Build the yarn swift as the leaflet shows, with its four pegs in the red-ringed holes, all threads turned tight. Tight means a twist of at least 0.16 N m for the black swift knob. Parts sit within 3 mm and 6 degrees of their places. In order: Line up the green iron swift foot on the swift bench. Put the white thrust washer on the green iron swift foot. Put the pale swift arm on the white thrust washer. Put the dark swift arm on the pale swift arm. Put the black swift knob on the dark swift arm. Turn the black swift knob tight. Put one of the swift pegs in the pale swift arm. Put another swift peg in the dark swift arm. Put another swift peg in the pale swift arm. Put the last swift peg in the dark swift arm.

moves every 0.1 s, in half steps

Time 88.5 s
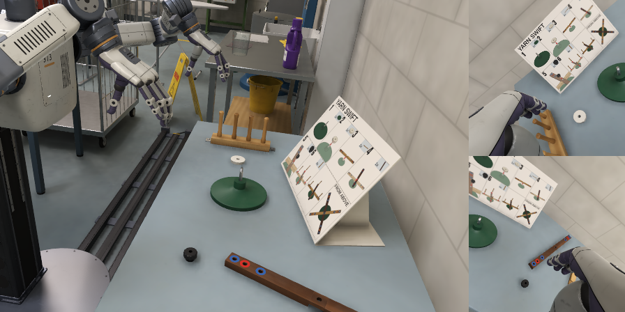C527 R457576439500600500599500488096t515488623i521606624m504606625r487607622l472604602e391563379 L484586553500600500401500511096t515512623i521394624m504394625r487393622l472396602e437570629

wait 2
Li501500500r500511501l500502501
Li502500500m501500500r500542494l502524507
Li502500500m502500500r502563467l506554496
Lr503551448l507561468
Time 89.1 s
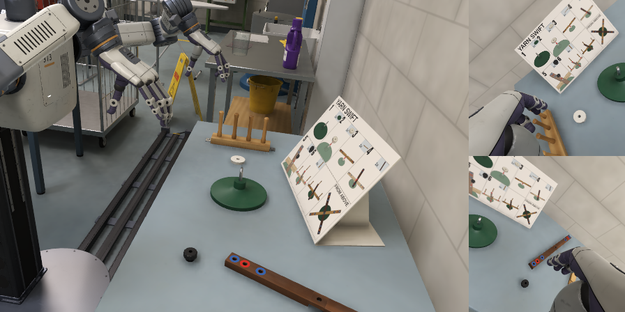C527 R457576439500600500599500488096t515488623i521606624m504606625r487607622l472604602e391563379 L484586553500600500401500511096t515512623i523395624m505394625r488438613l474424609e437570629

Lr502523457l505538455
Ll501510466
Ll500499484
Lt500499500i501501500m500501500r500499495
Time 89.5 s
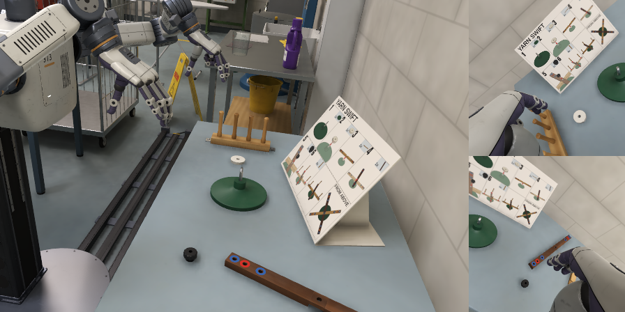C527 R457576439500600500599500488096t515488623i521606624m504606625r487607622l472604602e391563379 L484586553500600500401500511096t515512623i523394624m506394625r490461570l478461563e437570629

L507508486t500488501i501515501m500512500l501500496
L520522465i500515501
L535538439500498500500t500486501i500513500m500512500
L546550419t500488500i500512500m500512500
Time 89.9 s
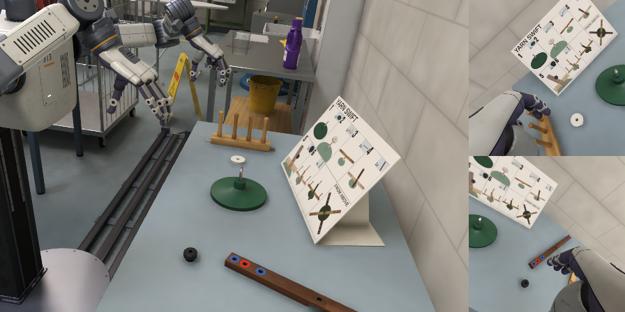C527 R456575439500600500599500488096t515488623i521606624m504606625r487607622l472604602e391563379 L488589548500600500401500511077t515500624i524410625m506406625r490460566l479461559e441572625

L550556409500498500500t500488500i500505500m500512500
L551558406500498500500t500495500i500505500m500505500
L552556408499496498500t500496500m500505500
L552556408t500493500i500505500r500500499e542520415
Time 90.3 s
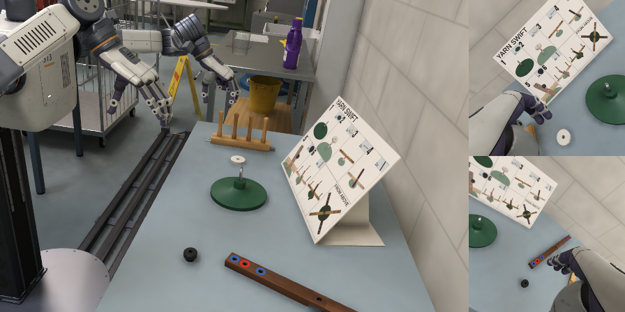C527 R457576439500600500599500488096t515488623i521606624m504606625r487607622l472604602e391563379 L496598533499600500400499510058t515490624i524417625m506416625r490460566l479461559e451576610

L552558408t500501500i500501500m500501500r501500500e536516417
L550556409500498500500t500491499i500505500m500505499r500500499l500500499
L550558409500496500500t500502500i500499500m501500500r500500501l500500501
L552554408t500501500l500500501
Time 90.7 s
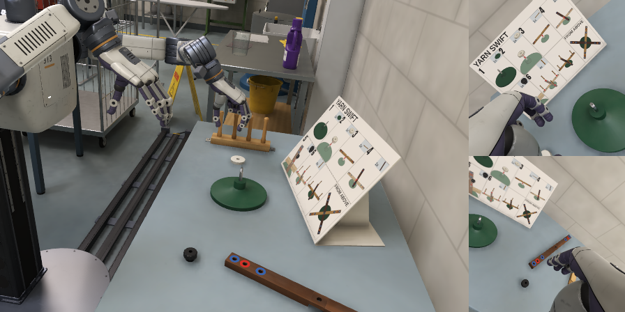C527 R457576439500600500599500488096t515488623i521606624m504606625r487607622l472604602e391564379 L507611513499600500400499507048t515484624i524421625m506421625r490460566l479461559e458580593

L553558410499498498500
L551558411499498498500
L542558430r500500499
L526558454499498498500
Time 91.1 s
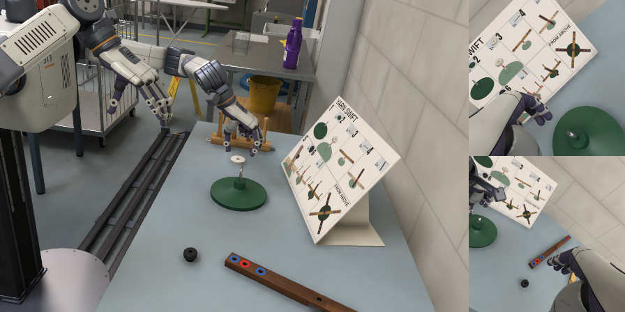C527 R457576439500600500599500488096t515488623i521606624m504606625r487607622l472604602e391564379 L516622496499600500400499506053t515487624i524419625m507419625r490460567l479461560e460584575

L512544482e498512481
L503524497e498506496
hold
hold
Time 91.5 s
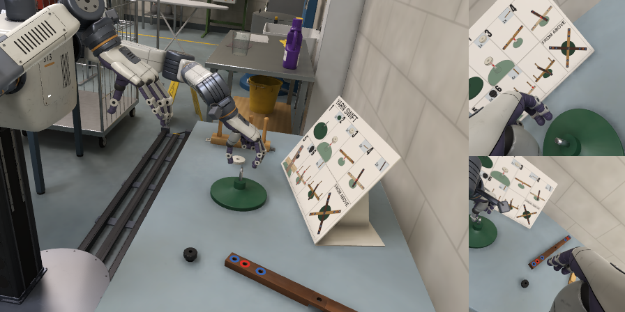C527 R457575439500600500599500488096t515488623i521606624m504606625r487607622l472604602e391563379 L518628494500600500400500505053t515487624i524419625m507419625r490460566l479461560e460586572

hold
L502520499
L502542499
L502562499
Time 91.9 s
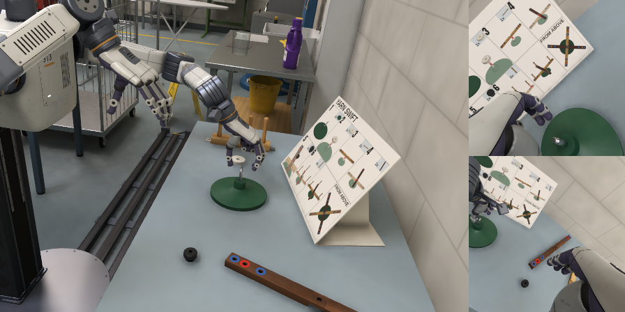C527 R457576439500600500599500488096t515488623i521606624m504606625r487607622l472604602e391563379 L518630494500600500400500506053t515487624i524419625m507419625r490460566l479461560e460588572

L502564499
L500560500
L498550501
L498532501
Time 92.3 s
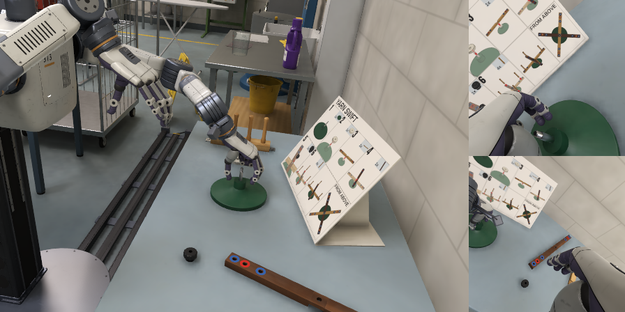C527 R457576439500600500599500488096t515488623i521606624m504606625r487607622l472604602e391563379 L518641494500600500400500506053t515487624i524419625m507419625r490460566l479461560e458594572

hold
hold
Lt500494500i500506500m500506500
Lt500488500i500512500m500512500
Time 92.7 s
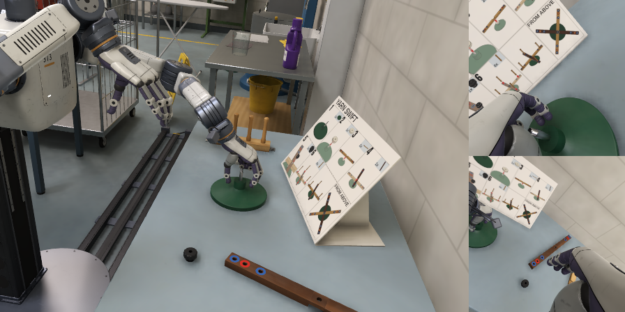C527 R457576439500600500599500488096t515488623i521606624m504606625r487607622l472604602e391563379 L518644494500600500400500506051t515486624i524420625m507420625r490460566l479461560e458595572

Lt500488500i500512500m500512500
Lt500489500i500512500m500512500
Lt500497500i500505500m500506500
Lt500494498i499503499m499504498l500500499
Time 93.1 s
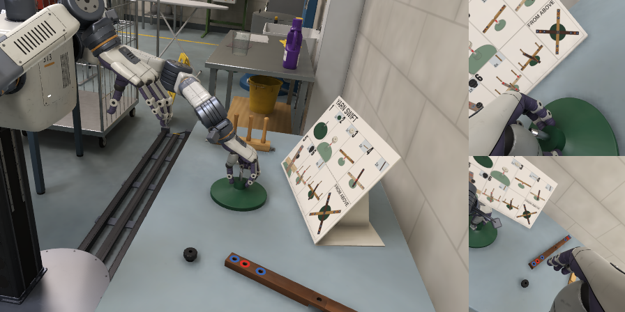C527 R457576439500600500599500488096t515488623i521606624m504606625r487607622l472604602e391563379 L518644494500600500400500506031t515478625i524432626m507431626r490460566l479461560e458595572

Lt502478493i498510497m499510495r500500498l500500498
L500500500t504463485i498517494m499517492r500500497l501500497
L498500501t505459483i498520493m499519492r500500497
L488498498t505460483i497521493m499521492r500500497l501499497
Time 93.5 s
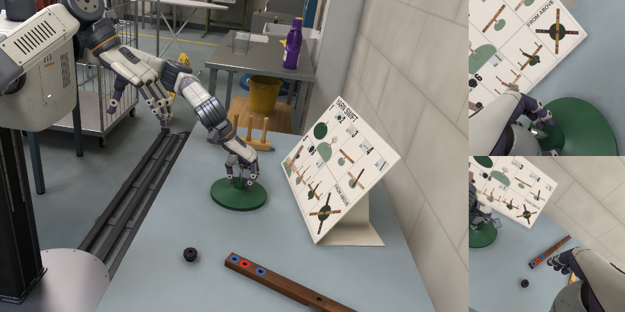C527 R457576439500600500599500488096t515488623i521606624m504606625r487607622l472604602e391563379 L518644494500600500400500506027t515475624i525433625m506432625r490460563l479461557e458595572

L476498495m499521491r500500497e502494506
L466498491r500500497l500500498
L456498488t505465485r500500497l500500498
L449498487t504469487i497524492l500500498
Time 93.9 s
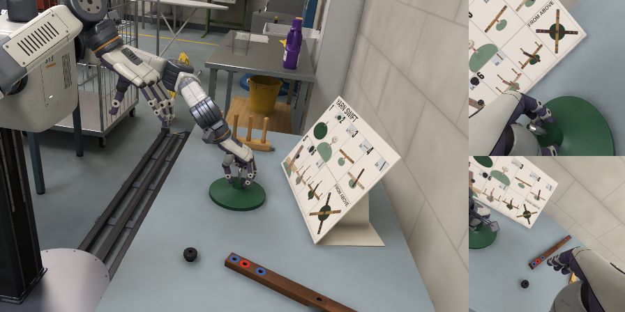C527 R458576439500600500599500488096t515488623i521606624m504606625r487607622l472604602e391564379 L515644494501600500400501505027t514468623i525428626m505426627r490460559l479460554e458594573

L445498484t504470487i497524493m500524491r500499497l500499498
L452498486i496525492m500526490l500499498
Lt505472487
Lm501528490r499499499l500499499
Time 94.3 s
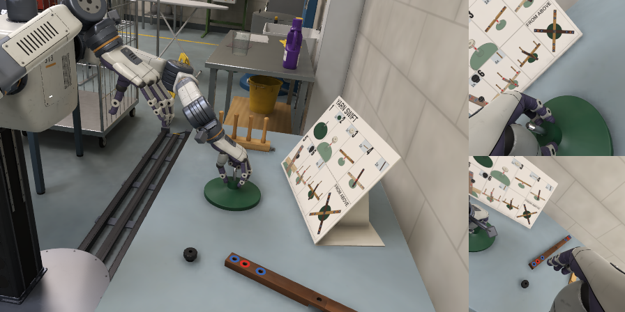C527 R457576439500600500599500488096t515488623i521606624m504606625r487607622l472604602e391563379 L511644493502600500400502505026t513467623i525427626m504424627r490459557l478459552e458595574

Lt506471486i496526491l500499499
Lt506470485m501529489r500498499
L488498492t502484494i498514497m500515496r500499500
L495498493t499499500i499499500m499500500r500501500l500501501
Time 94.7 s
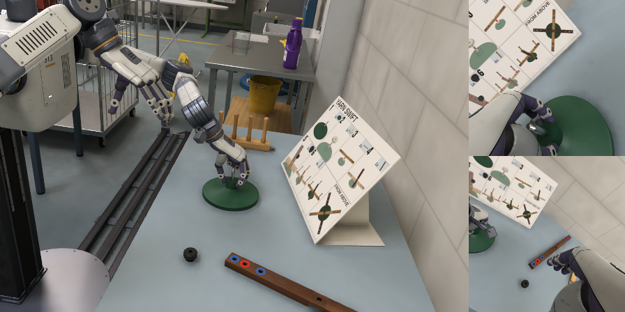C527 R457576439500600500599500488096t515488623i521606624m504606625r487607622l472604602e391563379 L510644493501600500400501505027t514468623i526428626m506424627r490458556l478458551e458595573

L501496497t499501500i499497500m499497500
L507496501t500503500i499495500m499495500
L515498504t501513500i499491499m500491499r500500502l501500502
L518498507t502519500i499491499m501491499r500501506l501502503
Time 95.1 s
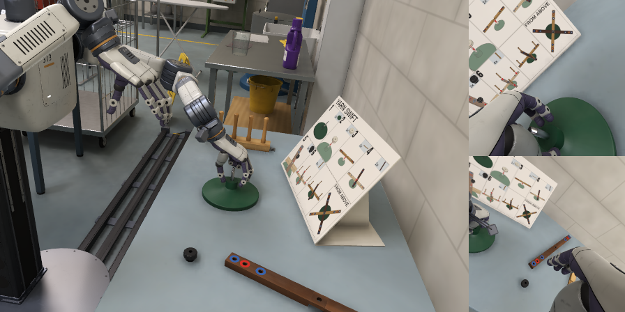C527 R456576439500600500599500488096t515488623i521606624m504606625r487607622l472604602e391563379 L512643493500600500400500506044t514477623i524420626m505417626r490459558l478459553e458595573

L514484507t502519500i499495499m501498499l501501505
L507456506t501509501i499500500m501503500r500500503
L503438518t500501501m501504500r500500502l500500504
L504436540500502500500r500500502l500500502e504466540
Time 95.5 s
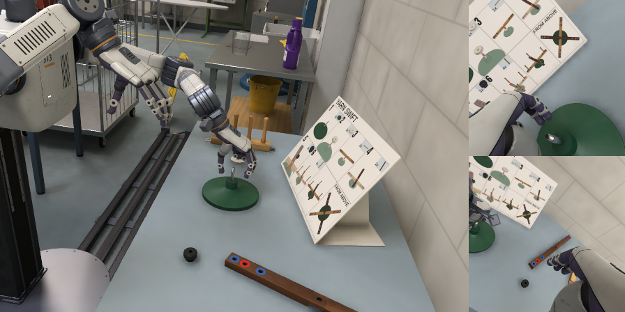C527 R456576439500600500599500488096t515488623i521606624m504606625r487607622l472604602e391563379 L513635495500600500400500506057t515490624i523418625m506418626r490460563l478461558e459592574

L507460573t500502500i500496500m500496499r500500502e497478569
L510488598500504500500r500500502l501500501e487492592
L510514615r500500502e479506603
L510522620500504500500t500502500m500499500e470510607
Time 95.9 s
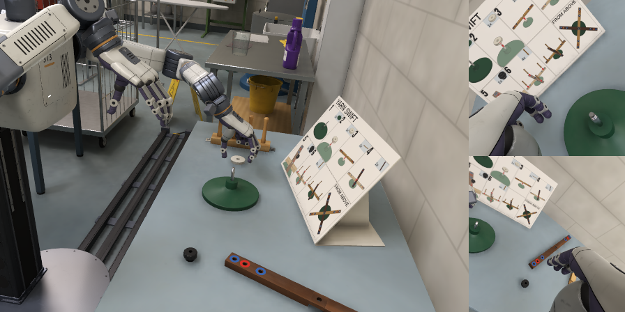C527 R457576439500600500599500488096t515488623i521606624m504606625r487607622l472604602e391563379 L515633514500600500400500508063t515492624i523414625m506414625r490460566l479461559e457590590

L510522620500504500500e465506602
L509520618500504500500e459504598
L509526616501504502500e456504591
L509534612501504502500e456506580
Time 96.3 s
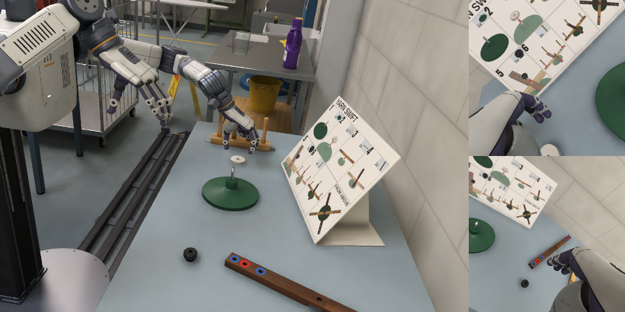C527 R456576439500600500599500488096t515488623i521606624m504606625r487607622l472604602e391563379 L517638536500600500401500510064t515493624i523414625m506413625r490460566l479461559e450591609

L509542587
L505552552500502500500
L502544519
L500528504
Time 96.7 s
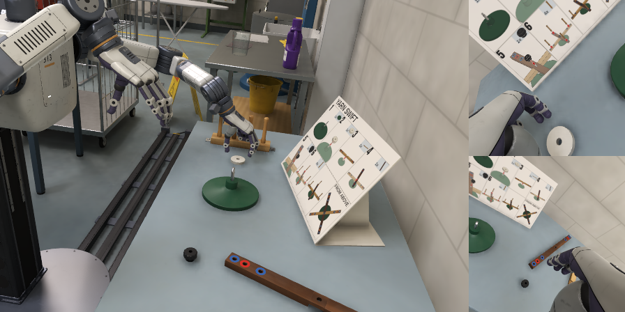C527 R457576439500600500599500488096t515488623i521606624m504606625r487607622l472604602e391563379 L517646546500600500401500512064t515493624i523414625m506413625r490460566l479461559e445594617

hold
L500500500
hold
L500502500
L500512500
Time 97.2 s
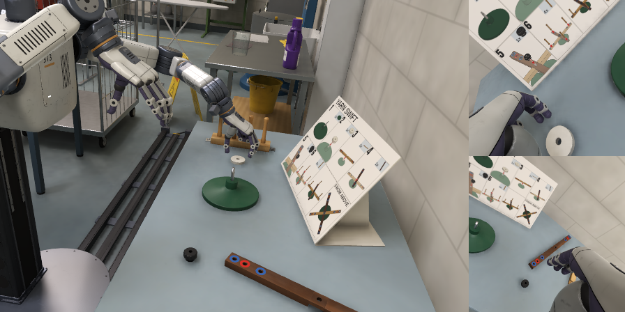C527 R457576439500600500599500488096t515488623i521606624m504606625r487607622l472604602e391563379 L518647546500600500401500512064t515493624i523414625m506413625r490460566l479461559e444594617

L500526500
L500532500
L500528500
L500516500
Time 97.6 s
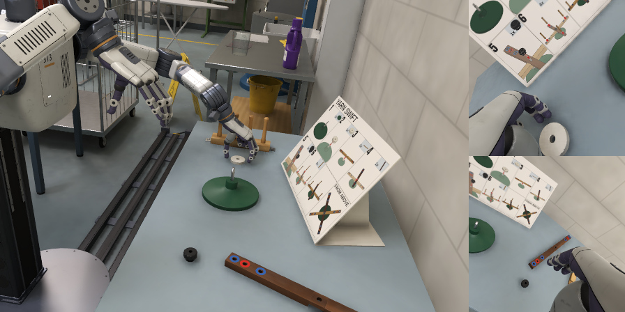C527 R457576439500600500599500488096t515488623i521606624m504606625r487607622l472604602e391563379 L518652546500600500401500512064t515493624i523414625m506413625r490460566l479461559e444596616

hold
hold
L500500500t500493500i500506500m500506500
Lt500487500i500512500m500512500
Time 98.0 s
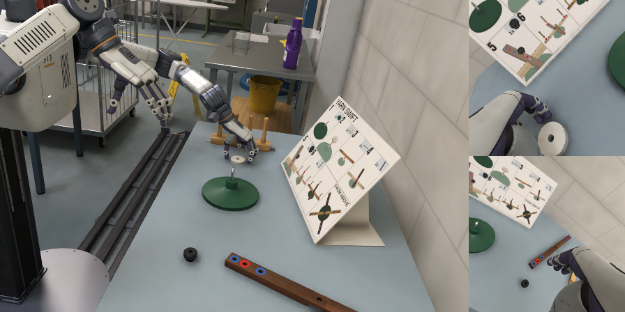C527 R457576439500600500599500488096t515488623i521606624m504606625r487607622l472604602e391563379 L518652546500600500401500512057t515489624i523417625m506417625r490460566l479461559e444597616

Lt500488500i500512500m500512500
Lt500489500i500511500m500511500
Lt500498500i500500499m500500499
Lt501491498i500502499m500502498r500499498l500500498
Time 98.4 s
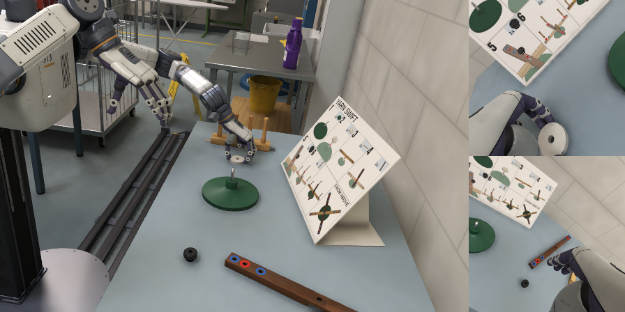C527 R456576439500600500599500488096t515488623i521606624m504606625r487607622l472604602e391563379 L518652546500600500401500512045t515484625i524424625m506424625r490460566l479461559e444597616

Lt502483497i499505499m500504498r500500497
Li499507499m500506499r500500497l500500497
L500496500t501484497i499510498m500510498r500500497
L498476496i499511498r500500497l501499498
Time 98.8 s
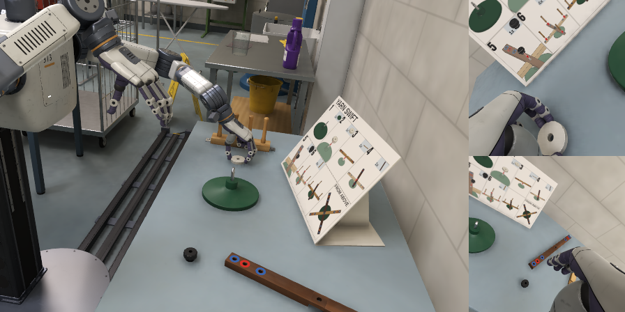C527 R457576439500600500599500488096t515488623i521606624m504606625r487607622l472604602e391563379 L518652546500600500401500512042t515482624i524425625m506424625r490460562l479460556e444597616

L500454489r500500497l501499498
L497442468500504500500t501483497i499509499r500500497l501499498e516474487
L496446445500508500500l500500498e525476472
L492450416500512500500r500499497l500500498e534478453
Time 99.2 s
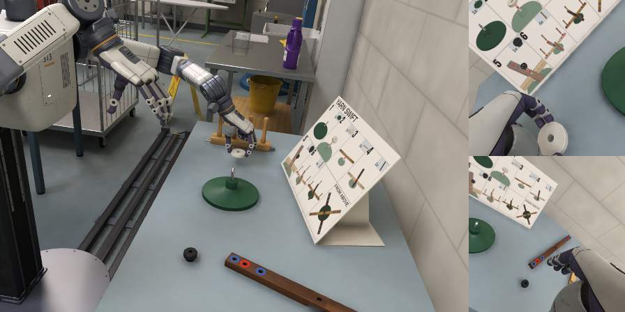C527 R457575439500600500599500488096t515488623i521606624m504606625r487607622l472604602e391563379 L517643541500600500401500514042t515482624i524425625m506424625r490460559l479459554e446593614

L492452401502514499500
L492450390500516500500l500499498
L490452391500516500500
L490452391500516500500r499499499
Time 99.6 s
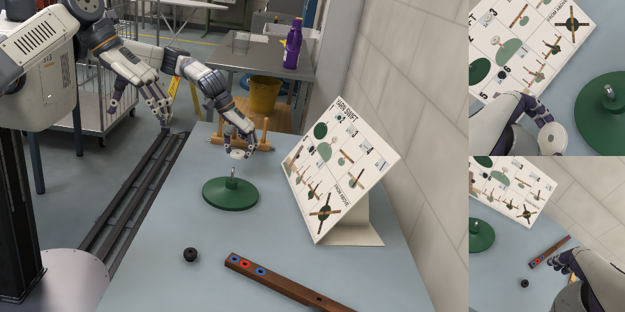C527 R457576439500600500599500488096t515488623i521606624m504606625r487607622l472604602e391563379 L515633519500600500403500525042t515482624i524425625m506424625r490459557l479459552e453590602

L490452391500516500500e531478419
L490452391500516500500e528470418
L491456397500514500500t500483497r500498499
L493480418500512500500
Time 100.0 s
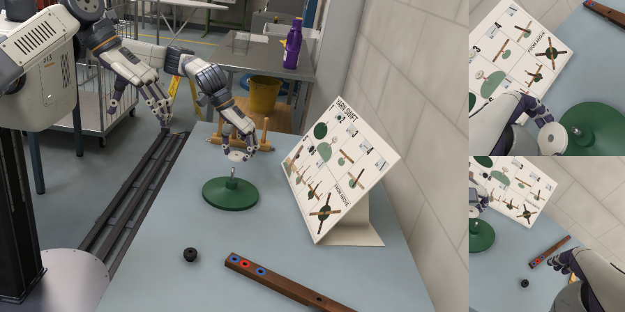C527 R457576439500600500599500488096t515488623i521606624m504606625r487607622l472604602e391563379 L513625501500600500406500533042t515482624i524425625m506424625r490458556l478459551e459585586

L496502445
L498512475497504499500
hold
hold
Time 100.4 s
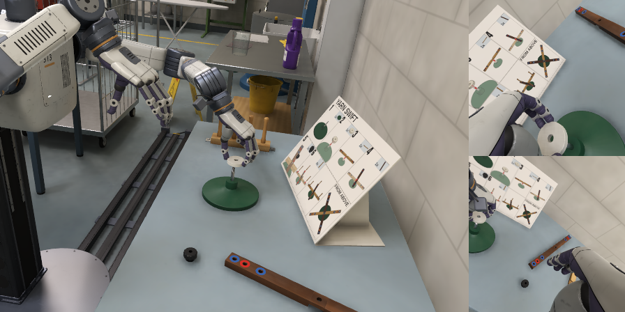C527 R457576439500600500599500488096t515488623i521606624m504606625r487607622l472604602e391563379 L513626493500600499407500537042t515482624i524425625m506424625r490457556l478459551e460586580

L501500502500500500500
hold
L500504500t502476494i499512498m500512497
L497508499t502474494i499513498
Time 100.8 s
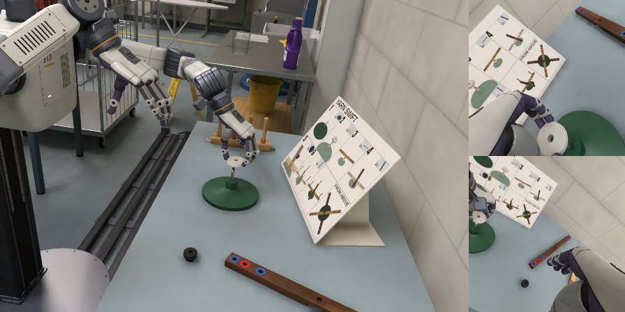C527 R457576439500600500599500488096t515488623i521606624m504606625r487607622l472604602e391563379 L513626493500600500407500537042t515482624i524425625m506424625r490457556l478459551e460586580

L495510498t502473494m499513497
L495512498i498514497
L497512497
L497514499
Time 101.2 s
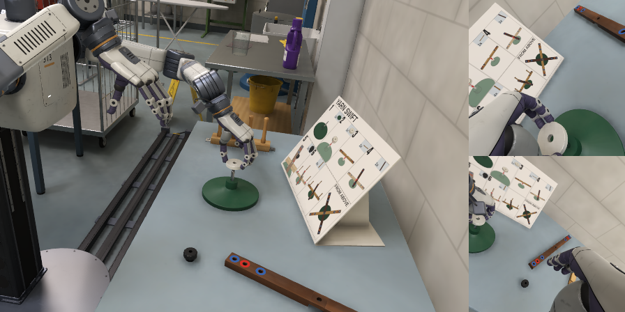C527 R457576439500600500599500488096t515488623i521606624m504606625r487607622l472604602e391563379 L512628493500600500407500537042t515482624i524426625m506425625r490457556l478459551e459587580

L499514498
L498514501
L500512500
L500512500
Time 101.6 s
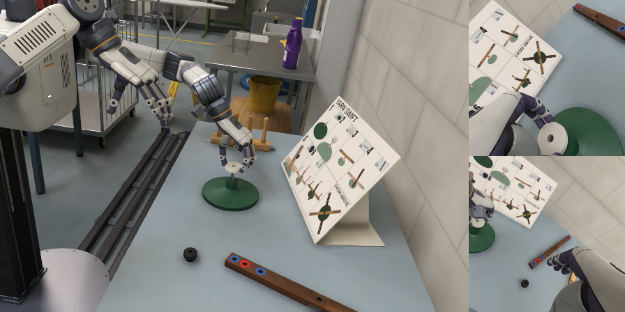C527 R457576439500600500599500488096t515488623i521606624m504606625r487607622l472604602e391563379 L512630493500600500407500537042t515482624i524426625m506425625r490457556l478459551e459589580

L500512500
L500512500
L500512500
L500514500
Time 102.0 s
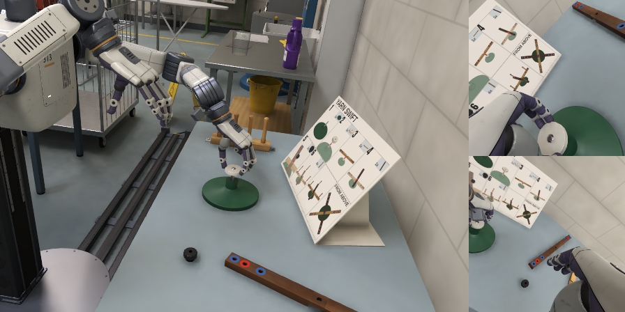C527 R457576439500600500599500488096t515488623i521606624m504606625r487607622l472604602e391563379 L512633493500600500407500537042t515482624i524426625m506425625r490457556l478459551e459590580

L500514500
L500514500
L500512500
L500512500
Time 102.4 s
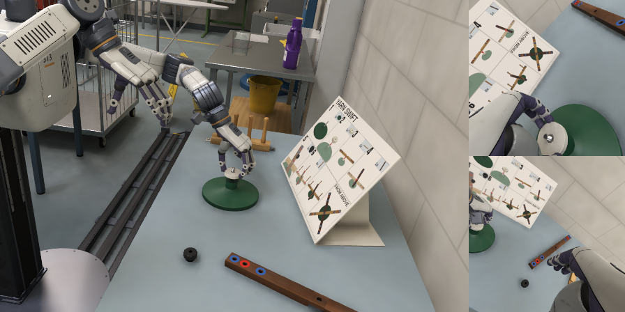C527 R457576439500600500599500488096t515488623i521606624m504606625r487607622l472604602e391563379 L512636493500600500407500537042t515482624i524426625m506425625r490457556l478459551e459591580

L500512500
L500514500
L500514500
L500514500
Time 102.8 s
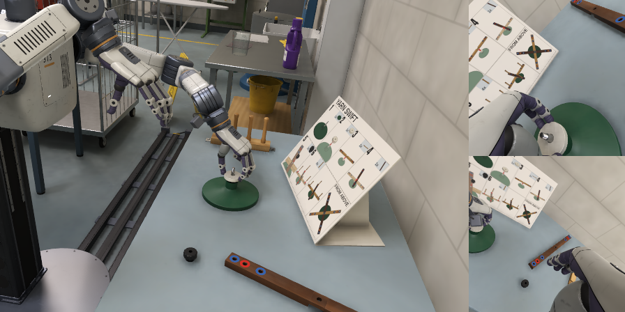C527 R457576439500600500599500488096t515488623i521606624m504606625r487607622l472604602e391563379 L512638493500600499407500537042t515482624i524426625m506425625r490457556l478459551e458593580

L500512500
L500510500
L500510500
L500508500
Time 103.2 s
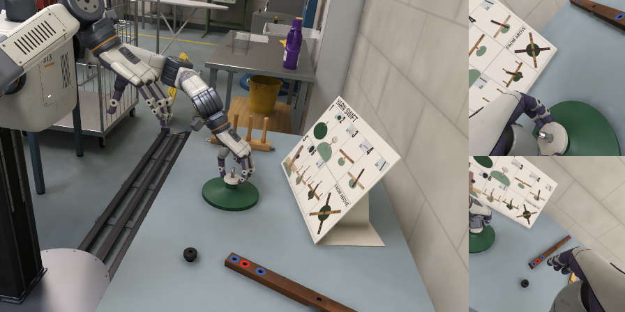C527 R457576439500600500599500488096t515488623i521606624m504606625r487607622l472604602e391563379 L512640493500600499407500537042t515482624i524426625m506425625r490457556l478459551e458594580

L500506500
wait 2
Lt501485497i499507499m500507498
L500504500t500499500i500501500m500501500
L500502500t500502500i500498500m500498500
Lt500504500i500496500m500496500
L500500500t500508500i500491500m500491500r500501502l500501502
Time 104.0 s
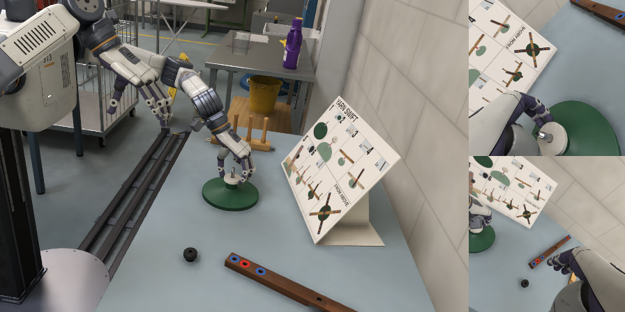C527 R457576439500600500599500488096t515488623i521606624m504606625r487607622l472604602e391563379 L512640493500600500407500537047t515485624i524423625m506422625r490457556l478459551e458594580

L500494500t500509500i500491500m500491500r500502504e503488501
L500468500t500506500m500495500r500503505l500502505
L500440500t500502500r500501506l500501503
L500414500m501500500r500500504
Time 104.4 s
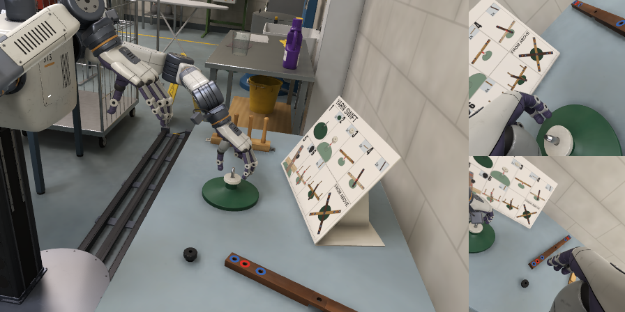C527 R457576439500600500599500488096t515488623i521606624m504606625r487607622l472604602e391563379 L512633493500600499407500537063t514493624i524415625m506415625r490459562l478461556e459590580

L501402502t501499500r500499503l501500502
L500390500r500500502
L500382500r500500502e508432494
L499376498l500500502e507428491
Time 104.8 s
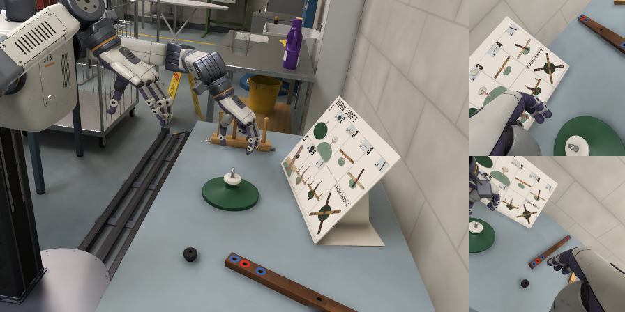C527 R457576439500600500599500488096t515488623i521606624m504606625r487607622l472604602e391563379 L512612493500600499407500537062t515492624i524415625m507415625r490459565l479461558e460581580

L500380500r500501501
L500398500
L501422502
L500456500
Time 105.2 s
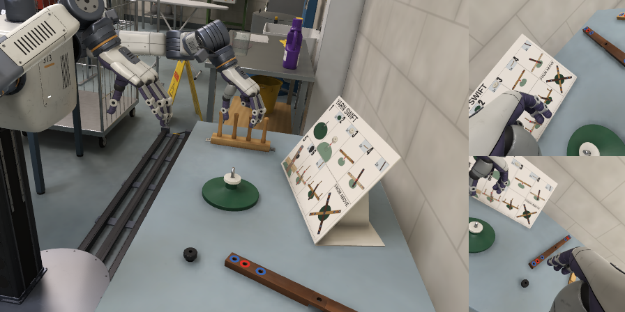C527 R456576439500600500599500488096t515488623i521606624m504606625r487607622l472604602e391564379 L512594493500600500407500537062t515492624i524415625m507415625r490460566l478461559e461570578

hold
hold
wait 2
L500500500
B500499505
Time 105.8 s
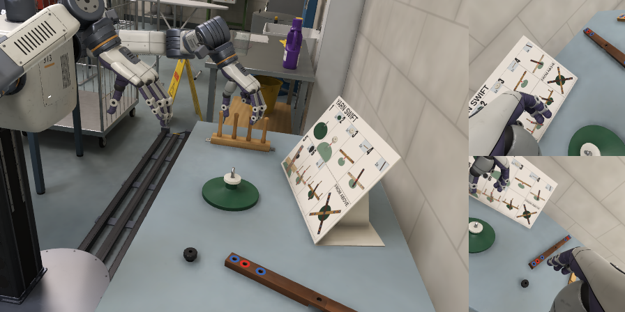C527 R457576439500600500599500488096t515488623i521606624m504606625r487607622l472604602e391564379 L512593493500600500407500537062t515492624i524415625m507415625r490460566l478461559e461569577

B500495518
B500490536
B500486552
B499483562
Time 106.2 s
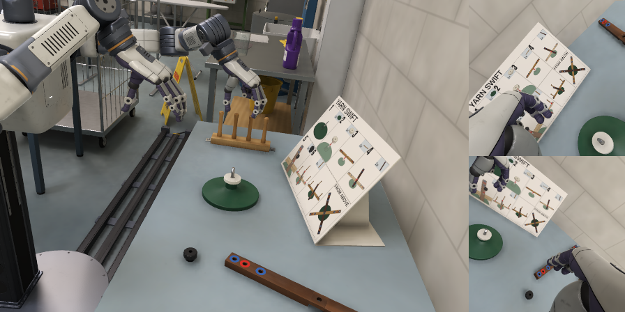C527 R464576447500600500600500500096t515488623i521606624m504606625r487607622l472604602e403564380 L513593507500600500403500526062t515492624i524415625m507415625r490460566l478461559e455569583

B498483563
B498485556
B498489542
B499494523
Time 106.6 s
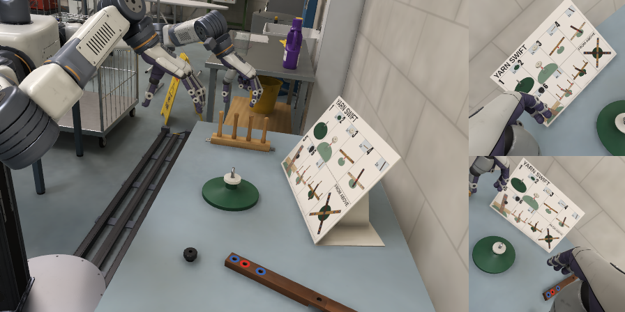C527 R472576458500600500599500514096t515488623i521606624m504606625r487607622l472604602e422564383 L512593525500600499401500512062t515492624i524415625m507415625r490460566l478461559e441569593

hold
hold
hold
hold
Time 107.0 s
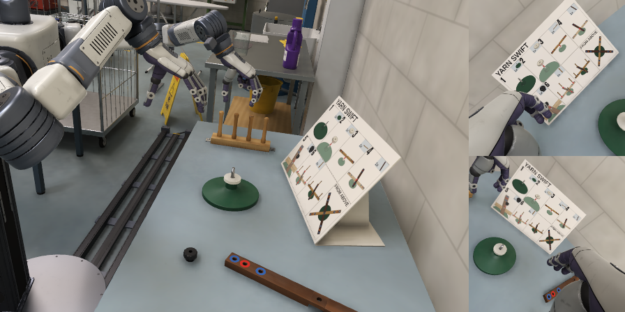C527 R472576458500600500599500514096t515488623i521606624m504606625r487607622l472604602e424564384 L512593525500600500401500512062t515492624i524415625m507415625r490460566l478461559e440569593

hold
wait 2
R499502503503500501500
R498504510505500502500
R497508519511500506500
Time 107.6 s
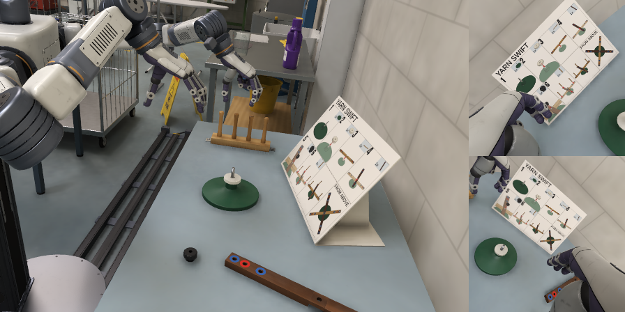C527 R472576459499600502599500514096t515488623i521606624m504606625r487607622l472604602e424564384 L512593525500600500401500512062t515492624i524415625m507415625r490460566l478461559e440569593

R495512528517498508500
R492516538524498511500
R488518549533498516500
R485518556539500520500
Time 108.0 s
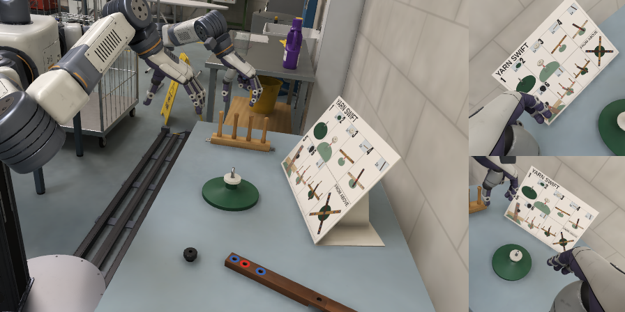C527 R470579467492598516599505516096t515488623i521606624m504606625r487607622l472604602e424566384 L512593525500600500401500512062t515492624i524415625m507415625r490460566l478461559e440569593

R482516564544502527500
R478510570550504531500
R474504576557508536500
R472498577562510543500e497524497
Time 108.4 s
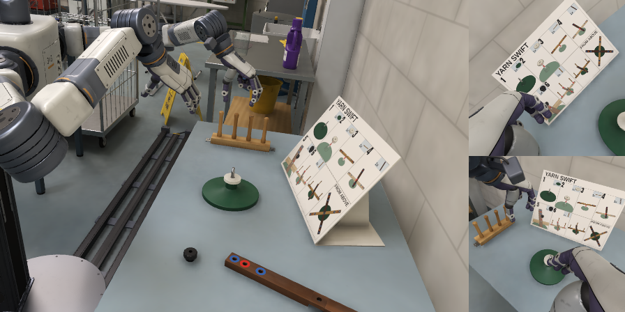C527 R466580479478588542597516517096t515488623i521606624m504606625r487607622l472604602e425570384 L512593525500600500401500512062t515492624i524415625m507415625r490460566l478461559e440569593

R472488577566514552500e493522494
R477476573571518559500
R485464567574522566500
R497452558577526573500
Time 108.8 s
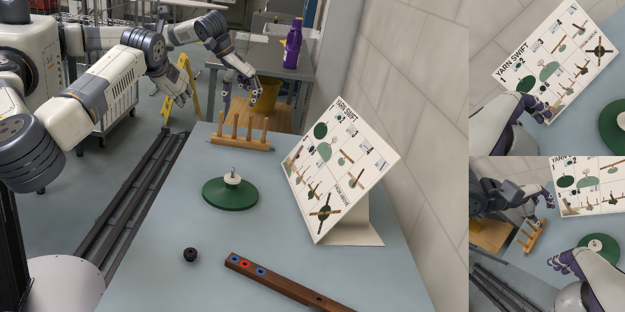C527 R460575497458543580587544522096t515488623i521606624m504606625r487607622l472604602e424575383 L512593525500600500401500512062t515492624i524415625m507415625r490460566l478461559e440569593

R513444545579528582500
R530442529580532590500
R550444511579536597500
R572452491582538604500
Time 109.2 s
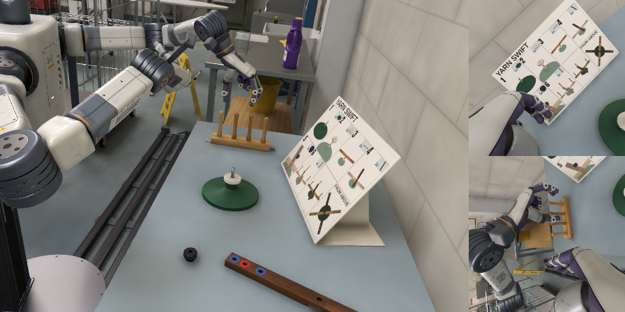C527 R466561504472474593558572538096t515488623i521606624m504606625r487607622l472604602e423581383 L512593525500600500401500512062t515492624i524415625m507415625r490460566l478461559e440569593

R588462473581540607500
R599470457583538608500
R601470446585538607500
R594470440588534604500
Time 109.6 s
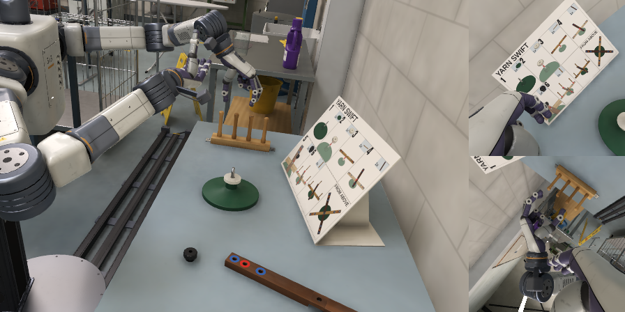C527 R486553495530429563519570569096t515488623i521606624m504606625r487607622l472604602e421587382 L512593525500600500401500512062t515492624i524415625m507415625r490460566l478461559e440569593

R583470436589530601500
R571478437590526598500
R559492440589524595500e511496506
R548512445588524593500e514494507
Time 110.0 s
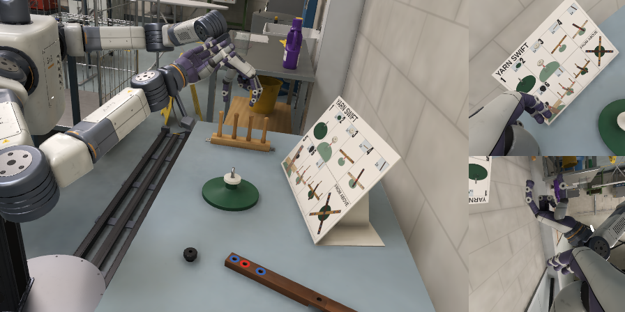C527 R502549481582445512502524597096t515488623i521606624m504606625r487607622l472604602e422588383 L512593525500600500401500512062t515492624i524415625m507415625r490460566l478461559e440569593

R535532450584524590500e514492507
R524552455583526591500e517494510
R510570457578528591500e511494506
R497586453577532589500e506494504
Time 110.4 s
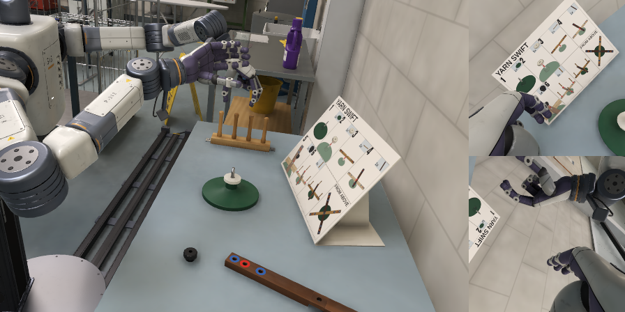C527 R508560471598503481519475595096t515488623i521606624m504606625r487607622l472604602e425586385 L512593525500600500401500512062t515492624i524415625m507415625r490460566l478461559e440569593

R487596445577538587500e497494499
R478600438573544584500e487496490
R470592435567548576500e481496486
R463586435560552568500e482494488
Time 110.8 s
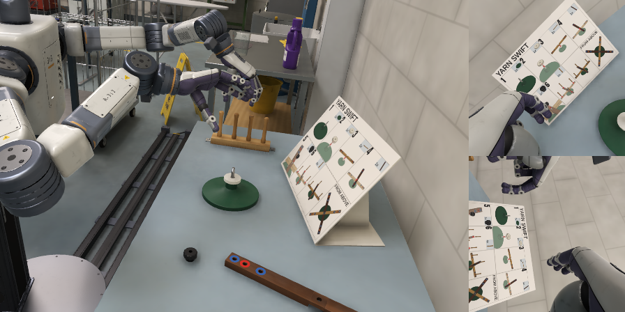C527 R503581460573564475562456565096t515488623i521606624m504606625r487607622l472604602e423585383 L512593525500600500401500512062t515492624i524415625m507415625r490460566l478461559e440568593

R461578439554552560500
R458566442550554555500
R456556447542552547500
R456550454535550541500
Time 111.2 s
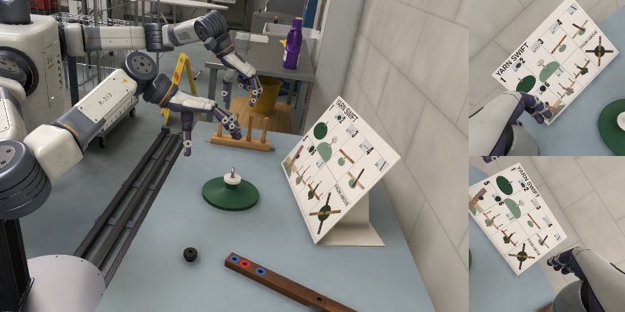C527 R494595449536592482592469525096t515488623i521606624m504606625r487607622l472604602e418585380 L512593525500600500401500512062t515492624i524415625m507415625r490460566l478461559e440569593

R457542460531546537500
R459534465527542532500
R462526468520538526500
R467522475516532522500
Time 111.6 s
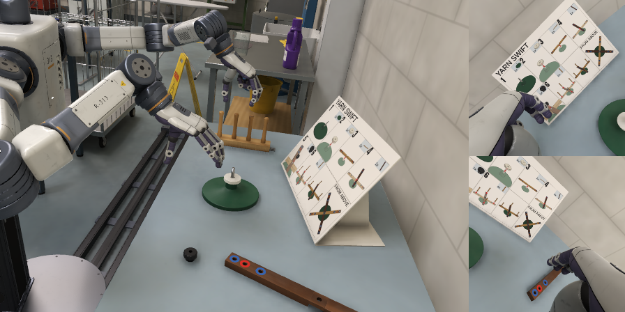C527 R485603442512599494599488493096t515488623i521606624m504606625r487607622l472604602e415584378 L512593525500600500401500512062t515492624i524415625m507415625r490460566l478461559e440569593

R472518480512526519500
R478512485508520514500
R484508489507516510500
R491504493
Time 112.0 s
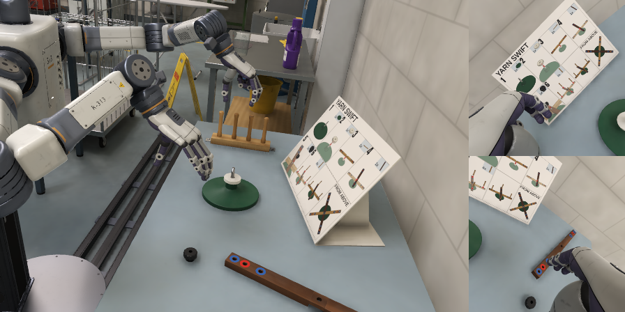C527 R480605439502600499598498479096t515488623i521606624m504606625r487607622l472604602e413583377 L512593525500600500401500512062t515492624i524415625m507415625r490460566l478461559e440569593

R497502497502504504500
hold
R500500500
hold
hold
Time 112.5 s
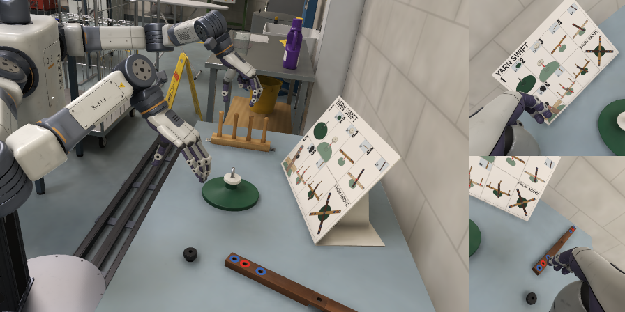C527 R479606439500600500597500476096t515488623i521606624m504606625r487607622l472604602e413583377 L512593525500600500401500512062t515492624i524415625m507415625r490460566l478461559e440569593

R506506484500510500500t500510501i500490501m500489500r500489500l500492504 L483506521500506500500t500490500i500511500m500511500
R515514463500520500500t500512501i500488501m500488500r500488500l500491505 L465512545500512500500t500488500i500512500m500512500
R523526438500536500500t500513501i500487500m500488500r500489500 L447520573500518500500t500489500i500512500m500512500
R530532422500546500500t500512500i500489500m500488500r500488500l501493503 L437522586500522500500t500490500
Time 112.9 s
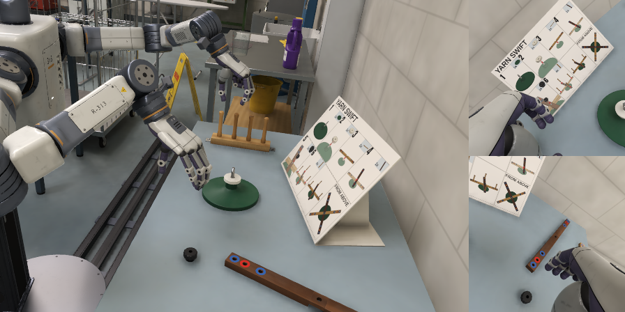C527 R482608433500600500594500465079t515500624i521593625m504595625r488595622l472596607e411583376 L506595532501600500402501518040t515481625i524426626m507426625r490460566l478461559e436572602

R532538408500552500500t500512500i500488500m500488500r500488500l501491503 L432526590501524502500t500497500i500506500m500505500
R538540401497556499500t500512500i500488500m500488500r500488500l500490502 L435524587501524502500t500497500e431524597
R538542396497558499500t500504500i500498500m500499500r500494500l500492501 L445522574501522502500t500498499
R539542398498558501500t501517498i500492499m500496499r500494500l500493500 L456516556501516502500t500490498i499505499m500505499r500500498l500500499
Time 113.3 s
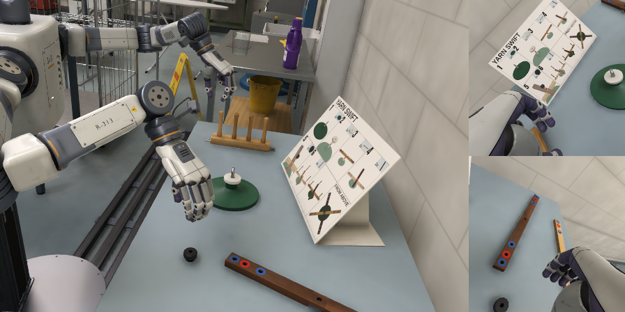C527 R487614417500600500578500437054t515512625i521580625m504582625r488582622l473586610e409584376 L495599547501600500405501531031t515477625i524432626m507431625r490460566l478461559e424577621

R538540396500558500500t500503500i500497500m500496500 L475510533501510502500t500497500i500501500m500502500r500499500l500500501
R539542398500558500500t500501500 Lt500501501i500499500m500499500r500500501
R539542398497556499500t500506499i500495500m500498500 Lm500498500
R539542398497558499500t500498500i500501500m500499500
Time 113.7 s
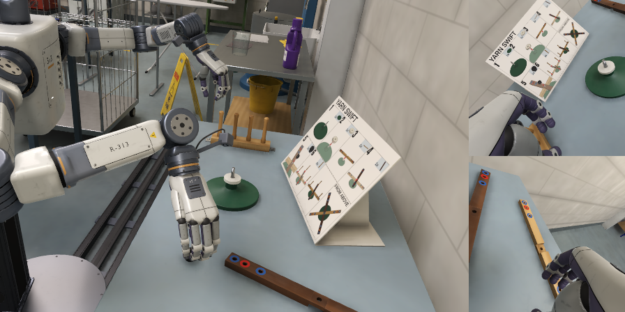C527 R495623395500600500545501411043t515519624i521576625m504578625r488578622l473580609e412587377 L491601553500600500407500537027t515474625i524432625m507432625r490460566l478461560e420578625

R539540398497558499500i500501500
R537540399500558500500e544516527
R540540400500556500500i500501500
R540540400499556498500
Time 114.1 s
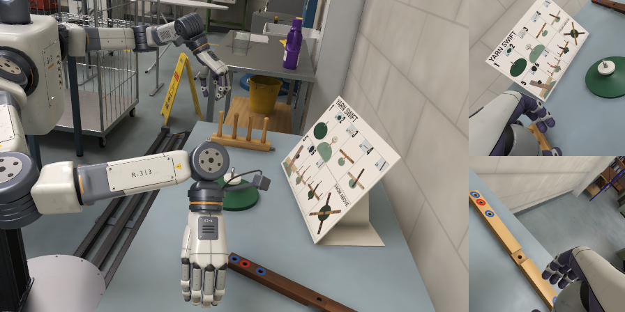C527 R502631375499600501508501400046t515517624i521577625m504578625r488578622l473580609e419591382 L491601553500600500407500537028t515475625i524432625m507432625r490460566l478461560e421578625

R536546411497552499500
R529550426497542499500
R520552455498526501500
R511550480
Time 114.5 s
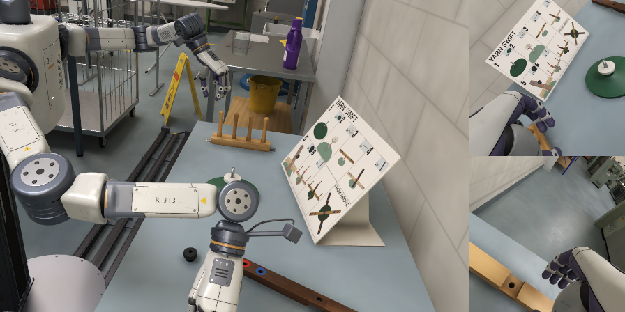C527 R507639361499600500481500402046t515516624i521577625m504578625r488578622l473580609e430594391 L491601553500600500407500537028t515475625i524432625m507432625r490460566l478461560e421578625

R505534496499504498500
hold
hold
hold
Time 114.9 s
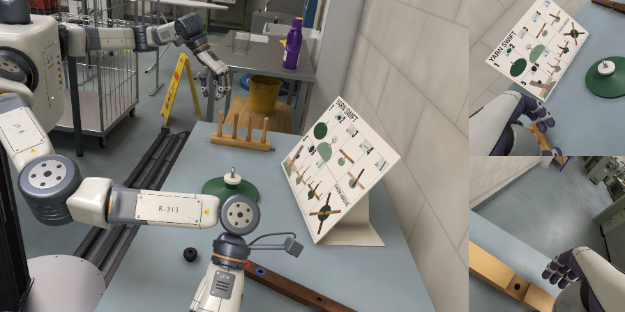C527 R508645360500600500478500403046t515516624i521577625m504578625r488578622l473580609e431596392 L491601553500600500407500537028t515475625i524432625m507432625r490460566l478461560e421578625

hold
R499516498
R497532499500498500500
R497540499
R500536500
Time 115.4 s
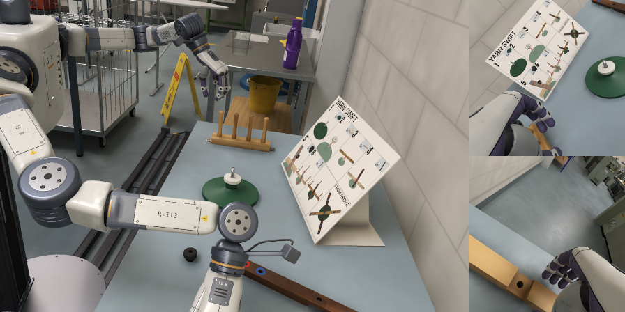C527 R508648360500600500478500402046t515516624i521577625m504578625r488578622l473580609e430598392 L491601553500600500407500537028t515475625i524432625m507432625r490460566l478461560e421578625

R500522500
R500510500
hold
R500500500t500506500i500494500m500494500r500494500l500495500
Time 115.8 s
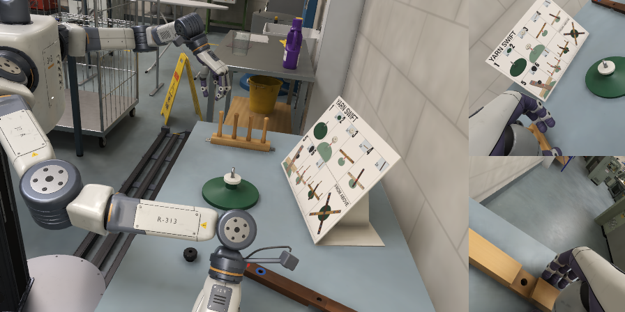C527 R508652359500600500479500402046t515517624i521577625m504577625r488577622l473580609e430599393 L491601553500600500407500537028t515475625i524432625m507432625r490460566l478461560e421578625

Rt500512500i500488500m500488500r500488500l500489500
Ri500488500m500488500r500488500l500489500
Rt500510500i500488500m500488500r500487500l500489500
Rt500503499i500498499m500500499r500499500l500495500
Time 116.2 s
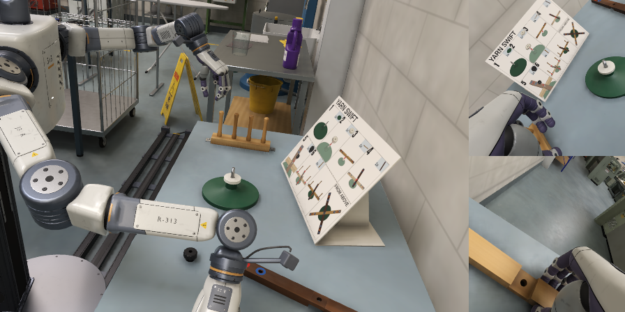C527 R508652359500600500479500402028t515523625i521567626m504566626r487566622l472568610e430599393 L491601553500600500407500537028t515475625i524432625m507432625r490460566l478461560e421578625

Rt501515496i500495498m500499498r500497499
Rt502525492i499492497m500498498r500499499
Rt502526491i499488496m500495498r500496499
R500496500t501526492i499486496m500492498l500498500
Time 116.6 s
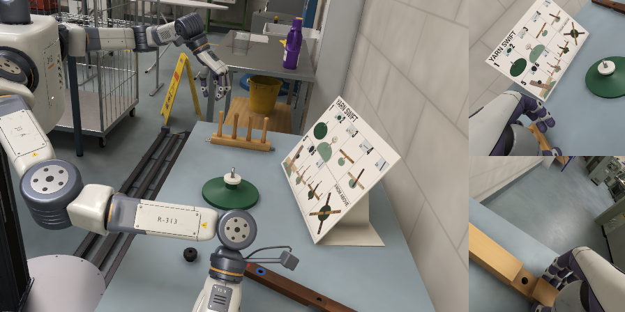C527 R508652360500600500479500402026t516526624i520568625m504568625r487567622l472566610e430599393 L491601553500600500407500537028t515475625i524432625m507432625r490460566l478461560e421578625

R499474503i500485496r501495498
R500452511500498500500t501524492
R499436533500492500500
R499436559500484500500
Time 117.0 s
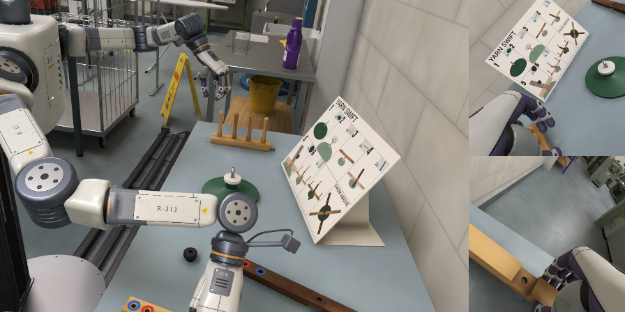C527 R508644363500600500482500402026t517526624i521567626m504567625r488565621l472564610e430597391 L491601552500600500407500537028t515475625i524432625m507432625r490460566l478461560e421578625

R498438586500478500500t499525492r500498499e486484482
R498442601500474500500e490486487
R498444607500472500500e498488494
R500444611500470500500e505492502
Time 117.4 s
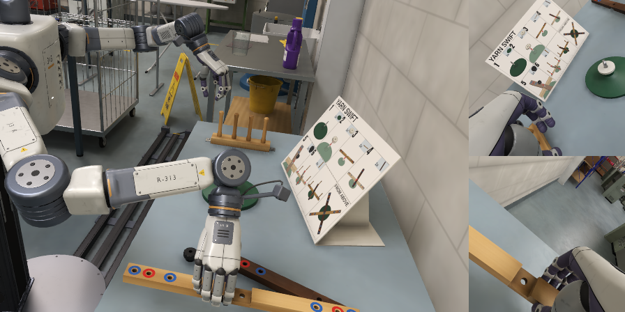C527 R508634380500600499496499400026t516526624i521567626m504567625r487566621l472564610e427594389 L491601553500600500407500537028t515475625i524432625m507432625r490460566l478461560e421578625

R500448616500470500500
R499454618500470500500
R498464621503468501500
R499470620503468501500e527494521
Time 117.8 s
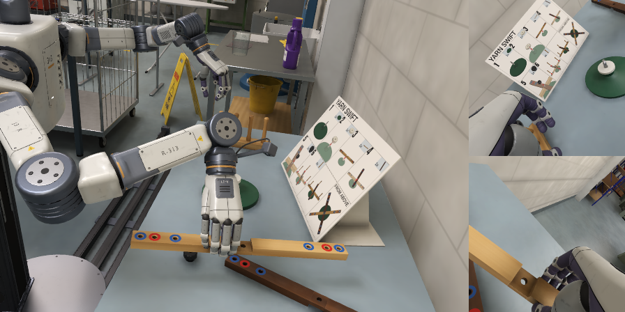C527 R508625405500600500519500402026t516526624i521567626m504567625r487566621l472564610e430594391 L491601553500600500407500537028t515475625i524432625m507432625r490460566l478461560e421578625

R498480623502468499500e529486522
R498486623500468500500e533482525
R497494625500468500500e535486531
R499498624500468500500e538492538
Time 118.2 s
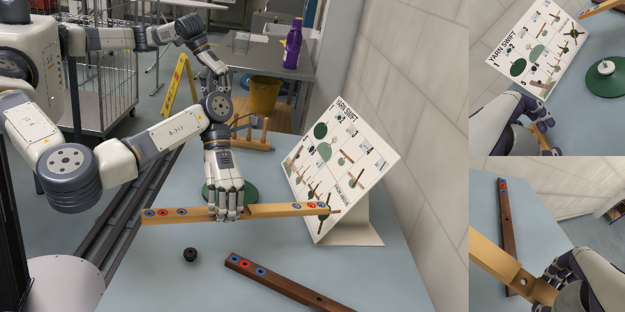C527 R507622428500600499539499408026t516526624i521567626m504567625r487566621l472564610e436592396 L491601553500600500407500537028t515475625i524432625m507432625r490460566l478461560e421578625

R497500625502468499500e538498543
R497498625502468499500t498525492r501498500e539492544
R497498625502468499500e542472547
R498498627500466500500e545452550
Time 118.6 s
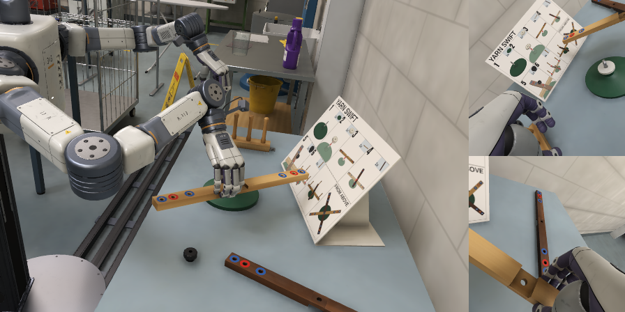C527 R507623452500600500558499418026t515526624i521567626m504567625r488567622l472564610e444590405 L491601553500600500407500537028t515475625i524432625m507432625r490460566l478461560e421578625

R499498624501466502500e545442555
R498498623501468502500e540456557
R498498623500468500500e537476567
R496502617502470499500e533490566
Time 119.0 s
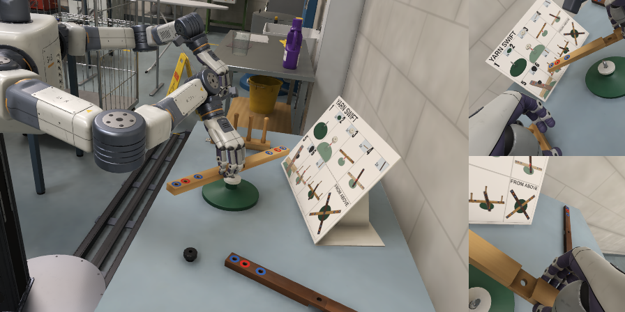C527 R507622476500600499574499433026t515526624i521567626m504567625r488567622l472564610e452581416 L491601553500600500407500537028t515475625i524432625m507432625r490460566l478461560e421578625

R497514590502476499500
R497524560502484499500
R500520526
R499510509
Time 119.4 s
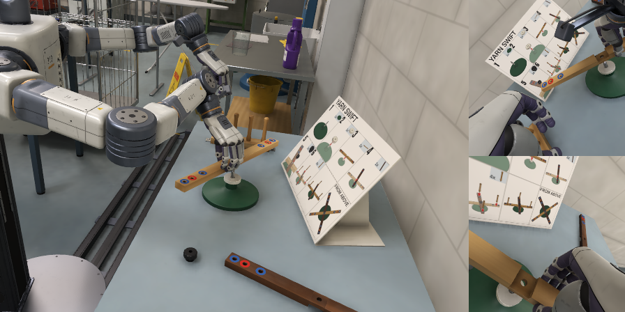C527 R507626486500600500580500440026t514526624i521567626m504567625r488567622l472564610e456582424 L491601553500600500407500537028t515475625i524432625m507432625r490460566l478461560e421578625

R500502500500500500500t501525492r500496499
hold
hold
R499500498502500499500
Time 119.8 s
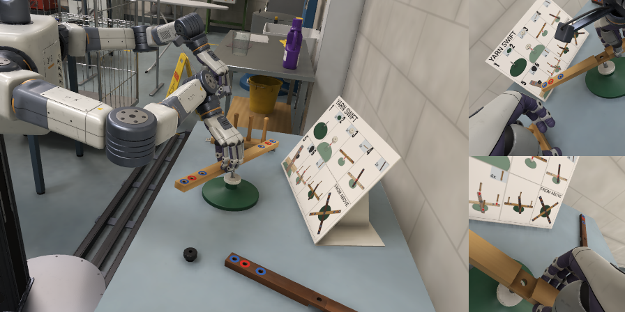C527 R507626486500600499580500440026t515526624i521567626m504567625r488567622l472564610e456583424 L491601553500600500407500537028t515475625i524432625m507432625r490460566l478461560e421578625

R500504496503498497500
R500510496505498496500
R501512497504498494500
R501512497503498497500
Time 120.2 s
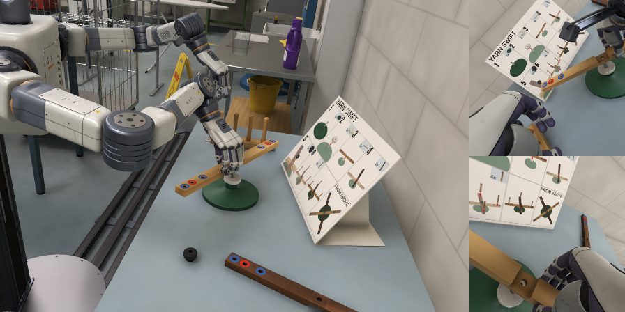C527 R507628486503600502581499441026t515526624i521567626m504567625r488567622l472564610e455584422 L491601553500600500407500537028t515475625i524432625m507432625r490460566l478461560e421578625

R499512498
R499512498
R500512500
R500512500
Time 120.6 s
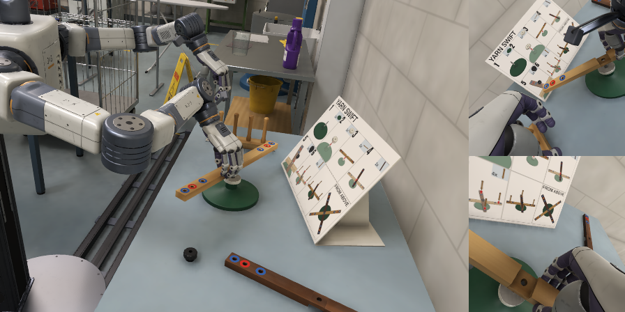C527 R507630486503600502581499442026t515526624i521567626m504567625r488567622l472564610e455585422 L491601553500600500407500537028t515475625i524432625m507432625r490460566l478461560e421578625

R500512500
R500512500
R500512500
R500512500
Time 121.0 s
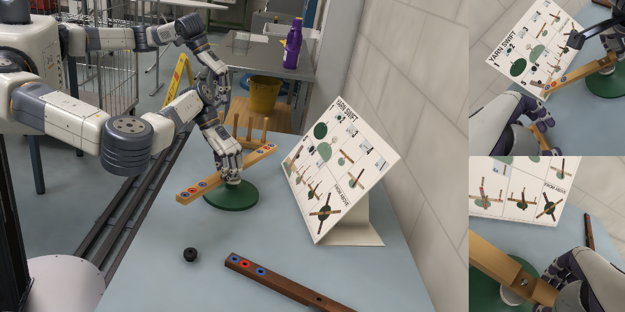C527 R507633486503600502581499442026t515526624i521567626m504567625r488567622l472564610e454586422 L491601553500600500407500537028t515475625i524432625m507432625r490460566l478461560e421578625

R500512500t502525492r500496499
R500512500
R500512500
R500512500
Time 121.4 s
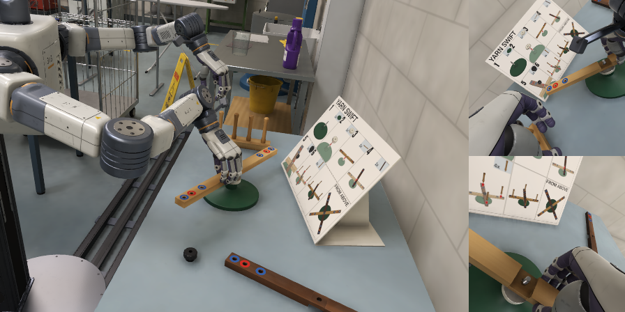C527 R507635486503600502581499442026t515526624i521567626m504567625r487567622l472564610e454588422 L491601553500600500407500537028t515475625i524432625m507432625r490460566l478461560e421578625

R500510500
R500510500
R500510500
hold
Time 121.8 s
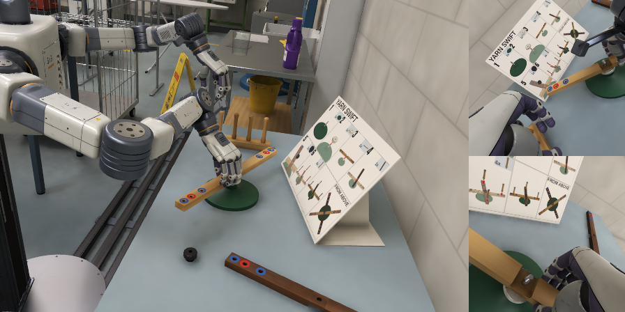C527 R507637486503600502581499442026t515526624i521567626m504567625r487567622l472564610e454589422 L491601553500600500407500537028t515475625i524432625m507432625r490460566l478461560e421578625

hold
hold
Rt501519495i499489497m501494498r500497499
Rt500507498i500496499m500498499r500499500
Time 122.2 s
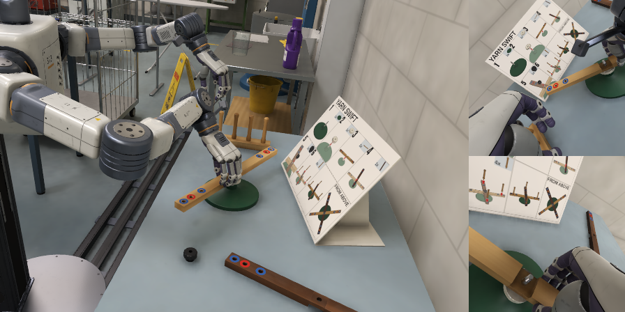C527 R507638486503600502581499442027t515525624i521567626m504567625r487567622l472564610e454589422 L491601553500600500407500537028t515475625i524432625m507432625r490460566l478461560e421578625

R500500500t500499500i500501500m500501500r500501500l500501500
Rt500497500i500503500m500503500r500504500l500504500
R500498500t500495500i500505500m500505500r500505500l500506500
R500494500t500492500i500509500m500509500r500509500l500514500
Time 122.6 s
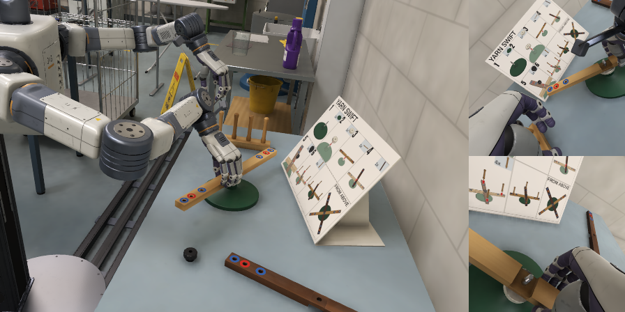C527 R507637486503600502581499442033t515522624i521570626m504570625r487570622l472567610e454589422 L491601553500600500407500537028t515475625i524432625m507432625r490460566l478461560e421578625

R501470497500498500500t500494500i500507500m500507500
R504446489500494500500l500509499e499466483
R510434467500478500500
R515442444500462500500l500501500
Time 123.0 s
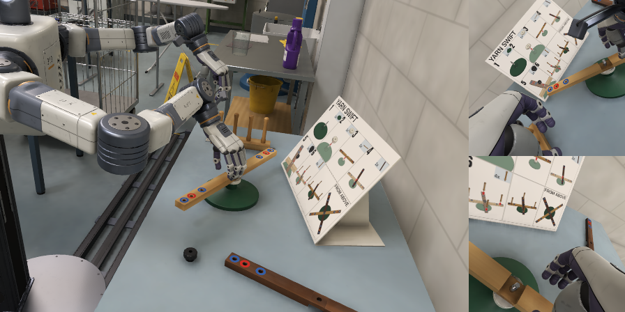C527 R508630484503600502584499446046t515516624i521577626m504577625r487577622l472580609e453584419 L491601553500600500407500537028t515475625i524432625m507432625r490460566l478461560e421578625

R521460421500450500500
R524478414498444501500
R525492411498440501500
R525498411498440501500
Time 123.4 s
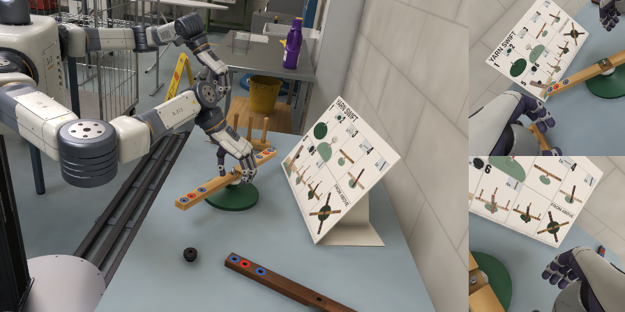C527 R512624466501600502599499484046t515516624i521577626m504577625r487577622l472580609e443581401 L491601552500600500407500537028t515475625i524432625m507432625r490460566l478461560e421578625

R524500409500440500500e433490426
R524500409500440500500e439490439
R524500409500440500500e446488449
R524502409498440501500
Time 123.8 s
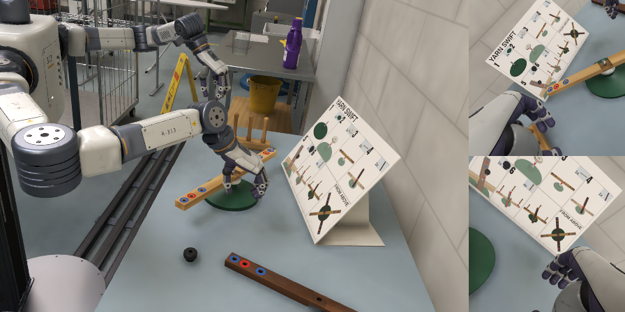C527 R517624449500600502597500523046t515516624i521577626m504577625r487577622l472580609e431579389 L491601553500600500407500537028t515475625i524432625m507432625r490460566l478461560e421578625

R525500411497440499500
R527500410497440499500
R524500409499440498500
R525504411499438498500
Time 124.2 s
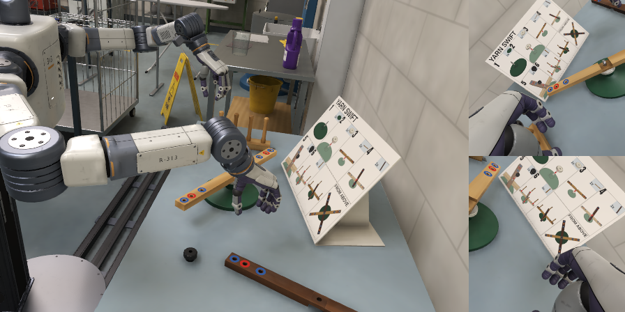C527 R521624434499600501584500554046t515516624i521577626m504577625r487577622l472580609e427579385 L491601553500600500407500537028t515475625i524432625m507432625r490460566l478461560e421578625

R524522414499438498500
R524544418499442498500
R519572429497450499500
R515588444497460499500
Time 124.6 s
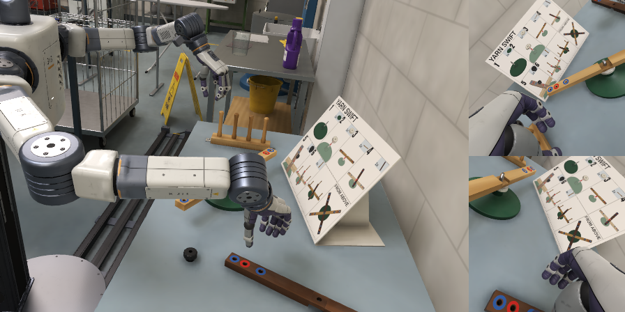C527 R525633416500600501556499583046t515516624i521577626m504577625r487577622l472580609e433584391 L491601553500600500407500537028t515475625i524432625m507432625r490460566l478461560e421578625

R509586466498476501500
R504568483500488500500
R502540495
R499516498
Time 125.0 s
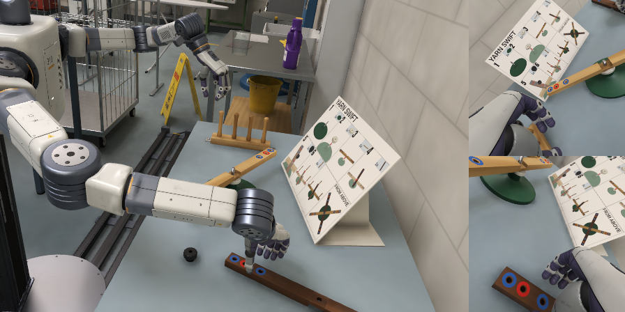C527 R526645413500600501549499587046t515516624i521577626m504577625r487577622l472580609e437590396 L491601553500600500407500537028t515475625i524432625m507432625r490460566l478461560e421578625

hold
hold
hold
R503514501
R503530501497500499500e505504507
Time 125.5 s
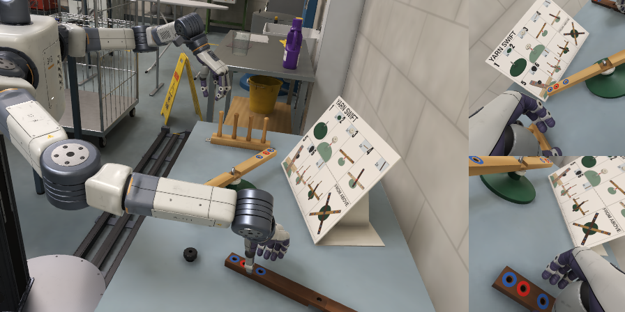C527 R526645413500600500549500587046t515516624i521577626m504577625r487577622l472580609e437590396 L491601553500600500407500537028t515475625i524432625m507432625r490460566l478461560e421578625

R503540501
R500536500
R500524500
hold
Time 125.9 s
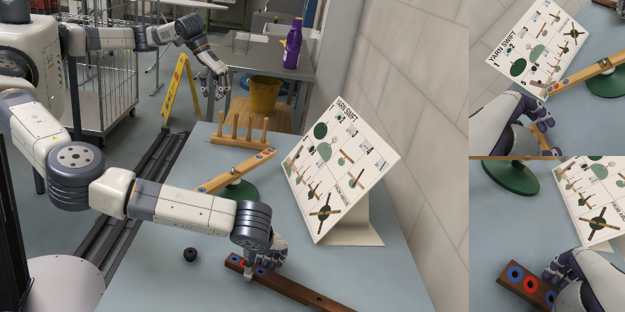C527 R527652413500600499549500587046t515516624i521577626m504577625r487577622l472580609e438592398 L491601553500600500407500537028t515475625i524432625m507432625r490460566l478461560e421578625

hold
Rt500506500i500493500m500494500r500493500l500495500
Rt500512500i500487500m500488500r500487500l500489500
Rt500512500i500487500m500488500r500487499l500489500
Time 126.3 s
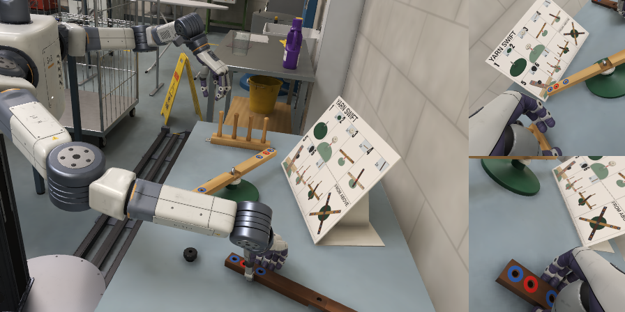C527 R527652413501600499549500587030t515523624i521568626m504569626r487568622l472572610e438592398 L491601553500600500407500537028t515475625i524432625m507432625r490460566l478461560e421578625

Rt500511500i500486500m500487500r500487499l500489500
Rt501504499i500497499m500500499r500498499l500494500
Rt502516495i500495497m500500498r501498499
Rt503527491i500491495m501499497r501497499
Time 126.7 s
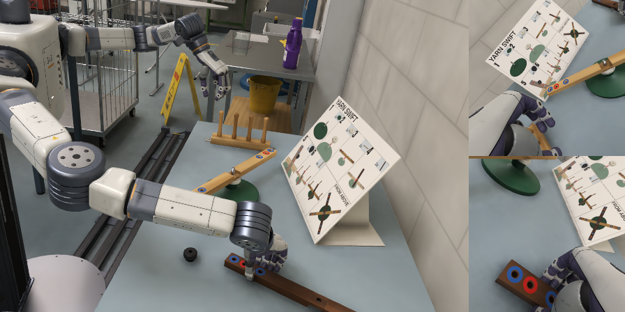C527 R527652413500600499549500587028t515524624i521566626m504567625r487566622l472564609e438592398 L491601553500600500407500537028t515475625i524432625m507432625r490460566l478461560e421578625

Rt502527492i499488496m501495498r501497499
R497500503500502500500t502525492i499485496m500492498r500496499l500498500
R486500519500510500500m500492498r500495498
R474500540500518500500
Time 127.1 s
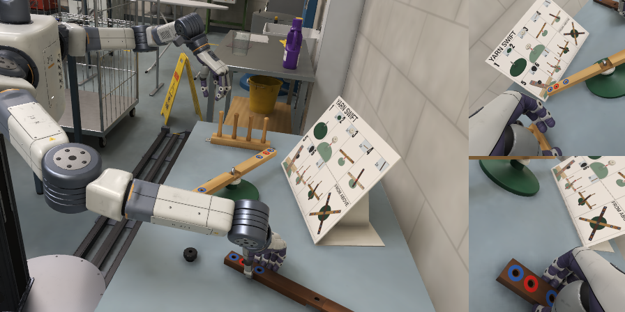C527 R526652414501600499550500586026t515525624i521566626m504567625r487566622l472563609e437592396 L491601553500600500407500537028t515475625i524432625m507432625r490460566l478461560e421578625

R461500556500524500500
R455498563501526502500
R454500565501528502500
R456498565502528499500
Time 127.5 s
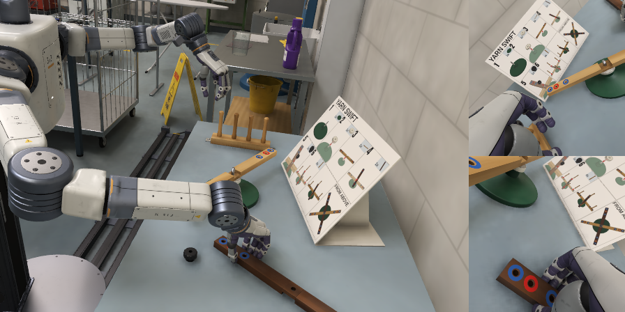C527 R517652427500600499566501575026t516525624i521566626m504567625r487566622l472562609e427590387 L491601553500600500407500537028t515475625i524432625m507432625r490460566l478461560e421578625

R456498565502528499500e468478472
R455498563502526499500
R461498560502526499500
R466498552500522500500
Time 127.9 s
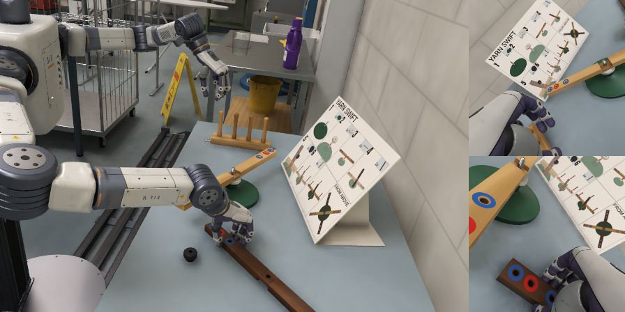C527 R509652438501600499577500563026t516525624i521566626m504567625r487566622l472562609e422587383 L491601553500600500407500537028t515475625i524432625m507432625r490460566l478461560e421578625

R479498533500514500500
hold
R498500501
Rt500525492r501497499
hold
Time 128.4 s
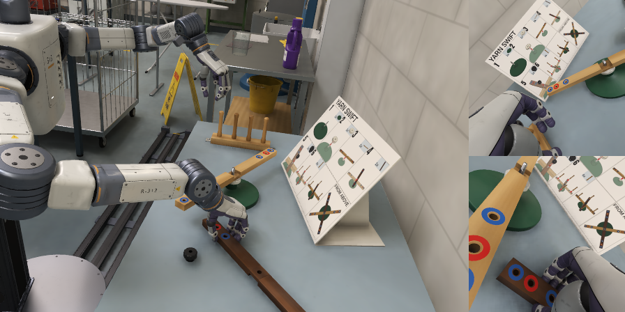C527 R507652441501600499580500560026t516525624i521567626m504567625r487566622l472562609e422586383 L491601553500600500407500537028t515475625i524432625m507432625r490460566l478461560e421578625

R500498500t500513497i500492498m500497499r500498500
R500496500t501500500i500499500m500499500r499500500
R500494500501502502500t500498500i500502500m500502500r500502500l500502500
R500494500t500496500i500504500m500504500r500504500l500505500
R509488490500502500500t500491500i500511500m500511500r500511500l500514500
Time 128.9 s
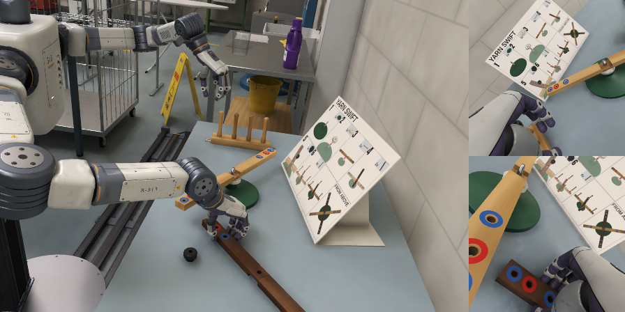C527 R507651441500600500580500559034t516521624i521570626m504570625r487569622l472566610e422586383 L491601553500600500407500537028t515475625i524432625m507432625r490460566l478461560e421578625

R520476472500502500500t499492500m500509500l500513500
R536468447500504500500t499496500i500506500l500512500
R548470429500504500500
R558478416t500501500
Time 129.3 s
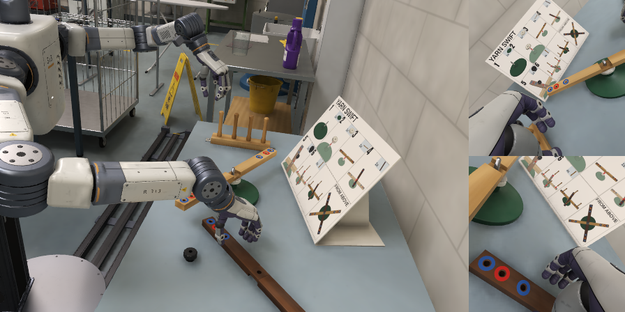C527 R514646431500600500582500558047t515515624i521578626m504578625r487578622l472580610e422585383 L491601553500600500407500537028t515475625i524432625m507432625r490460566l478461560e421578625

R565488409500502500500
R569496403
R570500400e540510533
R563502408e544508538
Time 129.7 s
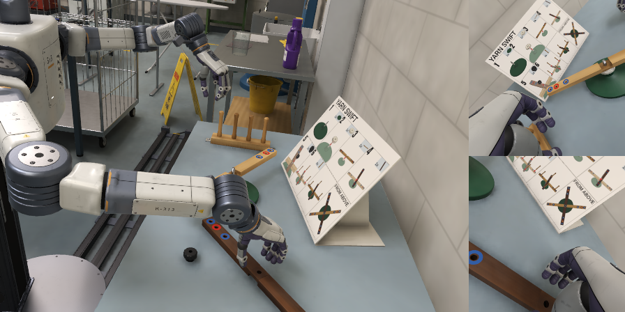C527 R527645413500600500582500557047t515516624i521578626m504578625r487578622l472580610e428587387 L491601553500600500407500537028t515475625i524432625m507432625r490460566l478461560e421578625

R554500422499500498500e545504539
R536500447
R519498474
R505500491
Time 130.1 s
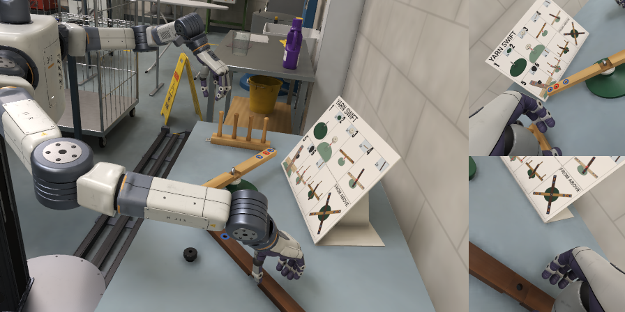C527 R533645404500600500582500557047t515516624i521578626m504578625r487578622l472580610e435588393 L491601553500600500407500537028t515475625i524432625m507432625r490460566l478461560e421578625

hold
hold
hold
hold
R502516499
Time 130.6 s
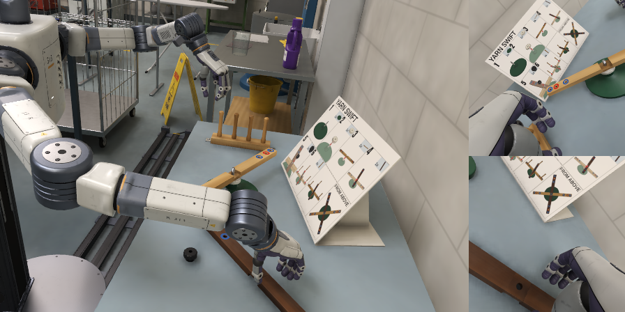C527 R533645404500600500582500557047t515516624i521578626m504578625r487578622l472580610e435588393 L491601553500600500407500537028t515475625i524432625m507432625r490460566l478461560e421578625

R501532497
R502540499
R500536500
R501524502
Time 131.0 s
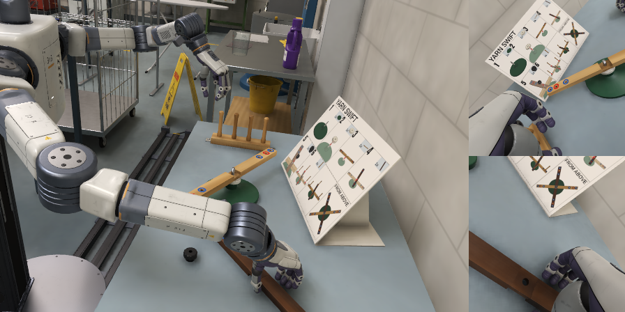C527 R533652404500600500582500557047t515516624i521578626m504578625r487578622l472580610e436591395 L491601553500600500407500537028t515475625i524432625m507432625r490460566l478461560e421578625

R500510500
hold
Rt500506500i500492500m500494500r501494500l500496499
Rt500512500i500486500m500488500r501488500l500490499
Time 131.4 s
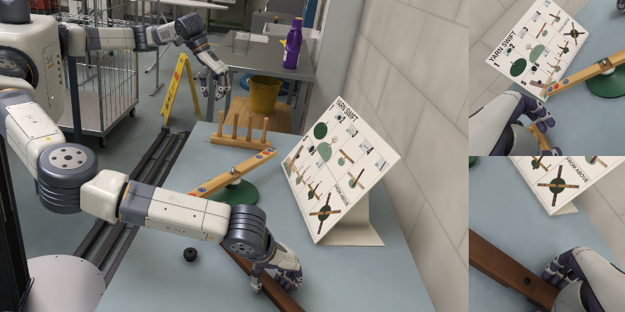C527 R534652404500600500582500557040t515519625i521574626m504574626r487575622l472577609e436591395 L491601553500600500407500537028t515475625i524432625m507432625r490460566l478461560e421578625

Rt500512500i500486499m500488500r500487500l500489500
Rt500511500i500486499m500487500r500487500l500487500
Rt500504498i500495498m500500499r500499499l500492500
Rt501516495i500492497m500500498r500497499
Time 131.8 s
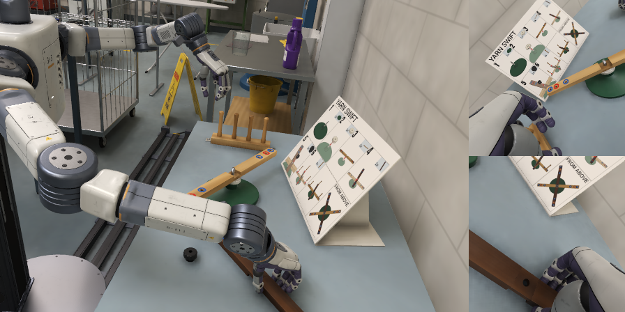C527 R534652404500600500582500557029t515522625i521565626m504566626r487565622l472564609e436591395 L491601553500600500407500537028t515475625i524432625m507432625r490460566l478461560e421578625

Rt502527491i499489496m501498497r500496499
Rt502527491i499487496m501495498r500497499
R500496500t502526492i499485496r501496499l501499500
R500474500i500484495m500494498r501495498
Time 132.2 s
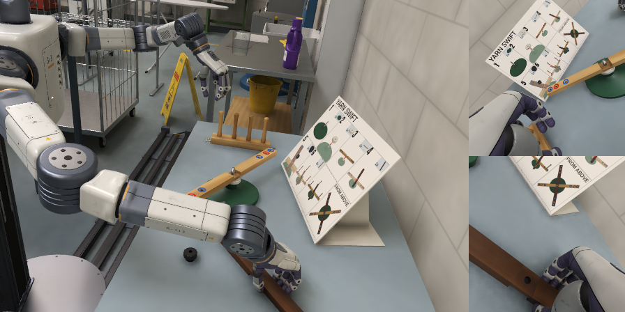C527 R533652404500600500582500557027t516525624i521567626m504567625r487566622l472563609e436591395 L491601553500600500407500537028t515475625i524432625m507432625r490460566l478461560e421578625

R500446500
R500420500r500496499
R499406503
R500390504e499452487
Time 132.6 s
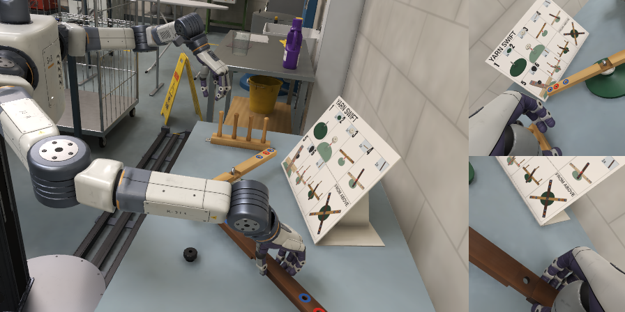C527 R533637404500600500582500557027t516525624i521566626m504566625r487566622l473563609e434586393 L491601553500600500407500537028t515475625i524432625m507432625r490460566l478461560e421578625

R498382510
R493388535501496502500
R487408566501492502500
R484444598500488500500
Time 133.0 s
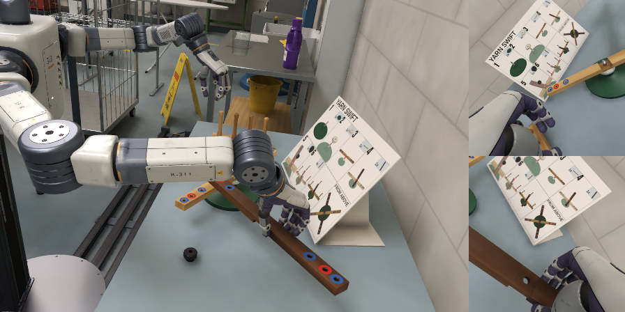C527 R532619410500600500581500559026t516525624i521566626m504566625r487566622l473563609e434578391 L491601552500600500407500537028t515475625i524432625m507432625r490460566l478461560e421578625

R480474615500488500500
R478494625500486500500t500525492m500495499e504498505
R477498628503486501500e511498510
R477500628503486501500e518494516
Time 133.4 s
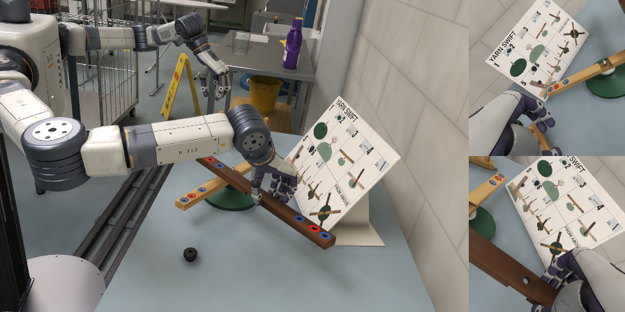C527 R529616432500600500575500566027t516525624i521566626m504567625r487566622l473563609e435577391 L491600553500600500407500537028t515475625i524432625m507432625r490460566l478461560e421578625

R477500628500486500500
R478500627500486500500
R476506626500486500500
R475514624503486501500
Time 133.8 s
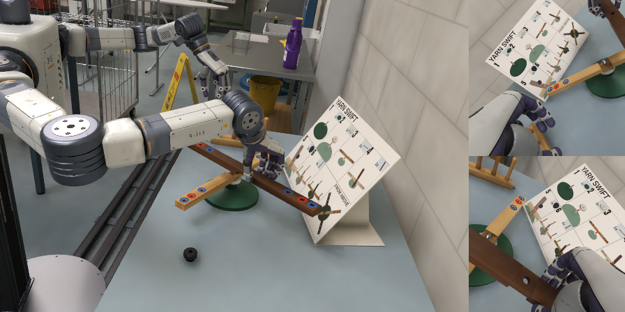C527 R524617459500600499568500573027t516525624i521566626m504567625r487566622l473563609e439577396 L491601553500600500407500537028t515475625i524432625m507432625r490460566l478461560e421578625

R477518623502486499500e535502541
R477522623503486501500
R481524617500486500500
R483534592500490500500
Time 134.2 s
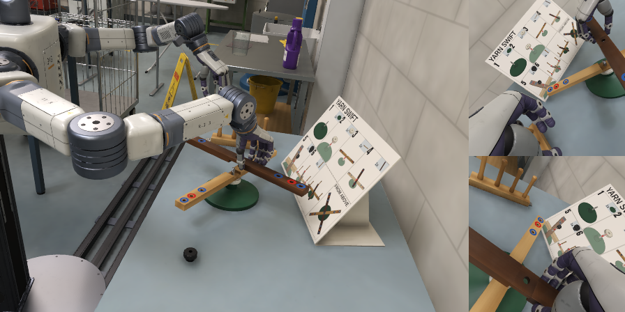C527 R520621480500600500562500578026t516525624i521566626m504567625r487566622l473563609e446579405 L491601553500600500407500537028t515475625i524432625m507432625r490460566l478461560e421578625

R489538559500494500500t499525492r501495498
R493528525
hold
Rr500497499
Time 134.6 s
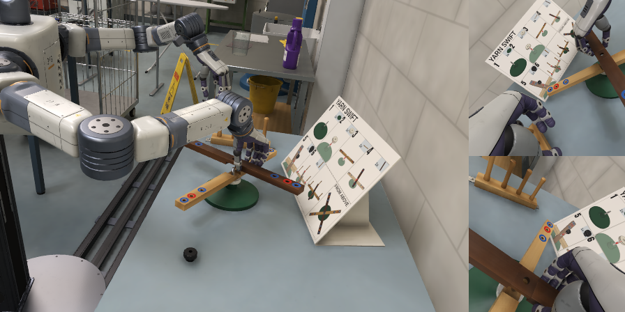C527 R519626487500600500560500580026t516525624i521566626m504567625r488566622l473563609e449581409 L491601552500600500407500537028t515475625i524432625m507432625r490460566l478461560e421578625

R500498500
hold
R503502501503498501500
R503506501505496502500
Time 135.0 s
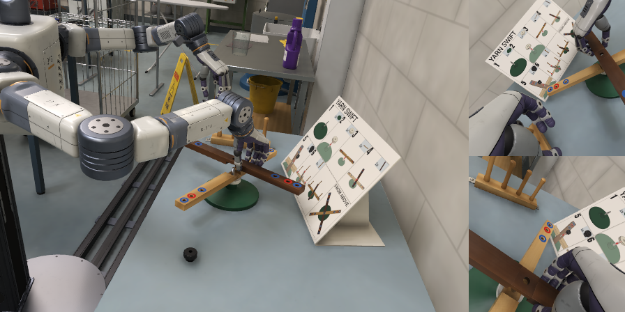C527 R519627488500600501559499581026t515525624i521566626m504567625r487566622l473563609e449581409 L491601553500600500407500537028t515475625i524432625m507432625r490460566l478461560e421578625

R503510501506496504500
R503510501
R503512501
R500512500
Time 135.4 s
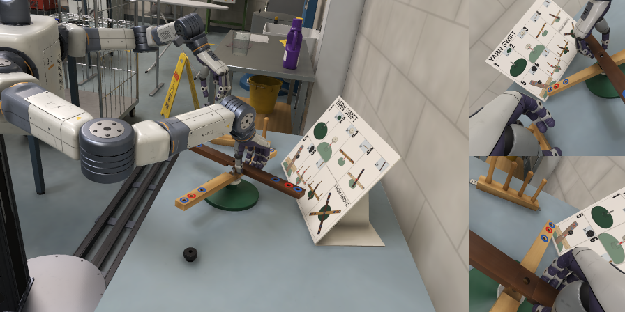C527 R519629488498600503558499581026t515525624i521566626m504567625r487566622l473563609e449583409 L491601553500600500407500537028t515475625i524432625m507432625r490460566l478461560e421578625

R500512500
R500512500
R500512500
R500510500
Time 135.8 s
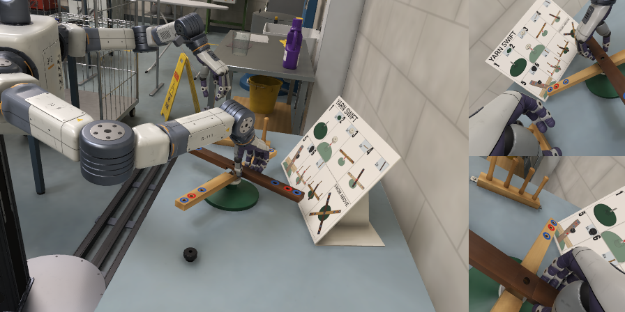C527 R519631488498600503558499581026t515525624i521566626m504567625r487566622l473563609e449584410 L491601553500600500407500537028t515475625i524432625m507432625r490460566l478461560e421578625

R500508500
R502506499
R500506500
R499504498
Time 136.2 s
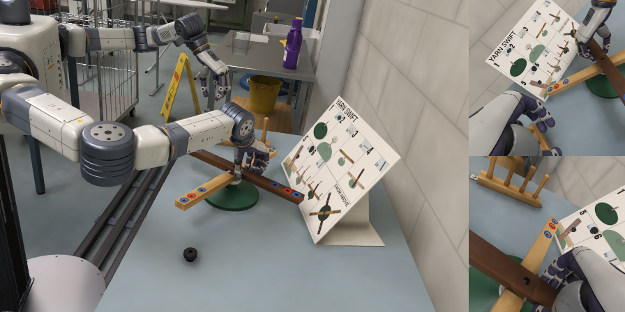C527 R519633488498600503558499581026t515525624i521566626m504567625r487566622l473563609e449585410 L491601553500600500407500537028t515475625i524432625m507432625r490460566l478461560e421578625

R497502499
R498502501
R499504503
R498508501499498498500
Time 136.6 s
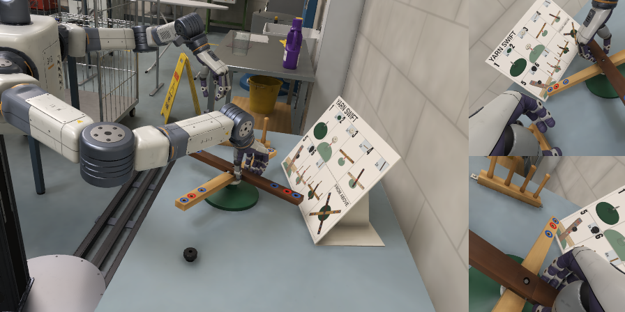C527 R519633488498600503558499581026t515525624i521566626m504567625r487566622l473563609e448586410 L491601553500600500407500537028t515475625i524432625m507432625r490460566l478461560e421578625

R500508500
R502504499
R502502499
R499500498
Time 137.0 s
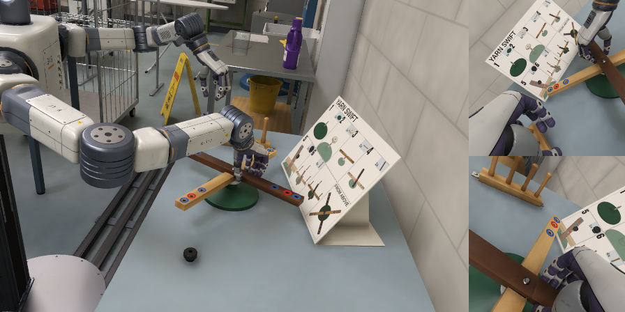C527 R519635488499600502558498582026t515525624i521566626m504567625r487567622l473563609e448586410 L491601553500600500407500537028t515475625i524432625m507432625r490460566l478461560e421578625

R497500497
R496500500
R499500503
R500502504
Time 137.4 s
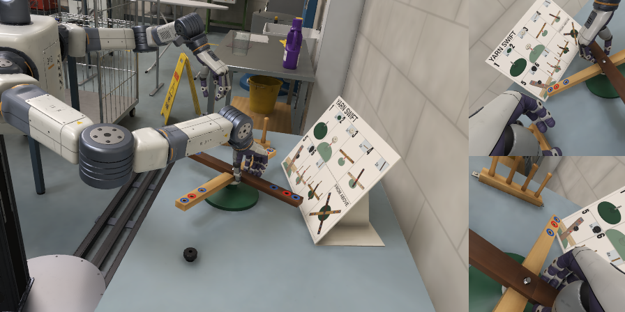C527 R519635488499600502558498582026t515525624i521566626m504567625r487566622l473563609e448586409 L491601553500600500407500537028t515475625i524432625m507432625r490460566l478461560e421578625

R501502502
R502500499
R501500497
hold
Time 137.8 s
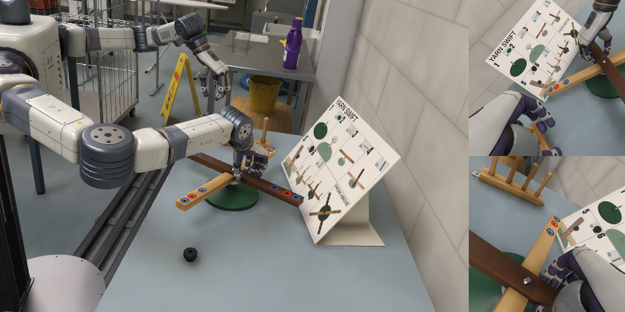C527 R519635488499600502558498582026t515525624i521566626m504567625r487567622l473563609e448586410 L491601553500600500407500537028t515475625i524432625m507432625r490460566l478461560e421578625

R500500500
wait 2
R500502500
R500506500
R500510500
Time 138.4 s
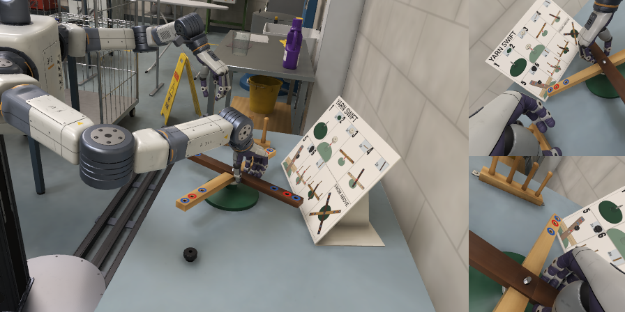C527 R519636488499600502558498582026t515525624i521566626m504567625r487567622l473563609e448587410 L491601553500600500407500537028t515475625i524432625m507432625r490460566l478461560e421578625

R500510500t501519495i499488497m500496499r501497499
Rt500507499i500496499m500499500r500499500
Rt500499500i500501500m500501500r500501500l500501500
R500498500t500497500i500503500m500503500r500503500l500504500
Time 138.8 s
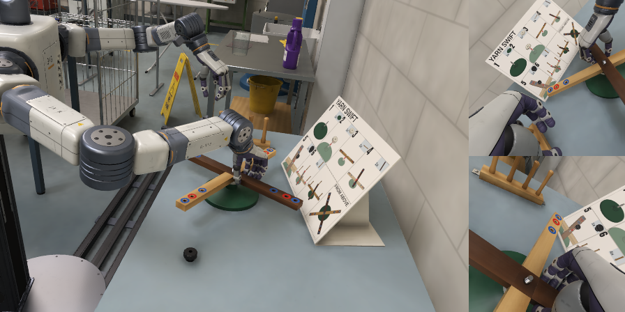C527 R519637488499600502558498582029t515523624i521567626m504567626r487567622l473563609e448587410 L491601553500600500407500537028t515475625i524432625m507432625r490460566l478461560e421578625

R500496500t500496500i500505500m500505500r500505500l500506500
Rt500492500i500511500m500509500r500509500l500515500e503490501
R499492498t500495500i500508500m500507500
R498474494i500504499
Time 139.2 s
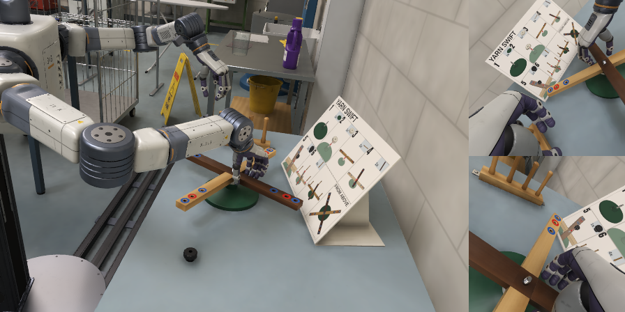C527 R519636488499600502558498582045t515517624i521577626m504576626r487576622l473578609e448586410 L491601553500600500407500537028t515475625i524432625m507432625r490460566l478461560e421578625

R493454488500496500500
R482446464500488500500t500501500
R471454436497478499500
R463462414497472499500
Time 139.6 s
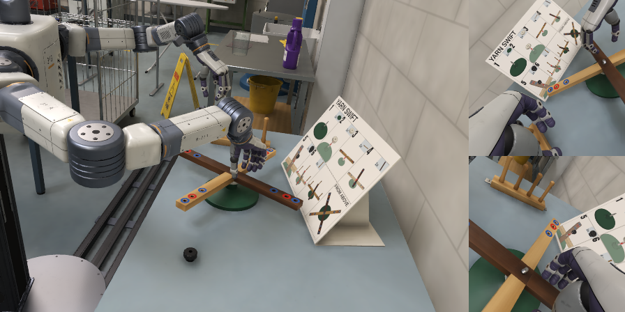C527 R515627480500600501550499587044t515517624i521577625m504577626r487577622l473579609e445583404 L491601553500600500407500537028t515475625i524432625m507432625r490460566l478461560e421578625

R459466411497470499500
R464474422497474499500
R473480442498480501500
R486490467
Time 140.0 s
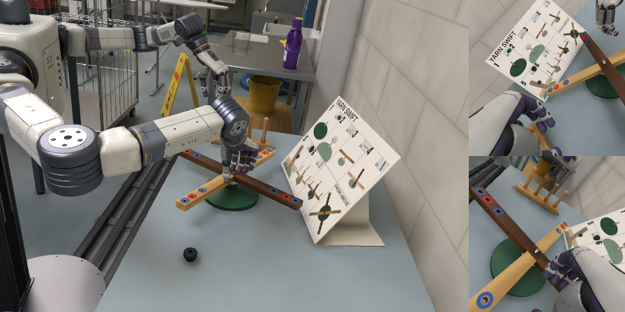C527 R509622467501600500536500593044t515518624i521577625m504577626r487577622l473579609e438582395 L491601552500600500407500537028t515475625i524432625m507432625r490460566l478461560e421578625

R494496487
R499502498500500500500
hold
hold
Rt500499500i500501501
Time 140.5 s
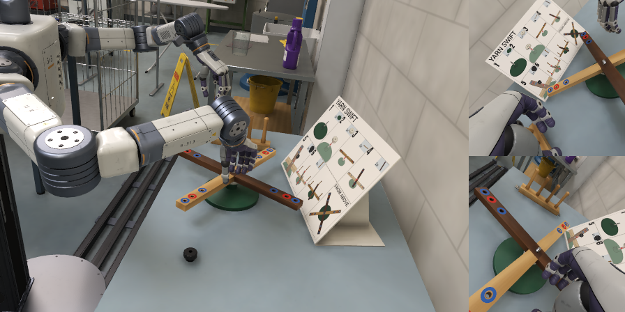C527 R509622465500600500535500594044t515518624i521577625m504577626r487577622l473579609e437582394 L491601553500600500407500537028t515475625i524432625m507432625r490460566l478461560e421578625

R501500502t500493501i500508502m500504500r500494498l500499500
Rt500482501i501517501m501514501r501477487l502484497
Rt500475500i502524499m502523501r502466467l506465482
Rt500478497m502524499r502471454l506462460
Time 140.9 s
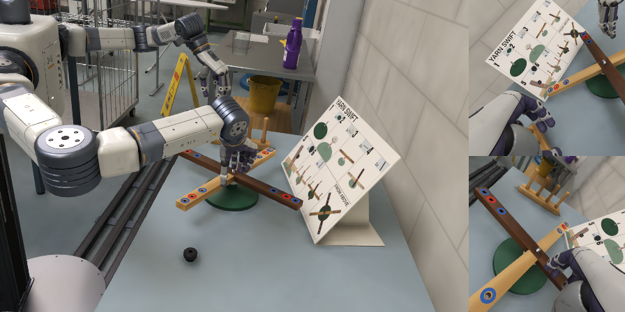C527 R509622465500600500535500594085t515497625i523599626m505595627r489546598l478551598e437582395 L491601553500600500407500537028t515475625i524432625m507432625r490460566l478461560e421578625

Ri501511497r501487461l501479459
Rt500494499i501504499r501498479l501496471
hold
Rr500501497l500500495
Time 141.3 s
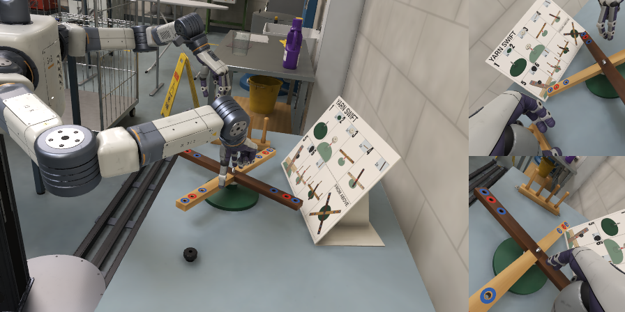C527 R509622465500600500535500594096t515488623i524605624m506606625r490540568l478539561e437582395 L491601553500600500407500537028t515475625i524432625m507432625r490460566l478461560e421578625

Rr500500498l501500498
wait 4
R498502496500498500500t500502501i500498501m500498500
R490508476500492500500t500516501i500485501m500487500e488498488
R479516450500484500500t500511501i500486501e474498474
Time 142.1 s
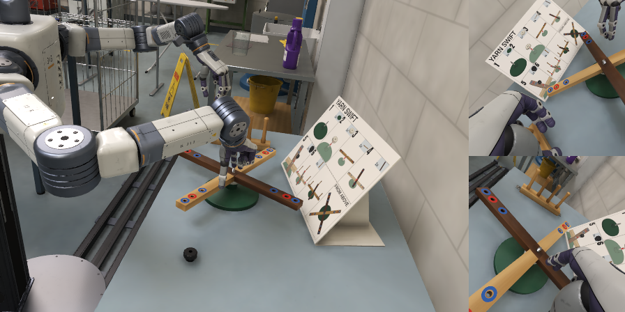C527 R508622464500600500533500594095t515491624i524601626m506602625r490540566l479539560e437582394 L491601553500600500407500537028t515475625i524432625m507432625r490460566l478461560e421578625

R465524424500476500500t500512500i500489499m501488500
R458530407500470500500i500491499m501488500
R454534398500466500500i500488500m500488500
R453536396500466500500t500504498i500493500m500488500
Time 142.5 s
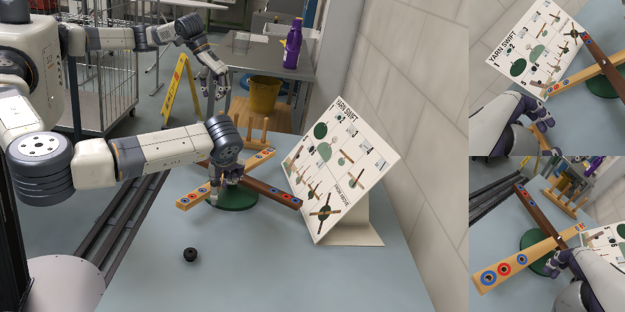C527 R501628448501600500515500599065t515504625i524584625m507585625r490540566l479539560e428583387 L491601553500600500407500537028t515475625i524432625m507432625r490460566l478461560e421578625

R454534398500466500500t500511500i500495500m500495500
R455536400499468503500t500503500i500499500m500500501
R460540406499468503500t501507500i500495500m500497499r500500499l500500499
R464548417498472501500t500504500i500497500m500498500r500501500l500501500
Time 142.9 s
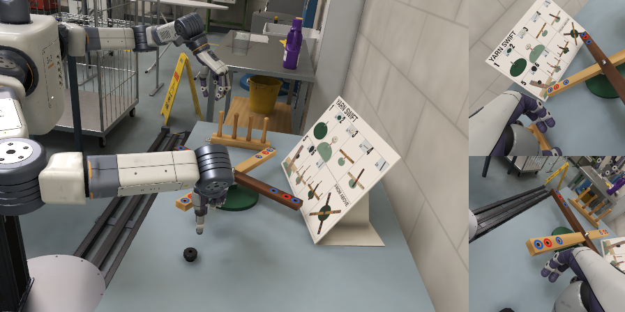C527 R493633431500600500497500600055t515510624i524580625m506580626r490540566l479539559e420584381 L491601553500600500407500537028t515475625i524432625m507432625r490460566l478461560e421578625

R476554445500482500500t500505500r500501500l500500501
R489552474500492500500t500505500i500497500m500498500l500500501e492504497
R498534494t501513498i499493499m500493498r500500497l500500498
R500514500t500504500i500499500m500498500r500499500l500500499
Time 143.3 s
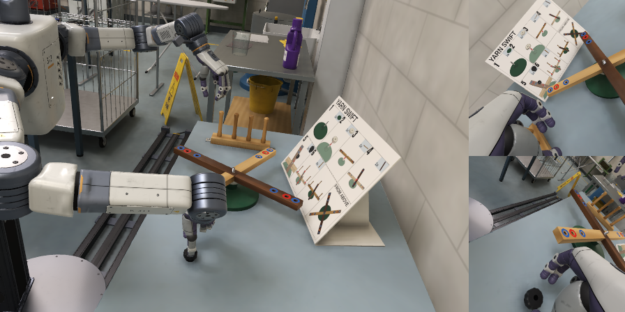C527 R489644421500600501486499599041t515519624i524574625m506575625r490541565l478539559e418585380 L491601553500600500407500537028t515475625i524432625m507432625r490460566l478461560e421578625

Rt500497501i500503501m500502501l501500500
Rt499494501
R500500500l500500501
R503508501i500501500m500501500
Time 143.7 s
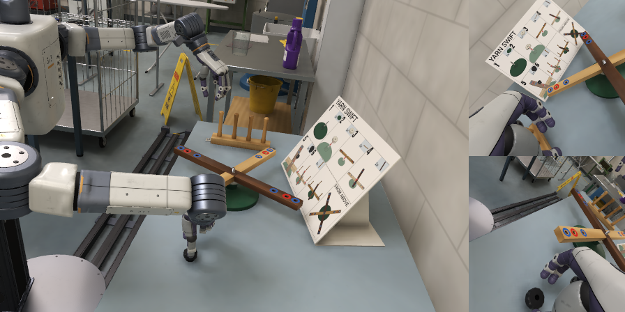C527 R489644421500600500486500599045t515517625i524577626m506577626r490540566l479539559e418585380 L491601553500600500407500537028t515475625i524432625m507432625r490460566l478461560e421578625

R503520503498500501500
R503532501
R503536501
R502528499
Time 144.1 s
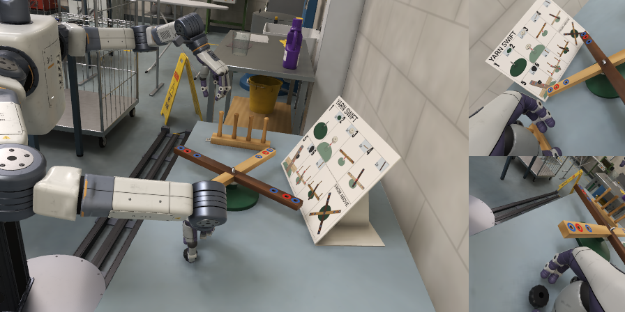C527 R489649422500600500486500599045t515517624i524577626m506577625r490540566l478539560e419587381 L491601553500600500407500537028t515475625i524432625m507432625r490460566l478461560e421578625

R500516500
hold
hold
Rt500512500i500487500m500488500
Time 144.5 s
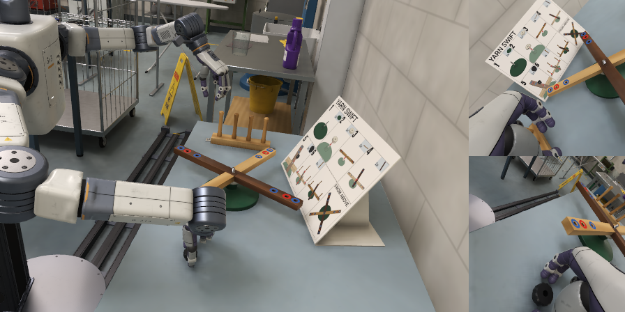C527 R489651422500600500486500599045t515517624i524577626m506577625r490540566l478539560e420587382 L491601553500600500407500537028t515475625i524432625m507432625r490460566l478461560e421578625

hold
Rt500512500i500488500m500488500
Rt500499500i500497500
Rt501506498i499495498m500498498l501500499
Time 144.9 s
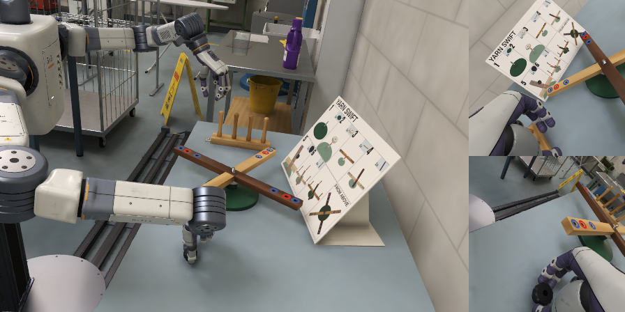C527 R489651422500600500486500599027t515524625i524566627m507566626r490540566l478539560e420587381 L491601553500600500407500537028t515475625i524432625m507432625r490460566l478461560e421578625

Rt502514496i499493497m499496497r500500497l501500497
Rt502520494i499491497m499494497
Rr500500497l501500497
R501486502500498500500m500493498r500500497l501500497
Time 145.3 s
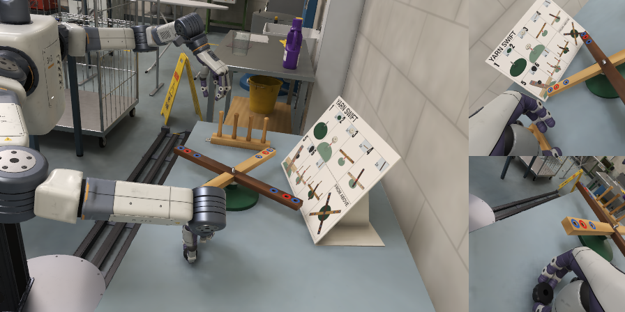C527 R489651422500600500486500599024t515527624i524566626m506566625r490540563l479539557e420587381 L491601553500600500407500537028t515475625i524432625m507432625r490460566l478461560e421578625

R502462504i498489497r500500497
R504440515500496500500t501516496r500500497l500500498
R509430531500492500500r500500497l500500498
R517422554500486500500
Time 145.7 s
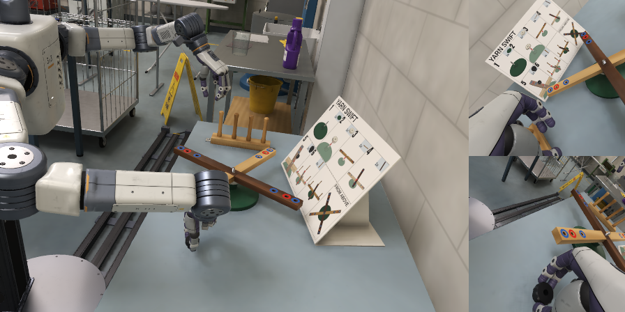C527 R490643423500600500484500599024t515527624i524566626m506566625r490539560l479539554e421585382 L491601553500600500407500537028t515475625i524432625m507432625r490460566l478461560e421578625

R524418570500482500500
R527416584500480500500r500501498l500501499e559484540
R528420590500478500500e564482549
R528432597500476500500e568482558
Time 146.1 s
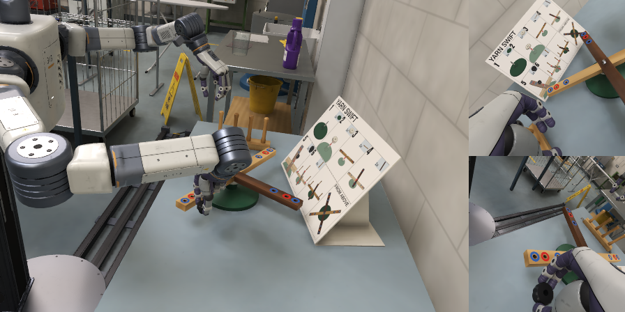C527 R495626439501600500471500596024t515526624i524566626m506566625r491540557l479540552e431583389 L491601553500600500407500537028t515475625i524432625m507432625r490460566l478461560e421578625

R532450606501474502500r499501499l500501499e577486573
R535470611501474502500
R537486617500472500500
R537496617500472500500r500502499l500501499
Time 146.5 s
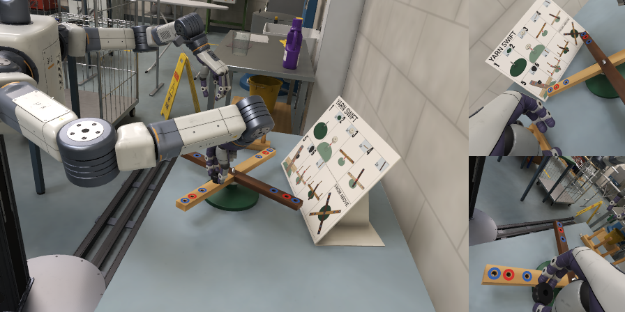C527 R501619460500600500454500589024t515526624i524566626m506566625r490541557l478541551e445581404 L491601553500600500407500537028t515475625i524432625m507432625r490460566l478461560e421578625

R535500618500470500500
R536500619500470500500
R536500619501470497500e552480632
R532508604499476498500e538486625
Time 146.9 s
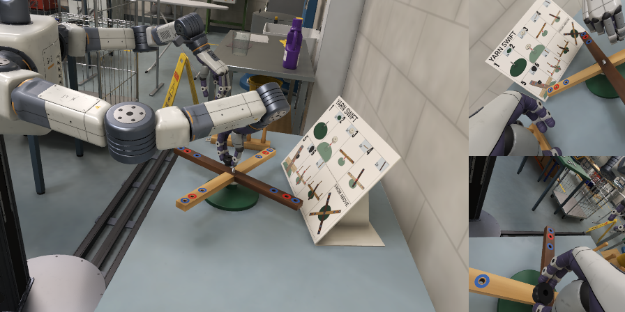C527 R508619483499600500438499578024t515526624i524566626m506566625r490543556l478542551e457580428 L491601553500600501407500537028t515475625i524432625m507432625r490460566l478461560e421578625

R522520571499484498500e525494594
R512528538500490500500
R506518513
hold
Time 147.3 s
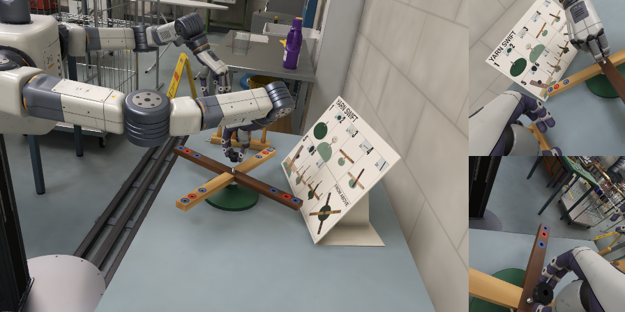C527 R512623493500600500431500573024t515526624i524566626m506566625r490543556l478542551e461579441 L491601553500600500407500537028t515475625i524432625m507432625r490460566l478461560e421578625

R500500500
hold
hold
R500506500
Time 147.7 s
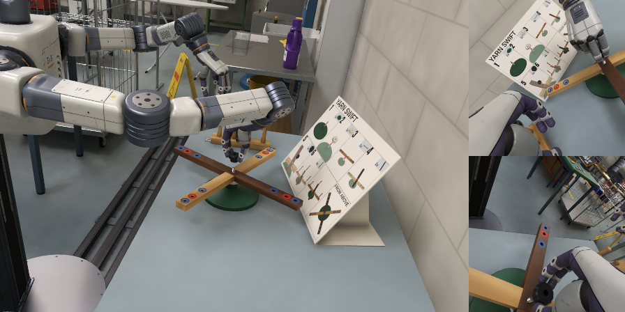C527 R512623493500600500431500573024t515526624i524566626m506566625r490543556l478542551e461579441 L491601553500600500407500537028t515475625i524432625m507432625r490460566l478461560e421578625

R500510500
R502512499
R503512501
R501514502
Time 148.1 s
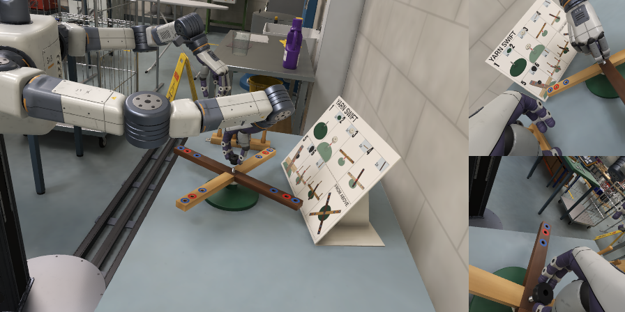C527 R512624492500600500431500573024t515526624i524566626m506566625r490543556l478542551e460580442 L491601553500600500407500537028t515475625i524432625m507432625r490460566l478461560e421578625

R501514502
R500512500
R500512500
R500512500
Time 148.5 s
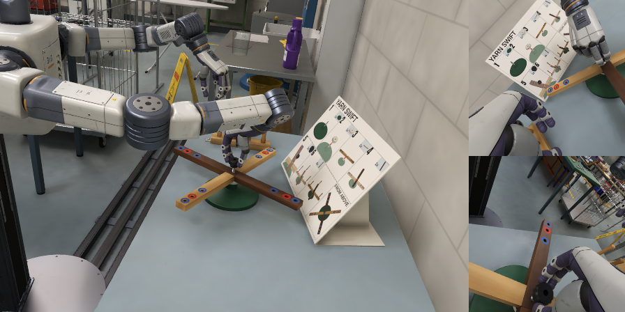C527 R512627493500600500431500573024t515526624i524566626m506566625r490543556l478542551e460582442 L491601553500600500407500537028t515475625i524432625m507432625r490460566l478461560e421578625

R500512500
R500512500
R500510500
R500508500
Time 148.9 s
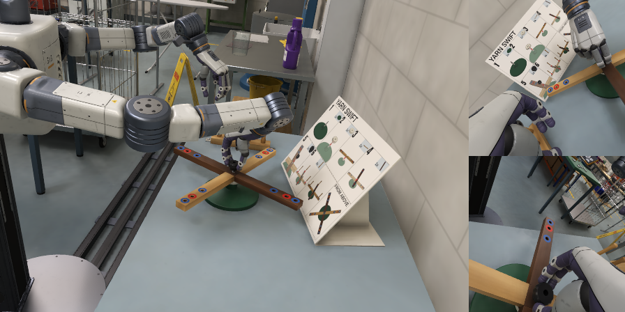C527 R512629493500600500431500573024t515526624i524566626m506566625r490543556l478542551e460583442 L491601553500600500407500537028t515475625i524432625m507432625r490460566l478461560e421578625

R500508500
hold
hold
R500504500500528500500
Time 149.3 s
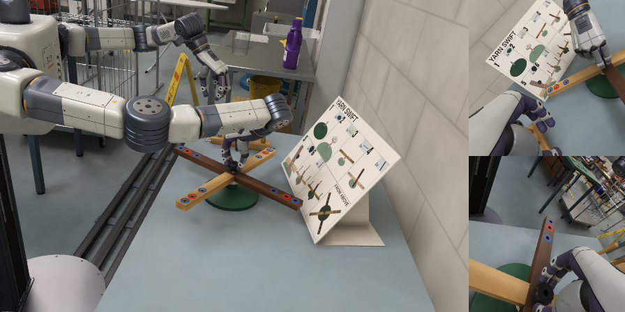C527 R512630493500600500431500573024t515526624i524566626m506565625r490543556l478542551e460583442 L491601553500600500407500537028t515475625i524432625m507432625r490460566l478461560e421578625

R500504500500560500500e482514418
R499504498500596500500t501515496i498491498m500494498
R499504498500616500500m500495498
R500504500502620499500e453502381
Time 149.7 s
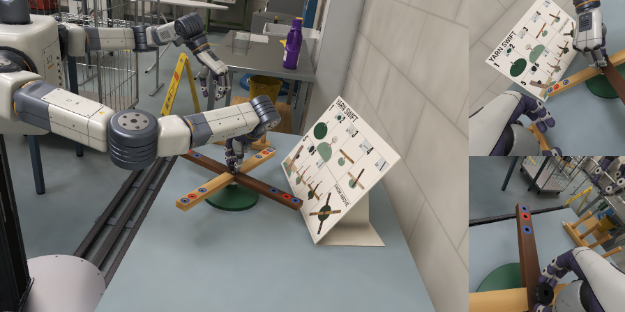C527 R512630493500600499477501597025t513526624i523566626m506566625r490543556l478542551e455586424 L491601553500600500407500537028t515475625i524432625m507432625r490460566l478461560e421578625

R500504500502614499500m500494498
R500504500502606499500t503514497
R500504500502600499500
R500504500502596499500
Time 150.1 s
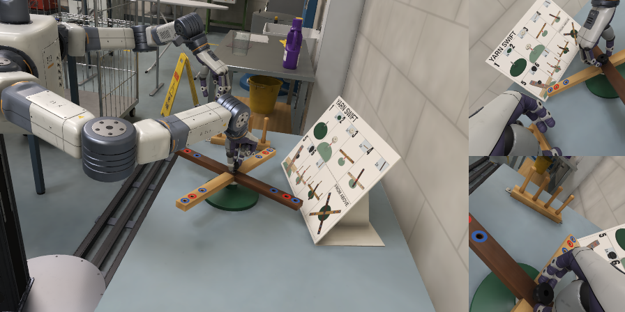C527 R512630493500600499546500589025t513526624i523565626m506566625r490543556l478542551e449583410 L491601553500600500407500537028t515475625i524432625m507432625r490460566l478461560e421578625

R500504500502596499500
R498504501500596500500
R498504501500600500500
R500504500500610500500
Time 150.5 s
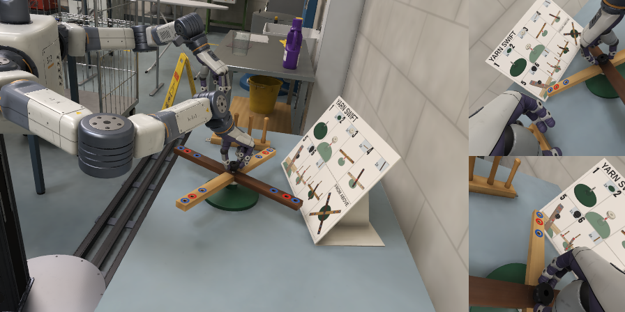C527 R512630493500600500585500553025t513526624i523566626m506566625r490543556l478542551e449580409 L491601553500600500407500537028t515475625i524432625m507432625r490460566l478461560e421578625

R500504500500620500500
R500504500500626500500
R500504500498628501500
R498504501498620501500e536510604
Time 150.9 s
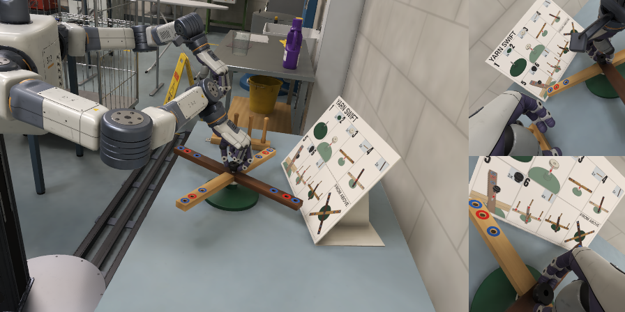C527 R512630493500600501595501469025t513526624i523566626m506566625r490543556l478542551e455583423 L491601553500600500407500537028t515475625i524432625m507432625r490460566l478461560e421578625

R498504501497602499500t503512497i499493498m500495498
R498504501497540499500t501504499i500497499m500498499
R498504501498476501500t500499500i500501500m500501500
R500502500500418500500t500497500i500503500m500503500e481488430
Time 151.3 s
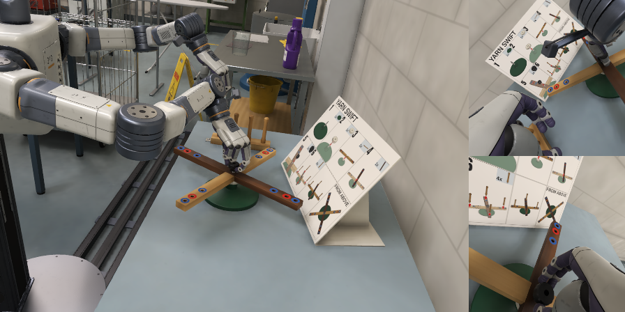C527 R512630493500600500579500439026t514525624i524567626m506567625r490543556l478542551e458583432 L491601553500600500407500537028t515475625i524432625m507432625r490460566l478461560e421578625

R500502500500388500500t500495500i499504500m500505500
R500500500500372500500t500493500i500508499m500507500r500498503l500499501
R497500499500368500500t501496500i500506499m500505500r500498506l501498505e458492407
R499498498502378499500t501499500i501503500m500502500r500499505l500498504e465480428
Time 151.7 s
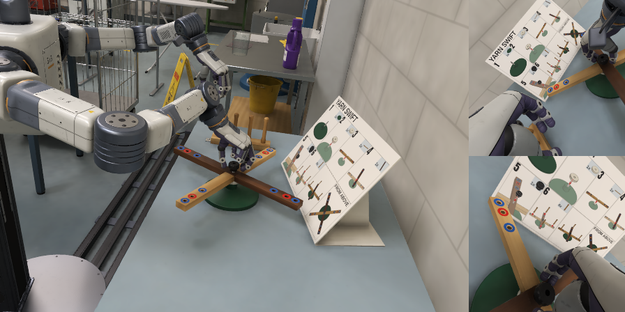C527 R512631493499600499599501512040t514519624i523574625m506574625r490541559l478541552e452582415 L491601553500600500407500537028t515475625i524432625m507432625r490460566l478461560e421578625

R499496498502390499500r500500503l501499506
R502496499502400499500r500500502
R500498500502404499500t501500500i500499500r500500502l501499504
R502498499503408501500r500500502l500500502
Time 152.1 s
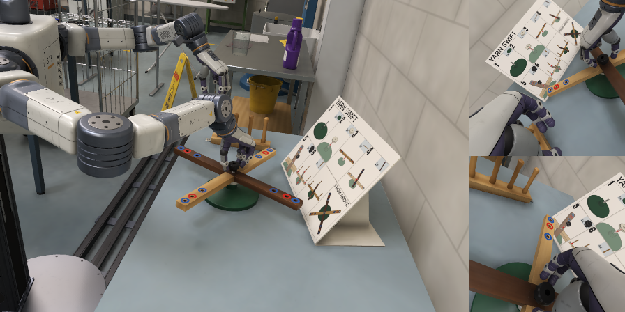C527 R512630493500600499570501572039t514520624i524574626m506574625r490541563l479539558e448580408 L491601553500600500407500537028t515475625i524432625m507432625r490460566l478461560e421578625

R502500499502408499500r500500502
R502500499502404499500r500500502l500500501e520516537
R501500502500400500500r500500502
R501498502500390500500
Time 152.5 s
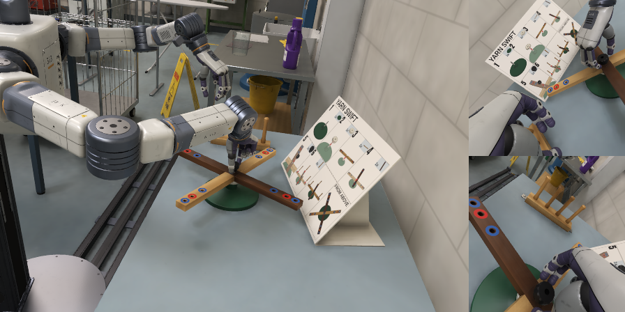C527 R512630492500600500515500599039t515520624i524574626m506574625r490541565l479539560e451583414 L491601552500600500407500537028t515475625i524432625m507432625r490460566l478461560e421578625

R499500503500380500500e547502610
R500500500500382500500
R500496500500394500500t500502500i500497500m500498500
R498498501500448500500t500511500i500488500m500488500
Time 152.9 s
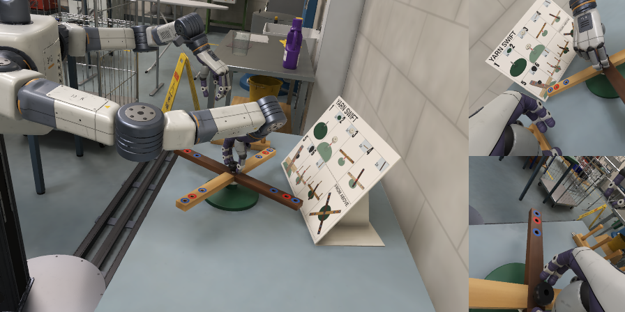C527 R512630493500600501444499583038t515520624i524573626m506573625r490541566l479539560e459583435 L491601553500600500407500537028t515475625i524432625m507432625r490460566l478461560e421578625

R500498500500514500500t500511500i500488500
R500502496497574499500t500504500i500494500m500495500e476508408
R500502496497608499500
R499502498500618500500t502507498i499495498m500497498r500500499l500500499e454494378
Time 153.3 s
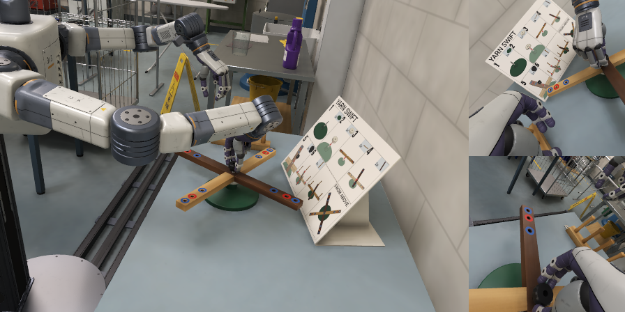C527 R512630493500600500471501596027t514525625i525566626m507567626r490541566l479539560e456584425 L491601552500600500407500537028t515475625i524432625m507432625r490460566l478461560e421578625

R500502500502616499500t503512497i498492497m499492497r500500497l501500497
R500502500502608499500t503514496i498491497
R500500500500600500500r500500497l501501497
R499500498500596500500r500500497l501500497
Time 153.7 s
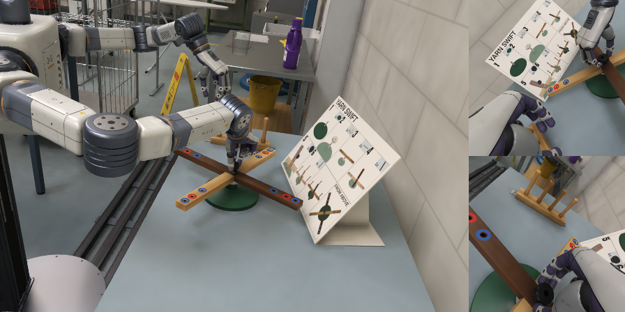C527 R512630493500600500541500591024t515526624i524565625m506565625r490541563l479539557e449580410 L491601553500600500407500537028t515475625i524432625m507432625r490460566l478461560e421578625

R499500498499592498500t502513497l500500498
R500500500499592498500r500500497l500500498
R500500500499594498500
R500500500499600498500r500501497l500501498
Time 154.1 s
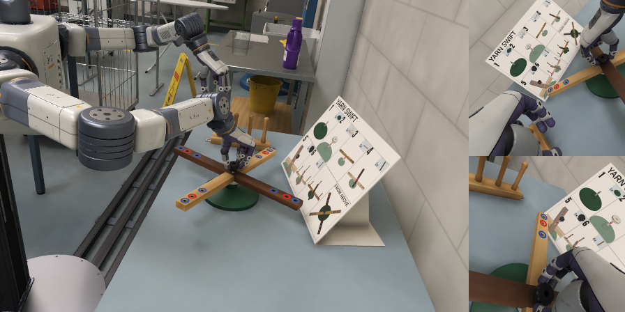C527 R512630493499600500586501552024t514526624i524565625m506565625r490540559l479540554e449577409 L491601553500600500407500537028t515475625i524432625m507432625r490460566l478461560e421578625

R497500499499612498500
R500500500499622498500
R500500500499628498500r499501498l500501498
R500500500498626501500e540504603
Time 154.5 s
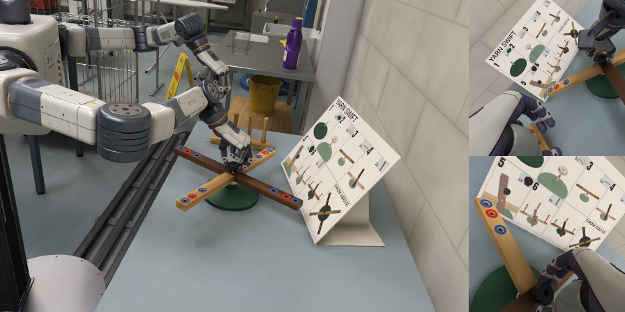C527 R512630493500600501598500478024t515526624i524565625m506565625r490541557l479541552e455578421 L491601553500600500407500537028t515475625i524432625m507432625r490460566l478461560e421578625

R498500501498612501500
R498500501497572499500t501507499i499495499m500496499
R498500501497506499500t500501500i500499500m500499500r500500501l500500501
R498500501498444501500t500498500i500502500m500502500
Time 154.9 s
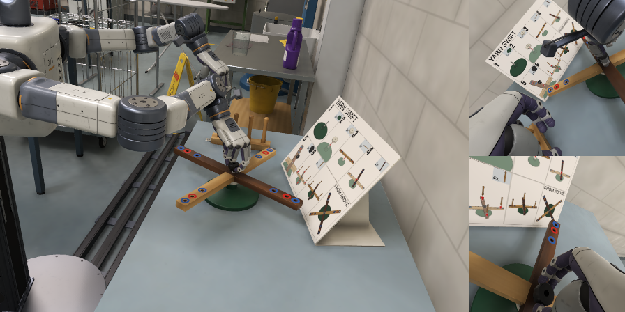C527 R512630493500600500576500435025t514525624i524565626m506566626r490542556l478541551e459579433 L491601553500600500407500537028t515475625i524432625m507432625r490460566l478461560e421579624

R497500499498398501500t500496500i500504500m500504500e473488416
R500500500500378500500t500493500i500508500m500508500r500500502l500500501
R500500500500370500500t500496500i500507499m500508499l500500502
R499502498500376500500i500504500m501504500r500499506l501498503e460494417
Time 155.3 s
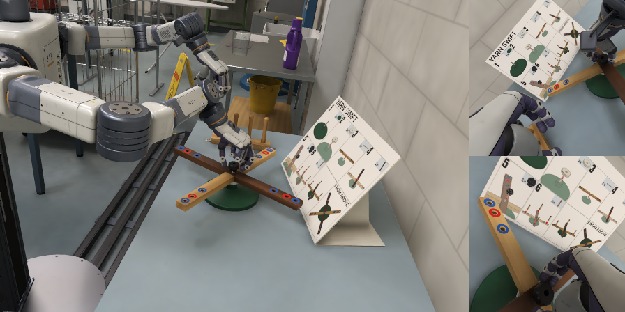C527 R512631493500600499600500502038t514520624i524573625m506573625r490542558l478541553e453577416 L491601553500600500407500537028t515475625i524432625m507432625r490460566l478461560e420577625

R500498500502388499500r500500504l501499503
R502498499502400499500r500500503e480488463
R502498499503408501500r500500502l500500502
R502498499502412499500r500500502
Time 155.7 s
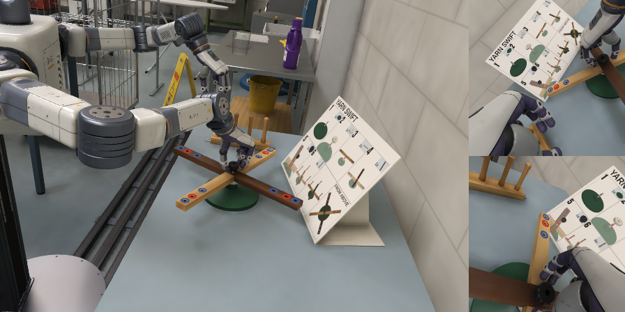C527 R512630493500600499575501566039t514520624i524574626m507574626r490541563l478540556e448576408 L491601553500600500407500537028t515475625i524432625m507432625r490460566l478461560e421578625

R502498499503412501500r500500502l500500502
R502500499500410500500r500500502
R502500499500406500500l501500502e522520541
R501502502500402500500r500499501
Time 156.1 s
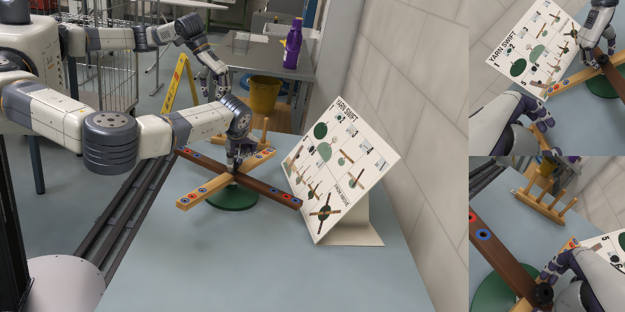C527 R512630493500600499527501596039t514520624i524574626m507574626r490541565l478540558e450580412 L491601552500600500407500537028t515475625i524432625m507432625r490460566l478461560e421578625

R500500500500390500500r500499501
R499500503500380500500l500499501
R499500503502384499500e541496622
R499500503500398500500
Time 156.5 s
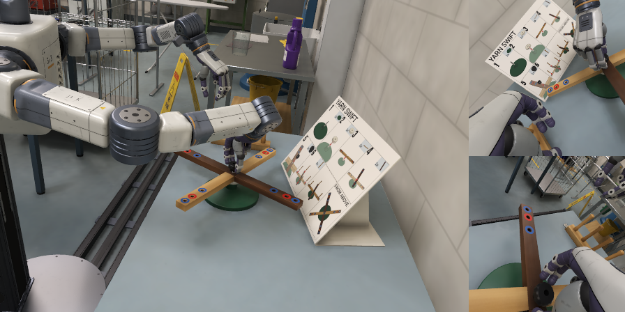C527 R512630493500600501455499589039t514520624i524574626m507574626r490540566l478539560e458582430 L491601552500600501407500537028t515475625i524432625m507432625r490460566l478461560e421578625

R500498500500434500500
hold
hold
hold
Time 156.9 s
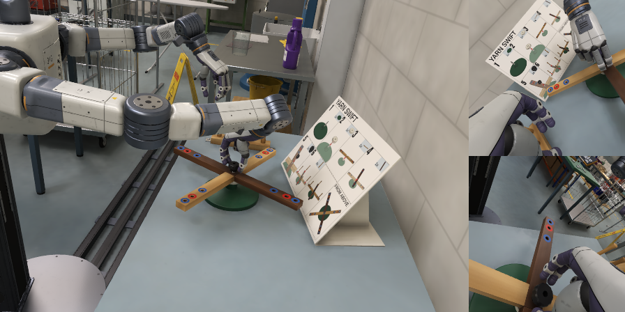C527 R512630493500600501431499573039t514520624i524574626m507574626r490540566l478539560e460581441 L491601553500600500407500537028t515475625i524432625m507432625r490460566l478461560e421578625

hold
R500500500497528499500t501510500i500488500m500489500
R500500500497560499500t501512500m500487500
R500502496500596500500t500511500i499493499m500492499e471504382
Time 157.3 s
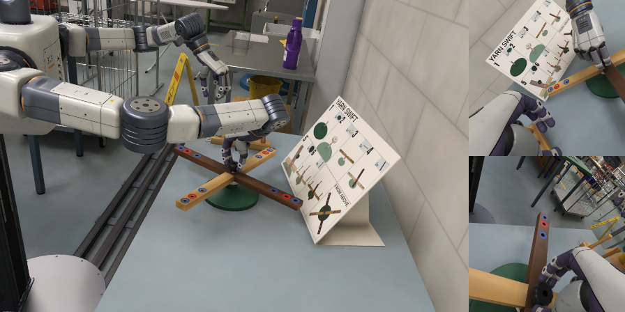C527 R512630493500600499445501583027t514524625i524566626m507566626r490540566l478539560e459582435 L491601553500600500407500537028t515475625i524432625m507432625r490460566l478461560e421578625

R499500498502614499500t501501499i499497499m500499499
R499500498502618499500t502506498i499495498m499497498r500500499l501500499
R498500501502612499500t503510497i499491498m499493497r500500497l501500497e461474410
R500500500502602499500t503514497i499490498m499491497
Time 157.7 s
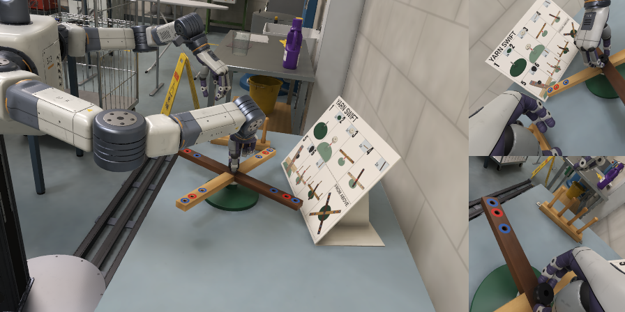C527 R512630493500600499513501599025t514525624i524565625m506566625r490540565l479539559e452580414 L491601553500600500407500537028t515475625i524432625m507432625r490460566l478461560e421578625

R499500498502594499500r500500497l501500497
R499500498502588499500i498492498r500500497l501500497e484456472
R499500498502586499500r500500497
R500500500500584500500r500500497l500500498e502458506
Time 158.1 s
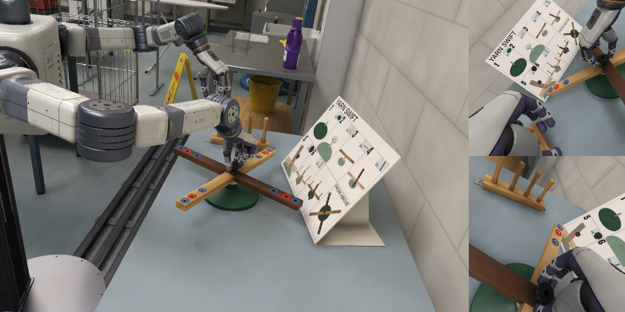C527 R512630493500600500567500574024t514526624i524564626m506565625r490540561l479539555e449572408 L491601553500600500407500537028t515475625i524432625m507432625r490460566l478461560e421578625

R499500498500582500500r500500497l500500498
R499500498497586499500
R497500499497596499500r500501498l500501498e523488544
R500500500497610499500
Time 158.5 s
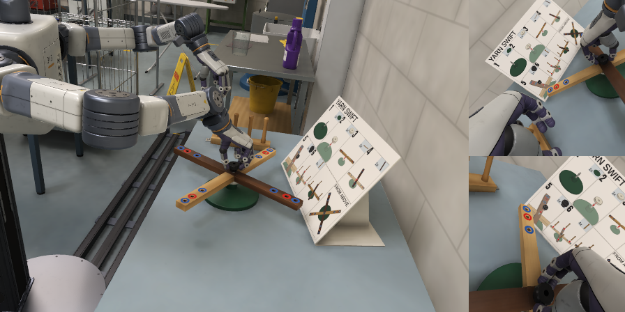C527 R512630493500600500596500527024t514526624i524565626m506566625r490540558l479539553e451568413 L491601553500600500407500537028t515475625i524432625m507432625r490460566l478461560e421578625

R500500500500624500500e539496586
R500500500500628500500i498491497r499501499l500501499
R498500501497618499500e535504601
R498500501496598500500t502511497i499493498m500494498r500501499
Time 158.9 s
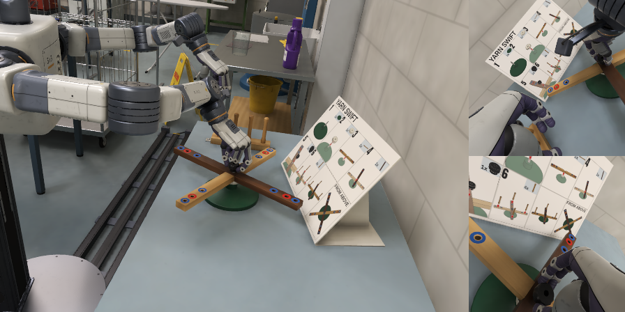C527 R512631493500600501587500451024t514526624i524565626m506565625r490541557l478541551e458568429 L491601553500600500407500537028t515475625i524432625m507432625r490460566l478461560e421578625

R498500501496540502500t501504499i500497499m500498499 L500500500
R498500501498476501500t500499500i500501500m500501500r501499501l500499501
R497500499500418500500t501497500i500503500m500503500r500499501e480486433
R497500499500386500500t500495500i500505500m500505500
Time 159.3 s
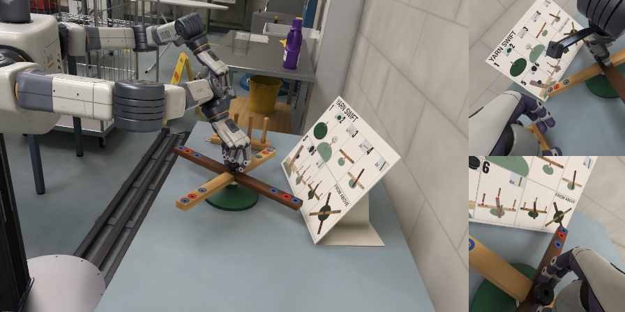C527 R512631493500600500588500452028t514524624i524567626m506567626r491540558l478540552e458568429 L491601553500600500407500537028t515475625i524432625m507432625r490460566l478461560e421578625

R499500498501374502500t500492500i500510500m500508500r500500502l501499503
R500498500500374500500t501496500m501506499r500501505l501499504e459500409
R500500500500386500500t501499500i500503500m501503500l500500502e467492434 Le499496503
R500498500502402499500r500500503l500501503
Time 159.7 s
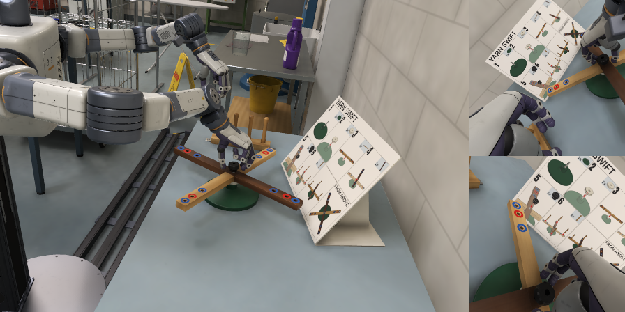C527 R512631493500600499595500530041t515519624i524576626m506575625r491541562l479539555e451567413 L491601552500600500407500537028t515475625i524432625m507432625r490460566l478461560e421579625

R502498499502412499500m500499500r499500502l500500503
R501502497502416499500r499500502l500500503
R503500497500418500500r500500502
R502500499500418500500r500500502l500500501
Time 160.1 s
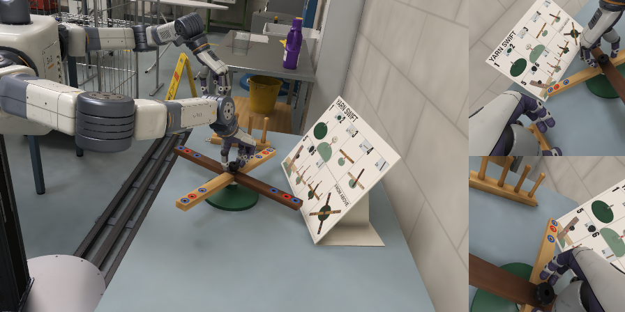C527 R512630493500600500570500572040t515519624i524574626m506574625r490541564l478539558e449569409 L491601553500600500407500537028t515475625i524432625m507432625r490460566l478461560e421578625

R501500502500414500500l501500501e511568519 Le502500499
R501500502500404500500r500499501e520592541
R500502500500396500500
R501502497500384500500
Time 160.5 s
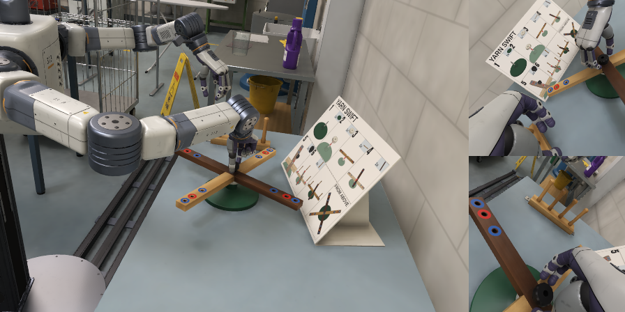C527 R512630493500600500510500599040t515519624i524574626m506574625r490540566l479539559e452583415 L491600553500600500407500537028t515475625i524432625m507432625r490460566l478461560e421578625

R500502500500378500500
R499500503500384500500
R499498503500406500500t500506500i500492499m500494500e535480616
R501498502500466500500t500512500i500487499m500488500
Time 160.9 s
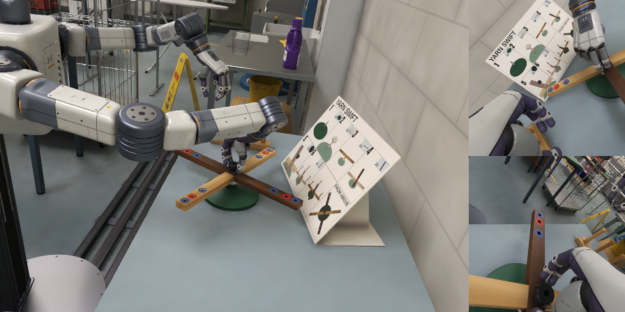C527 R512631493500600501441499581037t515521624i524573626m506572625r490540566l479539559e459583436 L491601553500600500407500537028t515475625i524432625m507432625r490460566l478461560e421578625

R501498497497530499500
R500500496497586499500t500499500i499495500m500495500
R498500496497614499500t501504499i499499500m500499499e459502374
R501500497500620500500t503510498i499497499m500496498r500501498l500500499
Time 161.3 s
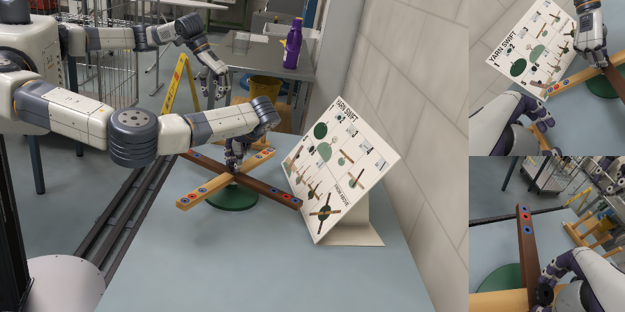C527 R512631493500600499477501597027t515524625i524565626m506566626r490540566l479539559e456584424 L491600553500600500407500537028t515475625i524432625m507432625r490460566l478461560e421578625

R502500499502614499500t501515496i499494498m500493497r500500497l500500497
R502500499501606497500i499493498m499491497r500500497
R500500500501598497500r500500497l501500497e474466450
R500500500501590497500r500500497
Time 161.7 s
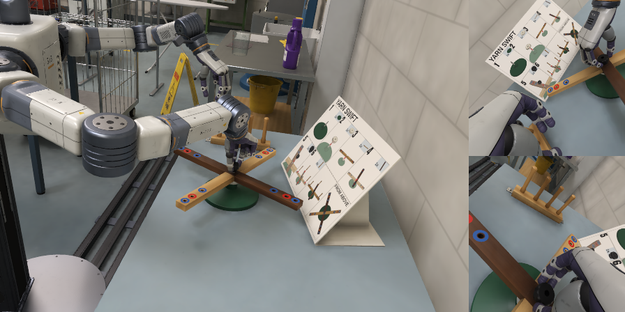C527 R512631493500600499545501589024t515526624i524565625m506566626r490540562l479539556e449580410 L491600553500600500407500537028t515475625i524432625m507432625r490460566l478461560e421578625

R502500499502590499500r500500497l501501498
R502500499500592500500r500500497l500500498
R502500499500594500500
R502500499500602500500r500501497l500500498
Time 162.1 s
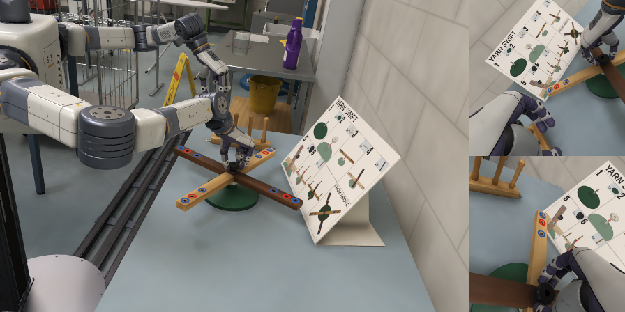C527 R512631493500600500583500556024t514526624i524565625m506566626r490540559l479540554e449576409 L491601553500600500407500537028t515475625i524432625m507432625r490460566l478461560e420577625

R501500497500614500500
R501500497500624500500
R500500500500630500500i498493498r499501499l500501499e542506597
R500500500500624500500
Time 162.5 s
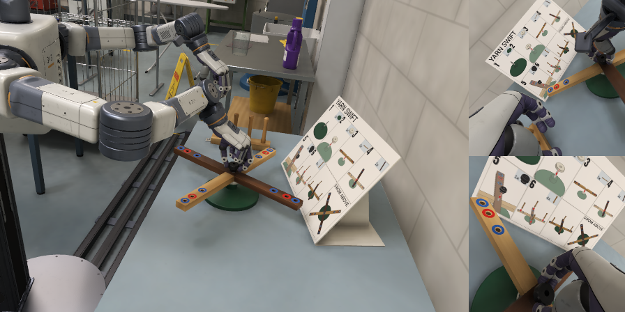C527 R512631493500600500597500474024t515526624i524565625m506566626r490541557l479540552e455577422 L491601553500600500407500537028t515475625i524432625m507432625r490460566l478461560e420577625

R499498498498610501500
R497498499498570501500t500506499i500497499m500496499
R497500499498524501500t501500500i501500500m500501500r501500500l500499500
R497498499500488500500t500498500i500502500m500502500
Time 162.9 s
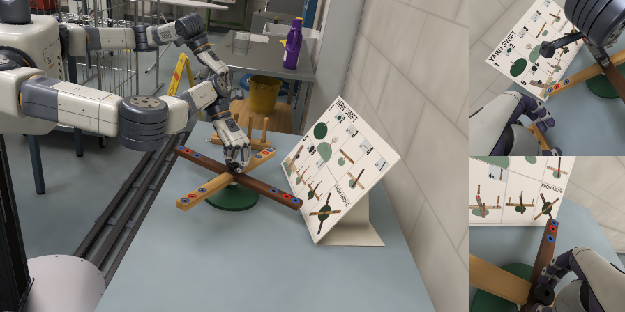C527 R512631493500600500572500430025t514526624i524565625m506566626r490541557l478541552e459579435 L491601553500600500407500537028t515475625i524432625m507432625r490460566l478461560e421578625

R497500499500474500500t500496500i500504500m500504500e496492480
R499500498500472500500t500493500i499509500m500507500r500499502l501500502
R500500500500472500500t500495500i499509499m500506499r499499504l501499504
R500500500500450500500t500498500i500505500l500499503
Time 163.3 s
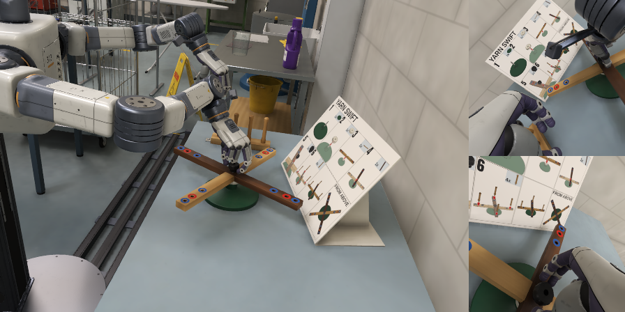C527 R512631493500600500582500443039t515520624i524574625m506573626r490540559l479540554e458578430 L491601553500600500407500537028t515475625i524432625m507432625r490460566l478461560e420577625

R501500502500414500500i500501500m501501500r500500506l500499505e475492428
R499500498500384500500i500499500
R498500496500372500500r500500504l501500503
R499500498502376499500i500499500m500499500e462490421
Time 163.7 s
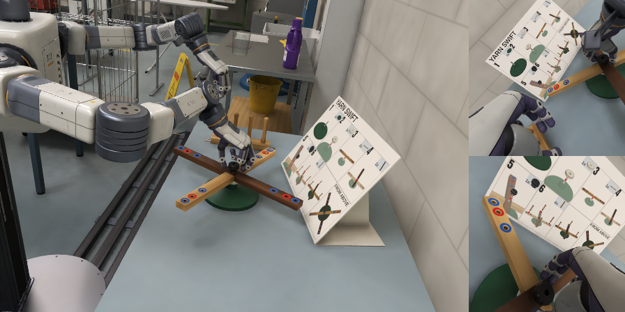C527 R512631493500600499600501506040t515520624i524574625m507575626r490540565l479539559e453577416 L491601552500600500407500537028t515475625i524432625m507432625r490460566l478461560e420577625

R500498500502390499500l500500501
R503498501502402499500r500500501
R501498502503408501500
R502500499503410501500
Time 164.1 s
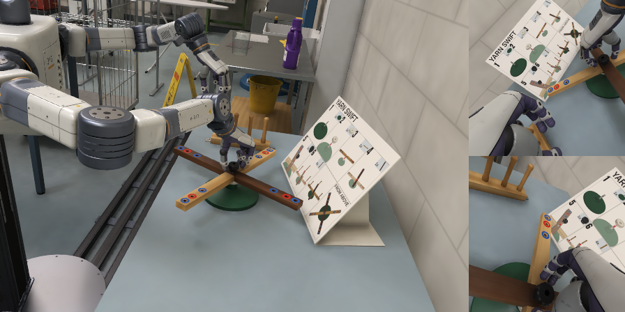C527 R512631493500600499578501562039t515520624i524574625m506574626r490540566l478539559e448577408 L491601553500600500407500537028t515475625i524432625m507432625r490460566l478461560e421578625

R501498497502412499500
R502500499500408500500
R501500502500404500500e523542549
R499502503500396500500
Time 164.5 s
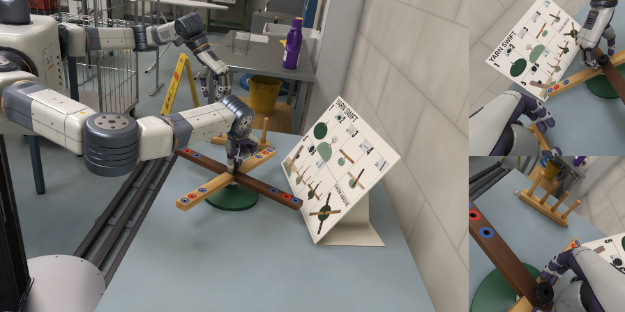C527 R512630493500600499523501597039t515520624i524574625m506574626r490540566l478539559e451582413 L491600553500600500407500537028t515475625i524432625m507432625r490460566l478461560e421578625

R500502500500386500500
R500500500500378500500
R501498502500386500500e542484628
R499498503500408500500
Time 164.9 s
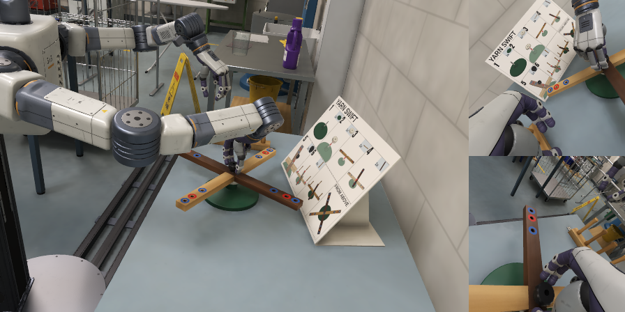C527 R512631493500600501451499587039t515520624i524574625m506574626r490540566l478539559e458584432 L491601553500600500407500537028t515475625i524432625m507432625r490460566l478461560e421578625

R500498500500446500500
hold
R500500496497496499500
hold
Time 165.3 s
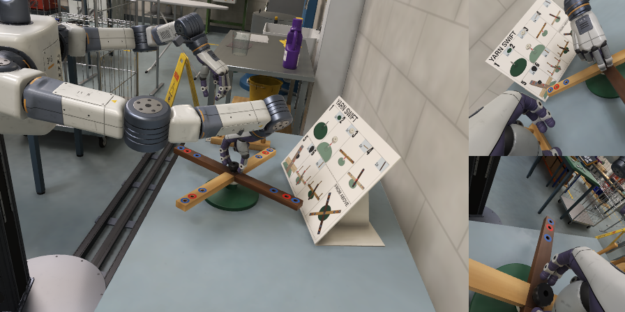C527 R512631493500600501431499573039t515520624i524574625m506574626r490540566l478539559e460583441 L491601553500600500407500537028t515475625i524432625m507432625r490460566l478461560e421578625

Rt500502500i500498500m500497500
R501500502500522500500t500512500i500488500m500488500
R501500502500550500500
R501500497500584500500t500506500i500495500m500494499e475510396
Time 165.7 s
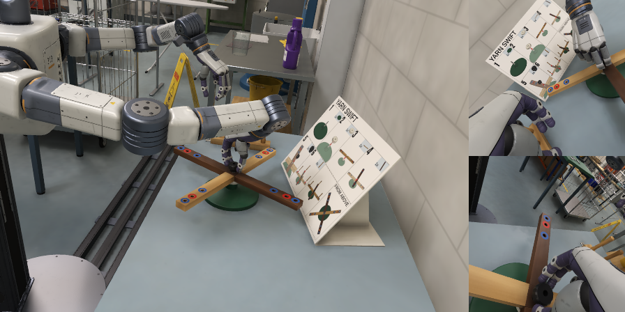C527 R512631493500600500441500581026t514525625i524566626m507565626r490540566l478539559e459584437 L491601553500600500407500537028t515475625i524432625m507432625r490460566l478461560e421578625

R499500498500610500500t501502499
R499502498500618500500t503508498i499497499m499496498r500500499l501501499
R497502499502616499500t503513497i498493498m499492497r500500497l501500497
R497500499502606499500t503515497i499492498l501500497e465476424
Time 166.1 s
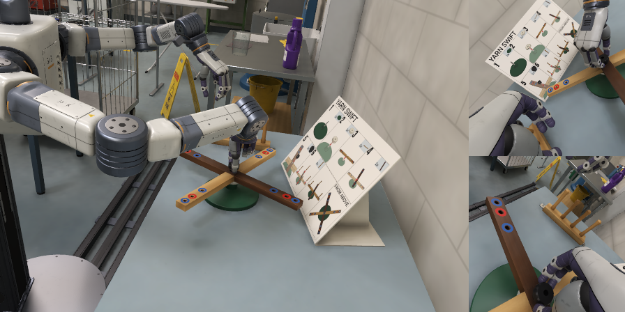C527 R512631493500600499509501600025t514526624i524566626m506566626r490540565l479539558e452584416 L491601553500600500407500537028t515475625i524432625m507432625r490460566l478461560e421578625

R497500499502600499500t503515496i499491498m500491497r500500497l501500497
R498500501502594499500r500500497l501501497
R498500501501592497500r500500497e490486482
R498500501499592498500r500500497l500500498
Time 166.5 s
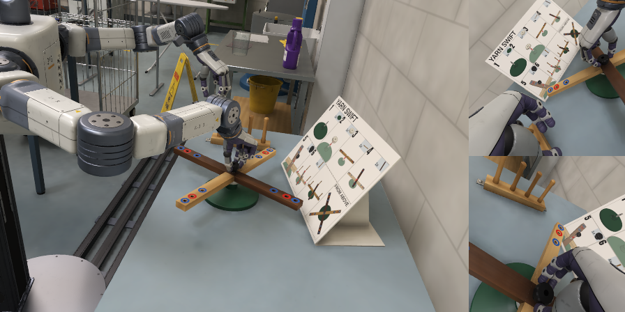C527 R512631493500600500561500580024t513526624i524566626m506565626r490540561l479540555e448579408 L491601553500600500407500537028t515475625i524432625m507432625r490460566l478461560e421578625

R498500501500594500500t504514497r500500497l500500498
R498500501500600500500
R498500501498612501500
R499500503497622499500r500501498l500501499e540498578
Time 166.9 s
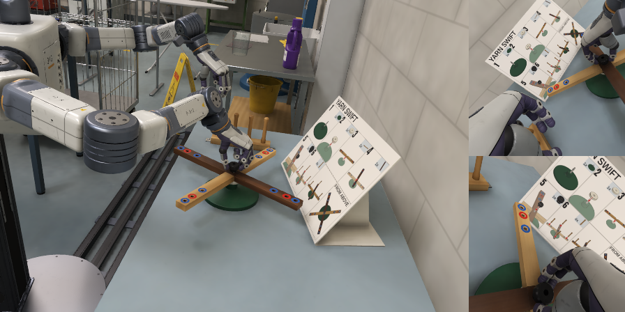C527 R512631493500600501596500529024t514527624i524566626m506566626r491540558l479540553e451579412 L491601553500600500407500537028t515475625i524432625m507432625r490460566l478461560e421578625

R499500503497630499500
R501500502497626499500
R501500502498612501500r499501499l500501499e532506599
R499500503498572501500t502508498i499495498m500495498r500501500
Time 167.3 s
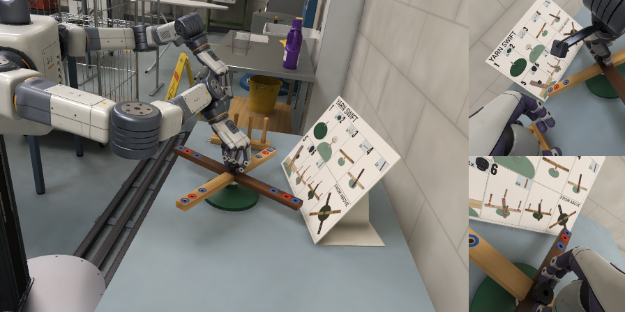C527 R512631493500600501582501443024t514526624i524566626m506565626r490541557l479541552e458580430 L491601553500600500407500537028t515475625i524432625m507432625r490460566l478461560e421578625

R499500503497508499500t500501500i500499500m500499500r500500501l500500501
R501500502498444501500t500498500i500502500m500502500r500499501l500499501
R500500500498400501500t500496500i500504500m500504500r500499500
R500500500498378501500t501492500i500509500m500509500r500499501l500499501e464490402
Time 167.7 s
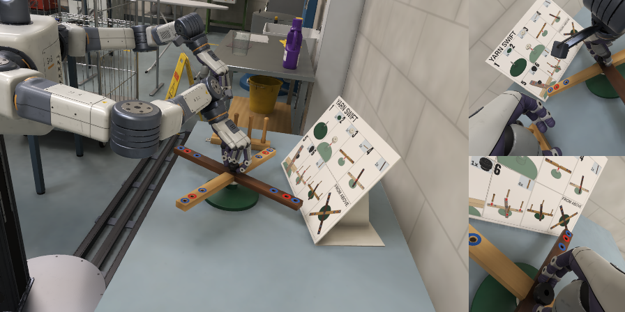C527 R512631493500600500588500452028t514525625i524567626m506567626r490541558l478541552e457580426 L491601553500600500407500537028t515475625i524432625m507432625r490460566l478461560e421578625

R499500498500370500500t501494500i500507500m500508499r500500504l500500502
R499498498502374499500t501498500i500503500m500504499r500500504l501499505e460488417
R499500498502386499500r500500503
R502498499502400499500m500499500r500501504l500500503e481488465
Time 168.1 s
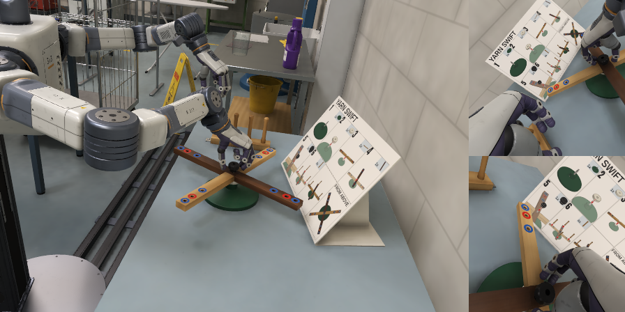C527 R511631493500600499592500540040t515519624i524574626m506575625r490540561l479539556e450578410 L491601553500600500407500537028t515475625i524432625m507432625r490460566l478461560e421578625

R502500499502406499500l500500502
R504498498502408499500r500500502l500500502
R502500499500410500500r500500502
R502500499500406500500
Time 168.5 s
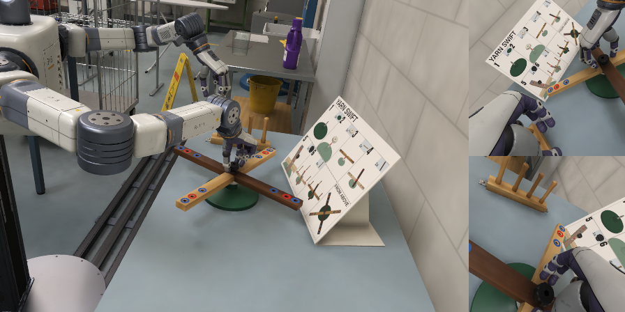C527 R512631493500600500553500585040t515520624i524574626m506574625r491541565l478539559e449579409 L491601553500600500407500537028t515475625i524432625m507432625r490460566l478461560e421578625

R501500502500402500500r500500501e521548548
R500500500500396500500
R500502500500386500500
R500502500500378500500
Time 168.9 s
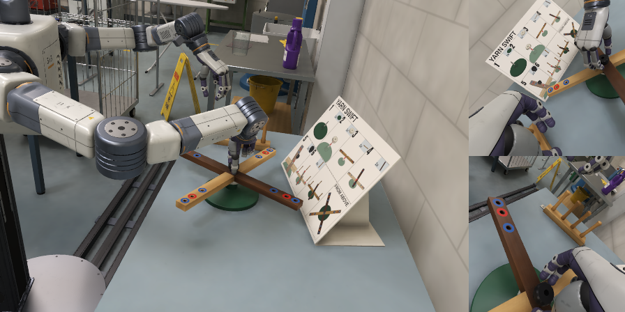C527 R512631493500600500499500600039t515520624i524574626m506574625r491541566l478539559e454586420 L491600553500600500407500537028t515475625i524432625m507432625r490460566l478461560e421578625

R499500503500384500500
R499498503500412500500t500507500i499491500m500493500e533474608
R500498500500474500500t500512500i499487500m500488500
R501498497497538499500t500511500i500493499m500489500
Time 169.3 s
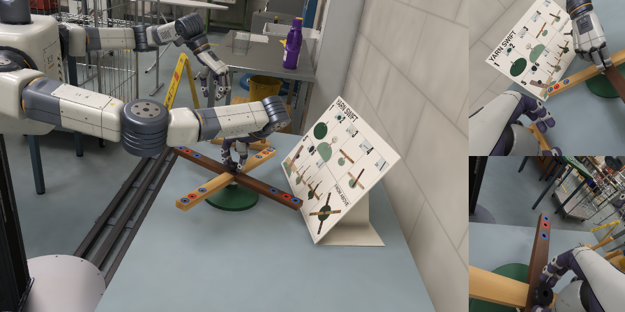C527 R512631493500600501437499578032t515522625i524569626m506571625r491541566l478539559e460583438 L491601553500600500407500537028t515475625i524432625m507432625r490460566l478461560e421578625

R500500496497590499500t500499500i500495500m500495500
R499500498498614501500t502505498i500495498m500499499e456510377
R499500498500618500500t503511497i499492498m500496498r500500498l500500499
R501500497502614499500t503517496i498491497m500493497r499500497l501500497
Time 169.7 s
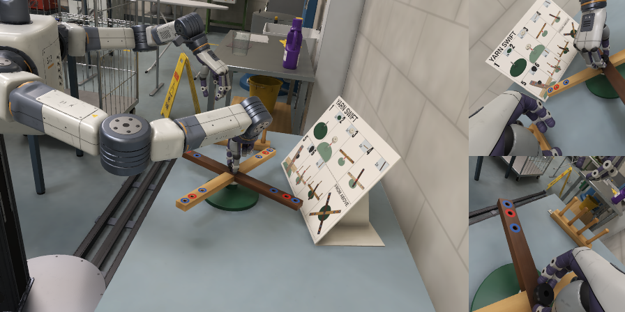C527 R512631493500600499498501600025t514525624i525564626m506566626r491541565l478539559e453585418 L491600553500600500407500537028t515475625i524432625m507432625r490460566l478461560e420578625

R502500499501604497500i498491498m500492497e469472433
R500500500501598497500r500500497
R500500500501594497500i498490497r500500497l501500498
R500500500502592499500l500500498e492494486
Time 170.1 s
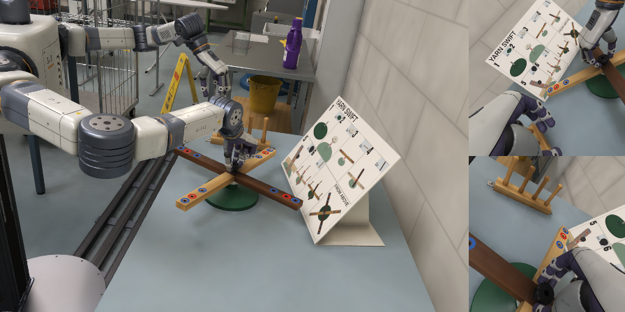C527 R512631493500600500560500580024t515526624i524565626m507566625r490541561l479540556e448580408 L491601553500600500407500537028t515475625i524432625m507432625r490460566l478461560e421578625

R500500500500592500500r500500497l500500498
R500500500500594500500l500500498
R499500498500604500500
R500500500500616500500r500501498l500501498e533502562
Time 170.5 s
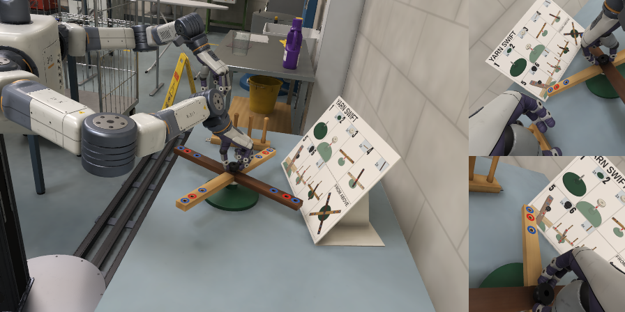C527 R512631493500600500595500530024t515526624i524565626m507566625r490540559l479540553e450581411 L491601553500600500407500537028t515475625i524432625m507432625r490460566l478461560e421578625

R500500500498626501500
R500500500497628499500e543498601
R498500501497620499500t503515496r500501499l500501499
R498498501497602499500t502513497i499492498m499493498
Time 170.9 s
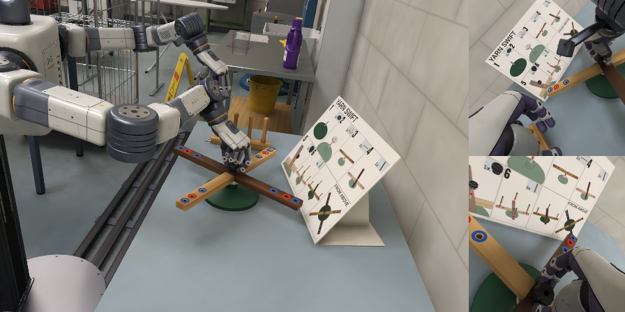C527 R512631493501600501588500452024t515526625i524564626m507565625r490541557l478541552e457581427 L491601553500600500407500537028t515475625i524432625m507432625r490460566l478461560e421578625

R498500501498546501500t501505499i499497499m500497499
R498500501498482501500t500499500i500501500m500501500r500499501l500499501
R497500499498422501500t500497500i500503500m501503500e482490438
R497500499499390503500t500495500i500504500m500505500
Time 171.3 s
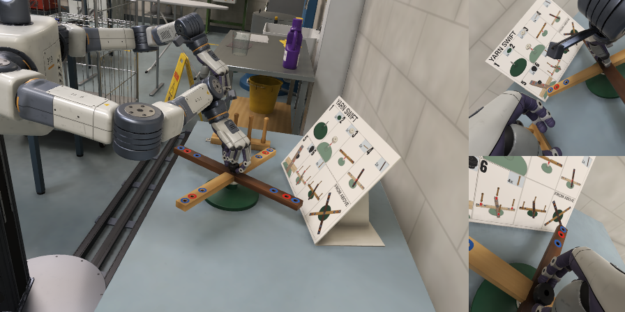C527 R512631493500600500587500450028t515524625i524567626m506568626r490541557l478540552e457582428 L491601553500600500407500537028t515475625i524432625m507432625r490460566l478461560e421578625

R500500500499374503500t500493500i500509500m500508500r500500502l501499502
R500502500500370500500t500496500i500507500m500506500r500498503l501499504e457496405
R500500500502380499500i500504500m500503500r500499505l500499503e464486426
R499498498502394499500t500501500l500500502
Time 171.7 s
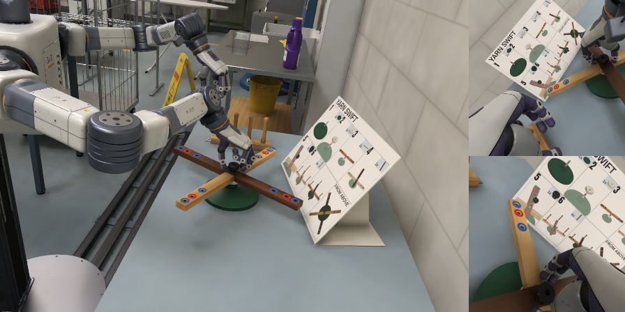C527 R512631493500600499595501530041t515519625i524575626m507575626r491539561l478539555e450580412 L491601553500600500407500537028t515475625i524432625m507432625r490460566l478461560e420578625

R502496499502404499500l500500502
R502500499502408499500m500499500r500500502
R502502499503410501500r500500502
R502502499501408502500l501500502
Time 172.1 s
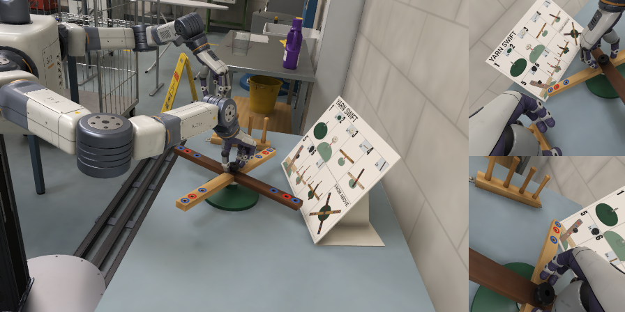C527 R512631493500600499566500575040t515520625i524575626m506574626r490540564l478539557e448580408 L491600553500600500407500537028t515475625i524432625m507432625r490460566l478461560e421578625

R502500499500404500500r500500502e519514535
R500500500500400500500
R500498500500392500500l500500501e536506574
R499500503500382500500
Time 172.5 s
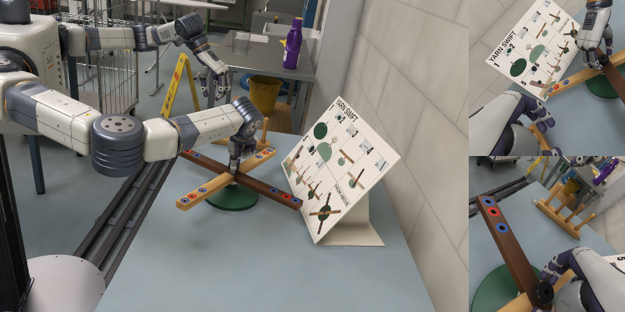C527 R512631492500600499500501600039t515520625i524575626m506574626r491540566l479539559e453583417 L491601553500600500407500537028t515475625i524432625m507432625r490460566l478461560e421578625

R501500502502382499500
R499500503500390500500
R498498501500418500500
R498498501498456501500
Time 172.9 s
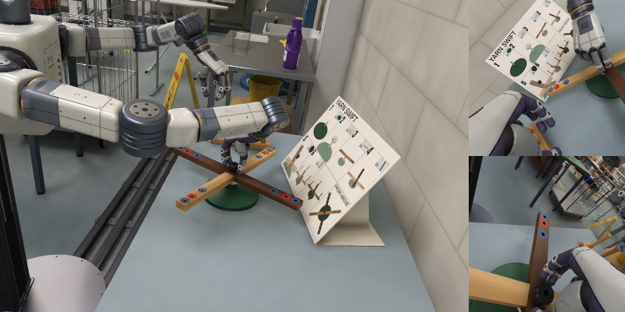C527 R512631493500600501436499577039t515520625i524575626m506574626r491540566l479539559e460583439 L491601553500600500407500537028t515475625i524432625m507432625r490460566l478461560e421578625

hold
hold
hold
hold
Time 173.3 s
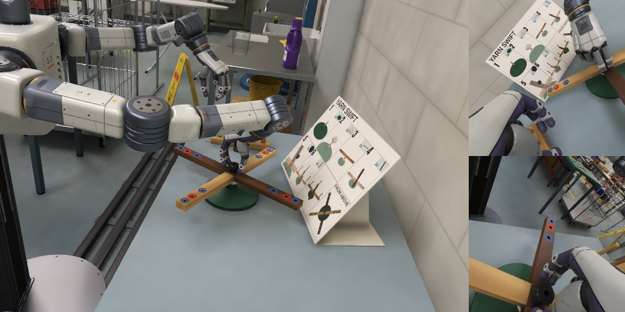C527 R512631493500600500431499573039t515520625i524575626m506574626r491540566l479539559e460582442 L491601552500600500407500537028t515475625i524432625m507432625r490460566l478461560e421578625

hold
R500500500500528500500t500512500i500487500m500488500e491502458
R502500499500560500500t501507499i499495499m500496499r500501499
R500502496500596500500t500501499i499494499m500496499r500501500e470506380
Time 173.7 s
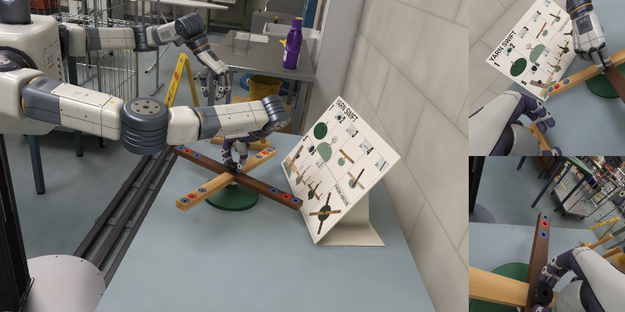C527 R512631493500600500444500583027t514525625i524567626m507567626r491540566l479539559e459583435 L491601553500600500407500537028t515475625i524432625m507432625r490460566l478461560e421578625

R497500499500614500500t501505499i499495499m500497499
R497498499502618499500t502514497i499489498m499491498r499500498l500500498
R500498500501612497500t503524493i499486496m499487496r500500497e460474406
R500500500501602497500t504527492i498486496m499486495l501500497
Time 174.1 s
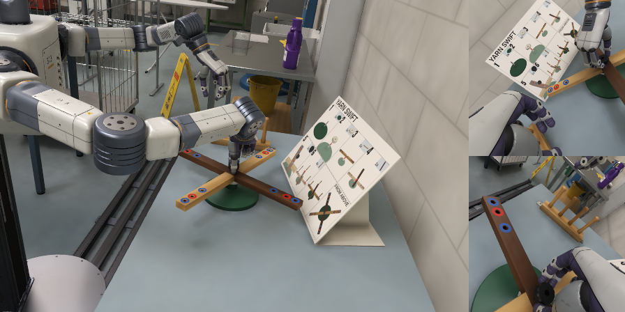C527 R512631493500600499513501599025t514526624i524565626m506566625r490540564l479539558e452582415 L491601553500600500407500537028t515475625i524432625m507432625r490460566l478461560e421578625

R500498500502592499500r500500497
R500498500504586498500t503526491r500500497l501501498
R502498499502584499500t503525492m500487495l500500498e494458485
R500500500500584500500t502518495i499490497m500490496r500500497l500500498
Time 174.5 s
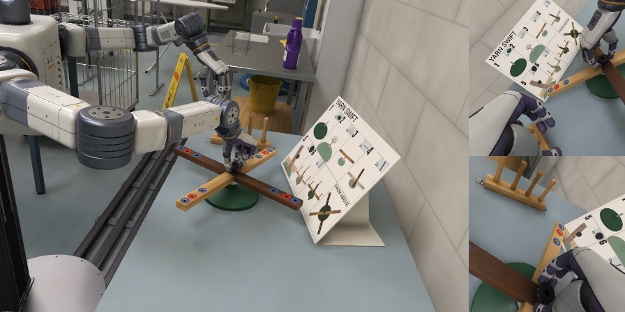C527 R512631493500600500566500575024t514527624i524565626m506566626r490540561l479540555e448575408 L491601553500600500407500537028t515475625i524432625m507432625r490460566l478461560e421578625

R500500500500586500500l500500498e508466514
R500500500500592500500r500501497l500501498
R500500500500606500500t503520494i498489497m499489496l500501498
R500500500500618500500t504523493i497487496m499487495l500501498
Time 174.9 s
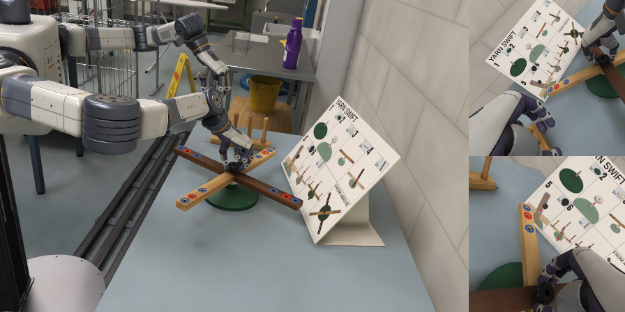C527 R512631493500600500597500525024t514527624i525565626m506567626r491541558l479540553e451571413 L491601553500600500407500537028t515475625i524432625m507432625r490460566l478461560e421578625

R500500500500628500500t504525491i497486495m499486494r499501499e541500589
R502500499500628500500m500486494r499501499l500501499
R500498500499618498500e535504601
R499498498497590499500t502518495i499490498m500491497 Le500502500
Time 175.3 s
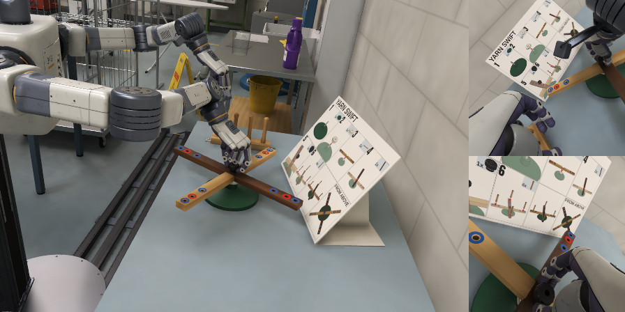C527 R512631493500600500589500455024t514527624i524565625m506566625r490542557l478541551e458572430 L491601553500600500407500537028t515475625i524432625m507432625r490460566l478461560e421577625

R497498499498528501500t501506499i500498499m499497499e507500525
R499500498500462500500t500499500i500502500m499501500l500499500
R499498498500408500500t500497500i499503500m499503500e476486419
R499500498500384500500t500495500i499506500m500505500r500499501l500499501
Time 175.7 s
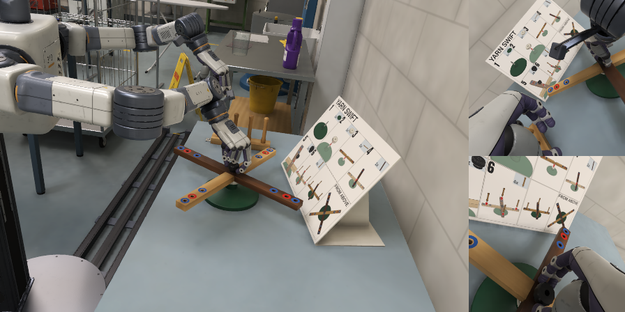C527 R512631493500600500585500447027t515525624i524567626m505567626r490542556l478541551e458571428 L491601553500600500407500537028t515475625i524432625m507432625r490460566l478461560e420578625

R499500498500374500500t500493500i500508500m500507500r500500502l501498503e461494404
R498502501500374500500t500496500i500505500m501505500r500499506l501499505e458492412
R498500501502386499500m501502500r500499504e465488434 Le500502500
R500498500502400499500l500500502
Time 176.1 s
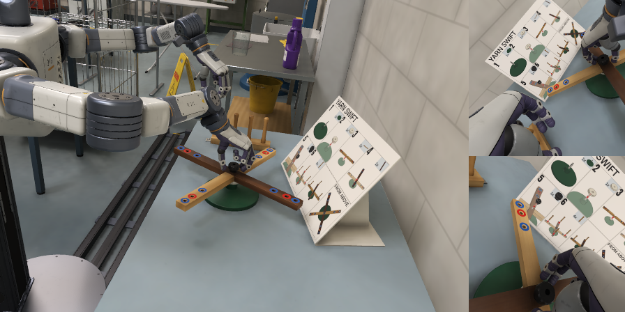C527 R512632493500600499597500524040t515519624i524574626m506574626r490541561l478539555e451570412 L491601553500600500407500537028t515475625i524432625m507432625r490460566l478461560e421579625

R502496499503410501500r500500502l500500502
R500500500503414501500r500500502
R503498501502416499500r500500502
R503500501502416499500r500500502l501500502
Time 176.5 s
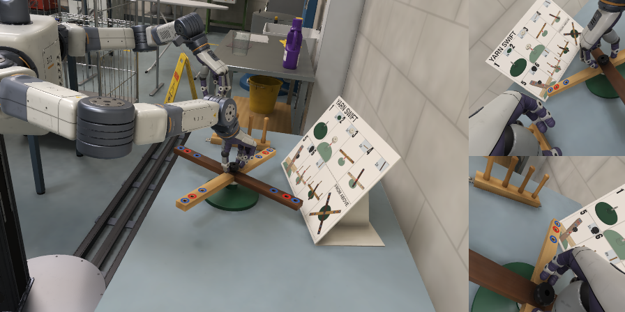C527 R512631493500600499562500579040t514519624i524574626m506574626r490540563l478539557e449572409 L491601553500600500407500537028t515475625i524432625m507432625r490460566l478461560e421578625

R500500500500410500500r500500502e514566527
R500500500500404500500r500500502
R499502498500394500500l500500501
R502500499502382499500
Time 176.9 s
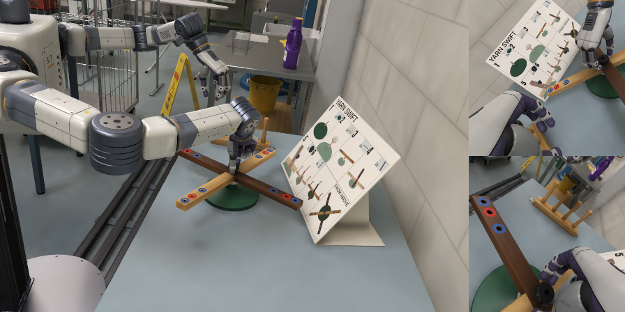C527 R512631493500600499514501599040t514519624i524574626m506574626r490540566l479539559e452582416 L491600553500600500407500537028t515475625i524432625m507432625r490460566l478461560e421578625

R499500503500378500500
R499500503500388500500
R499500503500422500500t501510500i500489500m500490500
R500498500500486500500t501512500i500487500m500487500
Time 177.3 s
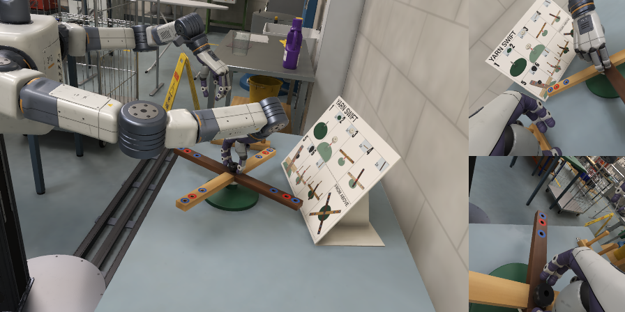C527 R512631493500600501443499582039t515519624i524574626m506574626r490540566l478539560e459583437 L491601553500600500407500537028t515475625i524432625m507432625r490460566l478461560e421578625

R501500497497550499500t500511500i500493499m500492499e487498438
R500500496497596499500t500503499i500497499
R498500496497616499500t502512496i499493497m500495497r500500498l501500498
R500500500500616500500t504520493i498487496m499489495r500500497e455486391
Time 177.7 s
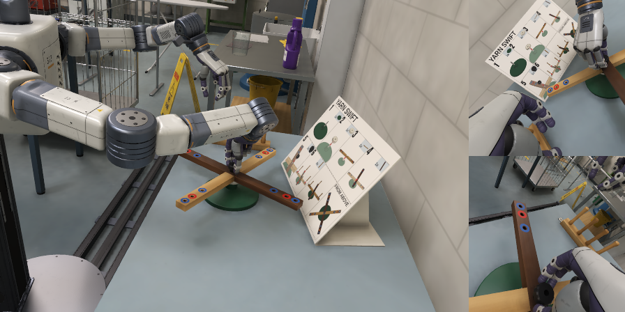C527 R512631493500600499482501598025t514526624i524566626m507566626r490540566l479539559e455583422 L491601552500600500407500537028t515475625i524432625m507432625r490460566l478461560e421578625

R500500500502610499500t505525492i497485495m499486494l501500497
R500498500502598499500m499487495r500500497e472460440
R497498499501590497500r500500497l501500497
R500498500501586497500
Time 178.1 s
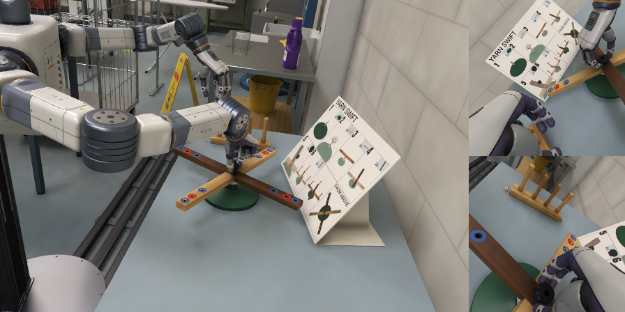C527 R512631493500600500547501588023t514526624i524565625m506565625r490540562l479539556e449577410 L491601553500600500407500537028t515475625i524432625m507432625r490460566l478461560e421578625

R498498501501584497500r500500497l500500498e497460493
R498498501500586500500l500500498
R498498501500586500500
R498500501499596498500i498485496r500501498l500501498e518486531
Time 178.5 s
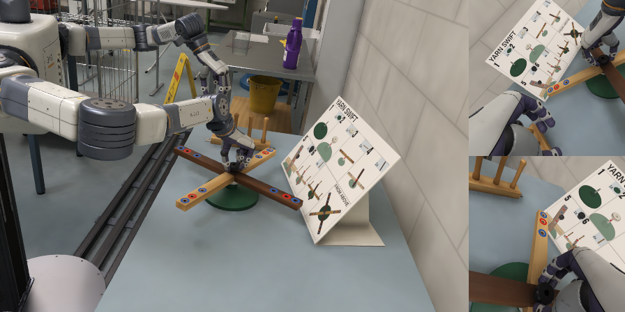C527 R512631493499600500586501551023t515527624i524565625m506565625r490540559l479539553e449572409 L491601553500600500407500537028t515475625i524432625m507432625r490460566l478461560e420577625

R498498501499608498500
R498498501497620499500
R500498500498630501500r500501498l500501499e543498599
R499498503497624499500
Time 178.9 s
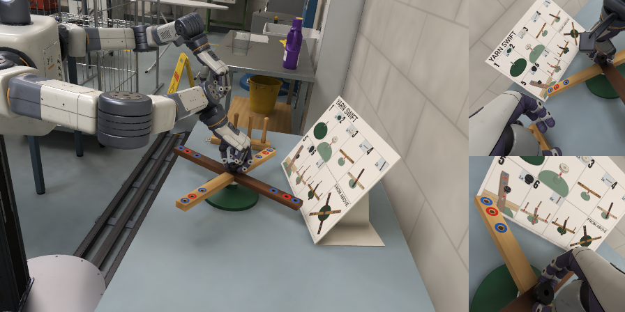C527 R512631493499600500599501488023t515527624i524565626m506565625r490541558l479540552e455571422 L491601553500600500407500537028t515475625i524432625m507432625r490460566l478461560e421578625

R498498501497612499500
R498498501497572499500t502514497i499492498m500493498
R498498501497508499500t500501500i500499500m500499500r500500501
R498498501500444500500t500498500i500502500m500502500e488486457
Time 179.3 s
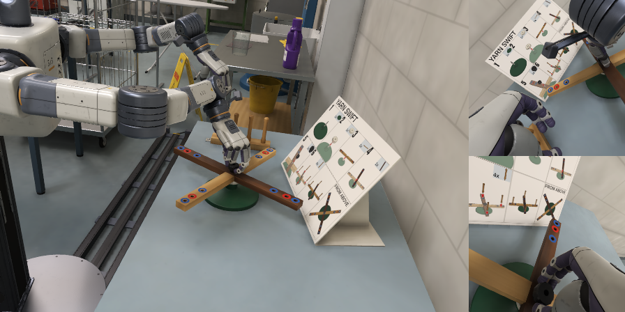C527 R512631493500600500574500433024t515526624i524565626m506565625r490542556l478541551e459573434 L491601553500600500407500537028t515475625i524432625m507432625r490460566l478461560e421578624

R500500500500398500500t500496500i500504500m500504500
R500500500500380500500t500492499i499509499m500508499r500499502l500499501
R500500500500374500500t500494500m500508499r500498503l500499503e461500404
R500500500502378499500t500498500i500504500m501505500r500499506
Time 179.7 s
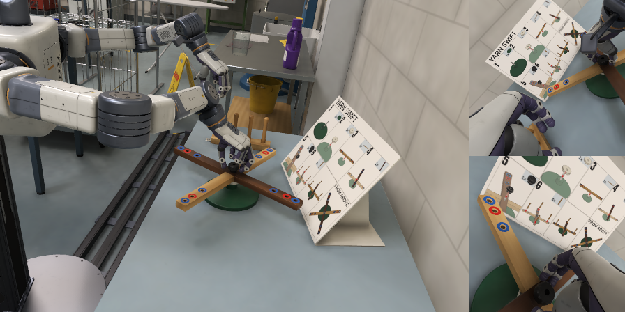C527 R512632493499600499600501501039t515519624i524574625m506573625r491540559l478540553e453571417 L491601553500600500407500537028t515475625i524432625m507432625r490460566l478461560e421578625

R500498500502392499500m501501500l501499506e468488442 Le500492500
R499504498502404499500i500499500r500499503
R504498498502412499500r500500502
R504498498502416499500r500500502l500500502
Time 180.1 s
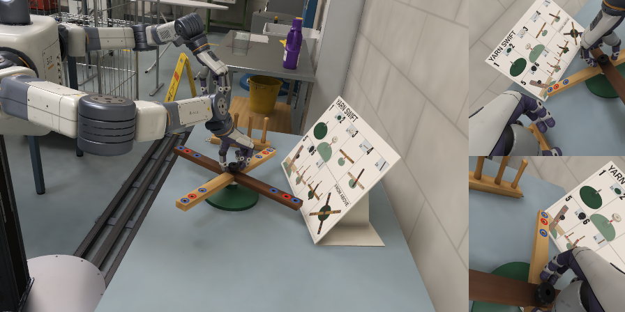C527 R512631493500600499578500562039t515520624i524574626m507574625r491539564l479539558e449571409 L491601553500600500407500537028t515475625i524432625m507432625r490460566l478461560e420577625

R502500499500416500500
R502500499500416500500r499500502
R501500502500410500500e516564532
R501500502500400500500
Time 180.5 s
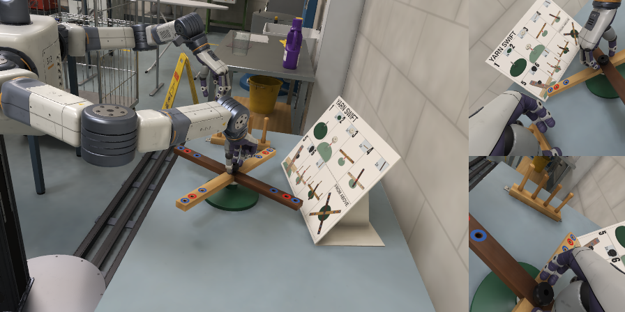C527 R512631493500600499533500594039t515520624i524574625m507574625r490540566l479539559e450578411 L491600553500600500407500537028t515475625i524432625m507432625r490460566l478461560e420577625

R499504498500390500500
R500502500500380500500
R498500501500380500500
R499498503500390500500
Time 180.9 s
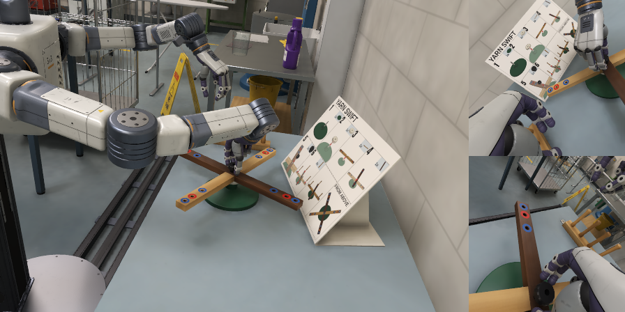C527 R512632493500600500460500592039t515520624i524574625m507574625r490540566l479539560e457584429 L491601552500600501407500537028t515475625i524432625m507432625r490460566l478461560e420577625

R500498500500422500500
R500498500500460500500
hold
hold
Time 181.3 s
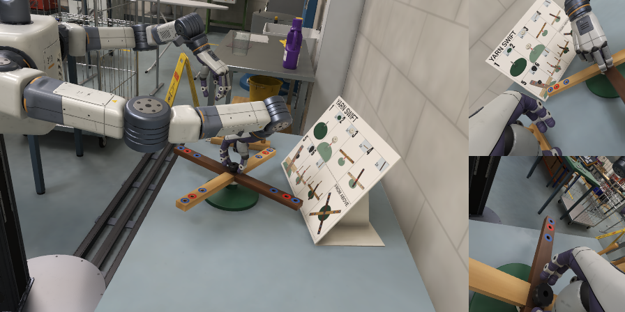C527 R512631493500600501431499572039t515520624i524574625m507574625r490540566l479539560e460583441 L491601553500600500407500537028t515475625i524432625m507432625r490460566l478461560e420577625

hold
hold
R501500502497504499500t500501500i500499500
R500500500497528499500t500512500i500488500m500489500e495502463
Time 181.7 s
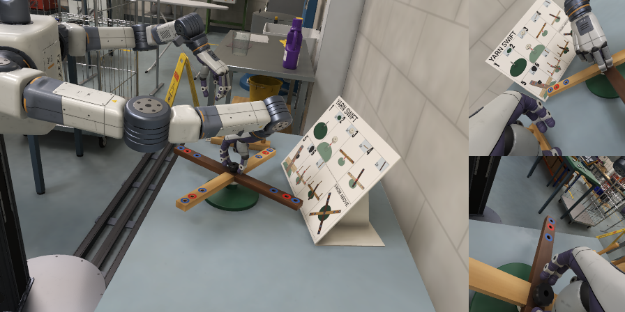C527 R512631493500600501432500573039t515520624i524574625m507574625r490540566l479539560e460583441 L491601553500600500407500537028t515475625i524432625m507432625r490460566l478461560e420577625

R502500499500556500500
R500502496500576500500t500507500i500494500m500490500e475504402
R499502498502580499500t501502499i500498499m499500500 Le500506500
R499502498500580500500t503511497i499493498m499496498r500501498l500500499
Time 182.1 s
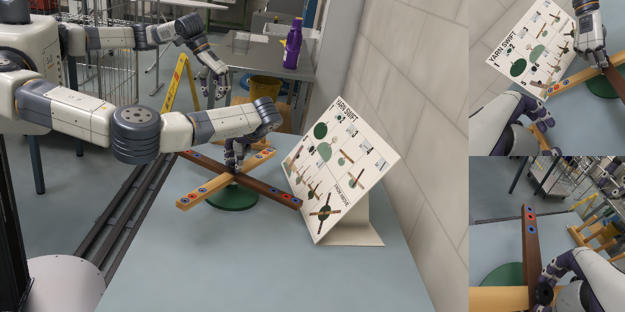C527 R512631493500600499467501594026t513525625i524566626m507567626r490540566l479539560e457583427 L491600553500600500407500537028t515475625i524432625m507432625r490460566l478461560e420577625

R500502500502582499500t504521494i498488497m499491496r500500497l501500497
R500500500502580499500t505526492i498486496m500488495
R500500500502580499500r500500497l501501497
R500500500500580500500t504526491i497486495m500488495r500500497e478472455
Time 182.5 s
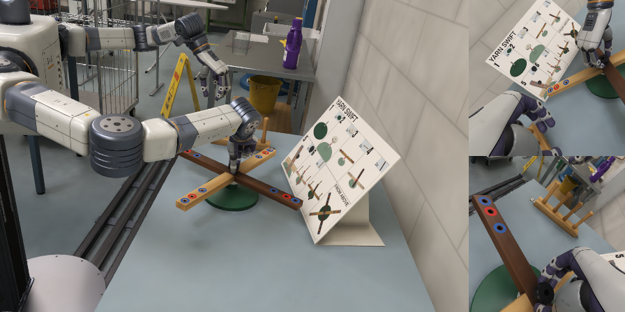C527 R512631493501600500513500599023t514527624i525565626m506565625r490540563l479539557e451583413 L491601553500600500407500537028t515475625i524432625m507432625r490460566l478461560e421578625

R498500501500580500500l500500498
R498500501502580499500t505526491r500500497l500500498
R500500500502580499500
R500500500500580500500r500501497l500501498
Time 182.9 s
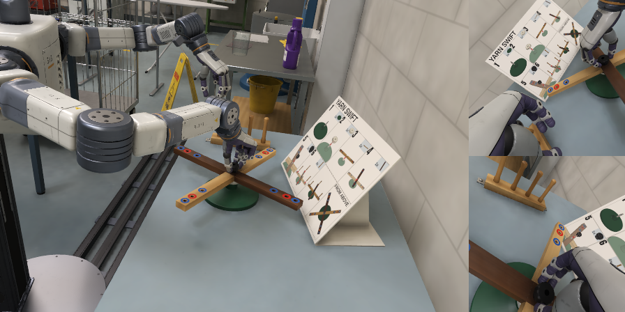C527 R512631493501600500565500576023t513527624i524565626m506566625r490540559l479540554e448577408 L491601553500600500407500537028t515475625i524432625m507432625r490460566l478461560e420577625

R500500500500580500500
R500500500500582500500i498485495r500501498l500501498
R500500500500582500500e520490531
R501500502500582500500
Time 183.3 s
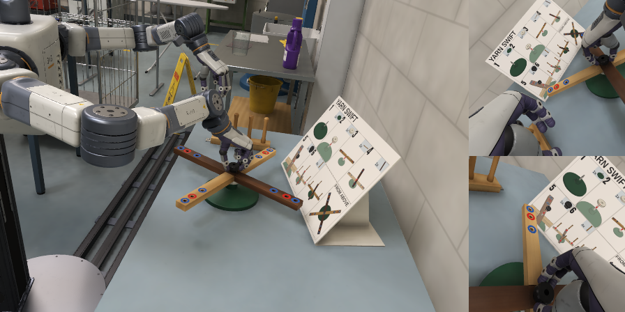C527 R512632493501600500594499533023t514527624i525565626m506566625r490541557l478541552e450575411 L491601553500600500407500537028t515475625i524432625m507432625r490460566l478461560e421578625

R501500502500580500500r500501499l500501499
R501500502501580502500
R500500500499580503500
R500500500498582501500r500502499e528500571
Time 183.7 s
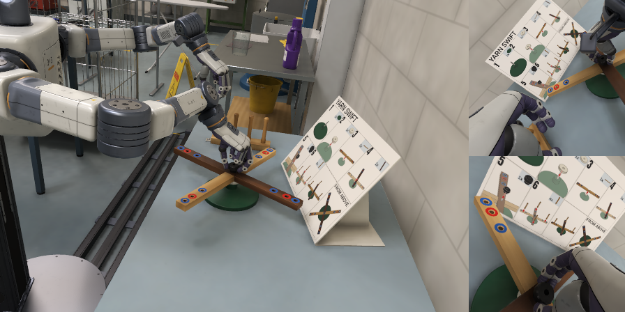C527 R512632493500600501598500481023t514527624i525565625m506565625r490542556l478542551e455576420 L491600552500600500407500537028t515475625i524432625m507432625r490460566l478461560e421578625

R501500502498582501500
R501500502500580500500
R500500500500572500500t504520495i497489497m499491497
R500500500498522501500t502507499i499496499m500497499
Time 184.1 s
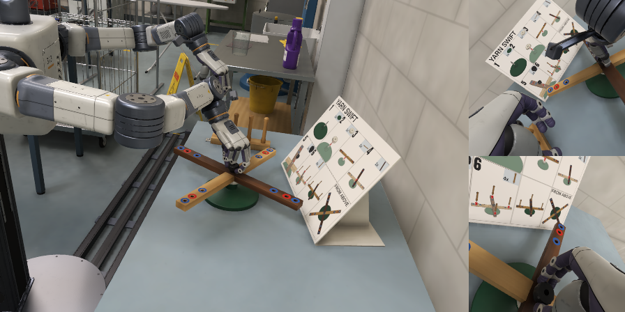C527 R512632493501600500580500440023t514527624i525565625m506566625r490543556l478542551e459577433 L491601553500600500407500537028t515475625i524432625m507432625r490460566l478461560e421578625

R500500500498466501500t500499500i500501500m500501500r500499500e493492475
R500500500501412502500t501497500i501503500m501503500
R500502500501386502500t500496500i500505500m500505500e468486405
R499502498501372502500t500493500i500509500m500508500r500499502l501498503
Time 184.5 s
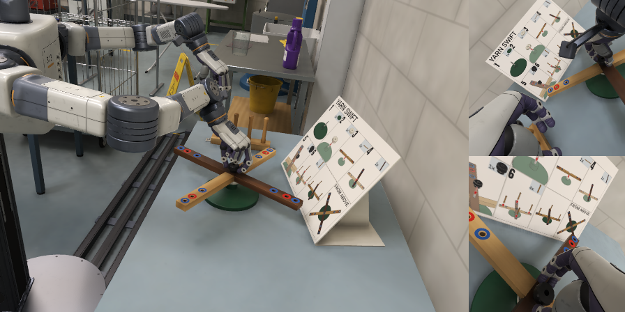C527 R512631493500600500593500463029t514524625i525567626m506568625r490542556l478542551e456575423 L491600553500600500407500537028t515475625i524432625m507432625r490460566l478461560e420577625

R500500500500372500500t501495500i499506500m500506500r500498506l501497505
R500498500502382499500t501497500m500503500r500499505l500499503e466488432
R500500500502398499500t501500500l501498503
R501498497502408499500m500499500r500500502l501499503
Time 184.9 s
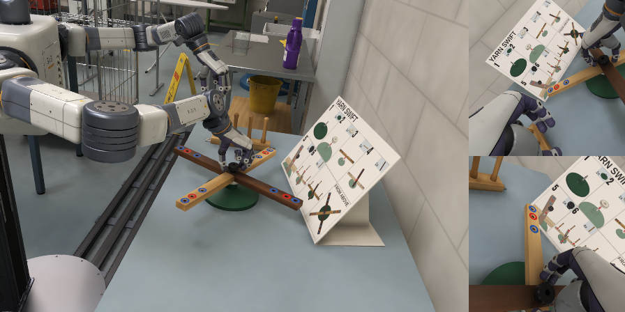C527 R512632493500600499588500548040t515519625i524574626m506575625r490541561l478540555e450574410 L491600553500600500407500537028t515475625i524432625m507432625r490460566l478461560e420577625

R500500500502412499500
R502500499502414499500r500500502
R502500499500414500500r500500502l500500502
R500500500500408500500e516546532
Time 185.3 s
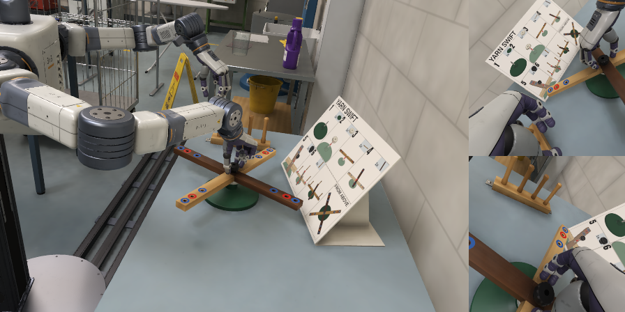C527 R512632493500600499549500587039t515519625i524574626m506574625r490541563l479539558e449577409 L491601553500600500407500537028t515475625i524432625m507432625r490460566l478461560e420577625

R501500502500400500500r500500502
R500502500501390502500
R500500500500380500500r500500502
R499500503500378500500
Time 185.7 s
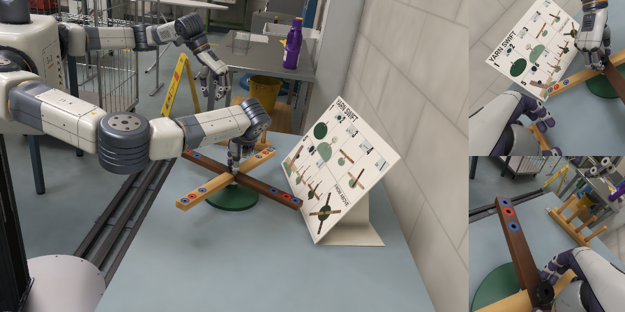C527 R512632492500600500492500600039t515519625i524574626m506574625r490541565l479539559e455584422 L491601552500600500407500537028t515475625i524432625m507432625r490460566l478461560e420577625

R499500503500388500500
Rt500512500i500487500m500488500
R500498500498500501500e501492502
R500500496497552499500t500503499i499499499m500499499e483498431
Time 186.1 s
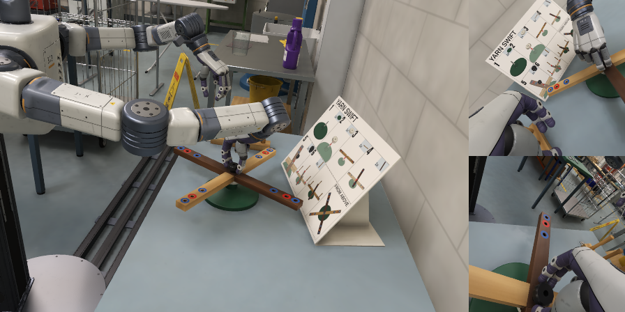C527 R512632493500600500441499580026t515524625i524565626m506565626r490540566l479539559e459583437 L491601553500600500407500537028t515475625i524432625m507432625r490460566l478461560e420577625

R498500496499576498500t501509497i499501498m500502498r500500498l500501499
R499500498500580500500t503518494i498496497m500496496r500500497l501500498
R501498502500580500500t503522493i499490497m499491496l501500497
R499498503502570499500r499500497l501500497
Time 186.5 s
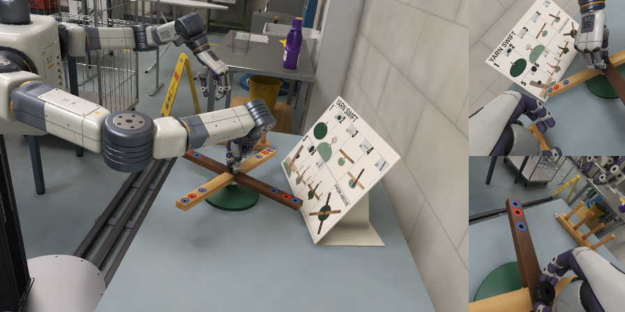C527 R512632492500600500480500598025t514528623i524567625m506568624r491541564l479539558e454584421 L491601552500600500407500537028t515475625i524432625m507432625r490460566l478461560e421578625

R499496503502552499500t504522493i498488497m499489497r499500497
R501496502502536499500t506522493r500500497l500500498e487486471
R502498504500528500500t508522493r500500497l500500498
R503498501499526498500i498490497l500501498
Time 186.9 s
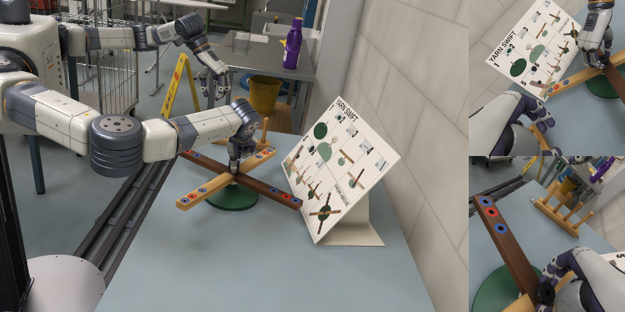C527 R512632493500600500515500599024t511527624i524565625m506567624r490540560l479539554e451582414 L491601553500600500407500537028t515475625i524432625m507432625r490460566l478461560e420578625

R500500500500496500500t509523493r500501497l500501498
R500500500
hold
Rt509523492r500501498l500501499
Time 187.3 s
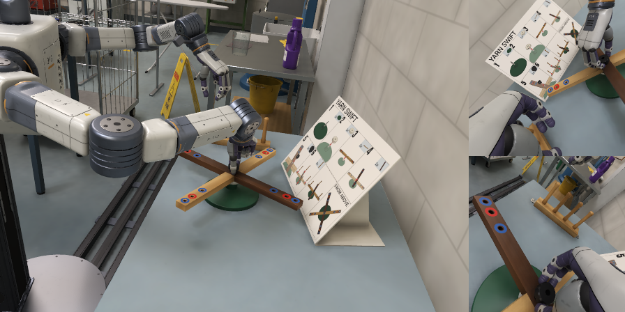C527 R512632493500600500513500599024t512527624i524565625m506566624r490541558l479540552e451583414 L491601553500600500407500537028t515475625i524432625m507432625r490460566l478461560e420577625

hold
R501500502500502500500
R501500502500512500500t509523493r499501499l500501499
R498500501500522500500
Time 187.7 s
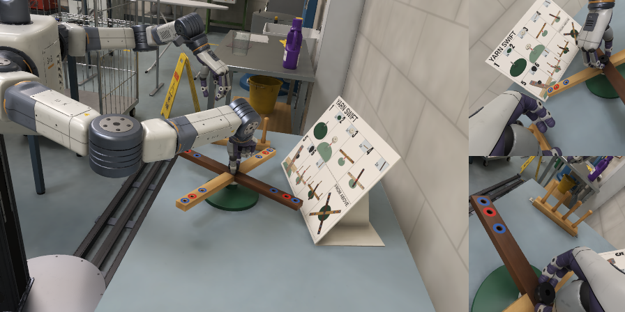C527 R512632493500600500516500599024t512527624i524565625m506566624r490542556l478542551e451583414 L491601553500600500407500537028t515475625i524432625m507432625r490460566l478461560e420577625

R498500501500520500500
hold
Rt512524492
hold
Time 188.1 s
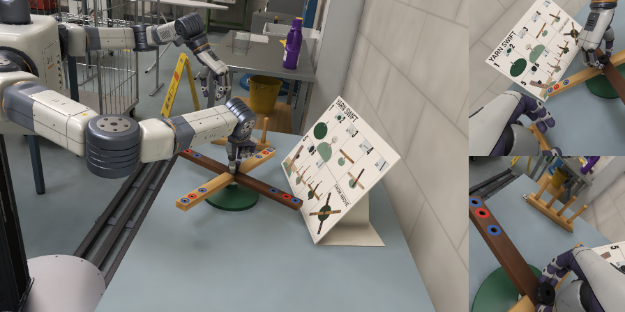C527 R512632493500600500522500597024t511527624i524565625m506566624r490543556l478542551e450582412 L491601553500600500407500537028t515475625i524432625m507432625r490460566l478461560e420578625

hold
R500500500500494500500t506512497i499495499m500495498
R500498500500488500500t499500500i500499500m500499500
R500498500500490500500t500498500i500502500m500502500
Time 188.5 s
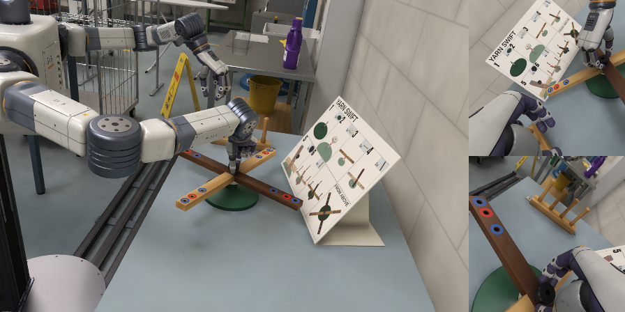C527 R512632493500600500517500598026t511526624i524566625m506567625r490543556l478542551e451583413 L491601553500600500407500537028t515475625i524432625m507432625r490460566l478461560e420578625

Rt500496500i500504500m500504500
R500498500t501494500i500507500m500507500r500499502l500499501
R500498500500500500500t503494500i500506500m500505500r501497503l501497503
Rt503497500r500498506l500499504
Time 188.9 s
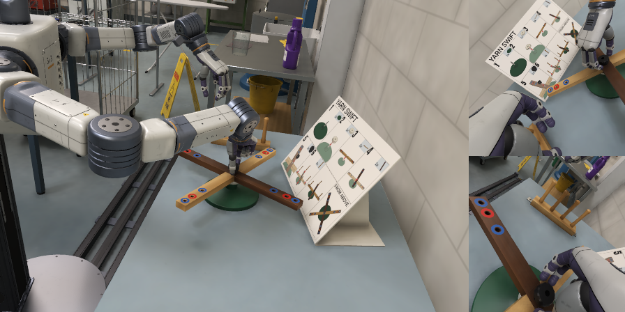C527 R512631493500600500517500599039t513519624i524573625m506573625r490540558l478540553e451583413 L491601553500600500407500537028t515475625i524432625m507432625r490460566l478461560e420577625

Rr500499504l501499503
Rr500500503l501500505
R499486498500502500500m501500501r500500502 L503508512500498500500
R499460498500506500500r500500502l500500504 L510522533500494500500
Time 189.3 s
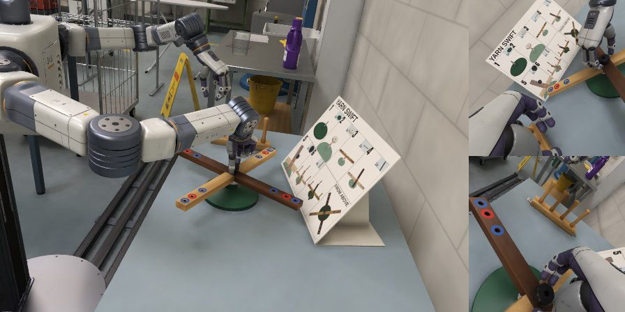C527 R512630493500600500517500598039t514519624i524574625m506574625r490540563l479539558e451582413 L491601554500600500407500536028t515475625i524432625m507432625r490460566l478461560e420578625

R496446495500516500500t501496501i500504501m500504501r500500502l500500502 L517540560500490500500
R492456491500532500500m500504500r500500502e484464468 L524552581500486500500
R488474483500546500500r500500502e478466459 L526558591500484500500
R487480480500556500500i500501500 L527560593500482500500
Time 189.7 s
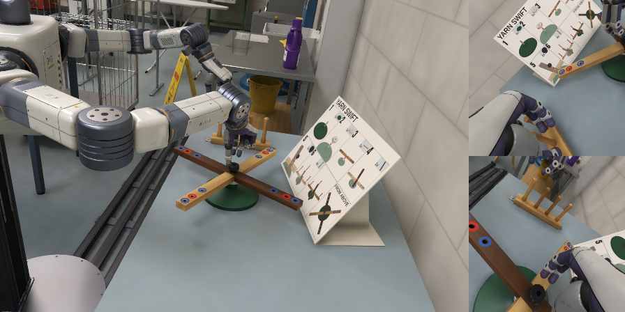C527 R510622491500600500539500592047t515516625i524577626m506578626r490540565l479539559e449576408 L496611569499600500404499528028t515475625i524432625m507432625r490460566l478461560e415582630

R485482480500560500500 L526556585500484500500
R485482480500560500500 L521546569500488500500
R485486480500560500500 L513530546500492500500e481502512
R487488480500560500500 L506516524e490498507
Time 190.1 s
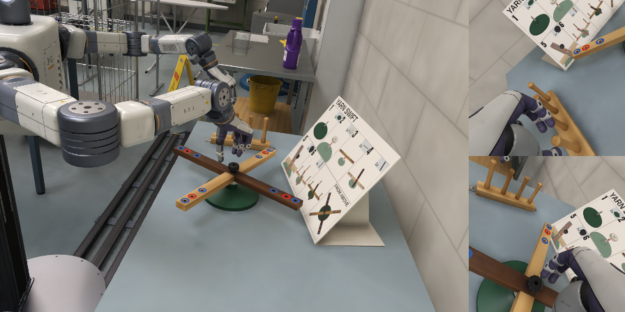C527 R507619487500600500571500570047t515515625i524578626m506578625r490540566l479539559e444572402 L499619581499600500402499520028t515475625i524432625m507432625r490460566l478461560e409586633

R485492480500560500500
R484494478500560500500
R485498480501560502500
R487500480501560502500
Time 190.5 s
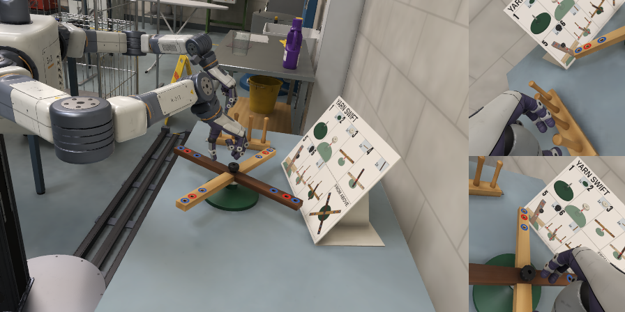C527 R505618483500600500591500542047t515515625i524578626m506578625r490540566l479539559e442569400 L499619581499600500402499520028t515475625i524432625m507432625r490460566l478461560e409585634

R487506480500560500500
R485510480500560500500
R485518480500560500500
R485524480498560501500
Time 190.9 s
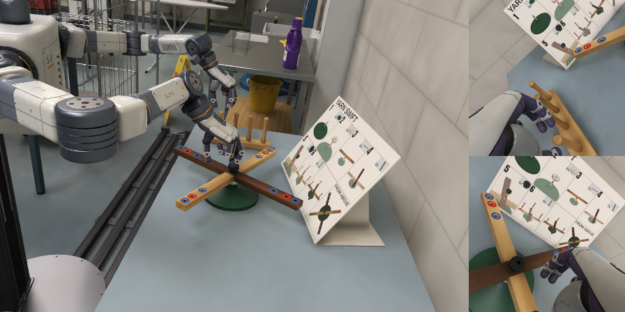C527 R502621479501600501600499499047t515515625i524578626m506578625r490540566l479539559e443569401 L499619581499600500402499520028t515475625i524432625m507432625r490460566l478461560e409585634

R485530480498560501500e519506524
R485534480501560502500e519506529
R486536482500560500500e521510528
R488538481500556500500e517516530
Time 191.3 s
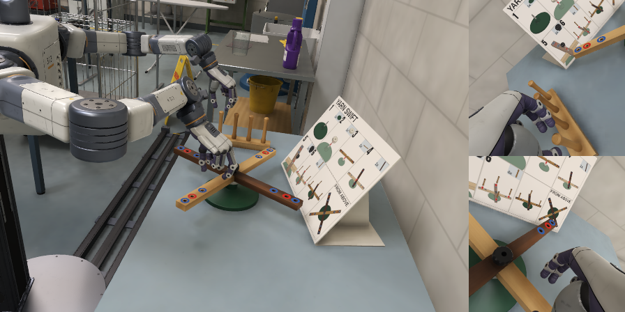C527 R499627475500600500592500461047t515515625i524578626m506578625r490540566l479539559e447571406 L499619581499600500402499520028t515475625i524432625m507432625r490460566l478461560e409585634

R489530485500548500500
R490528487499536503500
R495512493500522500500
R497508497500510500500
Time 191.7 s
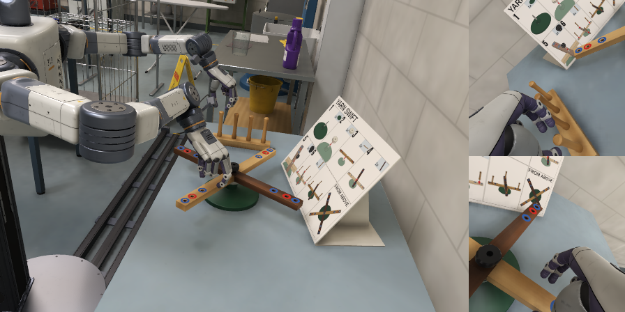C527 R497631473500600500581500442047t515515625i524578626m506578625r490540566l479539559e449574409 L499619581499600500402499520028t515475625i524432625m507432625r490460566l478461560e409586633

hold
R500500500
hold
R502500499 L500502500
R502510499 L500512500
R501520497498500501500 L500524500501500497500
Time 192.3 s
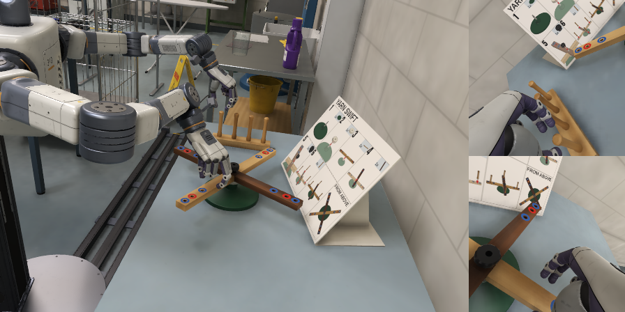C527 R497631473500600500581500441047t515515625i524578626m506578625r490540566l479539559e449574409 L499620581499600500402499520028t515475625i524432625m507432625r490460566l478461560e409586634

R502526499 L500532500
R502524499t500506500i500494500m500495500 L500530500t500493499i500506500m500505500
R500518500 Li500511500m500511500
Rt500506500i500494500m500495500 L500508500t500494500i500505500
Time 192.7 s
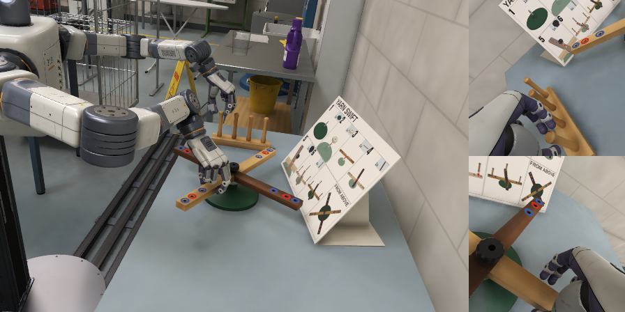C527 R497636472500600499581500441039t515519625i524573626m506574625r490540566l479539559e450576410 L499625581500600500402500520018t515470624i524437626m507437625r490460566l478461560e408588634

R500504500t500506500i500494500m500495500 Lt500497500i500506500m500505500
Ri500494500m500495500 Lt500501500i500501500m499500500
Rt500505500i500494500m500495500 Lt500493498i499505499m499502499r500500498l501500499
R502500499500498500500t500501500i500499500m500495500 L500496500t501487495i499506497m500505497r500500497l501500497
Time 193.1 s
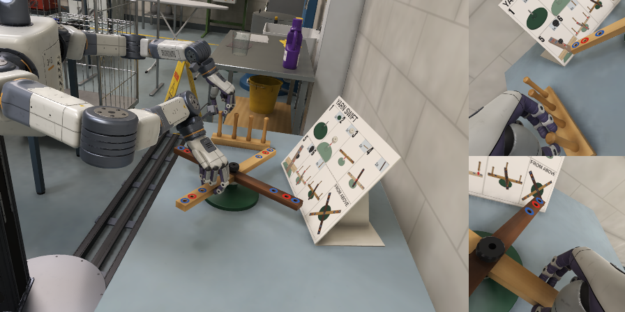C527 R497637472500600499581500441030t515523625i524568626m506569626r490540566l479539559e450577410 L499625581500600500402500520013t515469624i524441626m506441625r490460566l479461560e408588634

R507500495500490500500t500501499m500494499 L499478498t501489497i499505498m500505498
R516500491500478500500t501517496i499491498m500494498r500500499l500500499 L499456494t501489497i499506498m500505498r500500497l501500497
R527502486500464500500t503533489i498484495m499489495r500500497l500500497 L500438480500502500500t501487496i498507498m499506498r500500497
R538502482500454500500t505543482i497479492m499483492l501500497 L500430465500504500500t502486495i498508497m500507497r500500497l500500498
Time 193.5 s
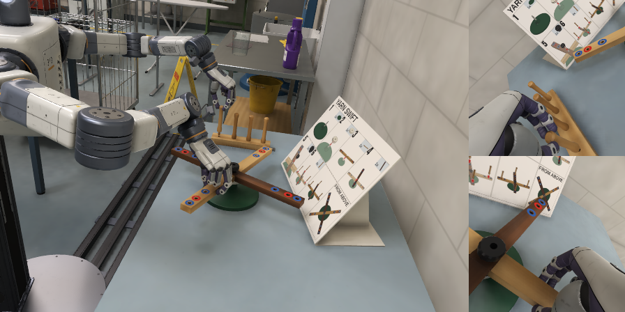C527 R500637471500600499588500452027t515525625i524566626m506566625r490540564l478539558e448576407 L499619580500600500402500520010t515467624i524441625m506442625r490460562l479461556e410586633

R544500481502446499500t505541482r500500497e472492460 L502422449500506500500t502485495i498510497m500508497r500500497l500500498
R550500485502440499500i497479492r500500497l501501498e473490462 L502418438500508500500r500500497l500500498
R553500490502438499500m499482492l501500498 L502424423499508503500l500499498
R552502495500438500500r500500497l500500498 L501438412499510503500e551464456
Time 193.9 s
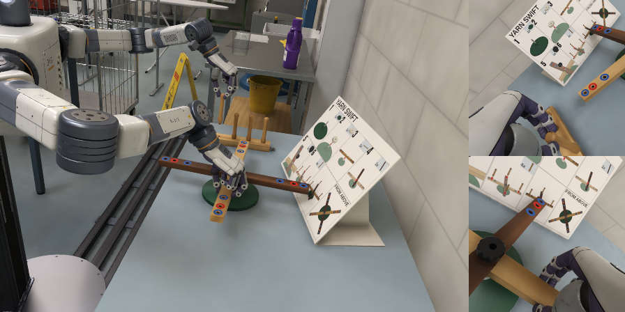C527 R509637468500600500599500488025t515526624i525566626m507566625r490540561l479540555e443575400 L499604569500600500403500525009t515467624i524442626m506443625r491460559l479460554e417580628

R550500500500442500500l500500498 L503464401500512500500t501485495i499509497r499499498l500499498
R545500503500448500500r500501497l500500498 L503490394500512500500
R535500505500460500500 L502514393500512500500t501486496i498508497m499507497r500499499
R524500505500470500500i496478492l500501498 L502528399500510500500t501487496m499506497r500498499l500499499
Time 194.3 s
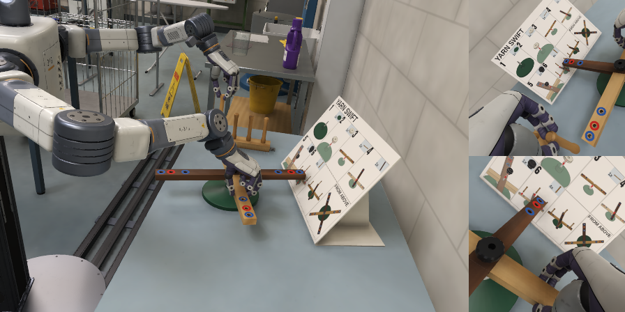C527 R518637468500600499598501522025t515526625i525566626m507566625r490540558l479540553e442575399 L500600549500600500405500532009t515466624i524442626m506443625r490459557l478459552e427577618

L500530415500510500500
R504500500r500501499 L500526435m500505498
L500514465500504500500
hold
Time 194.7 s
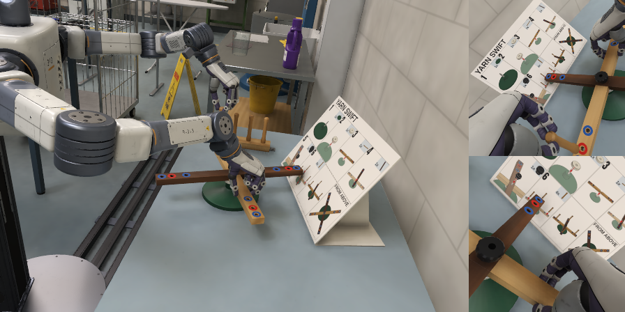C527 R519637469500600499596500529025t515526625i524566626m507566625r490541557l478541551e442575400 L500605536500600501407499537009t515467624i524442626m506443625r490458556l478458551e432580610

Rr499501499l500501499 Lt501488496i499508497r500499499
L499500498
L499500498
hold
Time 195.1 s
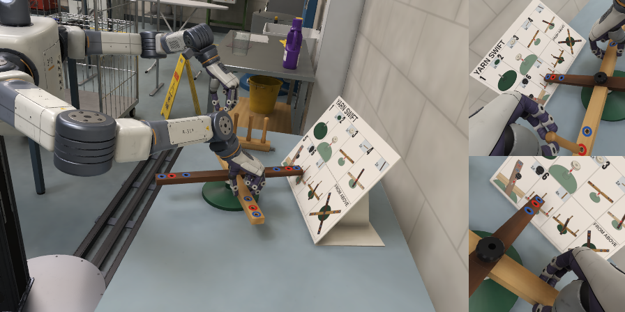C527 R519637469500600499596500528025t515526625i524566626m507566625r490542556l478542551e442575400 L500605536500600501407500537009t515467624i524442625m506443625r490457556l478458551e432580610

Re501494502 L500502500
L498510501497500497500
R500502500 L496518500496500495500
L496522500496500495500
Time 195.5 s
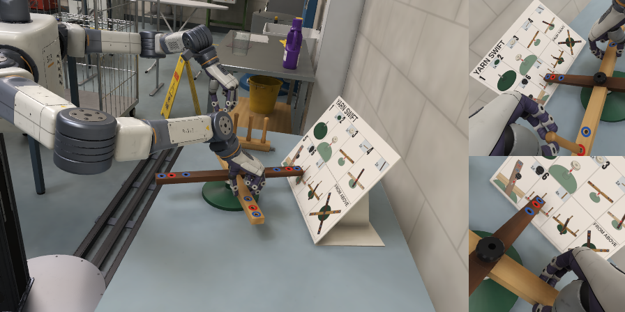C527 R519637469500600499596500528025t515526625i524566626m507566625r490542556l478542551e442575400 L499607535501600499407501537009t515467624i524442625m506443625r490457556l478458551e431580612

L500516500
R502504499 L502514499
R499506498 L500514500
R499510498 L500516500
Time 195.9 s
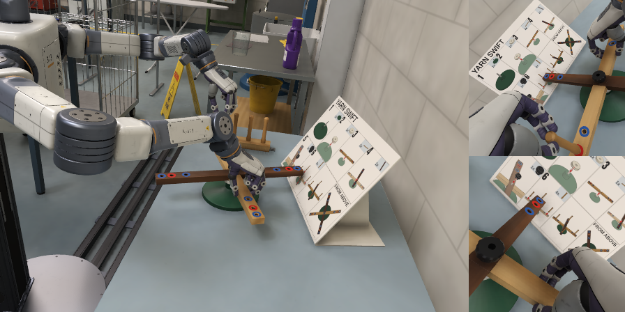C527 R519637469500600499596500528025t515526624i524566626m507566625r490542556l478542551e442575400 L499609535503600498407503537009t515466624i524442625m506443625r490457556l478458551e430582612

R499514498 L503520501t502486496i498508497m500506497
R502518499 L503524501t503484495i498510497m500507497
R502520499 L503526501t503481493i497511496m500508496
L503526501t503480492i497512495
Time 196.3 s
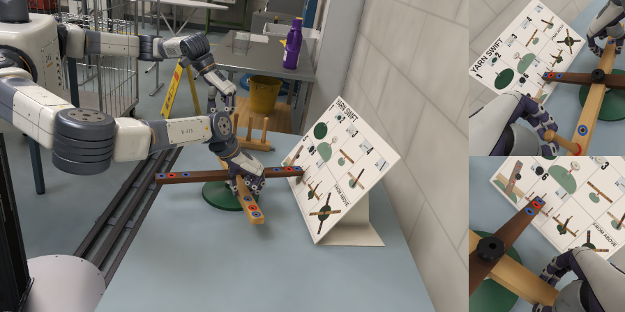C527 R519637469500600500596500528025t515526624i524566626m507566625r490542556l478542551e443575400 L499612536503600498407503537004t516463623i524442626m506446623r490457556l478458551e430584613

R502518499t506540483r500501500 L504520500t502483494i497514495m500506498
Lt502486495m500504499
L504514500
Lt501489497i497511496m500501500
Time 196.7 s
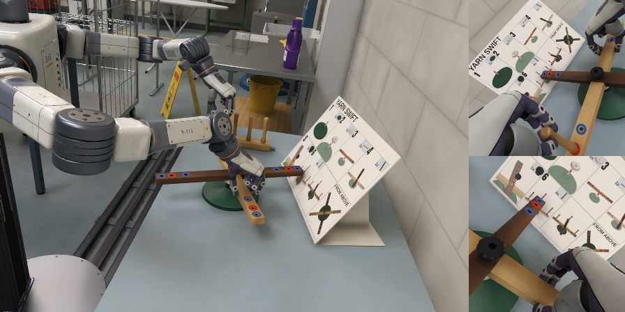C527 R519637469501600500596499528025t515526624i524566626m507566625r490543556l478542551e443575400 L499613535503600498407504537002t516462622i525442626m506448623r490457556l478458551e430585613

L504512500t501492497i497510496m500499500
Lt501494498i497509497m500498501
Lt501496499i498508497m500497501
hold
R499516498 L501508502
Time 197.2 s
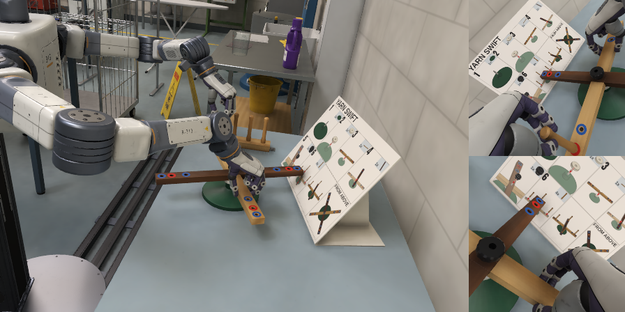C527 R519637469501600500596499528025t515526624i524566626m507566625r490543556l478542551e443575400 L499613535503600498407504537004t515463623i524442626m506447623r490457556l478458551e430585613

R499506498 L495500504i498509497
R499498498 L493496505t502493498m500502500
L496494502t502492497
L498494501t501495499i499504499m500501500
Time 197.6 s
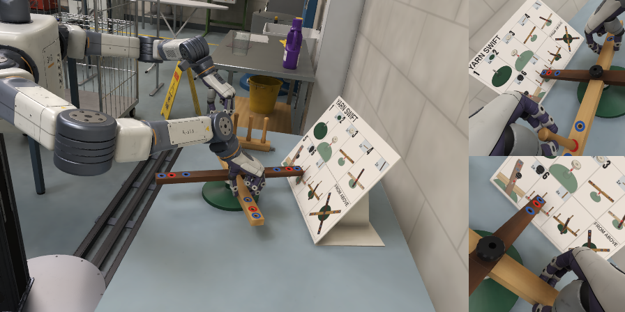C527 R519637469500600499596501528026t515526625i524566626m507566625r490543556l478542551e442575400 L498613536502600498407503537005t515465623i524444625m506445625r490457556l478458551e429585614

L500494500t500499500i500499500m500499500
Lt500502500i500497500m500497500
L500496500t500504500i500496500m500495500
L500486500t500508500i500491500m500489500r500501502l500501501
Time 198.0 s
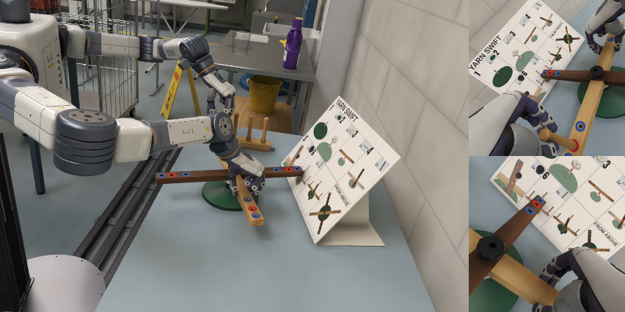C527 R519637469500600499596500528026t515526625i524566626m507566625r490543556l478542551e442575400 L498613536502600498407503537010t515467624i524441625m506442625r490457556l478458551e429584613

L500472500t500508500r500502506l501503503
L504462498501500502500t500504500r500501504l501502505
L504464494504500505500r500503504l500501503
L506476493r500501505l500500502
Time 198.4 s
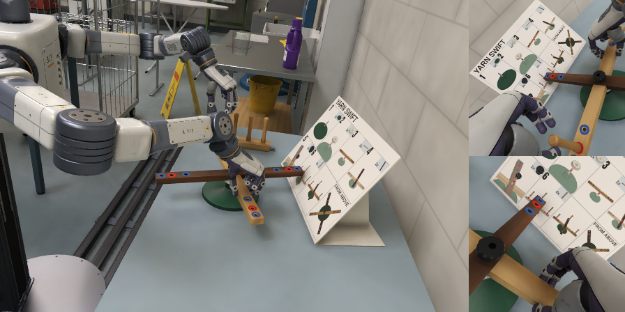C527 R519637469500600499596500528026t515526625i524566626m507566625r490543556l478542551e442575400 L499607536501600499407502537025t515473624i524433626m506433625r490459561l479461555e430581612

L504488494503500503500l500500502
Lt500500501r500499503
Lr500500502l500500502
hold
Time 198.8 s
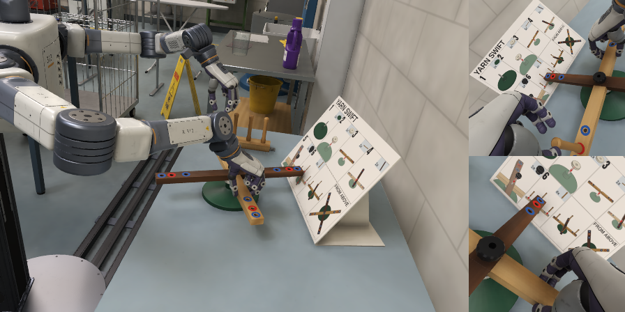C527 R519637469500600499596500528026t515526625i524566626m507566625r490543556l478542551e442575400 L499605536500600501407500537026t515474625i524433626m506433625r490460565l478461557e432580611

Rt507540482 Lm501500500l500500502
hold
L500500500t500494500i499506500m500504501
L500498500l501500501
Lt500494500i500506500m500505500
Lt500494500i500506500m500506500
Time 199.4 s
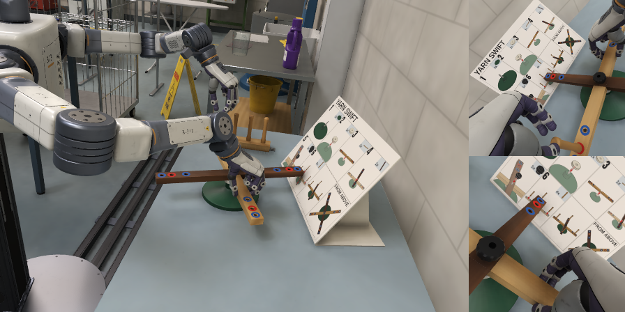C527 R519637469500600499596500529026t516526625i524566626m507566625r490543556l478542551e442575400 L499605535500600501407500537016t515469625i523438626m506436626r490460566l479461559e432579611

Lt500495500i500506500m500506500
Lt500494500i500506500m500506500
L499502503t500494499i500506499m500506499
L496506506t500494499i500506499m500506499
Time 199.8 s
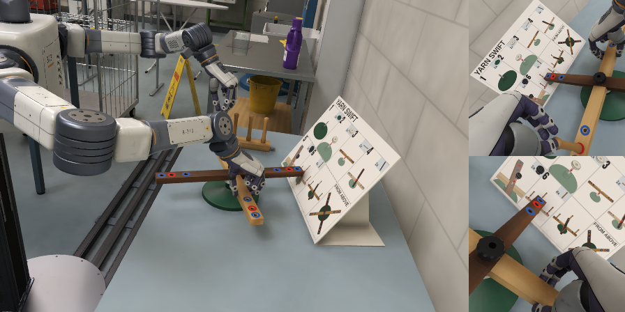C527 R519637469500600499596500529026t516526625i524566626m507566625r490543556l478542551e442575400 L499605536500600501407500537001t515461625i524446626m506445626r490460566l479461560e432579611

L495510509t500497499i500502499m500501499
L496510506t501490497i499504499m500503498r500499498l500500499
R502504499 L503512501t502482493i498508497m499507496r500500497l500500497
R502508499 L510512493t503476489i497512495m499511495
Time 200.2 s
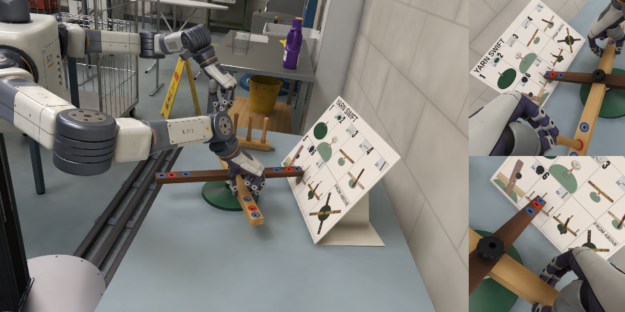C527 R519637469500600499596500529026t516526625i524566626m507566625r490543556l478542551e442575400 L498606537500600500407500537000t515456623i524448625m506448624r490460564l479461559e431581612

R500514500500500500500 L512514493t502485494i498508497m500506497r500500497l501500497
R500520500 L508516494t501492497i498504498m500502499r500500497
R502524499 L506522498t501497499i498502499m501500500r500500497l500500498
R502526499 L504526500r499499498l500499499
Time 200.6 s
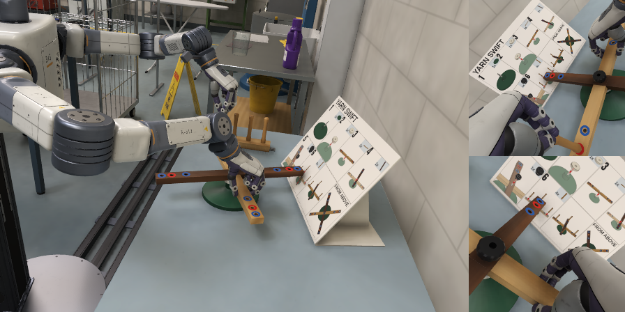C527 R519637469501600500596499529025t515526624i524566626m507566625r490543556l478542551e442575400 L499607535501600500407501537000t515455623i524448625m506449623r491460561l479461555e431581611

L504530500i499503499r499499500
L504532500
Rt504540482 L504532500r500499501l500500501
L504532500
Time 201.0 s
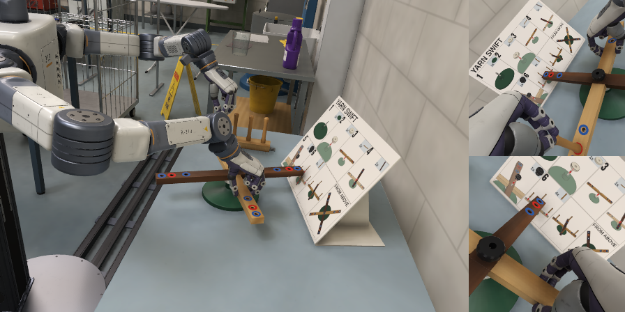C527 R519637469501600500596499529025t515526624i524566626m507566625r490543556l478542551e442575400 L499609535501600500407501537000t515455623i524448625m507449623r490459561l479460555e431582611

L504530500r500500501
L506528499
R501526497 L506518499e499498503
R501520497 L508506499
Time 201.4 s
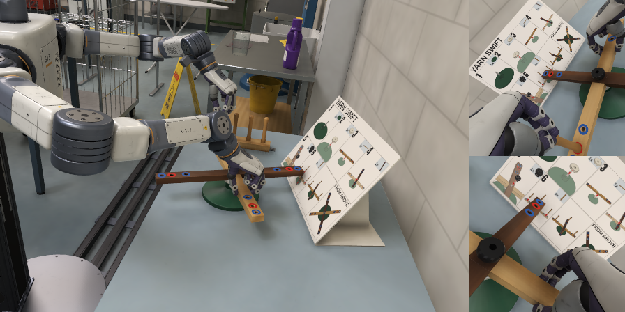C527 R519636469501600500596499528025t515526624i524566626m507566625r490543556l478542551e442575400 L499610536502600500407501537000t515456623i524448625m507449623r490459562l479460556e431583611

R501514497 L506496499
R502508499 L506490499
R502504499 L503486501t500498499i499502499m500499501r500500501l500500501
L502486499t500505500i500495500m500494501r500500502
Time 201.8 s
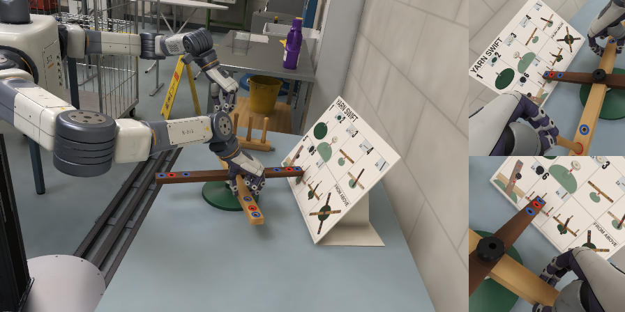C527 R519637469500600499596500528025t515526624i524566626m507566625r490543556l478542551e442576400 L500608536500600501407500537000t515456623i524448625m507448624r490459562l478460556e431581611

L500488500t500514501i501488501m500488501l501501503
R499500498 Lt500516501i501487501m500487501r500500502l501501503
Li500491500r500500502
Lr500500502l500500501
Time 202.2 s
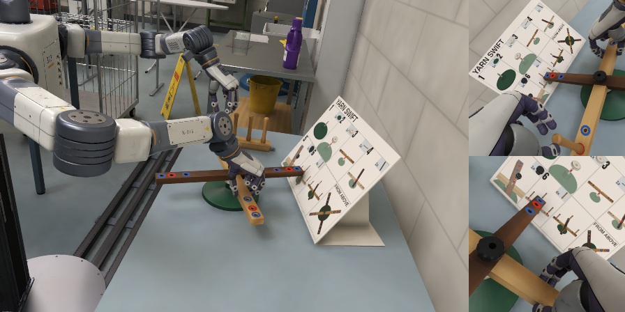C527 R519637469500600500596500529025t515526624i524566626m507566625r490543556l478542551e442575400 L500606536500600500407500537018t515469624i524436626m507436625r490460564l479461559e432580611

hold
Rt503531489i498484495m499486494
Rt501511498i499494499m500495499 L500498500
R502500499t500499500i500501500m500501500e500494500 L502498504t500502500i500498500m500498500
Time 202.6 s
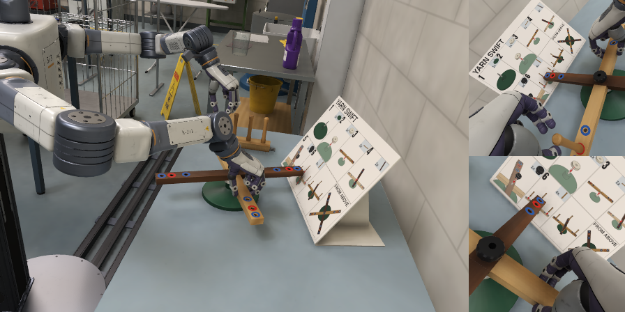C527 R519637469500600500596500528026t515525625i524566626m507566625r490543556l478542551e442575400 L500606536500600501407500537023t515473624i524434625m507434625r490460566l479461560e432580611

R502498499t500497500i500503500m500503500e500494500 L508500523500498500500
R500492500t500496500i500505500m500505500e499488498 L515508550500494500500i500498500
R496476502500504500500t500489499i499512499m500513499r500498504l500498504 L524520581500490500500
R492458506500510500500t500492500i499509500m500509500r500499504l500499503 L530530600498488501500
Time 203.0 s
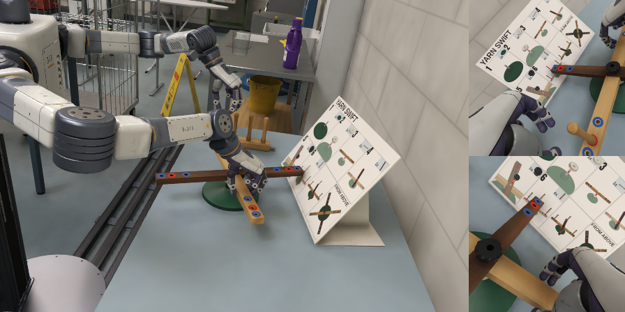C527 R519634469500600500596500527044t515517624i524576625m507576625r490542558l478541553e442574400 L503608546500600501406500533027t515474624i524432625m507432626r490460566l479461560e429581614

R480464513500528500500t500496500r500498507l501498505 L532536610500488500500
R469484518500546500500m499500500 L533538612500488500500
R460498524500558500500i500499500r500500504l500500502 L532538610500488500500e466510537
R458500524500562500500t500501500r500500502l500500502 L533536608500488500500
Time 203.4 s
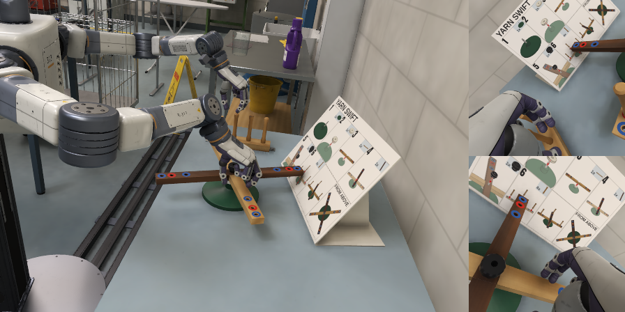C527 R514631471500600500600500503048t515515625i523578626m506578625r490540563l478539556e444572401 L508614565500600500404500526027t515474624i524432625m507432626r490460566l479461560e422584622

R456500525500564500500r500500502 L529532592500488500500
R454500524500566500500e531494547 L522524571500490500500
R454502524500566500500r500500501l501500502 L511512541
R456500523500566500500r500500501 L505504517
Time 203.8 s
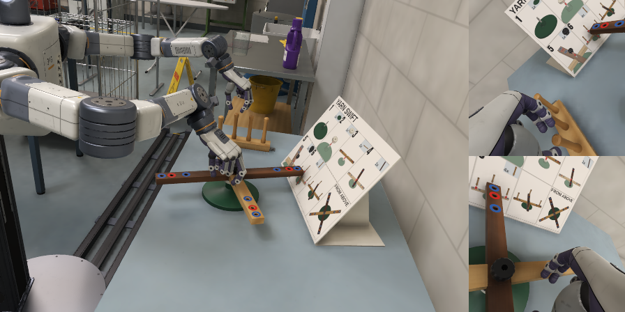C527 R504631477501600500590500456047t515516625i523578626m506578625r490540566l479539559e449572409 L513619579499600500402499520027t515474624i524432625m507432626r490460566l479461560e419586625

R456500523499566503500
R456500523499566503500e531506563
R455502526499564503500e528486566 Le500492500
R455502526500564500500e526462570
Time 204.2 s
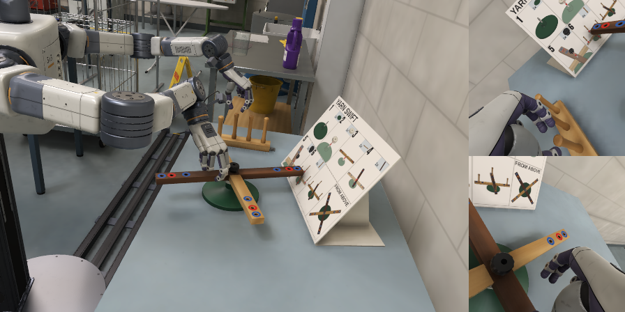C527 R497631481500600500567500426047t515516625i523578626m506578625r490540566l479539559e455572421 L513619579500600500402500520027t515474624i524432625m507432626r490460566l479461560e419585625

R456502523500562500500e521456563
R461500521500558500500e515456561
R470500517501546502500e511460550
R479500511501532502500e505472533 L499502498
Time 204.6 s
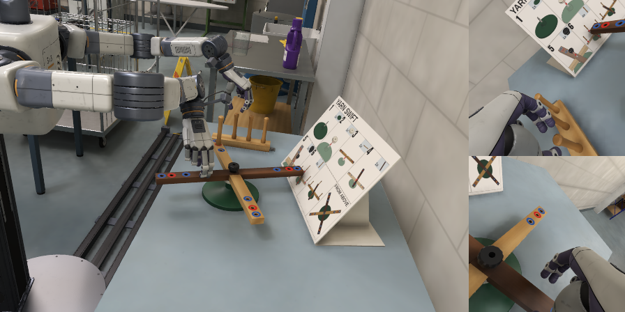C527 R489631485500600500533500406047t515516625i523578626m506578625r490540566l479539559e458564432 L513619580500600500402500520027t515474624i524432625m507432626r490460566l479461560e419585625

R490498507501518502500e503484516
R494500502e501492506
hold
hold
hold
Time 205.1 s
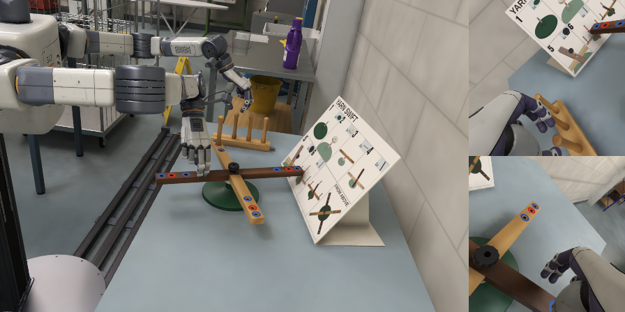C527 R488631486500600500528500404047t515516625i523578626m506578625r490540566l479539559e459561434 L513619579500600500402500520027t515474624i524432625m507432626r490460566l479461560e419585625

R502512499 L498512501
R502524499497500499500e502500510 L498526501
R500532500e503494516 L498534501
R501526502t500505500i500494500m500495500e502492514 L501530502t500494500i500506500m500506500
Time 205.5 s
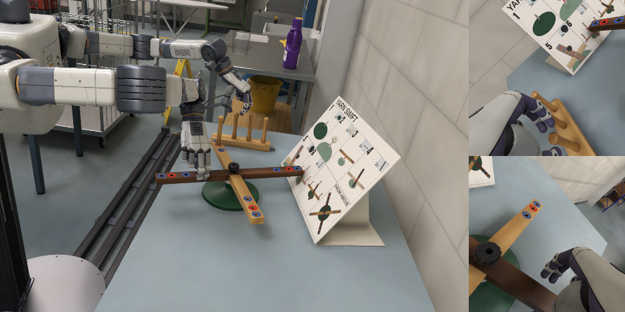C527 R488634485500600500528500404047t515516625i523578626m506578625r490540566l479539559e459561436 L513622579500600500402500520027t515474624i524432625m507432626r490460566l479461560e418587626

R500518500e501498508 L501518502t500497500i500501500m500502500
Rt500505500i500494500 Lt501489498i499505499m499505498r500500499l500500499
R500504500t500504500i500494500m500496500 Lt500496500i500505500m500506500r500500501l501500500
Rt500504500i500494500m500496501 Li500504500m500505500
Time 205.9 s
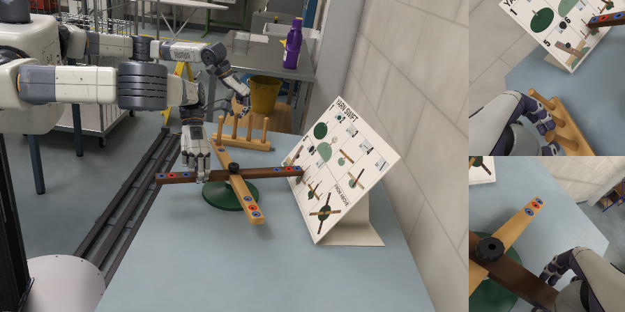C527 R488637486500600499528499404037t515521625i523571626m506573625r490540566l479539559e459561437 L513625580500600500402500520016t516467624i523436625m506437625r490460565l479461559e418588626

Rt500504500i500494500m500496501 Lt499504501i500504500m500501501r500500501
R499500498500498500500t500505500i500498500m500495500 L500496500t500497499i500502499m500501499
R503500492500490500500t500500499m500494499 L498476496t501488496i499505498m500504498r500500497l500500498
R507502482500478500500m500494499 L498452490t501489497m500505498l500500497
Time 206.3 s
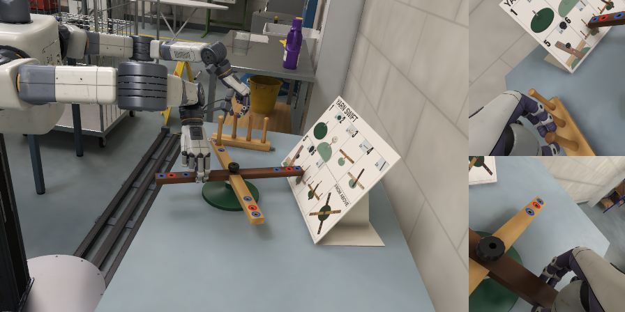C527 R488637485500600499530499405030t515523625i524568626m506567626r490540566l479539559e459561436 L513624580499600500402499520012t515467624i524440625m506440625r490460566l479461559e418587626

R513502470500464500500t500510498i500493498m500497499 L492434471501504497500t501490497i499505499m499505498r500500497
R518500462500452500500t502527493i499487496m500492497r500500497l500500498 L485430450502506499500t501488496i499507498m499507497r500500497l501500497
R525500457500442500500t504540486i498481494m500487494 L479430426500508500500t501486495i499508497r500500497
R531500456500438500500t505541483i497479492m499483492r500500497l501500497 L475434411500510500500m500507497r500500497l501499498
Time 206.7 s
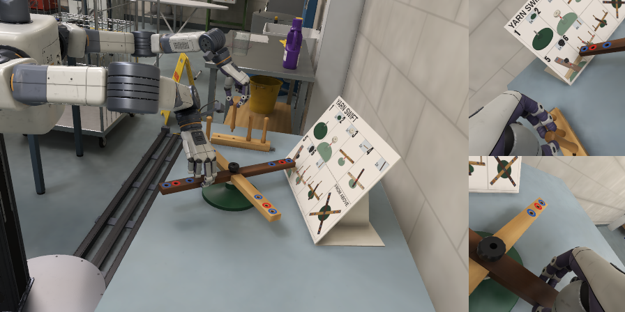C527 R491637480500600499552499414027t515524624i524566626m506566625r490540565l479539558e456559427 L511613573500600501403500523010t516465623i524440625m506441624r490460562l479461556e421582624

R536500458500436500500i496478492m499482492r500500497e468488425 L471454397500512500500t501485495i498509497m500507497r500500497l500500498
R541500463500436500500r500500497l501501498e466488430 L467474388501514502500t501485495l500500498
R543500468500436500500r500500497l500500498e465492434 L465492384499514503500t501484495m500507497r500499497l500500498e534490462
R546500471500436500500r500500497l500500498e465498439 L466498386499514503500
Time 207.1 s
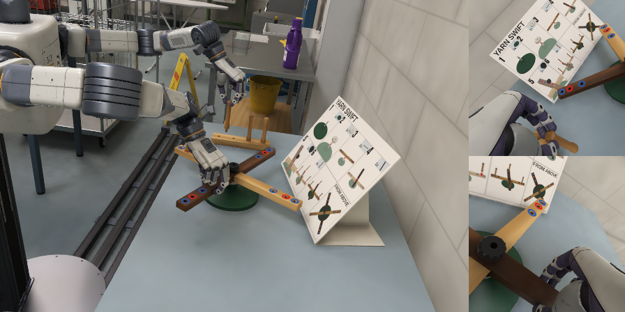C527 R499637472500600499585499448026t515526624i523566626m506566625r490540561l479540555e450557413 L504605551500600501405500531009t516465623i523440625m506442624r490460559l479460553e427580617

R551500476500438500500e468502446 L472500403500510500500
R553500482500438500500r500501497l500501498e472504455 L479500426500508500500r499499499l500499499
R554500488500438500500e479506467 L489500459
R554500494502438499500e483502475
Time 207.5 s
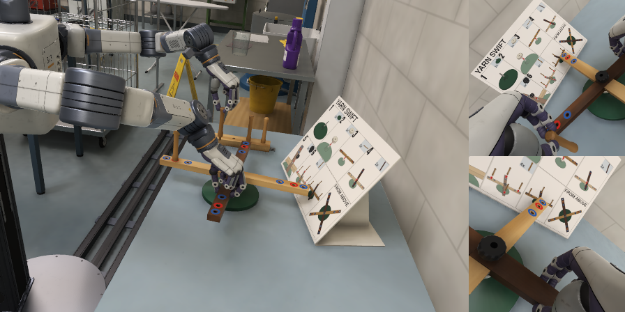C527 R508637468500600499599500487026t515526624i523566626m506566625r490541558l479541553e445558405 L500605536500600501407500537009t516465624i523440625m506441624r490458557l479459552e432579611

R552502499502442499500r500501499l500501498 Lt500485494i499510496r500499499l500499499
R547502504500446500500
R538500503500458500500
R528500503500470500500r499501499
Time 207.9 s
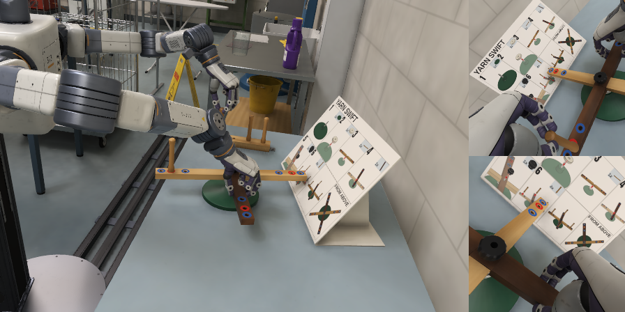C527 R517637469500600500597500522026t515526624i523566626m506566625r490542557l478542551e444558403 L500605536500600500407499537009t515465623i524441624m506441624r490458556l478458551e432579611

R516500502502484499500
hold
hold
hold
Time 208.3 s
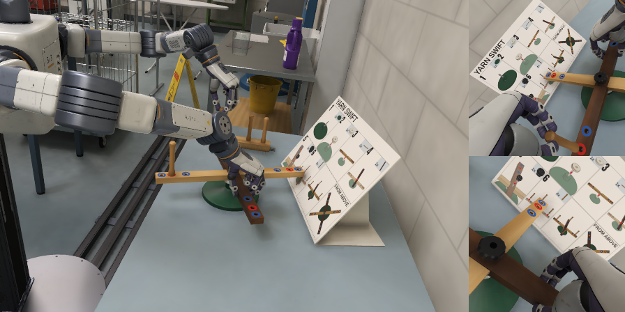C527 R519637469501600500595499530026t515526624i523566626m506566625r490542556l478542551e444559404 L500605536500600500407500537009t515465623i524441624m506441624r490458556l478458551e432579611

L497510499499500498500
R501502497 L495518498497500497500
L495522498
L500516500
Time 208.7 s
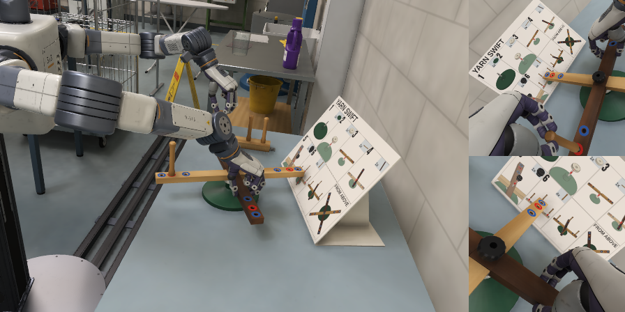C527 R519637469501600500595499530026t515526624i523566626m506566625r490542556l478542551e444559404 L499608536501600499407501537009t515465623i524441624m506441624r490458556l478458551e431581612

R501504497 L503516501
R501506497 L502516499
R501510497 L500516500
R501514497 L500518500t502483494m500508497r500499500
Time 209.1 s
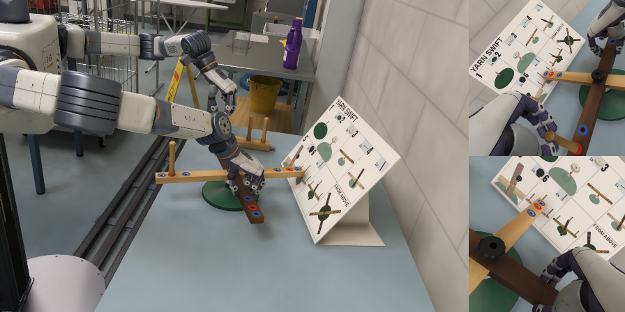C527 R519637469501600501595498530025t515526624i523566626m506566625r490542556l478542551e444559404 L499610536501600499407502537009t515465623i524441624m506442624r490458556l478458551e430582612

R501516497 L503522501t503481493i497511496m500509496
R501518497 L504526500t503479492i497512496
R501520497 L504526500
R501522497 L504526500
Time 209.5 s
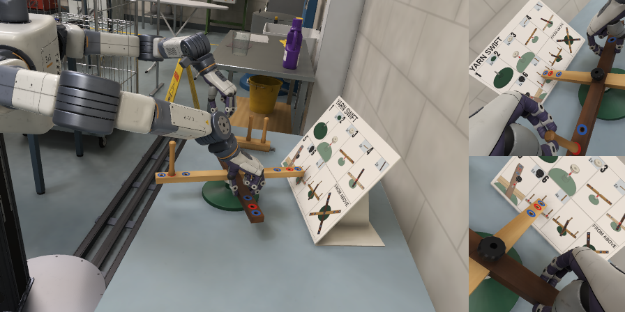C527 R519637469502600501596498530025t515526624i523566626m506566625r490542556l478542551e444559404 L499611536502600498407503537008t515465623i524441625m506442624r490457556l478458551e430583612

R501524497 L504526500
L504526500
hold
hold
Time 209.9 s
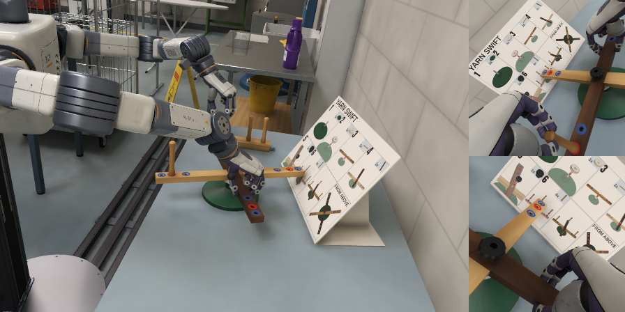C527 R519637469502600501596498530025t515526624i523566626m506566625r490542556l478542551e444559404 L499612536502600498407503537008t515465623i524441625m506442624r490457556l478458551e430584612

hold
R501514497 L504506500
R501506497 L503496501
R501504497 L503494501
Lt502484494i498509496m500507497
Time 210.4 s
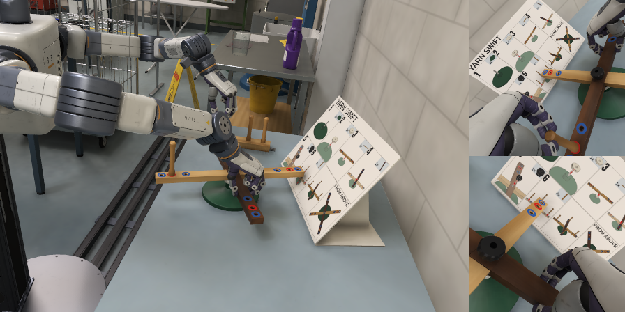C527 R519637469501600500596499530025t515526624i523566626m506566625r490542556l478542551e444559403 L499612536501600499407501537008t515465623i524441625m506442624r490457556l478458551e430583612

L500498500t501494498i499503499m500502499
L500496500t500501500i500499500m500499500
Lt500503500i500497500m500497500
L502494499t500505500i500495500m500495500
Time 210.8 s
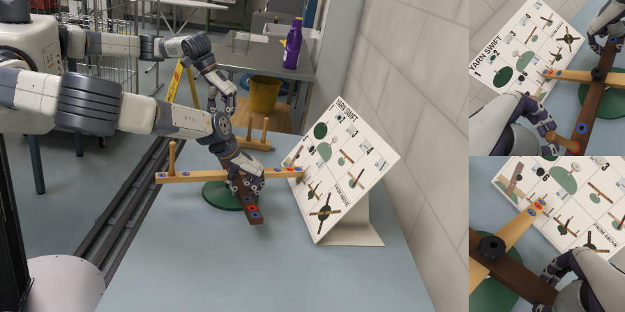C527 R519637469501600500596499529025t515526624i523566626m506566625r490542556l478542551e444559403 L499611536501600499407501537014t515468623i524438625m506439624r490457556l478458551e430583612

L501486497t500507500i500494500m500493500r500502503l500501504
L499478498t500505501r500503504l500501503
L501476497503500501500m500497501r500502507l501502505
L502480499503500503500l500500503
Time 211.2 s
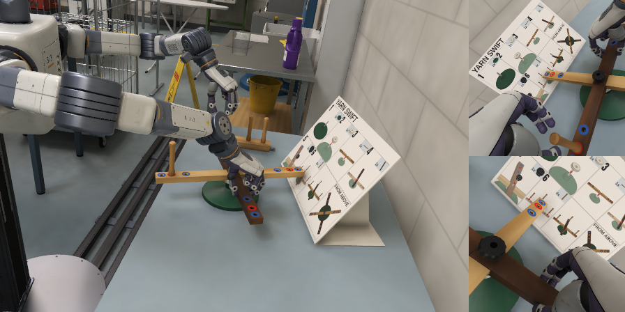C527 R519637469501600500596499529025t515526624i523566626m506566625r490542556l478542551e444559403 L499608536501600499407501537025t515473624i524433625m506433625r490460561l478460554e431581612

L503486497r500500504l500500503
Ll500500502
Lr500500502
Ll500500501
L500502500l500500501
Lr500500501
hold
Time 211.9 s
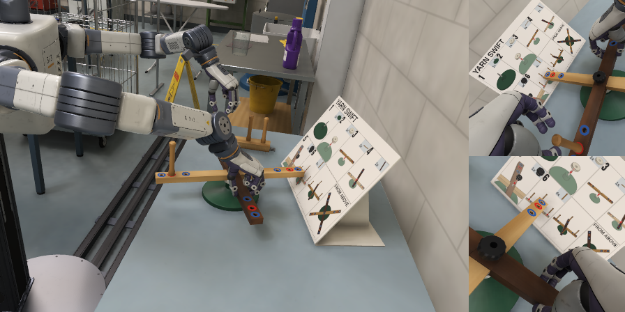C527 R519637469501600500596499529025t515526624i523566626m506566625r490542556l478542551e444559403 L499606536500600500407500537026t515473624i524433625m506433625r490460566l478460559e431580611

L502502499l501500501
hold
Ll501501501
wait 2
Lt500495500i500504500m500505500
L500500500
Lt500495500i500504500m500505500
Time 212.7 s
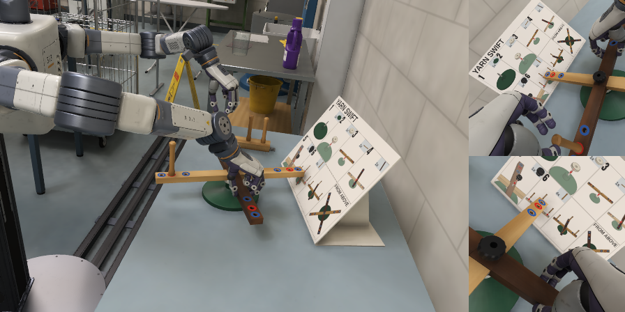C527 R519637469501600500596499529025t515526624i523566626m506566625r490542556l478542551e444559403 L499606536500600500407500537019t515470624i524435625m506437625r490460566l479461560e432580611

Lt500496500i500504500m500505500
Lt500496500i500504500m500505500
Lt500496500i500504500m500505500
Lt500496500i500504500m500506500
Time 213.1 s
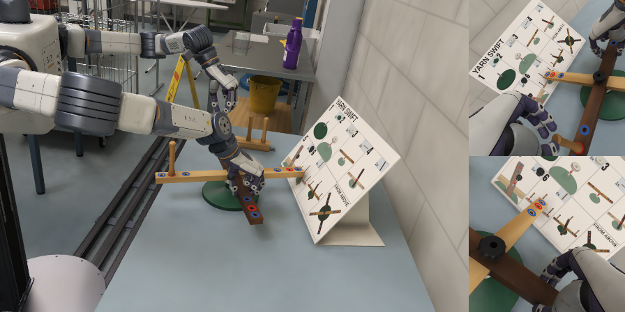C527 R519637469501600500596499529025t515526624i523566626m506566625r490542556l478542551e444559403 L499606536500600500407500537009t515465624i524440625m506443626r490460566l479461560e431580611

Lt500495500i500504500m500506500
Lt500495500i500505500m500505500
Lt500495500i500505500
Lt500496500i500505500
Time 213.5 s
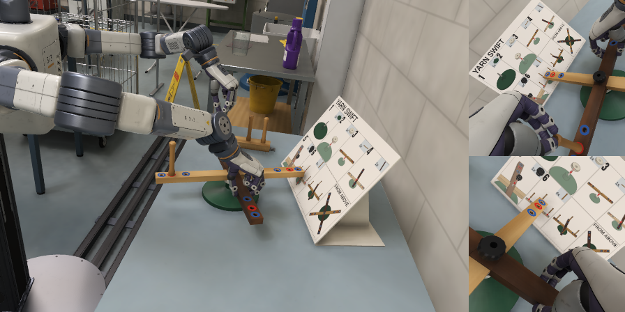C527 R519637469501600500596499529025t515526624i523566626m506566625r490542556l478542551e444559403 L499606536500600500407500537000t515460625i524445625m506449626r490460566l479461560e431580611

Lt500497499i499501500m500502499
Lt501489496i498504498m499506497r500500498l500500498
Lt502481492i498508496m499510495r500500497l500500497
L500502500t501489496i499505498m499506497r500500497l501500497
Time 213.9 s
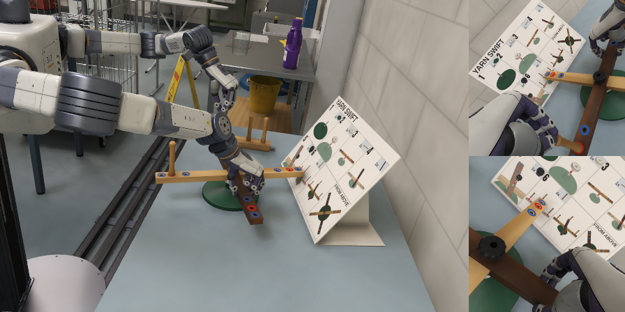C527 R519637469501600500596499529025t515526624i523566626m506566625r490542556l478542551e444559403 L499606536500600500407500537000t516456624i523448625m506451625r490460564l479461558e431580611

L499506498t500498499i500501500m500501499r500500497l501499497
L499510498r500500497
L499512498r500500497l500500498
R501504497 L502510499m500502499r500499498l499499499
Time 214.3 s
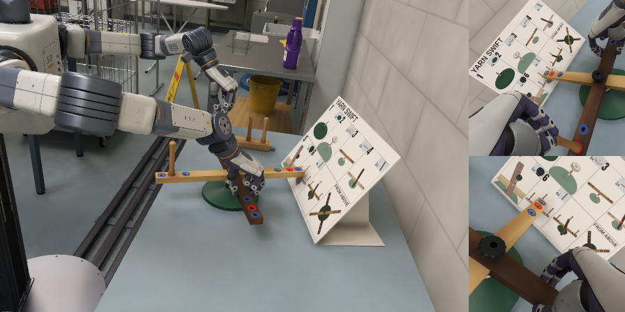C527 R519637469501600500596499529025t515526624i523566626m506566625r490542556l478542551e444559403 L499608536500600500407500537000t516457624i524447625m506450625r490460561l479460555e431581611

R501508497 L506510499
R501514497 L506514499t500496499
R502520499 L506518499
R502524499 L504522500t500493498i499502499m500503500r500500501
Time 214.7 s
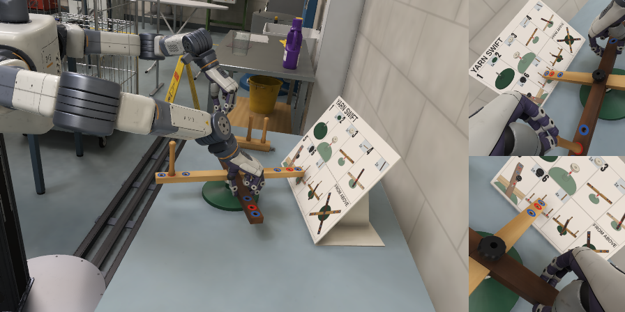C527 R519637469502600501596498529025t515526624i523566626m506566625r490542556l478542551e444560403 L499608536500600500407500537000t516458624i524448625m506451624r490459560l478459554e431582611

R501526497499500503500t506538484 L504526500l501501501
R501528497 L504530500
L506532499r500500501
Rt505539483 L506532499l500500501
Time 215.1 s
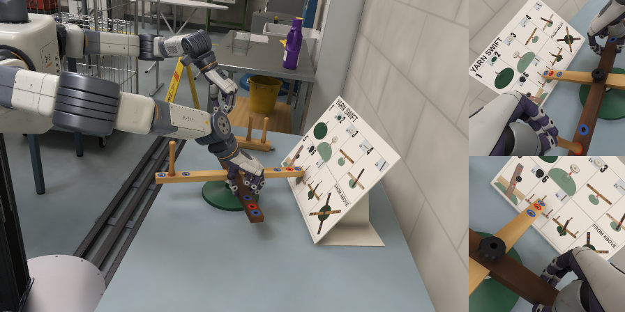C527 R519637469502600501596498529025t515526624i523566626m506566625r490542556l478542551e444560404 L499610536501600500407501537000t516458624i523448625m506453624r491459561l479460555e431582611

hold
R503526497e505500507 L506520499
R503520497 L506506499
R503514497 L506496499
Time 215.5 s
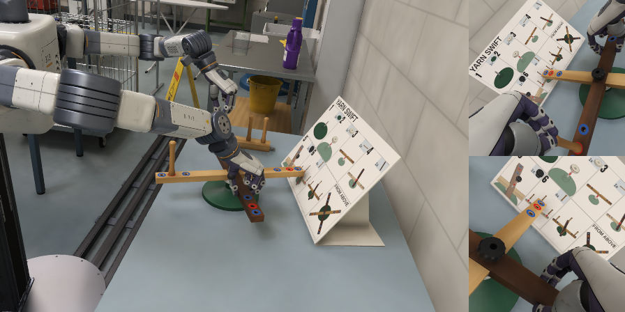C527 R519637469502600501596498529025t515526624i523566626m506566625r490542556l478542551e444559404 L499610536500600500407500537000t516458624i523448625m506453624r490459562l479460556e431582611

R501508497 L506488499
R501504497 L504486498t500495499i500501500m499500500r500500501
L502486499t499503499i501495500m500493500r500500502l500500502e502486499
L502488499t499512500i501488501m500485501e502486499
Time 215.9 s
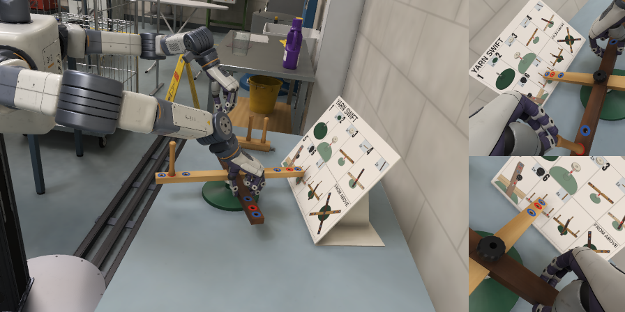C527 R519637469501600500596499530026t515525624i523566626m506566625r490542556l478542551e444559404 L500607536500600500407500537000t516458624i524445625m506448625r491459563l478460557e432581611

Lt499515500i500488500m500485500r499500502
Li500491500m500489500r499500502l500500502
Lm500495500r500500502
hold
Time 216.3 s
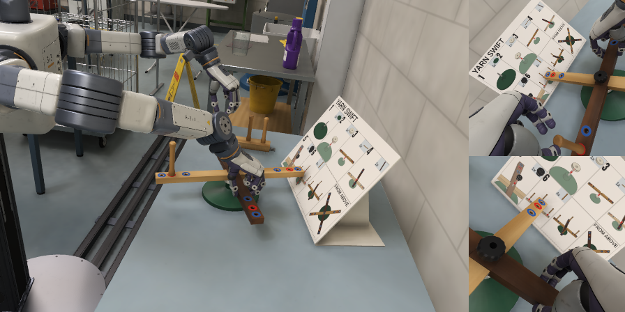C527 R519637469501600500596499530026t515525624i523566626m506566625r490542556l478542551e444559404 L500607536500600500407500537023t515472624i524434625m506434625r490459566l478460559e432580611

L499500498t500501500r500501501l501501501
hold
Rt502521494i499489497m500490496
R499500498t499500500i500499500m500499500 L502498499
R499498498t500498500i500502500m500502500 L507498510t500502500i500498500m500498500
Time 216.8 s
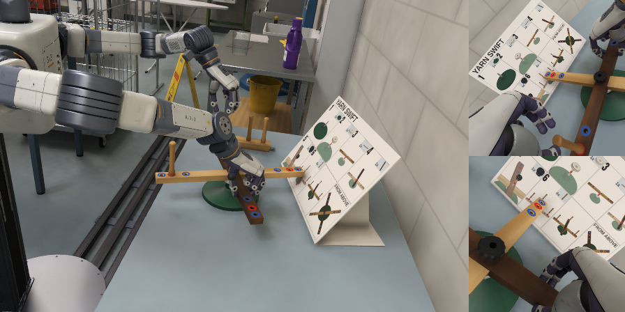C527 R519637469501600500596499529027t515524625i524566626m506566625r490542556l478542551e444559404 L500606536500600500407500537023t515472624i524434625m506434625r490460566l479461560e432580611

R499496498t500497500i499504500m500504500 L517500525500498500500
R500486500500504500500t500492499i500510499m500511499r500499502l500499501 L530510550500494500500
R495464504500506500500t500490500i500511500m500512500r501497503l501498505 L543520571500492500500
R487460510500518500500t500494500i501507500m500507500r500499506l500499504 L552528586500490500500t500501500
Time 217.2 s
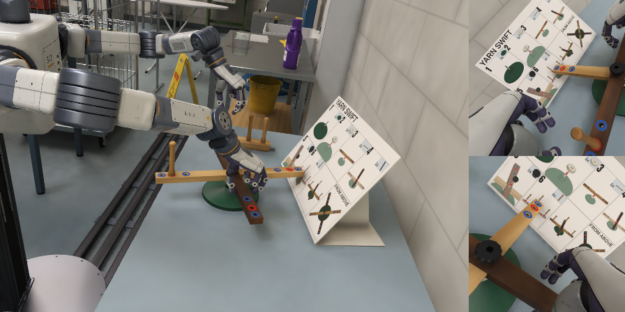C527 R519634469501600500596499527045t515516624i523576625m506576625r490541558l478540552e443557403 L505608543500600500406500534027t515474624i524432625m506432625r490460566l479461560e430580613

R474472516498536501500t500499500r500499504l501498504 L556532589500490500500
R463492520498554501500l500499504e513482525 L555532587500488500500
R458500524500562500500r500500502l501499504e520482537 L556532589500488500500
R456500525500564500500r500500502l500501503e523482544 L555530587502490499500
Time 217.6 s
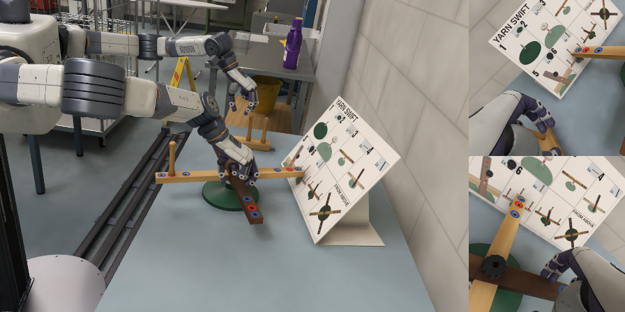C527 R512631473500600500600500492048t515515624i524578626m506578625r490540563l479539558e445554407 L517614562499600500404499526028t515475624i524432625m506432625r490460566l479461560e428583615

R455500526500566500500r500500502l501500502e528488551 L556530589501490497500
R455500526500566500500r500500502l500500501e531492556 L548526577501490497500
R455502526501566502500r500500502e531494561 L538522564500492500500
R455502526501566502500e529496564 L526514541500496500500
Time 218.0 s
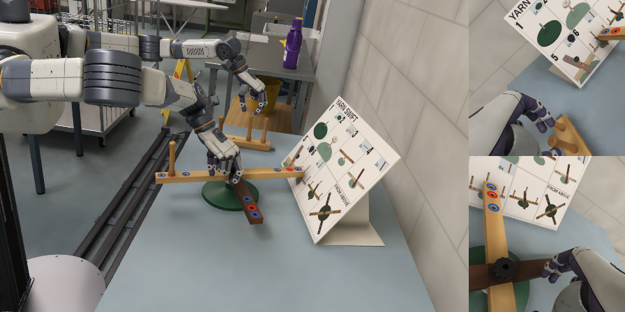C527 R504631477501600500590499456048t515515624i524578626m506578625r490540565l478539560e450552417 L525619575499600500402499521028t515475624i524432625m506432625r490460566l479461560e428584615

R456500523501566502500e528502564
R456500523500566500500e525502563 L504500505
R456502523500566500500e522506562 L500500500
R456502525501564502500
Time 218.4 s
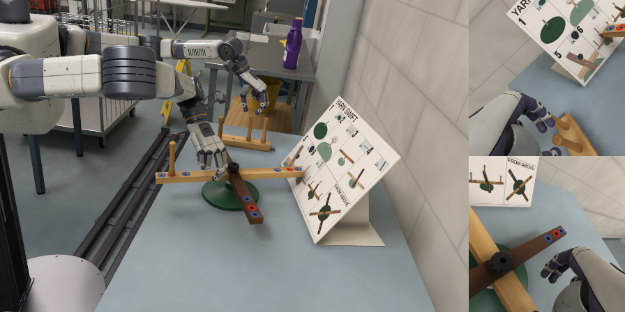C527 R496631481501600500563500422048t515515624i524578626m506578625r490540566l478539560e455552428 L527619578499600500402499521028t515475624i524432625m506432625r490460566l479461560e428584615

R460500524499560503500
R465500519499550503500
R471500514500540500500
R484500509500524500500
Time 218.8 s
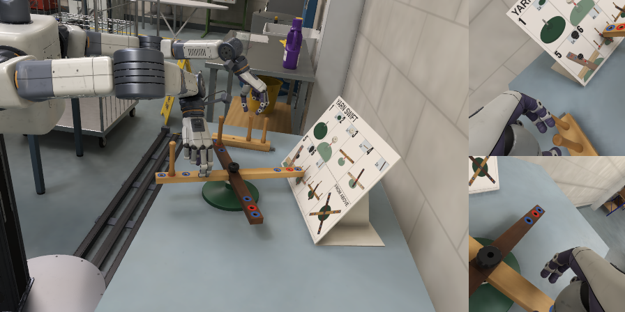C527 R488631486500600500530500405048t515515624i524578626m506578625r490540566l478539560e458555436 L527620578500600500402499521028t515475624i524432625m506432625r490460566l479461560e428584615

R492500506500512500500
R498502501
hold
hold
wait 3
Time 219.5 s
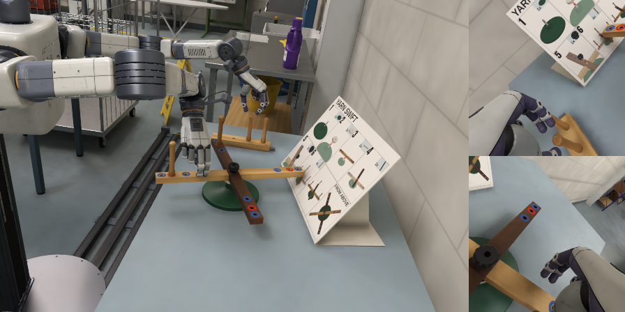C527 R488631486500600500527500404048t515515624i524578626m506578625r490540566l478539560e458555437 L527620578500600500402500521028t515475624i524432625m506432625r490460566l479461560e428584615

L500498500
hold
hold
R500512500 L500512500500498500500
R501522502501502502500 L498524501499498498500
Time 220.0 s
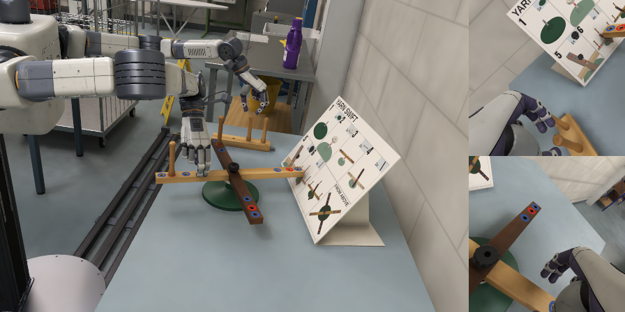C527 R488631486500600500528500404048t515515624i524578626m506578625r490540566l478539560e458556437 L527619578500600500402500521028t515475624i524432625m506432625r490460566l479461560e428584615

R501530502 L498534501
R501526502t500505500i500494500m500495500 L500530500t500495500i500506500m500506500
R500518500e502504506 L500518500t500497500i500503500m500501500
R499510498t500505500i500494500m500495500 Lt501490498i499504499m500505498r500499498l500499498
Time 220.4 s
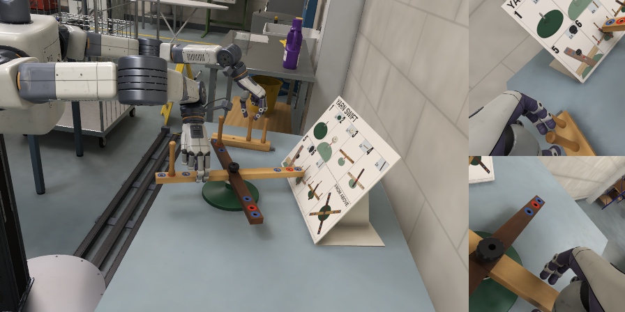C527 R488636486499600500527500404041t515519624i524574626m506575625r490540566l478539560e459558438 L527625578500600500402500520021t515472624i524435625m506435625r490460566l479461560e427587615

Rt500504500i500494500m500495500 Lt500497500i500505500m500505500r500499500l500500499
R500504500t500504500i500494500m500495500 Li500504500m500504500
Rt500504500i500494500m500495500 Lt500500502i500503501m500503501r500500501l500500501
R502500499500498500500t500504500i500493500m500495500 L500496500t500498501i500504500m500504500
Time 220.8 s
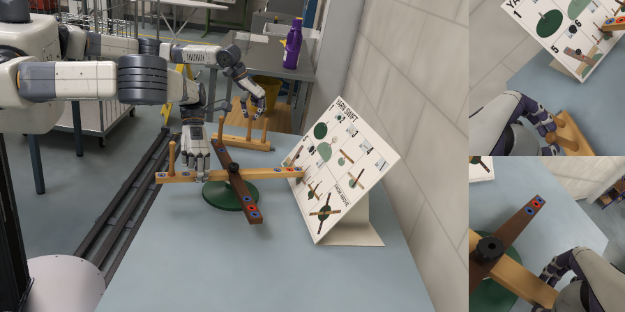C527 R488637486499600500527500404031t515523624i524568626m506569625r490540566l478539560e459558438 L526625578500600500402500520014t515469624i524439625m506439625r490459566l479461559e427587615

R503500492500488500500t500499500i500499499m500495500 L498474496t500496500
R508500483500478500500m500495500 L493450490t500493498i499503499m500503499
R513500470500464500500t501510498i499493498m500498499 L482432469500504500500t501484494i499506497m500506496r500500497l501500497e503468503
R518500462500452500500t502527493i498486497m500493497r500501498l501501498 L467428449501506502500t502479492i498508496m500508495e501462506
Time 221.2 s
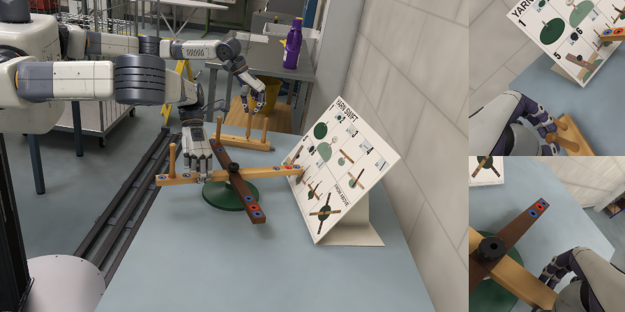C527 R489637483499600500539500408029t515521625i524565625m506565625r490540566l478539560e458557434 L525618576500600500402500520010t515467624i524441625m506441625r490459566l479461559e428584616

R524500455500442500500t504539485i497480494m499487493r500500497 L455430426501510502500t502483494m500507496r500500497
R531500456500438500500t505540484i497478492m499484492r500500497l501500497e473482431 L445436413500510500500t502480493i498511497m499509496r500500497l501500497
R536500458500438500500i497477492m499483492r500500497l501500497 L440458402500512500500t502478491i498512496m499511495
R539500464500436500500r500500497 L436478397500512500500r500500497
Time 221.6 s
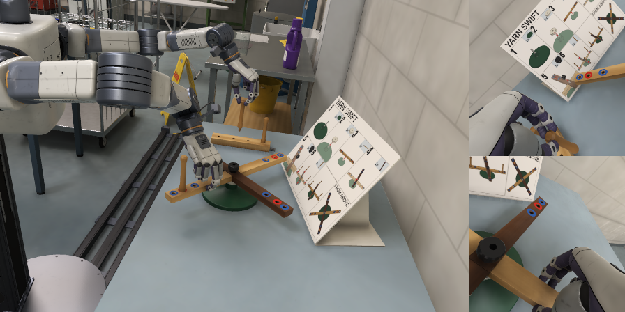C527 R495637475499600500571500430026t514524624i525565626m506565625r490540562l479539557e453554422 L515606560501600500404501527008t515465624i524441625m506442624r490460561l479461555e428579616

R543502468502436499500r500500497l500500498 L433494394501514502500i497513495r500500497l500500498
R547500473502436499500r500500497l500500498 L435498395501514502500t502480492l500500498
R550500479500436500500 L443500409499512503500m500509496r500499497l500499498
R551500482500436500500t505539483i495477491r500501497l500501498e474524450 L457502431499508503500t502481493i498512495
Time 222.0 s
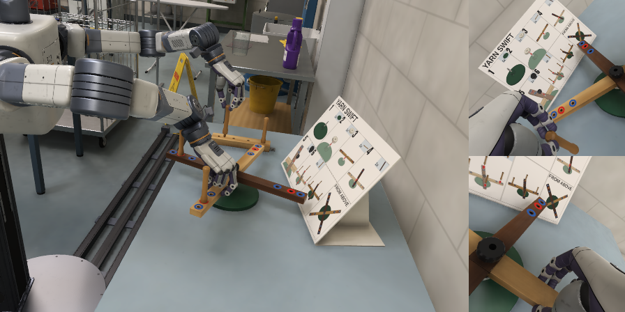C527 R504637469499600500594501465026t515524624i526565626m506565625r490540559l479540554e447555409 L503605541500600501406500535008t516465624i523441625m506442624r490460558l479460553e431579612

R552502489500436500500 L474502461l500499499
R554502494500438500500 L489502485500502500500t501482494i498511496r500499499l500499499
R552502499500440500500t505539484r500501499l500501498 Lm499508496
R547502504500446500500 L501500502l500499499
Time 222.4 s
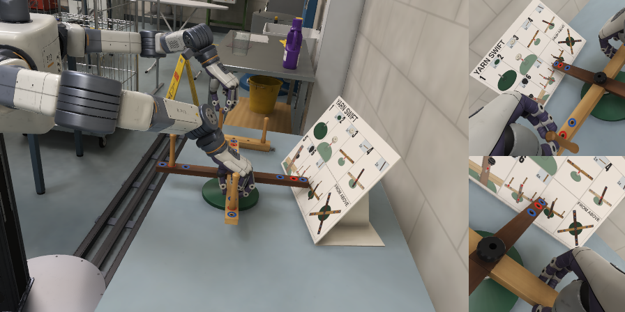C527 R512637468499600500600501501026t515524624i525565626m506565625r490541557l479541552e444559403 L499605535500600501407500537009t515465624i524441625m506442624r490458557l479459552e432579611

R537500506500458500500 Lt501483494m500508497r499499499
R526500504500468500500r499501499e502498504 Lm500507497
R514500503e502496506 Lt501484494
R504500500500494500500 Li498510496
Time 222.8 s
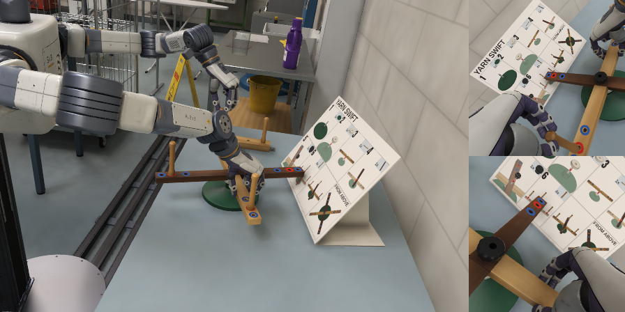C527 R519637469500600500596501528026t515524624i525565626m506565625r490542556l478541551e444559404 L500605536500600500407500537009t515465624i524441625m506442625r490458556l478458551e432579611

R502500499
hold
hold
R499502498 L500510500496500500500t502482493i498511496m500508496
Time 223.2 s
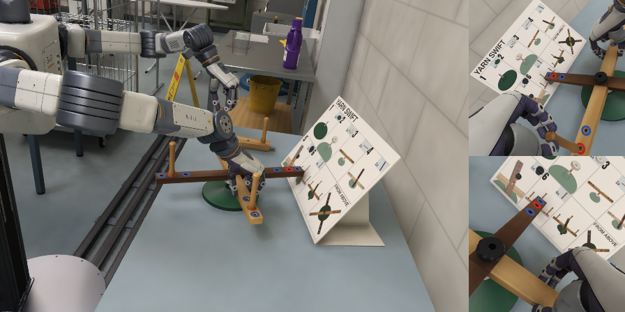C527 R519637469500600500596500528026t515524624i525565626m506565625r490542556l478541551e444559404 L500605536500600500407500537009t515465624i524441625m506442625r490458556l478458551e432579611

R499504498 L500518500492500497500
L501522502
L503518501t502481493i498512496
R502504499 L502514499
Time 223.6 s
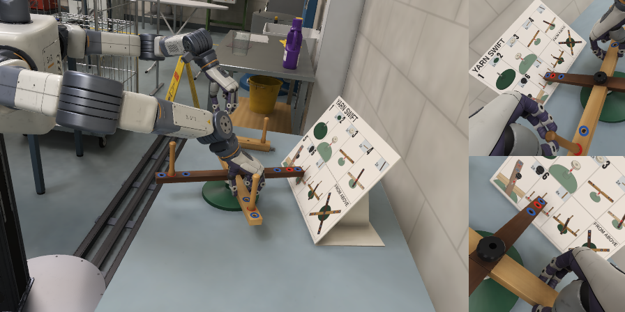C527 R519637469500600500596500528026t515524624i525565626m506565625r490542556l478541551e444559404 L500609536501600497407502537008t515465624i524441625m506442624r490458556l478458551e430582612

R500506500 L502514499
R499510498 L502516499
R499514498i496476490m500484493r500501500 L503520501
R501516497 L503522501
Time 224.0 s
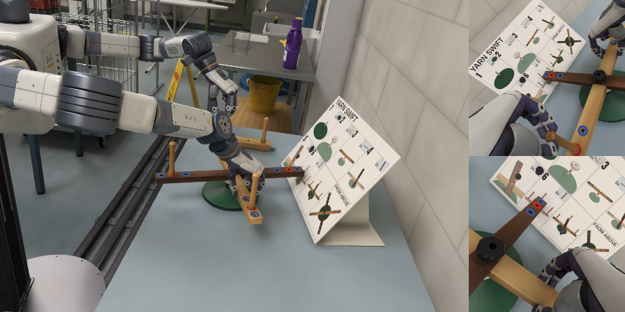C527 R519637469500600500596500528025t515524624i526565626m506565625r490543556l478541551e444559404 L500611536502600497407503537008t515465624i524441625m506442624r490458556l478458551e430584612

R500518500 L503522501e497502503
R500520500 L504520500t501482494i497511496m500508497
L504518498
R499522498 L504520500
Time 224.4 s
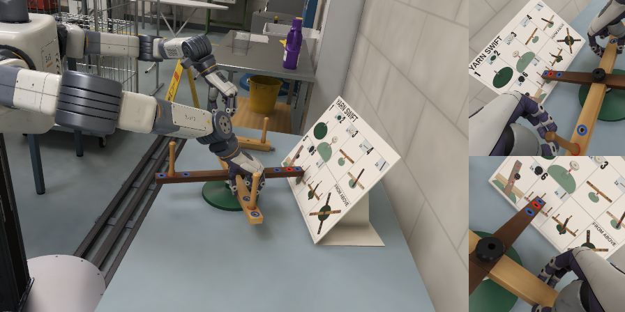C527 R519637469501600500596499528025t515524624i527564626m507565625r490543556l478541551e445559404 L500612536502600497407503537008t515465624i524441625m506442624r490458556l478458551e430584613

hold
R500524500 L504518500
Lt502482493i498510496m500506497
Lt502482494
Rt506539484i493476490m499485494
Lt502480493i498511496m499507498
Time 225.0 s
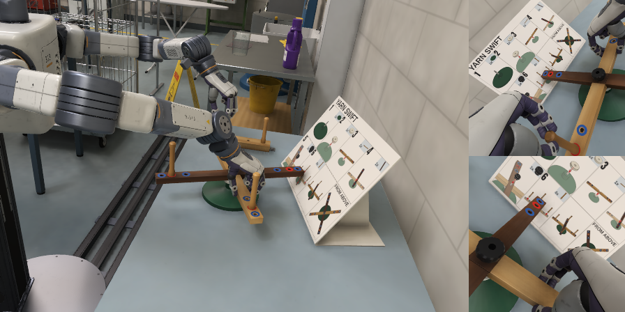C527 R519637469501600500596499528025t514524624i522565626m507565625r490543556l478541551e445559404 L500612536502600496407503537008t515466624i524442625m506442624r490458556l478458551e430584613

R499518498 L503512501t503479492i498512496m499508497
R501508497 L502502499
R501502497 L500496500
L501494497
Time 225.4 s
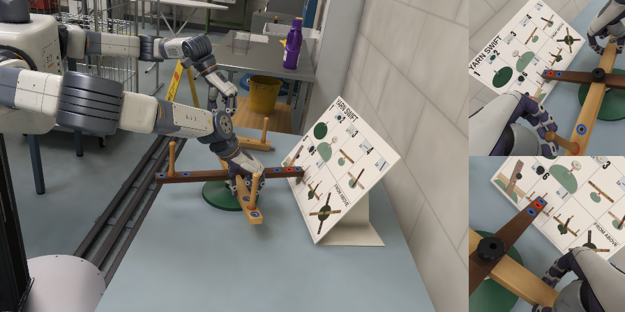C527 R519637469500600500596500529026t515524624i519565625m507565625r490543556l478541551e444559404 L500612536501600497407502537008t515465624i524441625m506443624r490458556l478458551e430584613

R499502498500500500500 Lt501490497i498506498m500504499
L500496500t499500500i500501500m500501500
L500496500t500502500i500498500m500498500
Lt500504500i500496500m500496500
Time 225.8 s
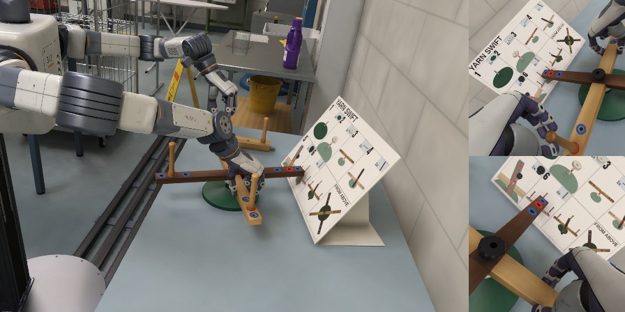C527 R519637469500600500596500529026t515524624i519565625m507565625r490543556l478541551e444559404 L500611536501600497407502537011t514467624i525440626m506442625r490458556l478458551e430583613

Rt505539484i502476491 L500490500t500506500i500492500m500492500r500501502l500501501
L500480500t500506500i499493500m500491500r501503503l501503503
L500474500503500501500i500496500m501495500r500502506l501502505
Rt502539484 L501478497505500502500r500501504
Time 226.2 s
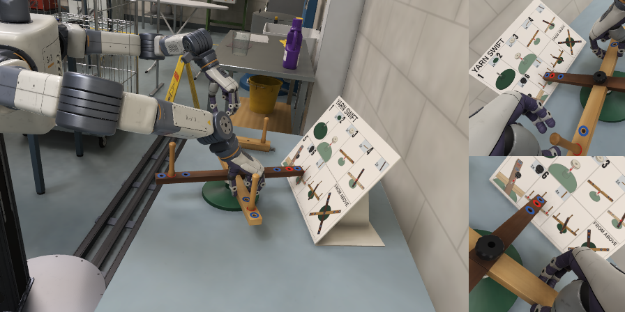C527 R519637468500600500596500528026t517524624i525565626m507565625r490543556l478541551e444559404 L500608536501600497407502537026t514473624i524432626m506433625r490460560l479461554e430582612

L501486497506500504500r500500503l500500502
Lr500500502l500500502
Lr500500502
Lr500500502
Lr500500502l500500502
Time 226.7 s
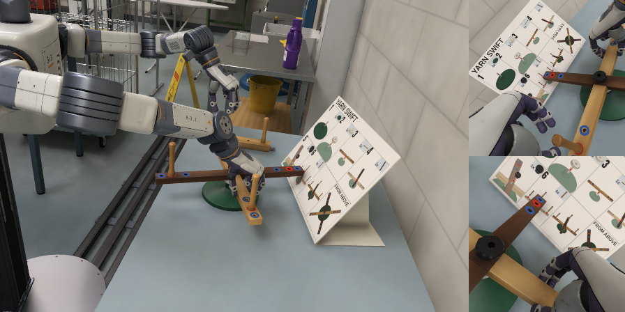C527 R519637469500600499596500528026t517524624i525565626m507565625r490543556l478541551e444559404 L500607536499600500407499537026t514474624i524433626m507433625r490460564l478461558e432580611

Rt501530490i496482494m498488496 Lm500500501r500500502
R499500503t500511498i499494499m499496499 L500498500
R499498503t500499500i500501500m500501500 L503498503t501501500i499499500m500499500l501500501
R500496500t501497500i501503500m501503500 L519500518500498500500
R500492500t501496499i501505499m501505499 L538504538500496500500
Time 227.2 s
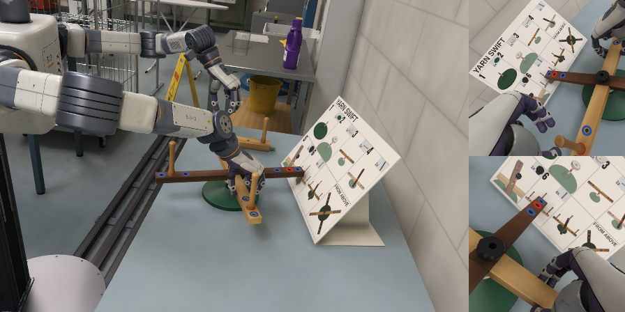C527 R519637469500600500596500528031t517521625i525568626m507567625r490543556l478541551e444559404 L502606537499600500407499536028t515475624i523432626m507432625r490460566l479461559e432580611

R498476501500504500500t500490499i500514499m500514500r500498504l500500503 L558514560500492500500
R493460505500512500500t499493500i499511499m499510500r500499503l500499503 L574524575500490500500
R481464512500528500500t498497500i499506500r500498507l501498506e499474507 L579530583502490499500
R469484518500546500500r500500504l500499503e508478518 L582530584501490497500
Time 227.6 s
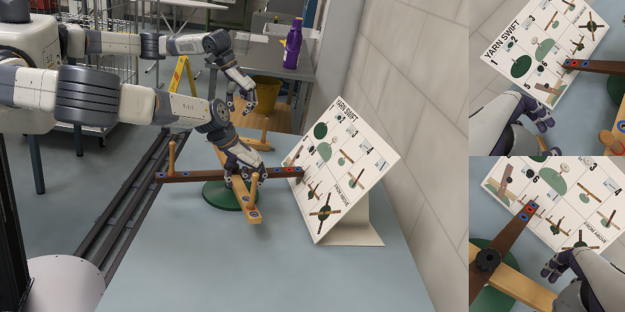C527 R517631470500600500599500517049t516514624i524579625m506578625r490541561l478540556e443556404 L516611551499600500405499531028t515475624i523432626m507432625r490460566l479461559e431581611

R460498524500558500500t499502500i499499500r500500504l500500502e518486531 L581528583499490498500
R457500523500564500500r500500502l500500502e524490540 L584530584499490498500
R456500525500566500500r500500502e527488547 L583530582500490500500
R456500523500566500500e527486554 L580528581502490499500
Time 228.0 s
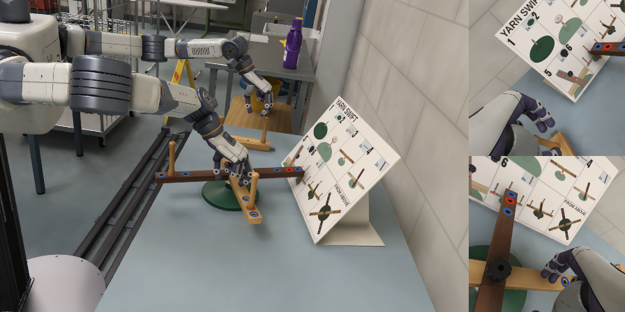C527 R509631475500600500597500475047t515516624i523578625m506578625r490541564l478540558e447553410 L531616567499600500403499524028t515475624i523432626m507432625r490460566l479461559e433582607

R455500526500566500500r500499501l501500501 L569522568501492497500
R456500525500566500500r500499501l501500501 L553518553501494497500
R455500526498566501500 L530510530
R454502524498566501500r500500501l500500501 L512504512502498499500
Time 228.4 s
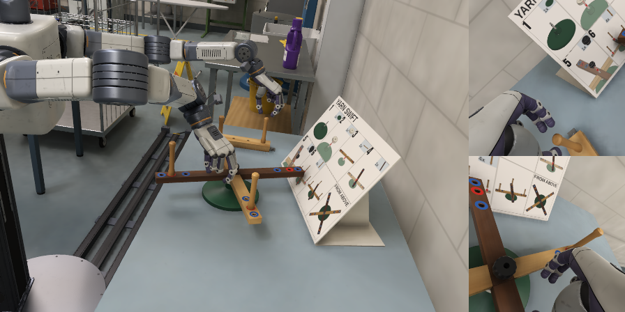C527 R500631479500600500577500437047t515516624i523578625m506578625r490540566l479539559e452553421 L540619576499600500402499521028t515475624i523432626m507432625r490460566l479461559e438581600

R455500526501566502500e524500566
R456500525501566502500
R458500524500562500500
R461502521500556500500
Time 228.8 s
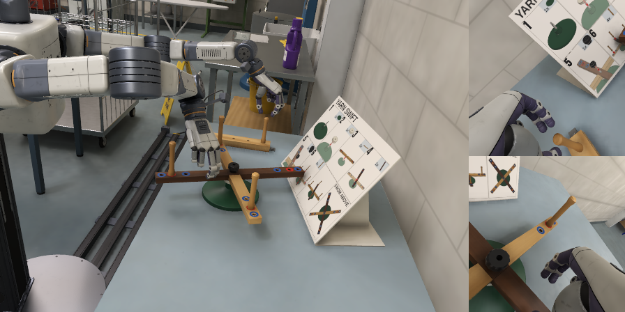C527 R492631484500600500545500411047t515516624i523578625m506578625r490540566l478539559e457553432 L540619577499600501402499521028t515475624i523432626m507432625r490460566l479461559e438581599

R470502517500546500500
R479500511501534502500
R488500507501518502500
R494500502
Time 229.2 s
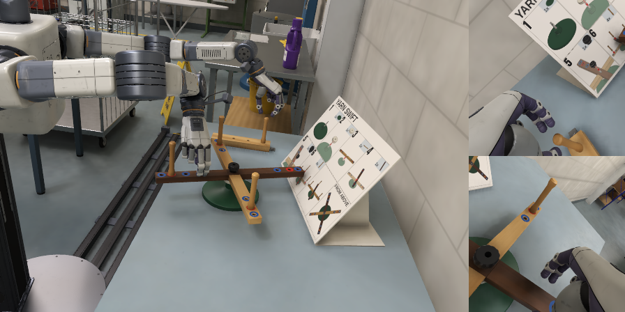C527 R488631486500600500526500403047t515516624i523578625m506578625r490540566l478539559e458556437 L540619576499600501402499521028t515475624i523432626m507432625r490460566l479461559e438581599

hold
hold
hold
R500512500498500501500 L502512499499498498500
R500524500 L502524499497498499500
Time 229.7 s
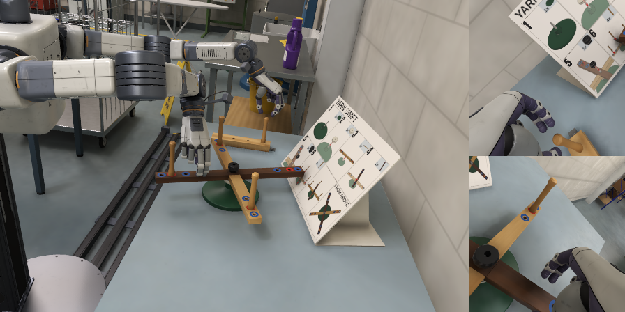C527 R488631486500600500526500403047t515516624i523578625m506578625r490540566l478539559e458556437 L540620576500600500402500520028t515475624i523432626m507432625r490460566l479461559e437581600

R501530502 L500532500
R501528502t500505500i500495500m500495500 L500528500t500495500i500506500m500505500
R501518502 L500518500t500497500i500503500m500501500
R500510500m500495500 Lt501490498i500505499m500504499r500500499l500500499
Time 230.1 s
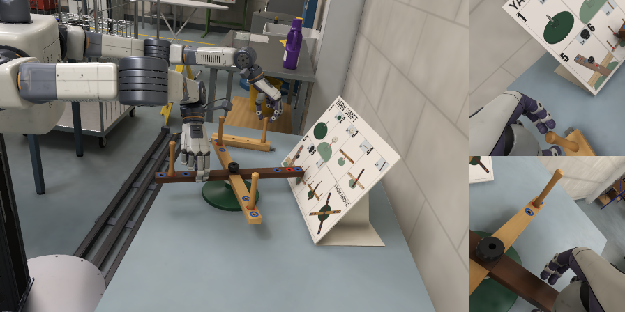C527 R488636486499600500526500403040t515519624i523574625m506574625r490540566l478539559e459559439 L540625576500600499402500520022t515472624i523435626m507434625r490460566l479461559e437584600

Rt500504500i500496500m500495500 L500500500t500496500i500506500m500505500r500500501l500500501
R499504498i500496500m500495500 Li500505500m500504500l500500501
R500502500t500503500i500496500m500495500 Lt499500501i500504500m500504501r500500501
R501502497t500504500i500496500m500495500 L500498500t499503501i500503500m500504501
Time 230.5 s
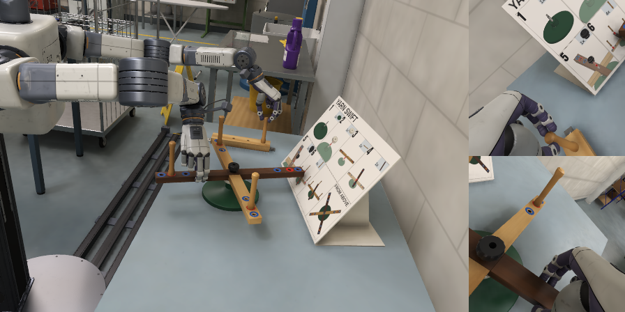C527 R488637486499600500526500403031t515523624i523569625m506569625r490540566l478539559e459559438 L540625576500600499402500520014t515468624i523440625m507438625r490460567l479461560e437584600

R503500492499490498500i500496500m500495500e497490493 L497478497t500494498i500504499m500503499r500500499l500500499
R507500482499478498500t500499500i500496500m500501500 L492458491500502500500t502483494i499508497m499506496r500500497l500500497
R513500470500462500500t500508498m500497498 L473450472500504500500t503474490i498511495m499508494l501500497e490480526
R518500462500452500500t502524493i499491497m499490496r500500497l501500498 L453460453500506500500t503477491m499509495r500500497e483488538
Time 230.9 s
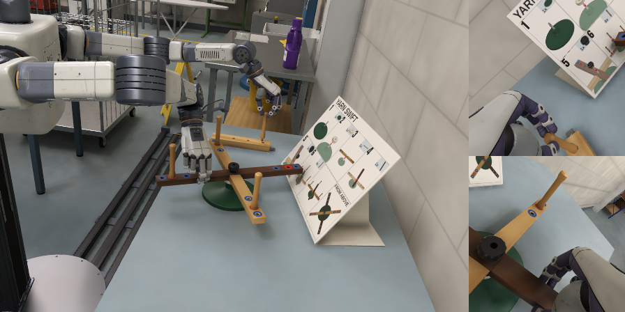C527 R489637484500600499538499408030t515522624i524566626m506567625r490540566l478539559e458558435 L538619574500600499402500521009t515466623i524443625m506440624r490460564l479461558e436582602

R525500457500442500500t504537486i498485494m499484493 L435470434500508500500t501485495i498508497m500507497r500500497l501499497e478498544
R531500456500438500500t505538484i498482493m499482492r500500497l501500497 L426474425500510500500t502484495i498509497m500509497r500500497e478498540
R536500456500436500500r500500497 L420474421501510502500t502482493i498510496m500510496r500500497l500500498e479498533
R540500461500436500500t505537485r500500497l501500498 L420472421501510502500t502479492i498511496m500512495r500500497l500500498
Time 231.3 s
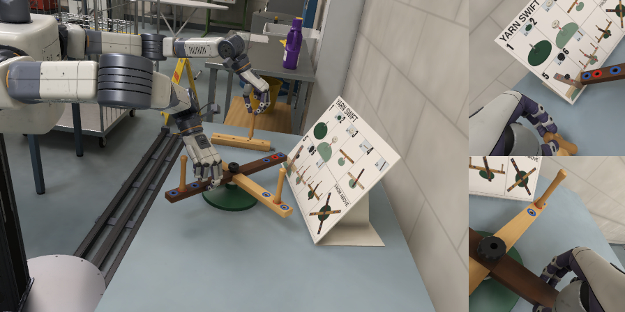C527 R494637476500600499567500426026t515525624i524566625m506566625r490540563l479540557e453555422 L527614563501600500403501526008t516465623i524443625m506439625r490460561l479460555e432581610

R544500466500436500500m499481492r500500497l500500498 L420474421501510502500l500500498
R548500471500436500500r500500497l500500498e467498438 L422474420501510502500t502479492i497512496r500499497l500499498
R549500477502436499500e468514440 L423474422501510502500l500499498
R553498482502436499500m500482492r500501497l500501498e469524444 L424474424499510503500
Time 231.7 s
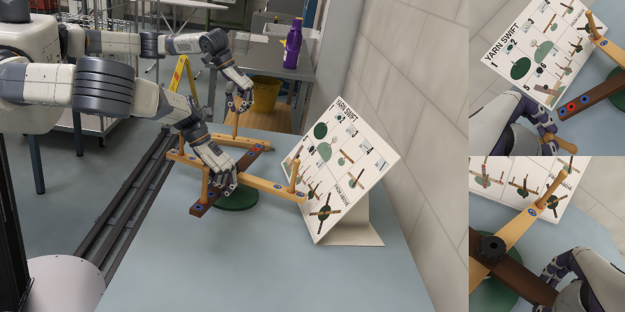C527 R502637470500600499592500460026t515525624i524566625m505566625r490540560l479540554e447555410 L512609548500600501405500532008t516465623i524444625m506440625r490460558l479460553e431580612

R554500488502436499500 L435478434498510501500t502480492i498511495r499499499l500499499
R556500493500438500500 L452482449
R554500499500440500500r500501499l500501498 L473490472500504500500t502481493i498510496m499511496r500498499
R547500504500446500500 Lt501488496i499506498m499507497
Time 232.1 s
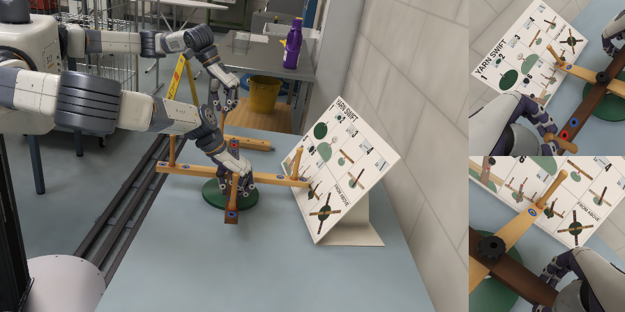C527 R513637468500600499600500506026t515525624i524566625m506566625r490541557l478541552e444559403 L500605536500600500407500537008t515465623i524444625m506440625r490458556l478458551e431579611

R539500505502458499500
R528500505502470499500i497482494r499501499e505498507
R516500502502484499500
hold
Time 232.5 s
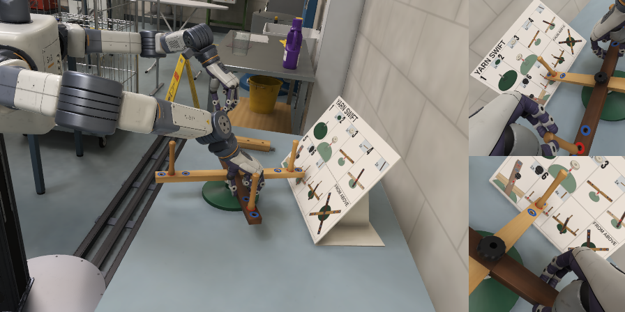C527 R519637469500600500596500528026t515525624i523566625m506566625r490542556l478541551e444559404 L500605536500600500407500537008t516465623i524444625m505440625r490457556l478458551e431579611

hold
hold
L498510496496500500500t501487496m500508497
L498518494492500497500
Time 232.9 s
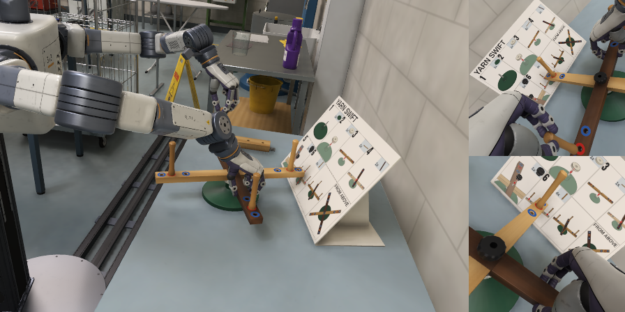C527 R519637469501600500596499529026t515525624i523566625m506566625r490542556l478541551e444559404 L499606536500600499407501537008t516465624i524444625m505440625r490457556l478458551e431580611

L498522494
L501516497
R502504499 L502514499
R502506499 L502514499
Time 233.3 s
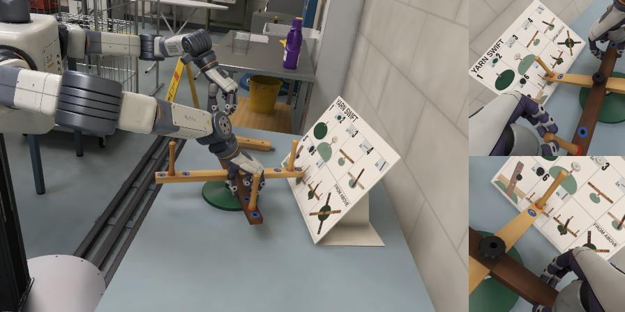C527 R519637469501600500596499529026t515525624i523566625m506566625r490542556l478541551e444559404 L499609535502600497407503537008t516465624i524444625m505440625r490457556l478458551e430582612

R502508499 L500516500
R501512497 L500520500i498507497
R501516497 L501522502t501485495i497508497m500509496
R501518497 L503524501t501483494i497509497m500510496
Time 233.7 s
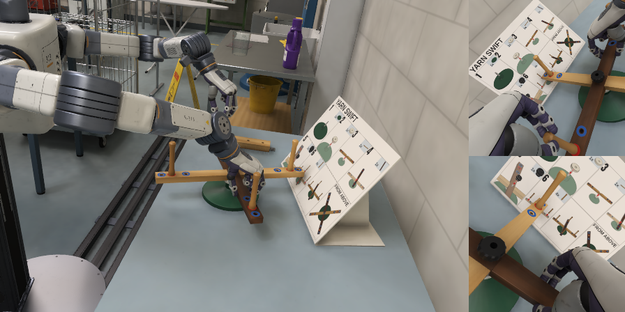C527 R519637469501600500596498529026t515525624i523566625m506566624r490542556l478541551e444559404 L499611535502600497407503537008t516465624i523444625m505440625r490457556l478458551e430584612

L503524501t501481493i498509496m500511495
R501520497 L504526500t502480492i498510496
L504522500
R501520497 L504520500
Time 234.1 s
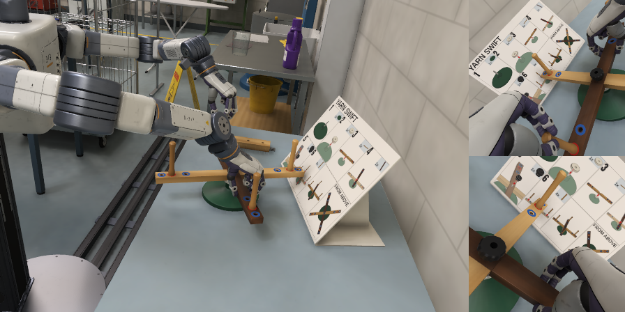C527 R519637469502600501596498529026t514525624i523566625m506566624r490542556l478541551e444559404 L499613535502600497407503537006t517464623i523446624m505440624r490457556l478458551e430585613

R501520497 Lt500480492i499507497m500512495
hold
hold
R501510497 L503506497i498506498e502494499
R501502497 L501500493e505490496
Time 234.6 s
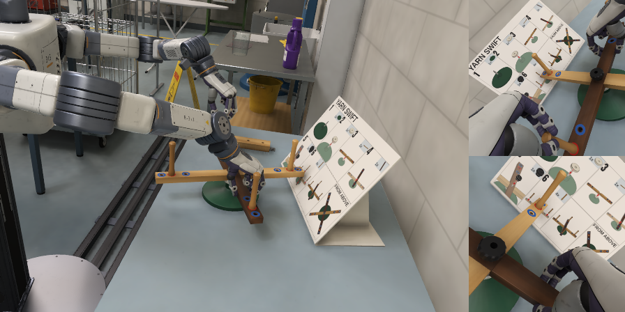C527 R519637469501600500596499529026t515525624i523566625m506566625r490542556l478541551e444559404 L499613535502600497407503537006t517464623i523447624m505440625r490457556l478458551e430585613

R501502497499500503500 L501498493t499481493
R501500497t504529490i499486496m500486495 L500498496t499486495i499505498m500509496
Rt501510498i500495499m500495499 L499498498t500495499i500502500m500503499
Rt500499500i500501500m500501500 L499496498t500501500i500499500m500499500
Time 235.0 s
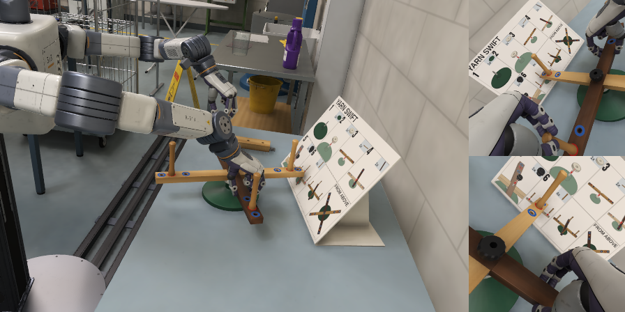C527 R519637469501600500595499530027t515524624i524567625m506566625r490542556l478541551e444559403 L499612535502600497407503537007t516465624i523446625m505439625r490457556l478458551e430584612

R500498500t499497500i499503500m499503500 Lt500503500i500497500m500497500
R500492500t499500500i499500500m500500499 L502492499t500499499i500500499m500501499
R500466500t499499500i500501500m500501500 L500470500501500502500t500501500i500498500m500499500
R500436500t500491500i500509500m500508500r500499502l500499501 L497442503503500503500t500509500i500489500m500492500r500501502l500501501
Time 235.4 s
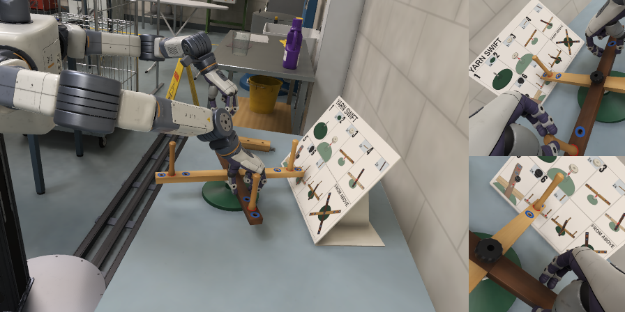C527 R519633469500600500596500529032t514522624i523569625m506568625r490542556l478541551e443558403 L499609534501600497407502537011t516467623i523444624m505437625r490457556l478458551e430583612

R500406500t500484499i500516500m500516500r501497503l501497503e484458494 L485420515505500502500t499524500i500479501m500477500r500501504
R498388501t501487500i500513500r500499506l501498505e483452496 L468414531505500502500t499522500i500476501m501480500l501502505
R498378501t500494500i501507500r500499504e481450497 L446432556t499515501i500482501r500501506l500501503
R496378500e481456495 L432456570503500501500
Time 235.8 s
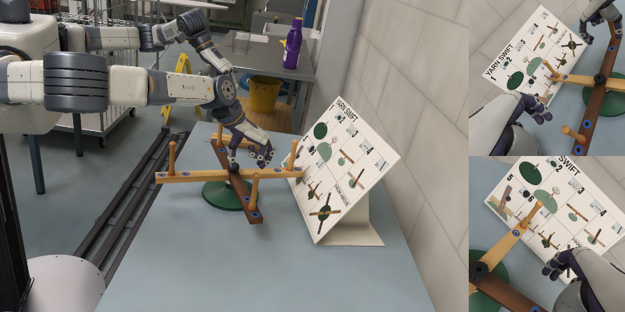C527 R519612469501600500596499529060t515508624i523584625m506584625r490540562l479539556e440550402 L492595542500600500407500537058t515490624i523418626m506416625r491459562l478460555e429575615

R484386487t500501500r500500502l500501503 L435478567r500501505l500500502
R465398474r500500502l500500504 L449484553r499500502
R437426451r500500502l500500502 L471492528r500500502
R420452436r500500502l500500501 L487496510r500500501l500500502
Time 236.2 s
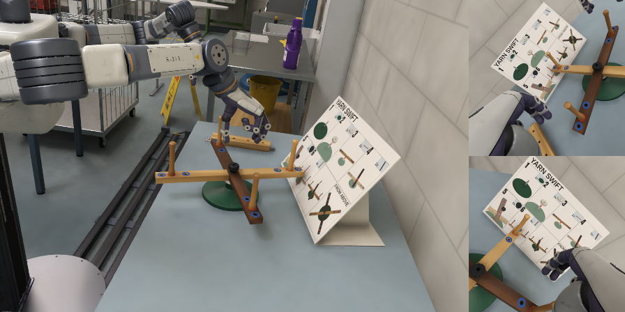C527 R513595464501600500596499529060t515509624i524584625m506584625r490540564l478539559e433545396 L484592551500600500407500537060t515491625i523416626m506416625r490460565l478460557e420574625

R423476437r500500502l501500501e429510437
R437486451r500500502e443512453
R465494474499500503500e467506475 Ll501500501
R485498491e489506490
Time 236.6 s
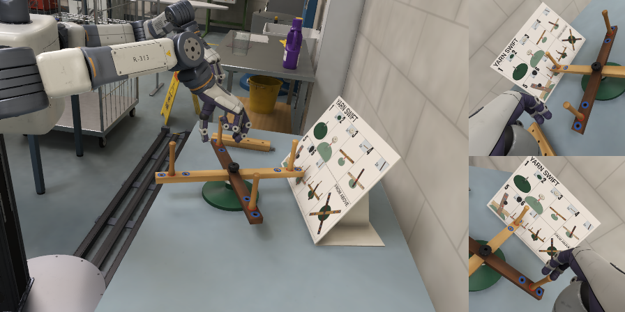C527 R500591454500600500596500529060t515509624i524584625m506584625r490540566l479539560e421547386 L483592551500600501407499537060t515491625i523416626m506416625r490460566l479461559e420574625

hold
Ll500500501
hold
hold
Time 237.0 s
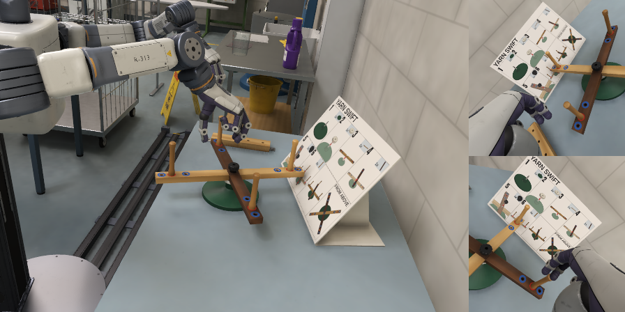C527 R500592455500600500596500529060t515509624i524584625m506584625r490540566l479539560e421547386 L483592551500600501407499537060t515491625i523416626m506416625r490460566l479461560e420574625

hold
hold
R500500500
hold
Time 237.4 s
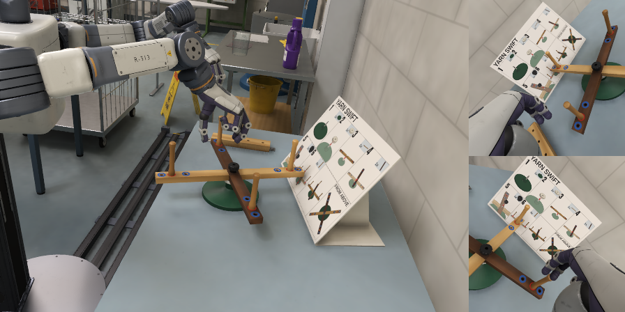C527 R500592455500600500596500529060t515509624i524584625m506584625r490540566l479539560e421547386 L483592551500600501407499537060t515491625i523416626m506416625r490460566l479461560e420574625

hold
hold
hold
hold
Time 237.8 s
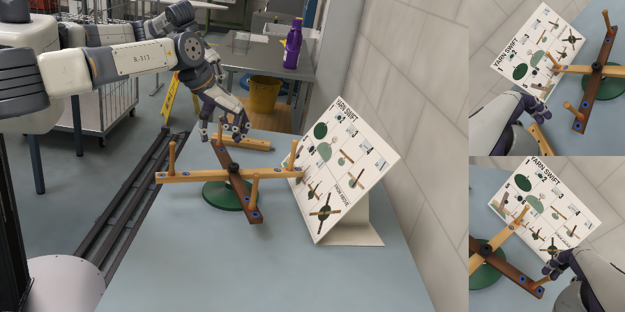C527 R500592455500600500596500529060t515509624i524584625m506584625r490540566l479539560e421547386 L483592551500600501407499537060t515491625i523416626m506416625r490460566l479461560e420574625

done
